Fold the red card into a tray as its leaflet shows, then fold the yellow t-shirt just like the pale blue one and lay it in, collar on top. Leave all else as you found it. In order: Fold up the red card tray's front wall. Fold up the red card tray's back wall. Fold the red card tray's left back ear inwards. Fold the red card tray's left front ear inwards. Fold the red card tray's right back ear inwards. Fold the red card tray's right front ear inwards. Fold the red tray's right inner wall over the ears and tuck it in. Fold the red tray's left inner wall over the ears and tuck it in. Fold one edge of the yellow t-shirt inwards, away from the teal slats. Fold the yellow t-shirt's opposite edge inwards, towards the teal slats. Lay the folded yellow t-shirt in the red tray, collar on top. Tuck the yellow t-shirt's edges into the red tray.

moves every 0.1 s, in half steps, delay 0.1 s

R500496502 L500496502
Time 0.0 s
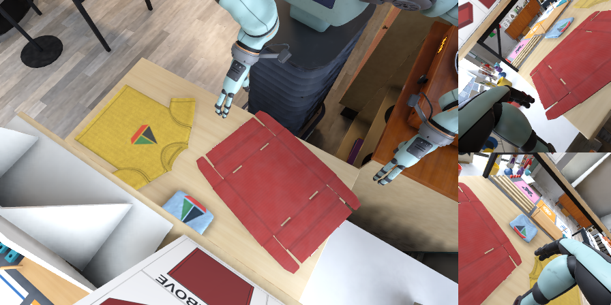C568 R498635338500600500435500424081t513490603i518589604m503590605e463558401 L596652298500600500565500576080t513510603i518411604m503411605e669612361

B505500500
B518500500
R496500500 B531500500
B537500500
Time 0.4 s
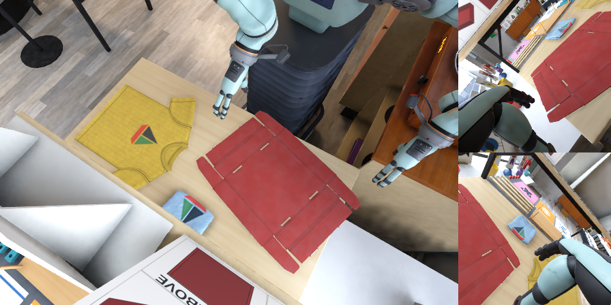C568 R496634336499600500435499424081t513490603i518589604m503590605e461558398 L594651296499600500565501576080t513510603i518411604m503411605e667612358

B533500500
B520500500
hold
hold
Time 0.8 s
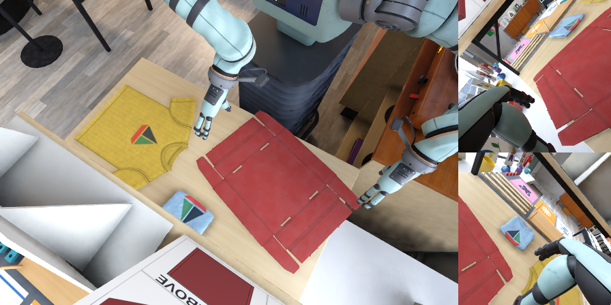C568 R486636324501600501435501424081t513490603i518589604m503590605e452558389 L583653284501600501565499576080t513510603i518411604m503411605e658612349

hold
hold
hold
hold
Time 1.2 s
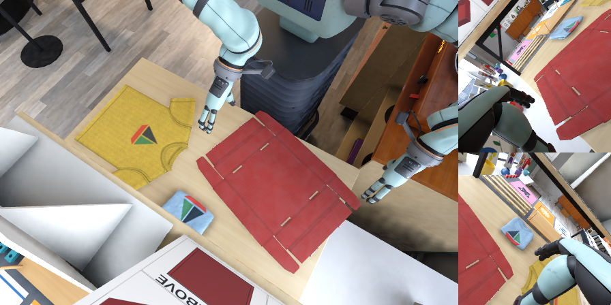C568 R488635326500600500435500424081t513490603i518589604m503590605e452558389 L586652286500600500565500576080t513510603i518411604m503411605e658612349

hold
hold
hold
hold
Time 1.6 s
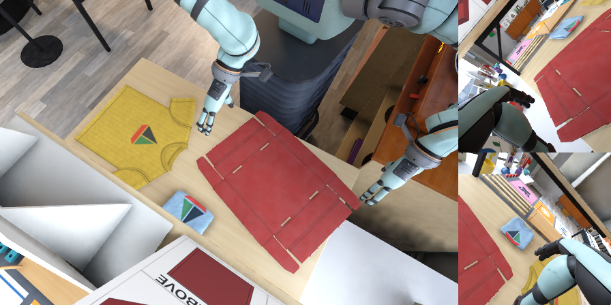C568 R487635326500600500435500424081t513490603i518589604m503590605e452558389 L585652286500600500565500576080t513510603i518411604m503411605e658612349

R500500500500500498500
R508504503501502492500
R521510508502506484500e502508496
R537516510503512472500e503508494
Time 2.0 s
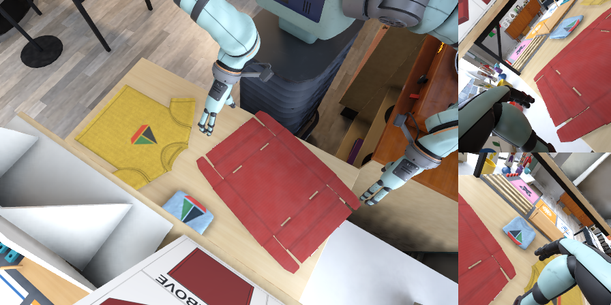C568 R489636326504600501434503425081t513490603i518589604m503590605e452559389 L585652286500600500565500576080t513510603i518411604m503411605e658612349

R556520512506516459500e501514492
R572520513511522449500e501520490
R586520515514530436500e503524488
R600512514517540426500e499532488
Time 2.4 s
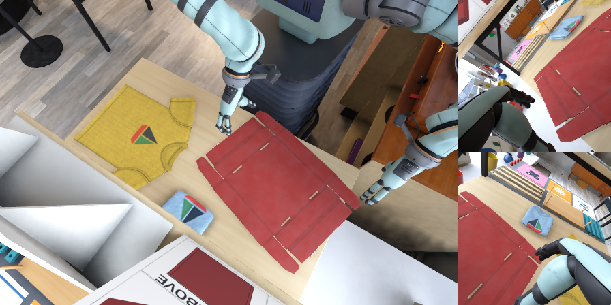C568 R503641328537593504429531436081t513490603i518589604m503590605e452561387 L585652286500600500565500576080t513510603i518411604m503411605e658612349

R614498511522550417500e501536486
R619484506529560409500e501540486
R618464496536568400500e499542488
R611446481546576395500e501546488
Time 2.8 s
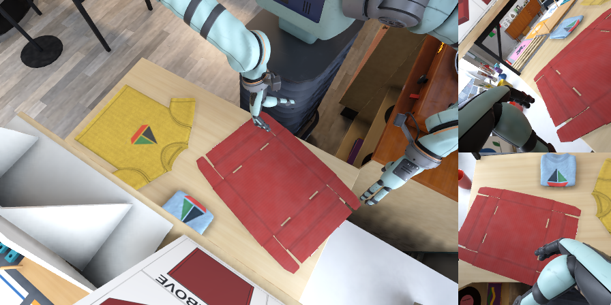C568 R530639329584553492447581474081t513490603i518589604m503590605e453568384 L585652286500600500565500576080t513510603i518411604m503411605e658612349

R593432462555584392500e501550488
R571426447565592389500e503554488
R541426431573594388500e503556490
R510436421581596387500
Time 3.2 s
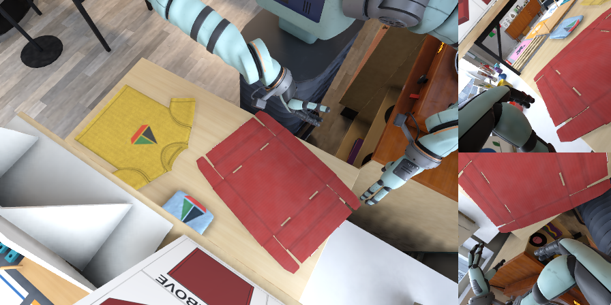C568 R549623317581495442525593527081t513490603i518589604m503590605e454577381 L585652286500600500565500576080t513510603i518411604m503411605e658612349

R483458415585596387500
R459484416587596389500
R440510426589594390500
R430534443586592395500e508558497
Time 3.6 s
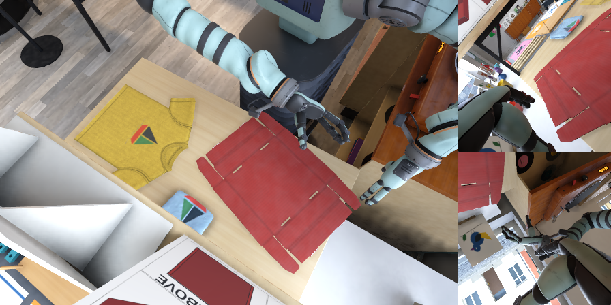C568 R542617297516508402597517517081t513490603i518589604m503590605e456587379 L585652286500600500565500576080t513510603i518411604m503411605e658612349

R430556463583592403500e510552497
R434570485577588412500e512546499
R440574504573584422500e512542501
R450572521568578433500e512536501
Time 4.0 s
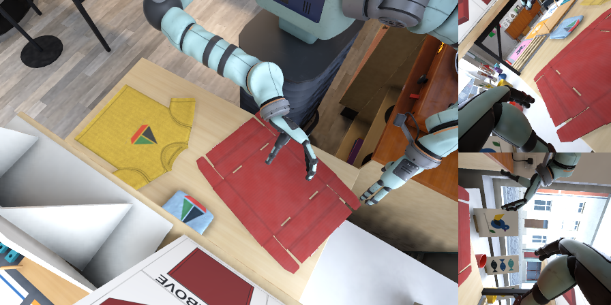C568 R526632291482567428574461446081t513490603i518589604m503590605e457598379 L585652286500600500565500576080t513510603i518411604m503411605e658612349

R461570534561572444500e512532499
R470562541554564456500e510526499
R478550544549554467500
R487538546542546474500
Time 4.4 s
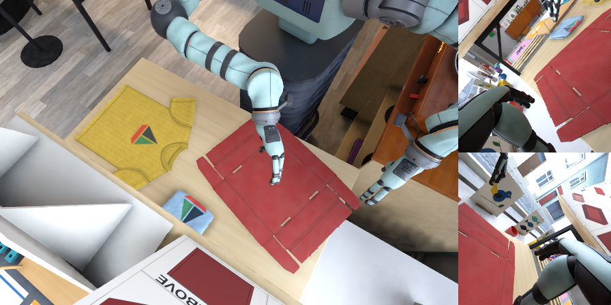C568 R518648299489596473521476405081t513490603i518589604m503590605e459605379 L585652286500600500565500576080t513510603i518411604m503411605e658612349

R492528541534536480500
R495520533527526487500
R496512522517518492500
R497504514510510495500
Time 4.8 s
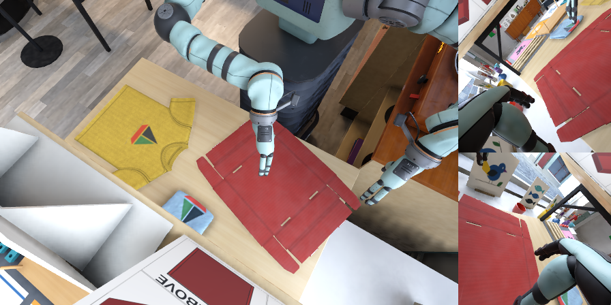C568 R517654307499600497495497400081t513490603i518589604m503590605e460608380 L585652286500600500565500576080t513510603i518411604m503411605e658612349

hold
hold
hold
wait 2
R500494504
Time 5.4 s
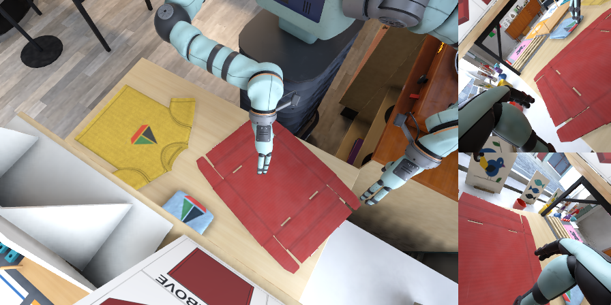C568 R516655308500600500492500400081t513490603i518589604m503590605e460609380 L585652286500600500565500576080t513510603i518411604m503411605e658612349

hold
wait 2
Lm500502500
Li498500500m500517498
Li496500500m500540486
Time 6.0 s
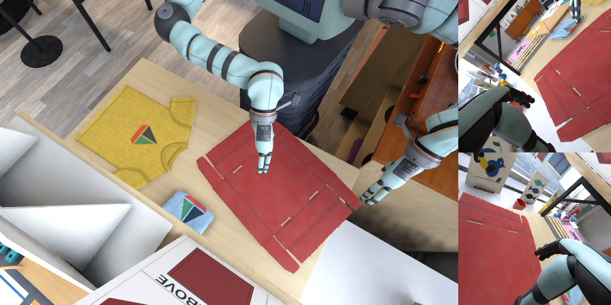C568 R516655308500600500492500400081t513490603i518589604m503590605e460608380 L585652286500600500565500576080t513510603i518411604m503412605e658612349

Li496500500m501548466
Li497500500m502535461
Lm502515471
Lm501503487
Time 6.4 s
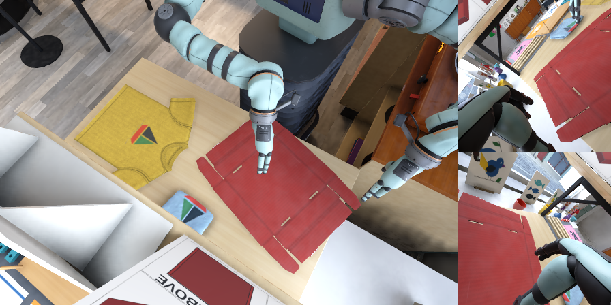C568 R517655309500600500492500400081t513490603i518589604m503590605e460608380 L585652286500600500565500576061t513510603i514411604m505462570e658612349

hold
Lt500499500i500501500
R498508504 L491502513500506500500t500494501i500506501m500500499
R498526504 L481512526500516500500t500491499i499511497
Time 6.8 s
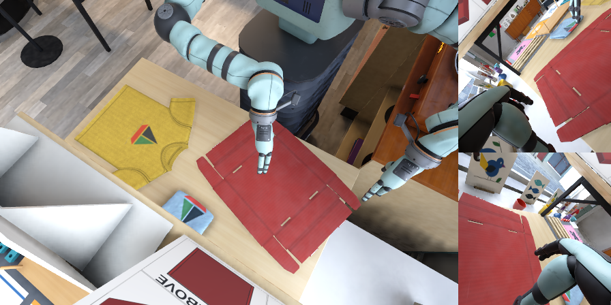C568 R516655309500600500492500400081t513490603i518589604m503590605e460608380 L585652286500600500566500575059t513510603i513412604m505463563e658612349

R500536502 L473518533500520500500t500488494i499515489
R500538502 L473520533500522500500t500487488i500513487
R500538504 L473520535500522500500t500489488i501510490
R500538504 L473520535500522500500t500491492i500503496
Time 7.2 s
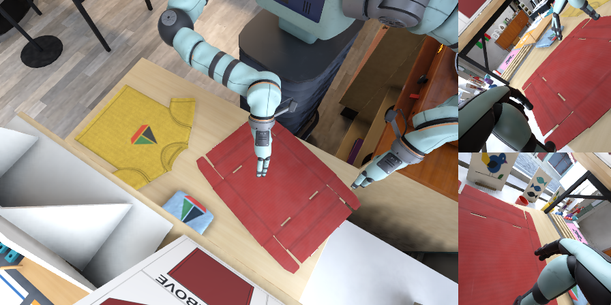C568 R516663309500600500492500400081t513490603i518589604m503590605e461613381 L579657293500600500576500565035t513494596i513430594m505463562e658614349

R498536502 L473518535500522500500t500496496i500503499
R498538502 L471518535500522502500t500497498
R500538502 L471520533500522502500t500497499i501506499e492520497
R500536504 L473520533500522500500t500501500i500501500e491520495
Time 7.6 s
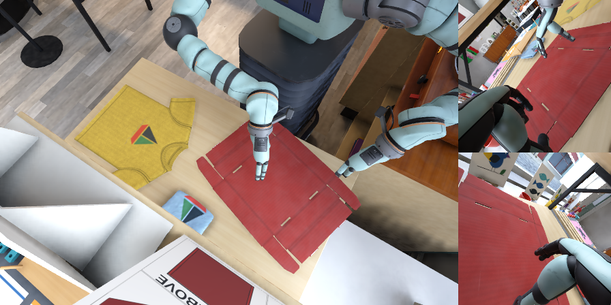C568 R516672309500600500492500400081t513490603i518589604m503590605e462618382 L573662300500600500586500551027t513488591i513434592m505463562e657616348

R500528504 L477520530500516500500t500501500
R498520502 L480522524500510500500t500499500
R500512502 L482522522500506500500t500499500
R500510502 L482522522500504500500
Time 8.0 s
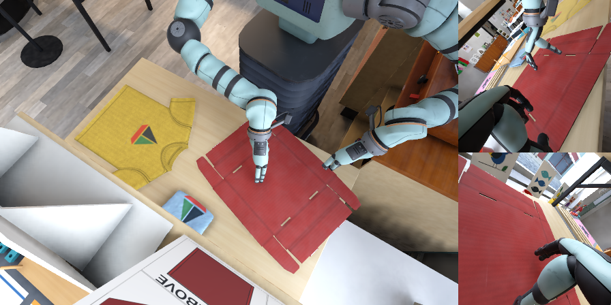C568 R516679309500600500492500400081t513490603i518589604m503590605e464621383 L568667305500600500591500541026t513488591i513435592m505463562e655621348

R500508502 L482522522500504500500
R500508504 L484522520500504500500
R500506504 L484522520500504500500
R500502502 L482522520500506500500
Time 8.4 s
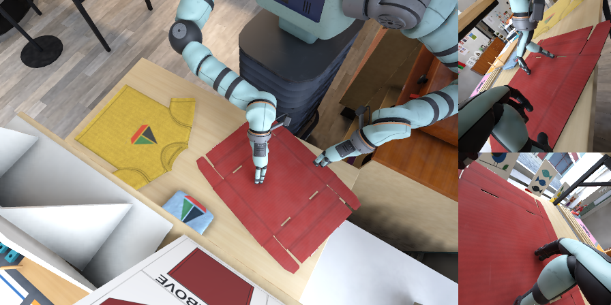C568 R516681309500600500492500400081t513490603i518589604m503590605e465623383 L565673309500600500592500539025t513487591i513435592m505463562e653626348

R500504502 L484522522
L484522520500504502500
R498504502 L487516513
R498504502 L495506507500502500500
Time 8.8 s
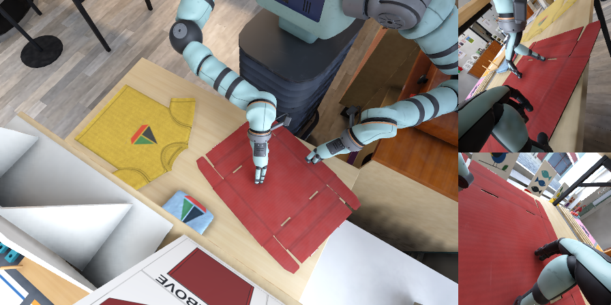C568 R516681309500600499492499400081t513490603i518589604m503590605e465623383 L561678313500600500594500535025t513487591i513435592m505463562e650631350

hold
L500496500
hold
Rm500500501 L500502500498496504500
L500508498495492513500
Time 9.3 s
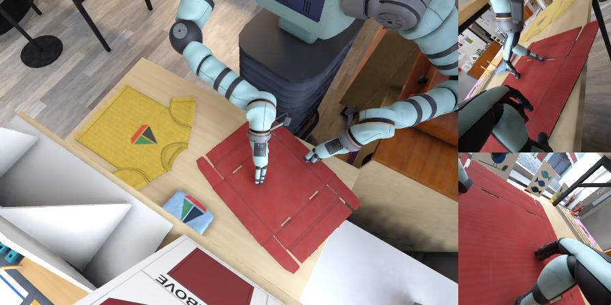C568 R516681309500600499492499400081t513490603i518589604m503590605e465623384 L561679314500600500594500535025t513487591i513435592m505463562e650632350

L500512498492488517500e498528557
L500514498492488517500e494530559
Rm501500501 L500512500495492511500
L500506500
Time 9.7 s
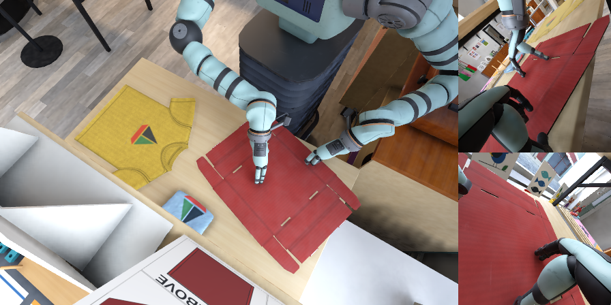C568 R516681309500600499492499400081t513490603i518589604m503590605e465624384 L560682313489599495590512542025t513487591i513435592m505463562e649637360

L500502500
Rm500500501 L500502502
L498504502
L498502502
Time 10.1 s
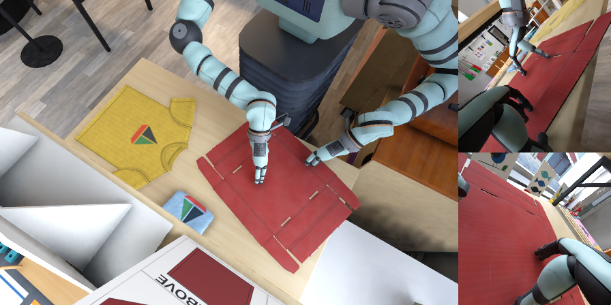C568 R516681309500600499492499400081t513490603i518589604m504589605e465624384 L560683313488599494589514543025t513487591i513435592m505463562e649638362

L500500502
hold
hold
hold
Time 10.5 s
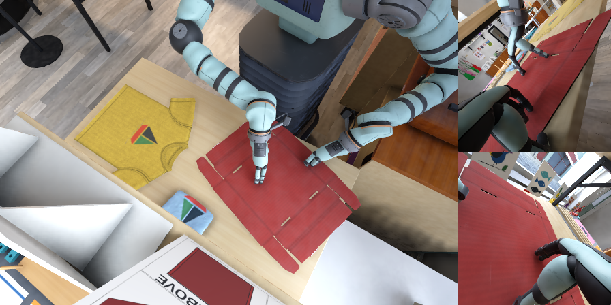C568 R516681309500600499492499400081t513490603i518589604m503589605e465624384 L560684313488599494589513543025t513487591i513435592m505463562e649638362

hold
Rm500501501
L498494500
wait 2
L498498500
L496496498
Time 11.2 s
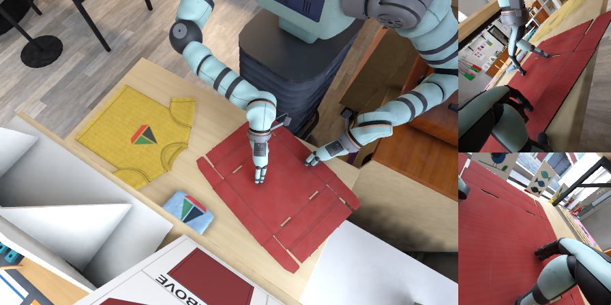C568 R516681309500600498492498400081t513490603i518589604m503589606e465624384 L560684313488599494589513543025t513487591i513435592m505463562e649638362

L496496498
L496496498
L496496496
Rm501501500 L496496496
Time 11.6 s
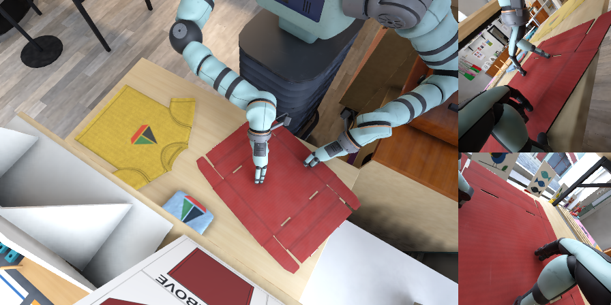C568 R516681309500600498492498400081t513490603i518589604m503589606e465624384 L559684312488599494589513543025t513487591i513435592m505463562e648638361

L496498498
L496498496
L494498497500500502500
L493496495
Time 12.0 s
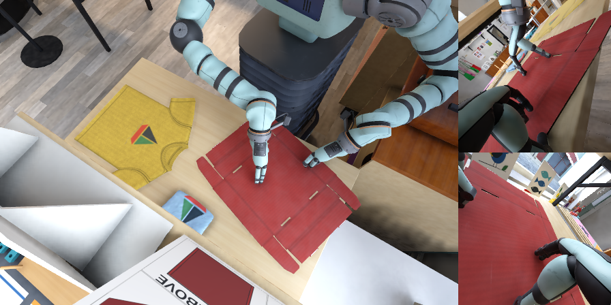C568 R516681309500600499492499400081t513490603i518589604m503591605e465623383 L559684312488599494589513543025t513487591i513435592m505463562e648639360

R500500496500500500500 L500500496500500500500
Rm501498501
hold
hold
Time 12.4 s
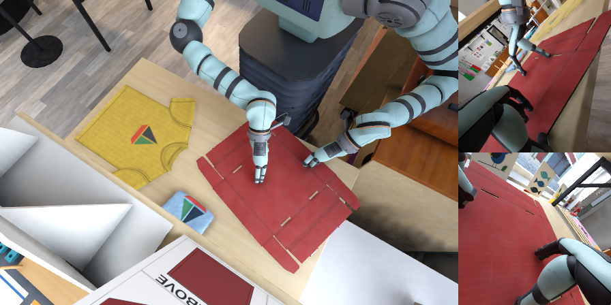C568 R516681309500600498492498400081t513489603i518589604m504590605e465624384 L559684312488599494590513542025t513487590i513435592m505463562e648639360

Rm499499500
L502500498500500500500
Le503494494
Le507488487
Le507486485
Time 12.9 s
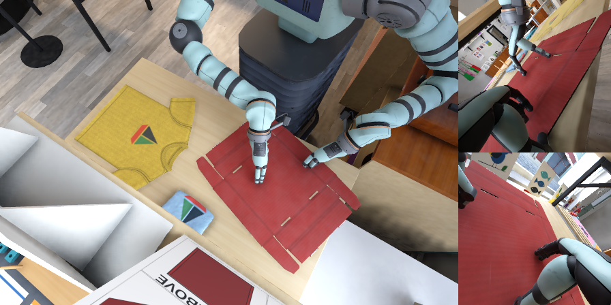C568 R516681309500600498492498400081t513489603i518589604m504589605e465624384 L559684311489599494590513542025t514487590i513435592m505463562e648638359

R498500504 L500496502t499500500e498504504
Rm499501500
hold
L498496502
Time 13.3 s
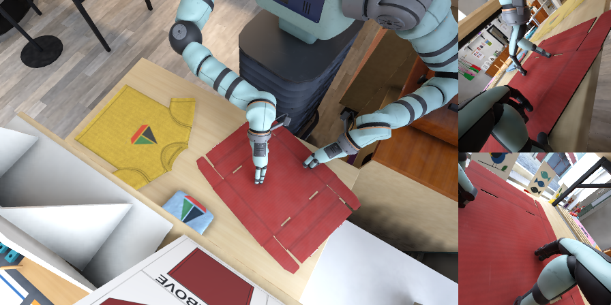C568 R516681308500600498492498400081t513489603i518589604m504589605e465624384 L559684311489599494590513543025t513487590i513435592m505463562e648638359

Rm499501500 L498496500
L498494500
hold
L498494502
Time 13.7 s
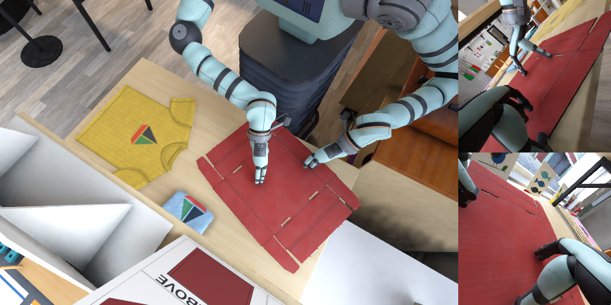C568 R516681308500600498492498400081t513489603i518589604m503589605e465624384 L559683311488599494590513542025t513487590i513435592m505463562e648638359

L498492502
L500490502
L500490502
L498490500
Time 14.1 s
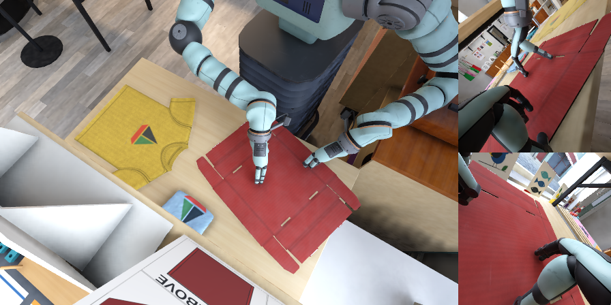C568 R516681308500600498492498400081t513489603i518589604m503589605e465624384 L559682311488599494590513542025t513487590i513435592m505463562e648638358

L498488500
L498488500
L498490500
Rm500501501
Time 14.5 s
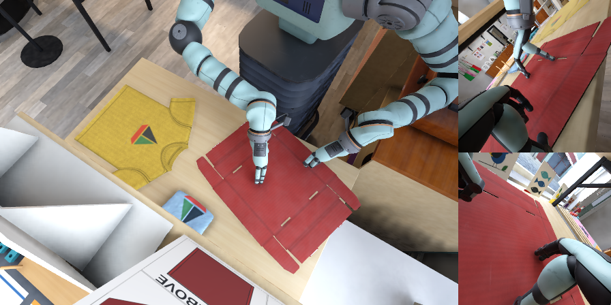C568 R516681308500600498492498400081t513489603i518589604m503589605e465624384 L558680310489599494590513542025t513487590i513435592m505463562e649637357

hold
hold
hold
L503498508500512500500
L505498512500522502500
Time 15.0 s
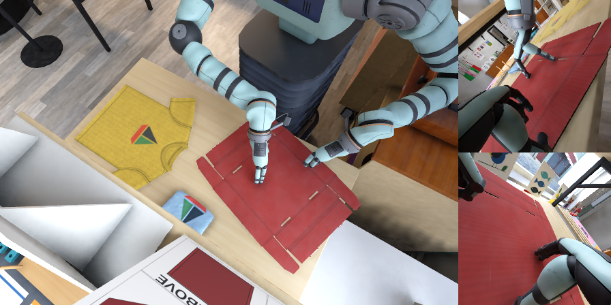C568 R516681309500600498492498400081t513489603i518589604m504589606e465624384 L558680311488599494590513541025t513487590i513435592m505463562e649637357

Rm499501500 L507498513500526504500
Rm499502499 L505498514500528504500
L505498514498528502500
L505498514498526502500
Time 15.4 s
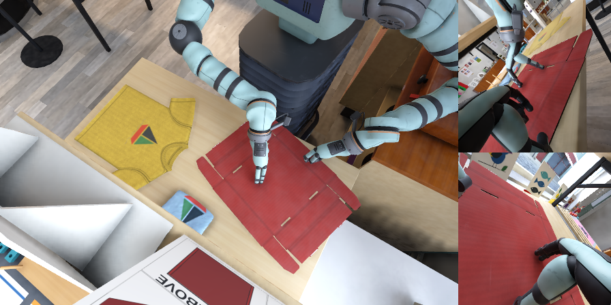C568 R516681308500600498492498400081t513489603i518589604m503590605e465624384 L560680313485599497596515522025t513487590i513435592m505463562e653628351

L506496516500526502500e505466471
Rm500501500 L506496516500528502500e503470474
L505498514500528502500e500476476
L505498512500526502500
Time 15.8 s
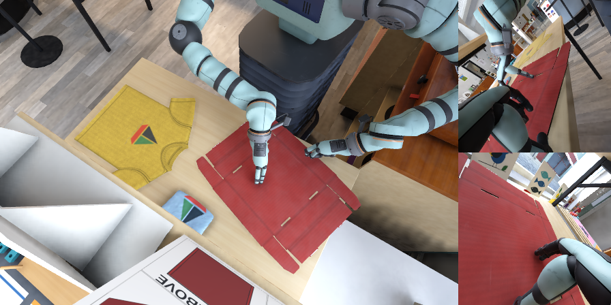C568 R516681308500600498492498400081t513489603i518589604m503590605e465624384 L561680316483599499599517502025t513487590i513435592m505463562e654620345

L503498508500516502500
hold
L500496504
Rm500500501
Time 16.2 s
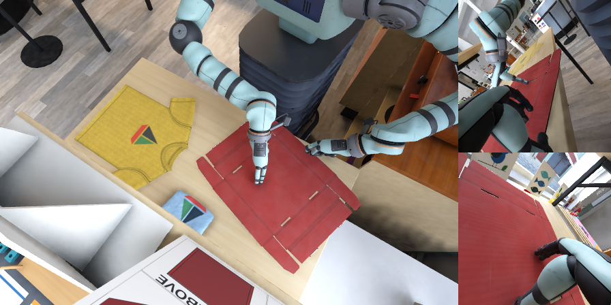C568 R516681308500600498492498400081t513489603i518589604m503591605e465624384 L561680317482598501598518493025t513487590i513435592m505463562e654618343

B499500500
Rm500499501 B490500500
L500498502 B476500500
B464500500
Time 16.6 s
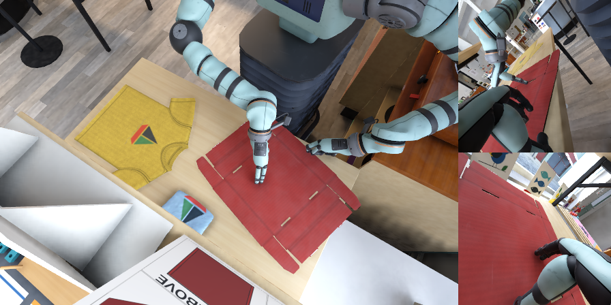C568 R517682310500600498492498400081t512489603i518589604m502594605e466623385 L563680319483598502598517493025t513487590i513435592m505463562e655618344

Rm502494501 B460500500
Rm502494501 B467500500
Rm501497500 B483500500
Rm500500499
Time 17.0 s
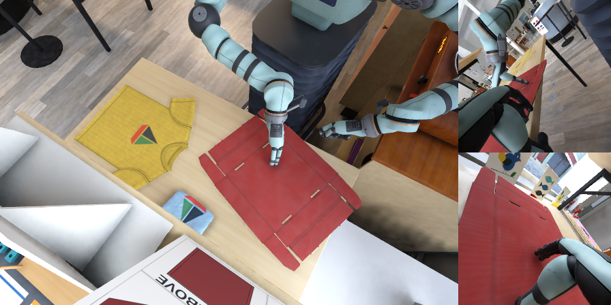C568 R529681323499600498492498400081t513490603i518589604m504589606e476624397 L574679332481598500598519493025t513487590i513435592m505463562e665618356

Rm499501500
hold
Rm499503501
hold
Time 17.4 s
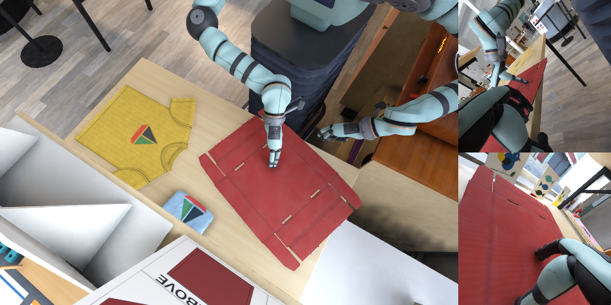C568 R527681321500600498492498400081t513489603i518589604m504588605e476623397 L573680330482598501598518493025t513487590i513435592m505463562e665618356

Rm499502500
hold
hold
hold
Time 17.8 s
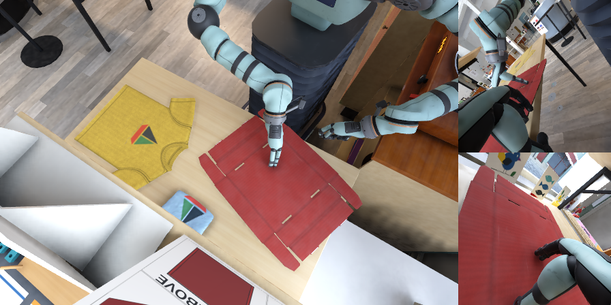C568 R528681322500600498492498400081t513489603i518589604m503590605e476624397 L573680331482598501598518493025t513487590i513435592m505463562e666618356

R502492504500500500500 L488488481500500496500t500501500i500498500
R503488506 L476480462499502492500t500506503i500492503
R502488504m500499500 L471478455499502492500t500511509i500487510
R503488506500502500500 L469478455499500492500t500514513i500484513
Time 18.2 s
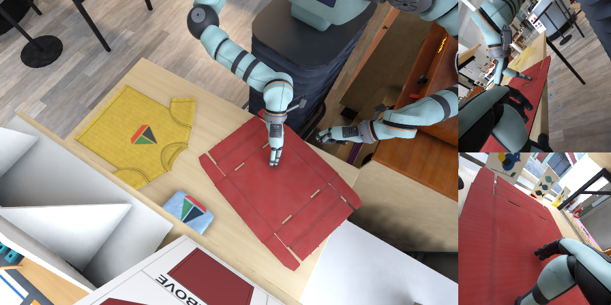C568 R528680322500600498492498400081t513489603i518589604m503591605e476623397 L570678325486599501599514492030t513490592i513430594m505463562e663617351

R503486508 L471478455499500492500t500518510i500487509
R503486508 L471478455497502492500t502514504i500493503
R503486506 L471478455497502492500t500507500i500496499
R503486506 L471478455499500492500t499503499
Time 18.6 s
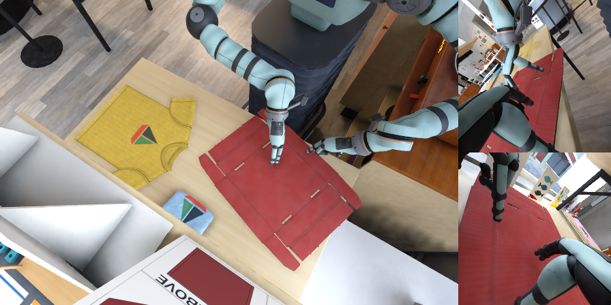C568 R529678323500600498491498400081t513489603i518589604m503590605e476623397 L564674315492600500599508491058t514509604i513413605m505463562e656615339

R503488506 L463488455499500494500
R505488506500502500500 L455500456
R505488508500504500500 L453504456498500498500
R507490511498504500500 L454504458498500496500
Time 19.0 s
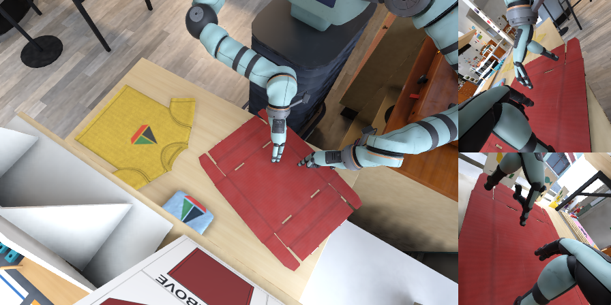C568 R530676324500600498490498401081t513489603i518589604m503590605e476622397 L555673304496600501599504490059t513511603i513415605m505463562e647617330

R512494515498504500500 L454504458
R516496518498506500500 L453504456500500498500
R518496520498508500500 L453504456498498496500
R518496520498510500500 L456504460498498496500
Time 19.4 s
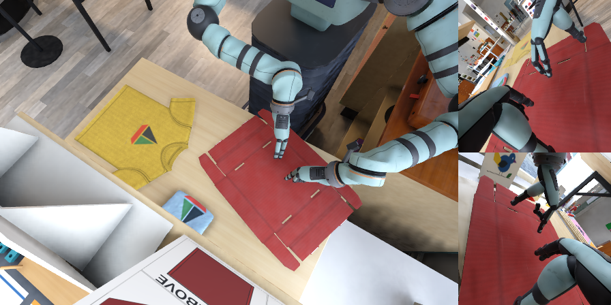C568 R532675327499600497486497401081t513489603i518589604m503590605e476623397 L545675294499600501599501490059t513511603i513415605m505463562e634623324

R516496520496508500500 L469506475
R516498520496508500500 L485510487
R518498520498508500500e514506497 L491512495
R518496518498508500500 L492512497
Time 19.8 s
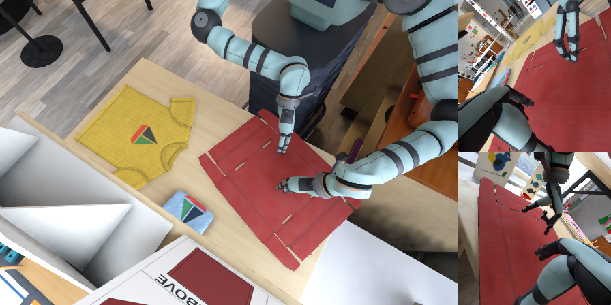C568 R536675331499600495479495402081t513489603i518589604m503590605e479626398 L539677289500600500600500491059t513511603i513415605m505463562e625626320

R516496518498508500500 L492512497
R516496520498508500500 L491510495
R518496520496508502500 L494506499
R518496520496508502500 L498504502
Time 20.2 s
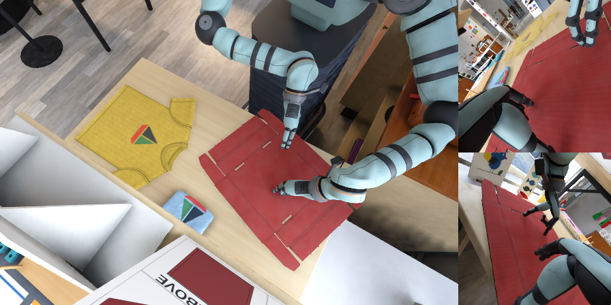C568 R540675334498600493473493404081t513489603i518589604m503590605e481628398 L537681287500600500600500491059t513511603i513414605m505463562e622628320

R516496520498508500500 L502502502
R516496520498508500500 L502502502
R516498518498508500500e516502496 L500502502i500496499
R516498516498508500500e513496493 L500502502
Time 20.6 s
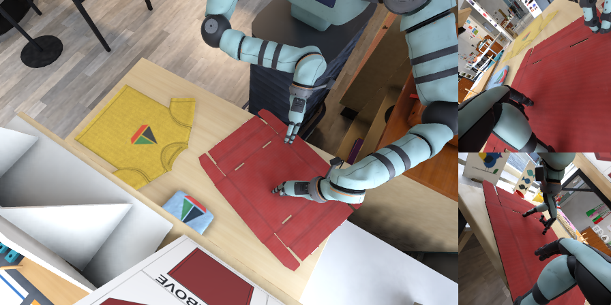C568 R543675338497600491468491406081t513489603i518589604m503590605e485632399 L537682287500600500600500491060t512511603i513414605m505463562e622629321

R509496511e510496495 L500502502i500496499
hold
hold
R500498502 Lt501499500
hold
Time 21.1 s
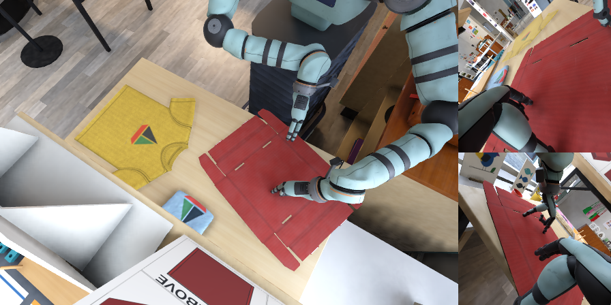C568 R545675340497599490465490407081t513489603i518589604m503590605e487631398 L537682287500600500600500491061t512511603i513411604m505463562e622629321

Ri499500500m500495500
Ri498500500m500476497
R498496502498500500500i496500500m501455481
Ri496500500m502455466
Rm502471462 Lt501498500i501498499
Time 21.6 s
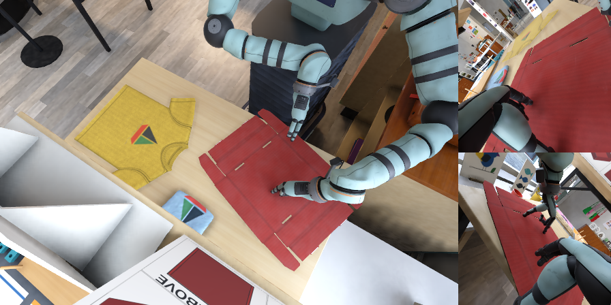C568 R545675340497599490465490407075t513489603i516589604m503566601e487631398 L537682287500600500600500491061t513511603i513411604m505463562e622629321

R500498502
Lt501497500
Rm500499496 Lt500496501i500497499
Rt500501500i500499500 Lt501495502
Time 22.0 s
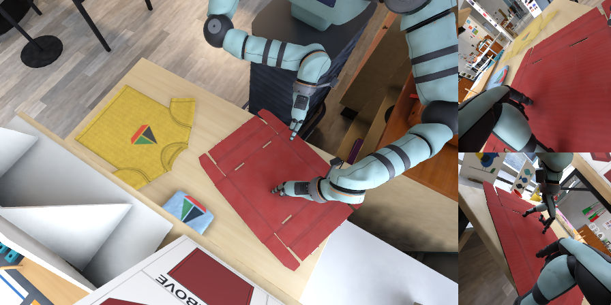C568 R545675340497599490465489407060t513489603i513588604m505537564e487631398 L538682287500600500600500491060t513510602i513412604m505463562e622629321

R500500502t500506501i500493501m500500499 Lt501494502
R500504502t500509499i500488494e499488492 Lt501495501
R498506502502500500500t500512494i500490490e497482488
R498506502t500513488i500493488e499484490 L498502502t500497500
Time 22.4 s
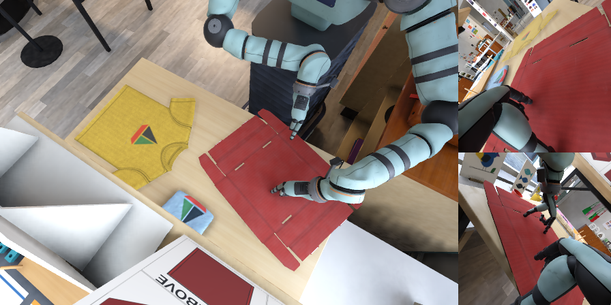C568 R545676340497599490465489407051t513495604i513579606m505536562e487631397 L538682287500600500600500491060t513509603i513410603m505463562e622629321

R498506500t500511488i500493489e499490492 Lt500497500
R500506502t500509491i500497494e502496496 Li500501500
R500506502t500504496i500496497 Lt500496501
R500506502t500503499i500500499
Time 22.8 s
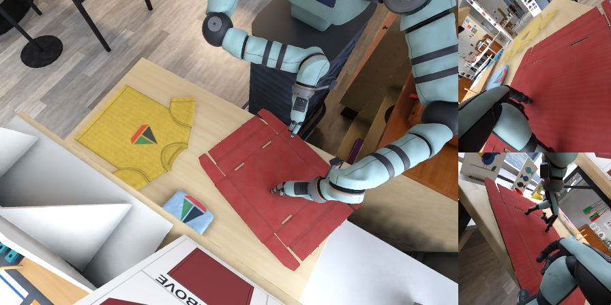C568 R545678340497600491465490407030t513509592i513568592m505536562e486628396 L537682287501600500600499491060t513509603i513409603m505463562e621629320

R498506502t500506499i501493499m500500499
R498506502t500502500i500498500m500501500 L500502504t500496501i500501501
R500506500502500500500t500506499i500494499m500500499
R500508500t500498500i499501500m500500501 L500504502i500502501
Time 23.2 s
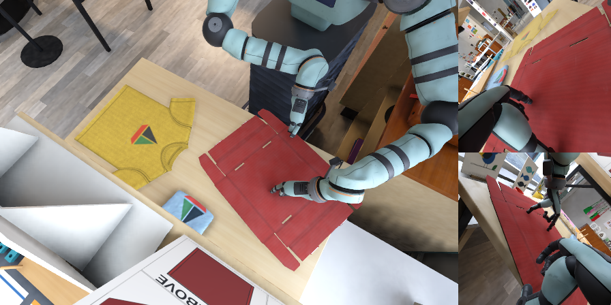C568 R545680340497600491465490407023t513515590i514564591m505537562e486629396 L537682287501600500600499491060t513509603i513410603m505463562e621629320

R500506502
R500506502 Li500502501
R498508502
R498508502
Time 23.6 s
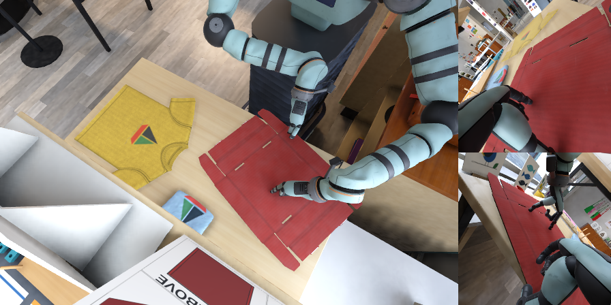C568 R545682340497600492465491407025t513513590i513565591m505537563e487630397 L537682287501600500600499491059t513509603i513410603m505463562e621629320

Li500502501
hold
Li500503501
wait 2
Ri505492504
Ri505491504
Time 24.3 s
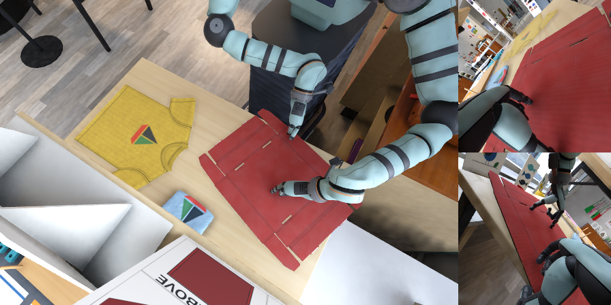C568 R545683340497600492465491407025t513513590i513565591m505537563e487630397 L537682287500600500600500491059t513509603i513411604m505463562e621629321

Ri504485494 Li501503501
Ri501484492
Ri500485491
Ri499488490
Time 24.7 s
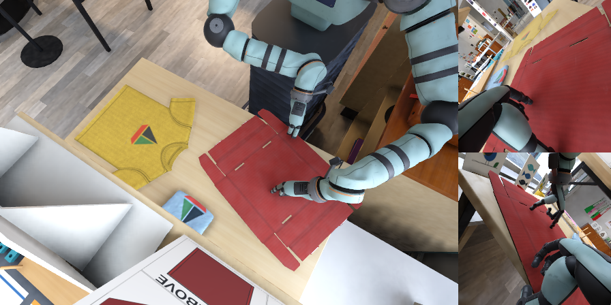C568 R545683340497600492465491407018t513513590i518550588m505537563e487630397 L537682287500600500600500491059t513509603i513411604m505463562e621629321

R500498502i499489489 Li500503501
Ri499490488
Ri499492489
Ri499493490
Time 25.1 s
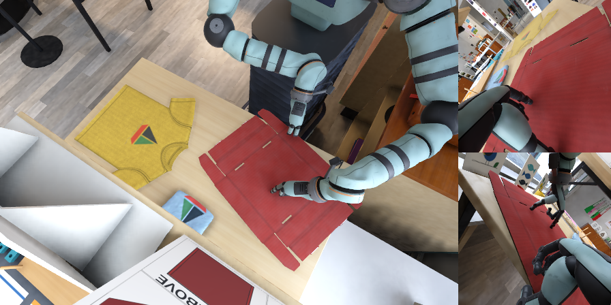C568 R545683340497600492465491407010t513513590i517535576m505537563e487630397 L537682287500600500600500491059t513509603i513411604m505463562e621629321

Ri499495493 Li500504501
hold
hold
R500504500 Li501505501
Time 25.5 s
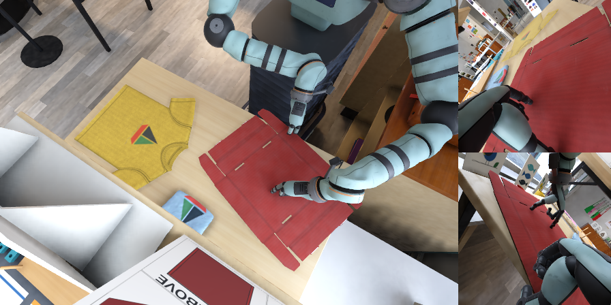C568 R545683340497600492465491407007t513513590i516528566m505537563e487630397 L537682287500600500600500491059t513509603i513411603m505463562e621629321

R498514498 Li501506501
R498518498 Li501507502
R498518500 Li500508502
R498514500 Li500510503
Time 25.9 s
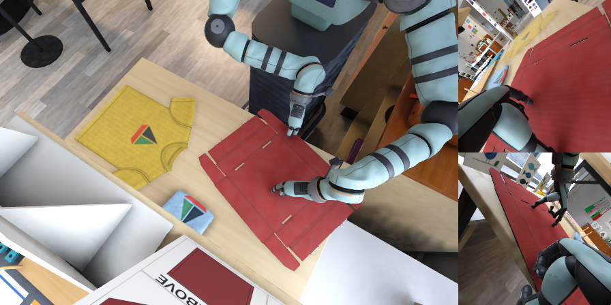C568 R545686339497600492465491407007t513513590i516528566m505537563e488631397 L537682287500600500600500491059t513509603i513412603m505463562e621629321

R496508498 Li500511503
R494504497 Li500512503
R493504495 Li500513503
R491504495i501499501 Lt500497500
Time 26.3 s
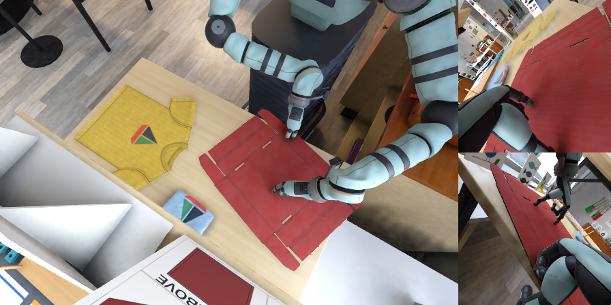C568 R544688339497600492465491407006t513513590i516527565m505536562e488631397 L537682287500600500600500491057t513509603i513414604m505463562e621629321

R491502495i501499502m500500501 Li501511502
R489502495i501500504
R489502495i501501505
R489502493i500503506e498492496
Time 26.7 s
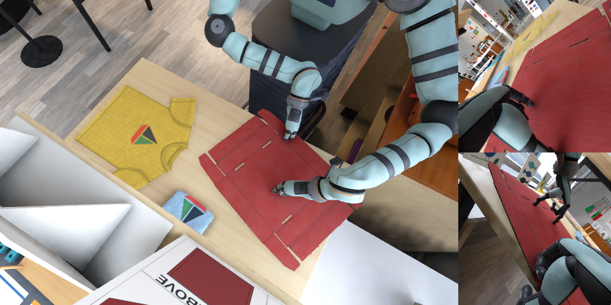C568 R543689337497600492465491407005t513513590i517526565m505536561e487631397 L537682287499600500600501491055t513507603i513416605m505463562e621629321

R489502493i500505506e497490494
R491494495i499506506
R494486497i499506505
R496482498i499503502
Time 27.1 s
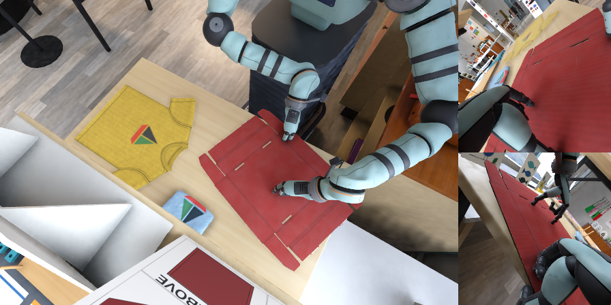C568 R541688336497600492465491407007t513513590i517529568m505536562e486629397 L537682287499600500600501491054t513507603i513417605m505463562e621629321

R498480500i499499497
R498480500i500496496
R498480500
R496480498i501497498
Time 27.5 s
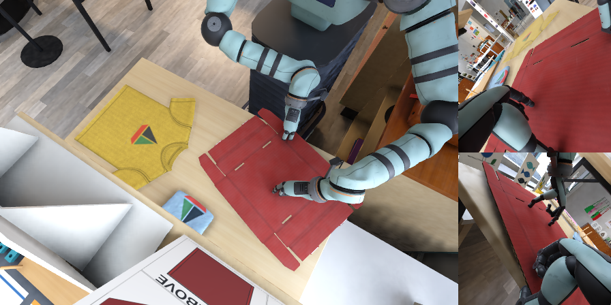C568 R541685336497600491465491407009t514512591i516530568m505536562e485629396 L537681287499600500600501491054t514507603i513417605m505463562e622629321

R496480496502500500500
R496478496
R493478495
R493484495 Lt499498500
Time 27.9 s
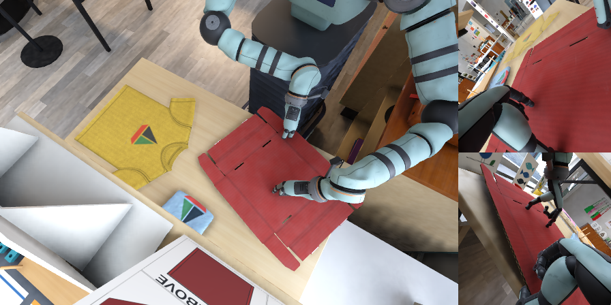C568 R540682335497600492465491407008t514511591i516527566m505536562e485627396 L537681287498600500600502491054t514507603i513416605m505463562e622629321

hold
hold
Li502510502
hold
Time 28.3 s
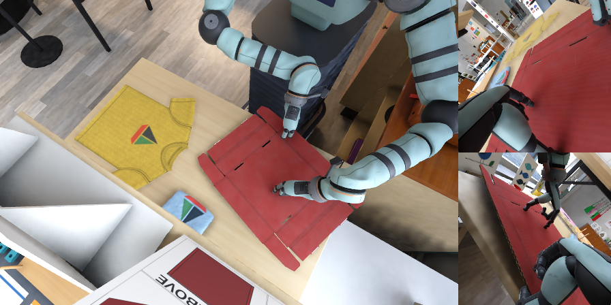C568 R540680335497600492465491407008t514511591i517527566m505536562e484627396 L537681287498600500600502491054t514507603i512416605m505463562e622629321

hold
hold
hold
hold
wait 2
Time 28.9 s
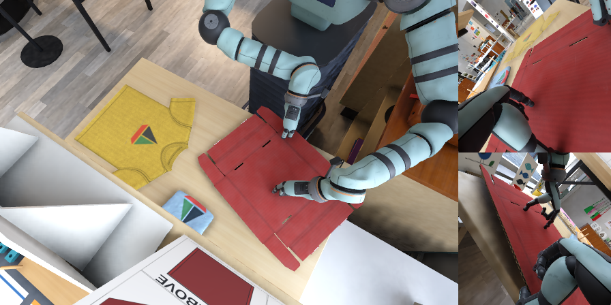C568 R540680335497600492465491407008t514511591i517527566m505536562e484627396 L537681287498600500600502491054t514507603i513416605m505463562e622629321

hold
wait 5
Lt500499500i502510502
hold
hold
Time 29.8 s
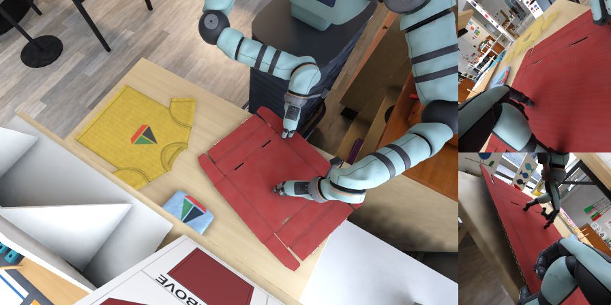C568 R539680335497600492465491407008t514511591i517527566m505536562e484627396 L537681287498600500600501491054t514507602i513416605m505463562e622629321

hold
hold
Lt501499500
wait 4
R500492496
R501490490
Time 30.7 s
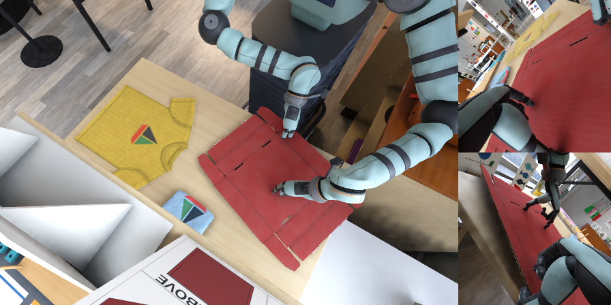C568 R539680335497600492465491407008t514511591i517527566m505536562e484627396 L537681287499600500600501491054t514507602i513416605m505463562e622629321

R501488486 Lt502499501
R501488486
R502488484e507480487
R502490482e508474483
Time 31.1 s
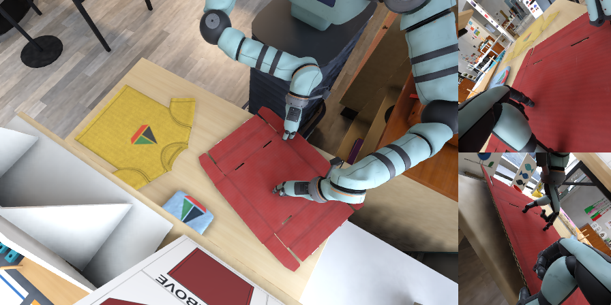C568 R540679333497600492465491407009t513510592i517527566m505536562e485626395 L537681287499600500600501491055t513508603i513417605m505463562e622629321

R502490484e509474485 Lt503498500
R502488484e509476485
R502488482e511482489
R502490482e511490491 Lt502499500
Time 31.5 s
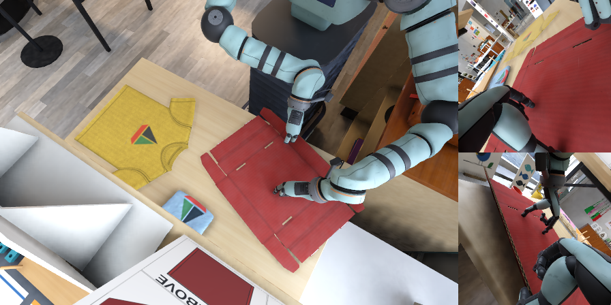C568 R541678329497600492465491407009t513510592i517527566m505536562e487621392 L537681287499600500600501491053t515507603i513419606m505463562e622629321

R502490482
R502490482
R502490482
R502492482
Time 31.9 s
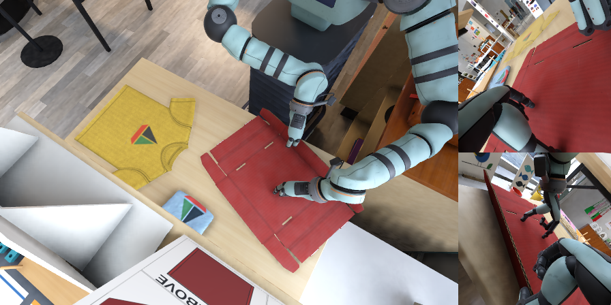C568 R542677326497600492465491407009t513510592i517527566m505536562e489619390 L537681287499600500600501491052t515506603i512419606m505463562e622629321

R502494482
R500494482 Lt502500500i503507501
R498494482
R498494484
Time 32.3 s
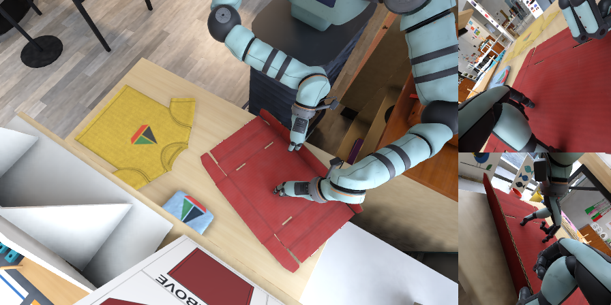C568 R543676322497600492465492407009t514510591i517527566m505536562e492618389 L537681287498600500600501491052t516506603i512419606m505463562e622629321

R498494484
R498496484
R496496484 Li504507502
R494496482
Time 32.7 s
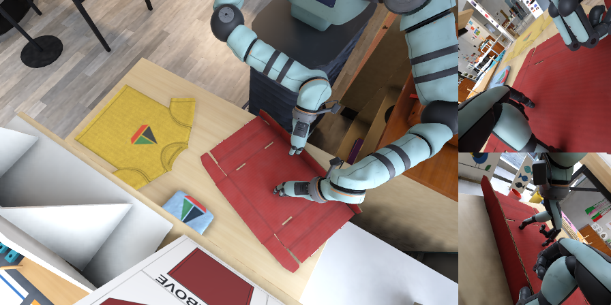C568 R543676318497600492465492407009t514510591i517527566m505536562e494618389 L537681287498600500600501491052t516506603i512419605m505463562e622629321

R490498485
R489500491 Lt501499500
R491500495
Li503506501
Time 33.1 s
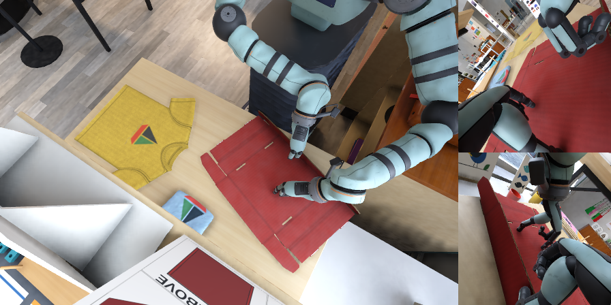C568 R542675316497600492465492407009t514510591i517527566m505536562e495617388 L537681287498600500600502491052t517506603i513419606m505463562e622629321

hold
hold
Li503505501
hold
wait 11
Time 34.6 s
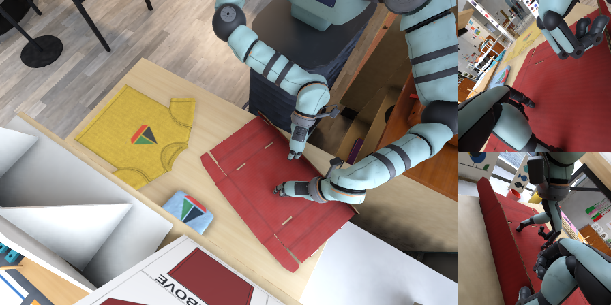C568 R542675315497600492465492407009t514510591i517527566m505536562e495617388 L537681287498600500600501491052t517506603i513419606m505463562e622629321

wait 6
Li502505501
hold
R498498500
R504498502
R513500505
R517500504
R517500506
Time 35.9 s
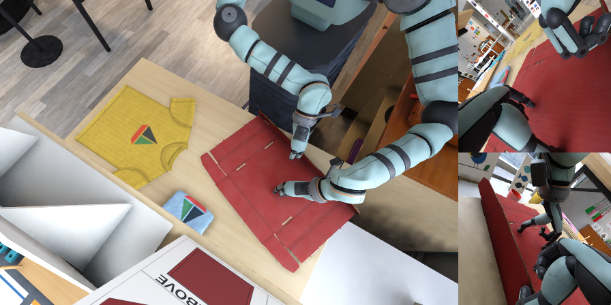C568 R543675316497600492465492407008t514511591i517527566m505536562e496617388 L537681287498600500600501491052t517506603i513419606m505463562e622629321

R515500511
R515502513
R515502513
R515502513e510498499
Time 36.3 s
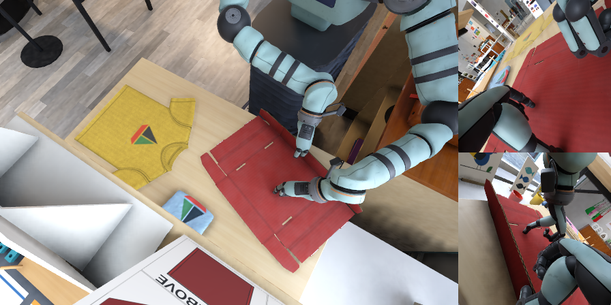C568 R547676317497600492465492407007t513512591i517527566m505536562e498618388 L537681287498600500600501491052t517506603i513419606m505463562e622629321

R509500509
hold
hold
hold
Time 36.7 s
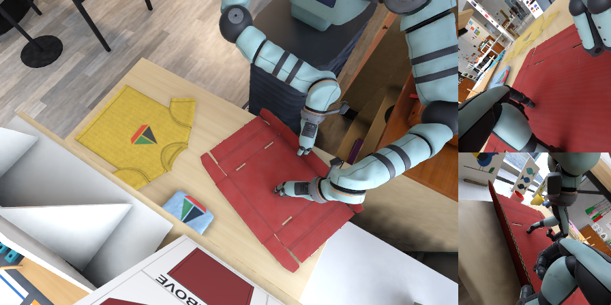C568 R549677319497600492465491407007t513512591i517527566m505536562e499618388 L537681287498600500600501491052t517506603i513419606m505463562e622629321

hold
R489496495
R481494488
R478494486
R481496488
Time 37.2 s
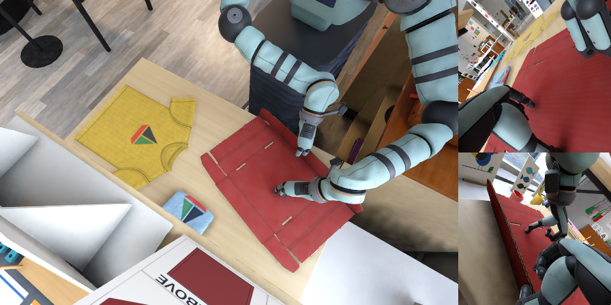C568 R547676317497600492465492407007t514512590i517527566m505536562e499618388 L537681287499600500600501491052t517506603i513419606m505463562e622629321

R483498490
R483498490
R481500488
R478502486
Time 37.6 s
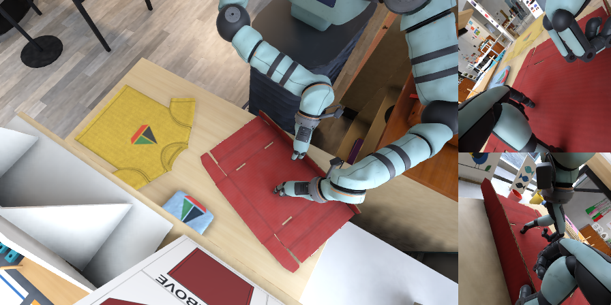C568 R544676315497600492465492407007t515512591i517527566m505536562e498617388 L537681287499600500600501491052t517506603i513419606m505463562e622629321

R478506486
R481510488
R483512490
R485512489
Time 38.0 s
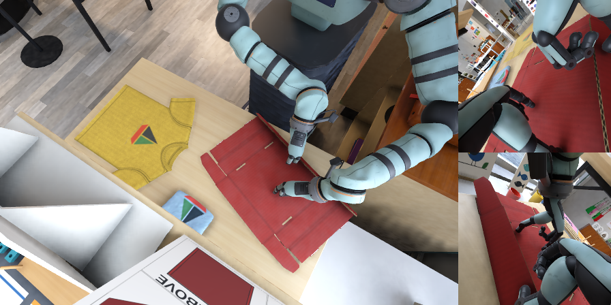C568 R540677312497600493465492407008t515511591i517527566m505536562e497617388 L537681287499600500600501491052t517506603i513419606m505463562e622629321

R487510491
R487512493
R487514493
R487516493
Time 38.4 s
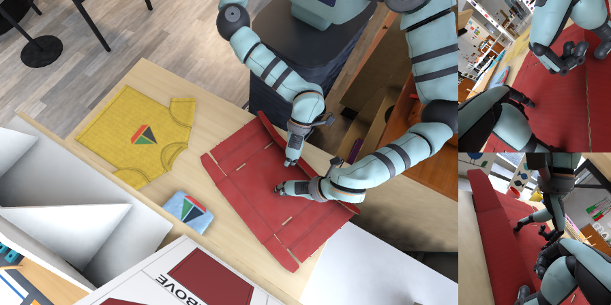C568 R539679311497600493465492407009t516510591i517527566m505536562e498618388 L537681287499600500600501491052t517506603i513419606m505463562e622629321

R487516493
hold
Li502506501
hold
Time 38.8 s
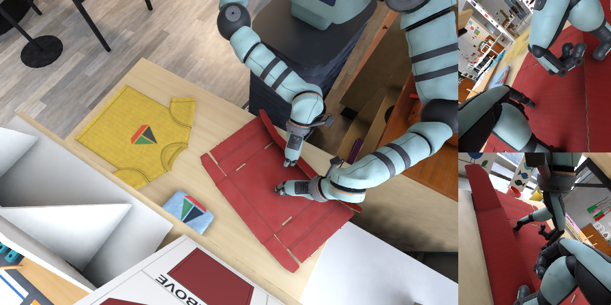C568 R539679311498600493465493407009t516510591i517527566m505536562e498618388 L537681287499600500600501491052t517506603i513419606m505463562e621629321

hold
Li503506501
R494508499
R505494508 Li503507501
R516484515e498492498 Li502507502
R522482518e502492498
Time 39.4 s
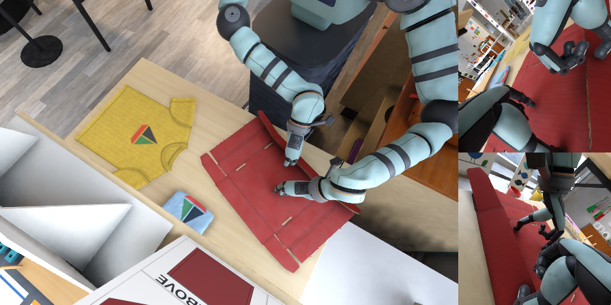C568 R539678312497600493465493407008t516511591i517527566m505536562e497618388 L537681287499600500600501491052t518506603i514419605m505463562e621629321

R524486522e504498500
R527494523e508502499 Lt498502501i500506501
R526500521 Lt497502501
R524506522 Li500505500
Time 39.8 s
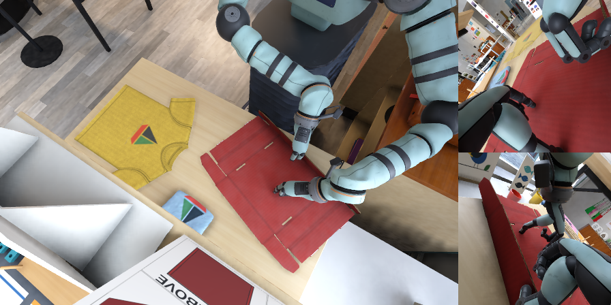C568 R544676315497600492465492407007t514512590i517527566m505536562e498617388 L537681287498600500600502491052t517506603i514420606m505463562e622629321

R522508520 Lt496500499i500504500
R520508516 Li500503500
R513506513 Lt496500499
Ri500501500 Lt498500500i500504501
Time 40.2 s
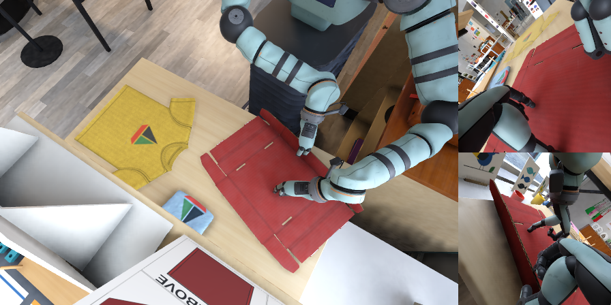C568 R549678319497600492465492407006t513513590i517527566m505536562e500619388 L537681287498600500600502491053t514507603i514420606m505463562e622629321

R500500502 Lt499503501
Ri499501499 Lt501503501i500505501
Lt501503500
hold
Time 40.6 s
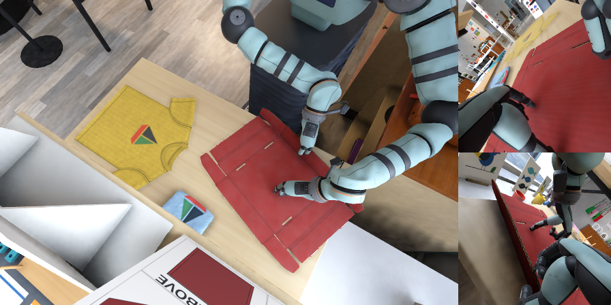C568 R550679320497600492465492407007t513513590i516528566m505536562e501619389 L537681287498600500600502491055t512509603i513419606m505463562e622629321

Ri501499500
Ri501499501
R498494502
R498488502
R498484500
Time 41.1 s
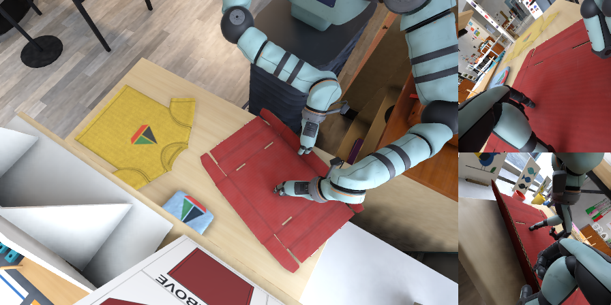C568 R550678320497600492465492407007t513513590i517527566m505536562e500619389 L537681287498600500600502491056t513510603i513420606m505463562e622629321

R500482500e497482494
R500482500e499476490 Lt501501499
R498482500e497478492
R498486502e499484494
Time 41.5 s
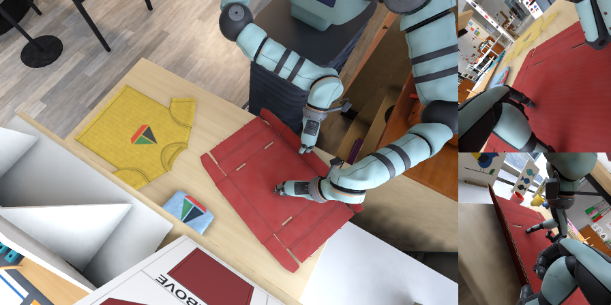C568 R550675320497600492465492407006t513513590i517527566m505536562e500616387 L537681287498600500600502490056t513511603i513420606m505463562e622629321

Lt500500501
R500498502
hold
hold
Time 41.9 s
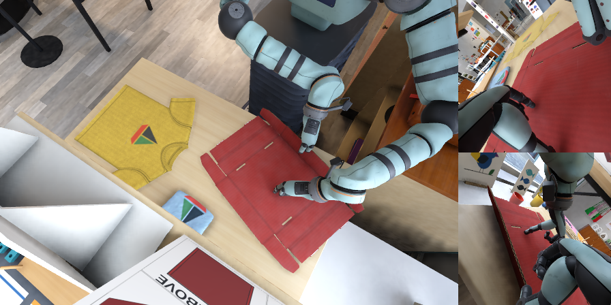C568 R550674320497600492465492407006t513513590i517527566m505536562e499614387 L537681287498600500600502491057t513511603i513419606m505463562e622629321

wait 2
Li500504501
R498502500 Lt499499500
R496514498
R489516495
R481506488
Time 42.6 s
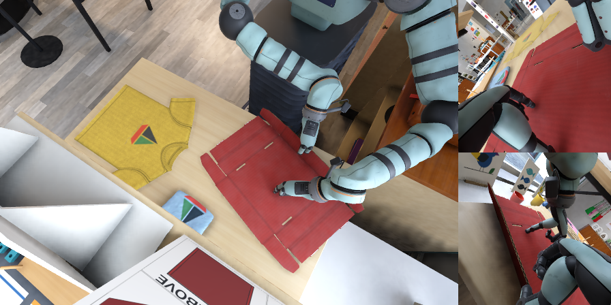C568 R549676319497600492465492407007t513513590i517527566m505536562e500615387 L537681287498600500600502491056t513510603i513419606m505463562e622629321

R474496483 Li500504500
R472494479 Li500503500
R472496481
R474500483
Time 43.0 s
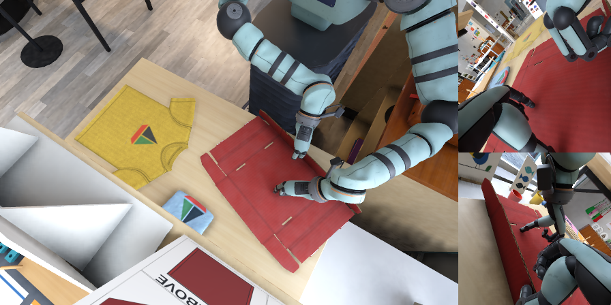C568 R544676315497600492465492407007t514512590i517527566m505536562e498615387 L537681287498600500600502491056t513510603i513419605m505463562e622629321

R478504484 Li500504501
R481506488
R483508490 Lt500499500i500505501
R483512490 Lt501498500
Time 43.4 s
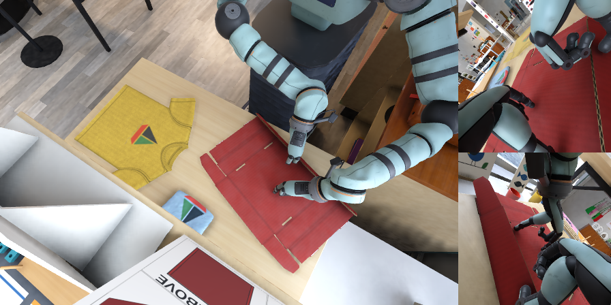C568 R540677312497600492465492407008t514512591i517527566m505536562e497615387 L537681287498600500600502491057t512510603i512418605m505463562e622629321

R487510491
hold
Li502506502
R496504498 Lt501498500
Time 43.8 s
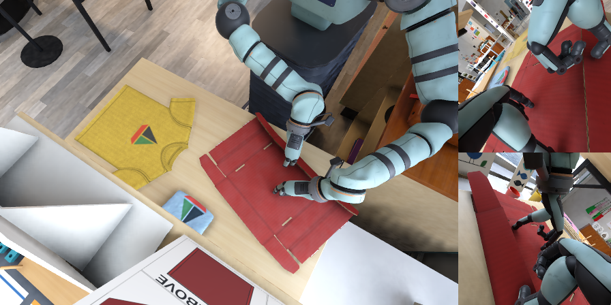C568 R538678311497600493465492407008t515511591i517527566m505536562e497615387 L537681287499600500600501491055t513509603i511418605m505463562e622629321

Lt501497500i503507501
hold
Li503506501
hold
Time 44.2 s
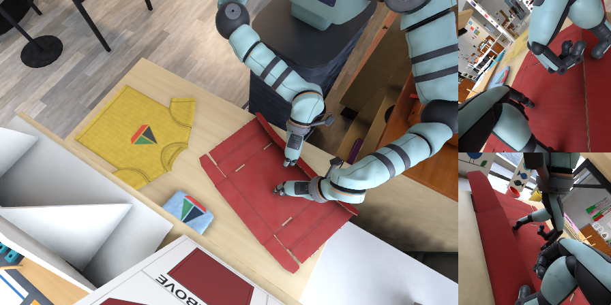C568 R538678311497600493465492407008t515511591i517527566m505536562e497615387 L537681287499600500600501491053t514507603i512418605m505463562e621629321

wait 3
Li503507502
hold
Lt499499500
Li503507501
hold
Li503506501
hold
hold
Li503506501
hold
hold
Li503507502
Lt500499500
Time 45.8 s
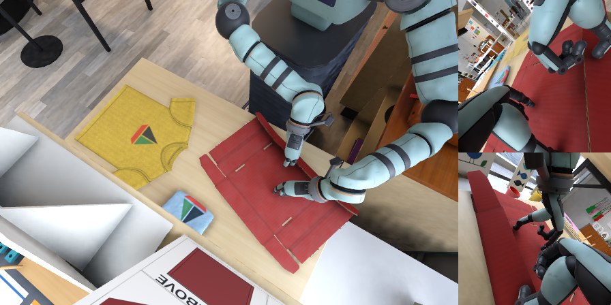C568 R538678311497600493465492407008t515511591i517527566m505536562e497615387 L537681287499600500600501491053t513506603i513418605m505463562e621629321

Li503508502
Lt501499500
Li503507501
hold
Lt502500500
hold
hold
Lt503500500
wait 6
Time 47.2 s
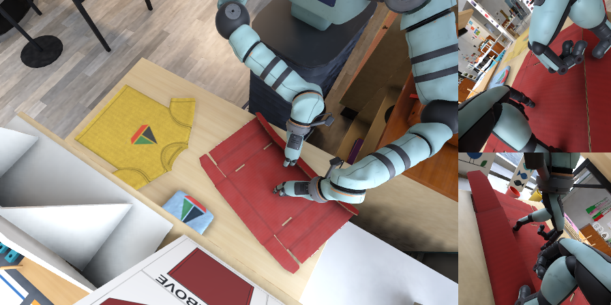C568 R538678311497600493465492407008t515511591i517527566m505536562e497615387 L537681287499600500600501491052t516506603i513419605m505463562e621629321

hold
Li502507501
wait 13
Li501508502
hold
hold
Li502507501
hold
Li502506501
hold
hold
hold
hold
hold
hold
hold
R502498504
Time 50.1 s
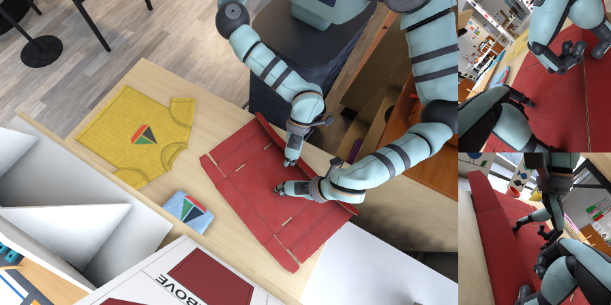C568 R538678311497600493465492407008t515511591i517527566m505536562e497615387 L537681287499600500600501491052t517506603i513419606m505463562e621629321

R509492509e500492496
R513486511
R518484514 Lt501500500
R524486520
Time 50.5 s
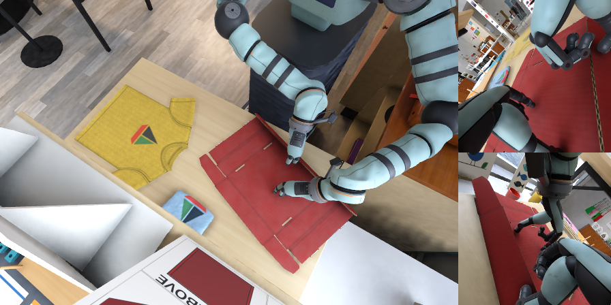C568 R540676312497600492465492407007t514512591i517527566m505536562e497614387 L537681287498600500600502491052t517506603i513419606m505463562e622629321

R529490525
R529494525
R526492521
R522484518
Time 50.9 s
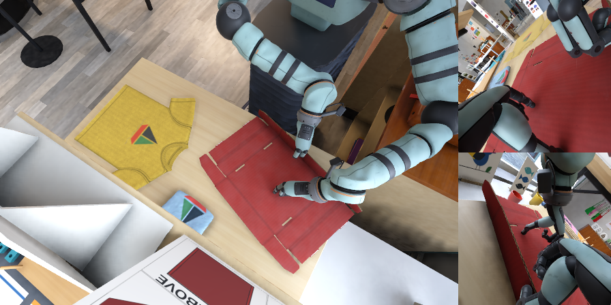C568 R546675317497600492465491407007t513513590i517527566m505536562e498614387 L537681287498600500600502491052t517506602i513419606m505463562e622629321

R516476515
R507482509 Li501506501
hold
R500496502
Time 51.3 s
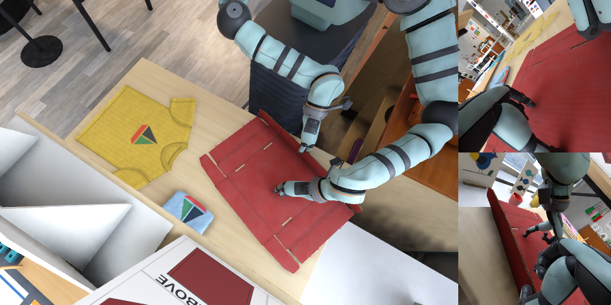C568 R549672319497600492465492407006t513513590i517527566m505536562e498614387 L537681287498600500600502491052t517506602i513419606m505463562e622629321

hold
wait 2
R492490503500488500500 L502500502500502496500
R484484504500476500500 L500492500
R482482504500470500500e454478503 L498486500t497501501i501505501
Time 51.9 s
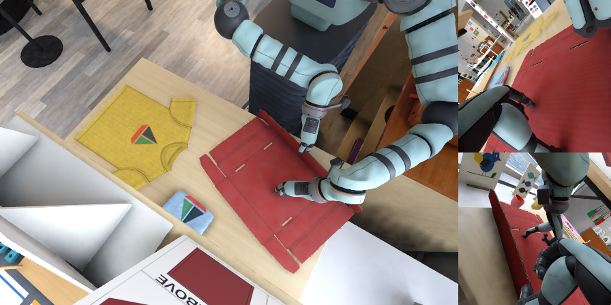C568 R548671319497600492471492405006t513513590i517527566m505536562e497613387 L537681287499600500600501490052t518506602i514421606m505463562e622629321

R482480506500470498500 L498480500t496503501i500501500
R484480506500472498500 L498476498t496503501i499490498
R484482506500472500500 L496478498t497503500i498488497
R486488503500470500500 L487480491500494500500i499489498
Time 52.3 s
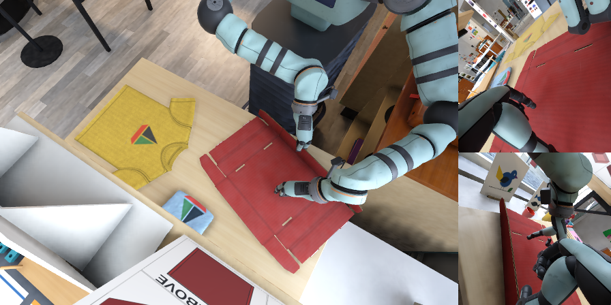C568 R545667320499600491492491401006t513513590i517527566m505536562e487609387 L537678286500600500600500490056t514510603i514419606m505463562e621627319

R490494503500470500500 L478482482500486500500
R492498503500472498500 L476482478500482500500
R494498505500472498500 L476482478500480500500
R494498505498472500500e480488504 L476482478498480500500
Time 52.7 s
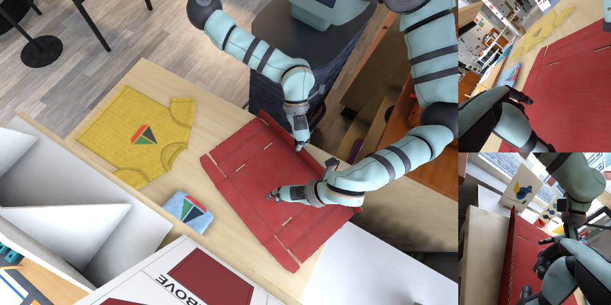C568 R543666320502600491515491401006t513513590i517527566m505536562e480607389 L532674282500600500600500500061t513511603i513411604m505463562e618626318

R494498505498472500500 L474480479498482500500
R494496503500470498500 L476480478500482500500
R494496503500470498500 L476480478500480500500
R492498505500472500500 L474482479498480500500
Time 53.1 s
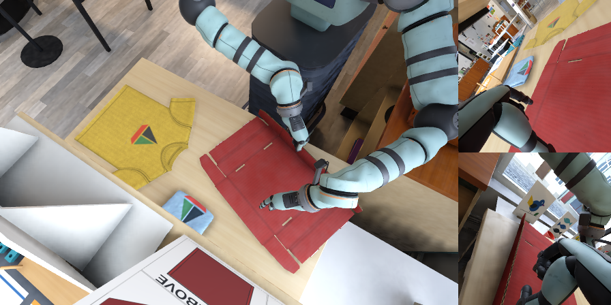C568 R542666320504600491536490407006t513513590i517527566m505536562e476604390 L527671276500600501599500515061t513511603i513411604m505463562e613624315

R492498505500472500500 L474482481498482500500
R494498505500470498500 L476482480498482500500
R494496505500472498500 L478482480498482500500
R496496502500484500500 L487488489500488500500
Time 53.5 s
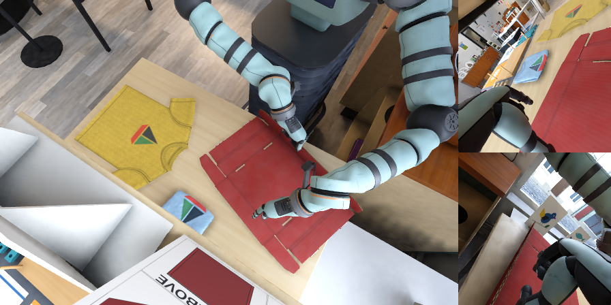C568 R540666320506600492556490417006t513513590i517527566m505536562e474601390 L521668271500600500596500529061t513511603i513411604m505463562e607623314

L496494498
hold
hold
hold
hold
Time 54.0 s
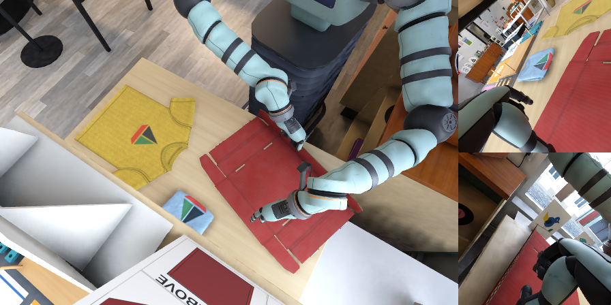C568 R540666320506600492559490420006t513513590i517527566m505536562e473600390 L520667270500600500595500532061t513511603i513411604m505463562e605622313

L500496504
R501498506 L501496506
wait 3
Rt500500501i500500504
Rt501497507i500506521m500501510
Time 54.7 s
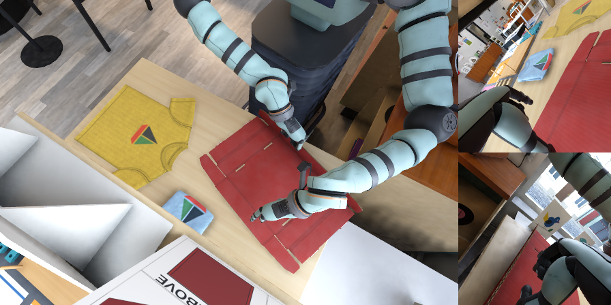C568 R540667321506600492559490420006t513513590i517527566m505536562e473600390 L520667270500600500595500532061t513511603i513411604m505463562e606622313

Rt501490512i501529538m499509527
Rt500481512i502555534m498533540
Rt501480507i502552518m499550532
Rt500487501i499534501m500539516
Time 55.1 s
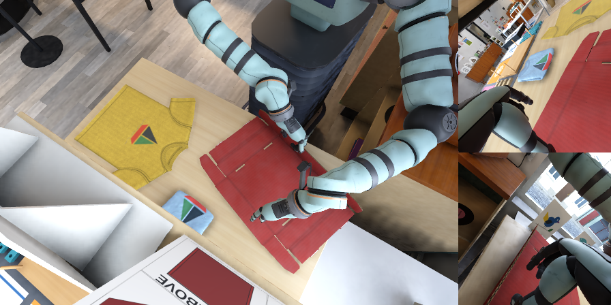C568 R540667321506600492559490420047t514499604i518565608m504553597e473600390 L520667270500600500595500532061t513511603i513411604m505463562e606622313

Rt499494499i499515496m500524502
Rm500511500
Rm500507500
Lt503498501i500499500
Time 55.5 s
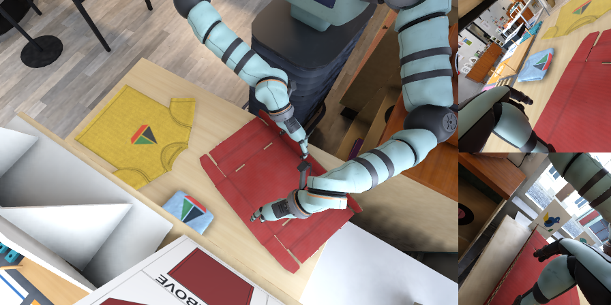C568 R540667321506600492559490420081t513490603i517585605m504587605e473600390 L520667270500600500595500532061t513511603i513411604m505463562e606622313

Lt524484502i502491496m499499512
Lt546458493i504483491m498479536
Lt547435477i508472480m498436539
Lt521423462i508475480m499411511
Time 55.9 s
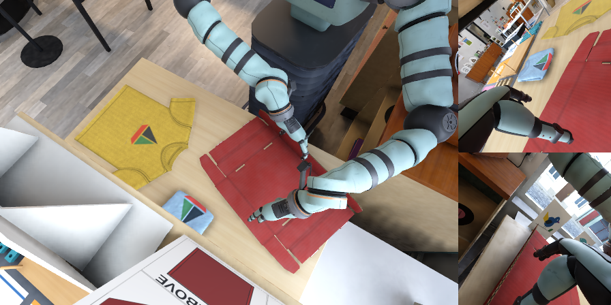C568 R540667321506600492559490420081t513489603i517585605m504589605e473600390 L520667270500600500595500532046t547488603i516401600m504457587e606622313

Lt493438464i506482483m500427488
Lt482463478i502494493
Lt489486492i501500500m500493494
Lt494495498i499513508m500508506
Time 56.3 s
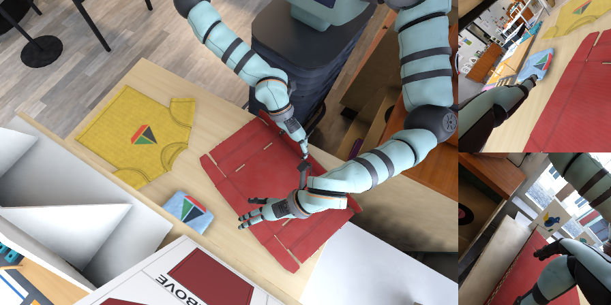C568 R540667321506600492559490420081t513489603i517585605m504589605e473600390 L520667270500600500595500532027t553417565i522382585m503374588e606622313

Lt499500501i498532511m500527513
Lt501503503i498541505m501544508
Lt504504502i498536495m501543500
Lt502502501m500530493
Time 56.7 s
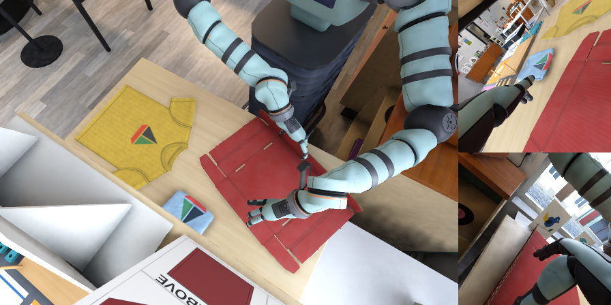C568 R540667321506600492559490420081t513489603i517585605m504589605e473600390 L520667270500600500595500532000t552417566i520418595m504409600e606622313

Lt502502500m500513494
Lt501501501i500503498
Li500501499
R500502504
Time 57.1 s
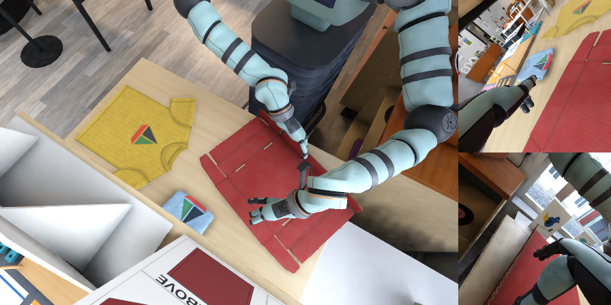C568 R540667321506600492559490420081t513489603i517585605m504589605e473600390 L520667270500600500595500532000t554419566i519432588m504429593e606622313

R500514504
R502524504498502498500
R502528504
R502528504
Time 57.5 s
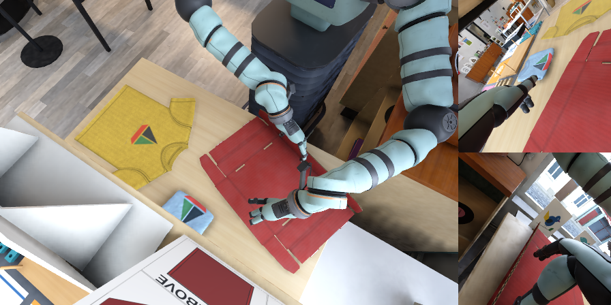C568 R540671321507599492558489420081t513489603i517585605m504589605e474603391 L520667270500600500595500532000t554419567i519433588m504429593e606622313

R500528504
R500524504498502500500
R500518504e508510499
R500512504e510504499
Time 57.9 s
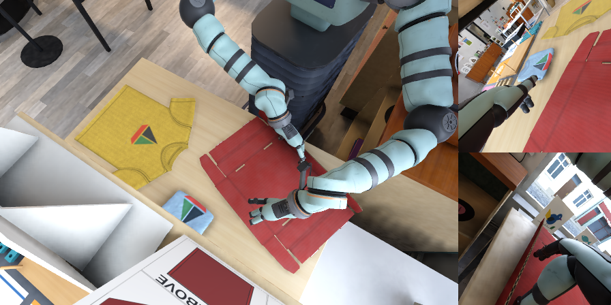C568 R541677321507599491558489419081t513489603i517585605m504589605e475608391 L520667270500600500595500532000t554419567i519433588m504429593e606622313

R500510504e508506499
R501506506e506508499
R501502506e502506500
R503498508e502502500
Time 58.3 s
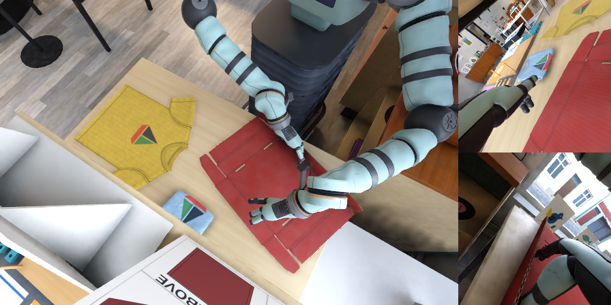C568 R541680321507599491558489419081t513489603i517585605m504589605e476609391 L520667270500600500595500532000t554419567i519433588m504429593e605622313

Re500504500
R503496508
R505496510
R505496512
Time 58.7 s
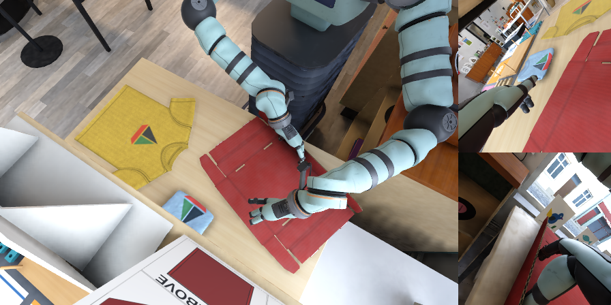C568 R541680322507599491558489419081t513489603i517585605m504589605e476610392 L520667270500600500595500532000t554419567i519433588m504429593e606622313

R508496517
R512496521
R512498523
R512498523
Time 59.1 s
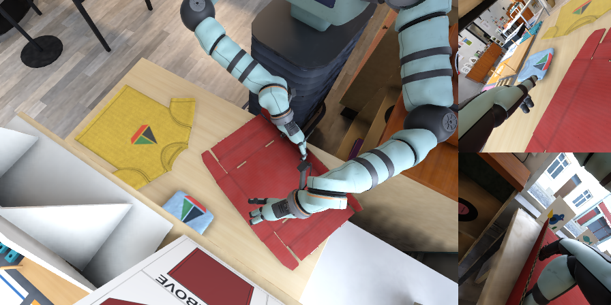C568 R543680325507599491558489419081t513490603i517585605m504589605e475612393 L520667270500600500595500532000t554419567i519433588m504429593e606622313

R512498523
R514496523
R512496521
R512498521
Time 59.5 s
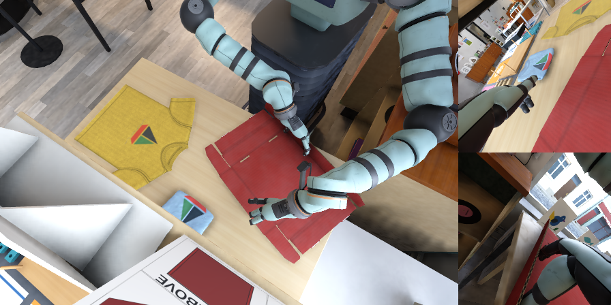C568 R546680329507599491558489419081t513490603i517585605m504589605e474614394 L520667270500600500595500532000t554419567i519433588m504429593e606622313

R512498523
R512496521i501504499
R512496521
R510496517
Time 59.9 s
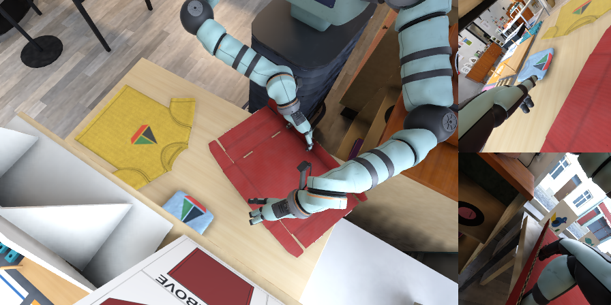C568 R549680333507599491558489419081t513490603i517587605m504589605e474616395 L520667270500600500595500532000t554419567i519433588m504429593e606622313

R505496512
hold
hold
R500498502 L496504504498494500500
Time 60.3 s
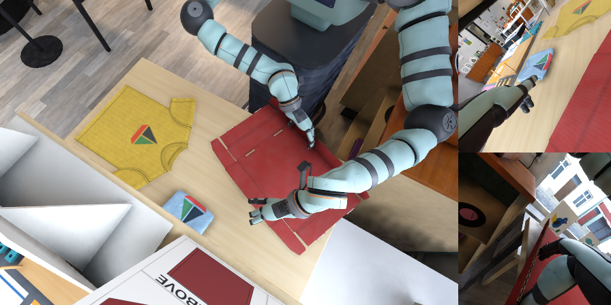C568 R550680335507599491558489419081t513490603i518589604m504589605e473617396 L520667270500600500595500532000t554419567i519433588m504429593e605622313

R500500502 L491512507498488500500
L489514509500486502500
L489514509500486502500
R498500502 L489516509500486500500
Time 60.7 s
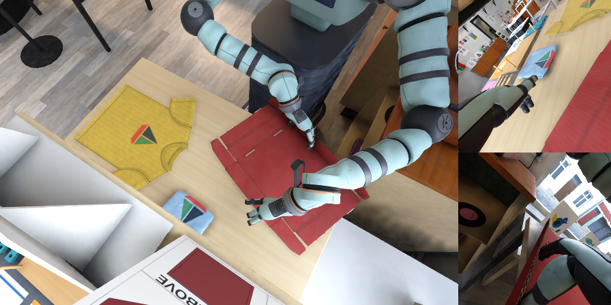C568 R550680335507599491558489419081t513490603i518589604m504589605e474617396 L518670271499600500592501540000t554419567i519433588m504429593e605624314

L489516507500484500500
L489516507498484500500
R500500504 L491514507498486500500
L495514507
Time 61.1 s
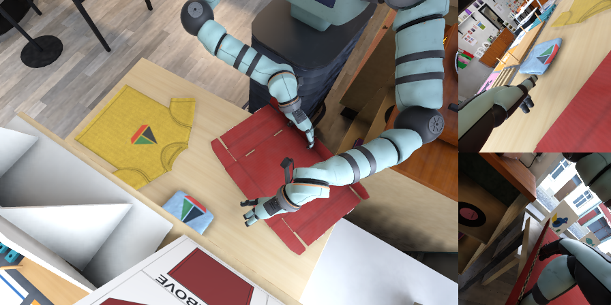C568 R550680335507599491558489419081t513489603i518589604m504589605e474618396 L516674272500600500586501550000t554419567i519433588m504429593e603627315

R500500502 L496514504
L500514502
R500500502 L500514502
R500502502 L500514502
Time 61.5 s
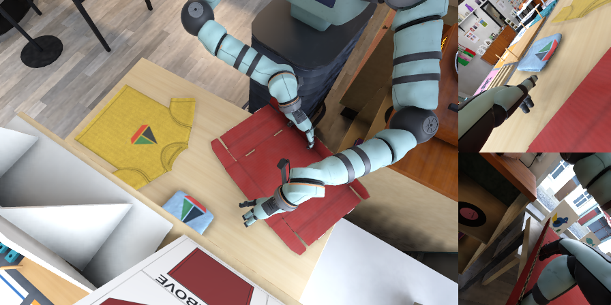C568 R550681335506599491558489419081t513489603i518589604m504589605e474618396 L515678272500600499585501552000t554419567i519433588m504429593e602629316

L500514504
R500502504 L500516504
L500514502
L500506502
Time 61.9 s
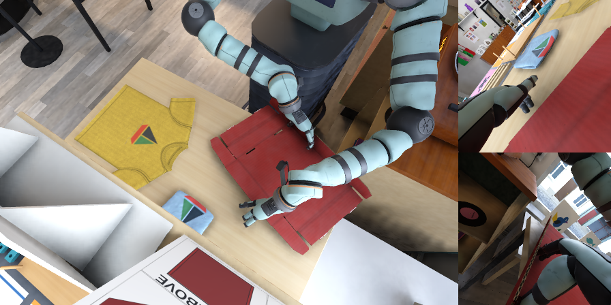C568 R550681335506599491558489419081t513489603i518589604m504589605e474618396 L515682273499600500586501552000t554419567i519433588m504429593e601630317

Rt500501500
hold
hold
L503498506
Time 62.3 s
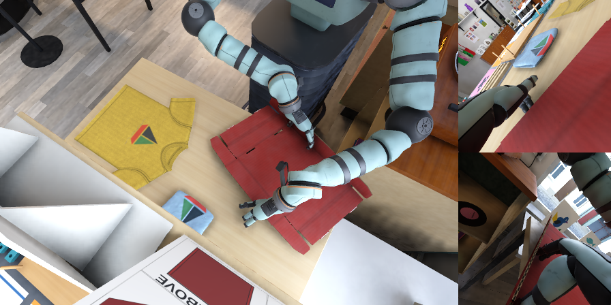C568 R550681335506599491558489419081t513489603i518589604m504589605e474618396 L515683273499600499586501552000t554419567i519433588m504429593e601631317

L507500509
L509498511
L509498511
Rt500502501 L511498511
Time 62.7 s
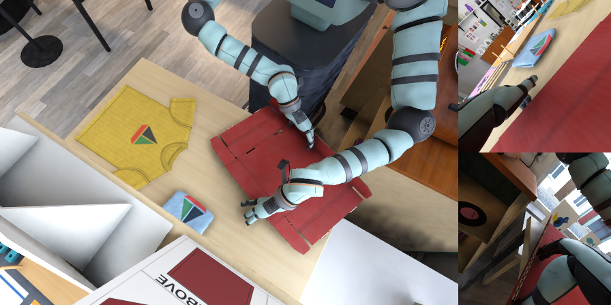C568 R550681335506599491558489419081t513489603i518589604m504589605e474618396 L516684274499600499586501552000t554419567i519433588m504429593e603631318

Rt500502500 L511498513
L513496513
L513496513
Rt501503501 L513498511
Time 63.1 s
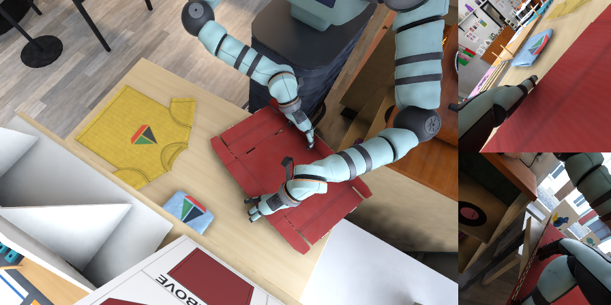C568 R550681335506599491558489419081t513489602i518589604m504589605e474618396 L519684276499600499585501552000t554419567i519433588m504429593e606632318

Rt501504501 L511496511
Rt501505501 L507496507
R500500502t501506501
Rt501506501
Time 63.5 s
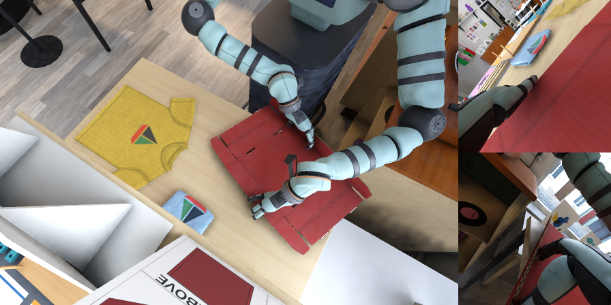C568 R550681335506599491558489419081t513490603i518589604m504589605e474618396 L521684278499600499586501552000t554419567i519433588m504429593e609632319

Rt501506501
Rt501505501
R500500500t500504501 Lt500501500
R500498502
R500496502t500504501
R500494502
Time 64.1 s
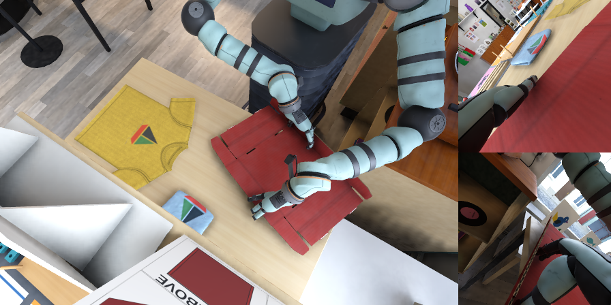C568 R550681335506599492558490419081t513491603i518589604m504589605e474618396 L521684278499600499586501552000t554420567i519433588m504429593e609632319

R498490500
R496486498t500499500
R496486498t499496500
R494486499500502500500
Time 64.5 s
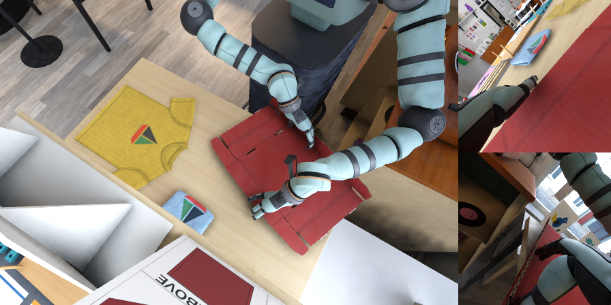C568 R549680335506599491558489419081t514494604i518589604m504589605e473617395 L521684278499600499586501552000t554420567i519433588m504429593e609632319

R485486493502510502500t499497500
R477488488502520502500
R473488487502526502500e498500502
R472488485502528502500e500498500
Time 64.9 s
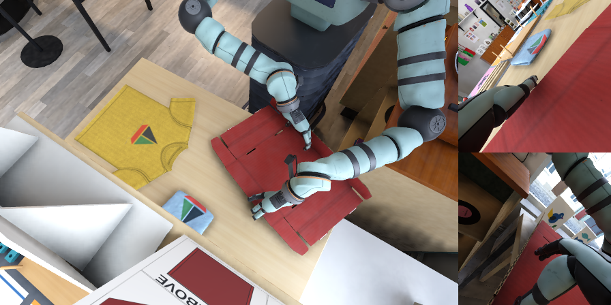C568 R546677332505600492551490415081t513490603i518589604m504589605e472616396 L521684278499600499586501552000t554420567i519433588m504429593e609632319

R474488485502528502500
R474490485502528502500
R472488485502528502500
R472488485504528500500
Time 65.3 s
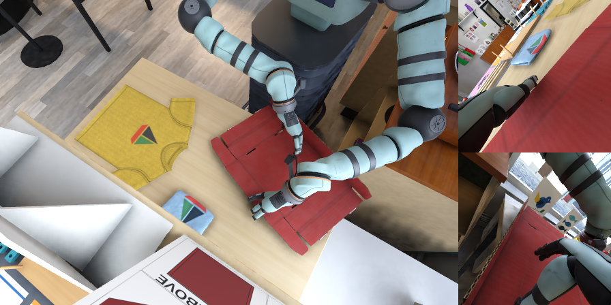C568 R540675329502600493532493406081t513489603i518589604m504589605e472616396 L521684278499600499586501552000t554420567i519432588m504429593e609632319

R470494483504528502500
R470498481504530502500
R470500479504530500500
R470500479504530500500
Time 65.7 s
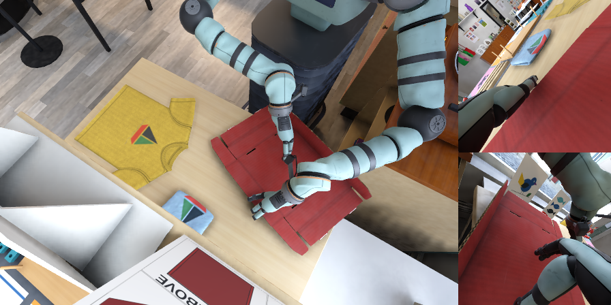C568 R533675324501600496511496401081t513489603i518589604m504589605e473616395 L521684278499600499586501552000t554420567i519433588m504429593e609632319

R470500479504530502500
R470500481502530502500
R481500488500520500500
R494498499500506500500
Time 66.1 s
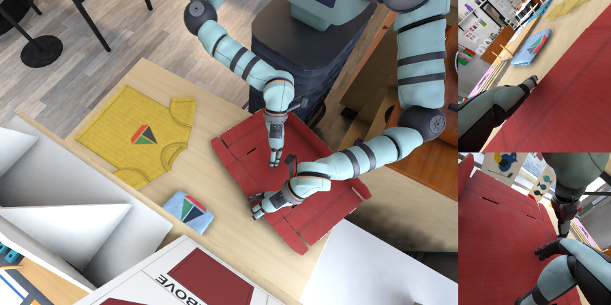C568 R527675319500600500488500401081t513489603i518589604m504589605e476617394 L521684278499600499586501552000t554420567i519433588m504429593e609632319

hold
hold
R500502502e504496496
R502508500498500500500
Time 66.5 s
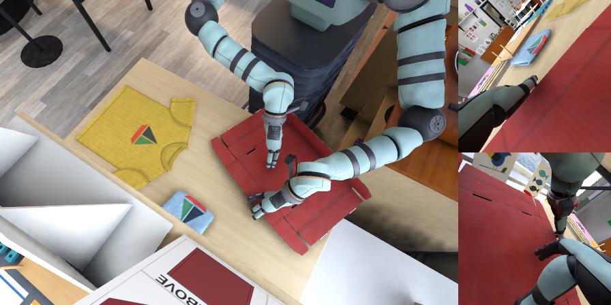C568 R526676319501600500485500401081t513489603i518589604m504589605e477617394 L521684278499600499586501552000t554420567i519433588m504429593e609632319

R502512500
R502512502498500500500
R500508504 L502496504
R500504504
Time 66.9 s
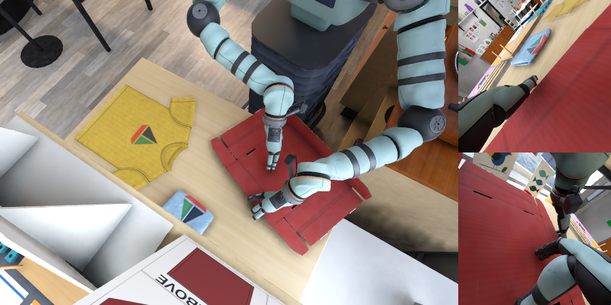C568 R526679318500600498485498401081t513489603i518589604m504590605e478618394 L521684278500600499586501552000t554420567i519432588m504429593e609632319

R500504502 L500494504
R500504502
R500504504500500500500 L500494502500500500500
R498506504
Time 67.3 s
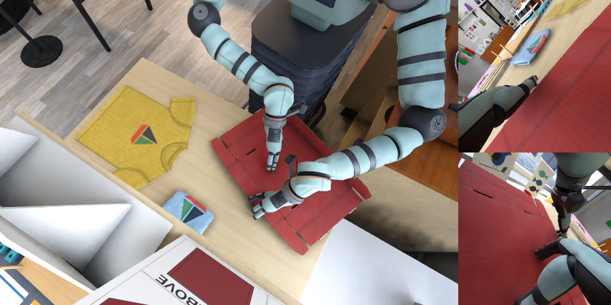C568 R526679318500600498485498401081t513489603i518589604m504590605e478619394 L521684278500600500585500552000t554420567i519432588m504429593e609632319

R498506502 L500492504i501501499
R498506502
R500508504m499500501
R500508504
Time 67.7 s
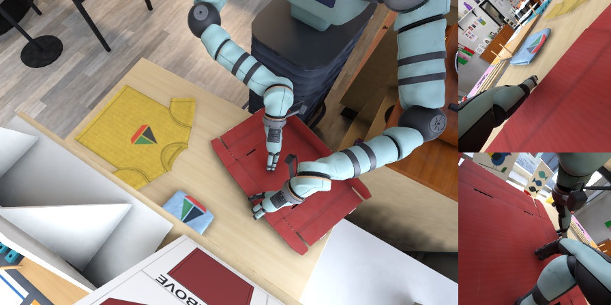C568 R526680318500600497485497401081t513489603i518589604m504589605e478619394 L522684278500600500585500552000t554420567i520432588m504429593e609631319

R500508504
R498510504
R498510504 Li500502499
R498510504m500500501
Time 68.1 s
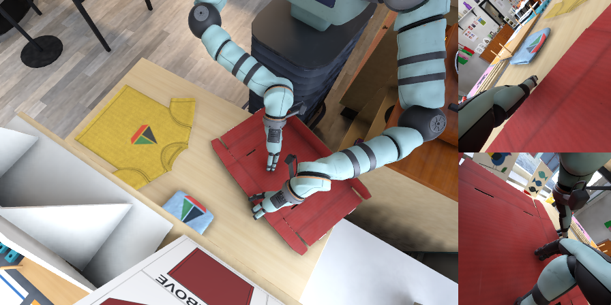C568 R526681318500600496485496401081t513489603i518589604m503590605e478620394 L522684278500600500585500552000t554420567i520432588m504429593e609632319

hold
hold
L499486506
L499480510i500501498
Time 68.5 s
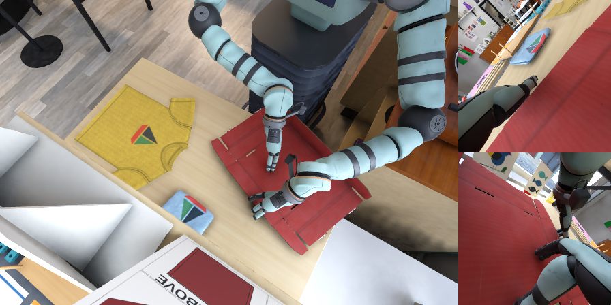C568 R526681318500600496485496401081t513489603i518589604m503590605e478620395 L522684278500600500585500552000t554420567i520432589m504429593e609632319

R500508504 L503478512i500502498
L509476511
Rt501500500 L511476511
Rm501501501 L511478513
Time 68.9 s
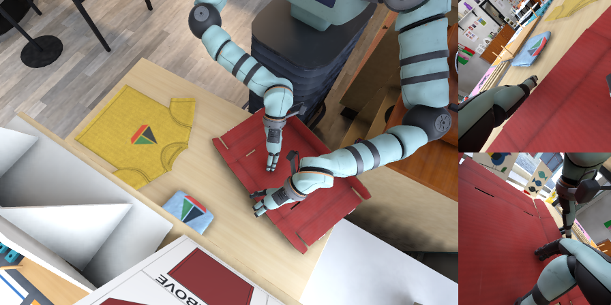C568 R526681318499600496485496401081t512489603i518589604m503589605e478620395 L523681280500600500585500552000t554420567i519431589m504429593e611630318

Rt501501500 L514480515i501504497
L516484516
L516486516i501505497
Rm500501501 L518488516
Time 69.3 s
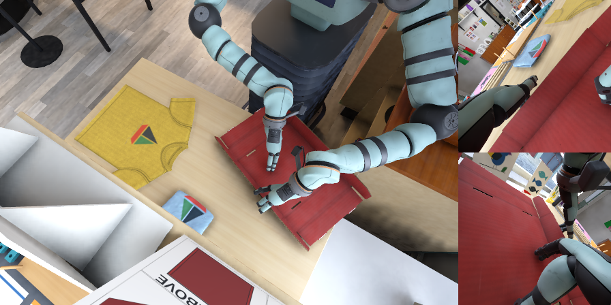C568 R526681318500600496485496401081t513489603i518589604m504589605e478620395 L526678282500600500585500552000t554420567i519431588m504429593e615629318

R498506502 L518490518
Rm499501501 L518492518i500506498
Rt500502500 L518496516
Rt500503500m498502501 L518502516
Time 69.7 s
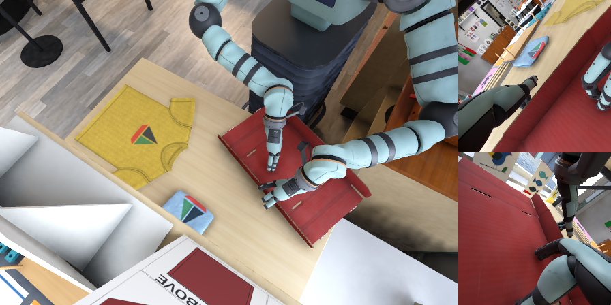C568 R527681318500600496485496401081t513489603i518589604m505589605e479620394 L529677285500600500585500552000t554420567i520431588m504429593e619628319

L518504516i500506498
Rt501503500 L520506516
Rt501503501m497502500 L518510514i500507498
Rt501504501 L515512513
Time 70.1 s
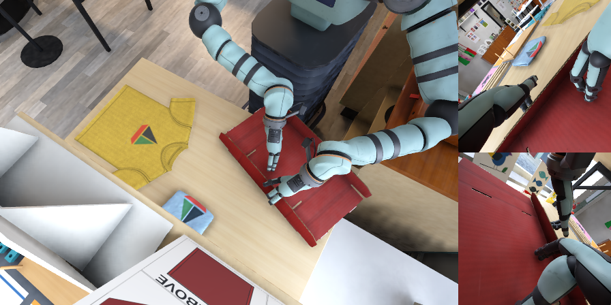C568 R527681318500600496485496401081t513491602i518589604m505589606e479620394 L533678287499600499585501552000t554420567i520431587m504429593e623628321

Li500507499
hold
R496506502502502500500t501503500 L504502504i500505500
Li500504500
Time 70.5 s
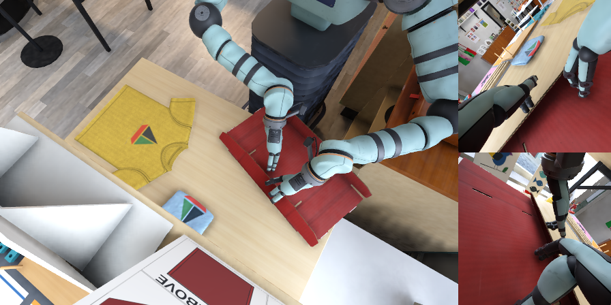C568 R527681318500600497485497401081t513491603i518589604m504590605e479620394 L534679288499600499585501552000t554420567i520434587m504429593e624628321

hold
Li499503501
hold
Rm498499500
hold
Li500502500
hold
Rm498498501 Li500502501
hold
Li500501501
Rm498497501
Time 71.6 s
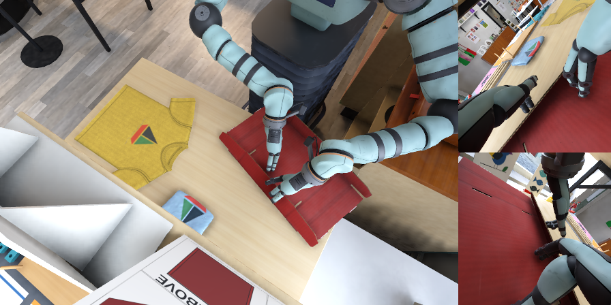C568 R527681318500600497485497401081t513492602i518589604m503591605e479620394 L534679288499600499585501552000t554420567i519433588m504429593e625628321

hold
hold
Rm498496501 Li500501501
Li500500501
hold
hold
Rm499496501
Rm499495501
Li500500501
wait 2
Rm499495501
hold
Rm499494501 L504508504
L507510505
L507512505i501500500
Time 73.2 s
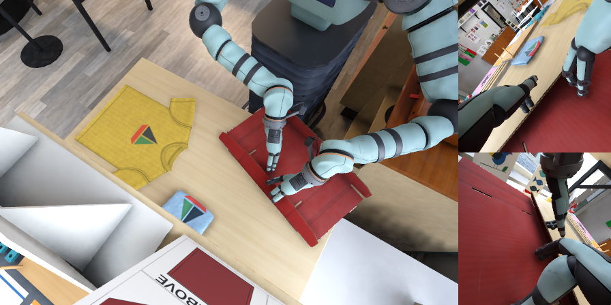C568 R526681318500600497485497401081t514492602i518589604m503590605e479620394 L534679288499600499585501552000t554420567i519432588m504429593e625628322

R498506502 L507512505
L507512505m500501501
Li500502501m500502501
hold
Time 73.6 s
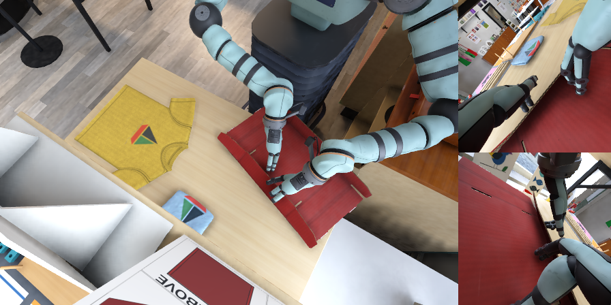C568 R526681318500600497485497401081t514492602i518589604m503590605e479620394 L535680289498600499585502552000t554420567i520431588m504427592e626628322

Lm500503502
Li500503501
Rm499494502 Lm500504502
Rt500502501 Li500503501
hold
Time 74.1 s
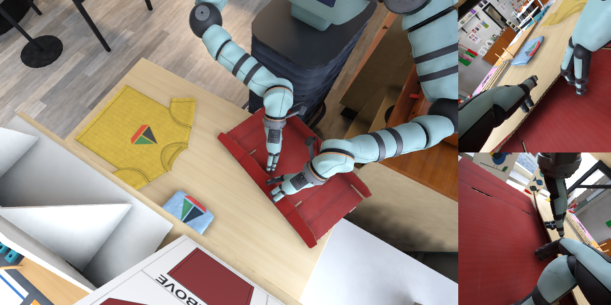C568 R526681318500600497485497401081t514492602i518589604m503590605e479620394 L534680289498600499585502552000t554420567i520431588m504428593e626628322

Li500503501
Rt499502500m499494501 Lm500504501
Li500504501
Lm500505501
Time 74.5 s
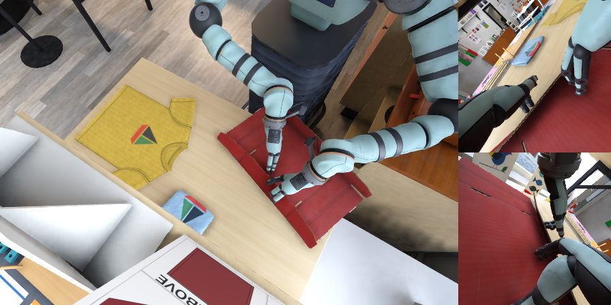C568 R526681318500600497485497401081t513492603i518589604m503589605e479620394 L534680289498600499585502552000t554420567i520432588m504428593e626628322

Li500504500
hold
hold
hold
hold
hold
hold
hold
Rm500494501
hold
Li500503499
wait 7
Rt498502500
hold
Rm499495501
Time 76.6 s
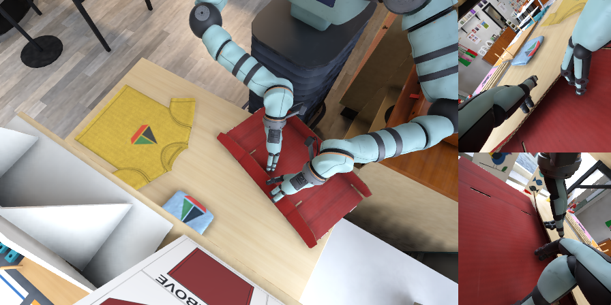C568 R527681318500600497485497401081t513492602i518589604m503590605e479620394 L534680289498600499585502552000t554420567i519433588m504429593e626628322

Lm500504502
hold
Li499502500
hold
hold
hold
Rt499502501 Li500502500
hold
hold
hold
Li501502500
hold
Li501501501
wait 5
Rm499496502 Li500501500m500505501
hold
Rt500502500
Rm499496501
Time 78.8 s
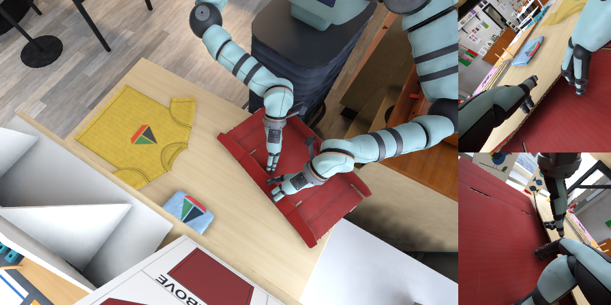C568 R527681318500600497485497401081t513492603i518589604m503589606e479620394 L534679289498600499585502552000t554420567i520433588m504429593e626628322

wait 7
Rm499496500
Li500500501
hold
hold
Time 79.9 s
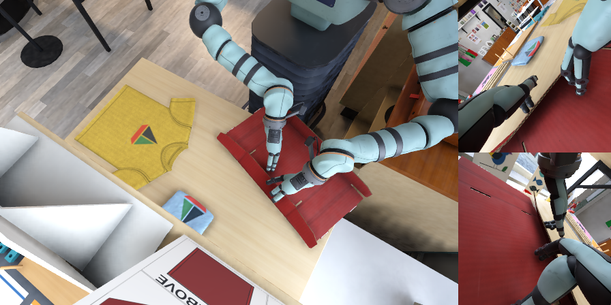C568 R527681318500600497485497401081t513492603i518589604m503590605e479620394 L534679289498600499585502552000t554420567i520433588m504429593e626628322

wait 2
Li499500500
hold
Rm499496501
hold
Rm499496502 Li501500500
Lm501505501
hold
Rm500496501
hold
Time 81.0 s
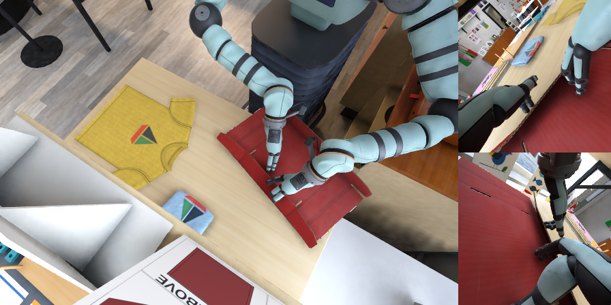C568 R526681318500600497485497401081t513492603i518589604m504590605e479620394 L534680289498600499585502552000t554420567i520433587m504429593e626628322

Li500501500m500505501
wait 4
Li500501499
hold
Rm499497501
L504510504
L502500498i500501500e494506501
L499488492i500500501
L495488488
L487490487
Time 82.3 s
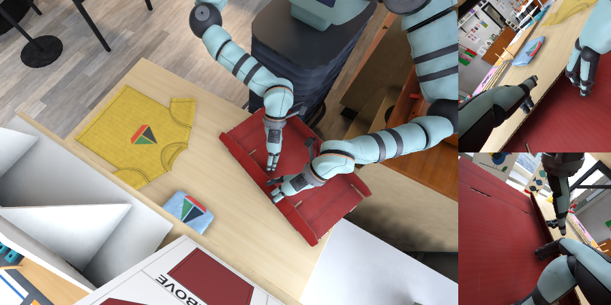C568 R527681318500600497485497401081t513492603i518589604m503589605e479620394 L534678287499600499586501552000t554420567i520433588m505431594e625628322

L485492487
L483494488
L483496488m499500499
L483496488m499499499
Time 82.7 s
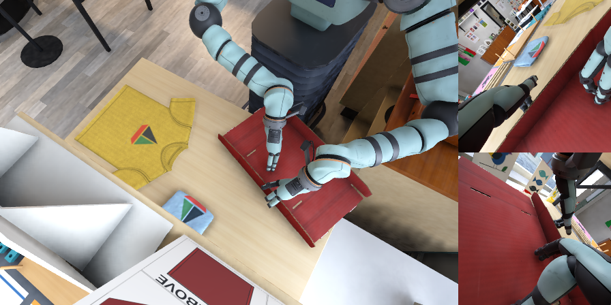C568 R527681318500600497485497401081t513492603i518589604m503589605e479620394 L530677284500600500586500552000t554420567i520433588m504433594e621628320

L481498488m500497499
L481498488m500497500
L487490487
L493482491
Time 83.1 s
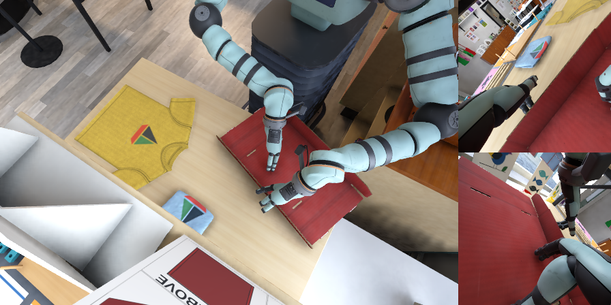C568 R527681318500600497485497401081t513492603i518589604m503589605e479620394 L526676281500600500585500552000t554420567i520433588m504431593e616628319

L495478490m500499500
L495478490
L497484494
hold
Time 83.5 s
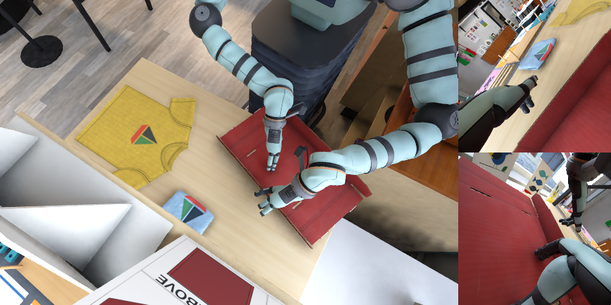C568 R527681318500600497485497401081t513492603i518589604m503589605e479620394 L525672279500600500586500552000t554420567i520433588m504429593e614627317

hold
Rt500502500
Rm499498500
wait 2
L498500500
hold
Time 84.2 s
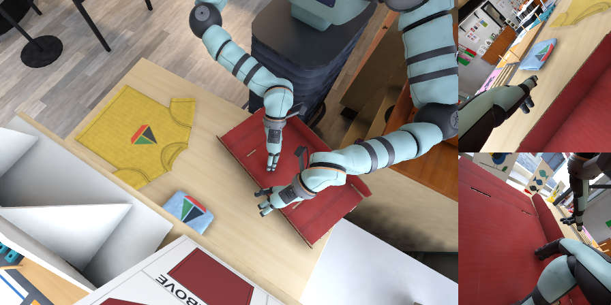C568 R527681318500600497485498401081t513492602i518589604m503590605e479620394 L525672279500600500585500552000t554420567i520433588m504429593e614626317

hold
Rm500498501
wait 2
Rm499497502 L513486489500502500500
L524474477500506500500
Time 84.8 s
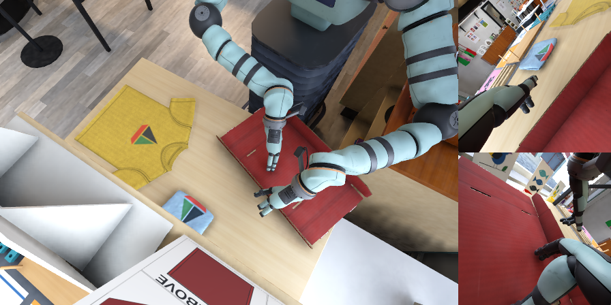C568 R526681318500600497485497401081t513492602i518589604m504590605e479620394 L526672278500600500586500552000t554420567i520433588m504429593e614626317

L527470473500508500500
L527472471500508500500
L533482467500510500500
Rm500498501 L537492464500512500500
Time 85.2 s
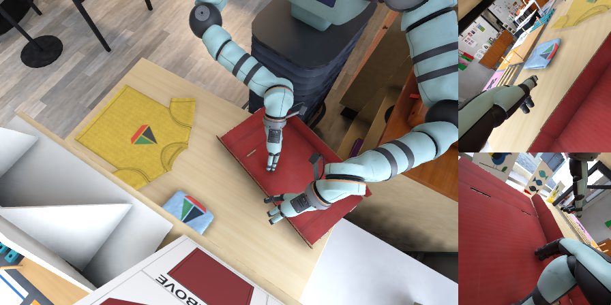C568 R527681318500600497485497401081t513493602i518589604m503589606e479620394 L532666272499600500589501546000t554420567i520433588m504429593e618622316

L539496464500512500500
Rt501501500 L541496464500510498500
L541496464500510498500
L539496466500512500500
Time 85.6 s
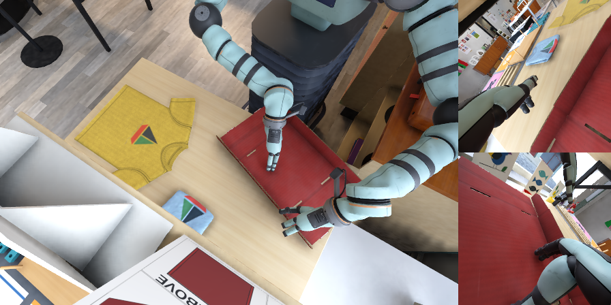C568 R526681318500600497485497401081t513492602i518589604m504589606e479620394 L541666263500600500592500538000t554420567i520433588m504429593e620619315

Rm499498500 L539496466498512500500
L537496466498510500500
L522498480
hold
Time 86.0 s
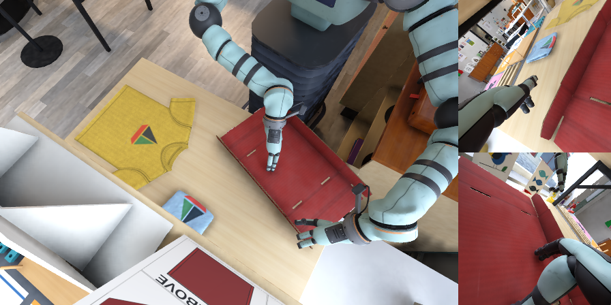C568 R526681318500600497485497401081t513492602i518589604m504589605e479620394 L549666256499600499595501531000t554420567i520433588m504429593e621619315

hold
hold
Rm499499501
Lt505506504i499498504m500503499
Lt510527518i497492512m500513495
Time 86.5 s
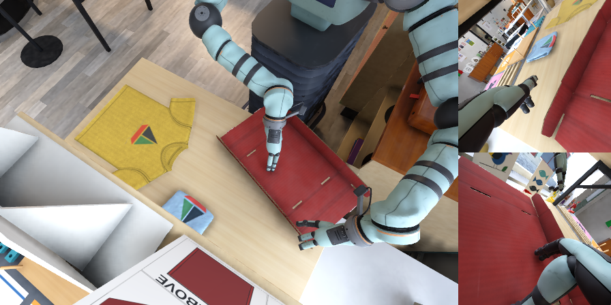C568 R526681318500600497485497401081t513492602i518589604m503589605e479620394 L549666255499600499595501531000t554420567i520433588m504429593e620618315

Lt499554532i495484515m500526487
Lt469573534i494483511m501529477
Lt453563522i496490505m502520477
Lt461544507i498495500m502509485
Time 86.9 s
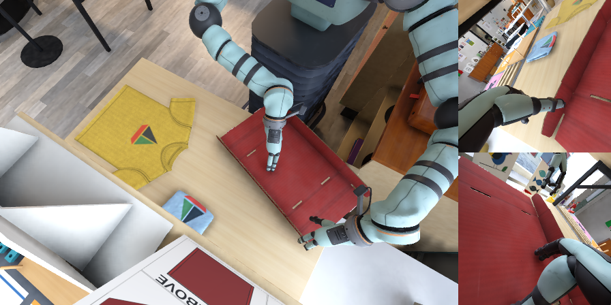C568 R526681318500600497485497401081t513492602i518589604m503590605e479620394 L549666256499600499595501531030t548478602i514414604m505457576e620618315

Lt479523498
Lt490511497m500502495
Lt494504499
L500506502
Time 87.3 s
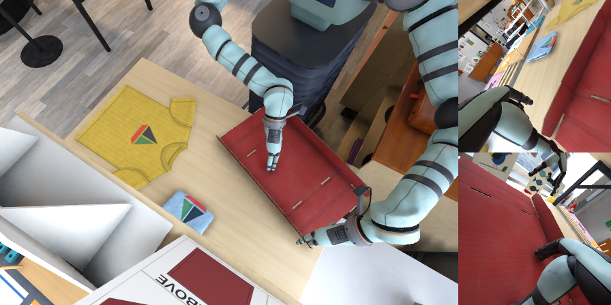C568 R526681318500600497485497401081t513492602i518589604m503590605e479620394 L549666256499600499595501531060t516510604i513411604m505463565e620618315

L502520502
L502528502t499500500
L502528502
L500528504
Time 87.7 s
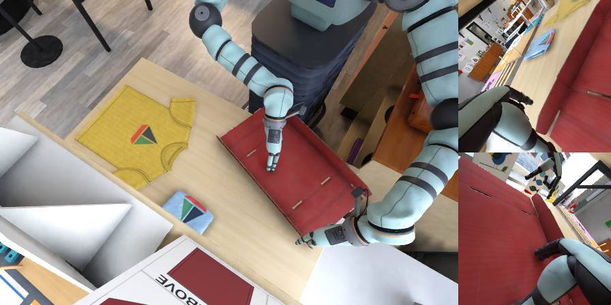C568 R526681318500600497485497401081t513492602i518589604m503590605e479620394 L549671256499600499595501531060t513510603i513411604m505464563e620620316

L500528504
L511518507
L523506512
Rt500502501 L532500521
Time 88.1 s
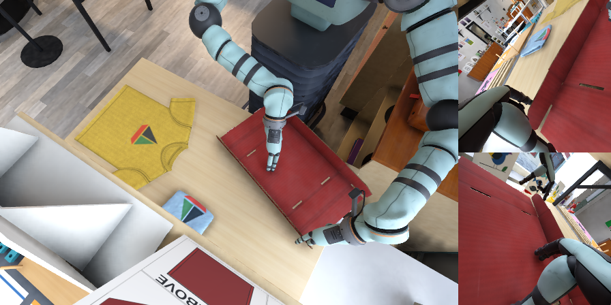C568 R526681318500600497485497401081t513492602i518589604m503589605e479620394 L551676256499600499595501531060t513510603i513411604m505464563e620623317

Rm499499501 L535496529
L534496535
L530498541
L525498544
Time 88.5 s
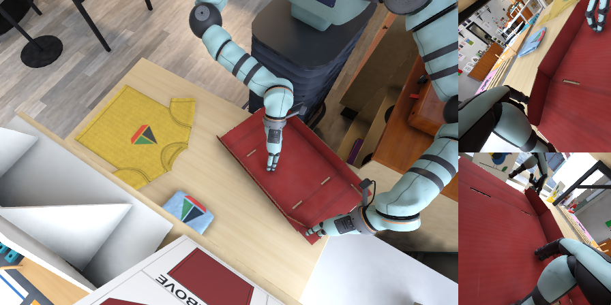C568 R527681318500600497485497401081t513492603i518589604m503589605e479620394 L558676263499600499595501531061t513510603i513410604m505464563e629622320

L517498549
L509500551
L501498550502502500500
L493498549
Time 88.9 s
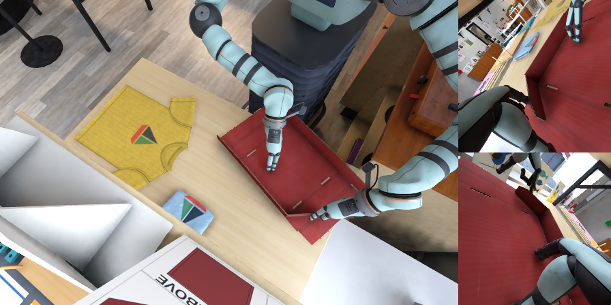C568 R527681318500600497485497401081t513493603i518589604m503590605e479620394 L562676273499600499595501531061t513510603i513410604m505464563e639619325

L485498550i500501501
Rm500500501 L477498547
L472498543
L468498537
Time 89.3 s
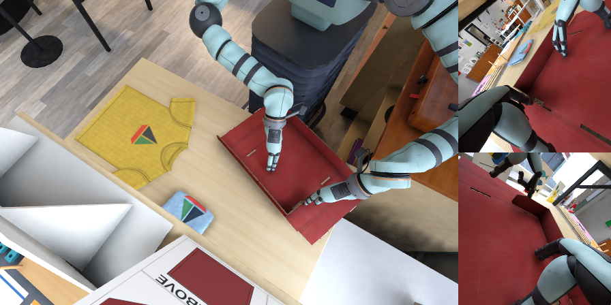C568 R527681318500600497485497401081t513493603i518589604m503590606e479620394 L558676283500600499595501531059t513510603i513413604m505464563e642618326

Rt501501500 L463498530
L462496522
L462498518i501497499
Rm499500500 L465498512500500500500i501496499
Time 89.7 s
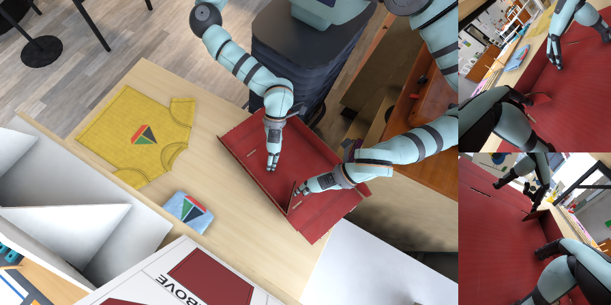C568 R526681318500600497485497401081t513493603i518589604m504590606e479620394 L550676289500600499595501530059t513510603i513414605m505464563e639620325

L471496507
L476496504i500496499
L482498502
L488498501
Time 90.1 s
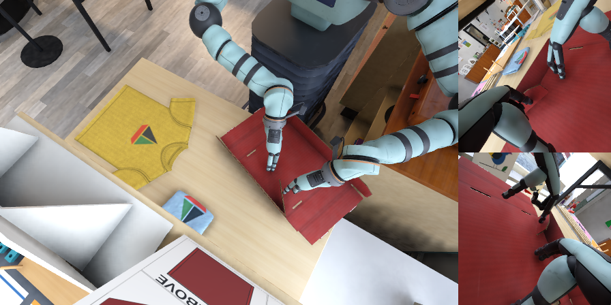C568 R526681318500600497485497401081t513493603i518589604m504590605e479620394 L544676290500600499595500531061t513510603i513411604m505464563e634623324

hold
hold
hold
Li500499500
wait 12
Rt500501500
hold
hold
hold
hold
hold
hold
hold
L516498494
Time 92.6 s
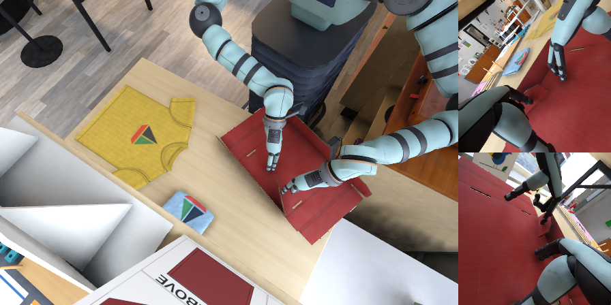C568 R526681318500600497485497401081t513493603i518589604m503590605e479620394 L543676290500600499595501531060t513510603i513411604m505464563e633624323

L531498487
L537498486
L539498484
L538498474500510500500
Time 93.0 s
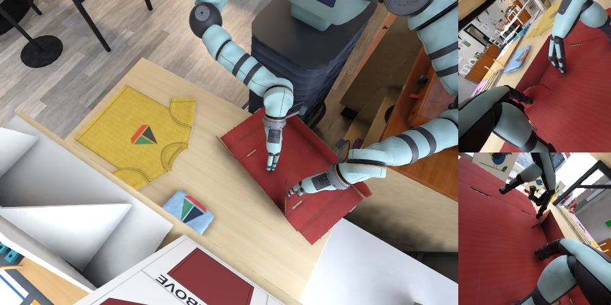C568 R527681318500600497485497401081t513493603i518589604m503590605e479620394 L549676288500600499595501530060t513510603i513411604m505464563e637621324

Rt501501500 L539498464500520498500
L540496460500522500500
L538496462500522500500
L533494470500522500500
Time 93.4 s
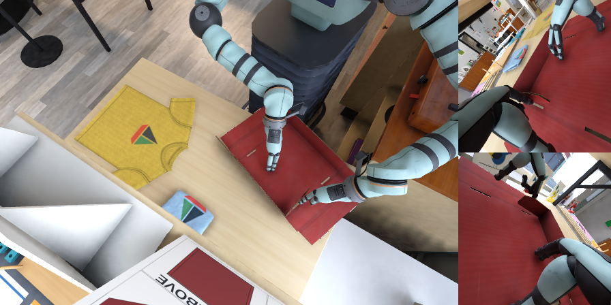C568 R526681318500600497485497401081t513493602i518589604m503590605e479620394 L557676281499600500598501519061t513510603i513411604m505464563e639618325

L528488477500522500500
L526486479500524498500
L524486481498524498500
L524488481500522498500
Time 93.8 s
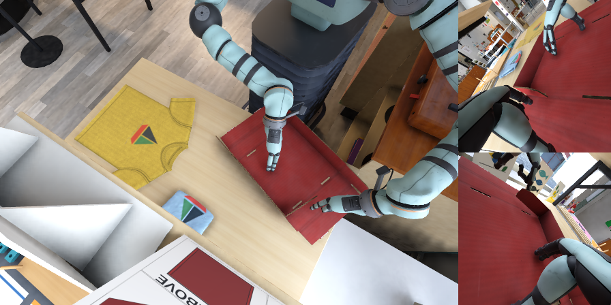C568 R526681318500600497485497401081t513493602i518589604m503590605e479620394 L564675275499600500600501502061t513510603i513411604m505464563e638618324

L526488483500522500500
Rm499499500 L534484497500524500500
L543482512500526498500
L548484517500526498500
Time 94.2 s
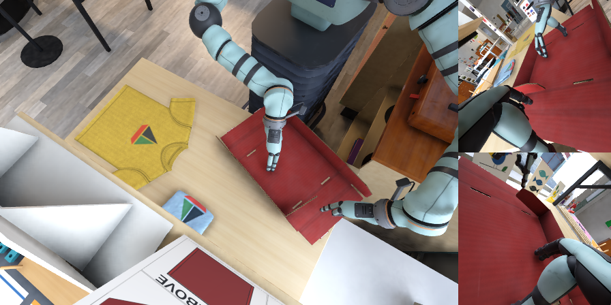C568 R526681318500600497485497401081t513493602i518589604m503590605e479620394 L571672272499600499599501484061t513510603i513411604m505464563e637617323

L546482517500526498500
L546482517500526498500
L546482517500526500500
L546484517502526500500
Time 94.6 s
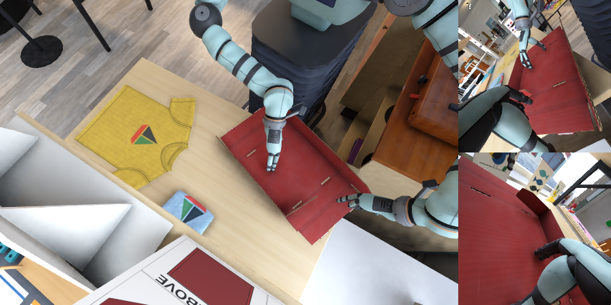C568 R526681318500600498485498401081t513492602i518589604m503590605e479620394 L581669275500600499593500464061t513510603i513411604m505464563e641613324

L548484519502526498500
L549490525500528498500
Rm500499501 L550498533500530498500
L550502535502532500500
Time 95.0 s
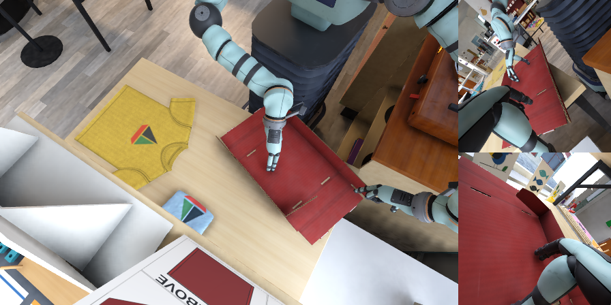C568 R526681318500600498485498401081t513492602i518589604m503590605e479620394 L592666279499600499584500446061t513510603i513411604m505464563e646609326

L547506531502530500500
Rm499499501 L530512523502520498500
L513518513500510498500
L503522508500506498500
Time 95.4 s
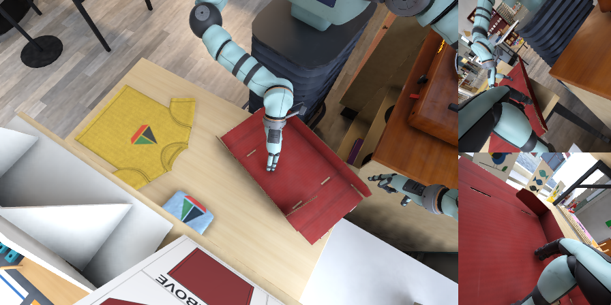C568 R526681318500600497485497401081t513493602i518589604m504590605e479620394 L601668285499600499572500430061t513510603i513411604m505464563e649608329

Rm499499501 L501522506
L503522506500504500500
L503520506500504500500
L500510504
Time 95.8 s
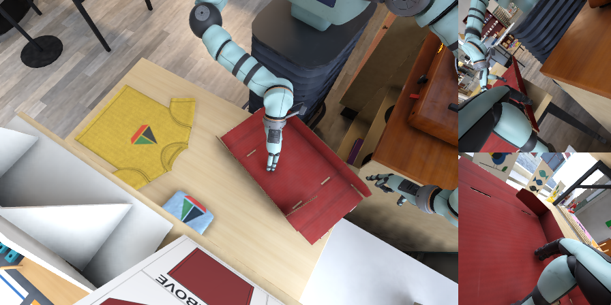C568 R526681318500600497485497401081t513493602i518589604m503590605e479620394 L602673286500600499569500428061t513510603i513411604m505464563e648611329

L500500502500502500500
L500498502
hold
hold
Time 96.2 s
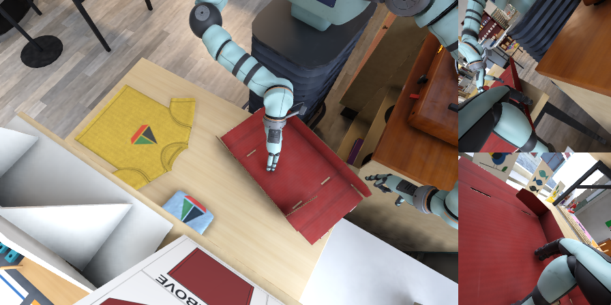C568 R526681318500600497485497401081t513493602i518589604m503590605e479620394 L602675287500600500568500426061t513510603i513411604m505464563e648612329

hold
L491496491
L482496480500498500500
L471496475500494500500
L465496475500492500500
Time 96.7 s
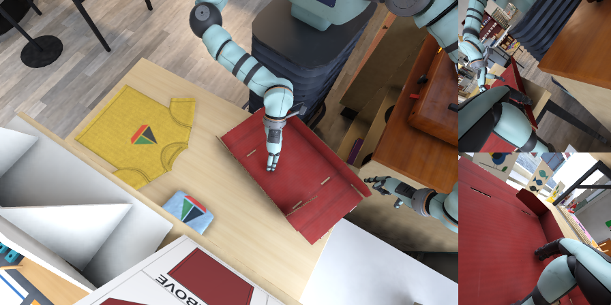C568 R526681318500600497485497401081t513493602i518589604m503590605e479620394 L600675284499600500568500427061t513510603i513411604m505464563e646613328

L460496480498490500500
L456498486498490500500
L453496495500490500500i499501500
L452496503500490500500
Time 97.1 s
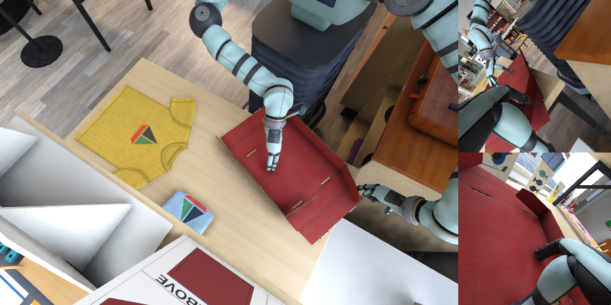C568 R526681318500600497485497401081t513493602i518589604m503590605e479620394 L592675280499600500573500432061t513510603i513411604m505464563e640616324

L453496511498488500500i499500500
L455498517498488500500
L458498526500490500500
L461498532500490500500
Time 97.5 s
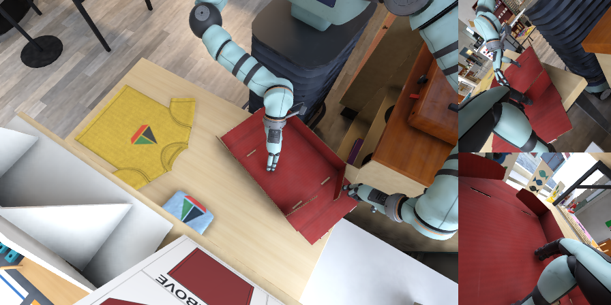C568 R526681318500600497485497401081t513493602i518589604m503590605e479620394 L582675281500600499578499438060t513510603i513411604m505464563e638618324

L466496538500490502500
L470496543500490502500i500499499
L479498546500492500500
L485498546500494500500
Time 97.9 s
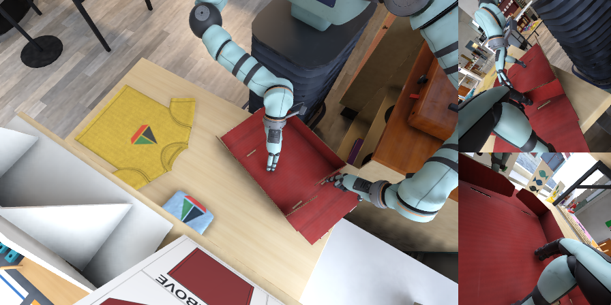C568 R526681318500600497485497401081t513493602i518589604m503590605e479620394 L574675289500600499583499444060t513510603i512412604m505464563e641619326

L490498543502496502500i501496499
Rm500499501 L496498541
L500498538i501495498
L501498534i501496499
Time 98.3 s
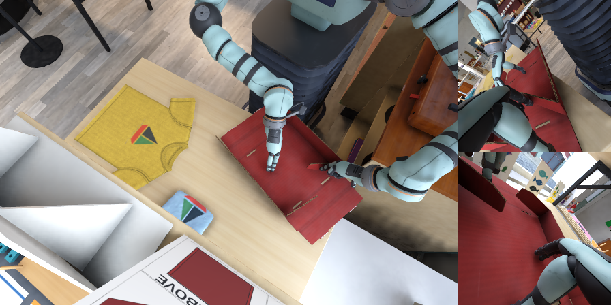C568 R526681318500600497485497401081t513493602i518589604m503590605e479620394 L572675299500600499585500447060t513510603i513412604m505464563e645618329

L505498528i500497499
L506498523
L504496516
L503496510
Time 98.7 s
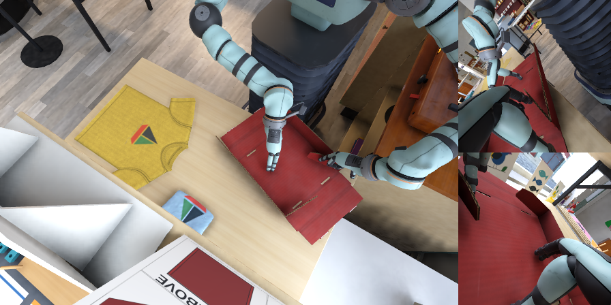C568 R526681318500600497485497401081t513493602i518589604m504590605e479620394 L573675305500600500585500447061t513510603i513409603m505464563e649617332

Li501500500
Rm499499500 Li500501500
hold
Li500501500
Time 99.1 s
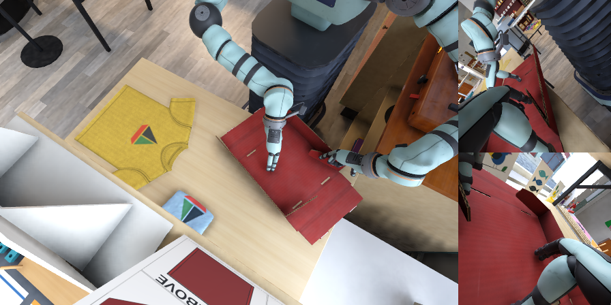C568 R526681318500600497485497401081t513493602i518589604m504590605e479620394 L573675306500600500585500447061t513510603i513409603m505464563e649616332

Li500501501
hold
Rm499499501 L499498494
L502498478
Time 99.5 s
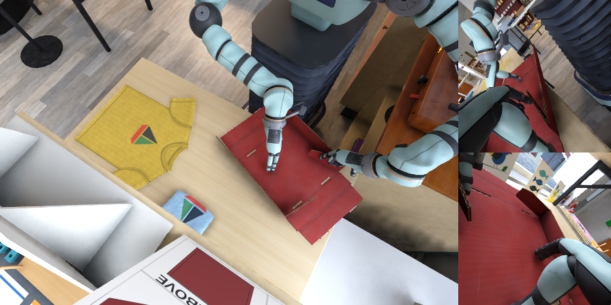C568 R526681318500600497485497401081t513493602i518589604m504590605e479620394 L573675306500600500585500447061t513510603i513410603m505464563e649616332

L502498464
L502496460
L504496459
L510498461
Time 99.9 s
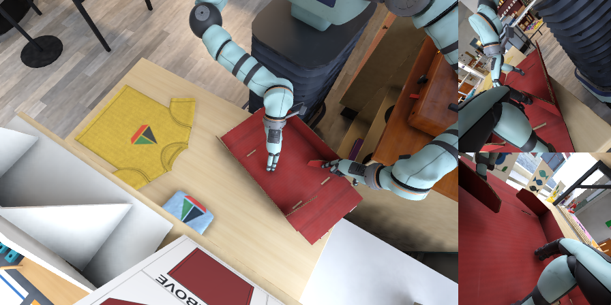C568 R526681318500600497485497401081t513493602i518589604m503590605e479620394 L574675298499600500585501447061t513510603i513411604m505464563e646617330

L512498463
L512496463
L516494460
L522490460
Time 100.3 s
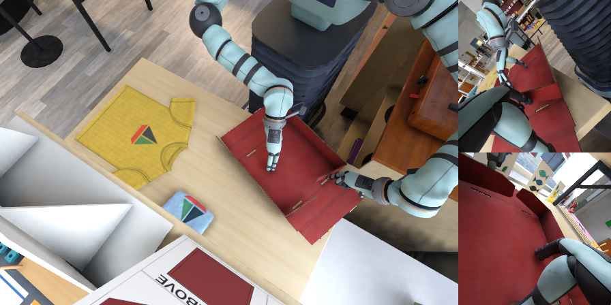C568 R526681318500600497485497401081t513493602i518589604m503590605e479620394 L577675289499600500585501447061t513510603i513411604m505464563e643618327

L521480468498496498500
L509470487498490498500
L498462502498484500500
L495460507500482500500
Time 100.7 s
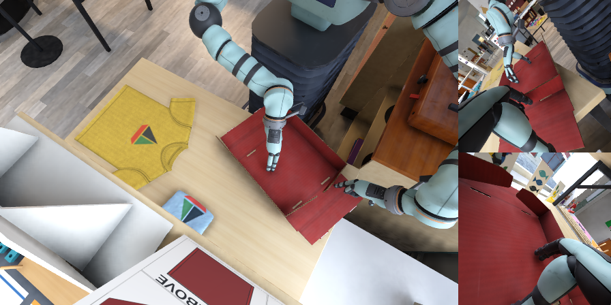C568 R526681318500600497485497401081t513492602i518589604m503590605e479620394 L580670284500600500587500451061t513510603i513411604m505464563e642615326

L487466509500482500500
Rt501501500 L469480515500484500500
L454490519500486500500
L450492519500486502500
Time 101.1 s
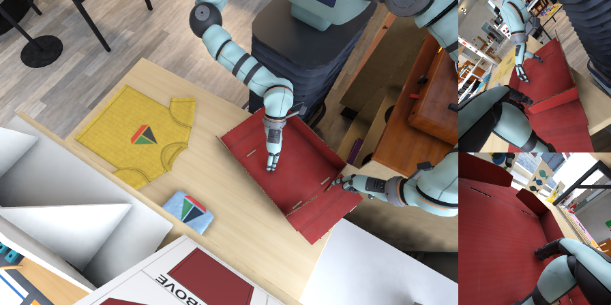C568 R526681318500600497485497401081t513493602i518589604m503590605e479620394 L575665286500600499593500463061t513510603i513411604m505464563e645611327

L450492519500486502500
L452494521500488500500
L452494521500488500500
L450492521500486502500
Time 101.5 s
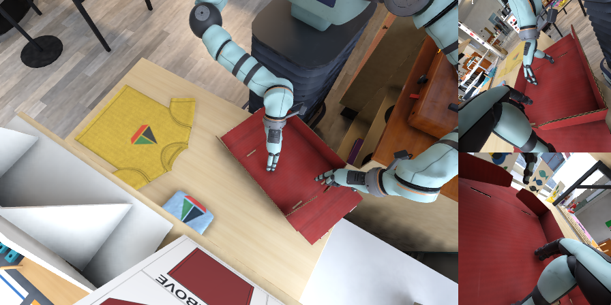C568 R526681318500600497485497401081t513492602i518589604m503590605e479620394 L564664290500600499596499472061t513510603i513411604m505464563e643612325

L459492516500488502500
L481496508
hold
hold
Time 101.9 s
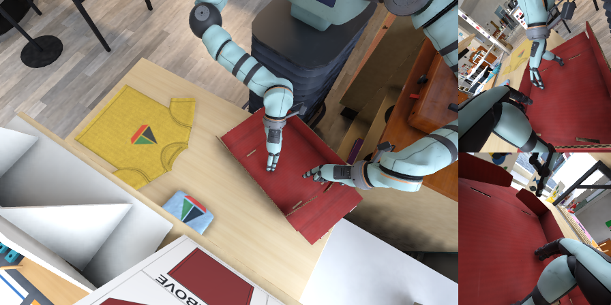C568 R526681318500600497485497401081t513492602i518589604m503590605e479620394 L557663292500600499598500479061t513510603i513411604m505464563e641613324

hold
Rt502501500
R498504502 L496498502
R498500502502500500500 L491500507500498500500
R498494502 L487502511500496500500
R498488504502498500500t499499501 L485502514500496500500
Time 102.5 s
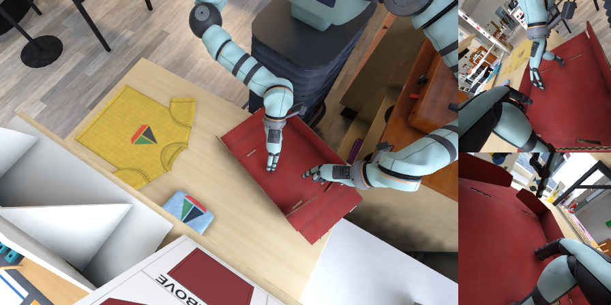C568 R526681318500600497485497401081t514493602i518589604m503590605e478620394 L557664293499600500598500479061t513510603i513411604m505464563e640613324

R500484504t498497501 L485502514500496500500
R500482504502498500500t498497501m501500500 L485502514500494500500
R500482504m501501499 L485502514
R500484504502500500500 L485502514500496500500
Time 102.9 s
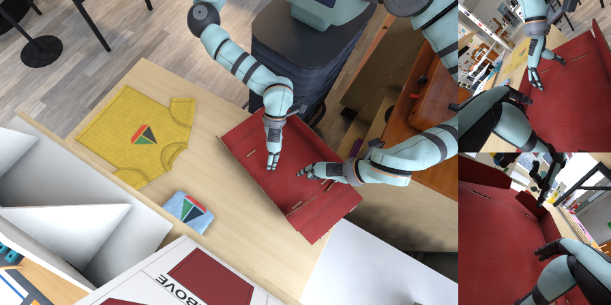C568 R526679318500600499486499401081t513490603i518589604m503589606e478619394 L553665295500600500599500483061t513510603i513411604m505464563e640614323

R496482504 L485504514500496500500
R489474507500504500500 L485504514500496500500
R481468510500510498500 L485504512498496500500
R477466512500512498500e482480502 L489510509
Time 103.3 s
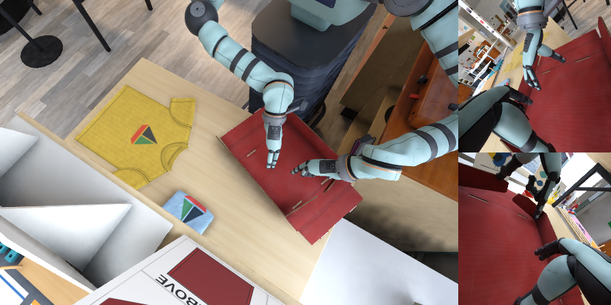C568 R525675319500600499485499401081t513490603i518589604m504590605e476617394 L550666297500600500599500486061t513510603i513411604m505464563e638616323

R477466512500512500500 L493516507
R475468511500510502500 L495518507
R473474511502510500500 L495518507
R469484513502510500500 L492518505
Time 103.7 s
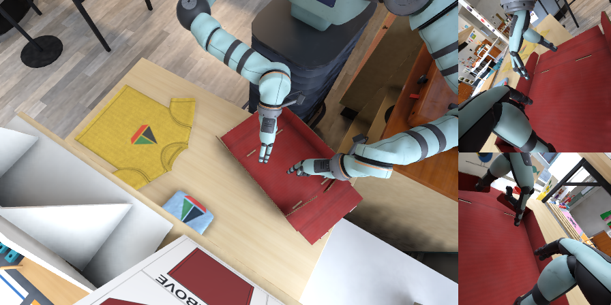C568 R520668321500600499477499403081t513490603i518589604m504590605e471613395 L548670298500600499599500487061t513510603i513411604m505464563e637619324

R467492513500510500500 L492518505
R465496514500510500500 L492518505
R465496516500508500500 L495516507
R465496516500508500500 L496514504500500500500
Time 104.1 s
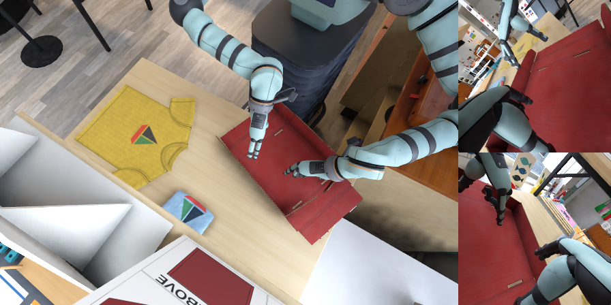C568 R513666323501600500469500405081t513490603i518589604m504590605e466612398 L547675299500600499599500487061t513510603i513411604m505464563e635622324

R465496514500510500500 L498512502
R465498514500510500500 L500512502
R463498516500508502500 L502512502
R465496516500508502500 L500510502
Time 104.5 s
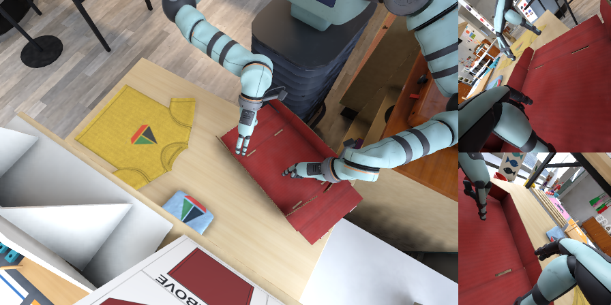C568 R505666326501600499463500407081t513490603i518589604m504590605e461612401 L546678299500600500599500487061t513510603i513411604m505464563e634624325

R465496514500510500500 L498510504
R465496514500510500500e481492512 L500508504
R465496514500508500500 L500504502
R465496514500508500500 L500502502
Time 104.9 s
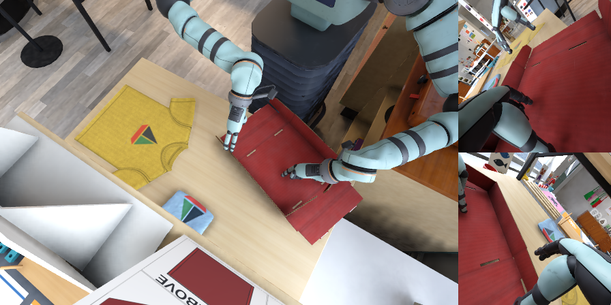C568 R498666329500600499457499410081t513490603i518589604m504590605e457611405 L546681299500600500599500487061t513510603i513411604m505464563e634626325

R465496516500508500500 L500504502
R465496514500510500500 L500506502
R471496511500508500500 L500506502
R485496508
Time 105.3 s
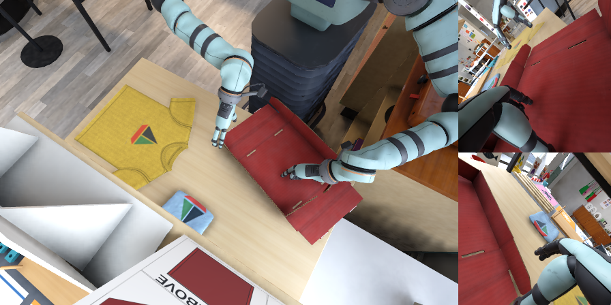C568 R490666331500600499451499413081t513490603i518589604m504590605e453611409 L546682299500600499599500487062t513511603i513411604m505464563e634627325

Li500501500
R500498500
Lt500498501
hold
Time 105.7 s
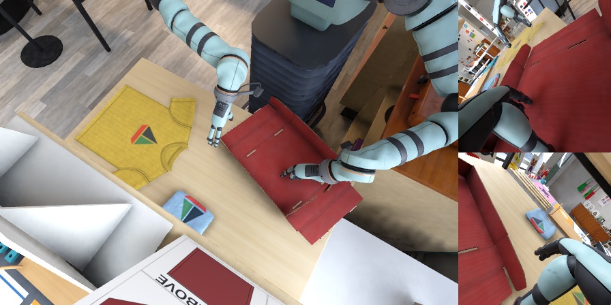C568 R488666332500600499450499414081t513490603i518589604m504590605e452610410 L546682299500600499599500487062t513512603i513410603m505464563e634627325

Ri499500500m500489500
Ri497500500m500467493
Ri496500500m501452473 Lt500497501
Ri496500500m502459461 Li500502501
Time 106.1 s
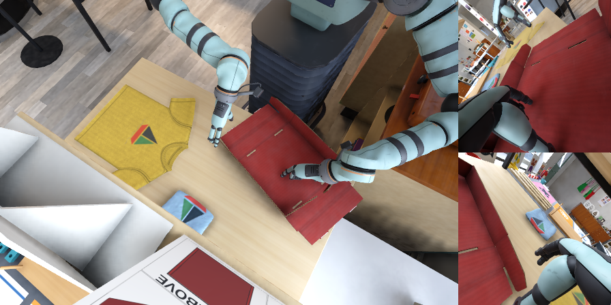C568 R488666332500600499450499414076t513490603i516589604m503568602e452610410 L546682299500600499599500487062t513512603i513410603m505464563e634627325

Rm502479465
Rt500499500m501494481
Lt500497501i501503500
hold
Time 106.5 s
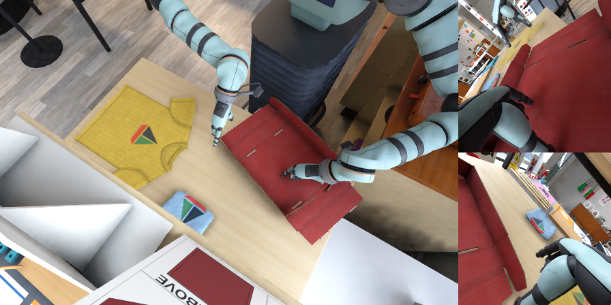C568 R488666332500600499450499414061t513489603i513588604m505537564e452610410 L546682299500600499599500487062t513511603i513411604m505464563e634627325

R500500502 L502506502t500496501i501504501
R502510502 Li500506502
R502522504 Li500508502
R502526504 Li500510503
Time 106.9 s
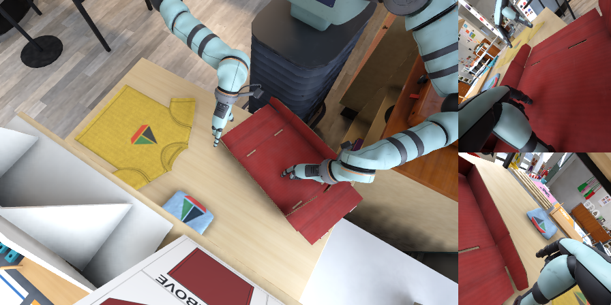C568 R488668332500600499450500414061t513489603i513588604m505537563e452611410 L546682299500600499599500487062t513511603i513411603m505464563e634627325

R504526504 Li501511503
R504526504 Li501512503
R505526506 Lt500495502i501514503
R511514513
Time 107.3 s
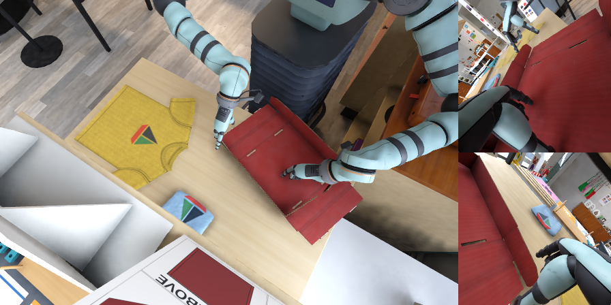C568 R489674333500600499450500414061t513489603i513588604m505537563e453615410 L546682299499600500599501487061t513512603i513412604m505464563e634627325

R518502522 Lt500494502
R529498527e500500500
R537498530 Lt500494502
R543498526 Lt500494502
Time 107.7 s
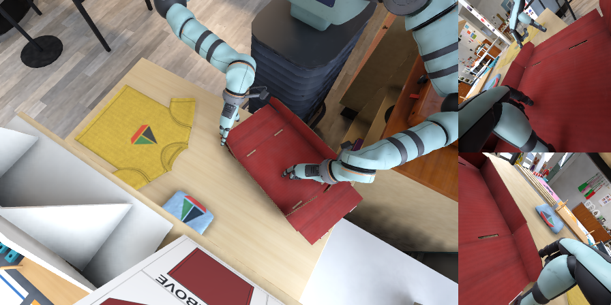C568 R494675337500600499450499414061t513489603i513588604m505536563e454617411 L546682299499600500599501487060t513511603i513414604m505464563e634627325

R546498519
R549498511 Lt500494502
R551498503 Li500512503
R550498495 Lt500493502
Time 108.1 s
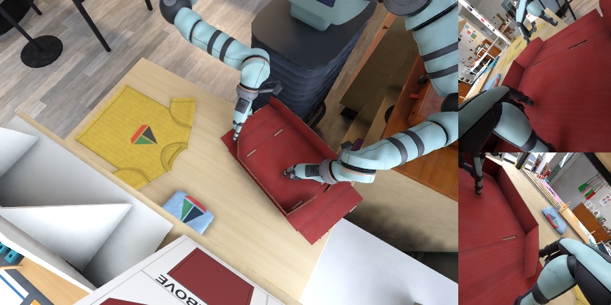C568 R504676341500600499450499414061t513489603i513589604m505536563e457619408 L546682299499600500599501487060t513511603i513414604m505464563e634627325

R549496489
R546496481i500501499
R542498474e541496470
R537498468
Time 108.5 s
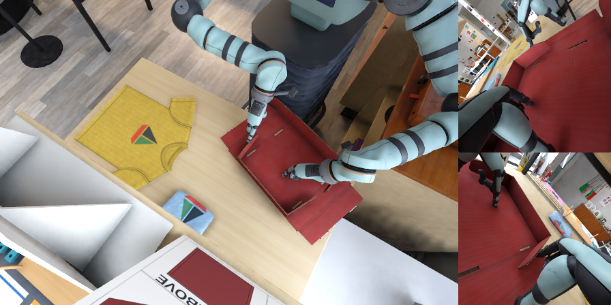C568 R514676337500600499450500414060t513489603i513588604m505536563e465621403 L546682299499600500599501487059t513511603i513414605m505464563e634627325

R530496463500500500500
R522496462i500504498
R516496460i500505498
R510498461
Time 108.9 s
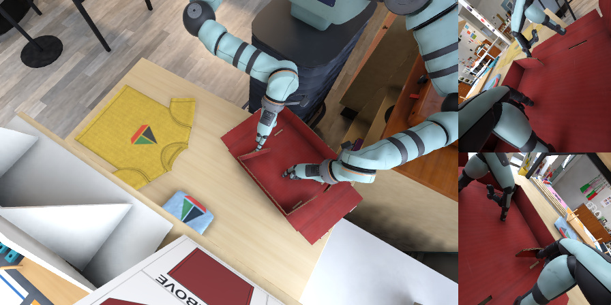C568 R521675329500600500449500414060t513489603i513586605m505536563e474620397 L546682299499600500599501487059t513511603i513414605m505464563e634627326

R504498461i500506498 Li501512502
R500496464 Lt500493502
R497496468i500505498
R494496477
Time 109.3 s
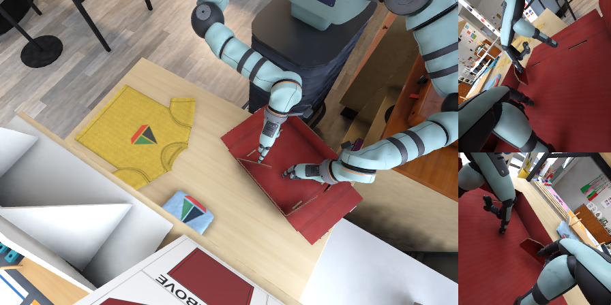C568 R521675320500600500449500414062t513489603i513591603m505536563e480619393 L546682299499600500599501487059t513511603i513415605m505464563e634627326

R494496482
R495498488i500501500
R497498494i501500500
R500498498
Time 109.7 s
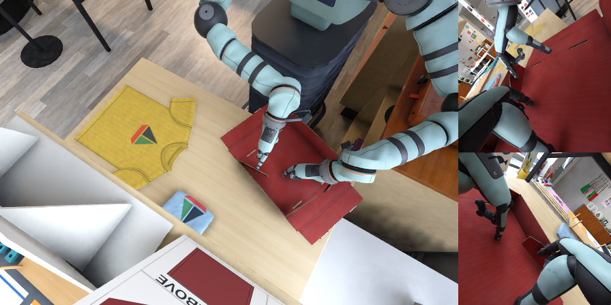C568 R520675317500600500449500414062t513489603i513592603m505536563e483618392 L546682299499600500599501487059t513511603i513415605m505464563e634627326

Ri501499500
Ri500499500
Ri500499501
hold
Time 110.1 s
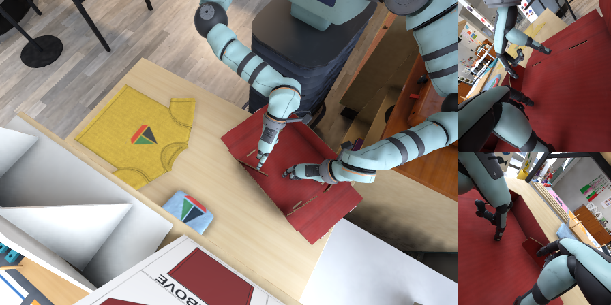C568 R520675316500600499450500414061t513489603i513590603m505536563e483618392 L546682299499600500599501487059t513511603i513415605m505464563e634627326

hold
R498498500
Lt500492502
R500496500
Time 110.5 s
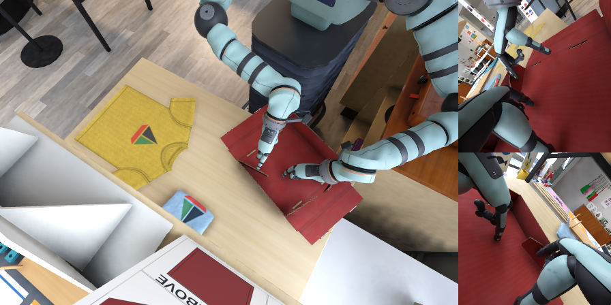C568 R520676316500600499450500414061t513489603i513589604m505536563e483618392 L546682299499600500599501487059t513511603i513415605m505464563e634627326

Ri499500500
R500498500
hold
hold
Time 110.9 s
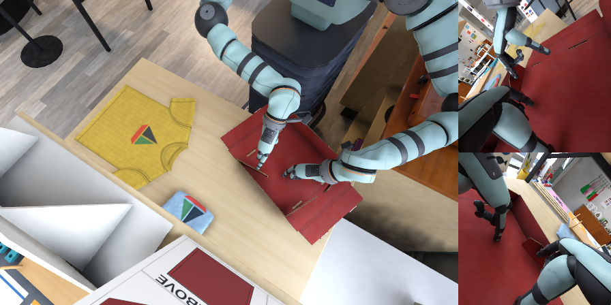C568 R520675316500600499449500414061t513489603i513589604m505536563e483618392 L546682299499600500599501487058t513510603i513415605m505464563e634627326

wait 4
Lt499493501
hold
hold
Lt500495500
Lt500496500i500511502
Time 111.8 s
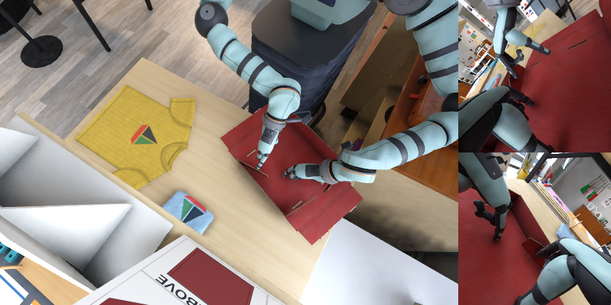C568 R520675316500600499450500414061t513489603i513589604m505536563e483618392 L546682299499600500599501487057t513509603i513415605m505464563e634627326

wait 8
Lt501497500
hold
Li501511502
R500498504
R498498520
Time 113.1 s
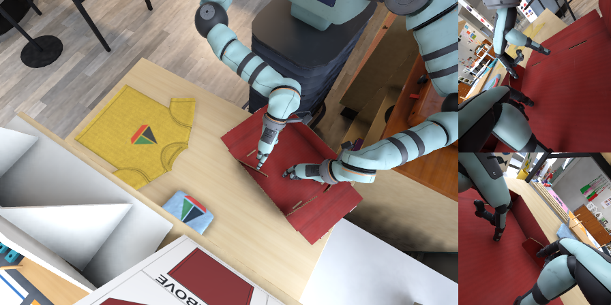C568 R520675316500600499450500414061t513489603i513589604m505536563e483618392 L546682299499600500599501487056t513509602i513415605m505464563e634627325

R496498539e469502511
R495498547
R493498549
R485498552502492500500
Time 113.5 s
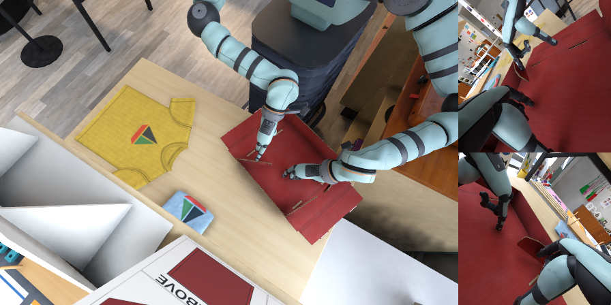C568 R520675324500600499450499414061t513489603i512589604m505536563e478619394 L546682299499600500599501487056t513509602i513416605m505464563e634627325

R477498555502482500500
R471498555502478500500
R469498553502478500500
R475494547502476500500
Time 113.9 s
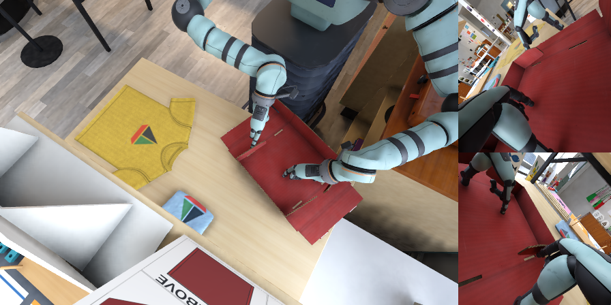C568 R515675335500600499461499408061t513489603i512589604m505536563e466620401 L546682299499600500599501487056t513509602i513416605m505464563e634627325

R482490538500472500500e453480531
R483488534500472500500
R483488534502472500500
R485488534502472500500
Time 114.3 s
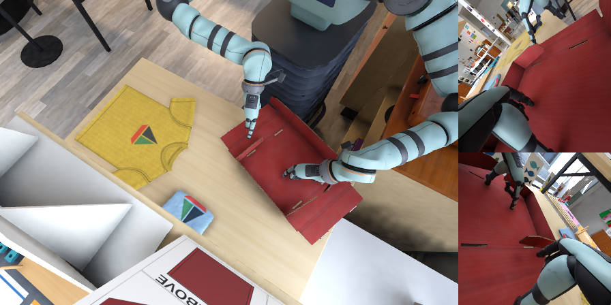C568 R510674344500600499481499402061t513489603i512589604m505536563e456617409 L546682299499600500599501487056t513509602i513416605m505464563e634627325

R485486534500474500500
R497486532500474500500
R513486531502472500500
R519486530502472500500
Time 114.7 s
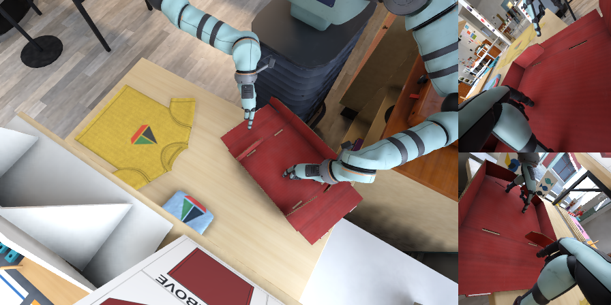C568 R509671351500600499501499400061t513489603i512589604m505536563e448613415 L546682299499600500599501487056t513509602i513416605m505464563e634627325

R521486530500474500500
R521488530500474500500
R521488530502472500500
R521486530502472500500e490478503
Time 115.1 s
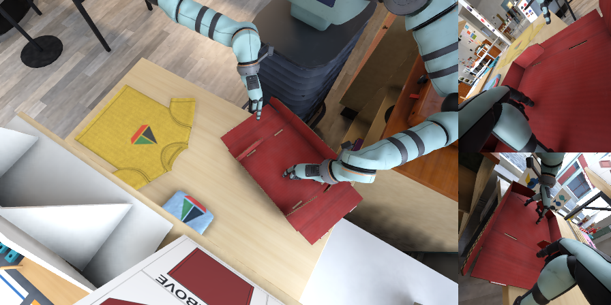C568 R514669357500600499522499402061t513489603i512589604m505536563e446610417 L546682299499600500599501487056t513509602i513416605m505464563e634627325

R521486530500472498500e492478503 Lt501498501
R521486532500472498500 Li500510502
R521486532502474500500
R525492528502472500500 Li500510502
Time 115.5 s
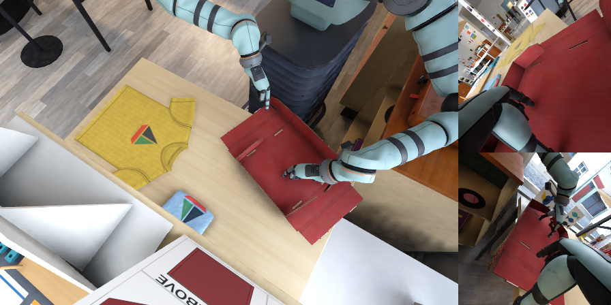C568 R518666364500600499542499409061t513489603i512589604m505536563e444606418 L546682299499600500599501487056t513509603i513416605m505464563e634627325

R529498525500470500500
R529500525500470500500
R529502525500470500500 Lt502497500
R531502525500470500500
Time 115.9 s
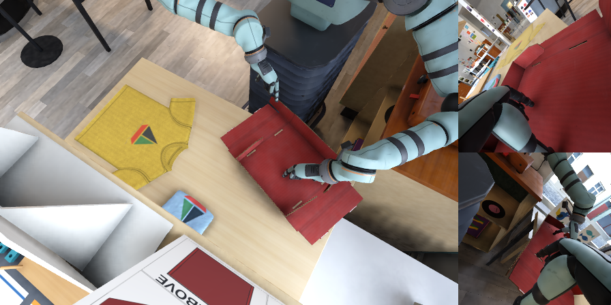C568 R524666370500600499561499421061t513489603i512589604m505536563e444604417 L546682299499600500599501487056t513508603i513416605m505464563e634627325

R528502523500470500500 Lt502498500i501510502
R520508514502478500500
R511518505502488500500
R506522503500492500500
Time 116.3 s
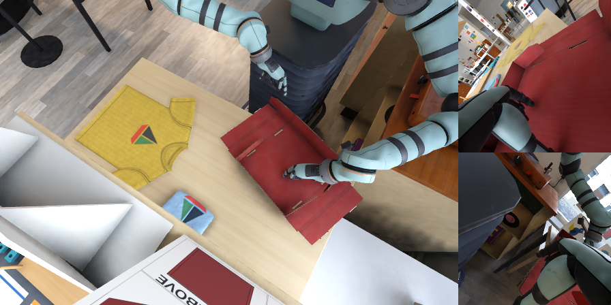C568 R529668374500600500575500434061t513489603i512589604m505536563e446603414 L546682299499600499599501487056t513508603i513416605m505464563e634627325

R502522502500492500500
R504522502500492500500
R504522502500494500500
R502514500500496500500
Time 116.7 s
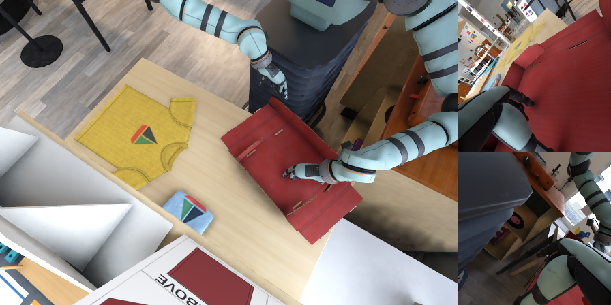C568 R530673374500600500579500438061t513489603i512589604m505536563e447605414 L546682299499600499599501487056t513508602i513416605m505464563e634627325

hold
hold
hold
R487498495
R475498488
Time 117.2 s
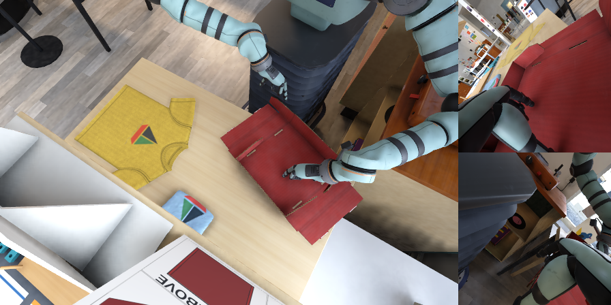C568 R530675374500600500579500439061t513489603i512589604m505536563e447606413 L546682299499600499599501487056t513508602i513416605m505464563e634627325

R468498483500506500500
R468496477500514500500 Lt501498500
R469496471500518500500
R476498466500516500500
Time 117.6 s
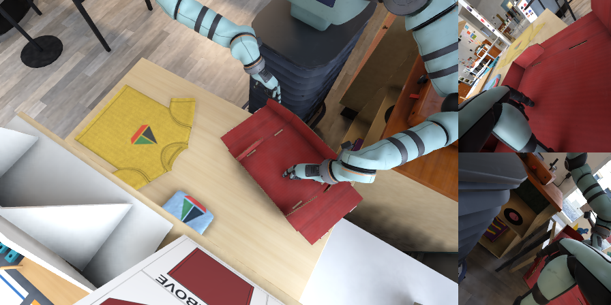C568 R524675370500600500576500435061t513489603i513589604m505536563e445604416 L546682299499600499599501487056t513508602i513416605m505464563e634627325

R484498459500516500500
R490498457500518500500
R498498456498518500500 Lt502498500
R506498457498516500500
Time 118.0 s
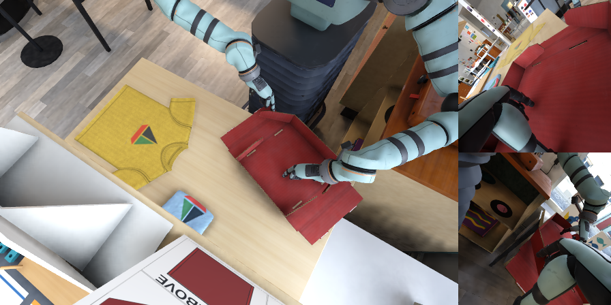C568 R520675361500600500567500426061t513489603i513589604m505536563e446604415 L546682299499600499599501487056t513508602i513416605m505464563e634627325

R516498456500516500500
R522498458500516500500i501500500
R530496461498518500500
R535496466498518500500i501501500 Lt502498501
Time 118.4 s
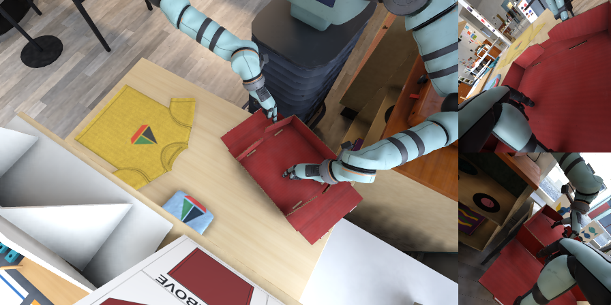C568 R523675352500600500558500419061t513489603i513588604m505536563e451607409 L546682299498600500599502487055t514508602i513416605m505464563e634627325

R539498472498516500500i500502499
R542498478498514500500e537512470
R543498484500514500500e538510474
R541498490500512500500 Lt503499500
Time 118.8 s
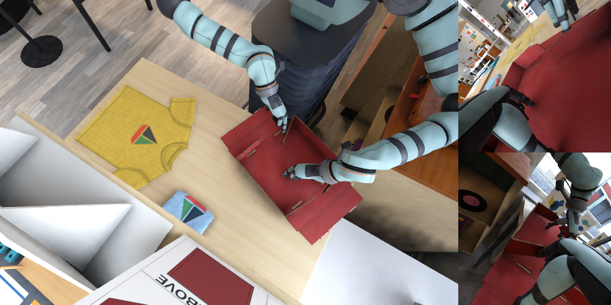C568 R531675345500600500547500412060t513489603i513587605m505536563e459611403 L546682299499600499599501487055t514508602i513416605m505464563e634627325

R540496494498508500500i500505498
R534496497
R528498499i500506498
R524498502
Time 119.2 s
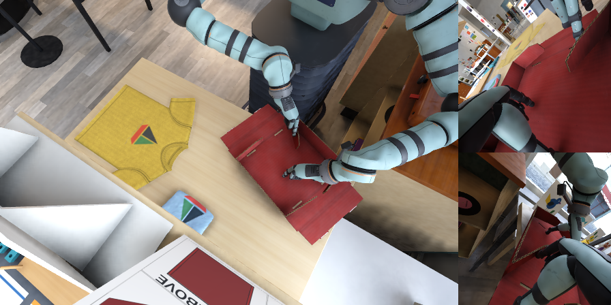C568 R539674343500600500542500409060t513489603i513587605m505536563e466613399 L546682299499600499599501487055t514508602i513416605m505464563e634627325

R519498504i500505498
R513498505500500500500
R506496503
hold
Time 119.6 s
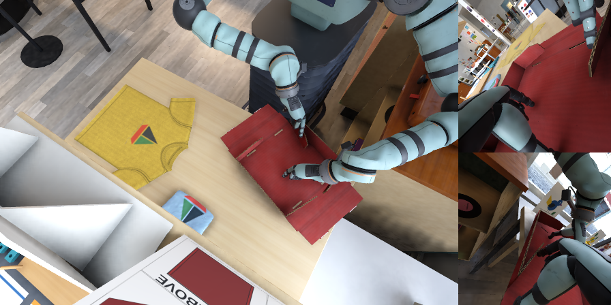C568 R544675343500600499542499409062t513489603i513591603m505536563e469614397 L546682299499600499599501487055t514508602i513416605m505464563e634627325

R500498500i500501499
Ri499500500 Li500510501
Ri500499500
hold
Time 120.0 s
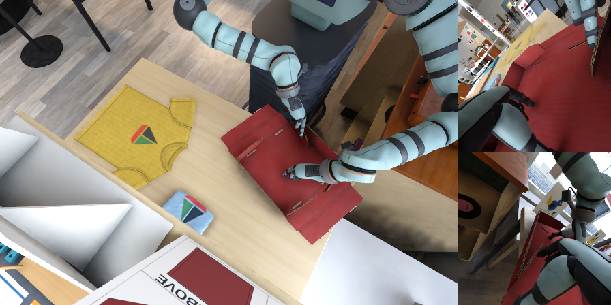C568 R544674343500600499542499409061t513489603i512590604m505536563e469614397 L546682299499600499599501487055t514508602i513416605m505464563e634627325

R494498503 Li500510502
R477498508500496500500
R461498512500494500500
R455498513500492500500
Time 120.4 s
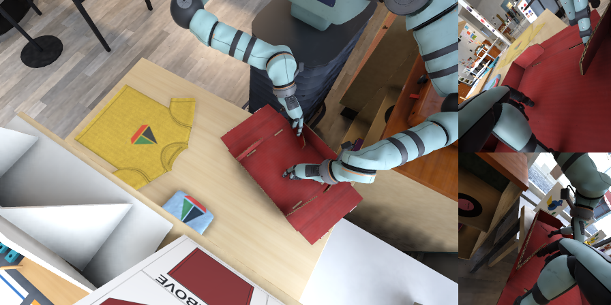C568 R541674344500600499543499410061t513489603i513589603m505536563e467614398 L546682299499600500599501487055t514508602i513416605m505464563e634627325

R455498515500492500500
R457498516500490500500
R460498520502488500500
R460498520502490500500
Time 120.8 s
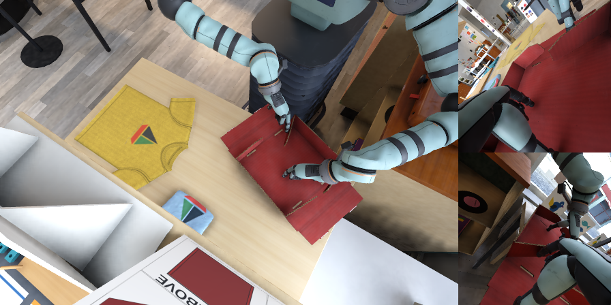C568 R531674347500600499549499413061t513489603i513589603m505536563e459612404 L546682299499600499599501487055t514508602i513416605m505464563e634627326

R462498522500490500500
R464496526498488498500
R469494529496488496500
R473494531494488497500e467486533
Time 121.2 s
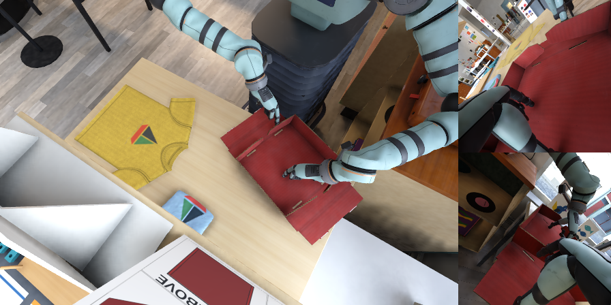C568 R523674352501600498557498418061t513489603i513589603m505536563e451609410 L546682299499600499599501487055t514508602i513416605m505464563e634627326

R475496533493490495500
R478500536493494493500
R480506540489498491500
R482510542489500491500
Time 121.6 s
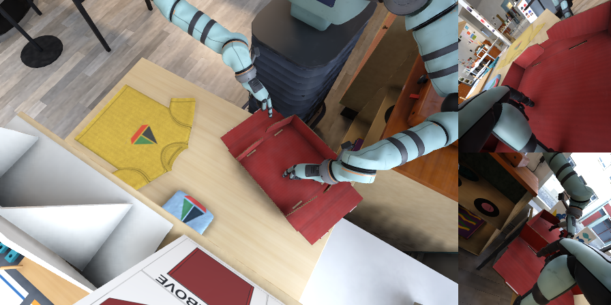C568 R518674360506599492561490422061t513489603i513589603m505536563e444608419 L546682299499600500599501487055t514508602i513416605m505464563e634627325

R482510544489500491500
R482510542487500491500
R482510542487500491500
R482510542489500491500
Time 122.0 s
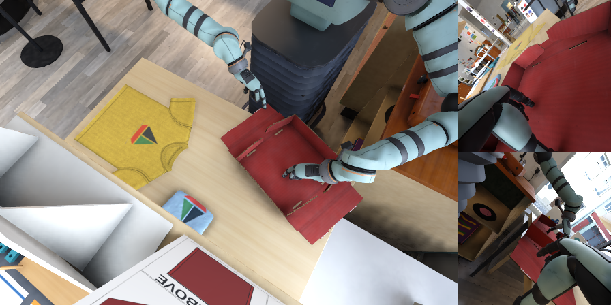C568 R514677369513598483560478423061t513489603i513589603m505536563e439616435 L546682299499600499599501487055t514508602i513416605m505464563e634627325

R482510542489500489500
R482510542489500489500
R486510536489500491500
R492504521
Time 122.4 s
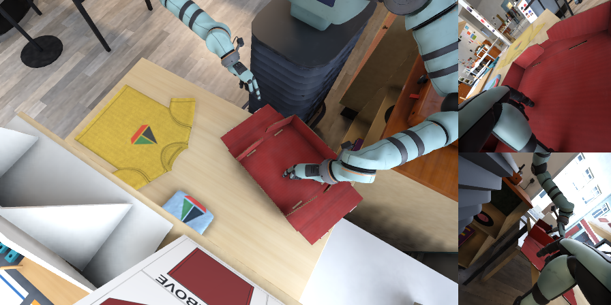C568 R510679377520594474558467425061t513489603i513589603m505536563e437620451 L546682299498600499599501487055t514508602i513416605m505464563e634627325

hold
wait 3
R502498500
R502498498
hold
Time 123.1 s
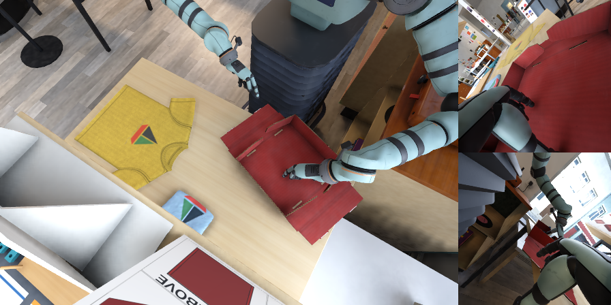C568 R509679379521594473558465426061t513489603i513589603m505536563e437621456 L546682299498600499599501487055t514508602i513417605m505464563e634627326

R502498498
hold
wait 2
Rt500497499i501504499m500501505 Li501509502
Rt500490495i502511495m499512522
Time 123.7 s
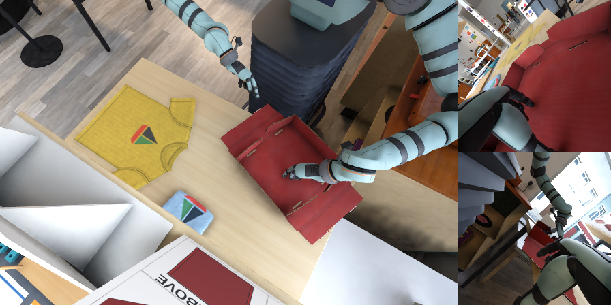C568 R509679378521594473558465426061t513489603i513589603m505536563e437621455 L546682299498600499599501487055t514508602i513417605m505464563e634627326

Rt498484491i504517490m498543534
Rt498484488i504515488m498562525
Rt500488490i503513490m499559508
Ri502507492
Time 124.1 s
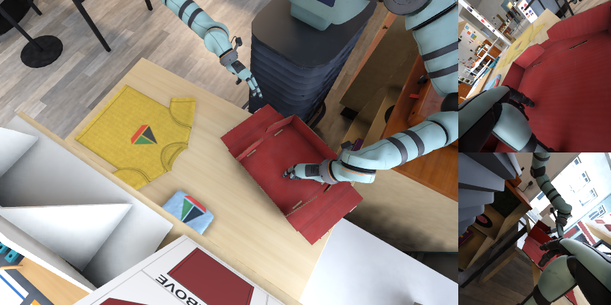C568 R509679378521594473558465426081t511473594i517606595m503583598e437621455 L546682299498600499599501487055t514508602i513417605m505464563e634627326

Rt500497497i501503496m500519493
Rt501499499
hold
hold
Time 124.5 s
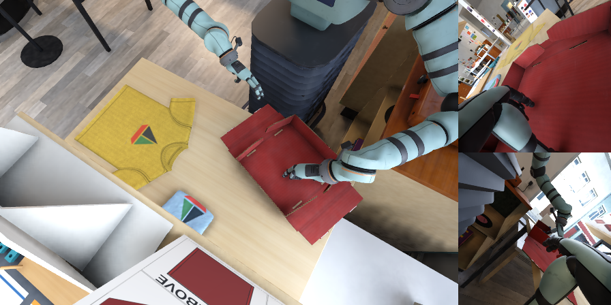C568 R509679378521594473558465426081t512469589i518610589m503610591e437621455 L546682299498600499599501487055t514508602i513417605m505464563e634627326

hold
Li501508501
hold
hold
hold
Li501509502
Li501510502
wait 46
R500514502498500498500
R498530504496500496500
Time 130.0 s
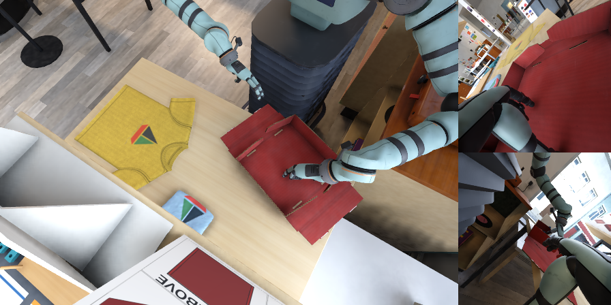C568 R509680378521594472558465426081t513469589i518610589m503611591e437621455 L546682299498600499599501487055t515508602i513417605m505464563e634627326

R499534506496500496500 Li500510502
R498534504496500496500
R498534504494500497500
R498534504
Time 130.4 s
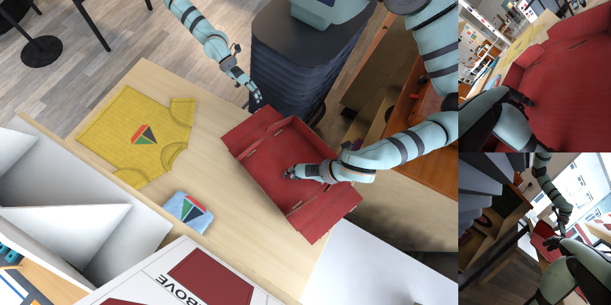C568 R509688379524592469557461427081t513469589i518610589m503611591e440627458 L546682299498600499599501487055t514508602i513417605m505464563e634627326

R502532500498500498500
R504530498
R504528496 Li501509501
R506526495
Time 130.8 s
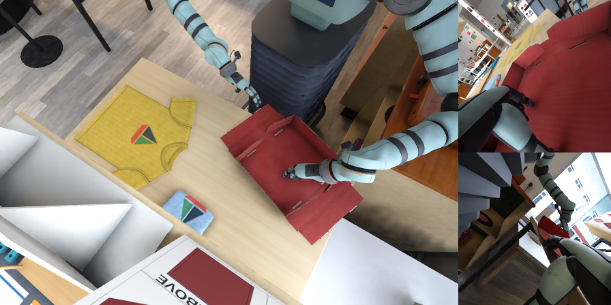C568 R509695379526591468556459428081t513469589i518610589m503611591e443632460 L546682299498600499599502487055t515508602i513417605m505464563e634627326

R505516493
R509502491
R509498489
R509498489
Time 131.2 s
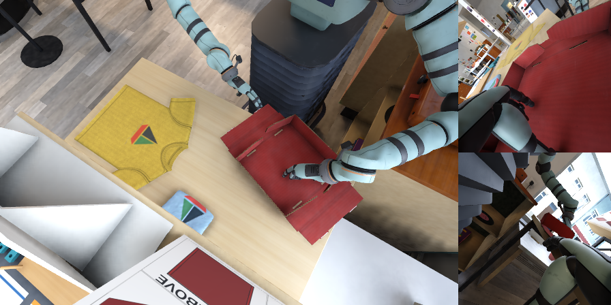C568 R511698377526591468556459428081t513469589i518610589m503611591e445635458 L546682299498600499599501487055t515508602i513417605m505464563e634627326

R511498489
R511494489m501500500
R507486491
R506476495
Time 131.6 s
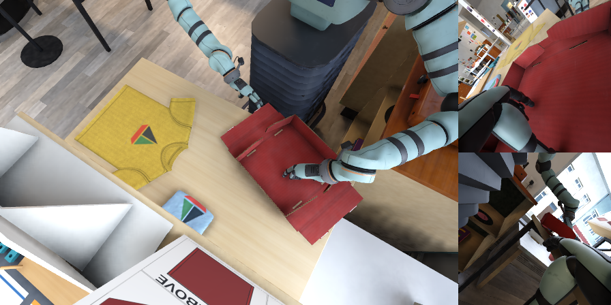C568 R513698375526591468556459428081t513469589i518610589m503610591e446636456 L546682299498600499599501487055t515508602i513417605m505464563e634627326

R504472498
R504472498
R502470496
R503466494m500502499
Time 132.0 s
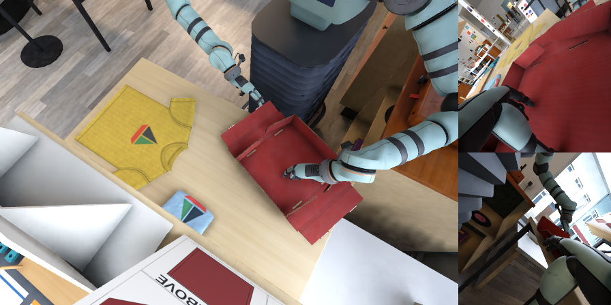C568 R513692374525591468556459428081t513469589i518610589m504609592e444634455 L546682299498600499599501487055t515508602i513417605m505464563e634627326

R507464493
R509462491
R511462487500500502500m500503498
R513462485502500502500
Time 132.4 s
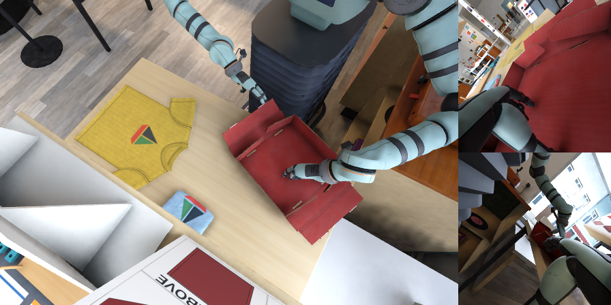C568 R514685372525591468556459428081t513469589i518610589m504609592e442631453 L546682299498600499599501487055t515508602i513417605m505464563e634627326

R512460481504500502500
R510464475504500504500m499503497
R503470470m499503497
R494476464502500502500
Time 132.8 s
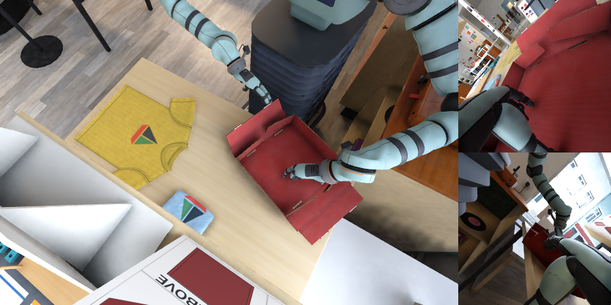C568 R516678368523593470557463427081t513469589i518610589m504610591e441627446 L546682299498600499599501487055t515508602i513417605m505464563e634627326

R491484469502500502500m499503498
R490488477502500502500
R490492479502500502500m499502499
R490492481
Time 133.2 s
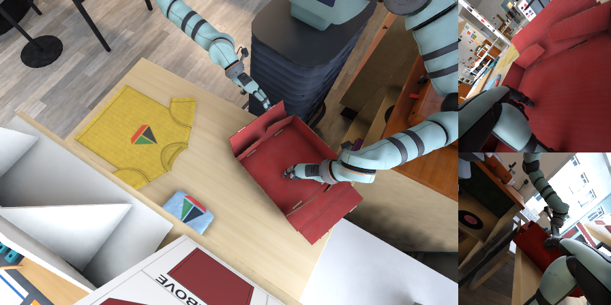C568 R514675362522593472558464426081t513469589i518610589m504612590e440621439 L546682299498600499599501487055t515508602i513417605m505464563e634627326

R495494488m498501500
hold
hold
Rm499501500
Rm499500500
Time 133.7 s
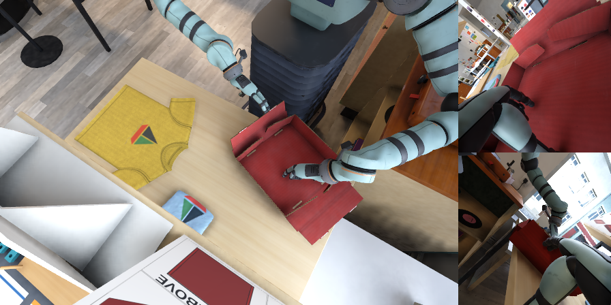C568 R513674360522594472558465426081t513469589i518610589m503612590e440619437 L546682299498600499599501487055t515508602i513417605m505464563e634627326

R500498498t500504504i500495505m500494505
R499496494t500510508i500489509m501488509
R499494492t500511508i500489509m501488509
R501490490t500509506i500487508m500488508
R501488488i500487507m500488507
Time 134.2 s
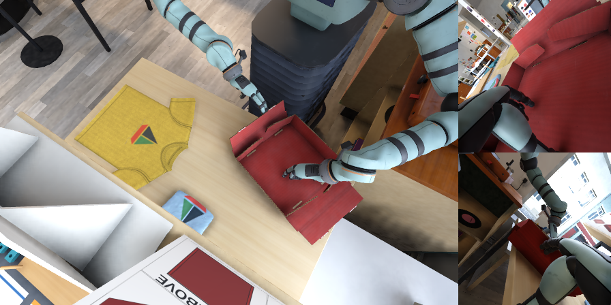C568 R513674359522593472558465426081t513476596i518602597m504602598e440618436 L546682299498600499599501487055t515508602i513417605m505464563e634627326

R499490488t500504502i500488506m500489505
R499490490t499504503i500490505m500489503
R501488490t499506503i500491502m500490501
R501488490t500507504i500492501m499488500
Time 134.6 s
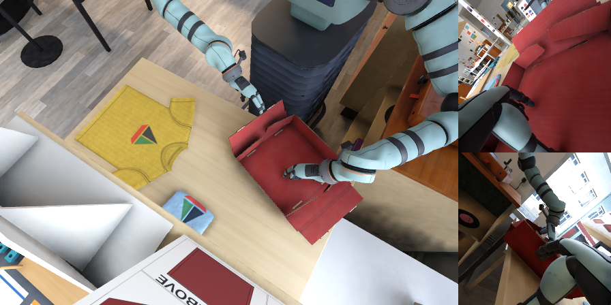C568 R512672356522594472558465426081t513483600i518588604m504586605e439616434 L546682299498600499599501487055t515508602i513417605m505464563e634627326

R501490490t500510503i500489500m499489500
R501490488t500513503i500489500m499489500
R501490488t500513502i500488500m500495500
R501490488t500511501i500496500m500497500e500482482
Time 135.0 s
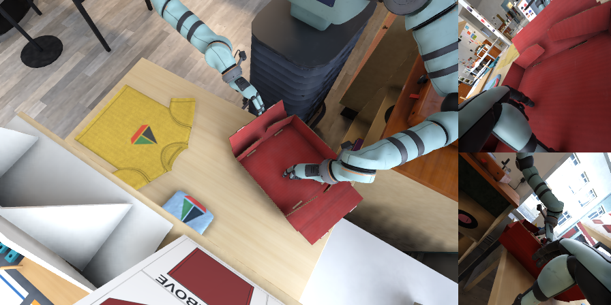C568 R512670354522594472558465426068t513492604i518575605m503571606e440614431 L546682299498600499599501487055t515508602i513417605m505464563e634627326

R501490488t500508499i500496500e500482482
R501492488t500505499e503488486
R501492488t500507499e503490488
R501492490t500506500i500494499m500498499e503490488 Li501509502
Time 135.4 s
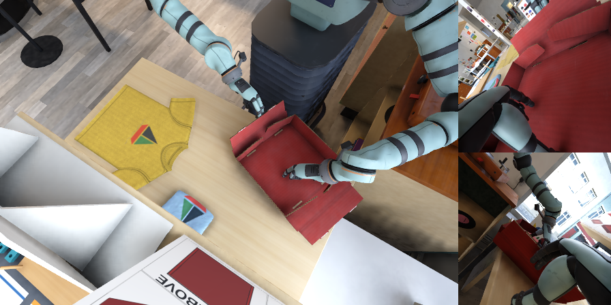C568 R512668351522594472558465426050t513505605i518568605m504566605e440611428 L546682299498600499599501487055t515508602i513417605m505464563e634627325

R501492488t501521497i500485497m500493498e503490488
R501494488t503534491i499477494m500490497e505490487
R501494488t500498500i500505501m500505501e505492487
R501494488m499511502e505492487
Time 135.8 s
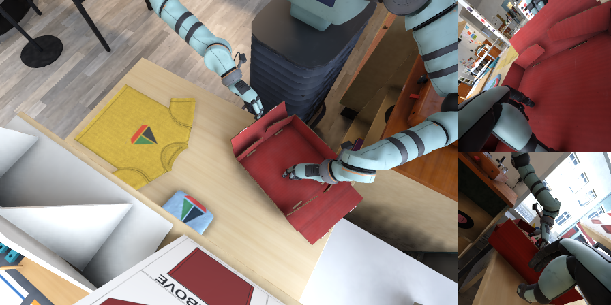C568 R512667349522594472558465426020t514524603i517554603m504559603e440609426 L546682299498600499599502487055t515508602i513417605m505464563e634627326

R501494488m499514503e505492487
R501494488m499510501e505492487
R501494490i500502500m500507501e505492487
R501494488e505492485
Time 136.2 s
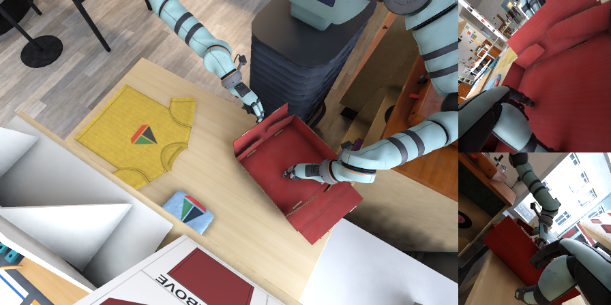C568 R512666346522594472558465426043t513512605i518567605m503569606e441608424 L546682299498600499599502487055t515508602i513417605m505464563e634627326

R501492488m500503500e505490485
R501492488m500502500e505492487
R503494490m499501499
R505494491m499500500
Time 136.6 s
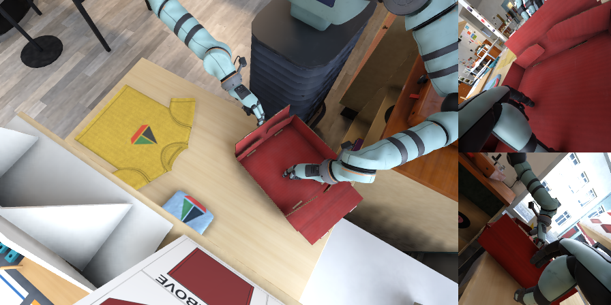C568 R512665343522594472558465426046t513511605i518567605m504571606e442606421 L546682299498600499599502487055t515508602i513417605m505464563e634627326

R505494493m499500500
R505494493
R506496495m500500499
hold
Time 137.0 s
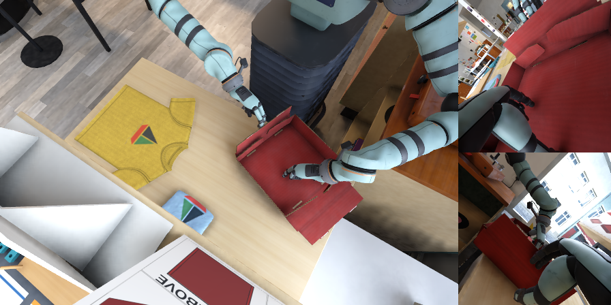C568 R513665342522594472558465426045t513511605i518567605m503569606e443605420 L546682299498600499599501487055t515508602i513417605m505464563e634627326

R502498500
hold
Rm501501501
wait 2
R506496497
R509496493
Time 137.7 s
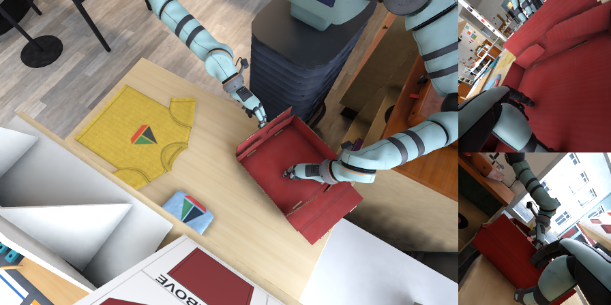C568 R513664341522594472557465426044t513511605i518567605m504567605e443605420 L546682299498600499599501487055t515508602i513417605m505464563e634627326

R511496489
R511498489m500502500
R515498486
R516500484
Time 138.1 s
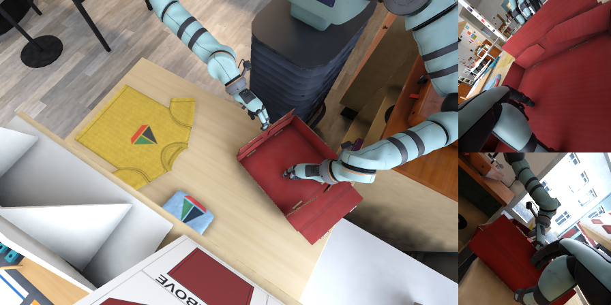C568 R515664339522594472558465426044t513511605i518567605m504567605e444606417 L546682299498600499599501487055t515508602i513417605m505464563e634627326

R516502482m500503500
R514502482
R514504482
R514506482
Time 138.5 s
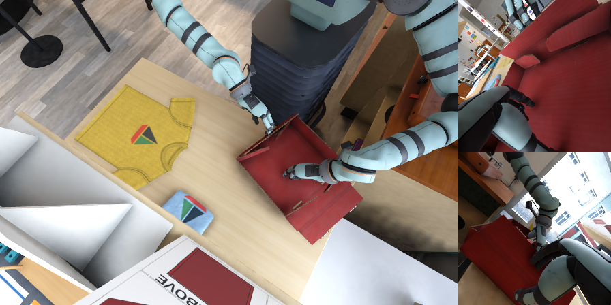C568 R519665335522594472558465426044t513511605i518567605m504566605e447606413 L546682299498600499599502487055t515508602i513417605m505464563e634627326

R515510484
R513514485i500502500m500504501
R513516485i500503500
R511518487502500502500
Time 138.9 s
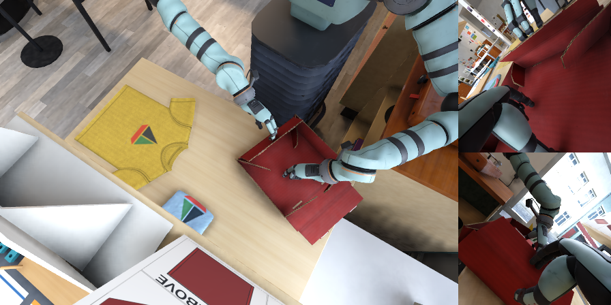C568 R521667332522593472557464426043t513511605i518566605m504568605e450608410 L546682299498600499599502487055t515508602i513417605m505464563e634627326

R511520489m499503501
R509520489i500504500
hold
R502506498i500501500
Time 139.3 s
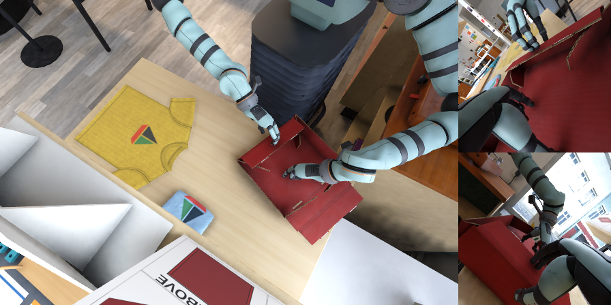C568 R523670329522594473558465426044t513511605i518569605m503567605e453610408 L546682299498600499599502487055t515508602i513417605m505464563e634627326

Ri500499500m500504502
hold
hold
hold
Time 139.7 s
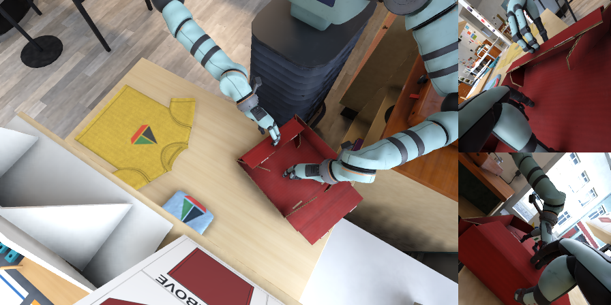C568 R523670329522594472558465426045t513511605i518568605m503568605e454610407 L546682299498600499599502487055t515508602i513417605m505464563e634627326

hold
hold
hold
hold
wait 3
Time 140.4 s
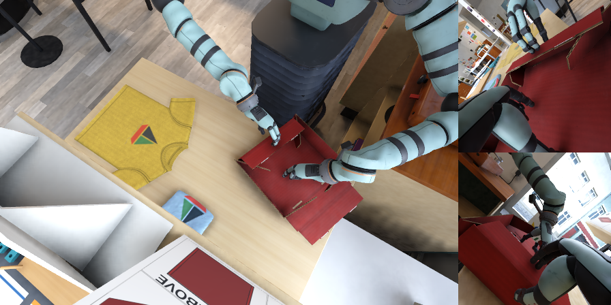C568 R523670329522594472558465426045t513511605i518568605m503568606e454610407 L546682299498600499599501487055t515508602i513417605m505464563e634627326

hold
hold
Rm501502500
hold
hold
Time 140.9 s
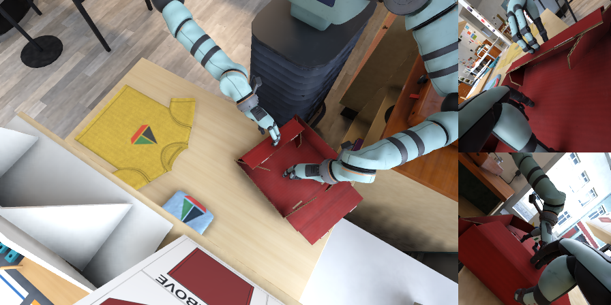C568 R523670329522594472558465426045t513511605i518568605m503569606e454610407 L546682299498600499599502487055t515508602i513417605m505464563e634627326

hold
hold
Rm500501501
hold
Rm500500501
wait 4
Rm499500500
hold
hold
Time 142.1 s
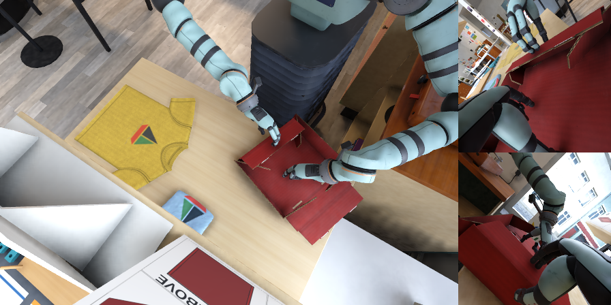C568 R523670329522594472558465426045t513511605i518568605m504568605e454610407 L546682299498600499599502487055t515508602i513417605m505464563e634627326

hold
Rm500499501
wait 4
Rm501499500
hold
hold
hold
R497500508
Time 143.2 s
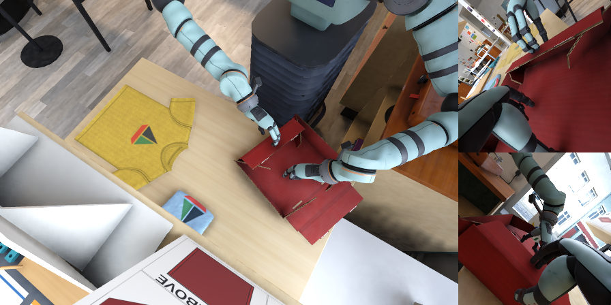C568 R523670329522594472558465426045t513511605i518568605m504568605e454610407 L546682299498600499599501487055t515508602i513417605m505464563e634627325

R491496513
R489494515m500498500
R490492517m500496500
R488494517
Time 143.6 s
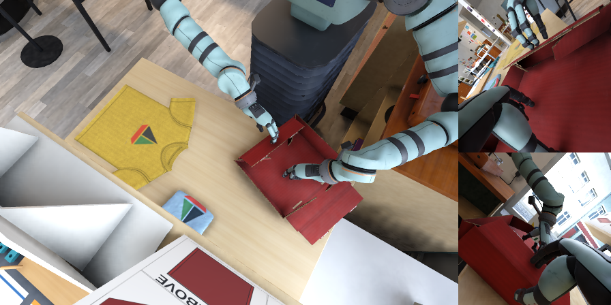C568 R522669331522594472558465426045t513511605i518568605m504569605e452610409 L546682299498600499599501487055t515508602i513417605m505464563e634627325

R486496518
R488496517i500499500
R489498515m500501500
R491498513
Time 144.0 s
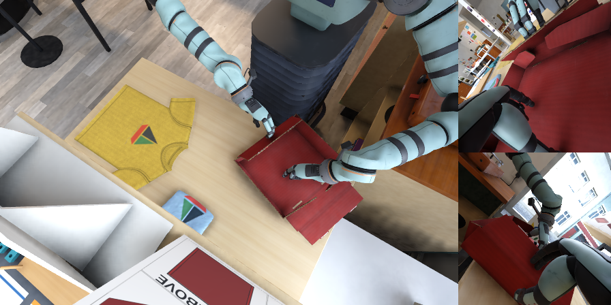C568 R519668335522594473558465426044t513511605i518568605m504566605e449609412 L546682299498600499599501487055t515508602i513417605m505464563e634627326

R491498511
R495500507
Ri500500501
Li500509502
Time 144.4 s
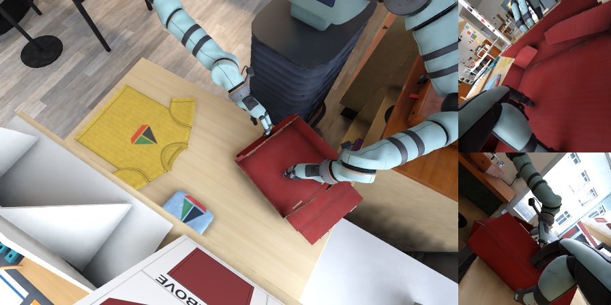C568 R517668336522594473558465426044t513511605i518567605m504567605e447608414 L546682299498600499599501487055t515508602i513417605m505464563e634627325

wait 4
Ri501501500
hold
Ri501502500 Li501508501
Ri500502499
Li501507501
hold
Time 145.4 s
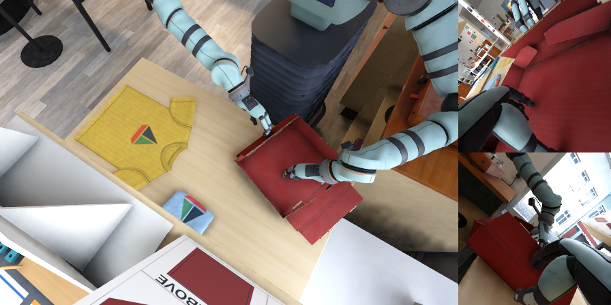C568 R517668336522594473558465426044t513511605i518567605m504567605e447608414 L546682299498600499599501487055t515508602i513417605m505464563e634627326

Ri500502500
Ri500502500m499501500 Li501508501
Li501509502
hold
Ri500502501m500501500
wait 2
R497496506
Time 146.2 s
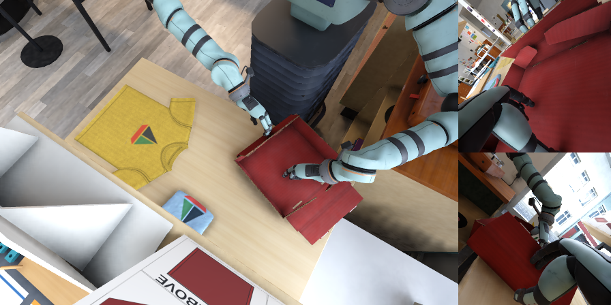C568 R517668336522594473558465426044t513511605i518567605m503568605e447608414 L546682299498600499599502487055t515508602i513417605m505464563e634627326

R493492513
R491490515
R489492515 Li500509501
R489494515i500499500
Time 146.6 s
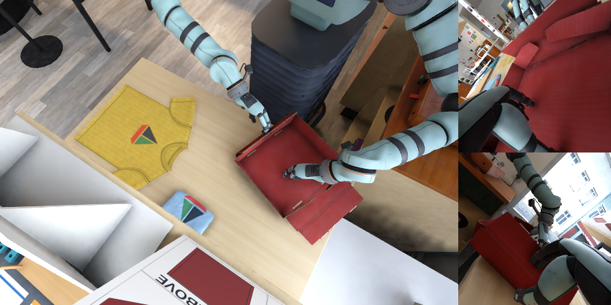C568 R516667338521594473558465426045t513511605i518569606m503568605e446608416 L546682299498600499599502487055t515508602i513417605m505464563e634627326

R489496515
R488496517
R488496517
R490498517
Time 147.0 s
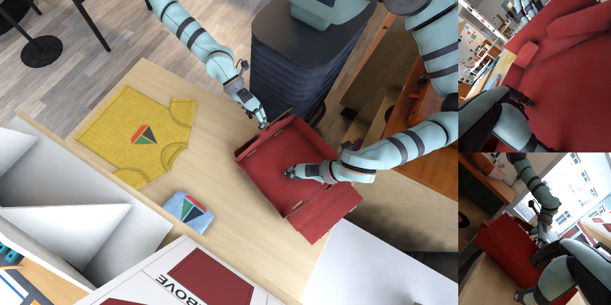C568 R513666342521594473558465426045t513511605i518568606m503568605e443607420 L546682299498600499599501487055t515508602i513417605m505464563e634627326

R490500517
R487500515
R487500515
R493500511
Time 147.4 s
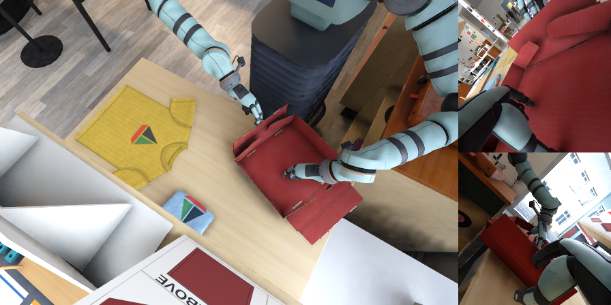C568 R511666345521594473558465426045t513511605i518568606m503568605e441606424 L546682299498600499599501487055t515508602i513417605m505464563e634627325

hold
hold
R502498500
Li501509502
hold
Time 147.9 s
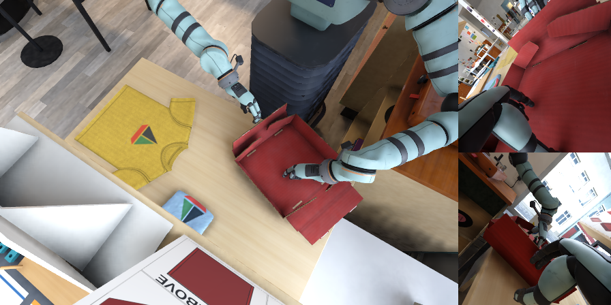C568 R510667346521594473558465426045t513511605i518568606m503568605e440606425 L546682299498600499599501487055t515508602i513417605m505464563e634627325

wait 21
R493478495507510505500
R489460487513520509500
R488454483515522511500
R488458479515524511500
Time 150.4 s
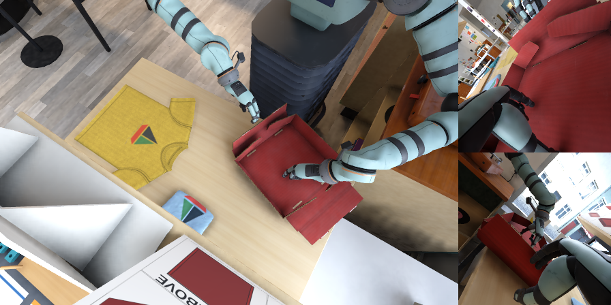C568 R508663345517596476553471420045t513511605i518568606m503568605e440603424 L546682299498600499599502487055t515508602i513417605m505464563e634627326

R489470469513526507500
R492486457510528503500
R495494450510528503500
R495494450510528503500e530488455
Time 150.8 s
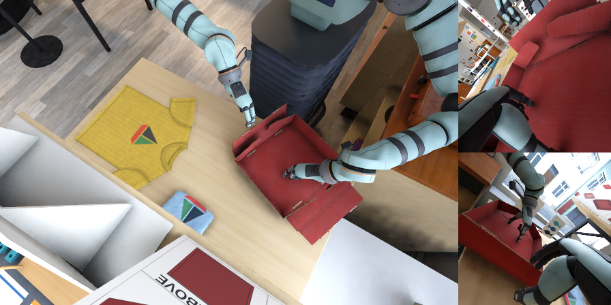C568 R505657338508598484538482409045t513511605i518568606m503568605e443597417 L546682299498600499599502487055t515508602i513417605m505464563e634627326

R495494450508528503500
R495494450508528503500
R493494450508528503500
R493496450508528503500
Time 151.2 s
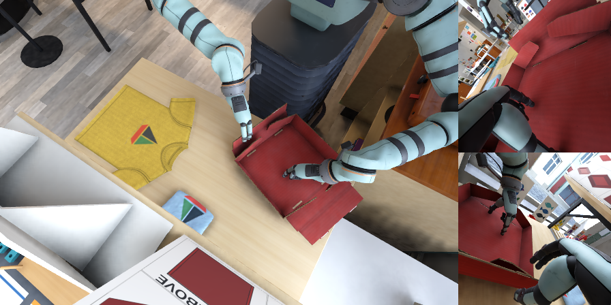C568 R504656327503599490518490402045t513511605i518568606m503568605e450595407 L546682299498600500599502487055t515508602i513417605m505464563e634627325

R497506448508530503500
R501516446506530501500
R503520445502530500500
R501522446502532500500
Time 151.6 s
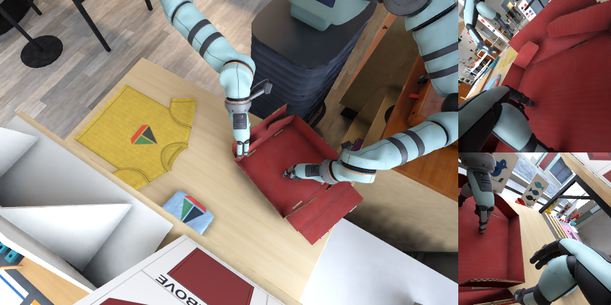C568 R503658316501600497496497400045t513510605i518568606m503568605e460595398 L546682299498600499599502487055t515508602i513417605m505464563e634627325

R501522446502532500500
R501522450502528500500
R503526470502516502500
R503530490500506502500
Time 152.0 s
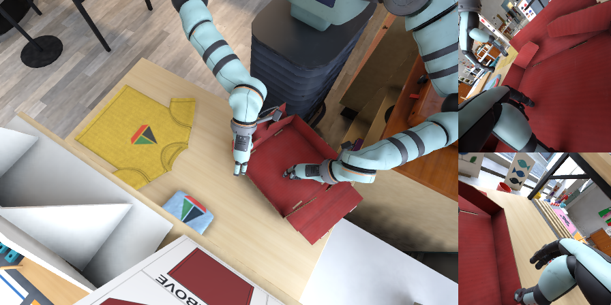C568 R503663304501600500473500404045t513511605i518568606m503568605e474600390 L546682299498600500599502487055t515508602i513417605m505464563e634627325

R502530498
R502530498
R502530498
R502528500
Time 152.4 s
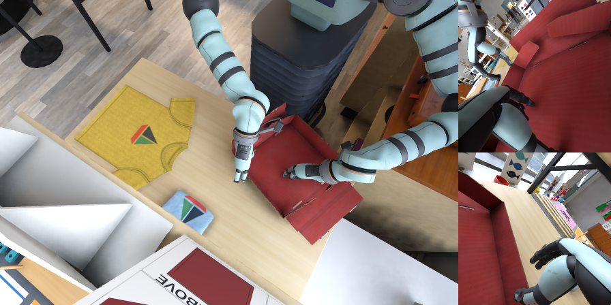C568 R504670302500600500471500404045t513511605i518568606m503568605e479605389 L546682299498600499599501487055t515508602i513417605m505464563e634627325

R509516505e510506499
R511506511
R511500513
R513500511
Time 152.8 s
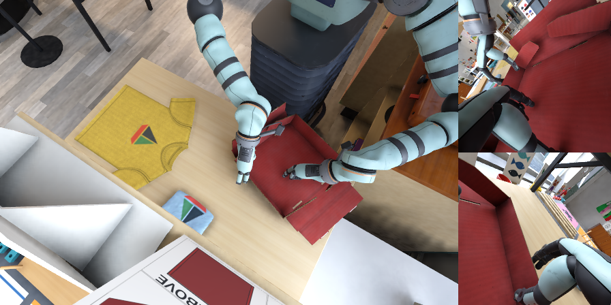C568 R505674303500600500471500404045t513511605i518568606m503568605e480606389 L546682299498600500599502487055t515508602i513417605m505464563e634627325

R513498509
R511498509
R509498509
R507498509i500499499
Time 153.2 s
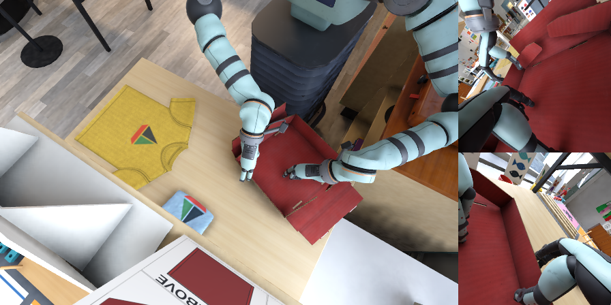C568 R508674305500600500471500404045t513511605i518568606m503568605e480606389 L546682299498600500599501487055t515508602i513417605m505464563e634627325

R505498508
R502498504
hold
hold
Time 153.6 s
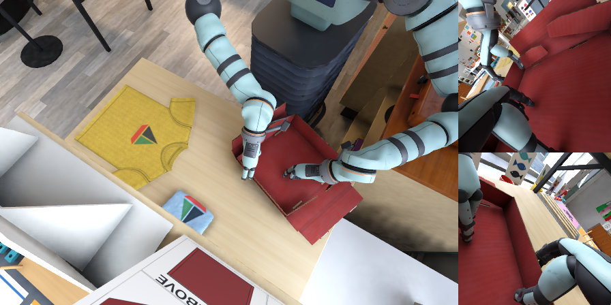C568 R509675306500600500471500404045t513511605i518568605m503568605e479606389 L546682299498600500599501487055t515508602i513417605m505464563e634627325

hold
Ri500498500
R500496504
Li500509501
Ri499497501
hold
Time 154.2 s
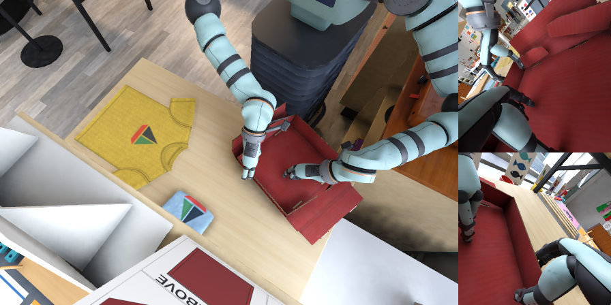C568 R509674306500600500471500404045t513511605i518569605m503568605e479606389 L546682299498600500599501487055t515508602i513417605m505464563e634627325

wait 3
Ri501498500
Ri501498499
hold
hold
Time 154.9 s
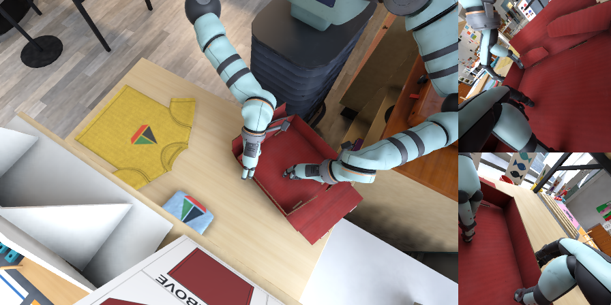C568 R509674306500600500471500404044t513511605i518567605m503568605e479606389 L546682299499600500599501487055t515508602i513417605m505464563e634627325

R500498502
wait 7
Ri500499500
hold
hold
hold
hold
hold
hold
Ri500499501
R500498504
R503498506
R505498506
R505498506
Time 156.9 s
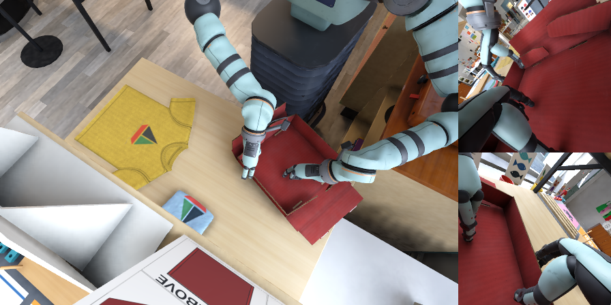C568 R509674306500600500471500404045t513511605i518568606m503568605e479606389 L546682299499600500599501487055t515508602i513417605m505464563e634627325

Ri500497499
R500498502
hold
R498498500
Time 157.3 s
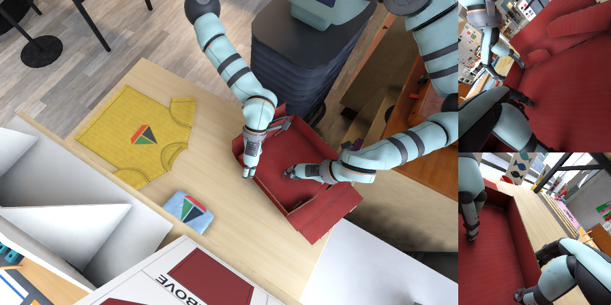C568 R509675307500600500471500404045t513511605i518568605m503568605e479606389 L546682299499600500599501487055t515508602i513417605m505464563e634627325

R494496497
R491494495
R489494493i500499500
R489492493i500501500
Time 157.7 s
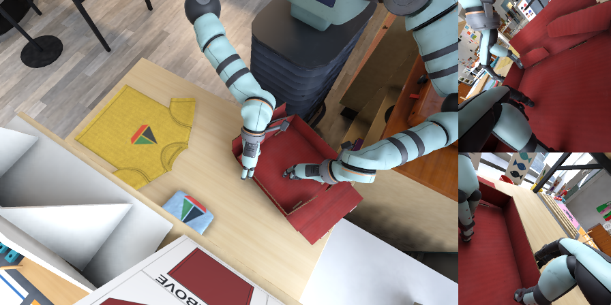C568 R508674305500600500471500404044t513511605i518566605m503568605e479606389 L546682299499600500599501487055t515508602i513417605m505464563e634627325

R490482497
R492470501 L504508502
R492462501i500501500 L504502504
R494458505500498500500 L504496504
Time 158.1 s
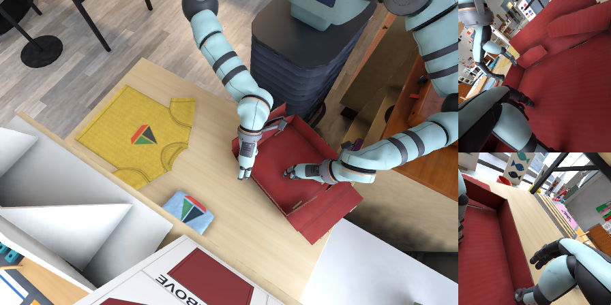C568 R506670305500600500471500404044t513511605i518567605m503568605e478605389 L546682299499600500599501487055t515508602i513417605m505464563e634627325

R495460515498494500500e475472507 L504490504t500500501i501509502
R494462525498488500500 L502486504t497502501
R491470535498482500500 L501482506t497503501i501498501
R493474545496476500500 L501478506500498498500i500488498
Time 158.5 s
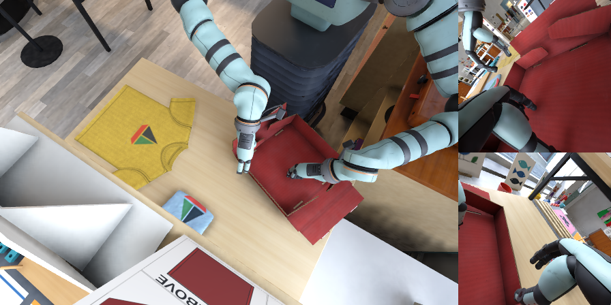C568 R505662308500600499477499403044t513511605i518567605m503568605e472599391 L546680299499600500599500487052t515509603i513426607m505464563e635625325

R493476549496474500500 L505472510500494496500i500487497
R493478549498474500500 L509466513499490494500i499491497
R495478547498472498500 L512464515499488492500i499495498
R497480547496472498500 L510464515499490492500
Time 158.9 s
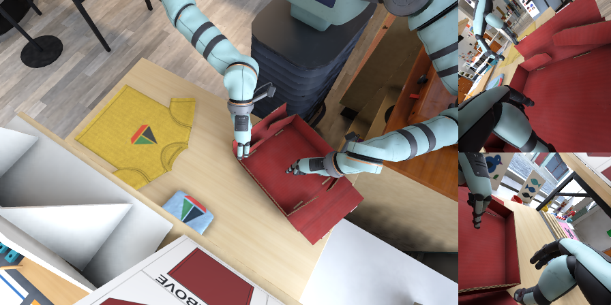C568 R503657317500600495496495400044t513511605i518567605m503568605e460595398 L548674301503600499600497493058t513511603i513415605m505464563e637621324

R501488548494474499500 L510464515499490492500
R503498548494474499500 L510468515501490492500
R505502548492474497500 L512478517501490494500
R507502548492476497500e469504535 L514490519501490494500
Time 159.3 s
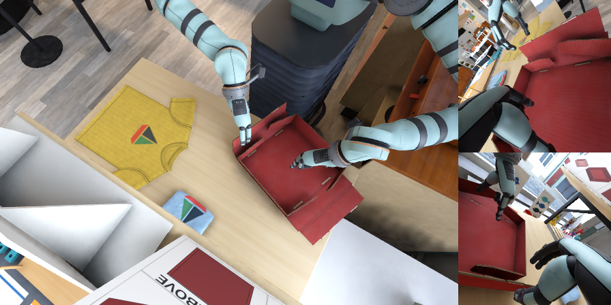C568 R504656327502600490516490402044t513511605i518567605m503568605e451595406 L550667304509600500600491501058t513510603i513415605m505464563e639614323

R507500548492476497500 L516494518501490494500
R507500546494474497500 L516496518501490494500
R505500546494474497500 L516496520501490494500
R505502546492476497500 L516496520501490494500
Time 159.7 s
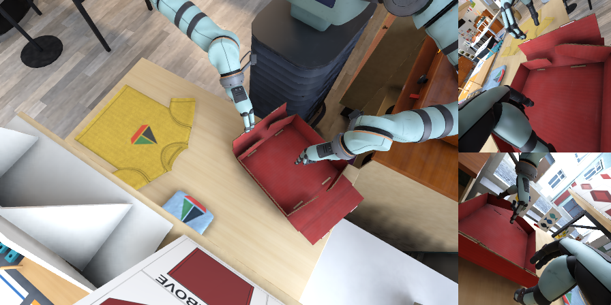C568 R505656336506599485534483407044t513511605i518567605m503568605e445596414 L554667308513599501599487508058t513510603i513415605m505464563e642610323

R506506542489476495500 L516494518501490494500
R508510535489478495500 L516494518501490492500
R509514527489478493500 L516496518499490492500
R510518521487480491500 L514496519499490494500
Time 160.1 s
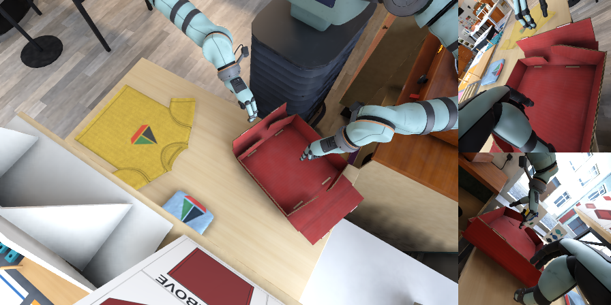C568 R507658344512597478549475416044t513511605i518567605m503568605e440598422 L558666312518598503597482516058t513510603i513415605m505464563e644606324

R510520519487482491500 L514494519501488494500
R510522515489484493500 L516494520501488494500
R507526505 L516496520501490494500
R504526500 L514496517501492494500
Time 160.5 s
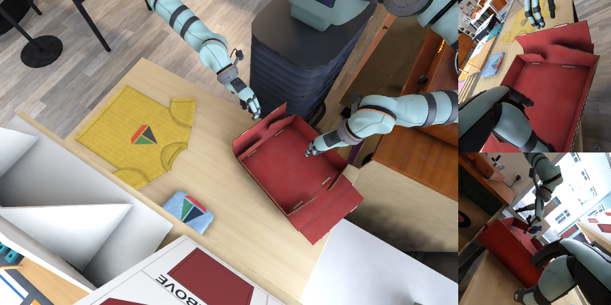C568 R509663347521594472557465426044t513511605i518567605m503568605e439603426 L561666316522597505594477524058t513510603i513415605m505464563e645603324

R504516500 L507496509
hold
hold
hold
hold
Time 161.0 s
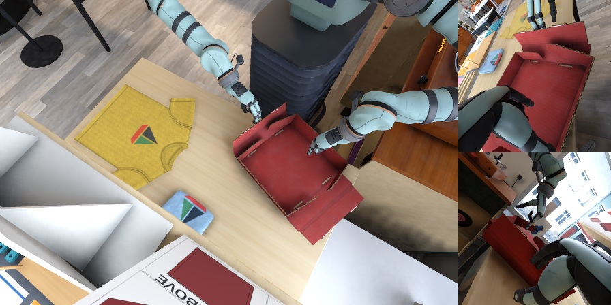C568 R510666347521594473557465426044t513511605i518567605m503568605e440607425 L562665317524597506593475526058t513510603i513415605m505464563e646601325

hold
L500496504
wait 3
Li501496499m500500501
Li502496499m500499511
Li503496499m499486531
Li504498500m498466540
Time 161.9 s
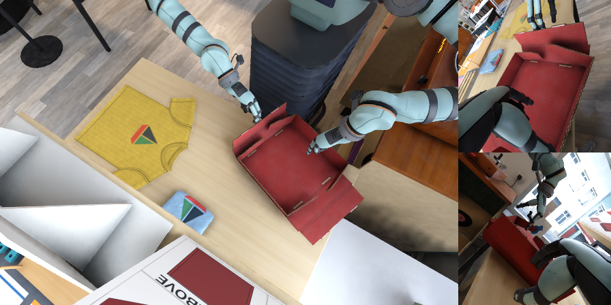C568 R510666347521594473557466426044t513511605i518567605m503568605e440607425 L562665317524597506593475526060t513510603i514412604m505464569e646601325

Lm499455530
Lm500463513
Lm500475502
Lm500487500
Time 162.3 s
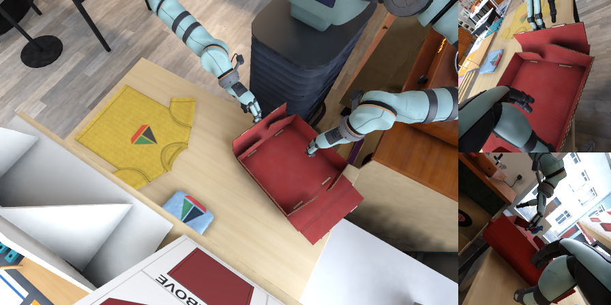C568 R510666347521594473557466426044t513511605i518567605m503568605e440607425 L562665317524597506593475526080t513510603i517411604m504420606e646601325

hold
L502506504500500498500
L502520504501500494500
L502528504501500494500
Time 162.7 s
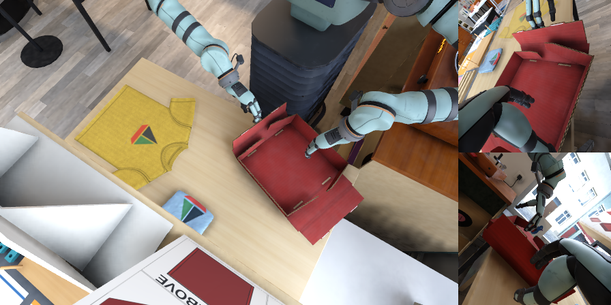C568 R510666347521594473557465426044t513511605i518567605m503568605e440607425 L563667317525597507593474526080t513510603i517411604m504410606e646602325

L504530502501500494500
L502524502501500494500
L500516502
L498510502
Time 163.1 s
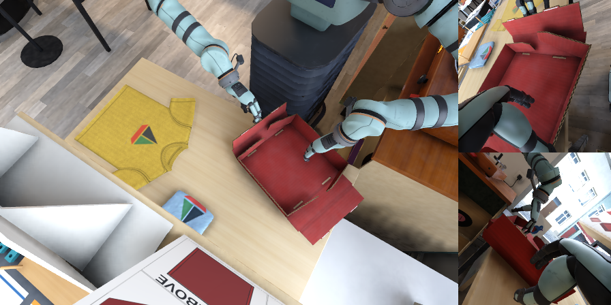C568 R510666347521594473557466426044t513511605i518567605m503568605e440607425 L563673317530595508592469526080t513510603i517411604m504410606e644607324

L498508502
L498508500
L500510502e498520504
L500508502
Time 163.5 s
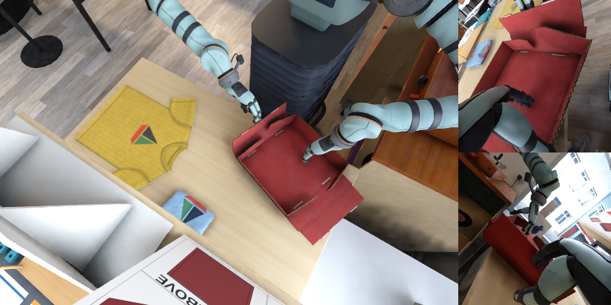C568 R510666347521594473557466426044t513511605i518567605m503568605e440607425 L563676317530595508592469526080t513510603i517411604m504410606e643610324

L500504500
L498502502
L500504502
L500506502
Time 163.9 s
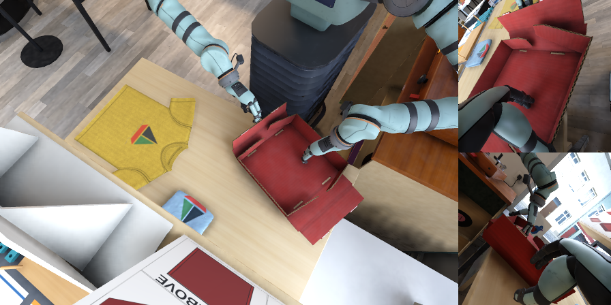C568 R510666347521594472557465426044t513511605i518567605m503568605e440607425 L563677317529595508592470526080t513510603i517411604m504412605e643612325

L500508502
L502508502
Lm499496500
Lt499500500
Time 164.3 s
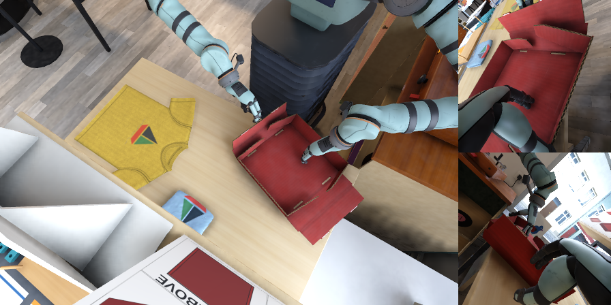C568 R510666347521594472557465426044t513511605i518567605m503568605e440607425 L562678317528596507592471526080t513511603i517411604m504413605e643613325

Lm499495500
Lt500498501
Lt502485502
hold
Lt502487501
Lt501490501
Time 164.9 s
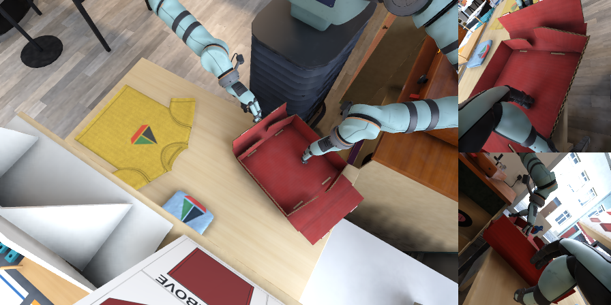C568 R510666347521594472557465426044t513511605i518567605m503568605e440607425 L563677317528596507592471526080t514506605i517411604m503412605e643613325

Lt500500499m500496500
Lt498505499m500494500
Lt498505499m500492499
hold
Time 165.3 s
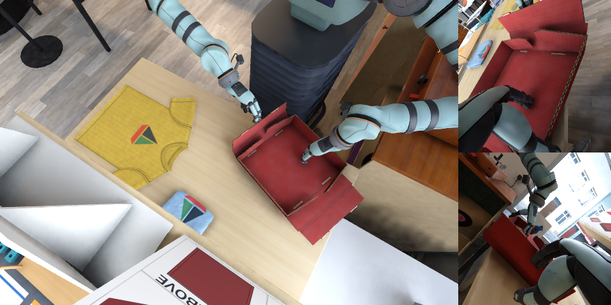C568 R510666347521594472557465426044t513511605i518567605m503568605e440607425 L562678317528596507592471526078t514502604i517411604m504413605e643613325

hold
Lt501490501
Lt502483501
hold
Lt503485499
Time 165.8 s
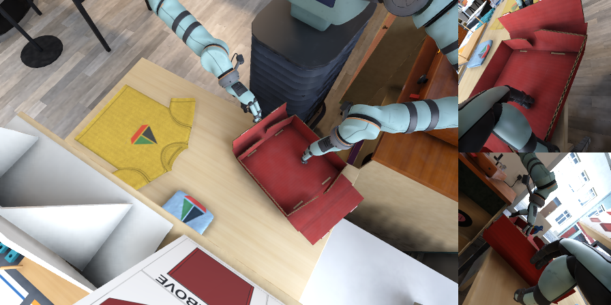C568 R510666347521594472557465426044t513511605i518567605m503568605e440607425 L562678317528596507592471526073t513497605i517411604m504412605e643613325

Lt504483498
Lt504484498
Lt503486497
Lt502492499
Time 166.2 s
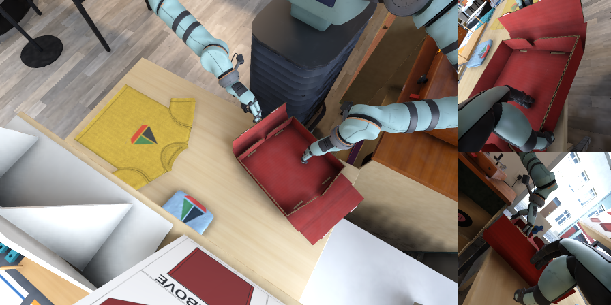C568 R510666347521594472557465426044t513511605i518567605m503568605e440607425 L563678317528596507592471526058t517482604i517411604m504412604e643613325

Lt501499500
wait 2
Lt499510500m500499500
Lt498513500m500499500
Lt498513500m500499500
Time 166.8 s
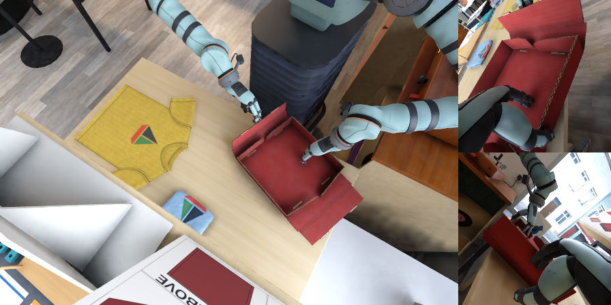C568 R510666347521594472557465426044t513511605i518567605m503568605e440607425 L562678317528596507592471526059t518483604i517411604m504411604e643613325

Lt499505500
Lt500498500
Lt501495500
Lt501495500
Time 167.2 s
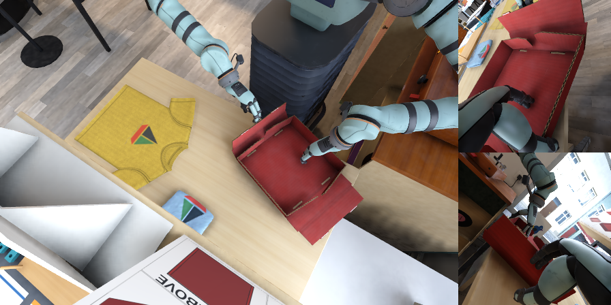C568 R510666347521594472557465426044t513511605i518567605m503568605e440607425 L562678317528596507592471526069t516493604i517411604m504412604e643613325

Lt501493500
Lt501490500
Lt501489499
Lt501491499
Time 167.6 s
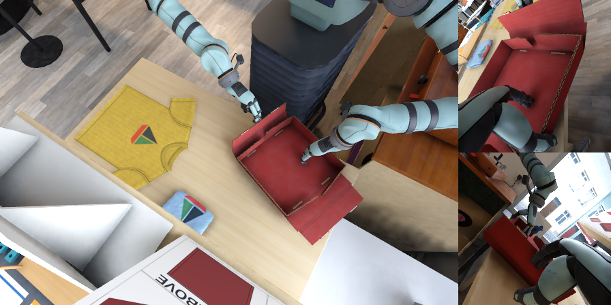C568 R510666347521594472557465426044t513511605i518567605m503568605e440607425 L562678317528596507592471526064t517488604i517411604m504411604e643613325

Lt500495499
Lt500501500
hold
R504496496
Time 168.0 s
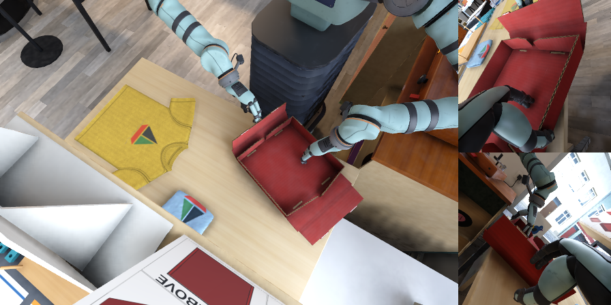C568 R510666347521594472557465426044t513511605i518567605m503568605e440607425 L562678317528596507592471526059t517483604i517411604m504411603e643613325

R507494491 Lt499508500
R511492489 Lt499511500
R511492489 Lt499509500
R515492484 Lt500501500
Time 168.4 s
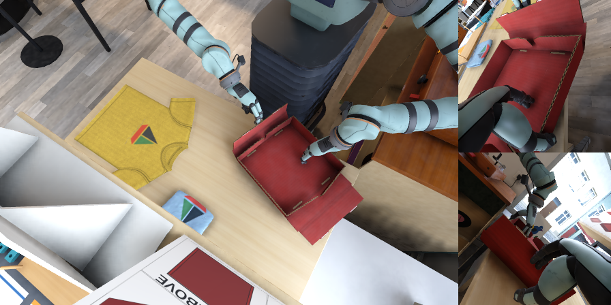C568 R511666345521594473557465426044t513511605i518567605m503568605e441607423 L562678317528596507592471526065t517489604i517411604m504412604e643613325

R516492480 Lt500496500
R518492480 Lt500495500
R518494480 Lt501493500
R516496480 Lt501491500
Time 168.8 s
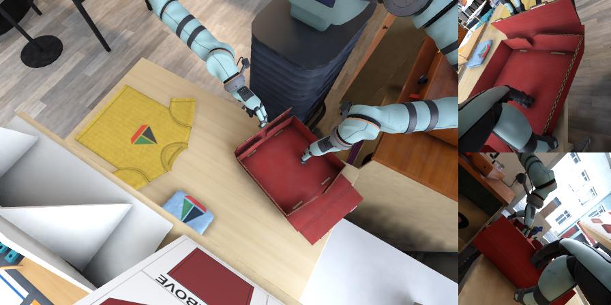C568 R514664341521594473557466426044t513511605i518567605m503568605e443606419 L562678317528596507592471526067t516491604i517411604m504412604e643613325

R516498482 Lt501490500
R515502484 Lt501491500
R513502485 Lt501495500
R513504485m501500500 Lt500501500
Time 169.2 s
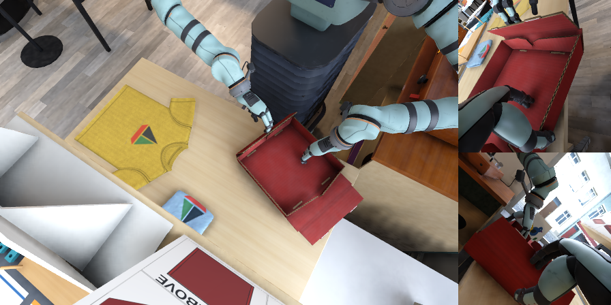C568 R518665337521594473557466426044t513511605i518567605m503567605e446607415 L562678317528596507592471526059t517483604i517411604m504411604e643613325

R511506487
hold
R502500500m499500500 Lt499508500
Rm499500500 Lt499505500
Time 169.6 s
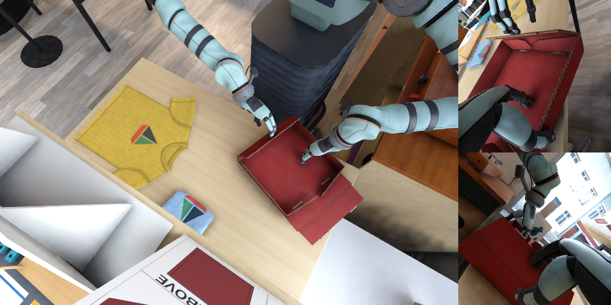C568 R520666334521594473557465426044t513511605i518567605m504567605e449608412 L562678317528596507592471526060t517484604i517411604m504412604e643613325

Lt499503500
R502500500i500501501
R506504495 Lt500499500
R511508491
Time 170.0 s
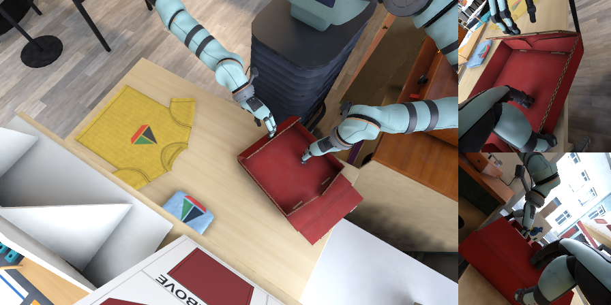C568 R520666334521594472557465426044t513511605i518567605m503567605e449608412 L562678317528596507592471526065t516489604i517411604m504412604e643613325

R513512489i500502500
R511514487 L502506502
R509516489i501505500
R509518491
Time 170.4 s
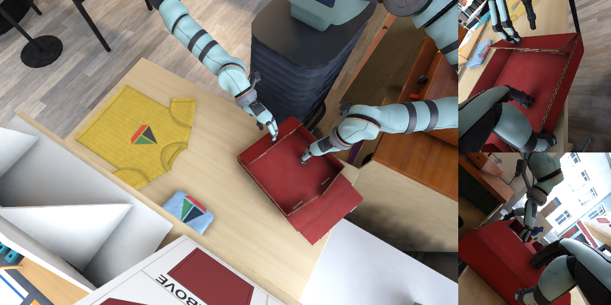C568 R522668331521594472557465426043t513511605i517564605m503567605e451610410 L562678317528596507592471526064t516488604i517411604m504412604e643613325

R507518493i501505500
R505518493i500502500
R506518495i500499500m500503501
R504516498
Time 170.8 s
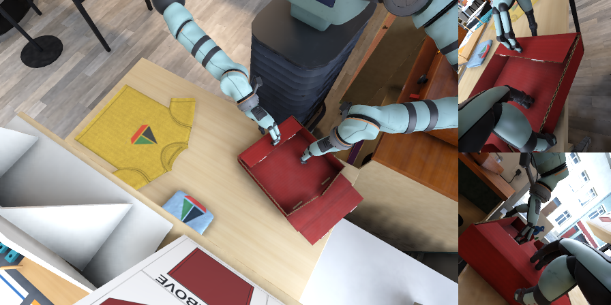C568 R524672329521594472557465426044t513511605i518570606m503566604e454613408 L562678317528596507592471526064t516488604i517411604m504412604e643613325

Ri500498500
Rm501501501
hold
Rm501500501
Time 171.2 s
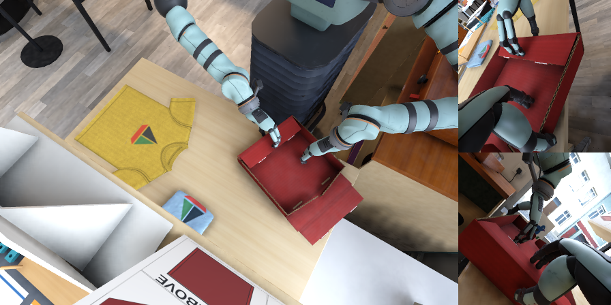C568 R524674329521594472557465426045t513511605i518568606m503569605e455614408 L562678317528596507592471526064t516488604i517411604m504412604e643613325

Rt500503500m500501501
R500502502509500505500t500505500i499497500m500499500
R502504502515500511500t500507499i499495499m500497499
R502504500518500514500 L504506502
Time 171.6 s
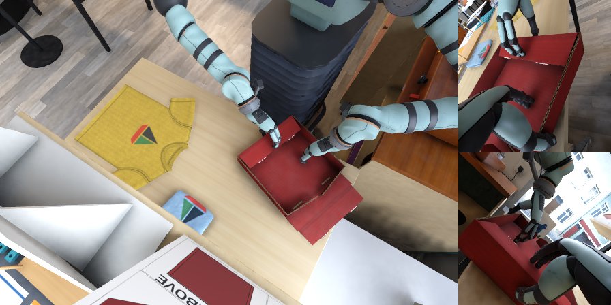C568 R524674329519595476558469425042t513514605i518568606m504570606e455612407 L562678317528596507592471526063t516488604i517411604m504412604e643613325

R502504500518500514500t500505499i500495499m500496499
R502504502518500514500m500496500e534434458
R502502502517500512500i500496500
R500502502511502509500
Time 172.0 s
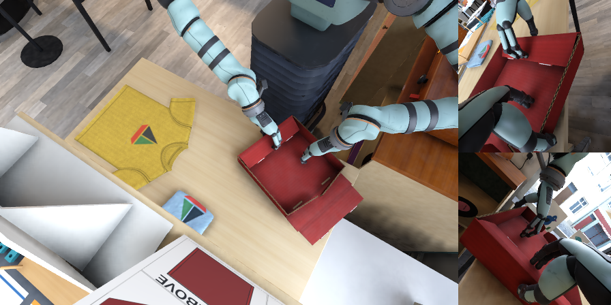C568 R524675329509599488560485422036t513518604i517565605m504567605e460600398 L562678317528596507592471526064t517488604i518411604m504412604e643613326

R500500502
hold
hold
R498502504504500502500
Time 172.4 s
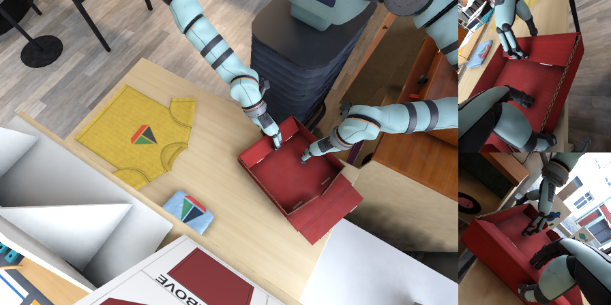C568 R524675329506599491560489421035t513518604i517564605m504567605e463596396 L562678317528596507592471526064t517488604i518411604m504412603e643613326

R499506506507500505500
R499506506509500505500
R499508506509500505500
R499508506509500507500
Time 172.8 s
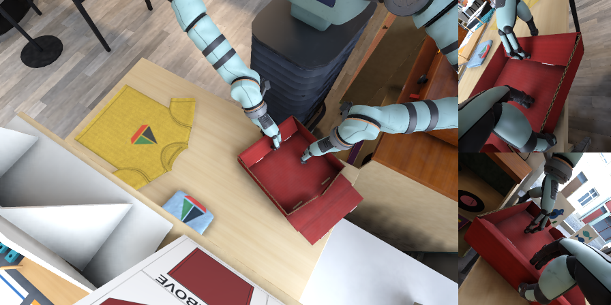C568 R524676330504600495560494420034t513519604i517565605m504566605e466592394 L562678317528596507592471526064t517488604i518411604m504412603e643613326

R499506506507498505500
R498504504504500504500
hold
hold
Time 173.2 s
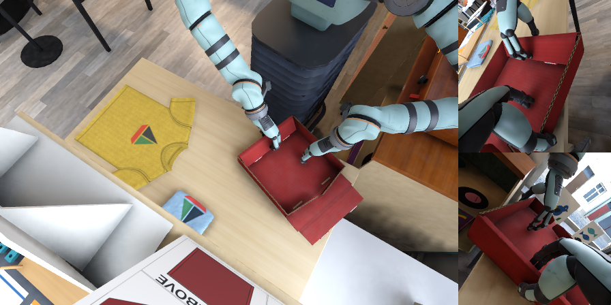C568 R523677330500600499560499420033t513520603i517564605m504566605e470589391 L562678317528596507592471526064t517488604i518411604m504412603e643613326

hold
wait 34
R498500504
hold
R499502506500498500500
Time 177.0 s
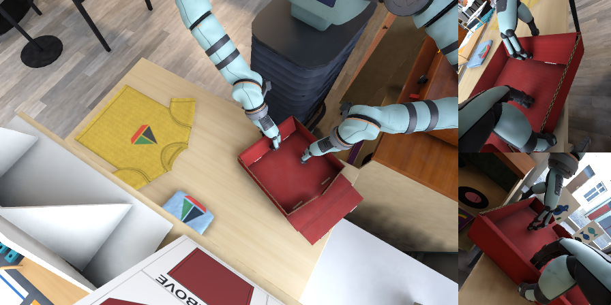C568 R523677330500600499560499420032t513520603i517564605m504565605e470589391 L562678317528596507592471526064t517488604i518411604m504412603e643613326

hold
R498502504
R498502504
hold
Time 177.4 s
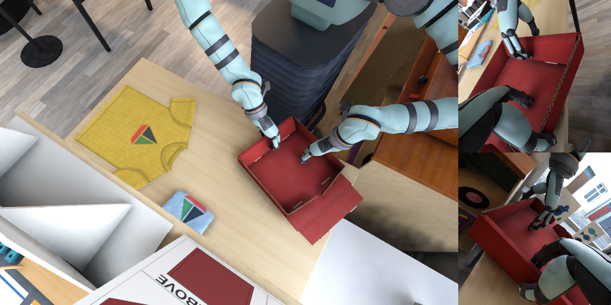C568 R523678330500600499561499421033t513520603i518564605m504566605e470588391 L562678317528596507592471526064t517488604i518411604m504412603e643613326

R497500506
hold
R498502504
hold
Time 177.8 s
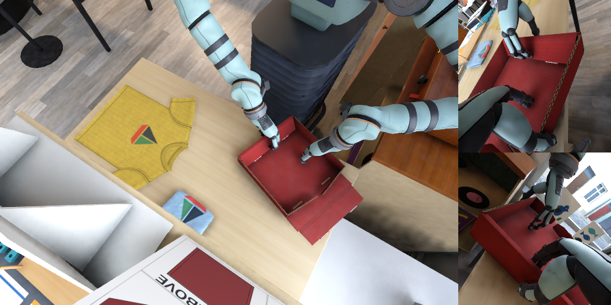C568 R523678331500600499561499421033t513520603i518565605m504566605e469588392 L562678317528596507592471526064t517488604i518411604m504412603e643613326

hold
hold
hold
hold
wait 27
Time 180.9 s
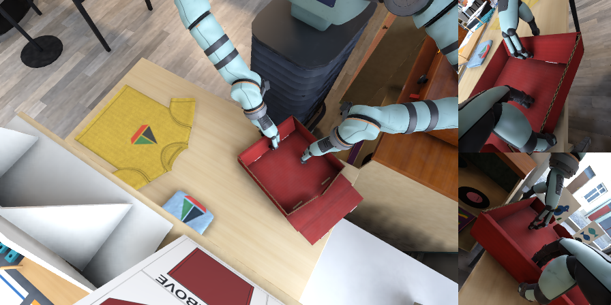C568 R523678331500600499561499421033t513520603i518565605m504566605e469589392 L562678317528596507592471526064t517488604i518411604m504412603e643613326

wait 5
Ri500496500m500496500
Ri500489500m500487500
Ri500489500
Ri500490500
Ri500493500m500493499
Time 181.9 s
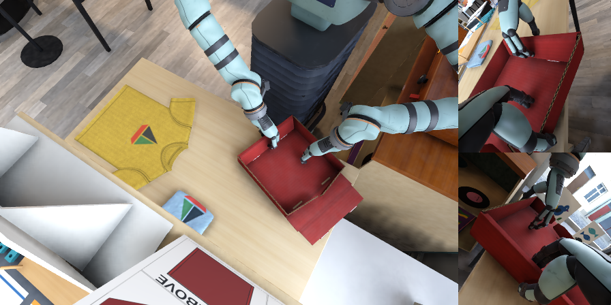C568 R523678330500600499561499421027t513520603i518559606m504559606e469589392 L562678317528596507592471526064t517488604i518411604m504412603e643613326

Ri500493500
Ri500493499
hold
hold
Ri499494499
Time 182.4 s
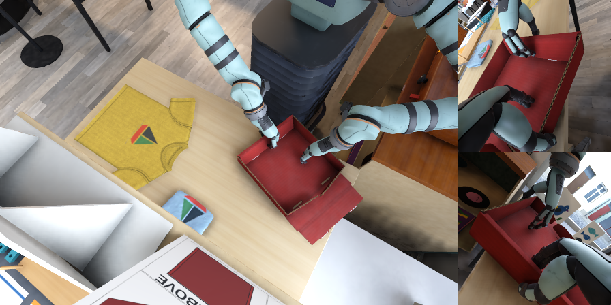C568 R523678330500600499561499421025t513520603i519557607m504558607e469589391 L562678317528596507592471526064t517488604i518411604m504412603e643613326

hold
Rm500496499
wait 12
Rt500502501m500497499
hold
Rt500503501
Rt500504501
Rt500504500
Rt500505500
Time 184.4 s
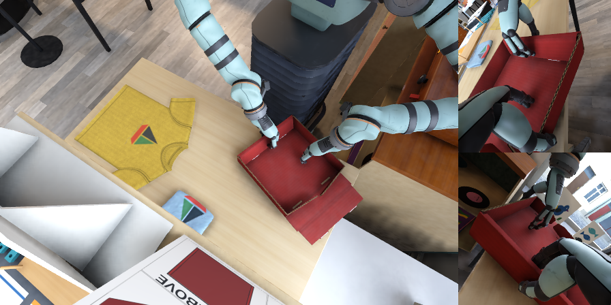C568 R523678330500600499561499421022t513523605i518557607m504558607e469589392 L562678317528596507592471526064t517488604i518411604m504412603e643613326

Rt500506500
Rt499503500
Rt501512496i499486496m500492497
Rt503526487i499475490m500486494
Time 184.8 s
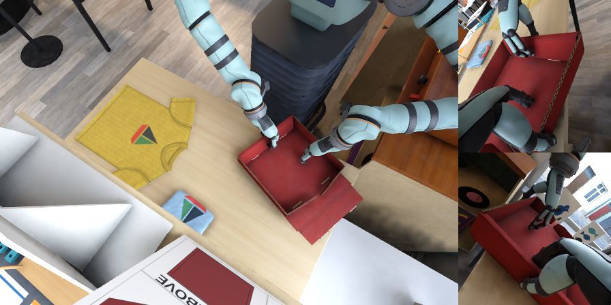C568 R523678330500600499561499421019t513526605i518557607m504558607e469589392 L562678317528596507592471526064t517488604i518411604m504412603e643613326

Rt505538477i498467484m500482492
hold
R501498506i494471485
R499498506
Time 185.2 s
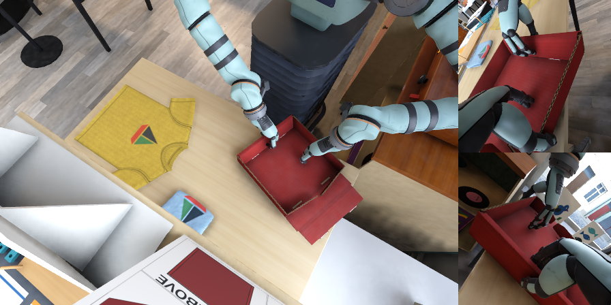C568 R522678330500600499561499421014t514528604i519554606m503555605e469589392 L562678317528596507592471526064t517488604i518411604m504412603e643613326

hold
hold
R499500506
hold
R497500506
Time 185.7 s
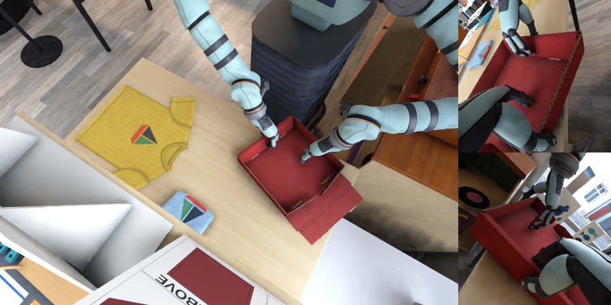C568 R522678331501600499561499421014t513528604i518554606m502556606e469589392 L562678317528596507592471526064t517488604i518411604m505412603e643613326

hold
hold
R497500506
hold
R497500506
hold
R497500506
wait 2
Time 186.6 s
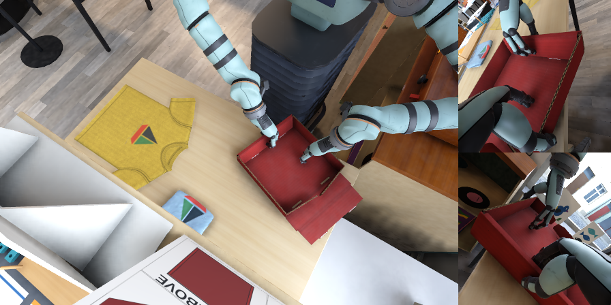C568 R522678331501600499561499421014t513528604i518555606m502556606e468589392 L562678317528596507592471526064t517488604i518411604m505411603e643613326

R497500506498500498500
R497500508493500495500
R497498508491500491500
R497498506489502491500e470536523
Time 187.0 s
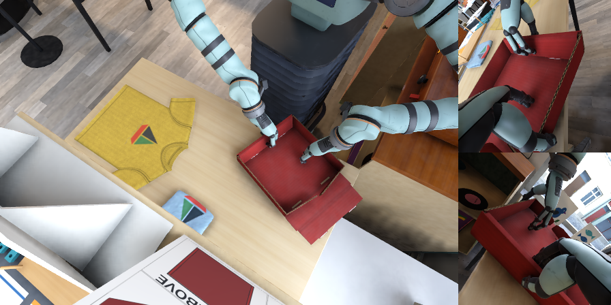C568 R522678331504600495561494421013t513529604i518554606m503555605e465592394 L562678317528596507592471526064t517488604i518411604m505411603e643613326

R497498506489502491500
R496496504489500491500
R498494504487500491500t505532480i499470485 L504506502
R498494504487500491500
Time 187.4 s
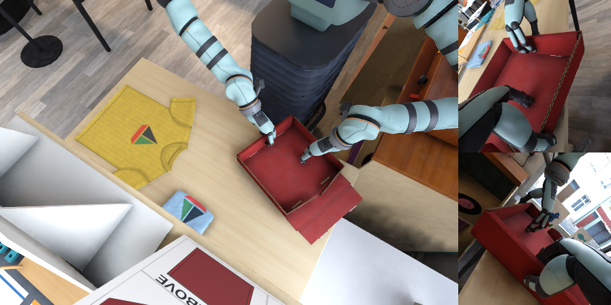C568 R522678332510599487560484421007t512532602i518552605m503553605e459600399 L562678317528596507592471526064t517488604i518411604m505412603e643613325

R498494502487500491500
R498492502489500493500t506531481i499474486m501488495
R500492502493500495500
R500494502
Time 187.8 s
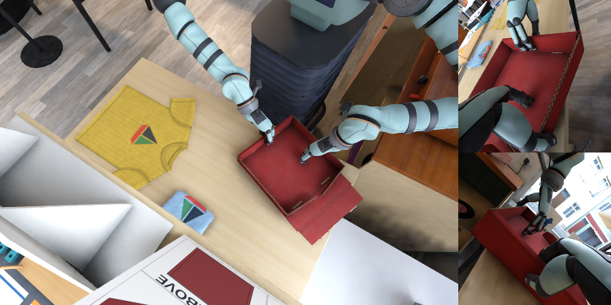C568 R522678332515597480559475423003t512534602i517549605m503550604e455609405 L562678317528596507592471526064t517488604i517411604m504412603e643613326

hold
hold
hold
R502494502504500504500
R502496502509500507500
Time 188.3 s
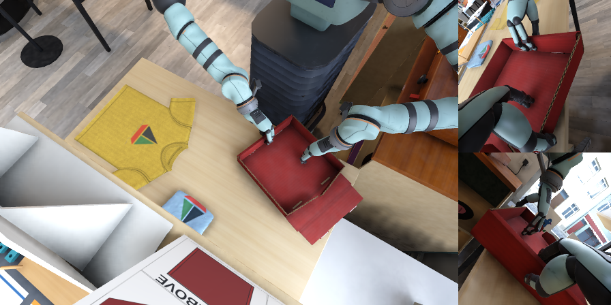C568 R522678332515597480558475423003t512534602i518549605m503550605e455610406 L562678317528596507592471526064t517488604i517411604m504412603e643613326

R502498500511500507500
R502498500511500509500
R502498500511498509500
R502498500511498509500
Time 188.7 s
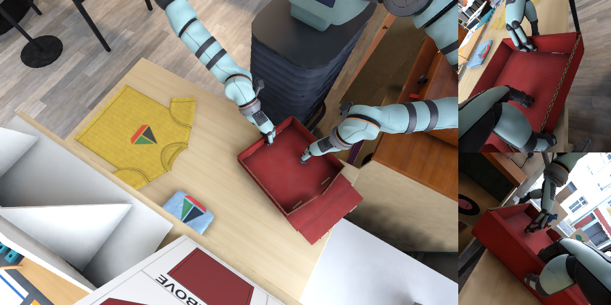C568 R522678332510599487560484421003t512534602i518549605m503550605e458603401 L562678317528596507592471526064t517488604i517411604m504412603e643613326

R502500500511500509500
R502502500511500509500
R502502502511500507500
R502502502509500507500
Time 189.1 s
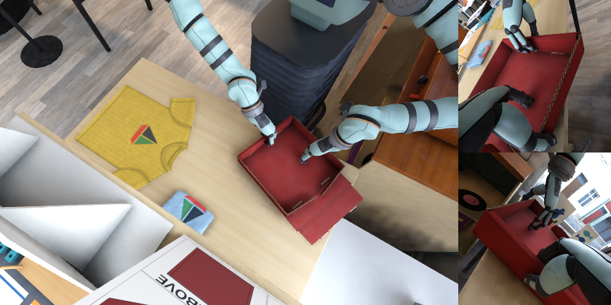C568 R522678332504600495561494421003t512533602i518548605m503549604e464593395 L562678317528596507592471526064t517488604i517411604m504412603e643613326

R500502500507500505500
R500502502504500504500
hold
hold
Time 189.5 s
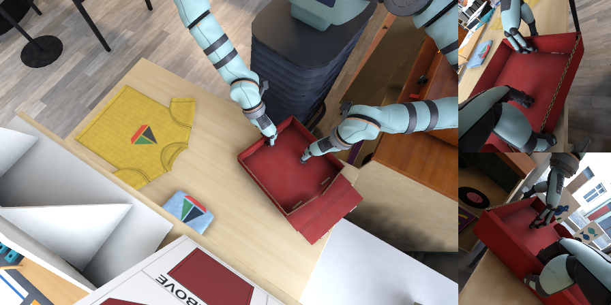C568 R522678331501600499561499421003t512533603i518548605m503549604e469588391 L562678317528596507592471526064t517488604i517411604m504412603e643613326

R500500502t504526487i498480490m501493497 L502502502t496512500i500509501m499511502
R502500500t501509497i499493498m500497499 L500498502t496518500i500505501m499507502
Rt500499500i500501500m500501500 L500498502t497521499i500498500m499501503
R500500504i499502500 Lm499495502
Rt500500499i500503500m500502500 Li500494499m500493501
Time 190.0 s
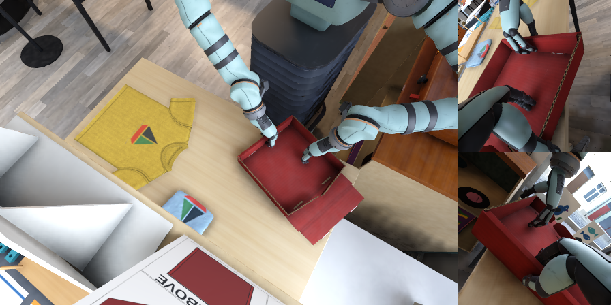C568 R522678331501600499561499421005t512531603i518548605m503549604e470587391 L562678317529595508592470526074t513504605i517416605m503418605e643613325

Rt500499499i500502500m500502500 Lm500491500
Rt500494500i500505500m500506500 Lm500490499
Rt500486501i500511500m500513500 Li500501500m500489499
Rt500481501i500516500m500517500 Lm500488498
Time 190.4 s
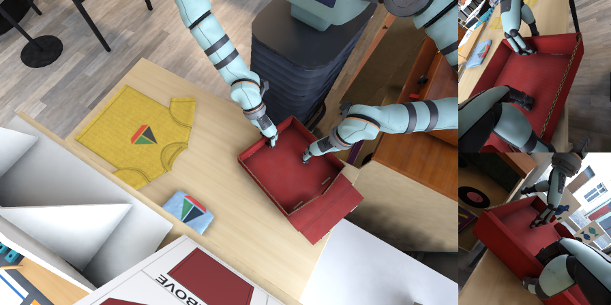C568 R522679331501600499561499421011t512528603i518552605m503553604e470587391 L562677317529595508592470526080t513510603i517411604m503417607e643613325

Rt500483501i500515500m500515501 Lm500487498
Rm500508501 Lm500486497
Lm500488498
hold
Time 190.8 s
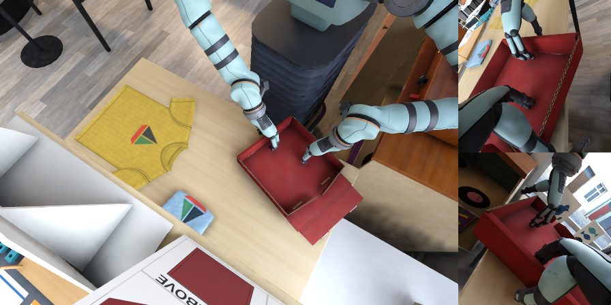C568 R522679331501600499561499421047t512510604i518569605m503570605e470587391 L562677317529595507592470526080t513510603i517415605m503413606e643613325

R498498504 Lm500489498
hold
hold
Lm500493498
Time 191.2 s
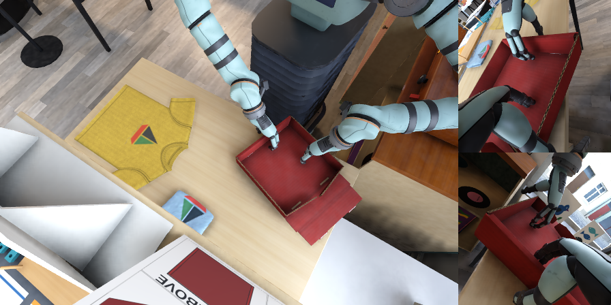C568 R522679331501600499561499421050t512508604i518570605m503570605e470587391 L562677317528596507592471526080t513511603i517415605m504407605e643613325

Lm500495499
R500494502t501496500i500505500m500504500 L500500504
R500488502t501491500i500510500m500510500 L502494504m499498500
R500482502t500485500i500515500m500515500 L502486504m500499500
R500480504t500485499i500514499m500516500 L500482504m500502501
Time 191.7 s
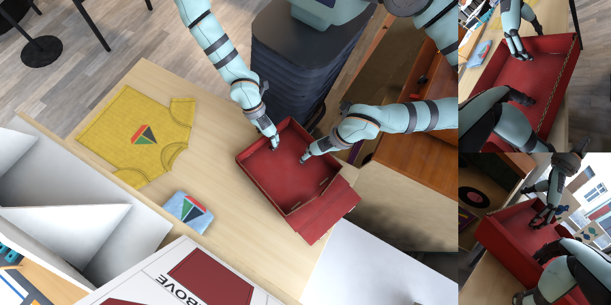C568 R522678331501600499561499421057t513504604i518575605m503574606e470587391 L562677317529595508592470526080t513511603i517415605m503404604e643612325

R501480506i500509499 L500480504m500505501
R501480506 L502480504m500506501
R500476504500502500500 L502476504500500502500
R502468502500506500500 L500468504498504504500
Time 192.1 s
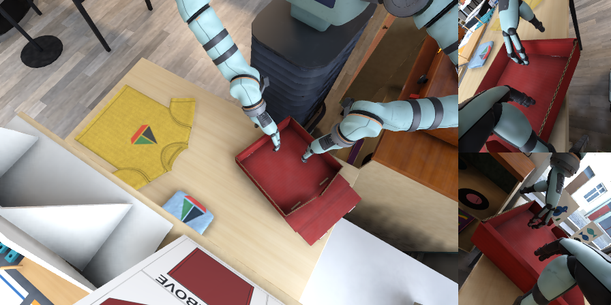C568 R522674331501600499561499421081t513490603i518589604m503590606e470583391 L563673317529595508592469526080t513511603i517415605m503408605e643609324

R504460502500508500500 L500462504497508506500
R504458500500510500500 L500460504497508508500
R508464501502514500500 L512466497499512510500
R521478504502520500500 L531478485501518512500
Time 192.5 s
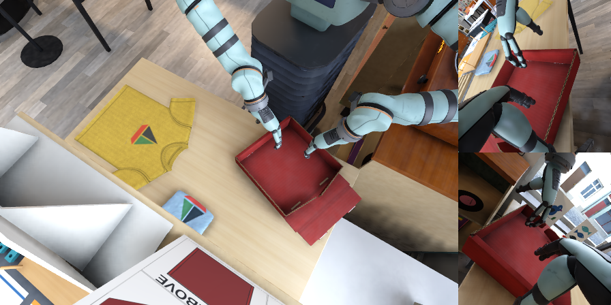C568 R522666330500600499556499417081t513490603i518589604m503590606e469578393 L563666318525597505594474522080t513511603i517414605m503410605e645603325

R530488503500526500500 L544488475501520512500e533442525
R532492501498528500500e504516498 L547492471499522512500e525446526
R532490501498528500500 L547492471499524512500e518448522
R532490501500528500500 L547490471499524512500e514464521
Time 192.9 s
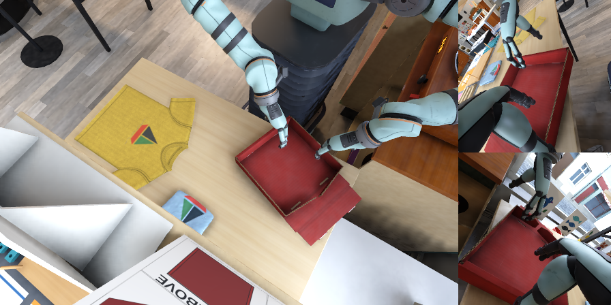C568 R528663330501600500540500408081t513490603i518589604m503590606e470580392 L570663312516599502598483508080t513511603i517414605m503410605e652589330

R530490503500528500500 L547490471499522512500e521494524
R532490503500528500500 L547490471499522512500e529526529
R532490501500528500500 L550490473499524512500e529542529
R532492503498528500500 L550492473499524512500e523546526
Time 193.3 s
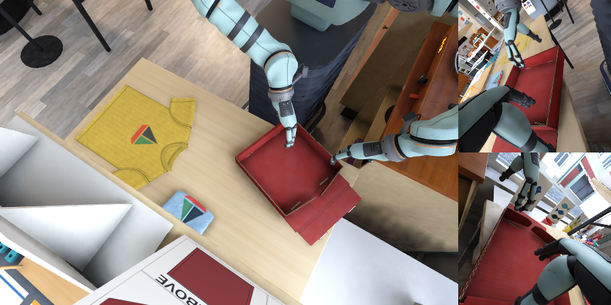C568 R535662330501600500520500402081t513490603i518589604m503590606e475581389 L580662305507600500599493491080t513511603i517414605m503410605e657587335

R526492503498522500500 L538492480499518510500e516540516
R512494503500512500500 L517494492500510504500
hold
hold
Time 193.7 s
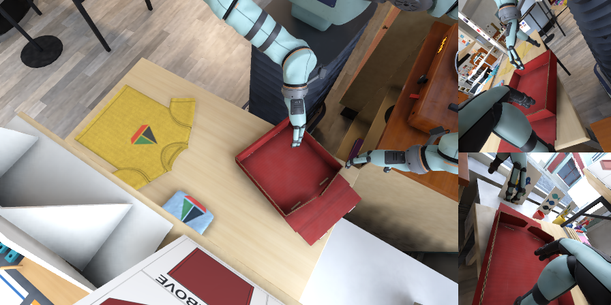C568 R540660330500600500504500400081t513490603i518589604m503590606e481581386 L588661300499600500598501478080t513511603i517414605m503410605e661594340

L500498504
hold
hold
L502496504
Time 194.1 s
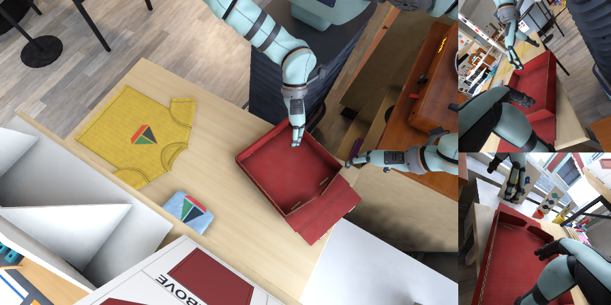C568 R540660330501600500504500400081t513490603i518589604m503590606e482581386 L588661300500600500598500478080t513511603i517414605m503410605e661594340

R500498502
hold
hold
hold
B508500500
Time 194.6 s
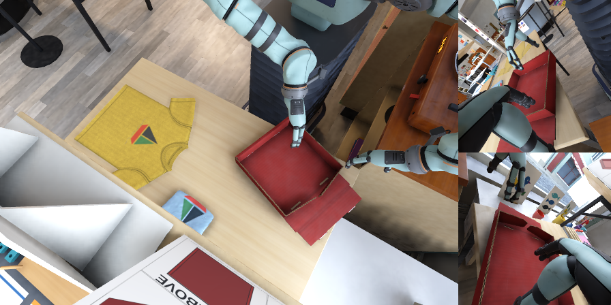C568 R540661330501600500504500400081t513490603i518589604m503590606e482581386 L588661300500600500598500478080t513511603i517414605m503410605e661594340

B522500500
B534500500
B536500500
B529500500
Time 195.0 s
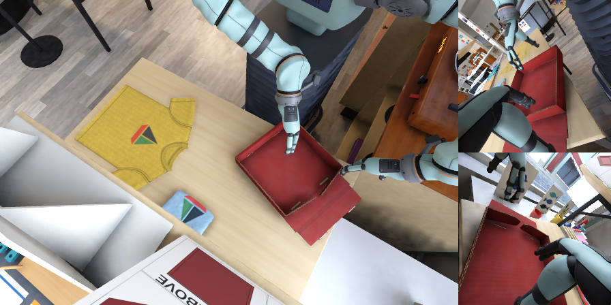C568 R534660322500600499504499400081t513490603i518589604m503590606e476581380 L581661293500600500598500478080t513511603i517414605m503410605e655594333

B515500500
hold
hold
hold
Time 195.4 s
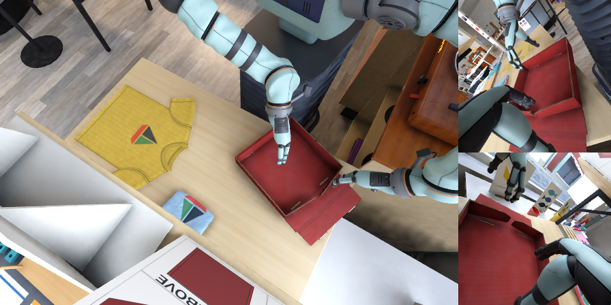C568 R530660318500600500504500400081t513490603i518589604m503590606e471581374 L577661288500600500598500478080t513511603i517414605m503410605e651594328

hold
hold
hold
R503494506
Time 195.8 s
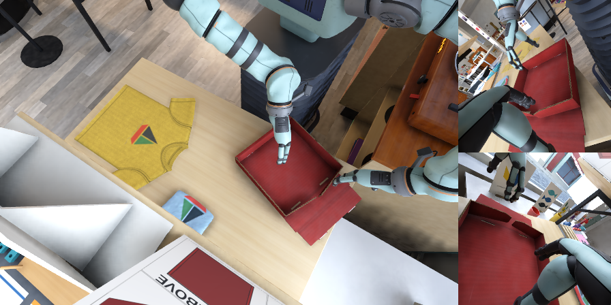C568 R529661317501600500504500400081t513490603i518589604m503590606e471581374 L577661288500600500598500478080t513511603i517414605m503410605e650594327

hold
hold
hold
Lm500505500
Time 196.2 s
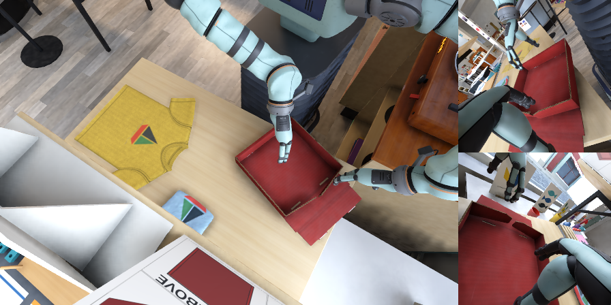C568 R530660318500600500504500400081t513490603i518589604m503590606e471581374 L578661289500600500598500478080t513511603i517414605m503410605e650594328

Li498496499m500525497
Li497496499m501545480
Li496497499m502545466
Lm502528462
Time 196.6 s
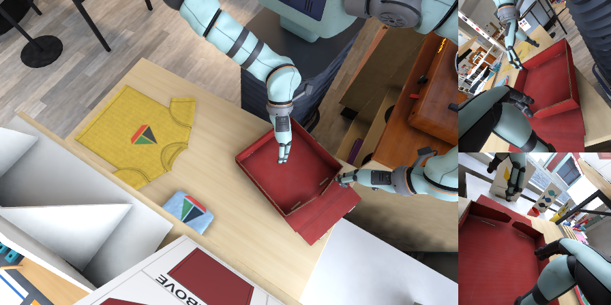C568 R530660318501600500504500400081t513490603i518589604m503590606e471581374 L577661288500600500598500478070t513511603i515411604m504445595e650594328

hold
hold
Lm500501496
Lt500498501i500506502
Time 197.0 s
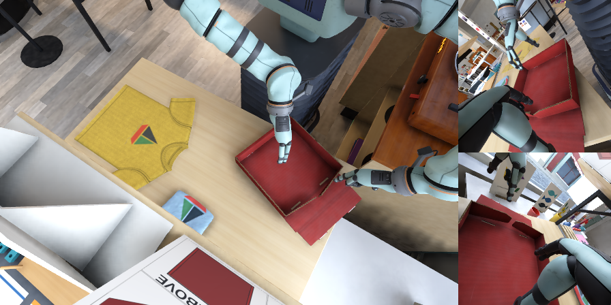C568 R530660318501600500504500400081t513490603i518589604m503590606e471581374 L577661288500600500598500478061t513510603i513411604m505463564e650594328

R502504500500506500500 L504502498500506502500t500493501i500512496
R504512498498510500500 L507510491500512504500t500490498i500515491
R504516496498512500500 L509514489500516504500t500488494i500512488
R504516496498514500500 L509514489502516504500i500509490
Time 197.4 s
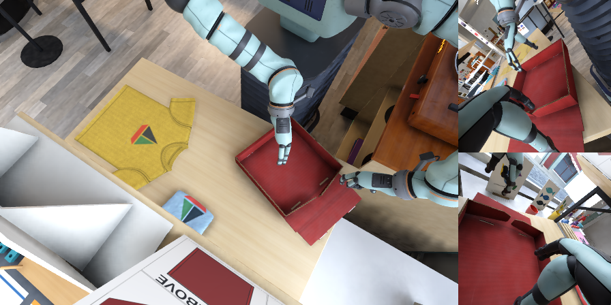C568 R530663317500600499499499400081t513490603i518589604m503590606e473582374 L578663287498600500596502472046t513504603i513426599m505464562e650596327

R504516496498514502500 L509514487502516504500i499503494
R504516496498512502500 L509514489500516504500t497502492i500503497
R502522498498508500500 L509512489500516504500i500502499
R502528502 L507512489500516504500t498501488
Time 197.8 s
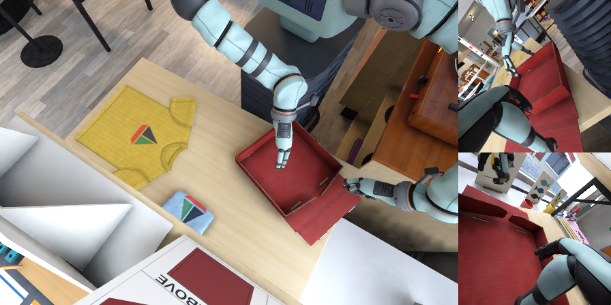C568 R531667315499600498489498401081t513490603i518589604m503590606e477586372 L580667284495600502592506460032t514492601i513432591m505464562e647602325

R500530504 L507514489502514504500t499498493i500502500
R498530504500500500500 L507514489502514502500t499496495
R500530502 L507514493500512502500t500496497
R500530502e498546504 L504514500500508502500t500498499
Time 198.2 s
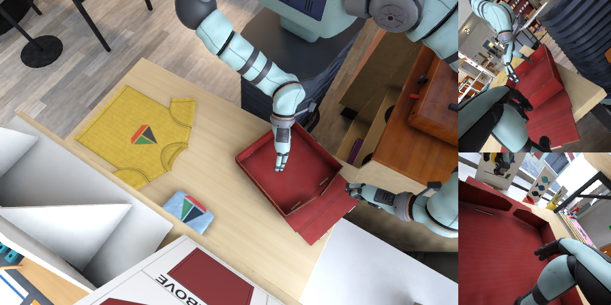C568 R531674315500600498488498401081t513490603i518589604m503590606e478592372 L582671281492600505586509450029t513491592i513434591m505464562e644608322

R500522504e493548507 L504512502500504502500t500496500i500505499m500500499
R498514502e495536507 L504512500500504502500t500498499i500500501m500499500
R498510502e497528506 L504512500500506502500i500499500m500499500
R500508504e499526506 L504514500m500500501
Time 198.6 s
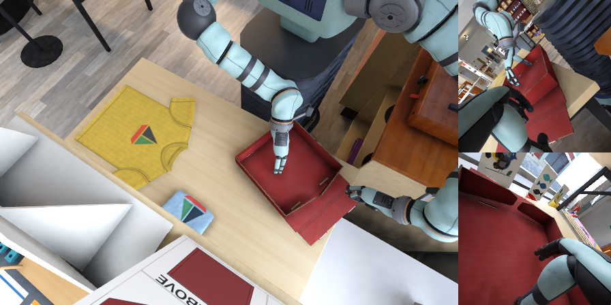C568 R531680315500600498488498401081t513490603i518589604m503590606e477600373 L583674280491599506584511447025t513487591i513436591m505463562e642611321

R500506504e499524506 L504514500500504500500
R500504502e498522504 L504512500500506502500t501500500
R500502502e496522504 L504512500500506502500
R500502502e497522506 L504514500500506502500
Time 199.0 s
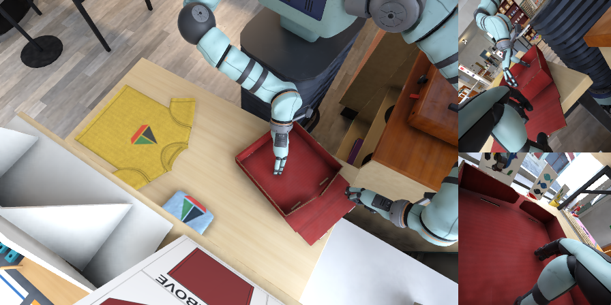C568 R531681315500600498489498401081t513490603i518589604m503590605e476605374 L584678280490599507582513444026t513487590i513434591m505463563e640615321

R498504502e499520506 L504514498
R498506502m501500500e499520506 L502512498502504502500
Re500516504 L502506500t499500500
L500500502
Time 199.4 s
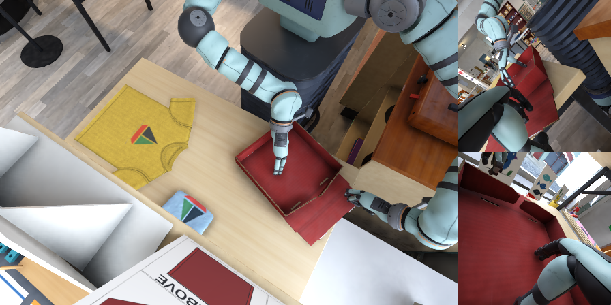C568 R531681315499600497489497401081t513489603i518589604m503590605e475609376 L584682279488599509579515441025t514487590i513434591m505463563e638618320

hold
hold
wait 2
L498496500
L498496498
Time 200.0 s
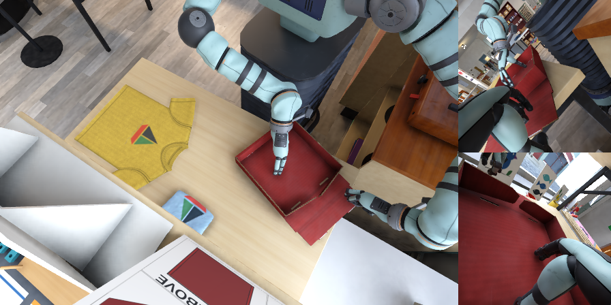C568 R531682315499600497488497401081t513489603i518589604m503590605e475609376 L584682279488599509579514441025t513487590i513434591m505463563e637618320

Rt500501500 L498496498
Rm500500501
hold
hold
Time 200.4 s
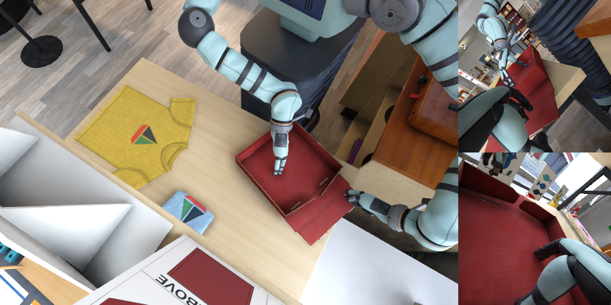C568 R531681315499600497488497401081t513489603i518589604m503590605e475609376 L584682279488599509579514441025t513487590i513434591m505463563e637618319

Li505507504
Li505508504
Rt500502500 Li504515494
Rm501500501 Li501516493
Li500515491
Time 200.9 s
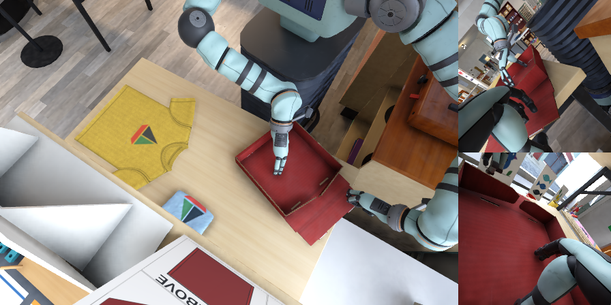C568 R531681315499600497489497401081t513489603i518589604m503590605e475609376 L584682279488599509579514441021t513487590i518443593m505463563e637618319

Rt500501501i500499501 Li499512490
Rt500507502i499494502m500497501 Li499511489
Rt500515503i499490503m500494501 Li499510488
Rt500517503i499490502m500493501 Li499508490
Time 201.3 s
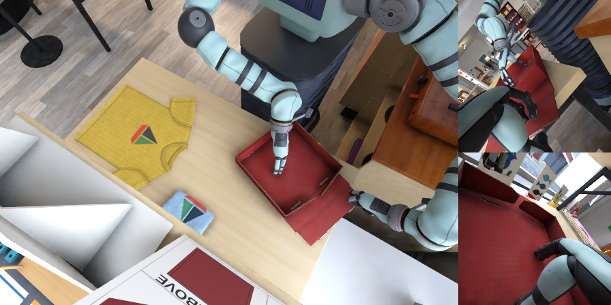C568 R531681315499600497488497401081t513490603i518587605m503590605e475609376 L584682279488599509579514441012t513487590i518460580m505463563e637618319

Rt500512503i500496501m500495501 Li499508491
Rt500507502i500501500m500497501 Li499507492
Rt500503501i500504499
Rt501500500i500505499m500499500 L500498502
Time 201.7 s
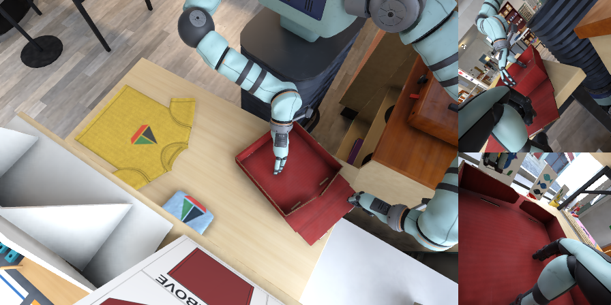C568 R531681315500600498489498401078t512495605i517581607m503589605e475609376 L584682279488599509579514441007t513487590i516471568m505463563e637618319

Rt500498500i500505499 L498506504
L499516506
Rt500498499i501503499 L499520508
Rm500500501 L499520510
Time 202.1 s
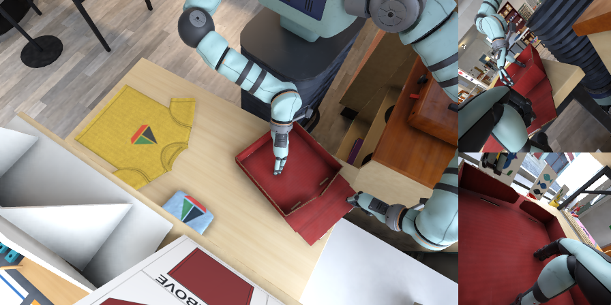C568 R531681315499600498489498401081t512493604i517585606m503589605e475609376 L584684279488599509579515441006t513487590i516473566m505463563e637620320

L497516508
Rt500498500i500503499 L497510506
L495508507
Rm500501500 L495508509
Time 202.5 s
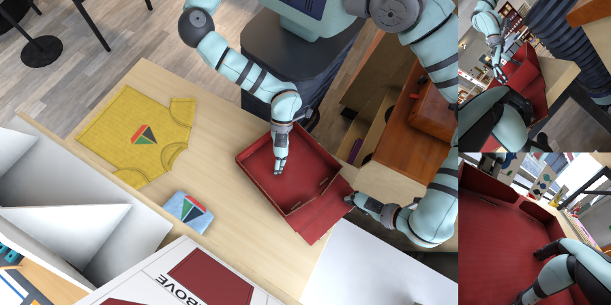C568 R531681315499600497489497401081t513493604i518586605m503588605e475609376 L583688280488599509579514441006t513487590i516473566m505463563e636622321

Rt500497499 L495504509i500499501
L493502511i501498503m500500501
L493502513i501497505
L493502513i501496507
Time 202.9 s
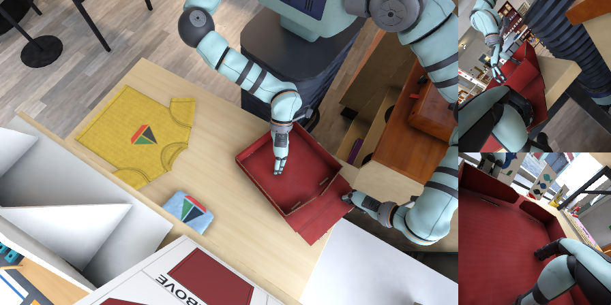C568 R531681315499600498489498401081t512493604i518587605m503589605e475609376 L582689282488599508579514441006t513487590i516474564m505464561e636623321

L493502511i501496508
L493500511i500496509
L493492511i500496509
L495482509i499498507
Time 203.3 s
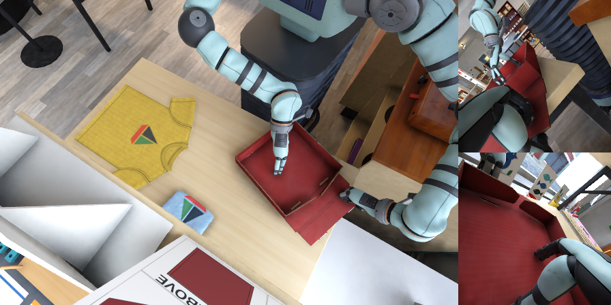C568 R531681315499600498489498401081t512492604i518587605m503589605e475609376 L581688283488599508579514441006t513487590i517472567m505464562e637623322

L497474506i499500502
L497470506i498504494
L497468506i499503492
L495466507i500502494
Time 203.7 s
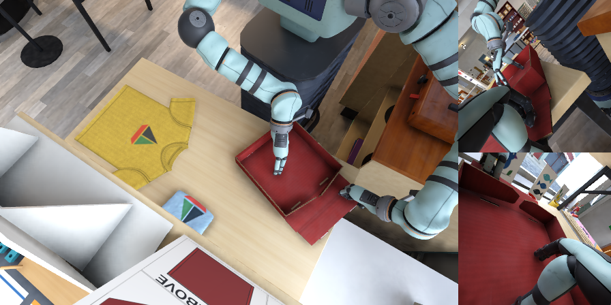C568 R531681315499600498489498401081t512492604i518587605m503589605e475609376 L580684285489599508579514441007t513487590i516471572m505464562e639620322

L493464511i501500498e508472495
L491462513
L487462515
L484462516
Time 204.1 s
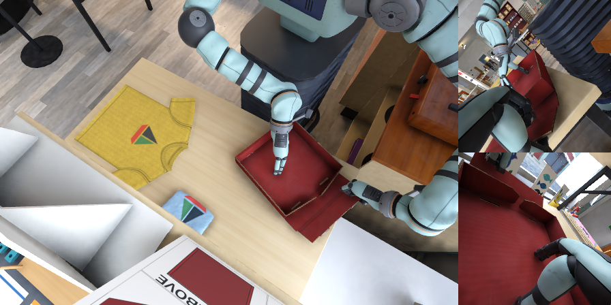C568 R531681315499600498489498401081t512492604i518587605m503588605e475609376 L579677286489599508579514441007t513488591i516473566m505464562e641614322

L477464514
L471466513
L463470512
L457476510
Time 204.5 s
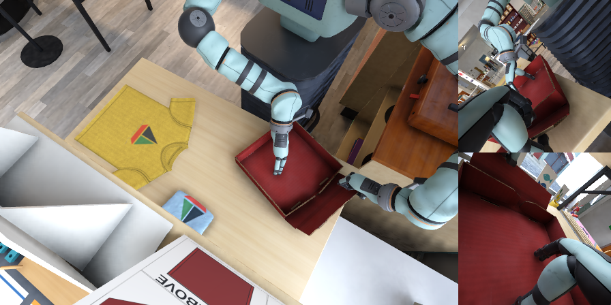C568 R531681315499600498488498401081t512492604i518587605m503588605e475609376 L574670289489599508579514441007t513488591i516473566m505464562e642610321

L455480509
L454482507t500499500
L455482509
L457486510
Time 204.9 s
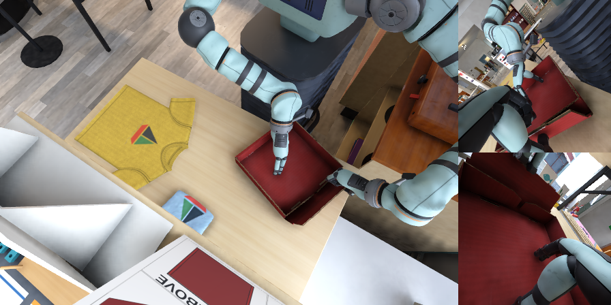C568 R531681315499600498488498401081t512492604i518587605m503588605e475609376 L565666291489599509579514441007t514488591i516473566m505464562e639610318

L461490512
L467492511
L481494508
hold
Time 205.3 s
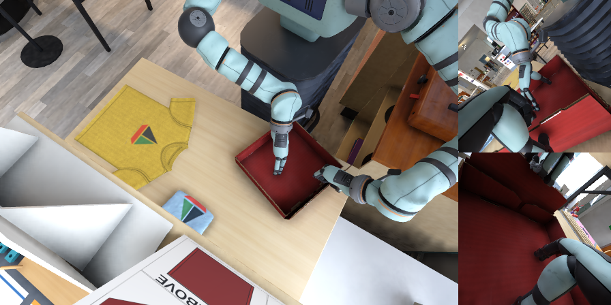C568 R531681315499600498488498401081t512492604i518587605m503589605e475609376 L556664292489599509579514441007t514488591i516473566m505464562e635612315

hold
hold
L493498509
L488500517
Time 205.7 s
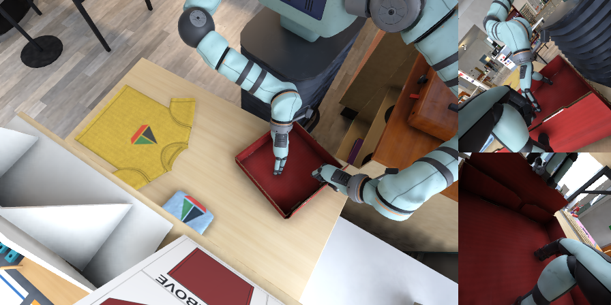C568 R531681315499600498488498401081t512492604i518587605m503589605e475609376 L556664293488599509579514441007t514488591i516473566m505464562e635612315

L486502520
L486502520
L484504522
L484508522500500500500
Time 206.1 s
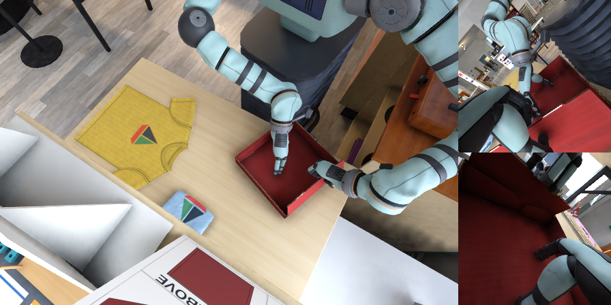C568 R531681315499600498488498401081t512492604i518587605m503588605e475609376 L553664296489599508579514441007t513488591i516473566m505464562e635613315

L486510520
L486512518
L487514515
L489514515
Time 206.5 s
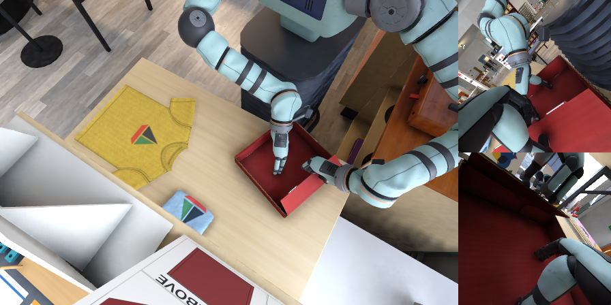C568 R531681315499600497488497401081t511491603i518587605m503588605e475609376 L550667299489599508579514441008t513489591i516473566m505464562e634615315

L491516513
L493516511
L497510508
L498504504
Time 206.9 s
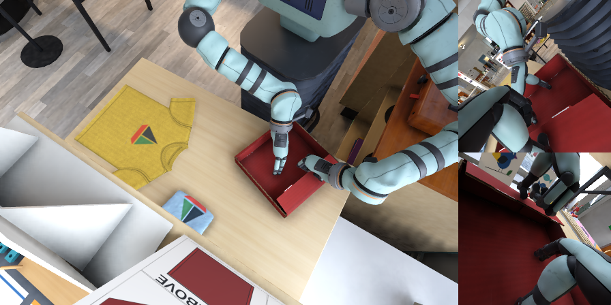C568 R531681315499600498488497401081t511491603i518587605m503588605e475609376 L548670302489599508579514441007t513488591i516473566m505464562e633618316

hold
hold
L508486495
L513472487
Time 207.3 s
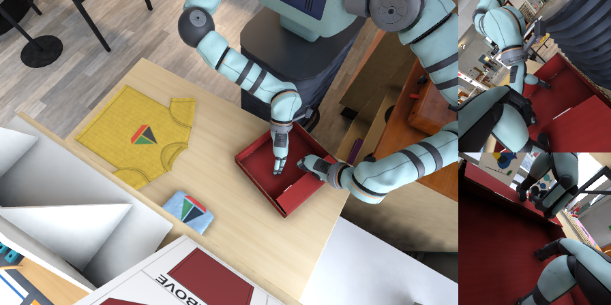C568 R531681315499600498488497401081t511491603i518587605m503588605e475609376 L548670302489599508579514441006t513487591i516473566m505464562e633618316

L518470478
L523476472
L529482467
L532490463
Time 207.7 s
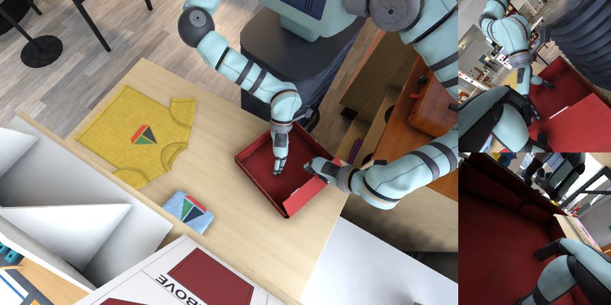C568 R531681315499600498488497401081t511491603i518587605m503588605e475609376 L552665297489599508579514441006t513487591i516473566m505464562e634614315

L527494467
L521496472
L520498476
L520498476
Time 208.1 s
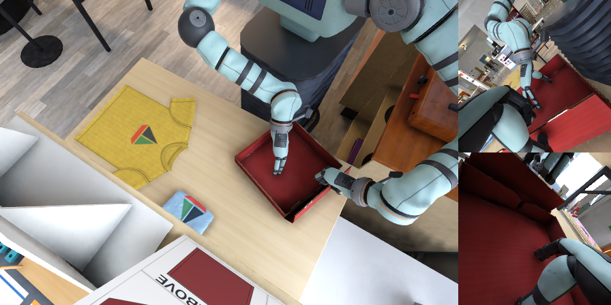C568 R531681315499600497488497401081t511491603i518587605m503588605e475609376 L558664290488599509579514441006t513487591i516473566m505464562e635612315

L520498476
L520498476
L522498476
L521498474500502500500
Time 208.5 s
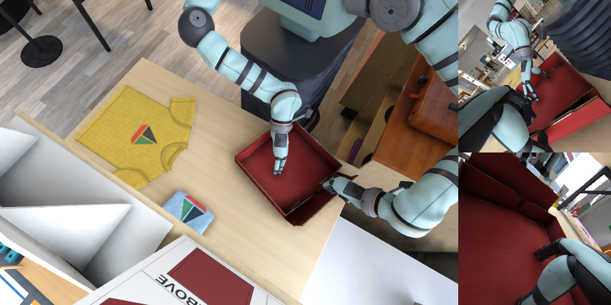C568 R531681315499600497488497401081t511491603i518587605m503588605e475609376 L562664284488599509579514441006t513487591i516473566m505464562e634611314

L519498466500508500500
L516496458502516502500
L515496454504520504500
L515496452504520504500
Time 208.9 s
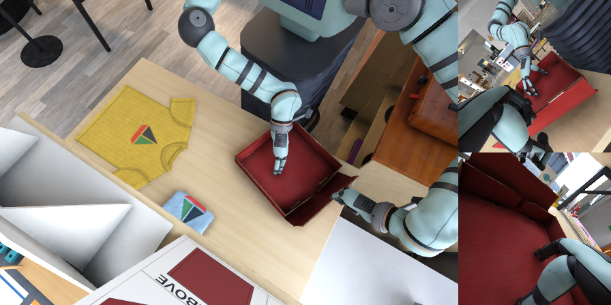C568 R531681315499600498488497401081t511491603i518587605m503588605e475609376 L567664276488599511575516436006t513487591i516473566m505464562e630612311

L515496452502520504500
L514494458502518504500
L508496475e458510482
L501496494498504498500
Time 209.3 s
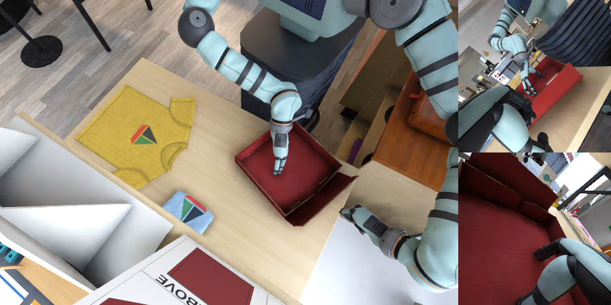C568 R531681315499600497488497401081t511491603i518587605m503588605e475609376 L570664266486598516564521427006t513487591i516473566m505464562e618614305

L500496502498502498500
hold
hold
hold
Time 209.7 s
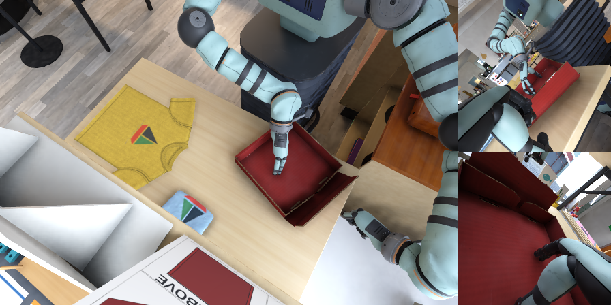C568 R531681315499600497488497401081t511491603i518587605m503588605e475609376 L570663265487598516563521425006t513487591i516473566m505464562e616615304

hold
hold
L500498504
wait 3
Lt500500501i500500504
Lt501503506i501494521m500499510
Lt501511512i502471538m499491527
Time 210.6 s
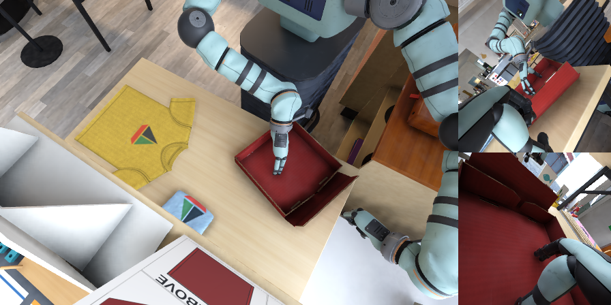C568 R531681315499600497488497401081t511491603i518587605m503588605e475609376 L570664265487598516563521425006t513487591i516473567m505464562e617615304

Lt500519512i501445534m498467540
Lt501519507i501449518m499450532
Lt499512501i500466501m499461516
Lt499506499i500485496m500476502
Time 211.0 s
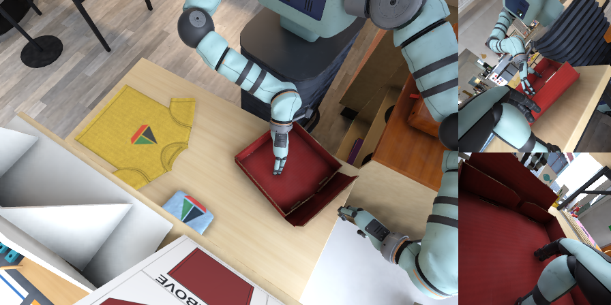C568 R531681315499600497488497401081t511491603i518587605m503588605e475609376 L570664265487598516563521425060t514505604i518426608m504437603e617615304

Lm500489500
Lm500493500
hold
L498498502t500497501i500501500m500504500
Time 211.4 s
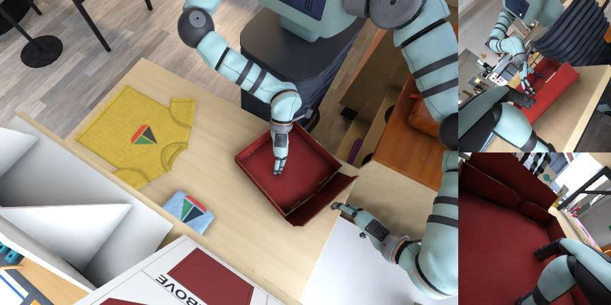C568 R531681315499600497488497401081t511491603i518587605m503588605e475609376 L570664265487598516563521425080t513510603i518414605m503412606e617615304

L497498506t500492501i500507500m500510500
L493498511t500489501i500509500m500511500
L493498513t500488500m500511500
L495500513t499489500i500508499m500512500
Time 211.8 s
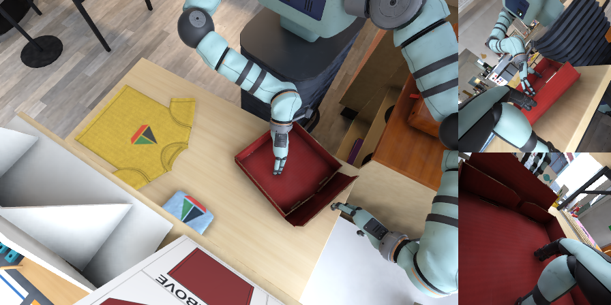C568 R531681315499600497488497401081t511491603i518587605m503588605e475609376 L569664266487598516563521425070t513503605i518422606m503419605e617615305

L493498513t499489500i500509500m500510500
L493498513t500488500m500504500
L493500513t500498500i500501500m500502500
L493500513t501495499i500503499m500503499
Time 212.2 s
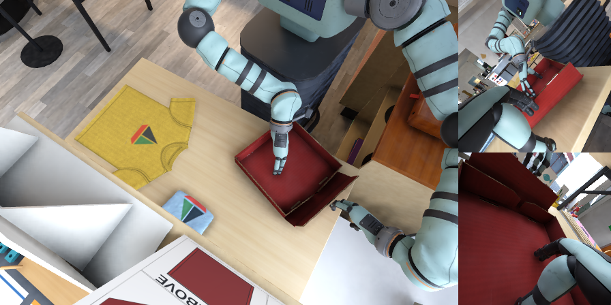C568 R531681315499600497488497401081t511491603i518587605m503588605e475609376 L568664268487598516563520425046t512490605i518431606m503431606e619615306

L493498513t501482497i500513498m500509499
L495498513t500500499i500501500m500501500
L493500513t500505500
L491500515m500495501
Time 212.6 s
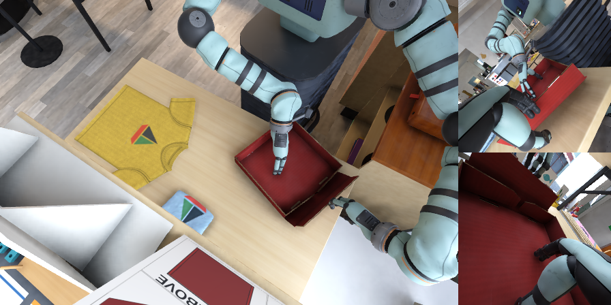C568 R531681315499600497488497401081t511491603i518587605m503588605e475609376 L567664271487598516563521425028t513479603i518439605m503437605e620616307

L486498522504502502500t500505501m500496501
L479494528507504505500
L477494532507502505500m501497500
L479496530507500505500m501498500
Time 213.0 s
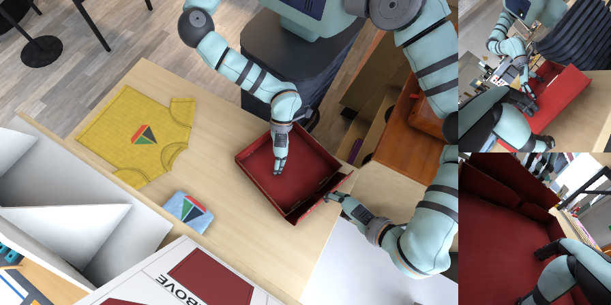C568 R531681315499600497488497401081t511491603i518587605m503588605e475609376 L563664275485597518562524425044t513489604i518433605m503432606e621617307

L479498528507500505500m501499500
L481500526507502505500
L484500522507502505500
L486502520504500504500m500499500
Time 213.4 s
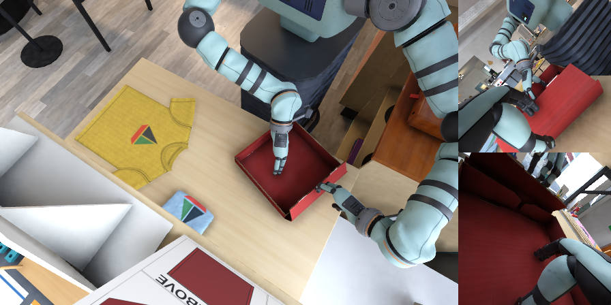C568 R531681315499600497488497401081t511491603i518587605m503588605e475609376 L559664281481595523560530426044t513489605i518433605m504431605e622619309

L486506520504500504500m499500500
L488508519504500504500
L488510517m500501500
L487512515
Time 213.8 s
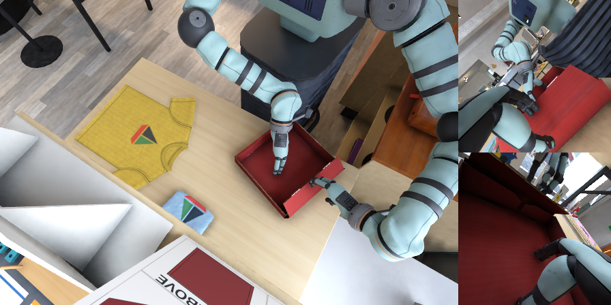C568 R531681315499600497488497401081t511491603i518587605m503588605e475609376 L556665285478594527559534427044t513489605i517433605m503431605e621621310

L489514515i500499500
L491514513
L493516513
L493518511
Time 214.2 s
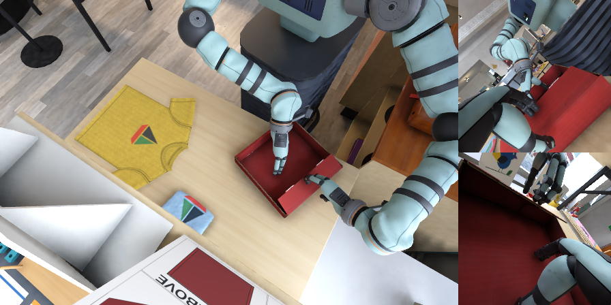C568 R531681315499600497488497401081t511491603i518587605m503588605e475609376 L554668287478594527559535427043t513489605i518433605m504433605e621624311

L495516509
L497516506
L497516506498500498500m499497501
L498512504496500496500
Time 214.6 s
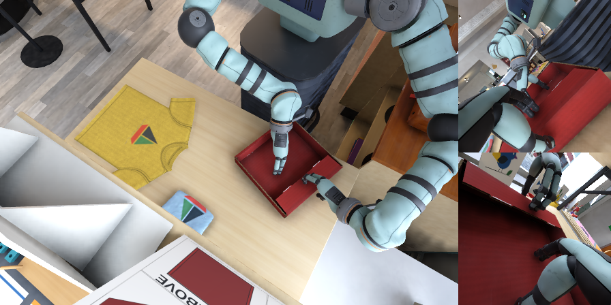C568 R531681315499600497488497401081t511491603i518587605m503588605e475609376 L552672289478594527559535427043t513489605i518432605m504434604e620626311

L500506502m499498501
L500502502
Lm500499501
hold
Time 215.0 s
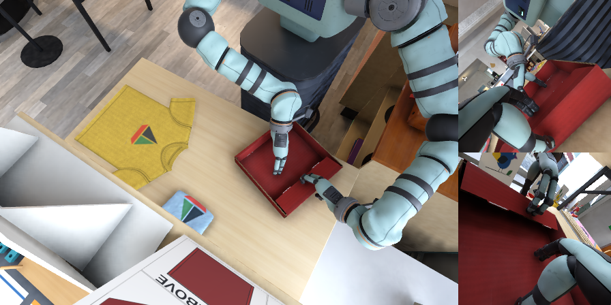C568 R531681315499600498488497401081t511491603i518587605m503588605e475609376 L552674289479594525559533427044t513489605i518432605m503431605e620627312

L500500502498500498500t500497500i500503500
L498500502493500493500t500494500m501502500
L498502502487500489500t500493499i500504499m501503499
L498502502483502488500
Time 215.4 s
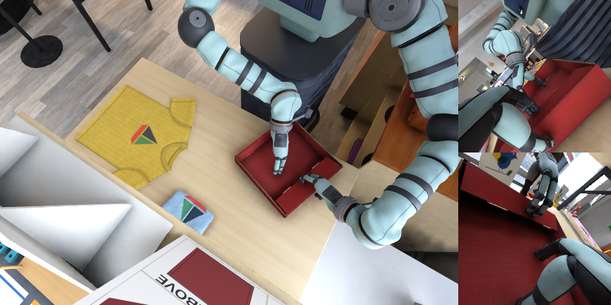C568 R531681315499600497488497401081t511491603i518587605m503588605e475609376 L552674289481595523560530426042t513487605i518433605m503431606e620627312

L498504502482502486500i500503500
L498504502484502485500
L498504502487502487500
L500502502491500493500
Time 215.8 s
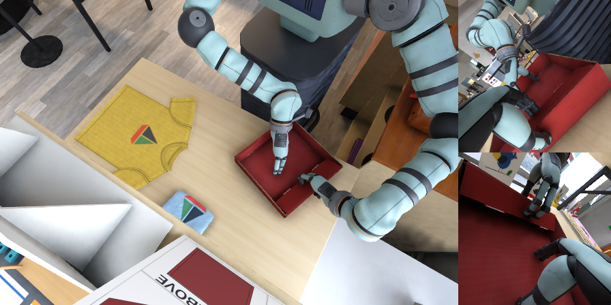C568 R531681315499600498488497401081t511491604i518587605m503588605e475609376 L552675289490599512561516423036t513483604i518435605m504433605e621625311

hold
hold
L502504500496500496500
L502506498491500495500
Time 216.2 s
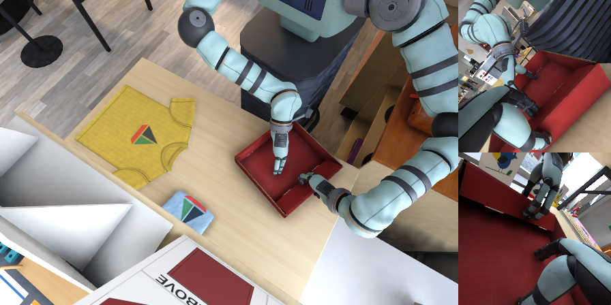C568 R531681315499600498488497401081t511491604i518587605m503588605e475609376 L552675289493599509562511422035t513483604i518435605m504433605e622624311

L502508498491500493500
L502508498491500493500
L504508498491500495500
L504508498491500495500
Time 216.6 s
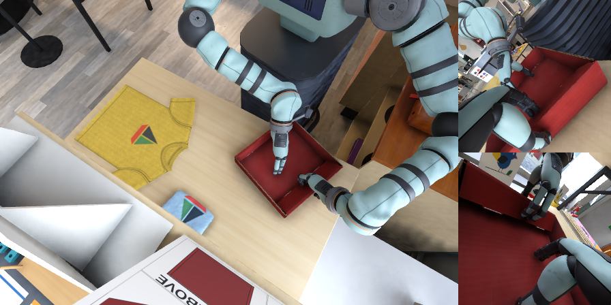C568 R531681315499600498488497401081t511491604i518587605m503589605e475609376 L552676289497600504562505422035t513482604i518435605m504433605e622624311

L504506498493500495500
hold
hold
L502502498498500498500
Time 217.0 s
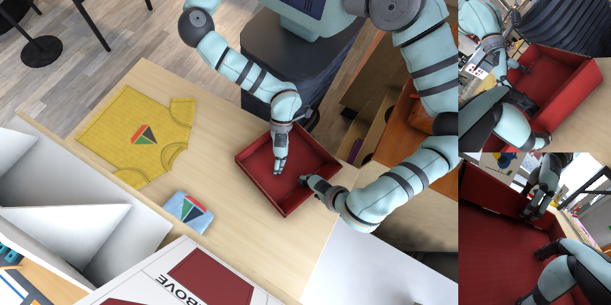C568 R531681315499600498488497401081t511491604i518587605m503588605e475609376 L553677288500600500562500421035t513482604i518435605m504433605e622624311

L504502498
L504502498498500498500
L504502498498500496500
hold
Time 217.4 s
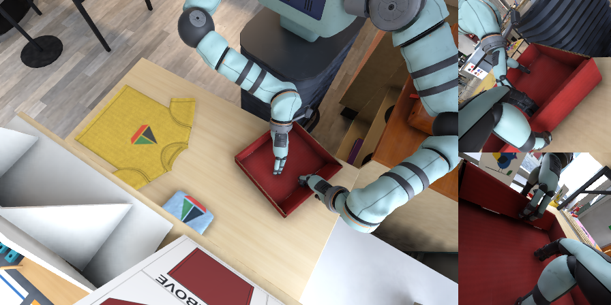C568 R531681315499600498488497401081t511491604i518587605m503588605e475609376 L553677288500600499562499421035t513482604i518435605m504433605e622624311

L502502498496500498500
L504504498
hold
hold
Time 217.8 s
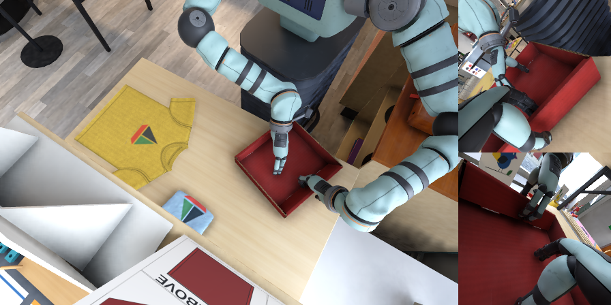C568 R531681315499600498488497401081t512491604i518587605m503589605e475609376 L553678287501600498562497421035t513482604i518435605m504433605e622624311

hold
hold
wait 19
Lt501493501i500499500m500510501
Lt501492501i500512500m499510503
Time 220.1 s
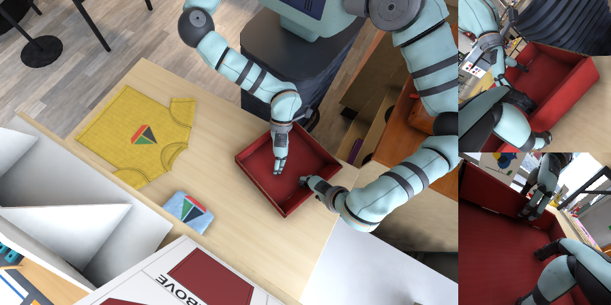C568 R531681315499600498488497401081t511491604i518587605m503588605e475609376 L553678287502600498562497421035t513482604i518435605m504433605e622624311

Lm498510503
Li500511500m498511502
Li500508499m498511501
Li500508499m500513499
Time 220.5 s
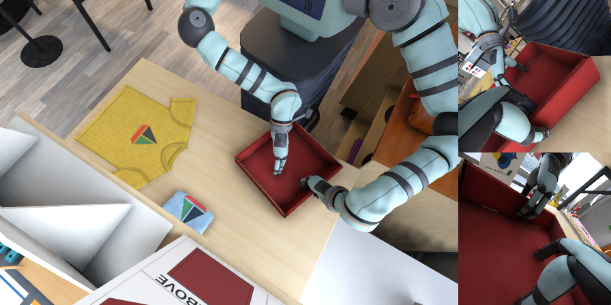C568 R531681315499600498489498401081t512492604i518587605m503589605e475609376 L553678288501600498562497421021t514475605i518441606m502441609e622624311

Lt500498499i500508499
Lt500496499i500508499
Lt500494498i500508499
Lt500491498i500508499
Lt500489497
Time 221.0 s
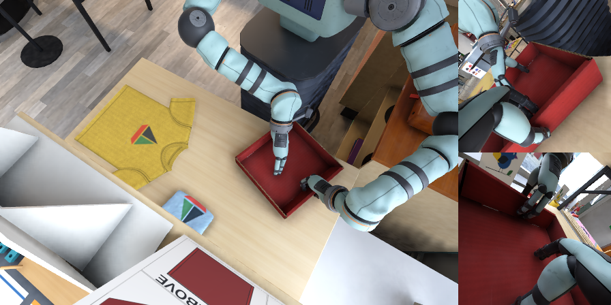C568 R531681315500600498489498401081t513492604i518587605m504591605e475609376 L553678288501600498562497421018t513476605i518446607m501444610e622624311

Lt500487497i499508498
Lt500493498i499511497m502515494
Lt502477492i498521492m503521491
Lt504464481i498530485m503525487
L504500496502500500500t505459477i499531484m503525487
L504500496i500529485
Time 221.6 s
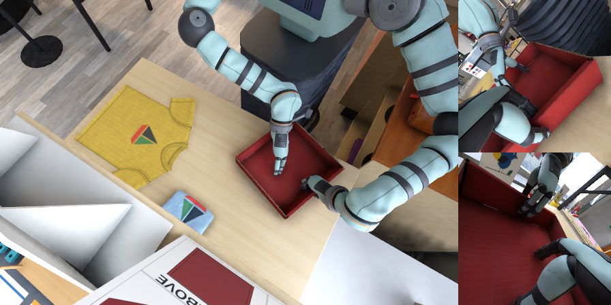C568 R531681315500600498489498401081t513492604i518587605m504591604e475609376 L553678288501600498562498421015t513476605i516449606m503447609e622624311

hold
L504500496500498500500t505460477
hold
L504500496500500500500
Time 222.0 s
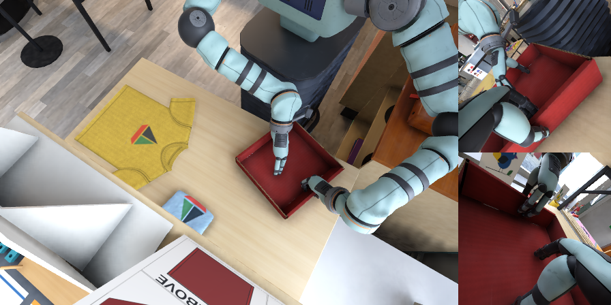C568 R531681315500600498489498401081t513492604i518587605m504591604e475609376 L553678287500600500562500421014t513475605i517449606m502447609e622624311

hold
L502500498
Lm503519490
Lt505464478i499524487m502516492
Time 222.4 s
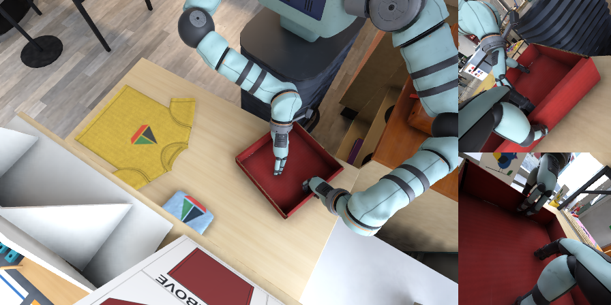C568 R531682315499600498489498401081t513491604i518587605m504591604e475609376 L554678287500600500561500421002t513470603i517455604m502455606e622624311

hold
L498498502498498498500
L498500502496498496500
L500500502494500497500
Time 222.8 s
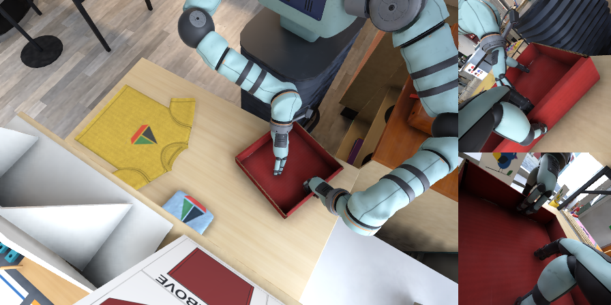C568 R531682315499600498489498401081t512491603i518587605m504591604e475609376 L554678287500600500562499421003t514470603i517455605m504455607e622624311

L500502502494500497500
L498502502495500494500
L500504502495500494500
L500504502493500495500
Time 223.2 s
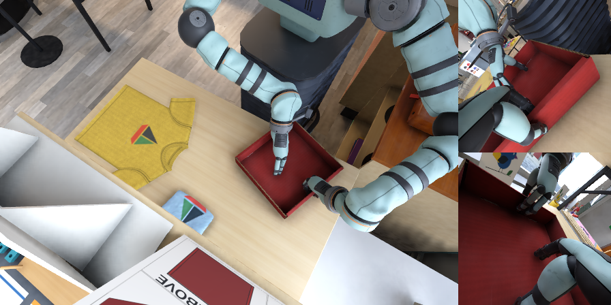C568 R531682315499600498489498401081t513491604i518587605m504591604e475609376 L554678287503600496562495421003t514470604i517455605m504455607e622624311

L500504502493500495500
L500504502496500496500t505463477m501516492
hold
hold
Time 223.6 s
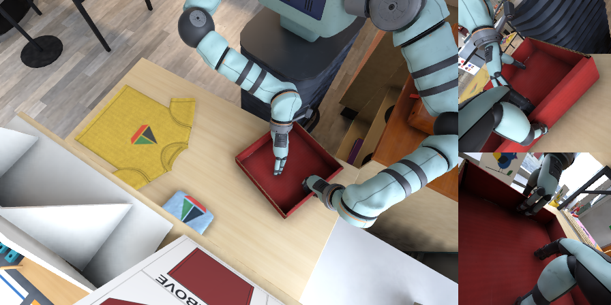C568 R531682315500600498489498401081t513491604i518587605m504591604e475609376 L553678287506600492561490422003t514471604i517455605m503455607e622623311

R500486504 L498502500i498523486m502514493
R500466504 L496500500500500500500
R498444502 L498498502
R498428502t500499500i500502499 L498496502
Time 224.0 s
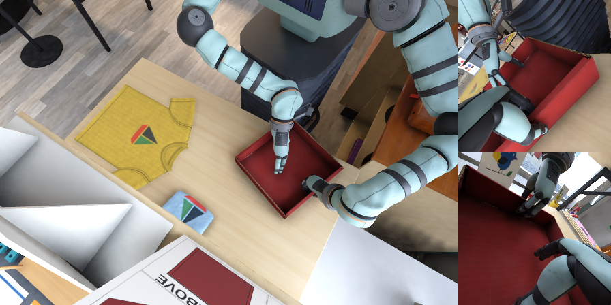C568 R531678315500600498489498401081t512491603i518587605m503590605e474608376 L553678287506600492561490422003t514471604i518456605m504455607e622623311

R500420504e489448493 L500494502t505462476i498522487m500515492
R498420504500502500500e489446495 L500494504
R481422510502508500500e480448502 L500494504
R461428516504514500500e467450509 Lm502513493
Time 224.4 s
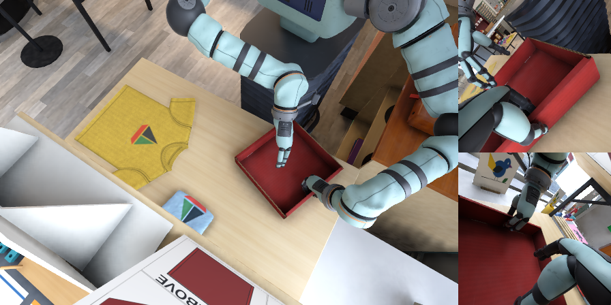C568 R531662315500600498488498401081t512490603i518586605m503590605e471597375 L553678287505600492561491422003t514471604i518455605m502455607e622623311

R449454517504514500500e461466514 L498496504500492500500
R444482518502510500500e458484518 L495496507500486500500i498523486m503512494
R440494518500508500500 L495496507498482500500
R440496520500508500500 L495498507498478498500
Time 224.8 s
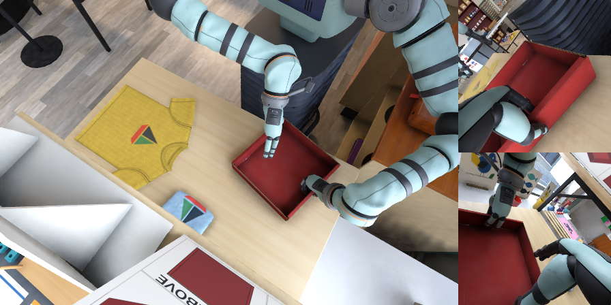C568 R521652318500600500479500402081t512490603i518586605m503590605e462589378 L553677287506600493565491425003t514471604i517455605m501455607e623623311

R442496520502508502500 L493498511500476498500i498522487m500515493
R442494518502508502500 L493496513500474500500t505462475m499516491
R442494518500508500500 L491496515500472500500
R442496518500508500500 L489498515500472500500
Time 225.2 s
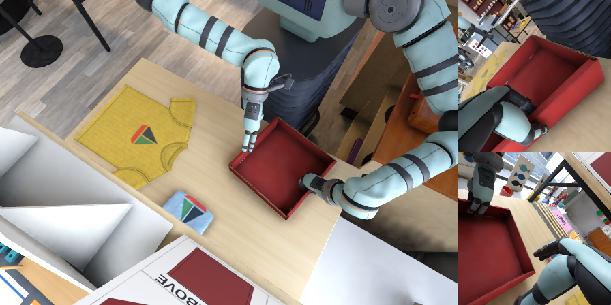C568 R508652322500600500473500404081t512490603i518586605m503590605e453588383 L551677289507600494578490438003t514471604i518456605m505454608e626623313

R442496518500510500500 L490498517498470500500i498522487m500515492
R442494518500510500500 L490498521500468500500
R442494518500508500500 L488496523500468500500
R442496518500508500500 L486496524500466500500
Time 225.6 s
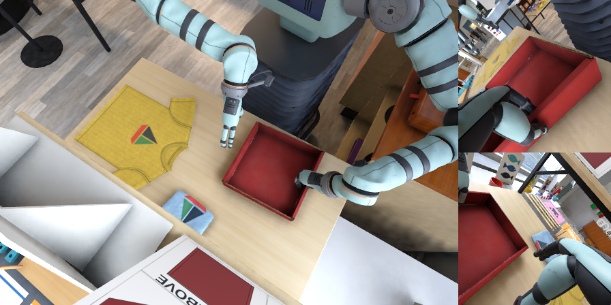C568 R495651326500600500467500406081t512490603i518586605m503590605e444587391 L549677293508600496590491457003t513471604i518456605m504454607e629623315

R442496520500508502500 L485498526500466498500t506462475m501514493
R442494520502508502500 L483498530500466498500
R442494518502508500500 L483498532500464500500
R442494518500508500500e474490537 L481498532500464500500m503511495
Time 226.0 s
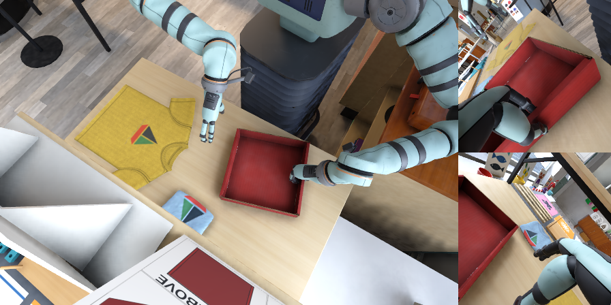C568 R482651329500600500461500408081t512490603i518586605m503590605e436586399 L545677298510599498598490481003t513471604i518455605m501455607e631623317

R442494518500508500500 L479496532500464500500
R445494518500508500500 L479496532498466500500e493528511
R465496512 L486498522500478500500m501515492
R488498505
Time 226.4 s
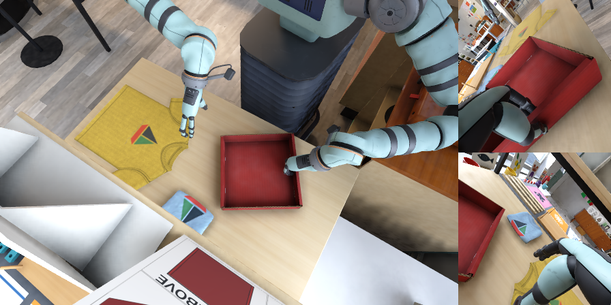C568 R469650333500600500456500410081t512490603i518586605m503590605e431584407 L541677305510600500599490508003t513470603i518455605m504454608e632627319

hold
Lm502511495
hold
Lm503510496
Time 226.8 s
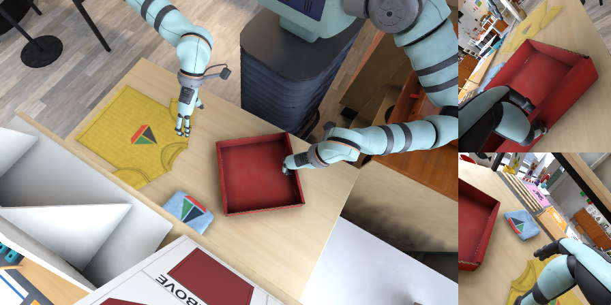C568 R468650333500600500455500410081t512490603i518586605m503590605e430584408 L540678305509600501599491511003t513470603i518455605m501455607e631628320

hold
R498498502
Lm502512494
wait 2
R475496511500504500500 L490498517500484498500m503510495
R449494517500508500500 L479498530500468498500
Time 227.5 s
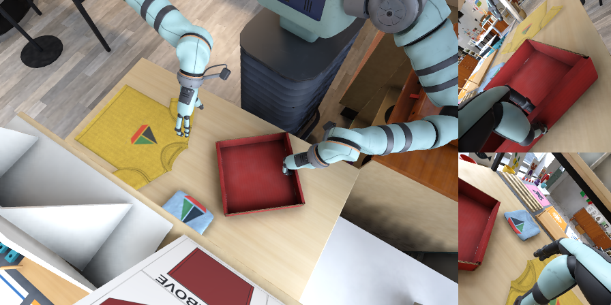C568 R468650333500600500455500410081t512490603i518586605m503590605e430584408 L540678305509600501599491511003t513470603i518455605m500454608e631628320

R440494520500508500500 L474496537500464500500
R440494520498508500500 L473496535498464500500
R442494518498508500500 L473496533498466498500
R444494518500508500500 L473496533500466498500m503512495
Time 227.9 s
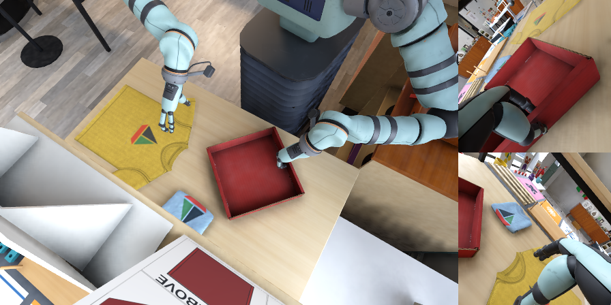C568 R455650337500600500450500413081t512490603i518586605m503590605e426584416 L535678312509600503593491535003t513470603i518455605m501454608e627635322

R444494518500508500500 L473496531500466500500
R442494518500508500500 L473498529500468500500
R442494518500508502500e493490529 L475498529500470500500m500516492
R442494518500508502500 L475498527500470500500
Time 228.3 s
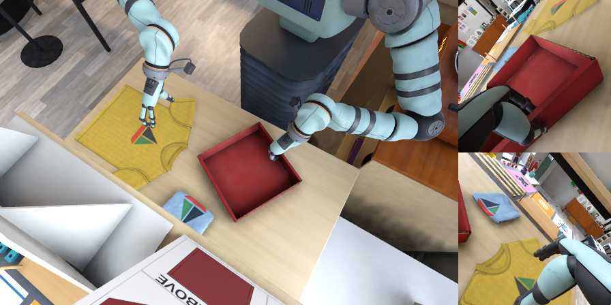C568 R443649340501600500445500416081t512490603i518586605m503590605e423583425 L529677318508600505581491557003t513470603i518455605m505453608e618645325

R444494518500508500500 L476496523500472500500m499518490
R442496518500508500500 L478498520502474500500t507462475m498519489
R442494518500508500500 L480498520502476500500
R444494518500508500500 L482498518500478498500i497522488m500517491
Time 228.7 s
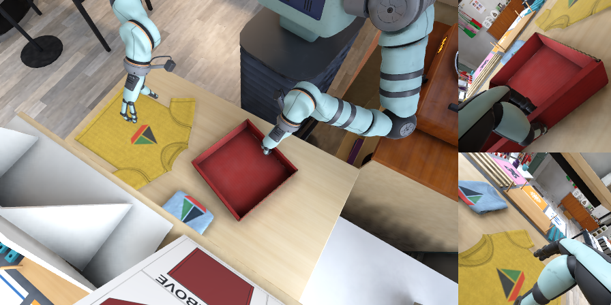C568 R430648344500600500440500420081t512490603i518586605m503590605e422581431 L524677323506600507567491573003t513470603i518455605m505453608e608653331

R444494518500508502500 L483498514500480498500m501514493
R447494515500508502500 L485498512500484500500m501513494
R469496509 L493498507500490500500m502511495
R490496505500502500500 Lm503509496
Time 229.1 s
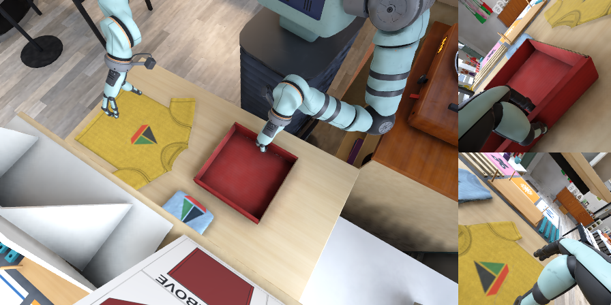C568 R417648347500600500436500424081t512490603i518586605m503590605e421581436 L520677327506600508556491583003t514470603i519455605m501454607e600659337

L502498502
Lm501513494
hold
hold
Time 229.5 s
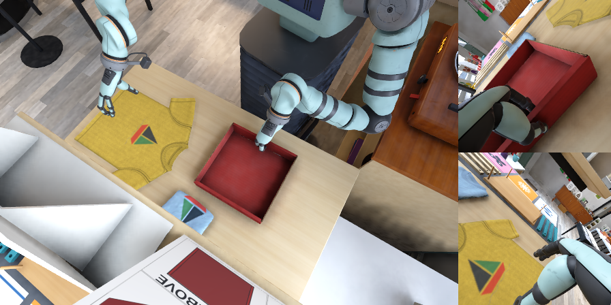C568 R415648348500600500435500424081t512490603i518586605m503590605e421581437 L519677327506600507554491584003t515470603i519454605m502454608e599659337

R504496500 L502498500m503509496
L504498500
R504496500
Lm503511495
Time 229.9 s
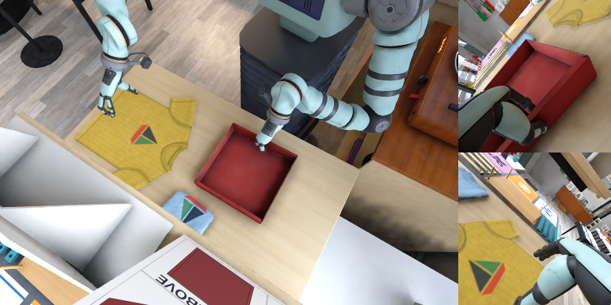C568 R416648348500600500435500424081t512490603i518586605m503590605e421581437 L520677327506600507554491583003t514470603i519454605m501454608e599659337

hold
hold
L502500500t502479490i498512494m500506497
Lt499500500i500501500m499500500
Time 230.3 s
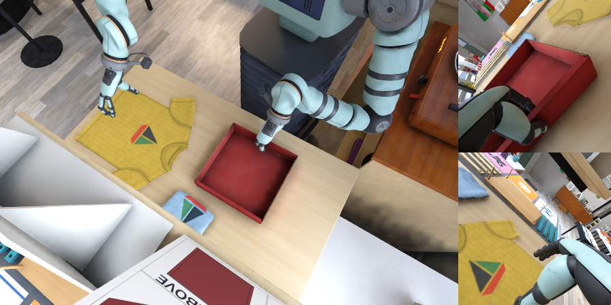C568 R416648348500600500435500424081t512490603i518586605m503590605e421581436 L520677327506600507554491584003t515470603i519454605m503453608e599659337

L502500502t500501500i500499500m499499500
Lt500501500i500499500m500498500
L500496502t500501499i500498499
L500492500t500501499i500497499m500497499
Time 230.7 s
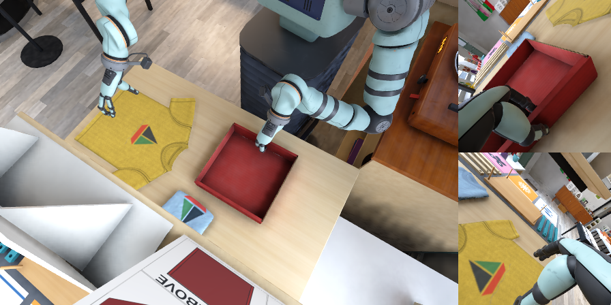C568 R416648348500600500435500424081t512490603i518586605m503590605e421581436 L520678327506600508554490583008t514473604i519452606m502452608e600659337

L502484500t499507500i500491500m500490498
L502476502t499513500i500487500m500486498
L502466502t499516501i499484500m501484498
L500456500t499513501i499487500m501487499
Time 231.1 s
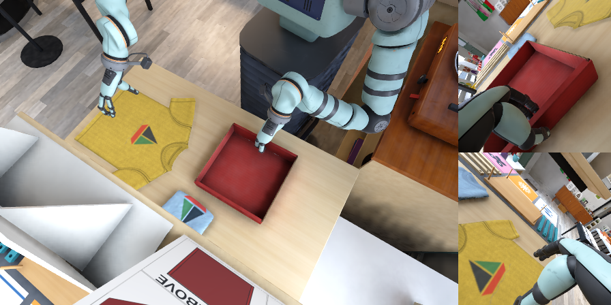C568 R416648348500600500435500424081t512490603i518586605m503590605e421581436 L520675327506600508554490583022t514479604i519444605m502443606e598660338

L498444498t499506500
L495440494t500502500m500497500e440514524
L489444493e433512529
L481450490e417514553
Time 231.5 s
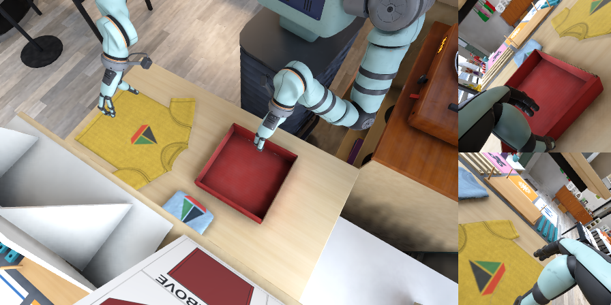C568 R416648348500600500435500424081t512490603i518586605m503590605e421581436 L519664326506600508554490583046t513490604i518432605m503431605e589663343

L476456486498500500500e390514600
L462470480498502500500e408500560
L445480475496504500500
L438484468494506503500
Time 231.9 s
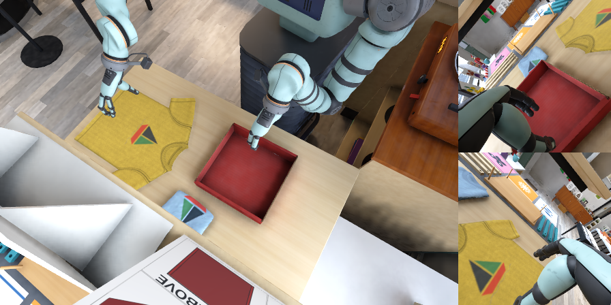C568 R416648348500600500435500424081t512490603i518586605m503590605e421581436 L513656323505600508555490583046t513490604i518431605m503431605e569664357

R504498498 L438486466494506505500e482470421
L436484466496506504500e489462409
L434482468496506504500e493452396
L436482468496506504500e492446404
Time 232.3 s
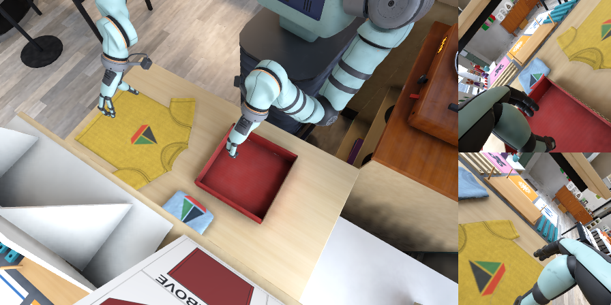C568 R416648347500600500435500424081t512490603i518586605m503590605e421581436 L499653315504600505559493581046t513490604i518431605m503431605e563658342

L438484466496506504500e483450429
L436484468497506506500e477452450
L436484468497506506500e472454459
L436482466496506504500
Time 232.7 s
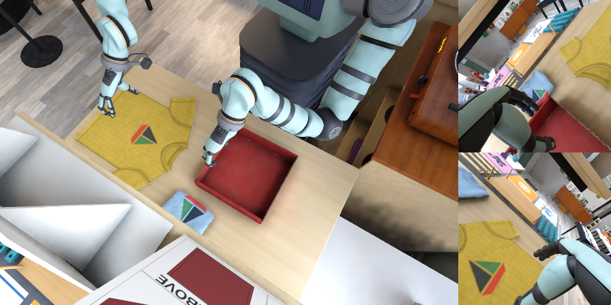C568 R416648347500600500435500424081t512490603i518586605m503590605e421581436 L484650308503600502562496578046t513490604i518431605m503431605e559648327

L443484470496506504500
L468490481
hold
L502496500498500504500
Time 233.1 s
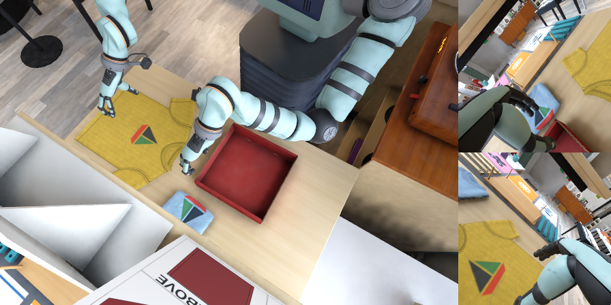C568 R416648347500600500435500424081t512490603i518586605m503590605e421581436 L472648302501600501565499576046t513490604i518431605m503431605e552640322

hold
hold
Le503492490
Le516468460
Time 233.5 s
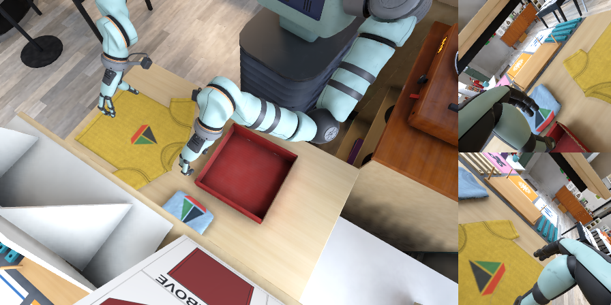C568 R416648348500600500435500424081t512490603i518586605m503590605e421581437 L472648302500600500565500576046t513490604i518431605m503431605e553640322

L502496502e526440435
Le525422429
Le522414435
Le516408444
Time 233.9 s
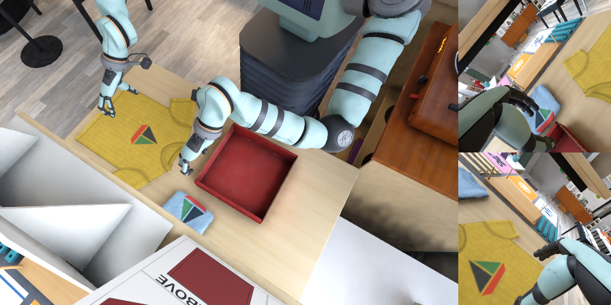C568 R416648347500600500435500424081t512490603i518586605m503590605e421581436 L472648302500600499565501576046t513490604i518431605m503431605e557629311

Le509404453
Le504402463
Le498404476
L504496500e495420486
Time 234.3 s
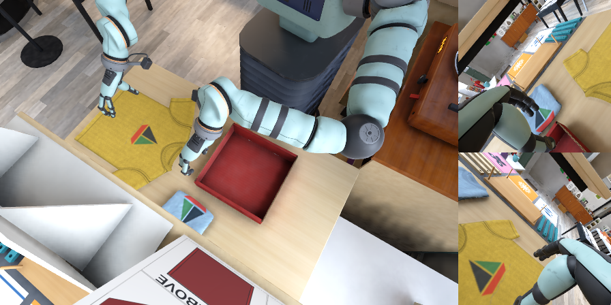C568 R416648347500600500435500424081t512490603i518586605m503590605e421581437 L472648302500600499565501576046t513490604i518431605m503431605e560609300

L504496500e495458494
hold
hold
hold
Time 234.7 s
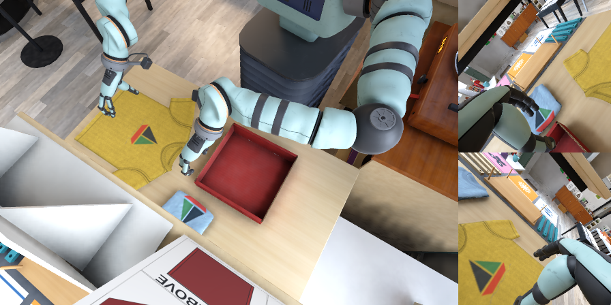C568 R416648348500600500435500424081t512490603i518586605m503590605e421581436 L472648302500600500565500576046t513490604i518431605m503431605e560598298

hold
hold
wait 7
B501495502
B503485505
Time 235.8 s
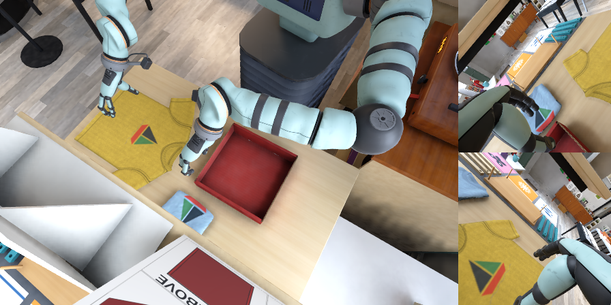C568 R416648347500600500435500424081t512490603i518586605m503590605e421581437 L472648302500600500565500576046t513490604i518431605m503431605e560598298

B506472509
B508461512
B510451515
B511444518
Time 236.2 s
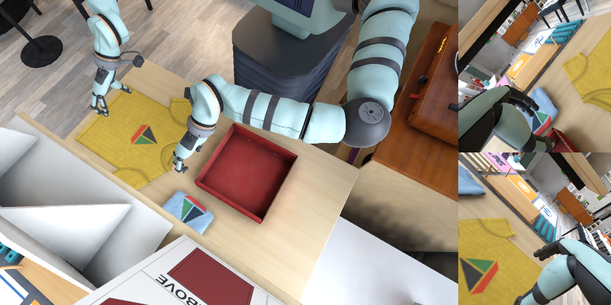C568 R409647349500600500437500422081t512490603i518586605m503590605e411581439 L466648305499600500563500577046t513490604i518431605m503431605e553598304

B512440519
B513439520
B513440519
B511444518
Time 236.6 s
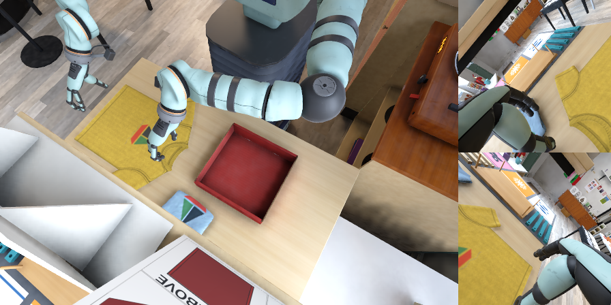C568 R389648354500600500441500419081t512490603i518586605m503590605e387581443 L449648313500600500559500581046t513490604i518431605m503431605e537598316

B510451516
L506496501500500500500 B508461513
B506472509
B503484505
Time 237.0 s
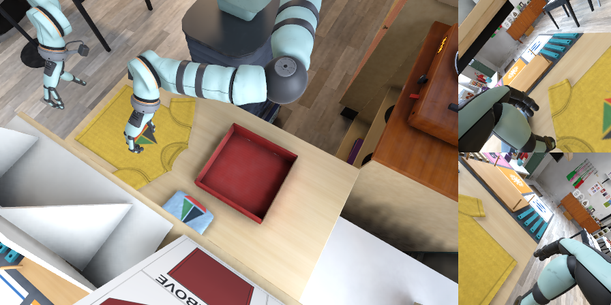C568 R373648357501600500445500416081t512490603i518586605m503590605e367581445 L435648319500600500555500584046t513490604i518431605m503431605e523598326

hold
L508496499
hold
hold
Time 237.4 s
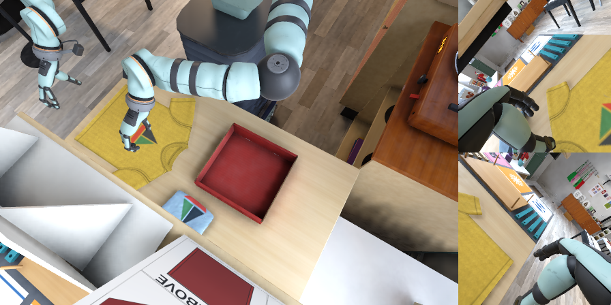C568 R371648357500600500446500416081t512490603i518586605m503590605e364581445 L433648320500600500554500584046t513490604i518431605m503431605e521598328

hold
hold
hold
hold
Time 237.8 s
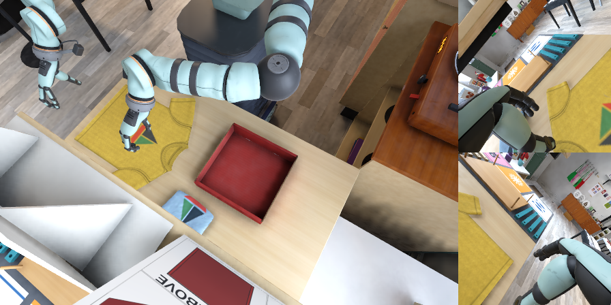C568 R370648357500600500446500416081t512490603i518586605m503590605e364581446 L433648320500600500554500584046t513490604i518431605m503431605e520598328

hold
hold
R501510490t500505501i500497500m500494500 L499510490t500497500i500501500m500501500
R502524478t500510501i500491500m500489500 L498524478t500491500i500505500m501503500
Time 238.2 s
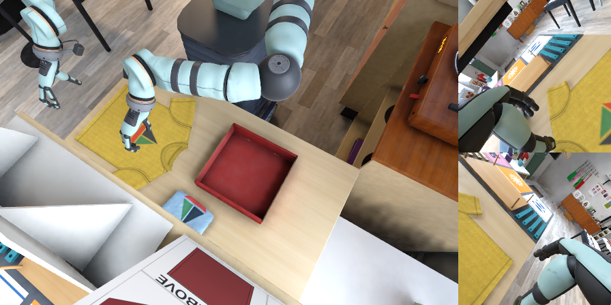C568 R371648357500600500446500416081t512490603i518586605m503590605e364581446 L433648320500600500554500584046t513490604i518431605m503431605e520598328

R503538474t500511501i500491500m500487500 L497538472t500496500i500502500m500501500
R502546476t500513500m500487500 L499546474t499501500m500501500
R502554480t500511500i500493499m500488500 L500554478500498502500
R502558482i500496500m500497500 L498558480
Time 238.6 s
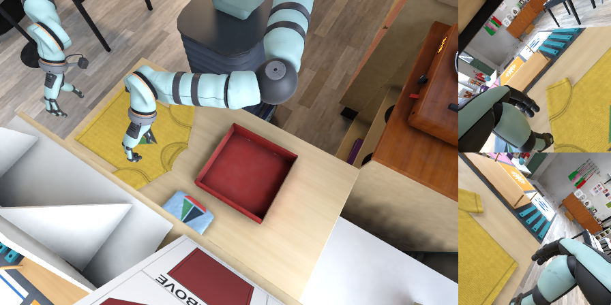C568 R371656351500600501446501416062t513501605i517576606m503576605e365587440 L432656314500600500554499584039t513485604i518434605m503433605e520603329

R502558484t501510500i500493500m500496500 L498558482t500501500
R503556486t500501500i500499500 L498558484
R503552488t500503500i500497500m500496500 L501552486
R503546490t500508499i500495499 L501546488
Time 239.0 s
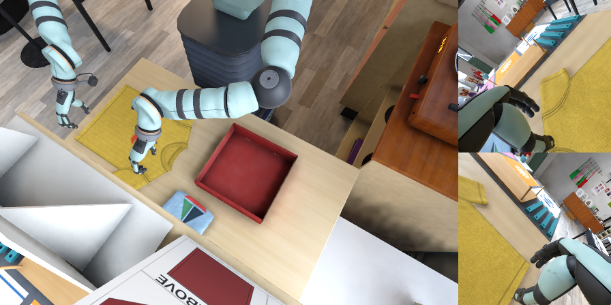C568 R371670347500600501446501416045t513512605i517569606m503570605e368596434 L431670310500600501553499584042t513488604i518434605m503433605e518610331

R503538492t502524495i500484498m500493499e514524480 L501538492
R501530494t500501500i500499500m500499500 L502530496
R502520498t499493500 L502520498
R502512502t499487502 L502512500
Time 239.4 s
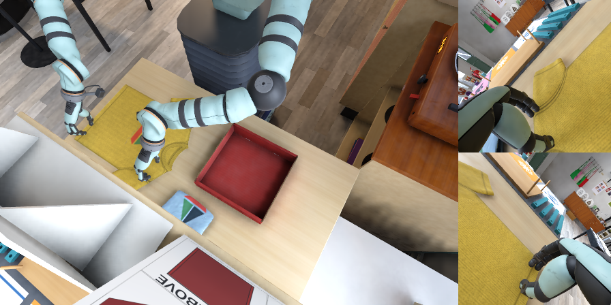C568 R371679345500600500446500416024t514525603i517560605m503564605e370602431 L431679307500600501554500584042t513488604i518434605m503433605e517615333

R502506502 L500506502
R502502502500498500500 L500502502
hold
R500500502t500499500 L502500502
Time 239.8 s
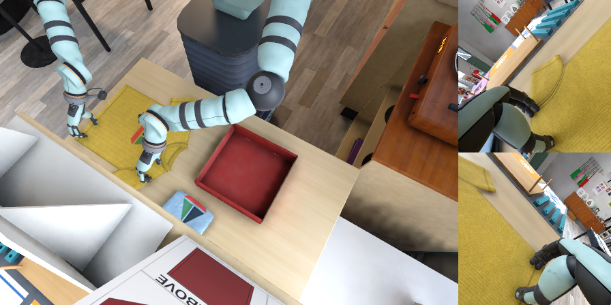C568 R371681345500600500447500415041t513513604i517566605m503566605e371603430 L431681307500600500554500584042t513488604i518434605m503433605e516617334

Ri501500500
Rt500498500
hold
R502500502 L500502502502498498500
R502502502i500501500 L498502502m501501500
L498504502502500498500
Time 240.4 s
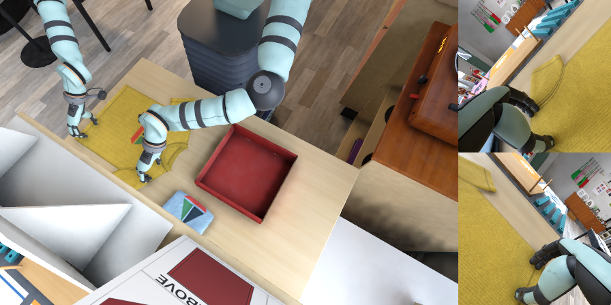C568 R371681345500600500447500415041t513512604i518566605m504566605e371603430 L431681307500600500553500585042t513488604i518434605m503433605e516617334

R502502500m500501501 L500504502m501500500
hold
L502504502502500500500
R502502502500500500500t500502500i500498500m500498500 Lt500497500i500502500m500502500
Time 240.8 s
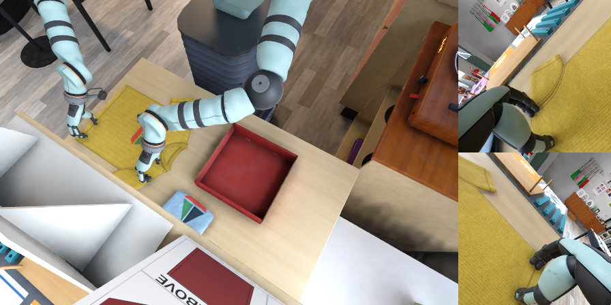C568 R371681345500600500447500415042t513512604i518566605m503566605e371603430 L431681307500600501553499585041t513488604i517434605m504434605e515617334

R502502504496500502500t500505500i500495500m500495500 L502502504496500502500t500495500i500505500m499505500e500498498
R505502506494500505500 L505502506492500505500
R505502506i500495500m500495500 L505502506t501495500m500504500
R503502506t501504500i500495500m500495500 L505504506498500500500i500504500m500504500
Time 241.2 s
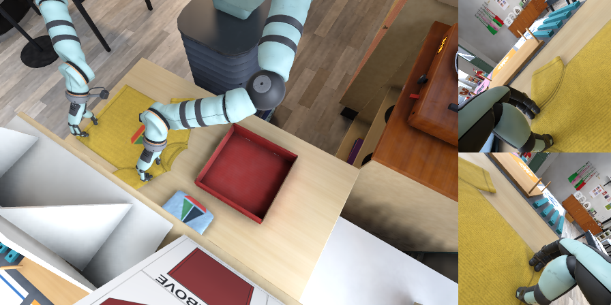C568 R372681345498600497447497415035t512515604i518562605m504562605e370604431 L431681308498600498553503585034t512485604i517438605m503438605e516616334

R503504506t501504500i500495500m500495500 L505504506t501496500i500504500m500504500
R505502506t500504500i500495500m500495500 L505504506i500504500m500504500
R505502506t500504500i500495500m500495500 L505504506t500497500i500504500m500504500
R505502506t500504500i500495500m500495500 L505502506t500497500i500504500m500504500
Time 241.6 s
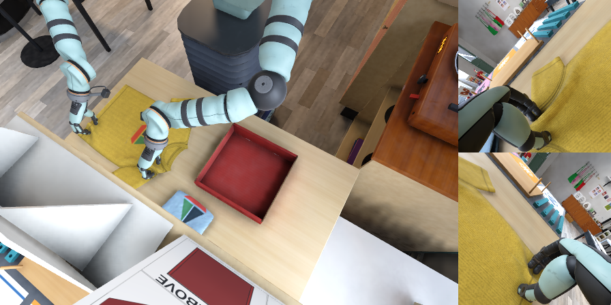C568 R372681346498600498447497415025t512519604i518557605m504556605e370604432 L432681309498600497553503585026t512481604i517442605m503442605e517617333

R505502506i500494500m500495500 L505502506i500504500m500504500
R505502506t501504500i500494500m500495500 L505502506t501498501i500505500m500504500
R503502508i500494500m500495500 L505502506t501498501i500505500m500504500
R503502508t501504501i500494500m500495500 L505502506t501498501i500505500m500504500
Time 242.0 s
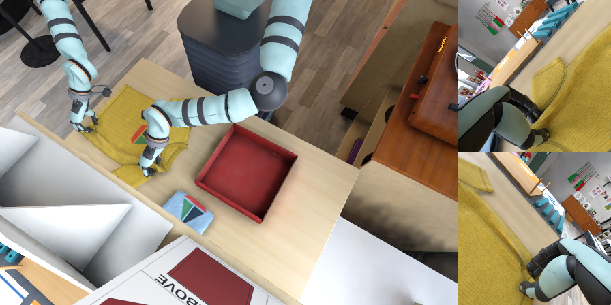C568 R373681347498600497447497415015t512523604i518551606m504551605e370604433 L432681310498600497553503585017t512476604i517447605m503447605e518617333

R505502506i500493500m500495500 L505502506t501497500i500505500m500505500
R505502506t500504500i500493499m500495500 L505502506t501497500i500505500m500505500
R505504508t500505500i500492498m500494500 L505502506t500497500i500505500m500505500
R505504508t500506500i500493498m500494500 L505502506i500506500m500505500
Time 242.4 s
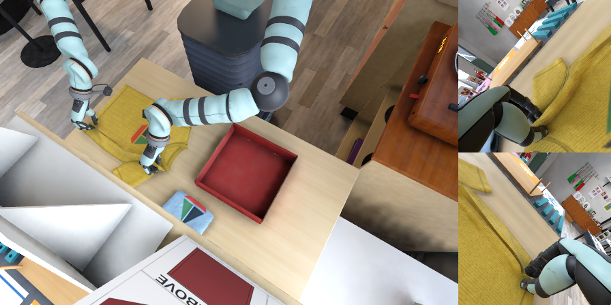C568 R373681348498600497447496415005t512527605i518544606m504545606e369604433 L433681311498600497553504585007t512472604i517452606m503453605e518617333

Rm500494499 L505502506t500497501i500506500m500505500
Rt500506499m500495499 Lt500497501i500507499m500505500
Rt501511496i499492497m500495497 Lt500496501i500507498m500506500
Rt503527488i497482491m501490494 L502504502t500494500m500506499
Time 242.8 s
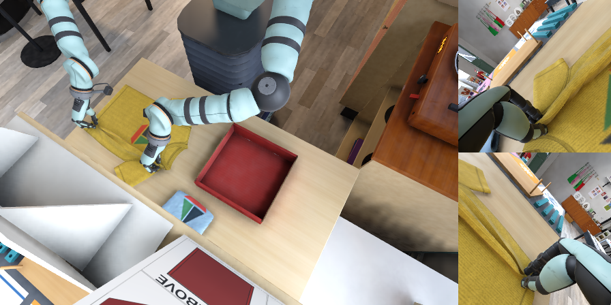C568 R374681348498600497447496415001t512529605i518542606m503542606e369604434 L433681311498600497553504585001t512470605i518456606m503456606e519617333

Rt506539477i496474484m502485491 Lt501490497i499509497m501505498
Rt506542474i495472482m502484490 Lt503473488i497519491m501511494
Lt506460476i495528483m502516490
Lt507457472i495530480m501517489
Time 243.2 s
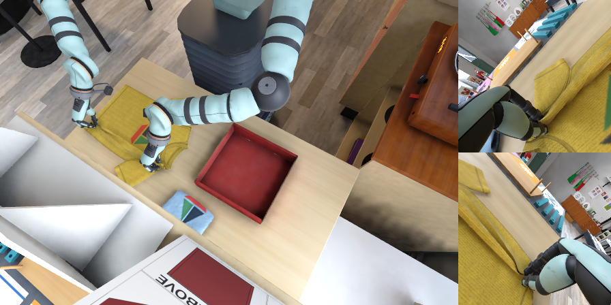C568 R374681349498600497447496415000t513531605i518541605m503540605e369604434 L433681311498600497553504585000t513470605i518457606m506458606e519617333

hold
Rt506540474 Li494530481
R502502502 L502502502m502516490
R502498502 L502498502
R500492502 L502492502
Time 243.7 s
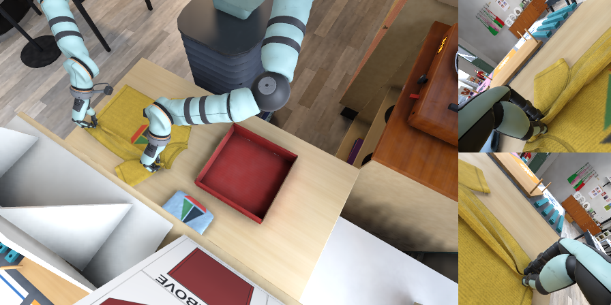C568 R374681349498600497447496415000t513531604i518542605m503541606e369604434 L433681311498600497553504585000t513469605i519457606m503459606e519617333

R503486506 L504486504
R505480510 L507478507
R507472511 L509472511
R510466515 L512468515502500500500
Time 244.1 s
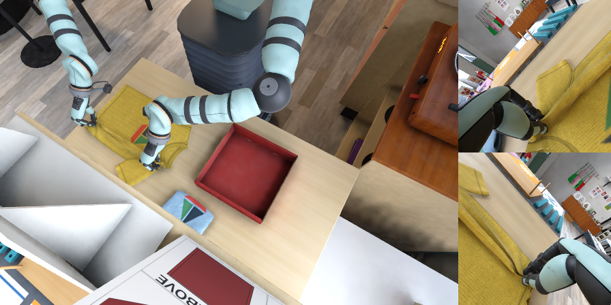C568 R374679349498600497447497415000t513532604i518541605m504539605e368603435 L434679312498600497553503585000t513469605i519457606m503459606e520616332

R512462521502500498500 L514462519
R515458525e491468513 L516456522
R517454528 L519454528
R519452532502500500500 L521454530502500498500
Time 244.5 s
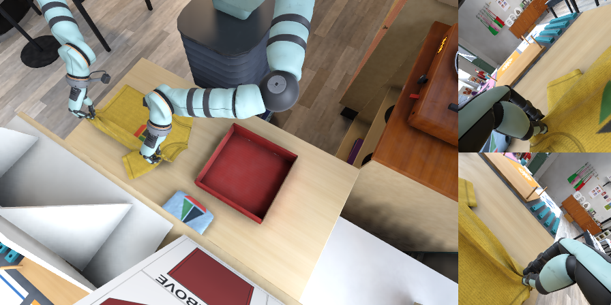C568 R376671353499600498447497415000t513532604i518541605m504539605e366597439 L436671316498600498553503585000t513469605i519457606m503459606e524613331

R522452534 L524454534e511470491
R524454536 L524454536502500498500
R524456536502500498500 L524456536
R522460536 L522460534502500498500
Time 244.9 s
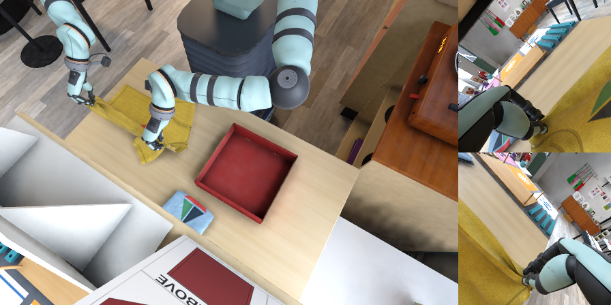C568 R381661361499600498447498415000t513532604i518541605m504539605e364590445 L441661323499600498553502585000t513469605i519457606m503459606e527607328

R522464534504500500500 L522464534
R521468532 L522468534
R519474530 L519474530502500500500
R517480526 L517480526
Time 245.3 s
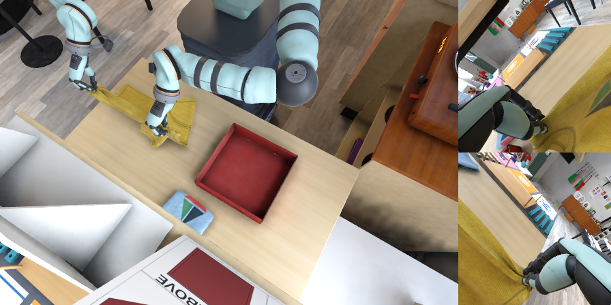C568 R385654368499600499447499415000t513532604i518541605m504539605e362585449 L446654330499600499553501585000t513469605i519457606m503459606e530602327

R514484521 L514484521
R510490515 L512490515
R507494507
R504496504
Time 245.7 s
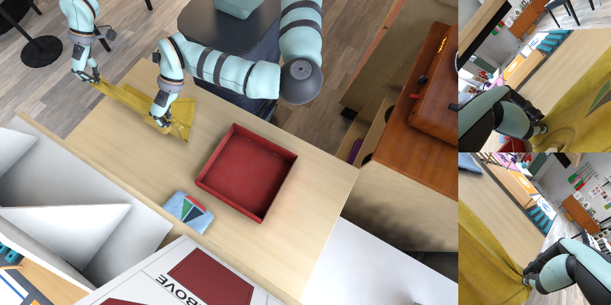C568 R388651372499600500447499415000t513532604i518541605m504539605e362583452 L449651335499600500553501585000t513469605i519457606m503459606e531600327

hold
hold
hold
hold
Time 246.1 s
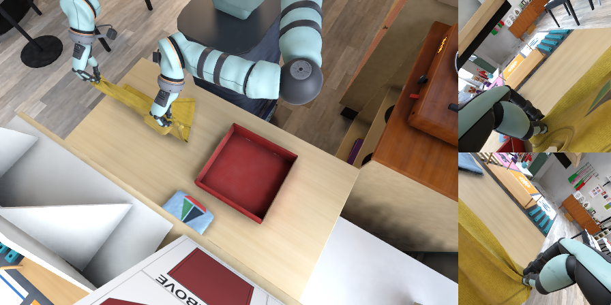C568 R388651373500600500447500415000t513532604i518541605m504539605e362583452 L449651335499600500553500585000t513469605i519457606m503459606e531600327

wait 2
R498506496502500498500 L498504496502500498500
R495514490 L495514490
R493522487504500498500 L493522487504500498500
R490526483504500498500 L490526483506500497500
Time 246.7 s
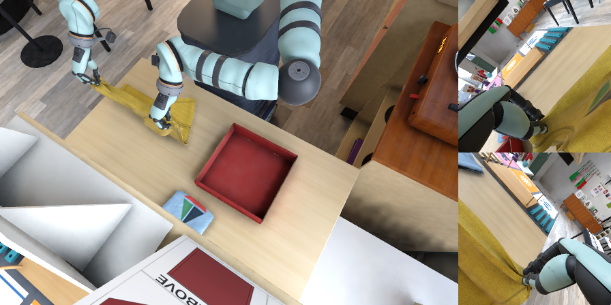C568 R387653371501600501447501415000t513532604i518541605m504539605e362584452 L448653333501600501553499585000t513469605i519457606m503459606e531601327

R488530479504500498500 L488528479506500497500
R486530477506500497500e507514469 L488530479504500498500
R486532477506500497500 L488532477504500498500
R486530477504500498500 L485532475506500497500
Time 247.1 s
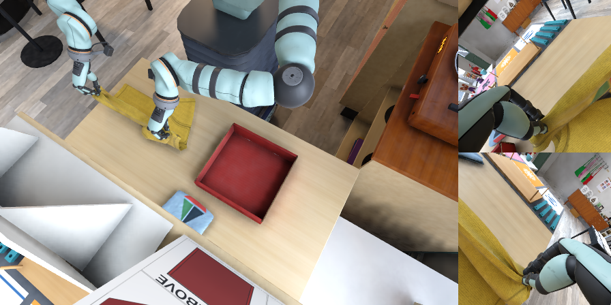C568 R384661366503600506447507416000t513532604i518541605m504539605e363587447 L445661329503600505553494585000t513469605i519457606m503459606e529605328

R486530477504500498500 L485530475506500497500
R486530477506500495500 L486528477506500497500
R485528475506500495500 L486528477506500497500
R485526475506500497500 L487526475506500497500
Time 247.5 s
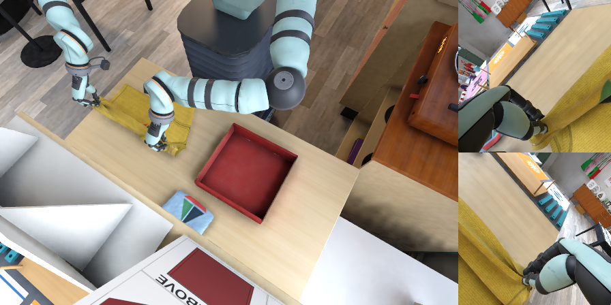C568 R381668361507599510447512416000t513532604i518541605m504539605e364591441 L441668323506599510553488584000t513469605i519457606m503459606e525609329

R486524477506500497500 L487524475504500498500
R488522477504500498500i495472482 L488522477504500498500
R488520479504500498500 L488520479504500498500
R488518481504500498500 L488518481504500498500
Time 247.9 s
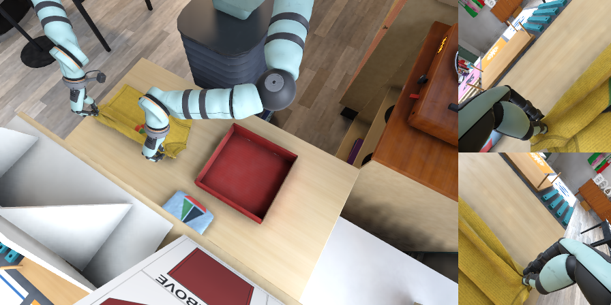C568 R378674356509599514448517416000t513532604i518541605m504539605e367595436 L438674318509599515552483584000t513469605i519458606m503459606e521612331

R488516481504500498500 L488516481504500498500
R488514481504500498500 L488514483504500498500
R490512483 L490512483
R492510485 L492510485
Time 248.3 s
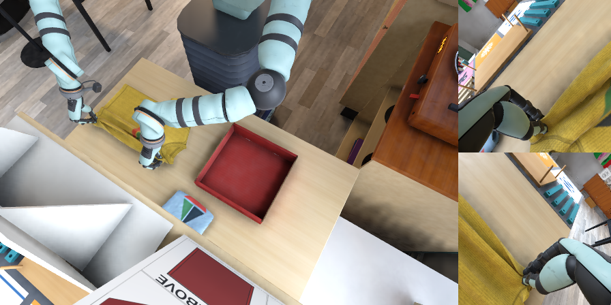C568 R375678351512598518448521417000t513532604i518541605m504539605e370599431 L435678313511598518552479583000t513469605i519458606m503460606e516614333

R493506487 L493508487
R493504489 L493504487
R493502491 L495500488
R497500492 L497500494
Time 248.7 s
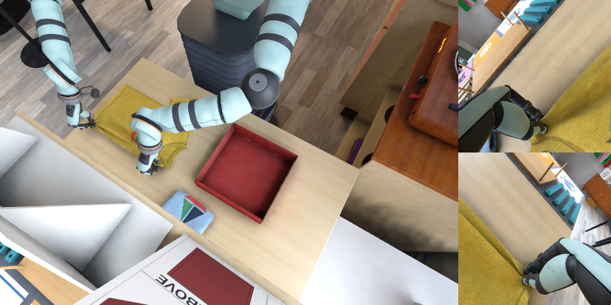C568 R373680348511598518448521417000t513532604i518541605m504539605e371601428 L433680310511598518552479583000t513469605i519458606m503460606e513615334

R500498496 L500498498
hold
R500498502 L502498500
hold
Rt506539476i495473483m501487492 Lt506458474m502515490
R500498500498500502500t503528486i497483491m500496496 L500498500498500502500t503470485i497519490m501506495
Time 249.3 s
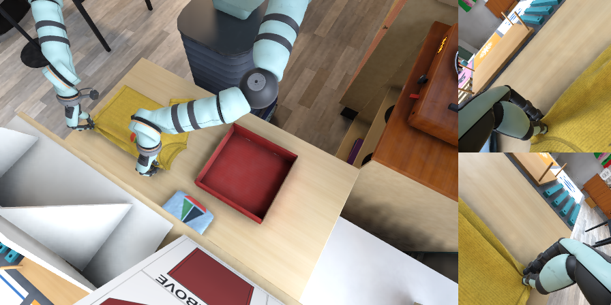C568 R372680347511598518448521417000t513532604i518541605m504539605e372602427 L433680309511598517552479583000t513469605i519458606m503460606e512615334

R500498498496500502500t500502498i499506500m500514501 L500498498t500497497i499496499m500487500
R500498498494502503500t499482501i500521501m500523501 L500498498494500503500t499517500i500479500m500473501
R498496498492502505500t500478500i500524499m500527500 L498496498492500505500t500521500i499478500m500477500
R498496498492500505500t500477500i499523498m501518499 L498494498492500505500t500523500i499477499m500483499
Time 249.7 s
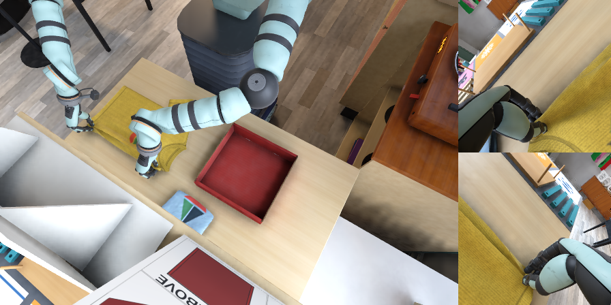C568 R372680346510598515448518417005t513531604i518547606m503550605e372602427 L432680309510598515552482583007t513470604i518452606m504448606e513615334

R500494498492498505500t500490500i499510499 L500494498492500505500t500510499i499490499m500495498
R502494498492500505500t500498500m501502500 L500494498493500507500t500502499i500497499m500499499
R502494498492500505500i500499501 L500494498493500507500t500499500i500501500
R500492498492500505500 L500492498490500505500
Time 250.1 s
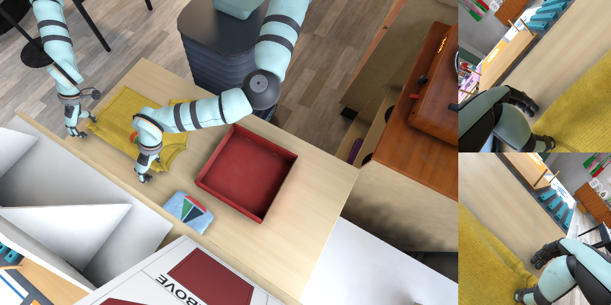C568 R371680345506599510447511416044t513511604i517568605m504567605e371602429 L431680308506599510553489584044t513489604i517432605m503433605e514616334

R500488498492500505500e500494500 L500488500492500505500e500494498
R500480500492500505500 L502482500494500503500
R502472504494500505500 L504474502494500503500
R507464509494500505500 L507464509494500505500
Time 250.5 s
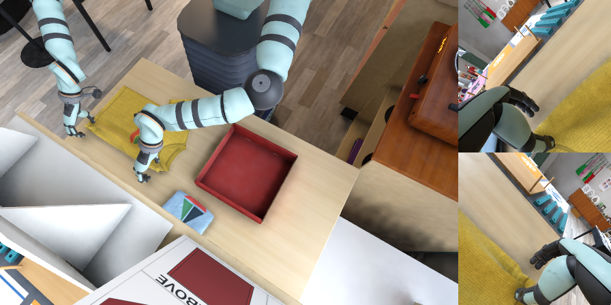C568 R370678345503600504447505415042t513512605i517567605m504567605e370601430 L431678307502600504553495585043t513489604i517433605m504433605e515615333

R512454517494500505500 L512454517494500505500
R519448528496500502500 L519448528496500502500
R526446542 L526446540
R534452553 L534452553
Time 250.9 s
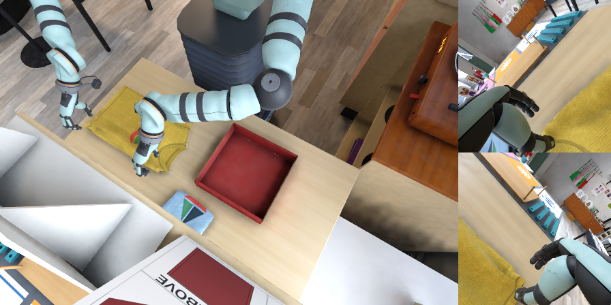C568 R373669348500600500447500415042t513512605i517567605m504567605e367596435 L433669310500600500553500585043t513489604i517433605m504433605e520611331

R538458560 L538458560
R541468564e488472535 L541468564e525480491
R543478564 L541478566
R540488562 L539488564
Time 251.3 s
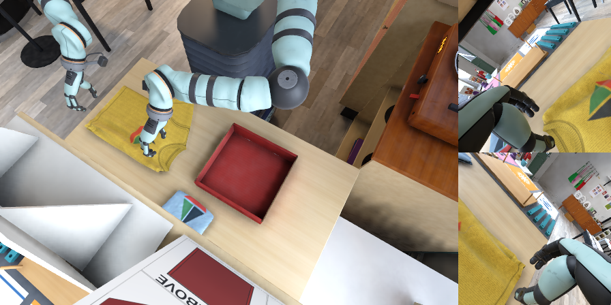C568 R380660360499600499447499415042t513512605i517567605m504567605e364589444 L441660322499600499553501585042t513488604i517433605m504433605e527607329

R536496559 L536496557
R531504549 L531504547
R524506536 L524508538
R514504521 L514504521
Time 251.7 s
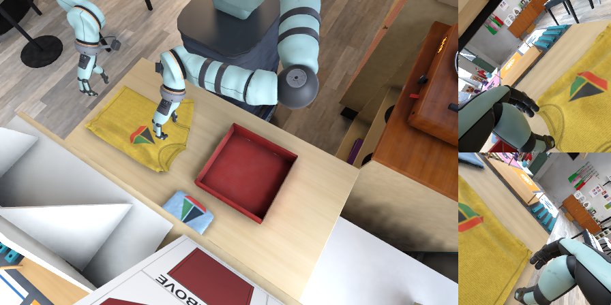C568 R388659372500600499447499415042t513512605i517567605m504567605e362588451 L448659334499600500553501585042t513488604i517433605m504433605e531607328

L505500508
hold
hold
R506514503 L503514508498500500500
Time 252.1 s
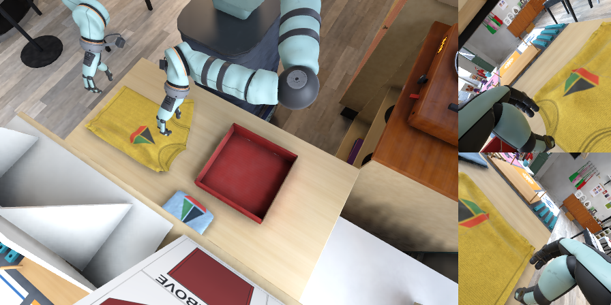C568 R389660375500600500447500415042t513512605i517567605m504567605e362589452 L450660337500600500553500585042t513488604i517433605m504433605e532608328

R511532507498500500500 L505532512
R511542509496500502500 L505542512498500502500
R509548509 L505548510
R507550507e503532492 L505550508498500502500
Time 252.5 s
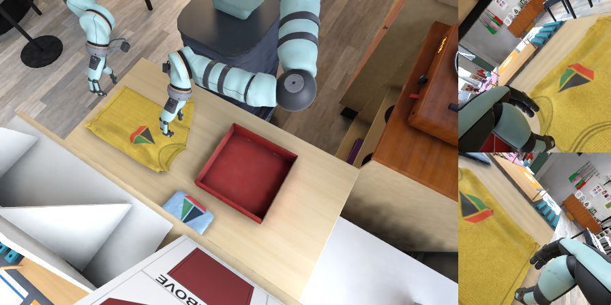C568 R391667376499600499447499415042t513512605i517567605m504567605e362593451 L450667339499600499553501585042t513488604i517433605m504433605e532612329

R503546506498500500500e505530491 L505546506
R502538504496500502500e505528493 L504538504498500500500
R502530502 L502530502496500502500
R502522502 L502522502
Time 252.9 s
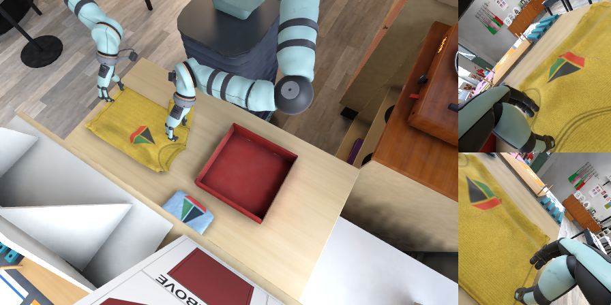C568 R391677377498600498447497415042t513512605i517567605m504567605e363600450 L451677339499600498553502585042t513489604i517433605m504433605e532619332

R502514502 L502516502
R500508502 L502508502
R502506502 L502504502
L502504502
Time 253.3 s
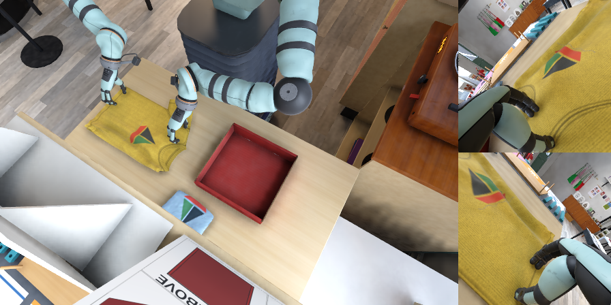C568 R392681377498600497447497415042t513512605i517567605m504567605e363603450 L451681340498600497553504585042t513488604i517433605m504433605e532621333

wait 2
Rt500499500
hold
Rt500501500i500498500m500498500 Lt500498500i500502500m500502500
R500502500t500504500i500495500m500495500 L500504498t500496500i500505500m500504500
R498502498 L498502496m500504500
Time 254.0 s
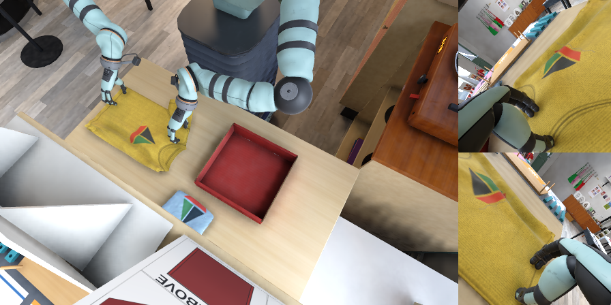C568 R392681377498600497447497415042t512513604i517566605m504567605e364603449 L451681340498600497553503585041t513488604i517433605m504434605e532621333

R497502494t500505500i500495500m500495500 L497502494t500495500i500505500m500504500
R495502494i500494500m500495500 L497504494i500505500m500504500
R495502494i500494500m500495500 L497502494t500495500m500504500e494494497
R495502494t500504500i500494500m500495500 L497502494i501504500m500504500e494494497
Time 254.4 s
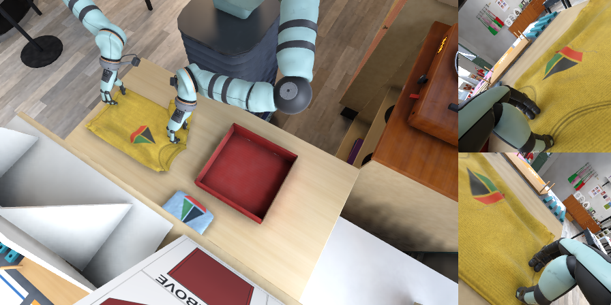C568 R391681376498600497447497415034t512514604i517560605m504561605e364603449 L450681339498600498553503585035t512487604i517439605m504439605e532621333

R497502494t500505500i500494500m500495500 L497502492i501505500m500504500
R497502494i500494500m499495500 L497502492t501495500m500504500
R495502494t501505500i500494500m499495500 L497502492i500505500m500504500
R495502492t501505500i500494500m500495500 L497502492t500495500i500505500m500504500
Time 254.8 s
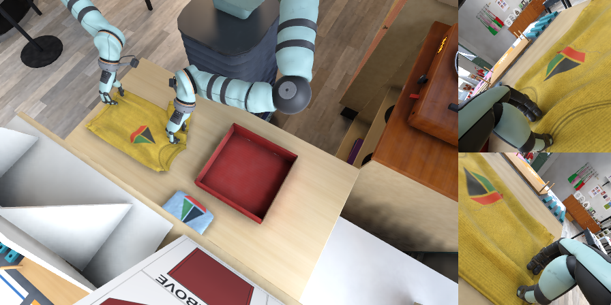C568 R390681375498600497447497415025t512516604i517553606m504555605e364603448 L450681338498600498553503585028t512485604i518445605m504444605e531620332

R497502492t501505500i500494499m500495500 L495502492t500495500i500505500m500504500
R497502494t500506500i500494499m500495500 L495502494t500494500i500505500m500504500
R495502494t500506500i500494500m500495500 L497502494t500494500i500505500m500504500
R495502494t500506500m500495500 L497502492t500494500i500505500m500504500
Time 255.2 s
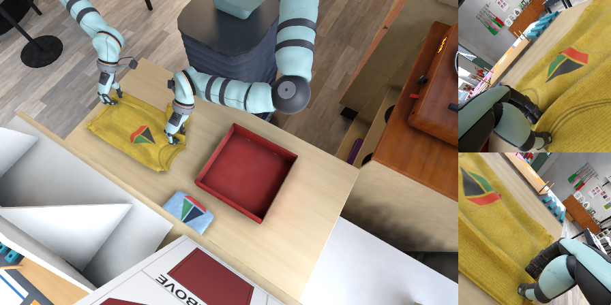C568 R390681373498600497447497415016t512519605i517547605m503549605e364603448 L449681336498600497553503585019t512482605i518450605m504449605e531619332

R495502494t500502500i500495499m500495500 L497502492t500494500i500505500m500504501
R495502494i500494498m500495500 L497502494t500494500i500505500m500504501
Rm500495500 L498502496t500494500i500505499m500504500
Rm500495500 Lt500494500i500505499m500505500
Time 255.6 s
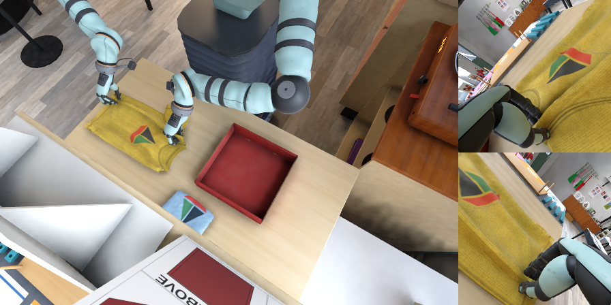C568 R389681372498600497447497415009t512521605i518541605m503543605e364603447 L448681335498600497553503585009t512476605i518456606m504454605e530619332

Rt502519495i499493497m501496497 Lt500493500i500504499m500505500
R500502500t504534487i498484491m501492494 Lt500495500m500505500
Rt506543477i497477485m501489492 Lt501492498i499504499m500503499
L502504500t503475490i497515493m500509495
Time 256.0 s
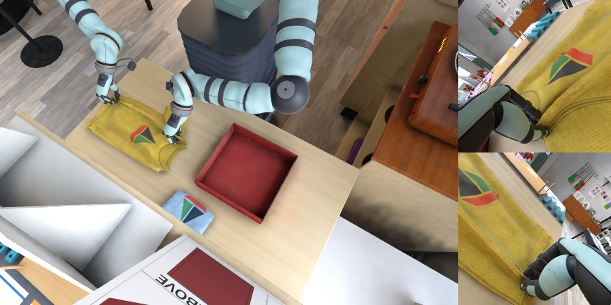C568 R389681372498600497447497415000t513525604i517537604m504539604e364603447 L448681335498600497553504585002t513473606i519459605m504458606e530619332

Ri497477485m501488493 Lt505461479i496524485m501514491
Rt506539477i496476484m501488493 Lt506457473i495528481m502515490
Rt506540477m501488493 Li495528482m503514491
Rt506541476i496476483m501487492 Lm502515491
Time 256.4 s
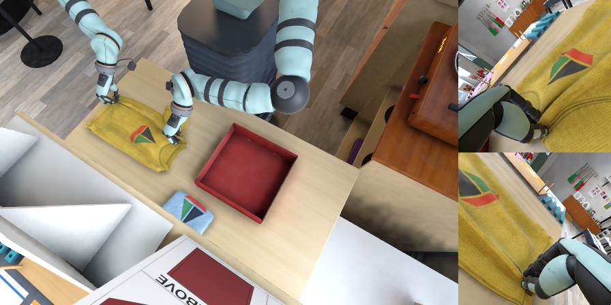C568 R389681372498600497447497415000t513527604i517537604m504537604e364603447 L448681335498600497553504585000t513472605i518459605m503459605e530619332

R500498500 L502498500
R500492500 L502494500
R498486498 L500488498
R498482496500500500500 L500482496500500500500
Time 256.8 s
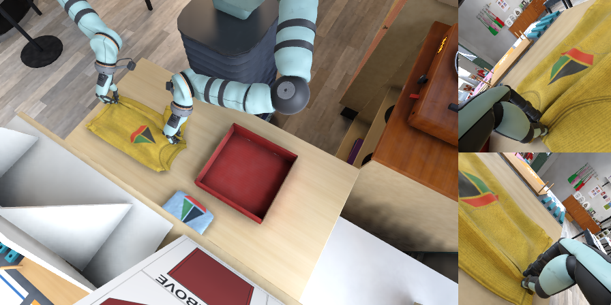C568 R388681372498600497447497415000t513528604i518537604m504537604e364603447 L448681334498600497553504585000t513471605i518460605m503459606e530619332

R497476494 L497476494
R495470492 L497470490
R491464487502500500500 L494464484502500498500
R488458481e499468490 L490458479
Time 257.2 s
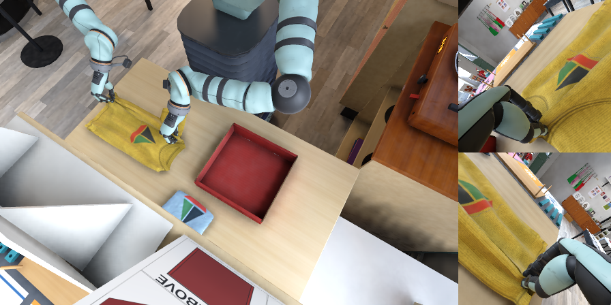C568 R387675370498600497447497415000t513528604i518537604m504537604e363600447 L447676332498600497553503585000t513471605i518460605m503459606e530617331

R484456478e501466488 L485456475
R481454474 L485454473
R483452472502500498500 L483452472502500500500
R481452470 L481452468
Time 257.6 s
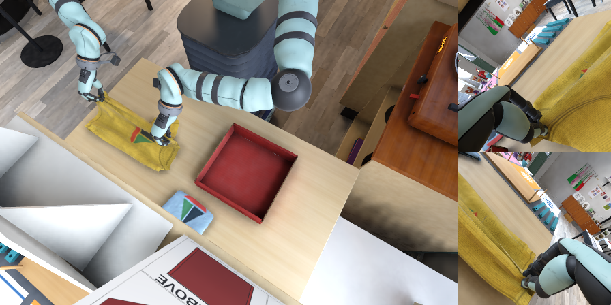C568 R383666364499600498447498415000t513528604i518537604m504537604e363593445 L443666327499600498553502585000t513471605i518460605m503459606e529610329

R481454468 L480454466
R480458466 L481458468
R481464468 L481462468500500500500
R481468470502500500500 L483468470
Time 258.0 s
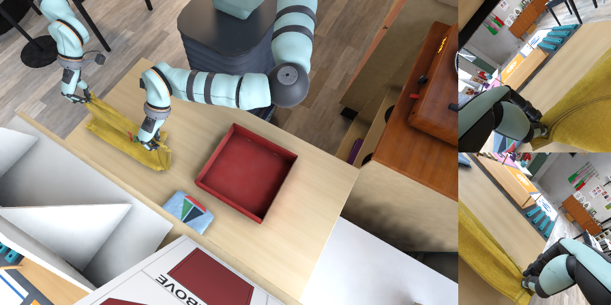C568 R378657357500600499447499415000t513528604i518537604m504537604e364588443 L439657319499600499553501585000t513471605i518460605m503459606e526605328

R483472472 L485474473500500500500
R485478475 L485480475e482484500
R488484481 L488484479500500500500e484488500
R491488487 L493488487
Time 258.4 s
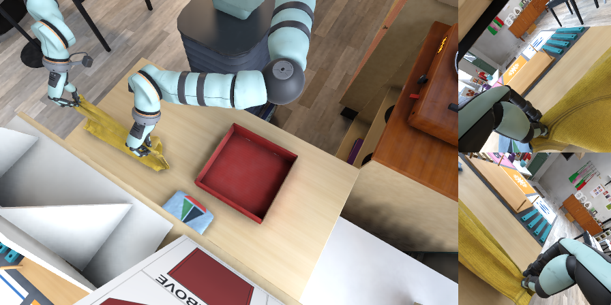C568 R375652351500600500447500415000t513528604i518537604m504537604e365585439 L435652313500600500553500585000t513471605i518460605m503459606e523601328

R495492494 L497492494
L500494498
hold
hold
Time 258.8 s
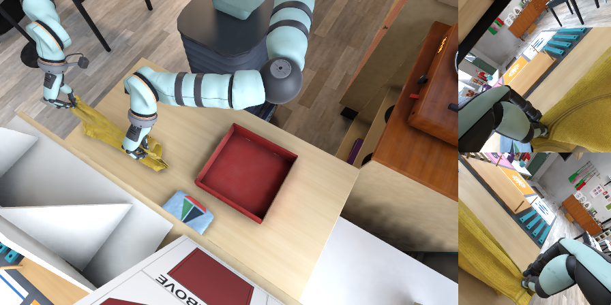C568 R373651349500600500447500415000t513528604i518537604m504537604e366585438 L434651311500600500553500585000t513471605i518460605m503459606e522600328

R502498500
hold
hold
hold
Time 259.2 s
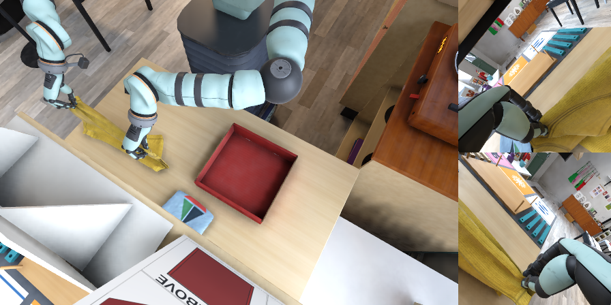C568 R373652349500600500447500415000t513528604i518537604m504537604e366585438 L434652311500600500553500585000t513471605i518460605m503459606e522600328

hold
hold
hold
hold
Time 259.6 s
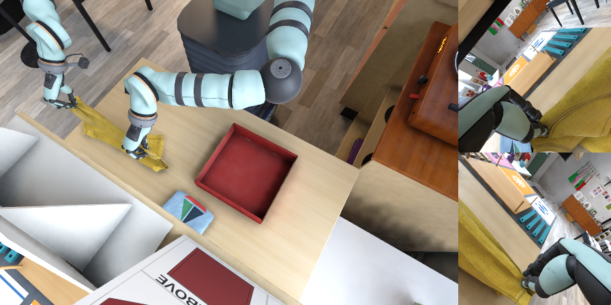C568 R374652349500600500447500415000t513528604i518537604m504537604e366585438 L434652311500600500553500585000t513471605i518460605m503459606e522600328

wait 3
R500490498 L500490498
R497482494 L497484494
R495480492 L497482492
R495482492 L497482492
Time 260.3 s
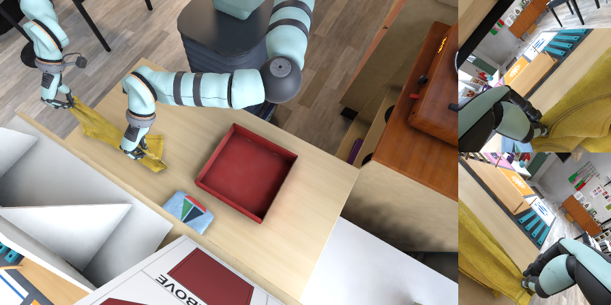C568 R373650348500600500447500415000t513528604i518537604m504537604e366585438 L433650310500600500553500585000t513471605i518460605m503459606e521600328

R497486494 L497486494
R500490498 L498490496
R500494500 L500492498
hold
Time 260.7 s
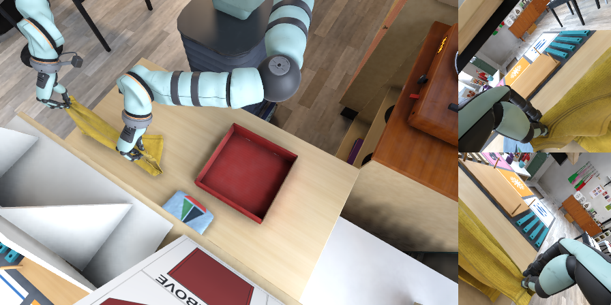C568 R372648347500600500447500415000t513528604i518537604m504537604e366584437 L432648309500600500553500585000t513471605i518460605m503459606e520599328

hold
hold
hold
hold
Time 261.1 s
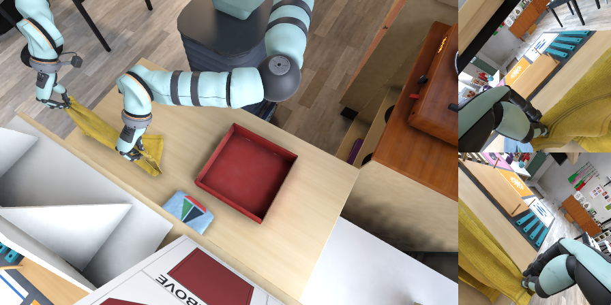C568 R372648346500600500447500415000t513528604i518537604m504537604e366584437 L432648309500600500553500585000t513471605i518460605m503459606e520598328

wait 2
R500504498496500502500 L500506498498500502500
R498514496494500505500 L498514496494500505500
R500518500492500505500 L500518500492500505500
R505518506492500505500e498512504 L505520508492500505500
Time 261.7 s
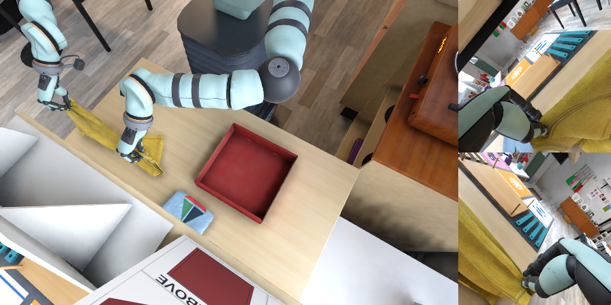C568 R371650346498600497447497415000t513528604i518537604m504537604e366585437 L432650308498600497553504585000t513471605i518460605m503459606e520600328

R510520515492500505500e497510508 L512520517492500505500
R516520522494500503500 L516518522
R519522528496500502500 L519522526496500502500
R519526528496500502500 L517526528496500502500
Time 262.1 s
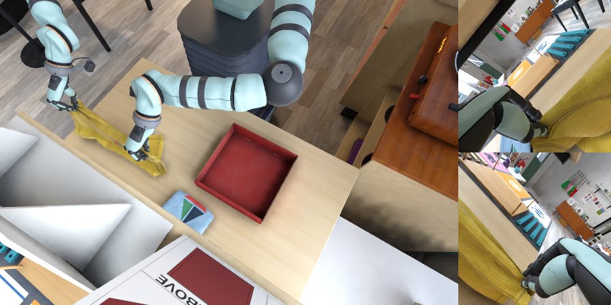C568 R374655349495600492447491416000t512528604i518537604m504537604e365588439 L434655311495600493553509585000t513471605i518460605m503459606e523603328

R517528528496500502500 L519530528496500502500
R517530528496500502500 L519530528496500502500
R519532528496500502500 L519532528496500502500
R519532528496500502500 L519534530
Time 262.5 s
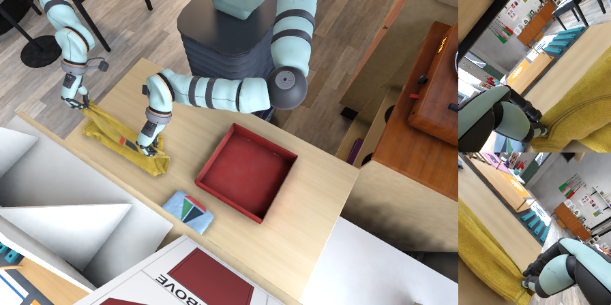C568 R377662355493599489447487416000t512528604i518537604m504537604e364592442 L437662317493599489552513584000t513471605i518460605m503459606e526608329

R519532530496500502500 L519532530496500502500
R519532530496500502500 L519530528496500502500
R519530528 L519530526496500502500e507520505
R519528526496500502500 L517528526496500502500
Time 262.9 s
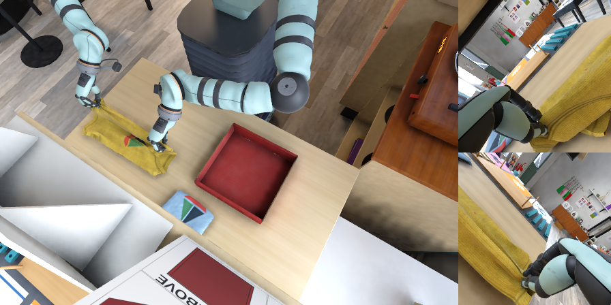C568 R381670361492599487448484416000t512528604i518537604m504537604e364598446 L441670323491599487552516584000t513471605i518460605m503459606e529614330

R517526524496500502500e501520506 L517526526496500502500
R515522525496500502500e503516506 L517522526496500502500
R515520525496500502500 L517520524496500502500
R516516522496500502500 L514518523
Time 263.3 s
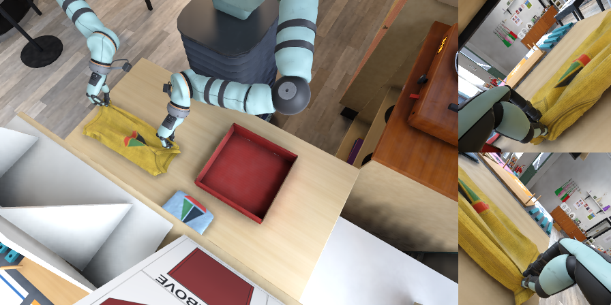C568 R384676366490598484448481417000t512528604i518537604m504537604e364603448 L444676328489598484552519583000t513471605i518460605m503459606e531619332

R514514521 L514516521498500500500
R512512519 L512512519
R510508517 L512508517
R510506515 L510504515
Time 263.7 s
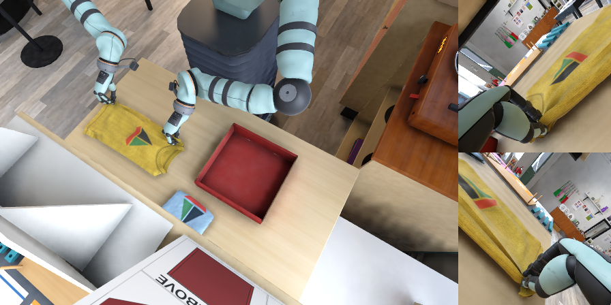C568 R387679370489598483448479417000t512528604i518537604m504537604e364606450 L447679333489598483552521583000t513471605i518460605m503459606e532623334

R509502513 L509502511
R507500509 L507500509
R503500506
hold
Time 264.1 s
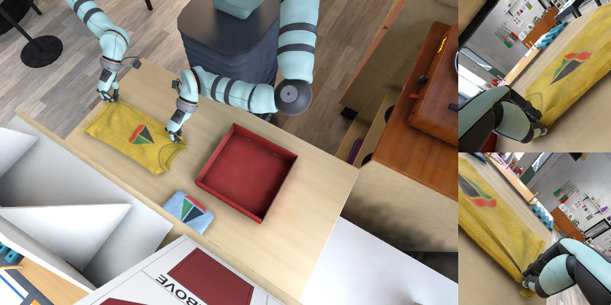C568 R388680372489598483448479417000t512528604i518537604m504537604e364607452 L449680335489598483552521583000t513471605i518459605m503459606e533624334

hold
R502498504 L502498504t506458474
R505498506504500498500t504531485i498486491m500495496 L505496506504500498500t504467483i497518489m501508494
R505498508506500497500t501508497i500508501m499513501 L505496506506500497500t501492496i500496499m500490499
R505498506508500495500t500487500i501526502m500523501 L505496506508500495500t500513500i500479501m499475501
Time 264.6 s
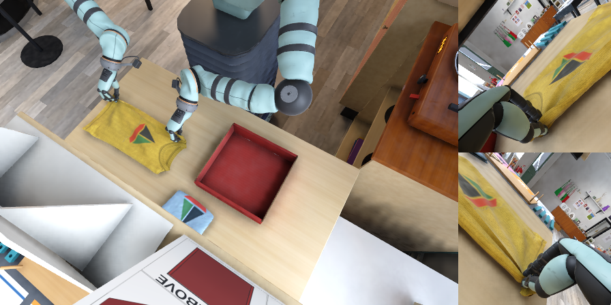C568 R389680373490598484448482417000t512529604i518538604m503538604e364607452 L449680335490598484552519583000t513471605i518459605m505458606e533624334

R505496506508500495500t500481501i500529501m501527501 L505496506508500495500t500519500i500476500m498479500
R505494506508500495500t500477501i499526499 L505496506508500495500t500522500i499476499m498482499
R505494506508500495500t500489500i499511499m501510500 L505494508508500495500t500511500i499489499m500493499e495488492
R505494506508500495500t500497500i500502500 L505492508508500495500t500503500
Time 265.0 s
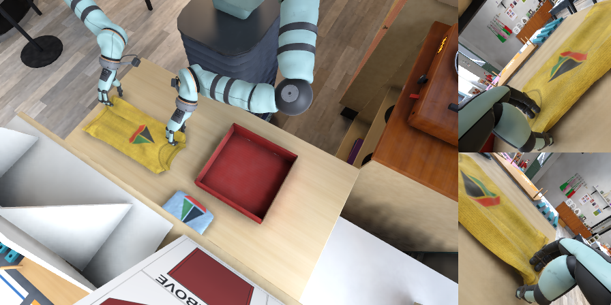C568 R390680374494599490447488416042t512512604i518568605m503565605e364605451 L450680337494599490552512584041t513487604i518434605m503434605e533623334

R503490506508500495500t500501500i500498500e499482490 L503490506508500495500i500501500
R502484504508500495500i500498500 L502484504508500495500i500501501m500501500
R502478504506500497500 L502478502506500497500
R504470502504498498500 L502472502504504498500
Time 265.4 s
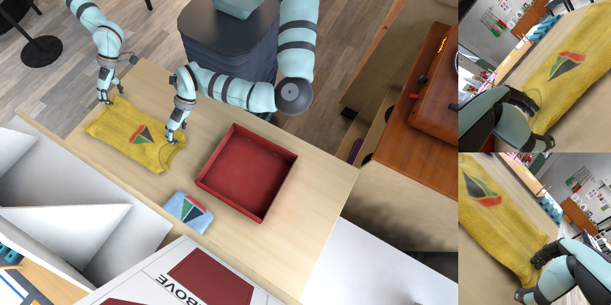C568 R390678375497600495447495415043t513512604i517567605m504567605e363602450 L450678338497600496553505585043t513488604i518433605m504433605e533621333

R505468491502486498500 L496468504502516498500
R506468483502474500500 L489468507502528500500
R508470477500468500500 L485470510500532500500
R509472473500466500500 L483470510500534500500
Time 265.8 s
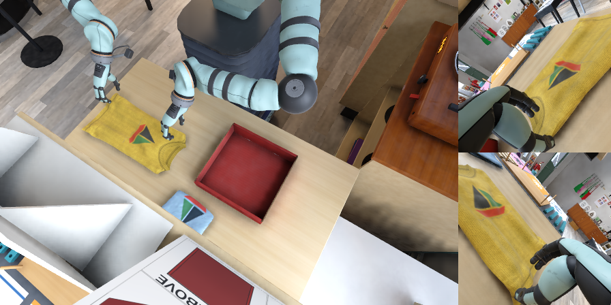C568 R391672373498600497459497409043t513512604i517567605m504567605e362597451 L449672339498600497565504576042t513488605i517433606m503433605e534616331

R509474469500466500500 L481474510500534500500
R511476467500468500500 L477476510500534500500
R512478465500468500500 L475480513500534500500e491474493
R512480465500466500500 L475480515500534502500
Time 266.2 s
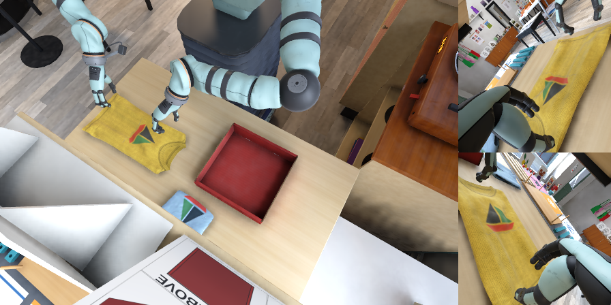C568 R393667366499600497483497402043t513512604i517567605m504567605e363592448 L444667341497600498582503557042t513488605i517433606m503433605e533611329

R514482462500466500500e509474467 L475482515500534502500
R514484460500468500500e512472461 L473484515502534500500
R514486458500468500500e516472456 L471486515502534500500
R514488458500466500500e521470450 L471488515500534502500
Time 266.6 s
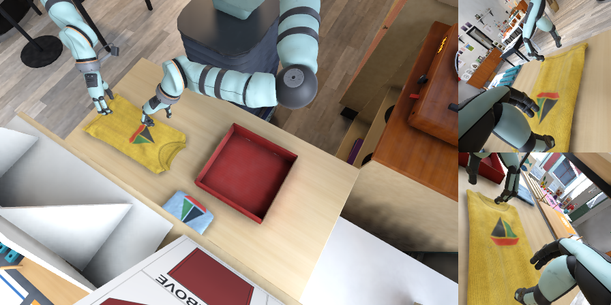C568 R396664357500600497508497400043t513512604i517567605m504567605e365586441 L437664344497600499594503534042t513488605i517433606m503433605e531606328

R514488458500466500500e525472447 L471488515500534500500
R514488458498468500500e527476449 L473490515500534500500
R512490459498468500500 L473492515500534500500
R512490459498468500500 L473490515500534500500
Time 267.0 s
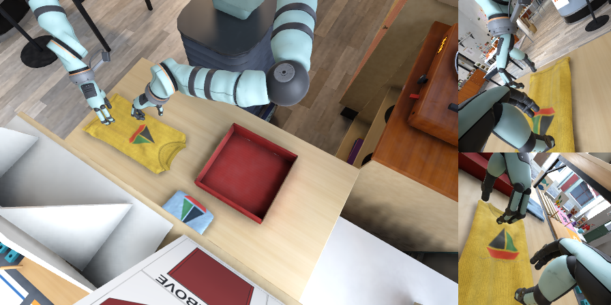C568 R398662347501600497533497406043t513512604i517567605m504567605e370580431 L431662347497600500600503508042t513488605i517433606m503433605e525603328

R514494462500466500500 L473492515500534500500
R514494464500466500500 L473494515500534502500
R515494466498466500500 L475494515500534502500
R513496469498466500500 L477494512500534500500
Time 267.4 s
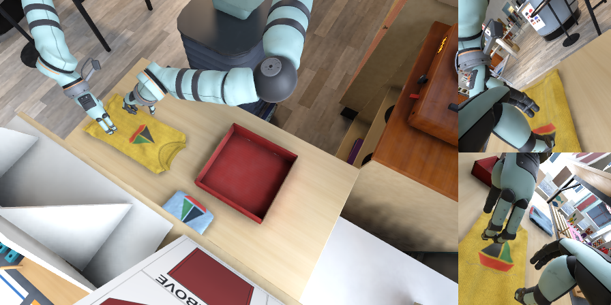C568 R401661338502600498555497417043t513512604i517567605m504567605e372590425 L425661350496600501598504482042t513488605i517433606m503433605e519600329

R511496471500468500500 L479496512500534500500
R509496473500468500500 L481496510500534500500
R510498475498468500500 L485496510500534500500
R510498481498470500500 L489498509500532502500
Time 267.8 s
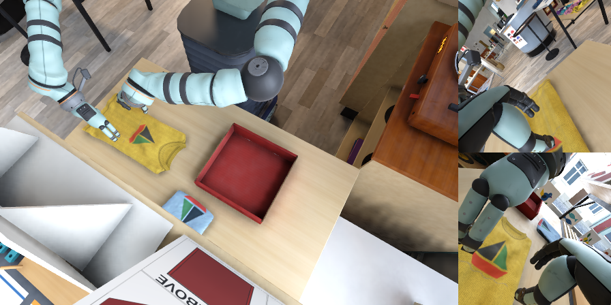C568 R403661331503600498575497433043t513512604i517567605m504567605e378599418 L420661352497600502591503458042t513488605i517433606m503433605e513602331

R507496491500482502500 L495498507500520502500
R504496500500494502500
L500496502
hold
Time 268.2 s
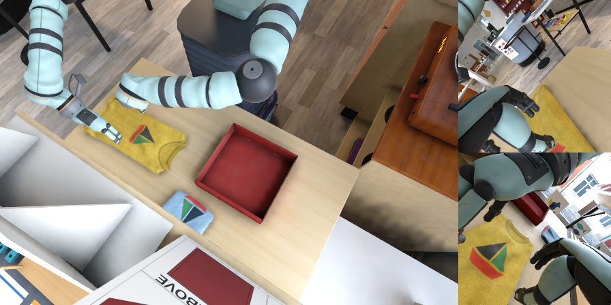C568 R404661329503600498582497443043t513512604i517567605m504567605e384602412 L418661353497600502585504447042t513488605i517433606m503433605e510604332

hold
hold
R502512504 L505514506
R503530508 L505530510
R503542508 L503542508
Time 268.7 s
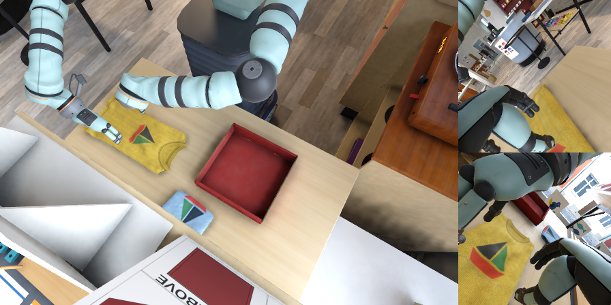C568 R404662329503600498582497442043t513512604i517567605m504567605e384603412 L418662353497600502585504447042t513488605i517433606m503433605e510605332

R502546504 L502546504
R502546502 L502546502
R502540502 L502542502
R502534504 L502534502e491520511
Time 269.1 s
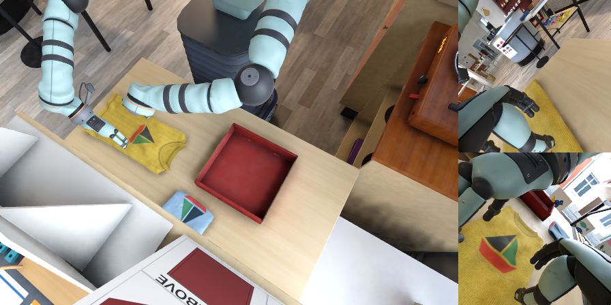C568 R404673330503600498582497442043t513512604i517567605m504567605e387609412 L419673354497600502585504447042t513488605i517433606m503433605e509612334

R502526504 L502526502e491514509
R502518504 L500518502e493514507
R500512504 L500512502
R502506502 L502508502
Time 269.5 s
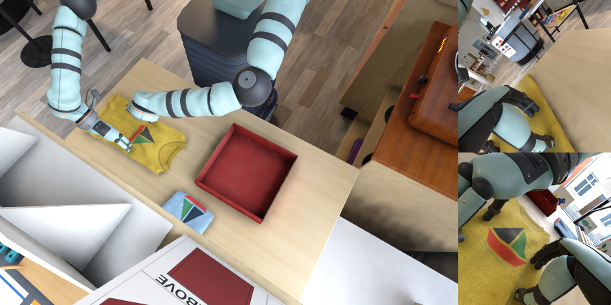C568 R404680330503600498582497442043t513512604i517567605m504567605e390613411 L419680354497600502585504447042t513488605i517433606m503433605e508615336

R502504502 L502504502
L502504502
Li500500499
hold
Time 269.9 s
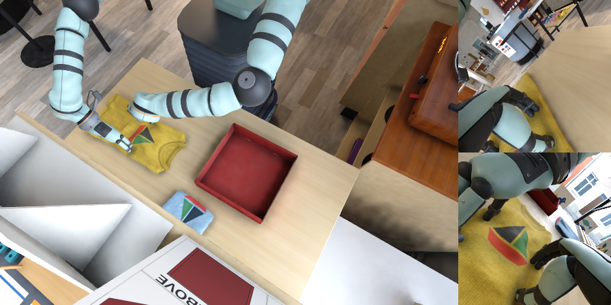C568 R404681330502600498582497442043t512511604i517567605m504567605e391614410 L419681354497600502585504447042t513488604i517433606m503434605e508616336

Rt501501501
Rt502501501
Rt501502500i500498500m500498500 Lt500498500i500502500m500502500
R502502502t501505500i500495501m500495500 L502502500t500495500i500504501m500505500
R504502500 L504502500m500505500
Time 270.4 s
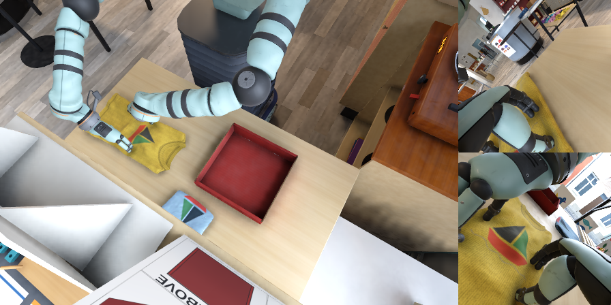C568 R404681330502600498582497442042t512512605i517566605m504566605e391614410 L419681354497600502585504447041t513488604i517434605m503434605e508616336

R506502499i500495500m500495500 L504502500i500505500m500505500
R508502499t500505500i500494500m500495500 L506502499t500495500i500506500m500505500
R508502499t500505500i500493500m500495500 L506502497i500506500m500505500
R508502499t501505500m500495500 L506502497t500496500i500505500m500505500
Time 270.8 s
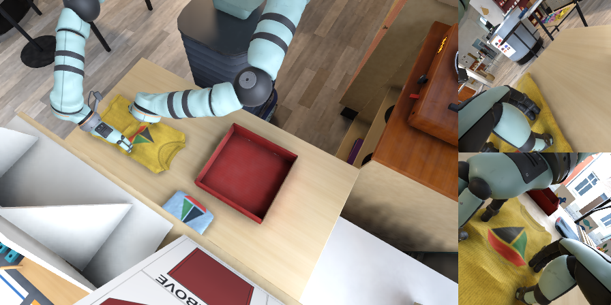C568 R405681329502600498582497442034t512513605i517560606m504560605e392614409 L419681353497600502585504447032t513484604i517440605m503440605e509616336

R510502499t501506500i500493500m500495500 L506502499t500496500i500506500m500505500
R510502497t501506500i500493500m500495500 L506502499t500496500i500506500m500505500
R508502499t501506499i500493499m500495500 L506502497t500496500i500506500m500506500
R508504499t500507499i500493499m500495500 L506502497t500495500i500506500m500506500
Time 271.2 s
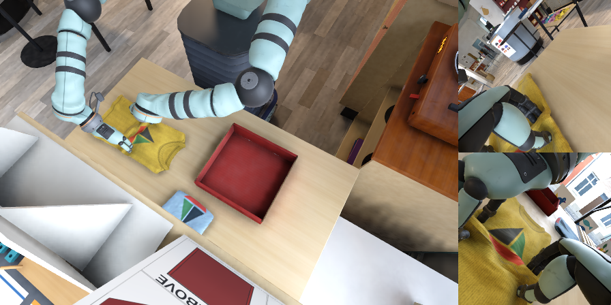C568 R406681328502600498582497442024t512517605i517552606m504553605e393614408 L420681353497600502585504447022t513481604i517446606m503446606e510616336

R508504499t500507499i500493499m500495500 L506502497t500495500i500507500m500506500
R508502499t500505500m500495500 L506502497t500495500i500507500m500506500
R508502499t500505500i500495500m500496500 L508502497t500495500i500507499m500506499
R510502499t501506500i500495500m500496500 L508502497t500495500i500508499m500506500
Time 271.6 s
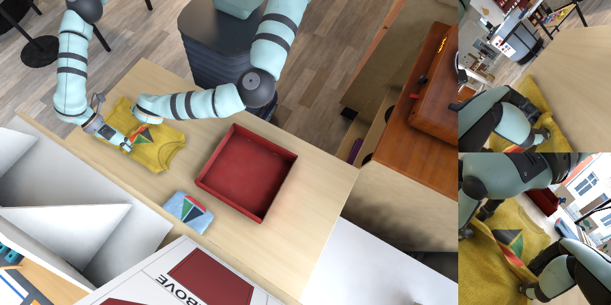C568 R408681327502600498582497442013t512521604i517546605m504547605e394614408 L421681352497600502585504447012t513477605i518452606m503452606e511616335

R510502499t501507500i500495500m500496500 L506502497t500494500i500508498m500506499
R508502499t501507500i500495499m500496501 L506502497t500494500i500508498m500506499
Rt501502499i500495498m500496500 Lt500497500i500504499m500504499
Rm500495500 Lt501483494i499513495m501508496
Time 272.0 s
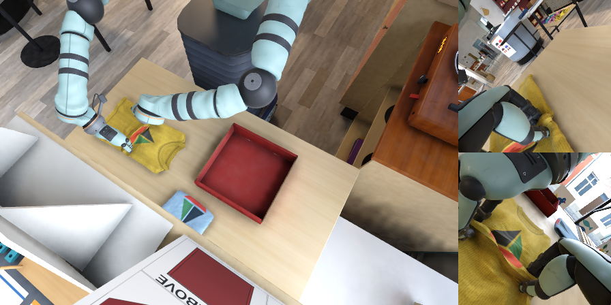C568 R409681327502600498582497442007t512522605i518542605m504543606e395614407 L422680352496600502585504447006t513475605i518456606m503456607e511616335

R504504502t501512497i500495498m500498498 Lt504467485i497523488m501514493
Rt503529491i498486493m500494496 Lt506457474i495530481m502518489
Rt505542481i497477487m501490493 Li494528482
Rt507544475i496474483m501488492 Lt506459475i495529482
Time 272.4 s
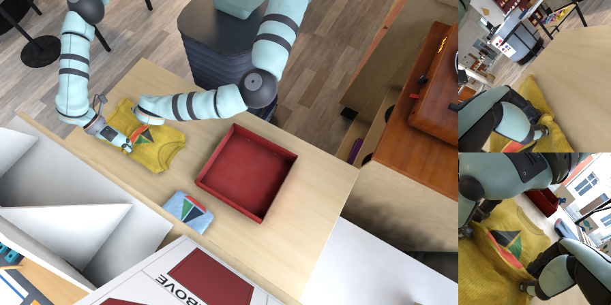C568 R409681326502600498582497442004t512524605i518540605m503541604e395615407 L422681351496600502585504447002t513472605i518458605m504457606e512616335

hold
Rt507543475i496474483m502487493 Lt506459475m502518489
Ri496474482m502486492 Li495529481
Rt507543475
Ri495473482
Lt506458475
hold
Rt507544474m502485491
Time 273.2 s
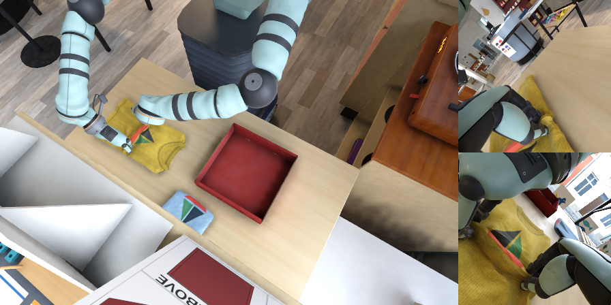C568 R409681326502600498582497442002t512525605i518539605m503540605e395615407 L422680351496600502585504447001t513472605i518459605m503457607e512616335

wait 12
R502498504 L502500502
R502494504 L504494502
R504486502 L506486499500502498500
R506476501 L508478499
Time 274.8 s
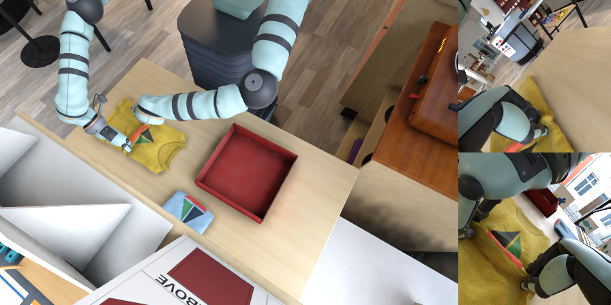C568 R409680326502600498582497442002t512526605i518539605m503540605e395614407 L422680351497600502585504447001t513472605i518459605m503457607e512616335

R510466499500500502500 L512468497498500498500m502518489
R514460495 L514462497
R519454492502500502500 L519454492
R525450489 L525450489500500498500m502518489
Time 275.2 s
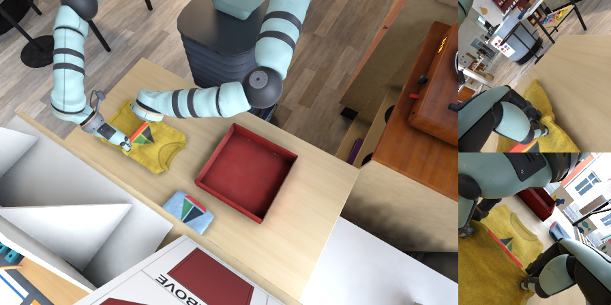C568 R411673325501600499582498442002t512526605i518539605m503540605e393611407 L425673350498600501585502447001t513472605i518459605m503458607e514612332

R529446487502500502500 L529446487500500496500
R531446487 L529448487
R519466494 L519466492500500498500
hold
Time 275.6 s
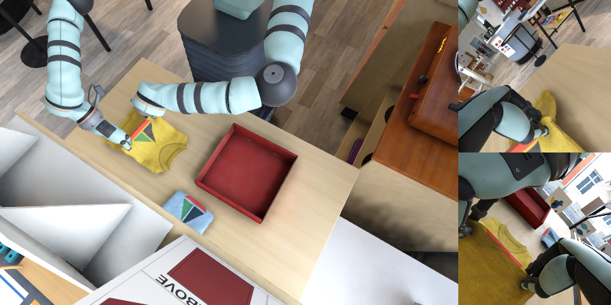C568 R417663321500600500582500442002t512526605i518539605m503540605e394604404 L430662347499600500585501447001t513472605i518459605m503458607e520604329

R500496504
hold
hold
hold
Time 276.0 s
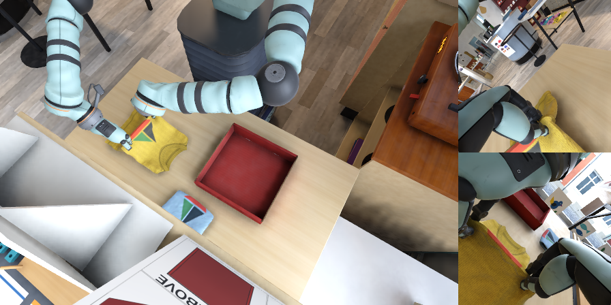C568 R417662321500600500582500442002t512526605i518539605m503540605e394604404 L431662347500600501585500447001t513472605i518459605m503458607e521603329

hold
R501496506
hold
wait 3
R518474496e513482489 L518474494
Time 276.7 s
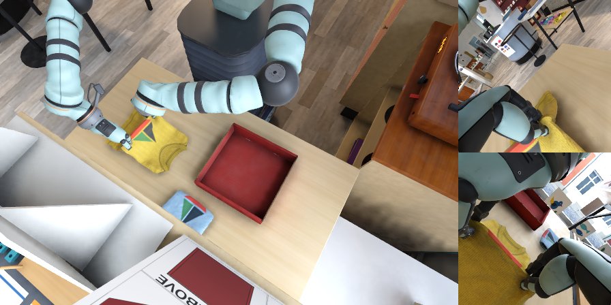C568 R417662322500600500582500442002t512526605i518539605m503540605e393604404 L431662347500600501585500447001t513472605i518459605m503458607e521603329

R535450488 L535452486
R545442485 L545444483
R549446485 L547446485
R549446487 L547446485e544464494
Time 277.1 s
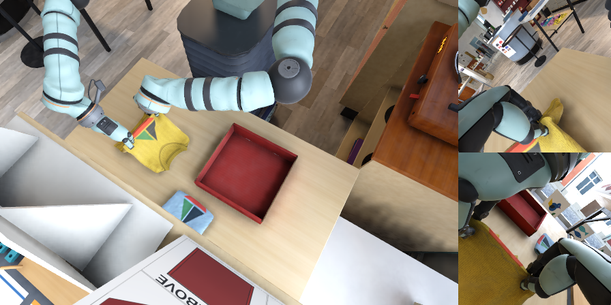C568 R423655319500600500582500442002t512526605i518539605m503540605e396598402 L437654344500600500585500447001t513472605i518459605m503458607e527598327

R549448491 L549448489
R552448497 L552448495
R554446501 L554448499
R557446504 L555448504
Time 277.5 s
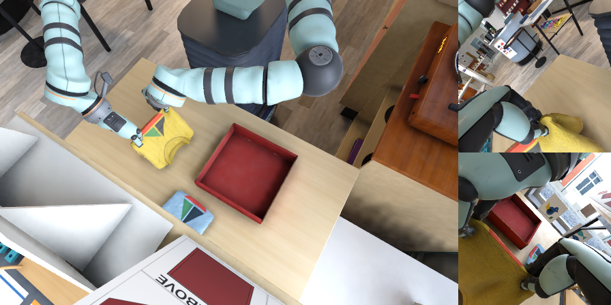C568 R434644316500600500582500442002t512526605i518539605m503540605e400592399 L448643341499600500585501447001t513472605i518459605m503458607e539591326

R555448508 L555448506
R551452511e515466492 L553452509
R550456513 L551456511
R545462511 L545462511
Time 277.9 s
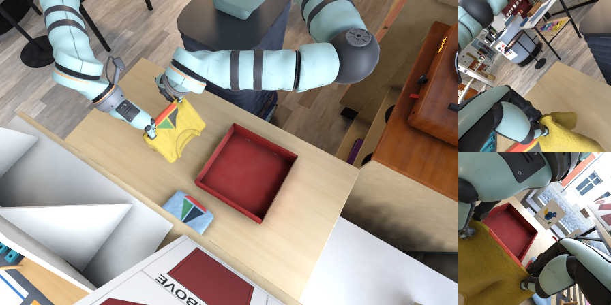C568 R446633317500600500582500442002t512526605i518539605m503540605e402584397 L460633342499600500585501447001t513472605i518459605m503458607e551584328

R539470510 L539470510
R531478509 L531478507
R523486508 L523486506
R511492505 L513492505
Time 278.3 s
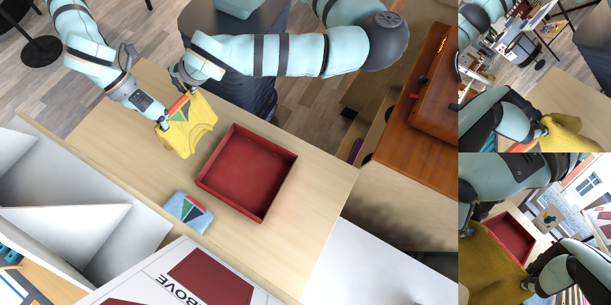C568 R455627318500600500582500442002t512526605i518539605m503540605e405579397 L469627343499600500585501447001t513472605i518459605m503458607e560580331

R502496504
hold
hold
hold
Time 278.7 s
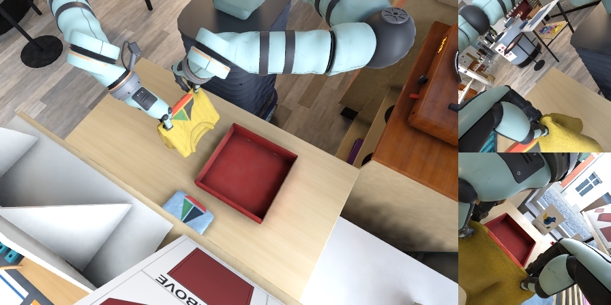C568 R457626318500600500582500442002t512526605i518539605m503540605e406579396 L470626344500600500585500447001t513472605i518459605m503458607e561579331

hold
R498496504 L498496504
hold
hold
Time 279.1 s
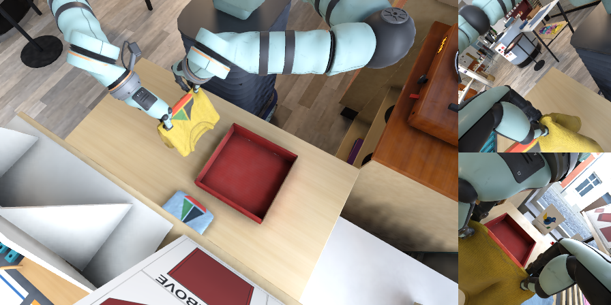C568 R457626318500600500582500442002t512526605i518539605m503540605e406578396 L470626344500600501585500447001t513472605i518459605m503458607e561579331

hold
hold
hold
hold
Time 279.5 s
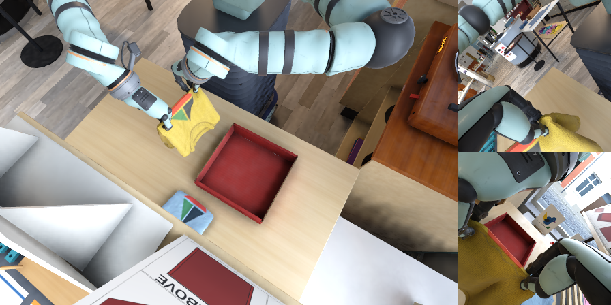C568 R456626318500600500582500442002t512526605i518539605m503540605e406579396 L470626344500600501585500447001t513472605i518459605m503458607e561579331

hold
hold
hold
hold
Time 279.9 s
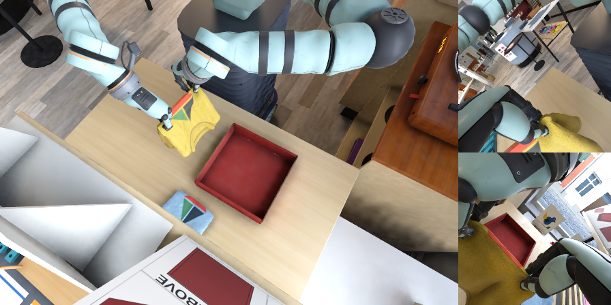C568 R457626318500600500582500442002t512526605i518539605m503540605e406579396 L470626344500600501585500447001t513472605i518459605m503458607e561579331

hold
hold
hold
hold
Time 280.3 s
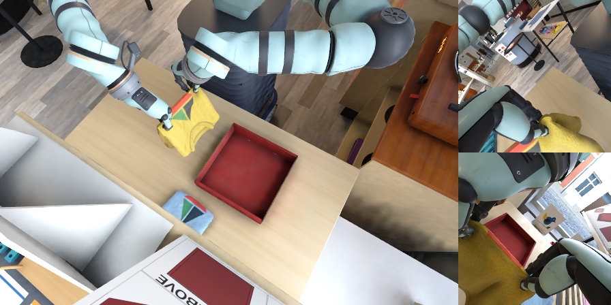C568 R457626318500600500582500442002t512526605i518539605m503540605e406579396 L470626344500600501585500447001t513472605i518459605m503458607e561579331

hold
hold
B500504500
B500513500
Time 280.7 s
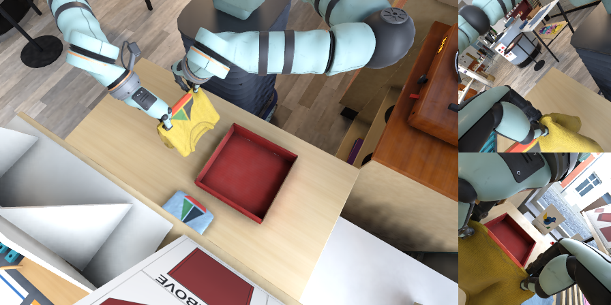C568 R457626318500600500582500442002t512526605i518539605m503540605e406579396 L470626344500600501585500447001t513472605i518459605m503458607e561579331

B500524500
B500535500
B500545500
B500553500
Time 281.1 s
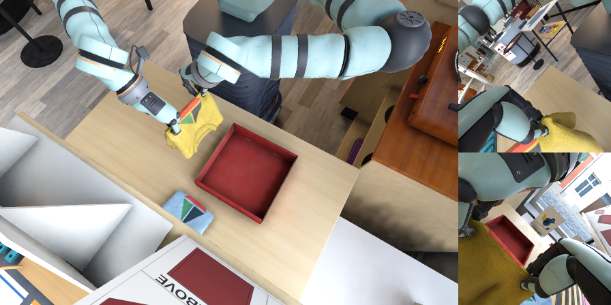C568 R464626314501600500582499442002t512526605i518539605m503540605e414579391 L477626339500600500585500447001t513472605i518459605m503458607e569579326

R504498500500500502500 B500559500
B500562500
L500496502 B500565500
B500566500
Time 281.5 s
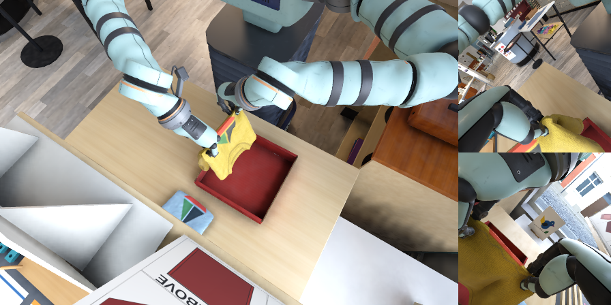C568 R486626300500600500582500442002t512526605i518539605m503540605e435578378 L499626325500600501585500447001t513472605i518459605m503458607e590579313

B500564500
B500560500
B500555500
B500548500
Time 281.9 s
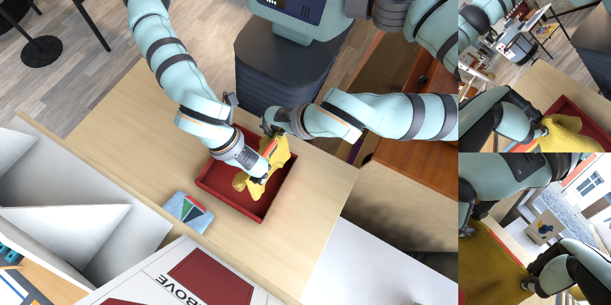C568 R510626284499600500582501442002t512526605i518539605m503540605e458578363 L523626310500600501585501447001t513472605i518459605m503458607e614579297

B500540500
B500529500
B500518500
B500508500
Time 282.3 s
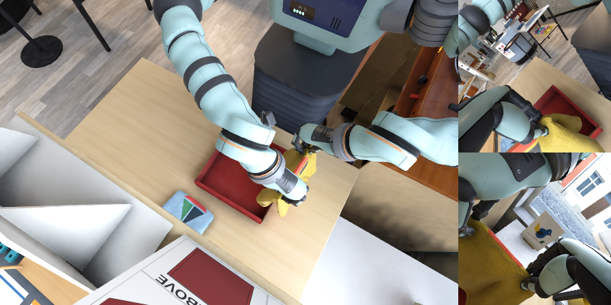C568 R525626274499600500582501442002t512526605i518539605m503540605e473578353 L538626300500600501585501447001t513472605i518459605m503458607e628579288

hold
hold
hold
hold
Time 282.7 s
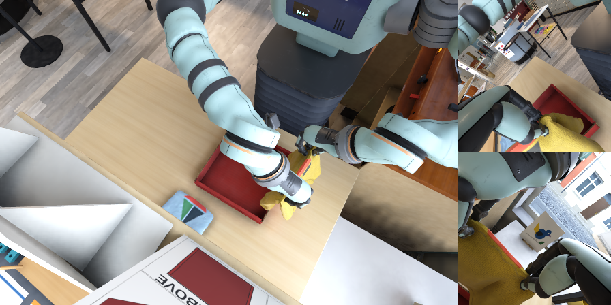C568 R525626274500600500582500442002t512526605i518539605m503540605e475578352 L539626300500600500585500447001t513472605i518459605m503458607e630579287

hold
hold
hold
hold
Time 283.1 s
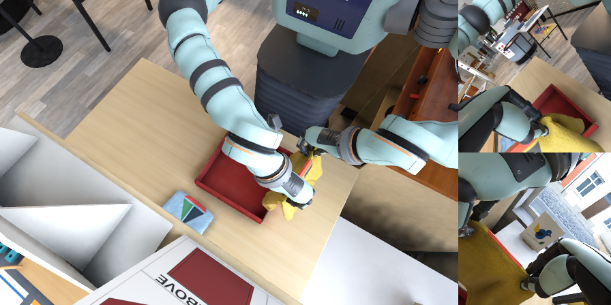C568 R526626274500600500582500442002t512526605i518539605m503540605e475578352 L540626299500600501585501447001t513472605i518459605m503458607e630579287

hold
hold
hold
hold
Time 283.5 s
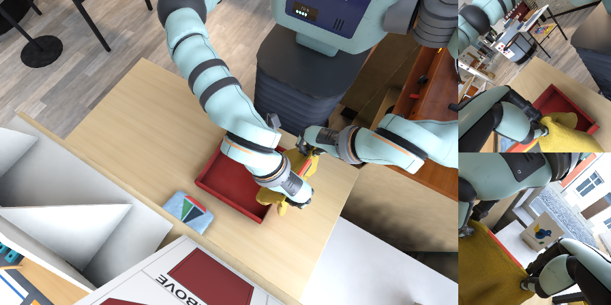C568 R526626274500600500582500442002t512526605i518539605m503540605e475578352 L539626299500600501585500447001t513472605i518459605m503458607e630579287

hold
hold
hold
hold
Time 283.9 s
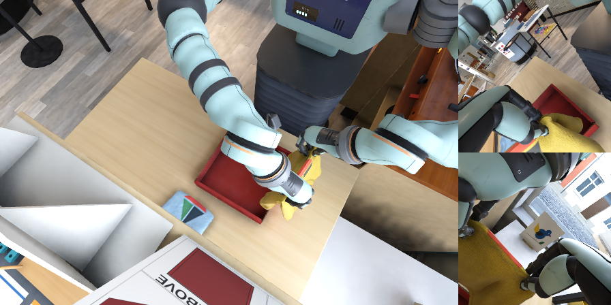C568 R526626274500600500582500442002t512526605i518539605m503540605e475578352 L539626299500600501585500447001t513472605i518459605m503458607e630579287

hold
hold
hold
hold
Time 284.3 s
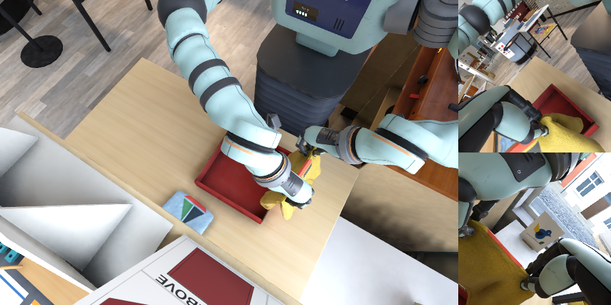C568 R526626274500600500582500442002t512526605i518539605m503540605e475578352 L539626299500600501585500447001t513472605i518459605m503458607e630579287

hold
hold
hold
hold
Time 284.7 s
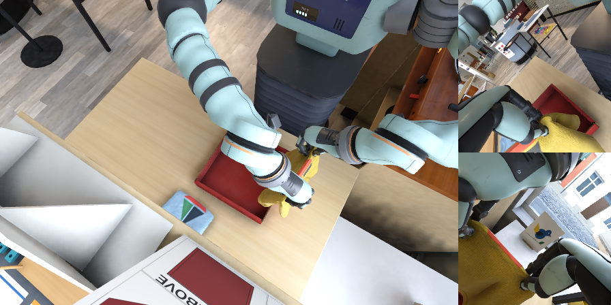C568 R526626274500600500582500442002t512526605i518539605m503540605e475578352 L539626299500600501585500447001t513472605i518459605m503458607e630579287

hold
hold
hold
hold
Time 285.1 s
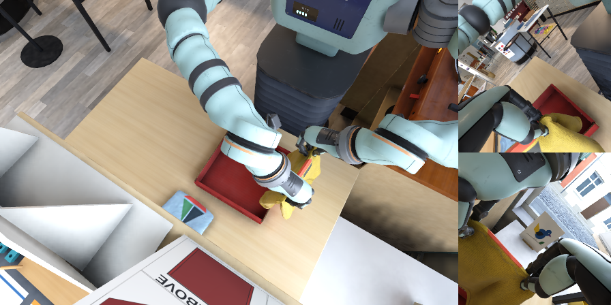C568 R526626274500600500582500442002t512526605i518539605m503540605e475578352 L539626299500600501585500447001t513472605i518459605m503458607e630579287

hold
R516498494 L515498492
R531500485 L532500483
R540504480 L540504478
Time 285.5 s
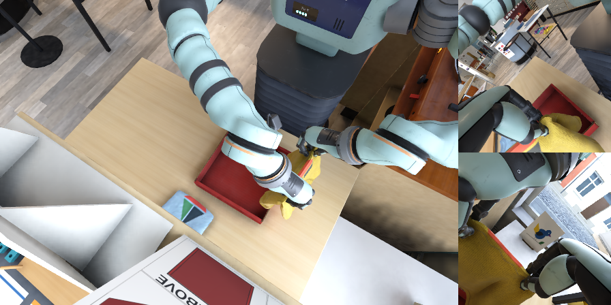C568 R527626273500600500582500442002t512526605i518539605m503540605e477579351 L540626298500600501585500447001t513472605i518459605m503458607e632579287

R538508480 L538510480
R531518485 L531520485
R521528490 L521528490
R510534495 L512534495
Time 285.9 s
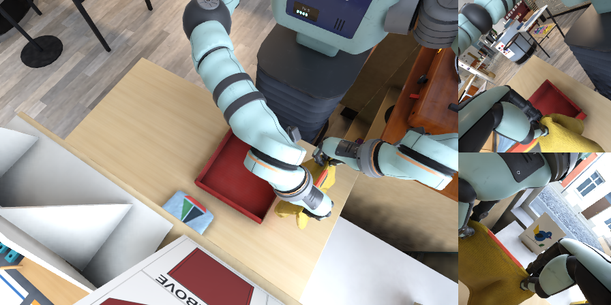C568 R535629268500600501582501442002t512526605i518539605m503540605e487582347 L549629294499600501585501447001t513472605i518459605m503458607e638580290

R502538500 L502538500
R497538506 L494538505
R489532511 L489532511
R478526520 L478528518
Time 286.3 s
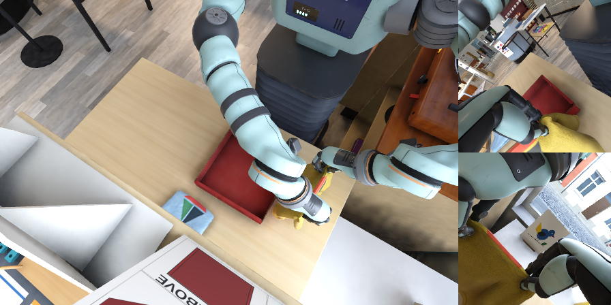C568 R536638267500600500582500442002t512526605i518539605m503540605e489588347 L550638293500600501585501447001t513472605i518459605m503458607e639583290

R466524526500500498500e459508512 L466524524
R457522531 L457520529
R453518533 L453518533
R451514535 L451514535e450514483
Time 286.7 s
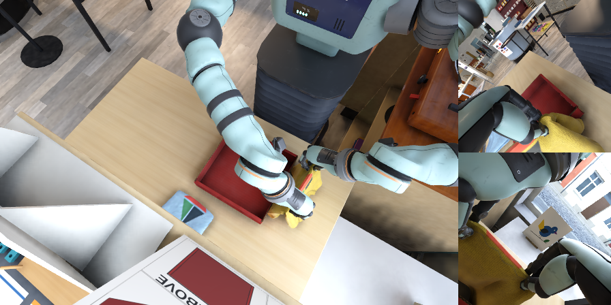C568 R530644271500600500581500442002t512526605i518539605m503540605e480589349 L543644297500600501585500447001t513472605i518459605m503458607e633588287

R449510535 L449510535
R449510535 L451510533
R451514535 L451514533
R453520533 L453520533
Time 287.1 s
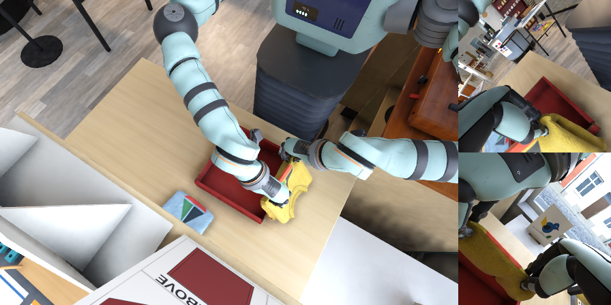C568 R519648279501600500581499442002t512526605i518539605m503540605e468590355 L532648304500600501585500447001t513472605i518459605m503458607e622591284

R459524528 L459524530
R476514519 L476514519
L493502507
hold
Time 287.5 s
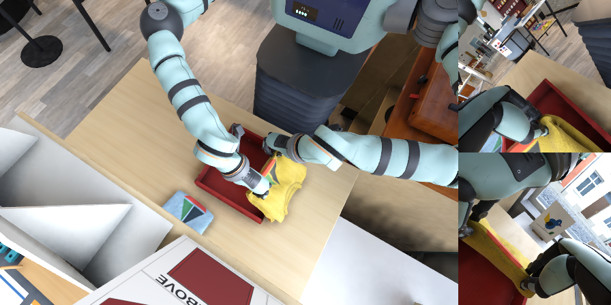C568 R510653284501600500582499442002t512526605i518539605m503540605e460593360 L524652309500600501585500447001t513472605i518459605m503458607e613595282

R502496502
hold
hold
hold
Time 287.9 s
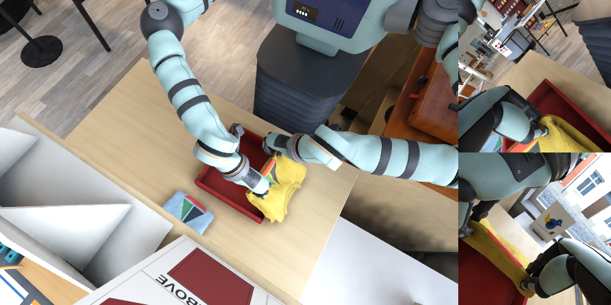C568 R510653284501600500582500442002t512526605i518539605m503540605e460593360 L524652309500600501585500447001t513472605i518459605m503458607e613595282

R500496502
hold
hold
hold
R483516514e491506507 L483516514
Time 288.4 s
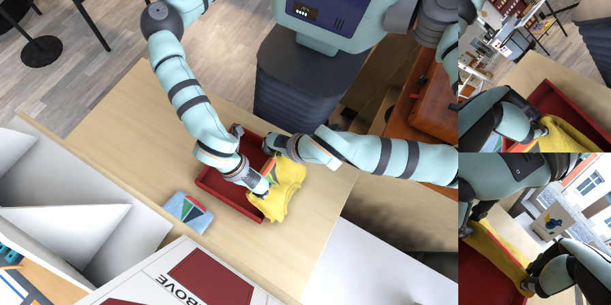C568 R510653284501600500582500442002t512526605i518539605m503540605e460593360 L524652309500600501585500447001t513472605i518459605m503458607e613595282

R468534523 L468534523
R462544526 L462542526
R466544524 L466542524
R470542521 L472542521
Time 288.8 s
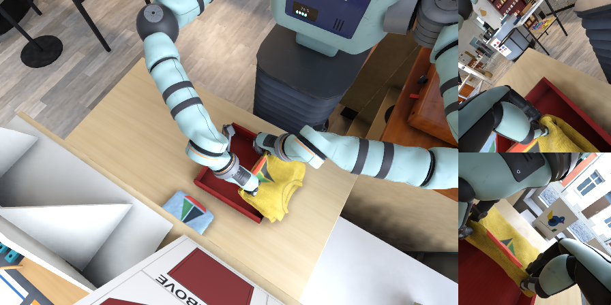C568 R504661288501600500582500442002t512526605i518539605m503540605e457596363 L517660313500600501585500447001t513472605i518459605m503458607e606600282

R474540521 L474542521
R476538521 L474538521
R474532519 L474532519
R474528519 L474526519
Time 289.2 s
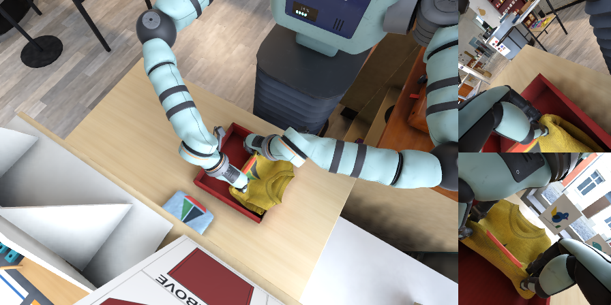C568 R498670292501600500582500442002t512526605i518539605m503540605e454602367 L511670317500600501585500447001t513472605i518459605m503458607e599607284

R474524519 L474522519
R474516519 L474516519
R474512521 L476512519
R476506519 L476508519
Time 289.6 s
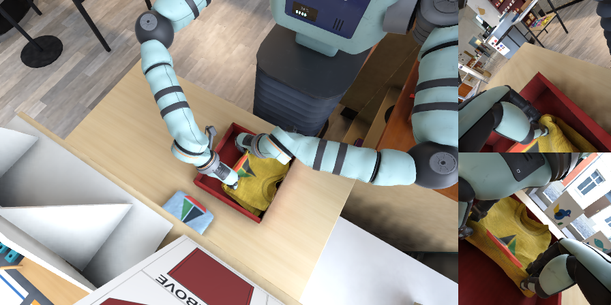C568 R492675295501600500582500442002t512526605i518539605m503540605e451606372 L505675321500600501585500447001t513472605i518459605m503458607e592612286

R476504519e489500513 L476504519
R478504516 L478502516
R479502514 L480502516
R489500511 L489500511
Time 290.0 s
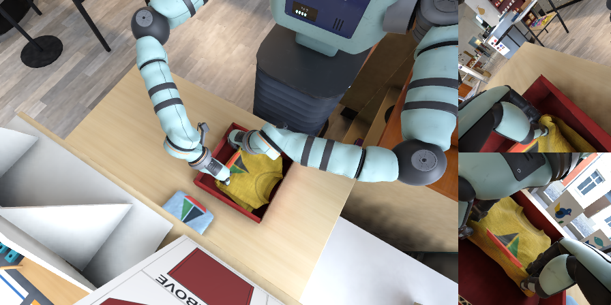C568 R487677299501600500582500442002t512526605i518539605m503540605e448607375 L500676324500600501585500447001t513472605i518459605m503458607e586614288

hold
hold
hold
hold
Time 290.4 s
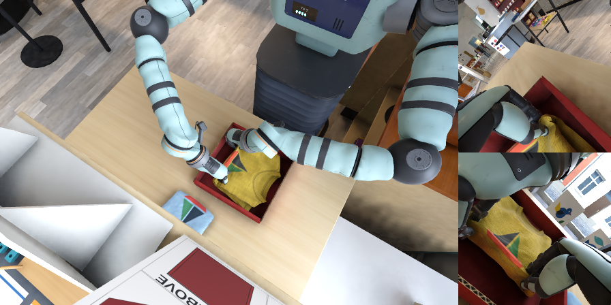C568 R486677300501600500582500442002t512526605i518539605m503540605e447607376 L499677325500600500585500447001t513472605i518459605m503458607e584614289

R500496502
R502496500 L502498500
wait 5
Ri495474482 L502498502
R502498502t505536482i497482489m501492494 Lt504466482i497520488m501511492
Rt502515495i499501498m500506499 L504498500t501487495i499499499m500496498
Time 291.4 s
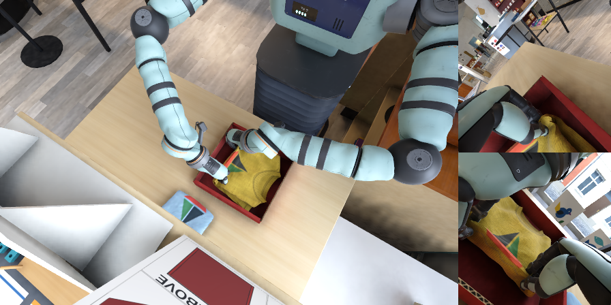C568 R486677299501600500582500442002t512526605i518539605m503540605e447607376 L499677325500600500585500447001t513472605i518459605m503458607e585614289

Rt500497500i500516501m500516501 L504498500t500505500i500486500m500489498
Rt501493500i500520501m501516500 Lt500509500i500483500m500487498
R500494502t501490500i500517499m502515500 L504496502t500512500i500485498m500486498
R500492502t500493500i500508500m501507500 L504492502t500508500i500492499m500491500
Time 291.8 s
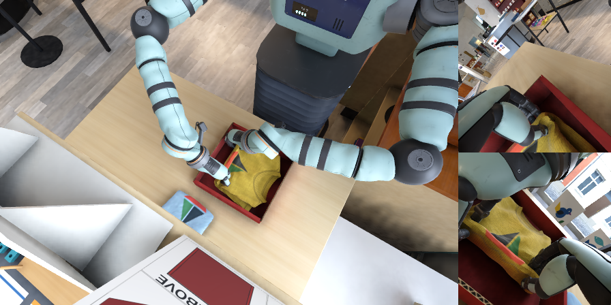C568 R486677299501600500582500442015t513525604i518552606m503553605e447607376 L499677324500600501585500447014t513474604i518447606m503448605e585614288

R502490502t500498500i500501500m500502500 L502490500t500502500i500498500m500497501
R502486502i500498500 L502486500i500501501
R502482502i500498500 L502482502
R500474502 L500474502i500502500m500501500e495480494
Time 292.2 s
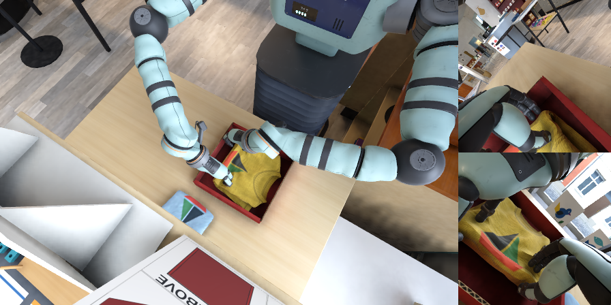C568 R486676299501600500582500442028t513519604i518560605m503559605e447606376 L500675324500600500585500447028t513481604i518440605m503440605e586613288

R500466502 L500466502i500501500
R502458504 L502460502
R502452502 L502452502
R502446502 L502446502
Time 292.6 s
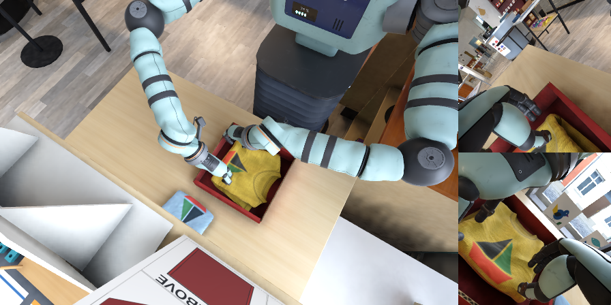C568 R486669299501600500582500442027t513520604i518559605m503559605e445602377 L500669324500600500585500447026t513480604i518441605m503441605e585608286

R502442502 L500442502
R500444502e496466500 L500444502
R502448502 L502448502
R500458502 L502458502
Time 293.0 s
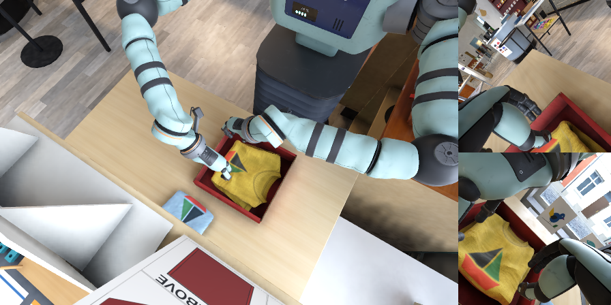C568 R486658299501600500582500442027t513520604i518559605m503559605e444595378 L500657324500600500585500447026t513480604i518441605m503441605e586601285

R502468502 L502468502
R502480502 L500480502
L500492502
hold
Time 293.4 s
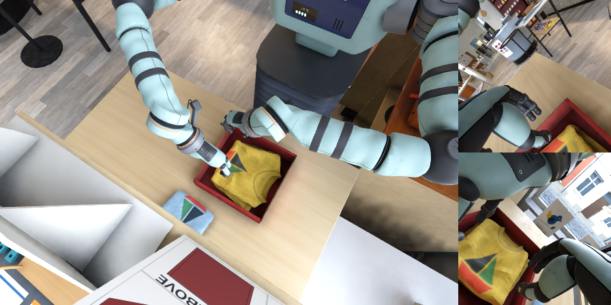C568 R486651299501600500582500442027t513520604i518559605m503559605e443591378 L500651324500600500585500447026t513480604i518441605m503441605e586597284

L502498502
L506494499500498500500t500503500i500497500m500497500
L525482485500486500500t500509500i500491500m500491500
L543472469500474500500t500514500i500486500m500486500
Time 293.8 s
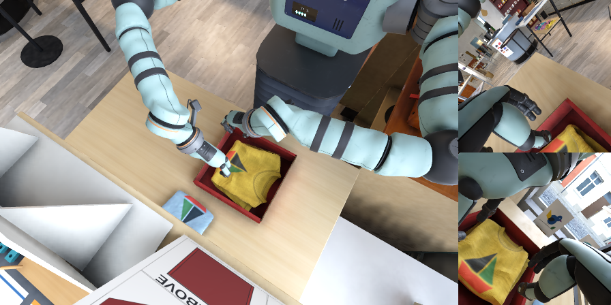C568 R486651299501600500582500442027t513520604i518559605m503559605e443591378 L501650324500600501586500449029t513481604i518440605m503440605e586596284

L558478456500468500500t500517500i500483500m500483500
L567492445500468500500t500518500i500482500m500482500
L569500443500468500500t500515500i500486500m500486500
L567500443500466498500
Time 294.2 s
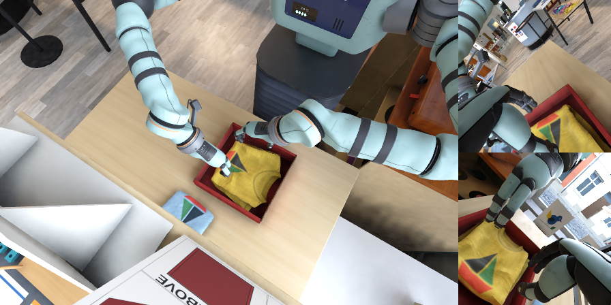C568 R486651299501600500582500442027t513520604i518559605m503559605e443591378 L513647313499600501595501470069t513501605i518419606m503420606e601591282

L565500443500468498500
L565500443500468498500
L567500443500466498500
L567500443500466500500
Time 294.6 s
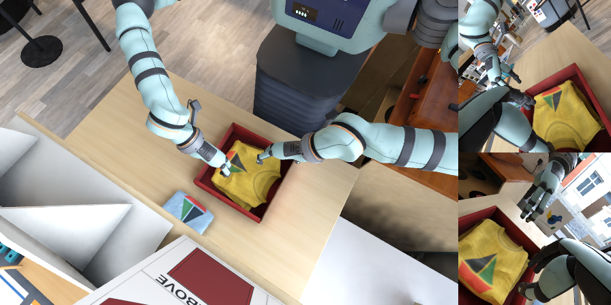C568 R486651299501600500582500442027t513520604i518559605m503559605e443591378 L528647300500600501600500495080t513507604i518415606m503414606e619589283

L565500443500468500500
L564500441500468498500
L565500443500468498500
L565500443498468498500
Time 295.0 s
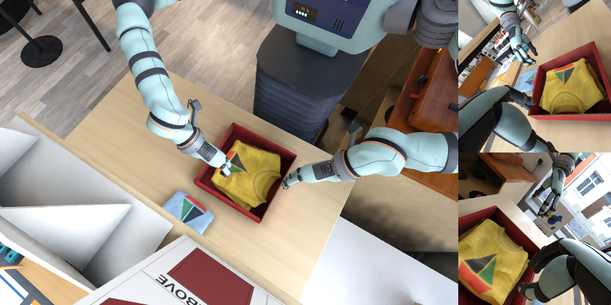C568 R486651299501600500582500442027t513520604i518559605m503559605e443591378 L542648287500600501598500520080t513507604i518415606m503414606e635585288

L565498443498466498500
L567498443500466500500
L567500443500468500500
L565500443500468498500
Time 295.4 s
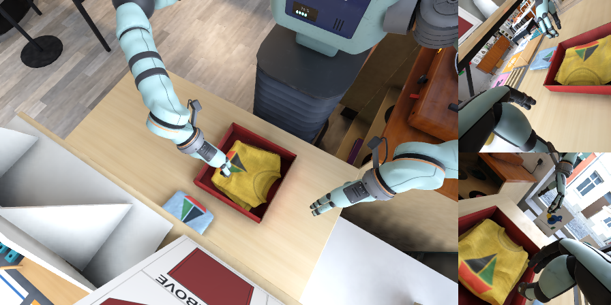C568 R486651299501600500582500442027t513520604i518559605m503559605e443591378 L557648273499600501590500544080t513507604i518415606m503414606e646582294

L565498443500466498500
L565498443498466498500
L565498443498468498500
L565498443500468500500
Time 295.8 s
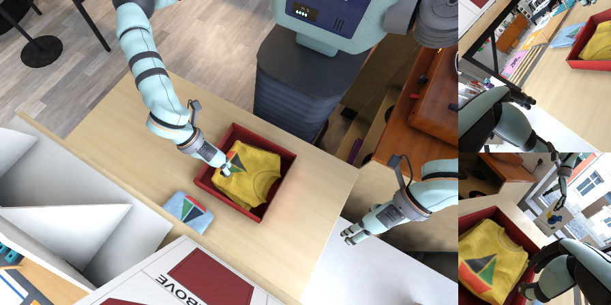C568 R486651299501600500582500442027t513520604i518559605m503559605e443591378 L571649260500600501576500565080t513507604i518415606m503414606e653578300

L565500443500466500500
L561498448498468498500
L537498468498482498500
L511496491
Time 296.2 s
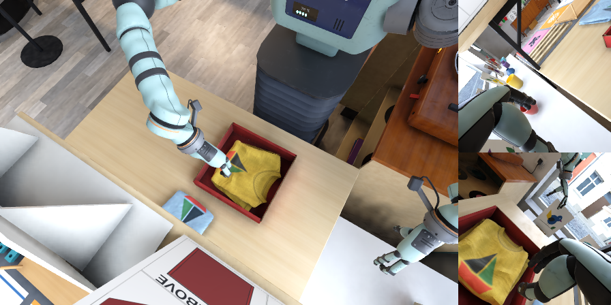C568 R486651299501600500582500442027t513520604i518559605m503559605e443591378 L584650248500600501559500581080t513507604i518415606m503414606e656576303

L500496502500498500500
hold
hold
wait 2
L496496504
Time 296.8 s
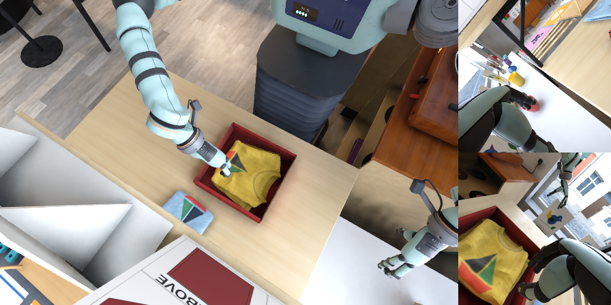C568 R486651299501600500582500442027t513520604i518559605m503559605e443591378 L585650248500600501558500582080t513507604i518415606m503414606e656576304

hold
hold
hold
Rt514484499i500514500m500514500
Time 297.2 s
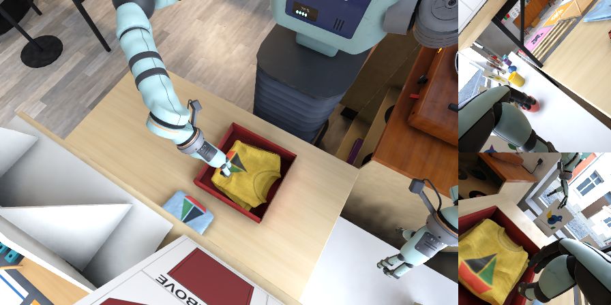C568 R486651299501600500582500442027t513520604i518559605m503559605e443591378 L585650248500600501558500582080t513507604i518415606m503414606e656576303

Rt515475500i499517501m500520502
Rt514472498m500522502
Rt514474493i500509500m500520499
Rt516478488i500508499
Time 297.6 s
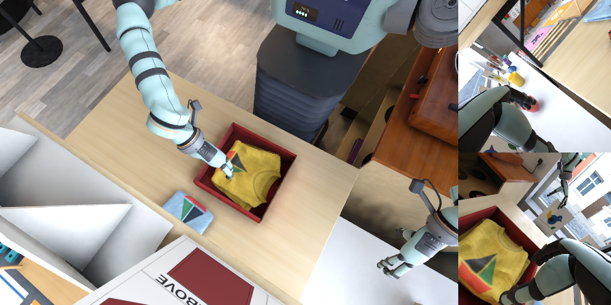C568 R486651299501600500582500442070t528494604i517575606m503580607e443591378 L585650248500600501558500582080t513507604i518415606m503414606e656576303

Rt516485489i500507500
Rt514492491i500505500
Rt513497493i500505499
Rt513500494i500506498
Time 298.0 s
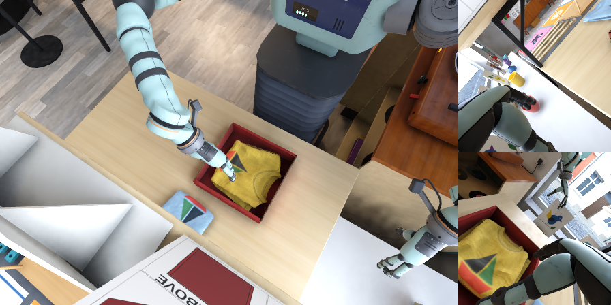C568 R486651299501600500582500442081t547477592i517583606m503590605e443591378 L585650248500600501558500582080t513507604i518415606m503414606e656576303

Rt512501494
Rt514502492
Rt515503491
Rt513503491
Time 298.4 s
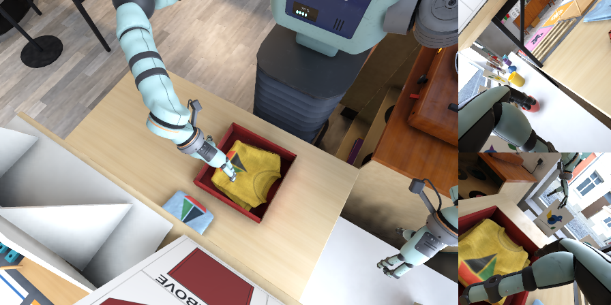C568 R486651299501600500582500442081t563478584i517588605m503590605e443591378 L585650248500600501558500582080t513507604i518415606m503414606e656576303

Rt513503490
Rt513502487
R498498504t511503488
Rt511502485
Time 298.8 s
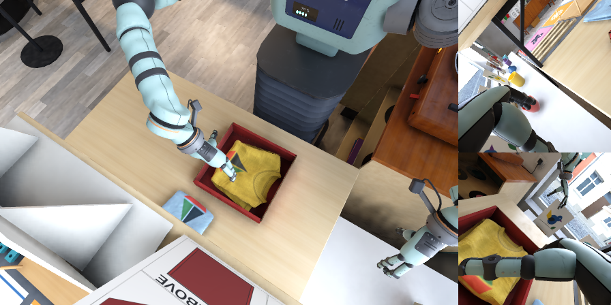C568 R486651299501600500582500442081t580486573i517588605m503590605e443591378 L585650248500600501558500582080t513507604i518415606m503414606e656576303

Rt510503485
Rt509504488
Rt508505487
R504500500498508500500t507506485
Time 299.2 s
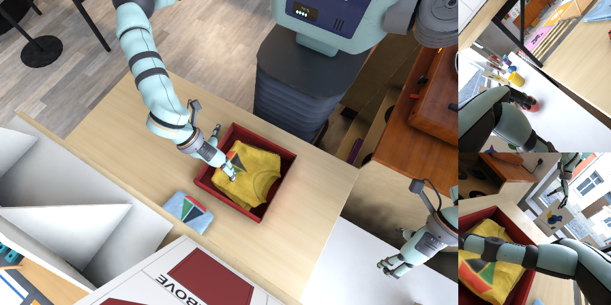C568 R486651299501600500582500442081t592492558i517588605m503590605e443591378 L585650248500600501558500582080t513507604i518415606m503414606e656576303

R512504497498524500500t507505482
R519508494498534500500t506506484
R521508494498536500500t504505487
R521510494498536500500t503505487e513466485
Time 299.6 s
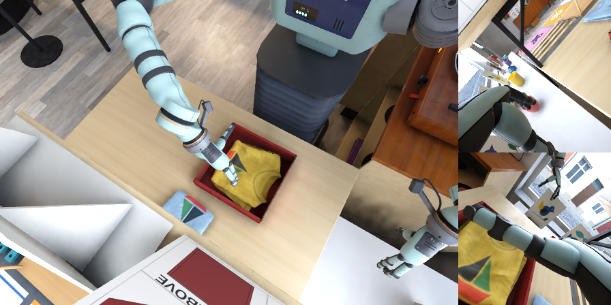C568 R489653298500600499569499428076t601501539i517588605m503590605e443589378 L585649248500600501558500582080t513507604i518415606m503414606e656576303

R521510494496536500500e520462476
R521510494496534498500t501501494e522464476
R522508496498534498500e524472475
R522508496498536500500e520492478
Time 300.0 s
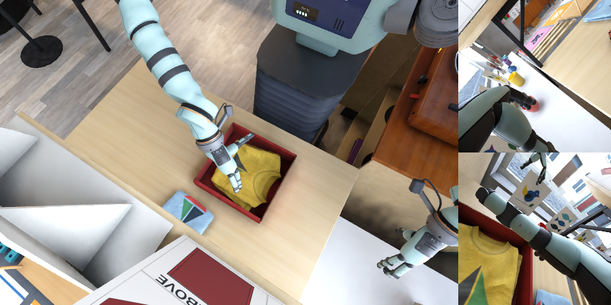C568 R493656296500600497548498412069t604507530i517588605m503590605e447580374 L585650248500600501558500582080t513507604i518415606m503414606e656576303

R524510496498536500500e512518483
R521510494498536498500e509532485
R519510492496536498500e512532483
R521510494496536500500
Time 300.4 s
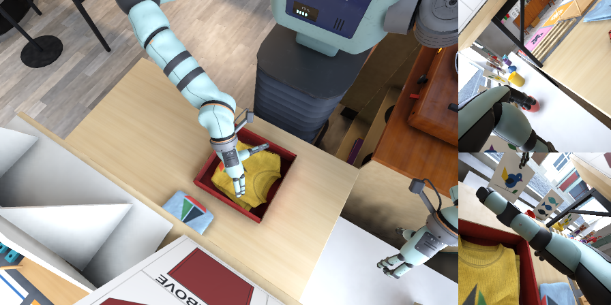C568 R498659294500600496523497403070t604506529i517588605m503590605e450582370 L585650248500600501558500582080t513507604i518415606m503414606e656576303

R521508494496536500500
R521510494498536500500
R521508494496536500500
R521510494496536500500
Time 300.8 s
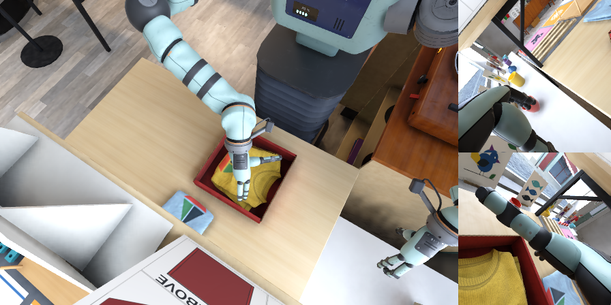C568 R503661292498600495495495400071t603505529i517588605m503590605e454588366 L585649248500600501558500582080t513507604i518415606m503414606e656576303

R521510494496536498500
R521510494498536498500
R521510494498536500500
R521510494498536500500e547512469
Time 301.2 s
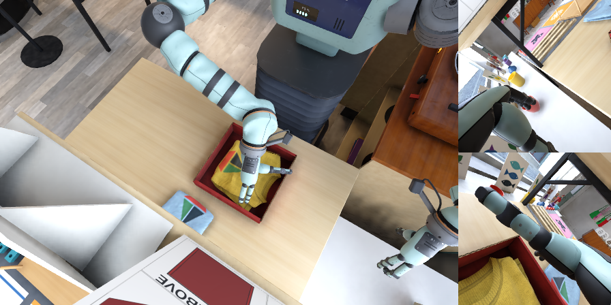C568 R507664290498600493468493405071t603505528i517588605m503590605e461593360 L585650248500600501558500582080t513507604i518415606m503414606e656576303

R521510494498536500500
R518506496498526502500
R508500499498512502500
hold
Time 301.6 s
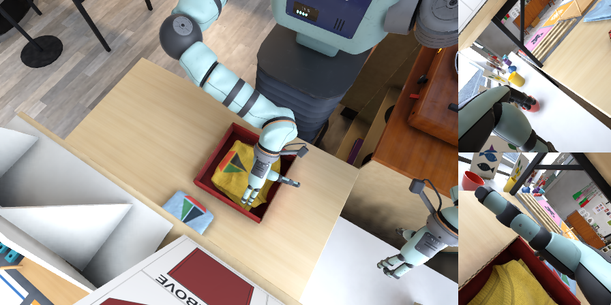C568 R512667288496600493448492415071t603505528i517588605m503590605e470596354 L585650248500600501558500582080t513507604i518415606m503414606e656576303

hold
R498512502
R498528500
R498532500
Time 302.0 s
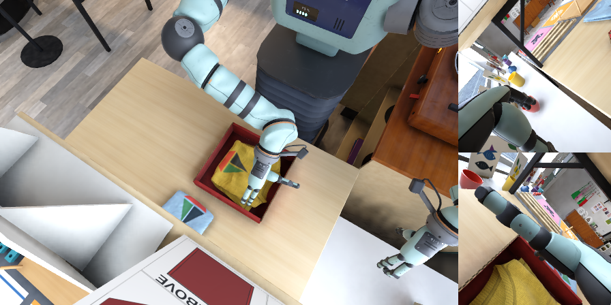C568 R511669288495600493448491415072t603505528i517588605m503590605e471597354 L585649248500600501558500582080t513507604i518415606m503414606e656576303

R500532502
R500530504
R498528502
R500522502
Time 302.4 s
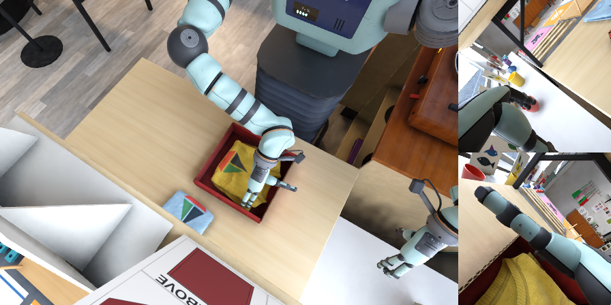C568 R511676288495600493448492415072t603505528i517588605m503590605e472602354 L585650248500600501558500582080t513507604i518415606m503414606e656576303

R500516504
R500510504
R500506502
R500500504502500498500
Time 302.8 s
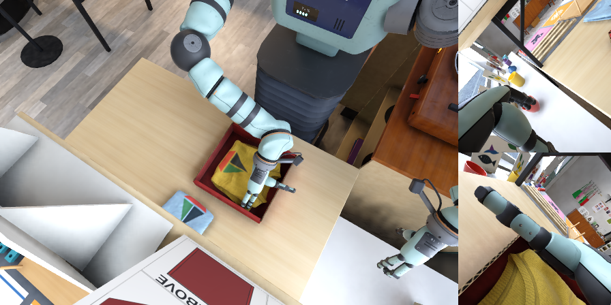C568 R511680288495600493448492415072t603504528i517588605m503590605e473605354 L585650248500600501558500582080t513507604i518415606m503414606e656576303

R503496508506500495500
R503494510508500495500
R503494510508500495500
R503492510508500495500
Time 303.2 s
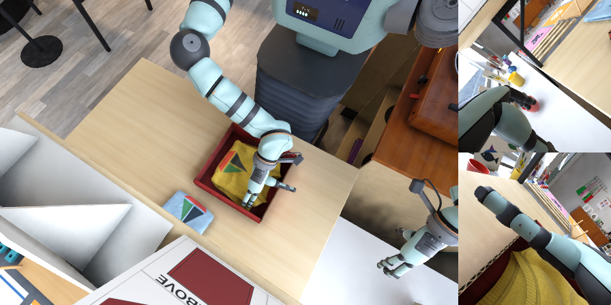C568 R512680289498600497448497415072t603504528i517588605m503590605e473605354 L585650248500600501558500582080t513507604i518415606m503414606e656576303

R505492510508500495500
R505492510508500495500e502490498
R503492508506500495500
R503494508506500495500
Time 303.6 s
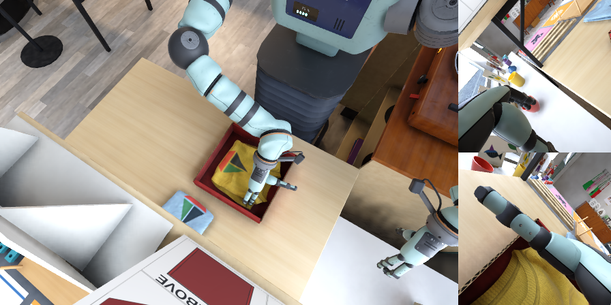C568 R513679290502600503448503415072t603504528i517588605m503590605e473604354 L585649248500600501558500582080t513507604i518415606m503414606e656576303

R505494510508500495500
R503492510508500495500
R503494510508500495500
R503494510508500495500
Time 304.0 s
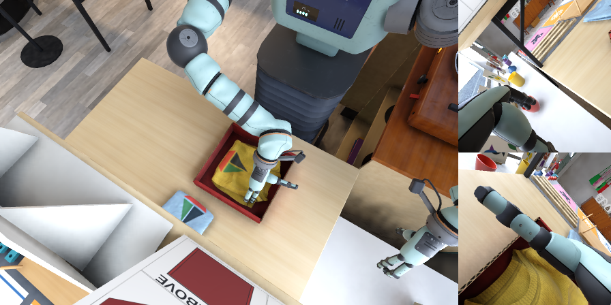C568 R514678292505600508448509415072t603504528i517588605m503590605e472602354 L585650248500600501558500582080t513507604i518415606m503414606e656576303

R503494508508500495500
R503494508508500495500
R503494508508500495500
R503494506
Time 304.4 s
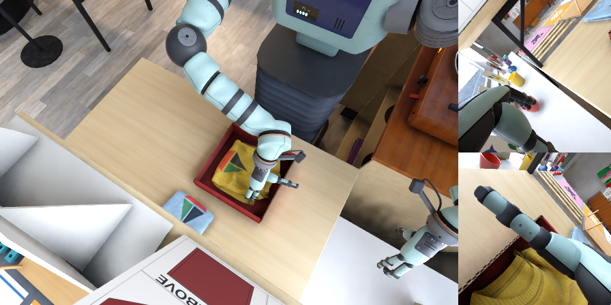C568 R515678294509599514448516416072t603504528i517588605m503590605e472602354 L585650248500600501558500582080t513507604i518415606m503414606e656576303

hold
hold
hold
R500492504
R498486504t500499500
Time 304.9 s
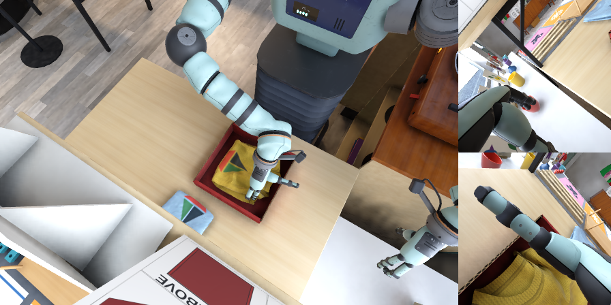C568 R515677294509598515449518416072t603504528i517588605m503590605e472602354 L585650248500600501558500582080t513507604i518415606m503414606e656576303

R498480502
R500476502
R500470502498500500500
R498466502496500502500
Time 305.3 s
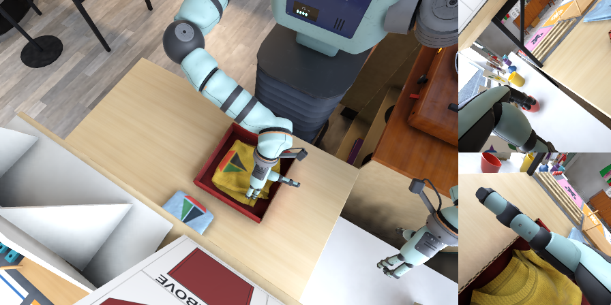C568 R515673294509598515449517416070t604506529i517588605m503590605e471599354 L585650248500600501558500582080t513507604i518415606m503414606e656576303

R498460504494500505500
R503456506492500505500
R505456510490500505500
R505460514490500505500
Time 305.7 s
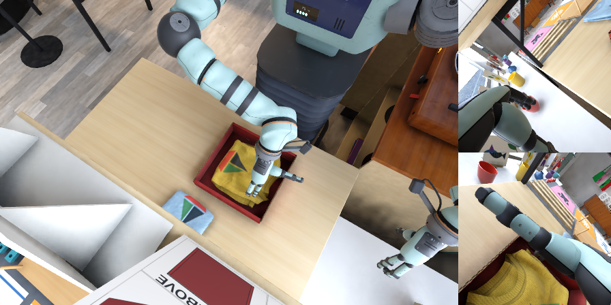C568 R516665294506599510448512415071t603505529i517588605m503590605e469594354 L585650248500600501558500582080t513507604i518415606m503414606e656576303

R505476512494500505500
hold
R500496502
hold
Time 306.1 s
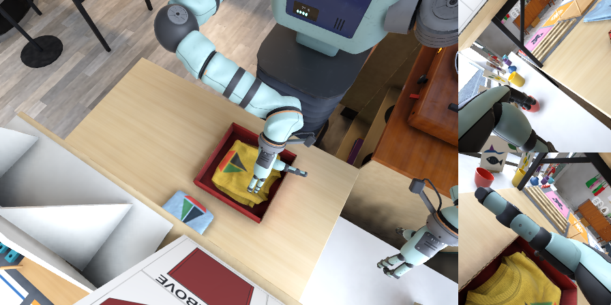C568 R516661295504600506448507415072t603505529i517588605m503590605e469590354 L585650248500600501558500582080t513507604i518415606m503414606e656576303

Rt499501509i501508497m500510499
Rt495502522i502511495m500518494
Rt495502522i503509496m501521491
Rt493499520i503509495m501521488
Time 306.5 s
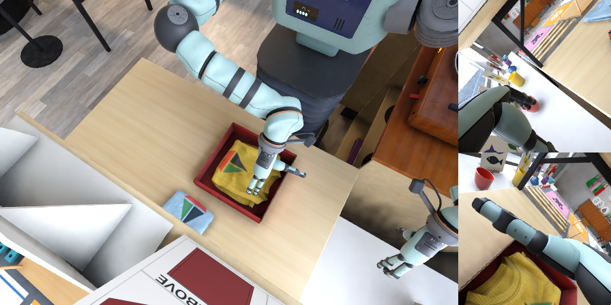C568 R516661295504600506448507415080t601506542i518595602m503602602e469590354 L585650248500600501558500582080t513507604i518415606m503414606e656576303

Rt491495518i502508495
Rt490493518i501508495m500510495
Rt489493517i501508494m500506496
Rt488494515i501508494m500506496
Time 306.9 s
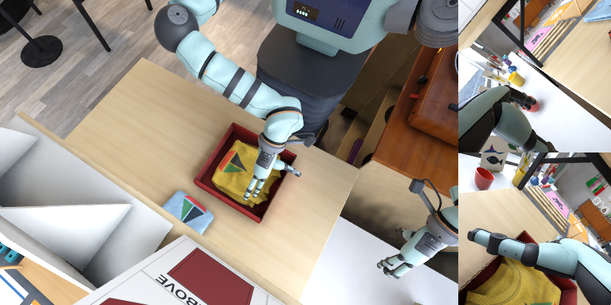C568 R516661295504600506448507415081t591500565i521601599m504621592e469590354 L585650248500600501558500582080t513507604i518415606m503414606e656576303

Rt487495514i501508494m500506495
Rt487495512i501508494m500505496
Rt487496511i500508494m500503497
Rt485496511i500508494
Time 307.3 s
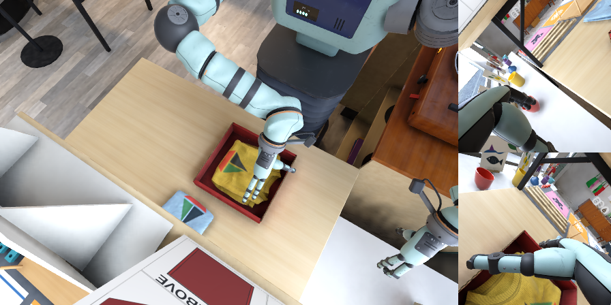C568 R516661295504600506448507415081t575493582i521608594m504628586e469590354 L585650248500600501558500582080t513507604i518415606m503414606e656576303

Rt484497510i501507493
R500498504t483497509i501507493
R501500514498500500500t482498508i501507493
R504504522496500500500t480499508i501507493
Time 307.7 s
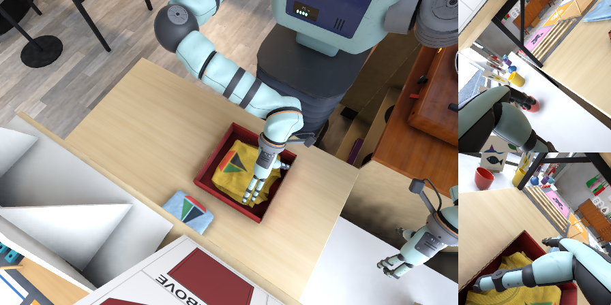C568 R516661296504600506448507415081t556489594i522615588m504628585e469590354 L585650248500600501558500582080t513507604i518415606m503414606e656576303

R505504526t478499507i500505494
R505504526498500502500t477500505
R507506525496500502500t479500503e504496498
R507506525496500502500t480502502i500502497e504498498
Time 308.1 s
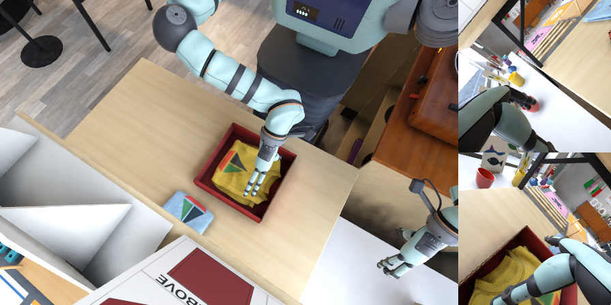C568 R517663301503600503448504415081t529488602i522619584m504628585e468591355 L585649248500600501558500582080t513507604i518415606m503414606e656576303

R505506526498500502500
R505504526498500502500t492501500
R504504524496500502500
R506504523
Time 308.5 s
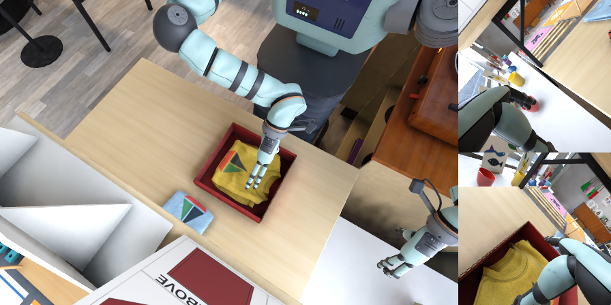C568 R519665305501600501448501415081t513490603i522619584m504628585e468590355 L585650248500600501558500582080t513507604i518415606m503414606e656576303

R504502516
hold
hold
R499512506
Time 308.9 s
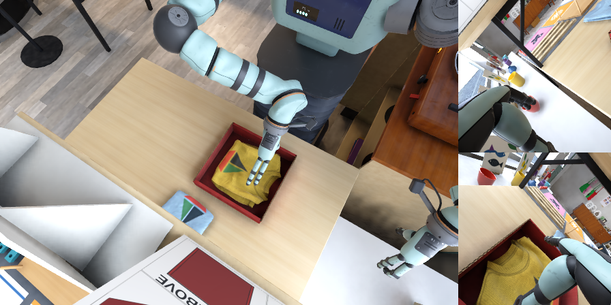C568 R519666308501600500448501415081t513489603i522619584m504628585e468591355 L585650248500600501558500582080t513507604i518415606m503414606e656576303

R497528510
R499532510
R501532508
R501530506
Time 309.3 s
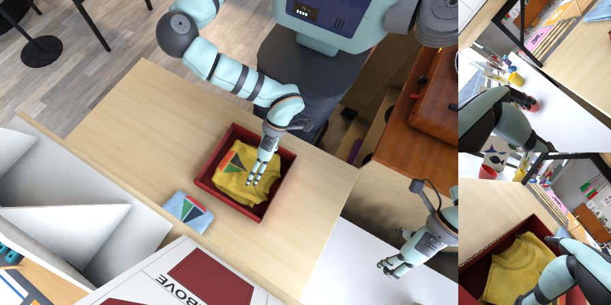C568 R519672309501600501448501415081t513489603i522619583m504628585e469595355 L585650248500600501558500582080t513507604i518415606m503414606e656576303

R500526504
R500524504
R500518504
R500512504
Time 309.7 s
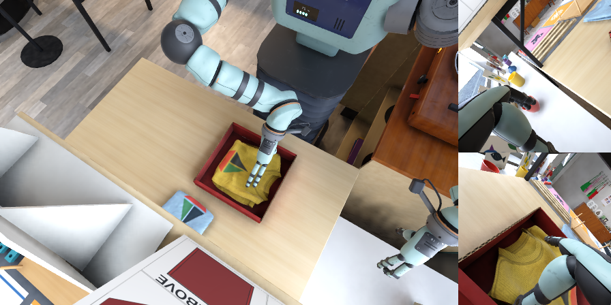C568 R519678309500600501448501415081t513490603i522619583m504628585e470600355 L585650248500600501558500582080t513507604i518415606m503414606e656576303

R500508502498500500500t501499500
R498502498496500502500t501499499
R496496496494502505500t504497498i501502497
R497494494492500505500t500500499
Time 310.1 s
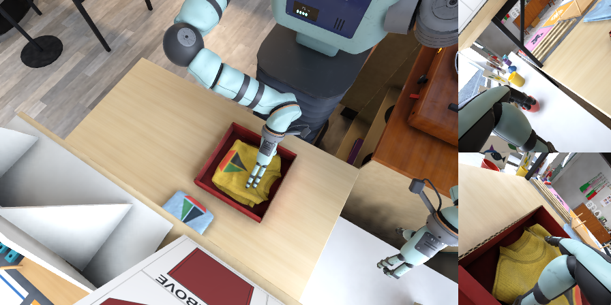C568 R519680309499600499448499415081t513489603i522619583m504628585e470602355 L585650248500600501558500582080t513507604i518415606m503414606e656576303

R497494494492500505500t499501501
R496494496492500503500
R496494496492500503500
R495494494492500505500e508496495
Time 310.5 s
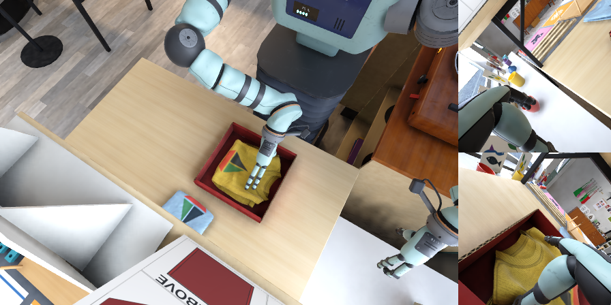C568 R518679307497600493448493415081t513489603i523619583m504628585e471602355 L585650248500600501558500582080t513507604i518415606m503414606e656576303

R497494494492500505500
R497492494492500505500
R495494494492500505500
R495494494492500505500
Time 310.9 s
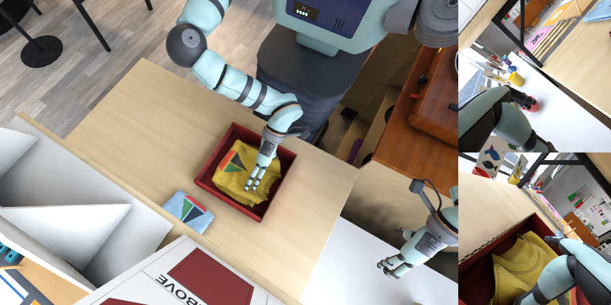C568 R517678305493599488448486416081t513489603i523619583m504628585e472601354 L585650248500600501558500582080t513507604i518415606m503414606e656576303

R496494496494500505500
R498494496492500503500
R497494494492500503500
R495494494492500505500
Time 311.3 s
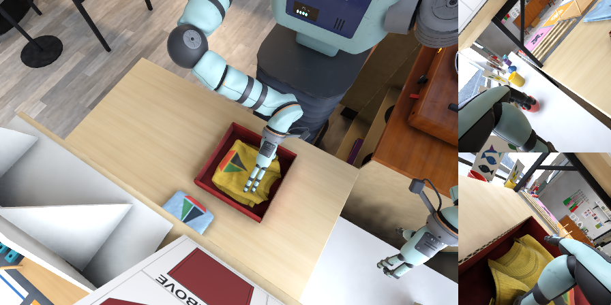C568 R517678303490598483449480417081t513489603i523619583m504628585e473602354 L585650248500600501558500582080t513507604i518415606m503414606e656576303

R496494496492500505500
hold
R500496500
hold
hold
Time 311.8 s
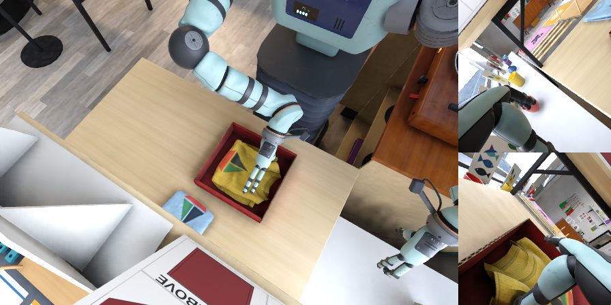C568 R516677302488597479449476417081t513489603i523619583m504628585e473603354 L585650248500600501558500582080t513507604i518415606m503414606e656576303

R500492502
R500486504i500502497
R500480504
R500476502
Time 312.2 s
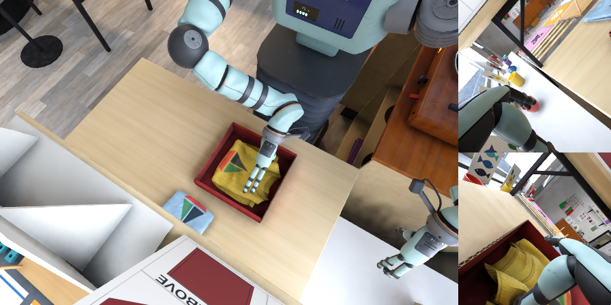C568 R516675302488597479449476417081t513489603i523619583m504628585e473602354 L585650248500600501558500582080t513507604i518415606m503414606e656576303

R500470502502500500500
R498466502504500498500e496472498
R498462500508500495500
R498460500511500493500
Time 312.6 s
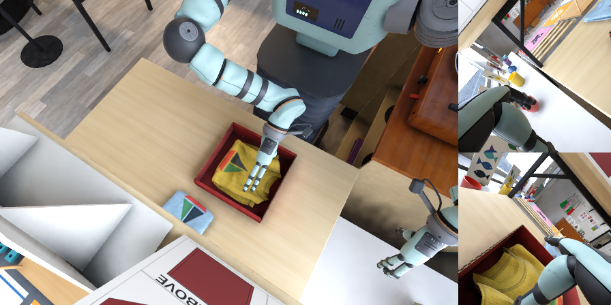C568 R516669302489598481449478417081t513489603i522619583m504628585e472597354 L585649248500600501558500582080t513507604i518415606m503414606e656576303

R493458495513500493500
R491460491513500493500
R493474493508500495500
hold
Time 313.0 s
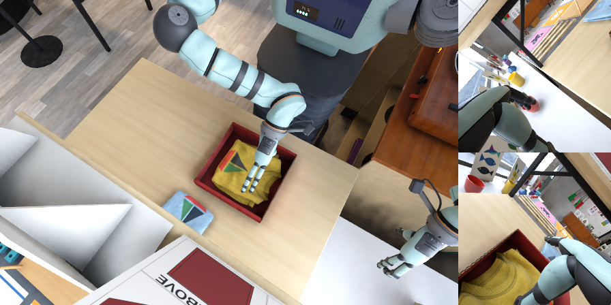C568 R515661301494599491448489415081t513489603i522619583m504629585e469590355 L585650248500600501558500582080t513507604i518415606m503414606e656576303

hold
hold
R511508511506500495500
R524520520509500493500
R527528523510500495500
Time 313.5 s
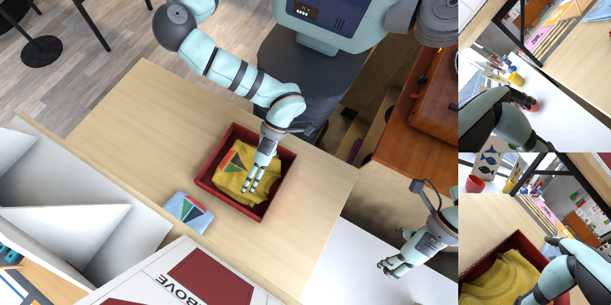C568 R516662301496600493448492415081t513489603i522619583m504629585e468590355 L585650248500600501558500582080t513507604i518415606m503414606e656576303

R525534524508500495500
R520538518506500495500
R516538515506500497500
R507536511
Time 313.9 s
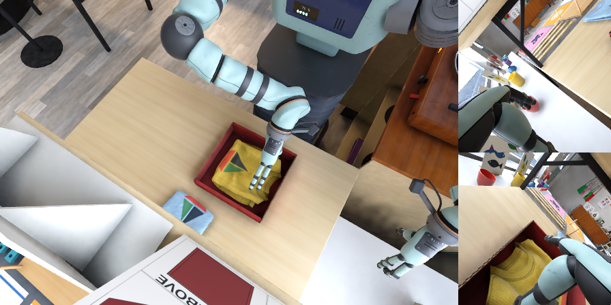C568 R522670305500600499448499415081t513489603i522620583m504629585e471596354 L585650248500600501558500582080t513507604i518415606m503414606e656576303

R503532508500500498500
R500526504e506516499
R500520504
R500514502
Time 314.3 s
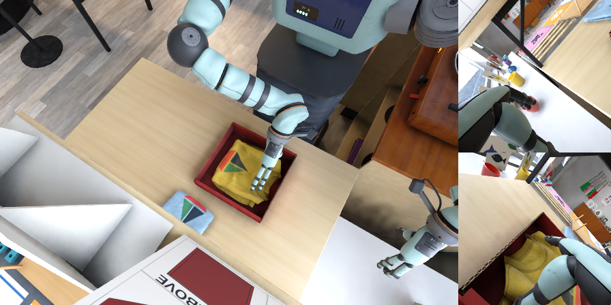C568 R523678307500600500447500415081t513489603i522620583m504629585e473601353 L585650248500600501558500582080t513507604i518415606m503414606e656576303

R500510502
R498502500496500502500
R496496496494500503500
R495494494494500503500
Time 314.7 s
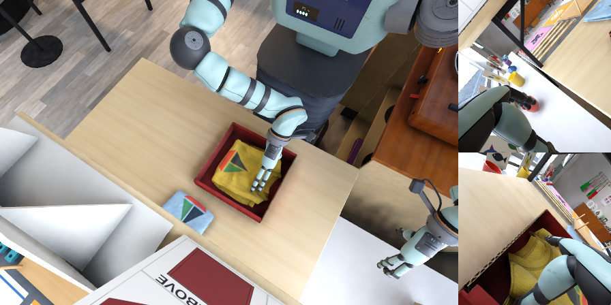C568 R523681306500600499448499415081t513489603i522620583m504629585e474603353 L585649248500600501558500582080t513507604i518415606m503414606e656576303

R495494494494500505500
R495494494494500505500
R495494494492500503500
R495494494492500503500
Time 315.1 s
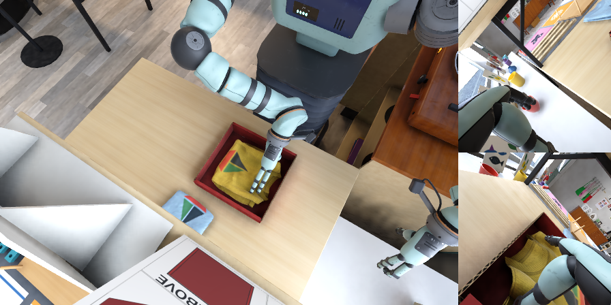C568 R522680305497600495448495415081t513489603i522620582m504629585e474603353 L585650248500600501558500582080t513507604i518415606m503414606e656576303

R495494494494500505500
R495494494494500505500
R496494496494500503500
R496494496494500503500
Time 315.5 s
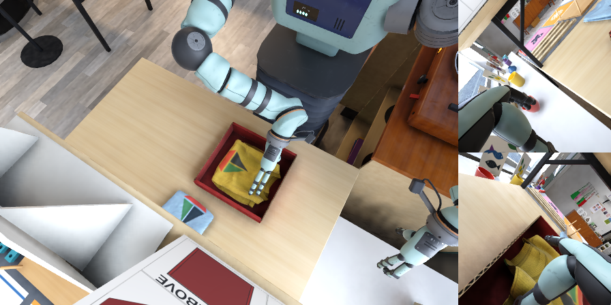C568 R521679303494599491448489415081t513489603i522620582m504629585e475603353 L585650248500600501558500582080t513507604i518415606m503414606e656576303

R495494494492500505500
R495494494492500505500
R496496496494500503500
R496496496494500503500
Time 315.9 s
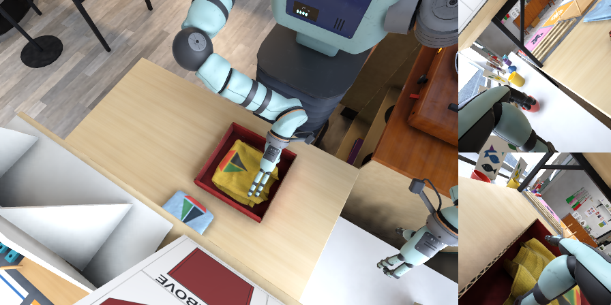C568 R520679301492599486448484416081t513489603i523620582m504629585e475603353 L585650248500600501558500582080t513507604i518415606m503414606e656576303

R497494494494500505500i500501499
R498494498496500502500
hold
Ri500499500
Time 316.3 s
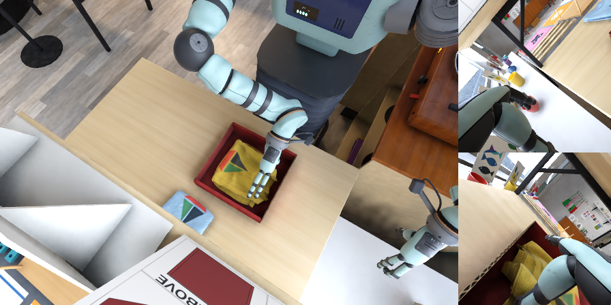C568 R519678299489598483449480417081t513489603i523621581m504629585e476603353 L585650248500600501558500582080t513507604i518415606m503414606e656576303

R500498502i500499500
hold
R500492502
R500486502
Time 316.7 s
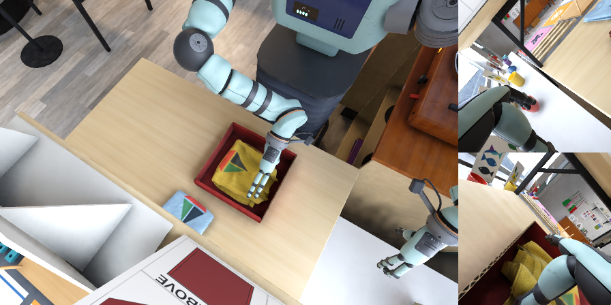C568 R519678299490598483449480417081t513489603i523620582m504629585e476603353 L585650248500600501558500582080t513507604i518415606m503414606e656576303

R500480504
R500474504
R498470502
R498466502504500498500e496472496
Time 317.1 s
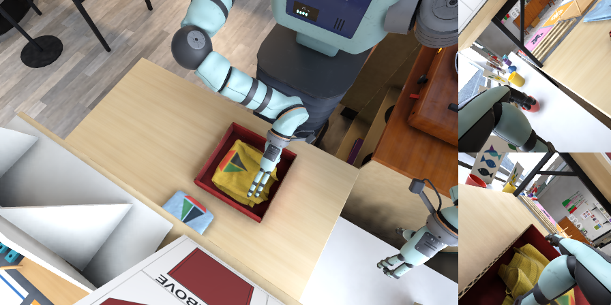C568 R519674300490598482449480417081t513489603i523620581m504629585e475601353 L585650248500600501558500582080t513507604i518415606m503414606e656576303

R498458500506500497500
R498454500508500495500
R493454495510500495500
R493458491509500493500
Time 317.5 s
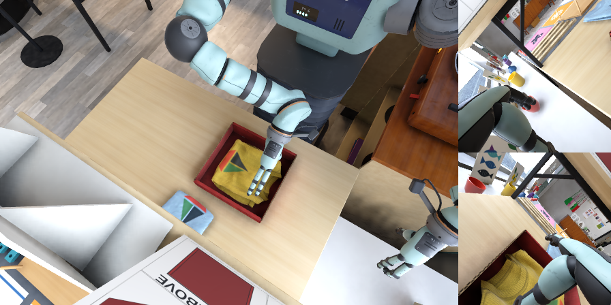C568 R519666299492599486448484416081t513489603i523620581m504629585e473595353 L585650248500600501558500582080t513507604i518415606m503414606e656576303

R495474494506500495500
hold
hold
hold
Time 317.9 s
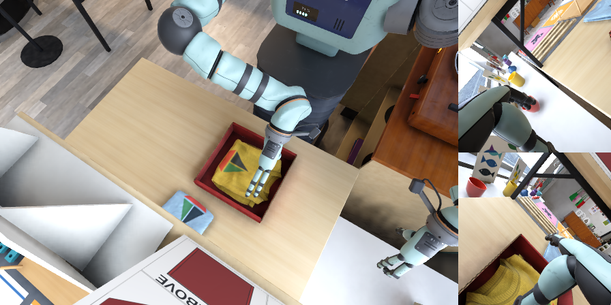C568 R518661298495599491448489415081t513489603i523620581m504629585e471591353 L585650248500600501558500582080t513507604i518415606m503414606e656576303

R482492486492500505500
R465488467485500510500
R456490460481500512500
R454496458479500512500e496506502
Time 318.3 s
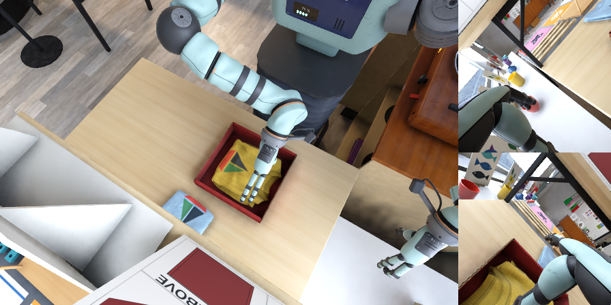C568 R513660293490598484449481416081t513489603i523620581m504629585e470591354 L585649248500600501558500582080t513507604i518415606m503414606e656576303

R454504458479500512500
R456508458479500512500
R458514460481500512500
R460518464483500510500
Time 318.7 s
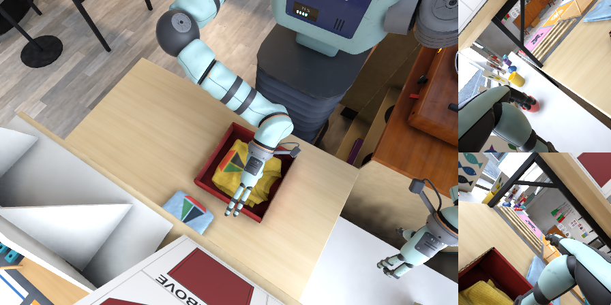C568 R503661282481593470451464420081t513489603i523620581m504629585e469594354 L585650248500600501558500582080t513507604i518415606m503414606e656576303

R467524469487500507500e512526497
R475528472488500505500e518524494
R482532480
R487534487
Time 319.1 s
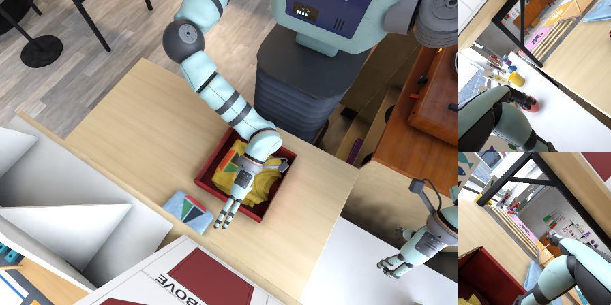C568 R496668275476589462453455424081t513489603i523620581m504629585e471599354 L585650248500600501558500582080t513507604i518415606m503414606e656576303

R493528495
R498520500
R500514502
R500510504
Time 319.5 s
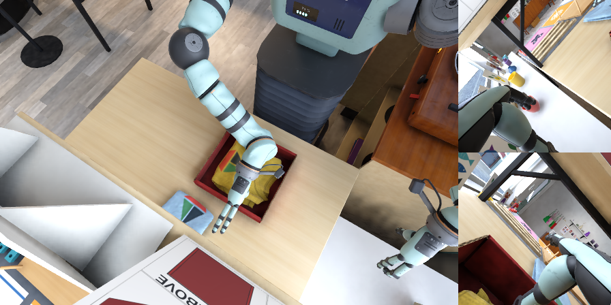C568 R495674273477589461453455424081t513489603i523620581m504629585e473604354 L585650248500600501558500582080t513507604i518415606m503414606e656576303

R503504506
R503500508502500500500
R503498510
R503498510502500498500
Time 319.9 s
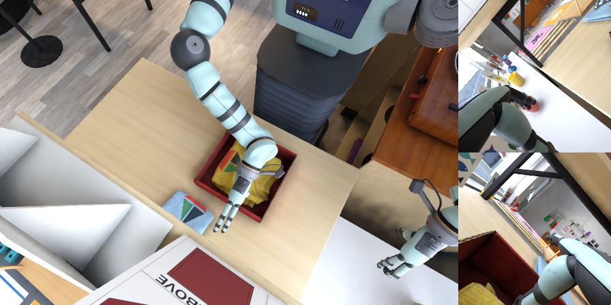C568 R495675274477590462453456424081t513490603i523620581m504629585e473605354 L585650248500600501558500582080t513507604i518415606m503414606e656576303

R505498510
R505498510502500498500
R503498510e504494498
R505498510502500498500
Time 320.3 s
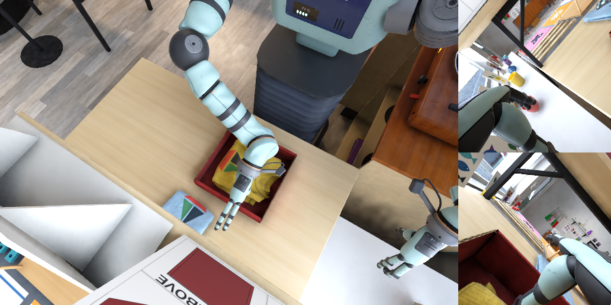C568 R496676275478591464452457423081t513490603i523620581m504629585e473605354 L585650248500600501558500582080t513507604i518415606m503414606e656576303

R505498510
R505498510504500500500
R503498510
R503498510502500498500
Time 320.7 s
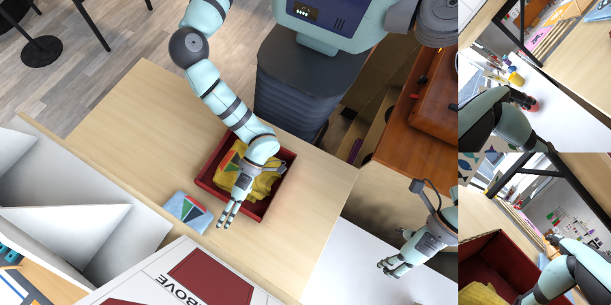C568 R497676277479591466452460422081t513490603i523620581m504629585e473604354 L585650248500600501558500582080t513507604i518415606m503414606e656576303

R503498512502500498500
R505496510
R503492506
R500486504
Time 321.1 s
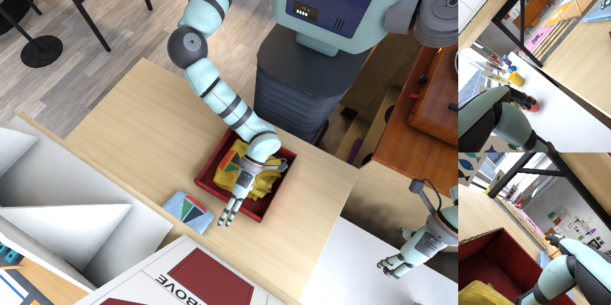C568 R498676279480592466452461422081t513490603i523620581m504629585e472604355 L585650248500600501558500582080t513507604i518415606m503414606e656576303

R498480502
R498476502
R498468502502500498500
R498462500504500498500
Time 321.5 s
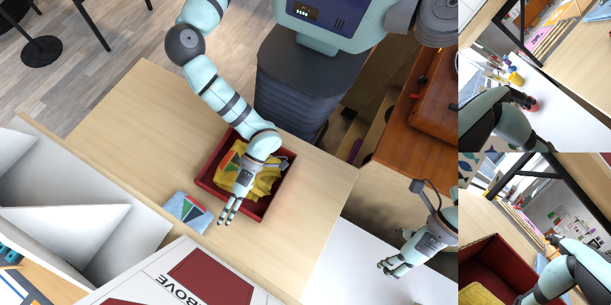C568 R498672279480592467452461422081t513490603i523620581m504629585e471602355 L585650248500600501558500582080t513507604i518415606m503414606e656576303

R498458500508500495500e496466496
R500456502511500493500e494460497
R503456508515500490500e492460501
R503456510517500490500
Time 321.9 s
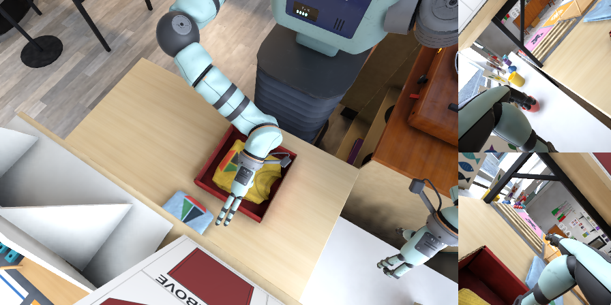C568 R498663279484595473450469419081t513489603i523620581m504629585e469595355 L585650248500600501558500582080t513507604i518415606m503414606e656576303

R505470508511500493500
hold
R500496504
hold
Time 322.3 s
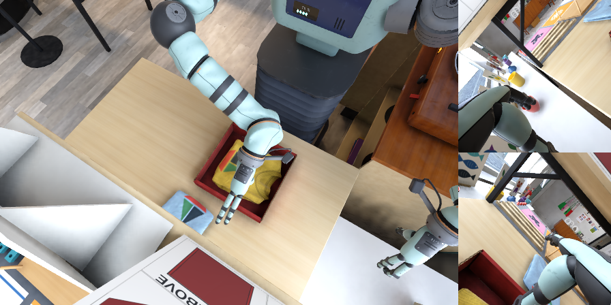C568 R499659280488597480449476417081t513489603i523620581m504629585e467589355 L585650248500600501558500582080t513507604i518415606m503414606e656576303

R498492504i498491510m500482514
R494474517i495469523m499466519
R487456533
R475448555504500498500m500477507
R465450572510500495500e448448543
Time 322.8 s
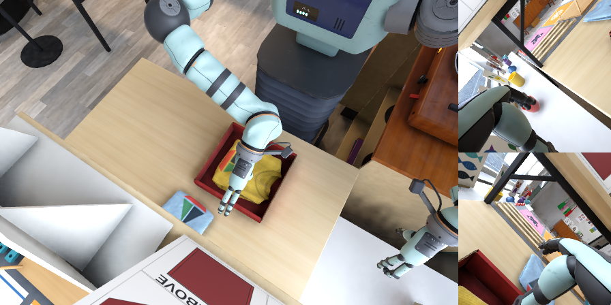C568 R498654283488597479449476417081t513489603i519598600m503600603e464586357 L585650248500600501558500582080t513507604i518415606m503414606e656576303

R456466583512500495500e445456552
R450484585510500495500m500498501e444472558
R446494586508502495500
R446494586508502497500
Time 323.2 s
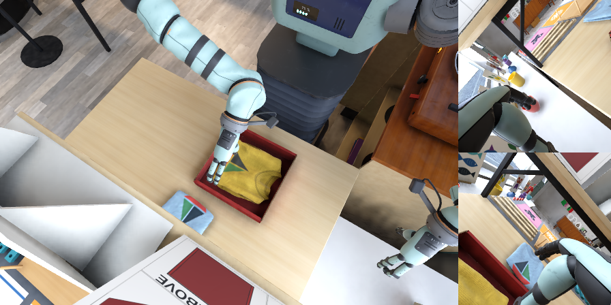C568 R489647300492598485449483416081t513489603i518589604m504590605e452577369 L585650248500600501558500582080t513507604i518415606m503414606e656576303

R446492586508500497500
R446494586508500495500
R446494586508500495500e461482586
R446494586508500497500
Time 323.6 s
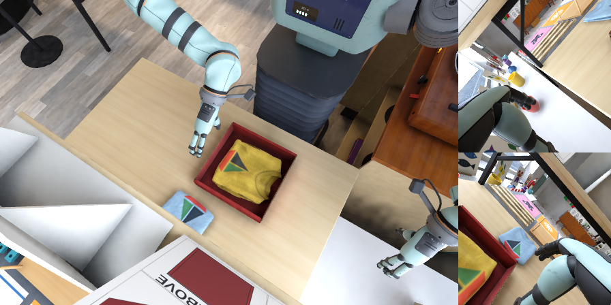C568 R478646318495599489448488415081t513489603i518589604m504590605e440574386 L585650248500600501558500582080t513507604i518415606m503414606e656576303

R446494586508500497500
R444494586508500497500
R447494588508502495500
R446494586508502495500
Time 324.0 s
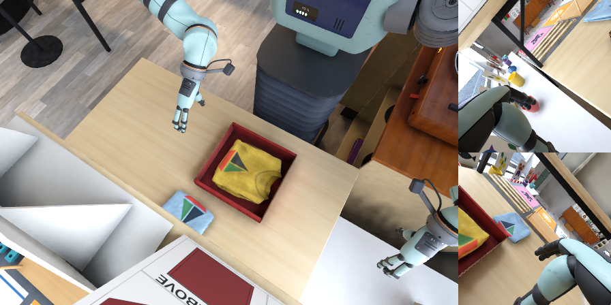C568 R466645336497600494448493415081t513489603i518589604m504590605e433571409 L585650248500600501558500582080t513507604i518415606m503414606e656576303

R446494586508500497500
R452494579508500497500
R471496549
hold
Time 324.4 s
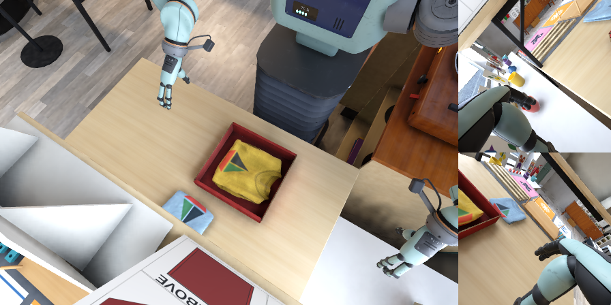C568 R455644355500600499448499415081t513489603i518589604m504590605e434569434 L584649248500600501558500582080t513507604i518415606m503414606e656576303

R498498502502500500500
hold
hold
hold
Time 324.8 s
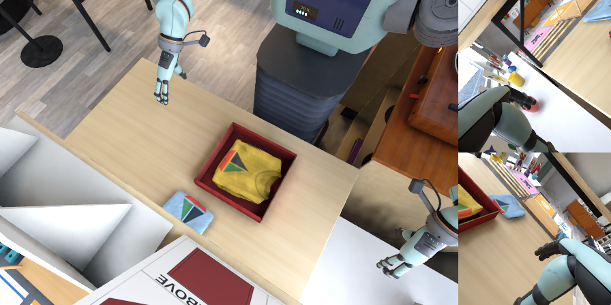C568 R454644356500600500448500415081t513489603i518589604m504590605e435569437 L584650248500600501558499582080t513507604i518415606m503414606e656576303

hold
hold
hold
hold
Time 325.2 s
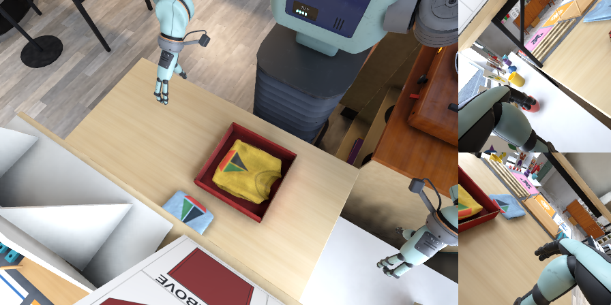C568 R454644357500600500448500415081t513489603i518589604m504590605e435569437 L584649248500600501558500582080t513507604i518415606m503414606e656576303

hold
hold
hold
hold
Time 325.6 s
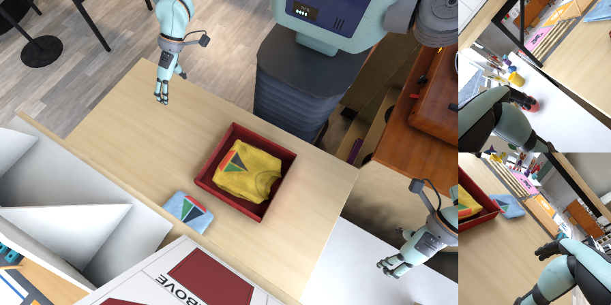C568 R454644357500600500448500415081t513489603i518589604m504590605e435569437 L584649248500600501558500582080t513507604i518415606m503414606e656576303

hold
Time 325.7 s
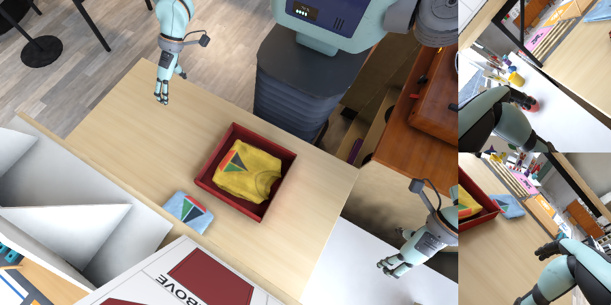C568 R454644357500600500448500415081t513489603i518589604m504590605e435569437 L584649248500600501558500582080t513507604i518415606m503414606e656576303

hold
hold
hold
hold
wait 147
done
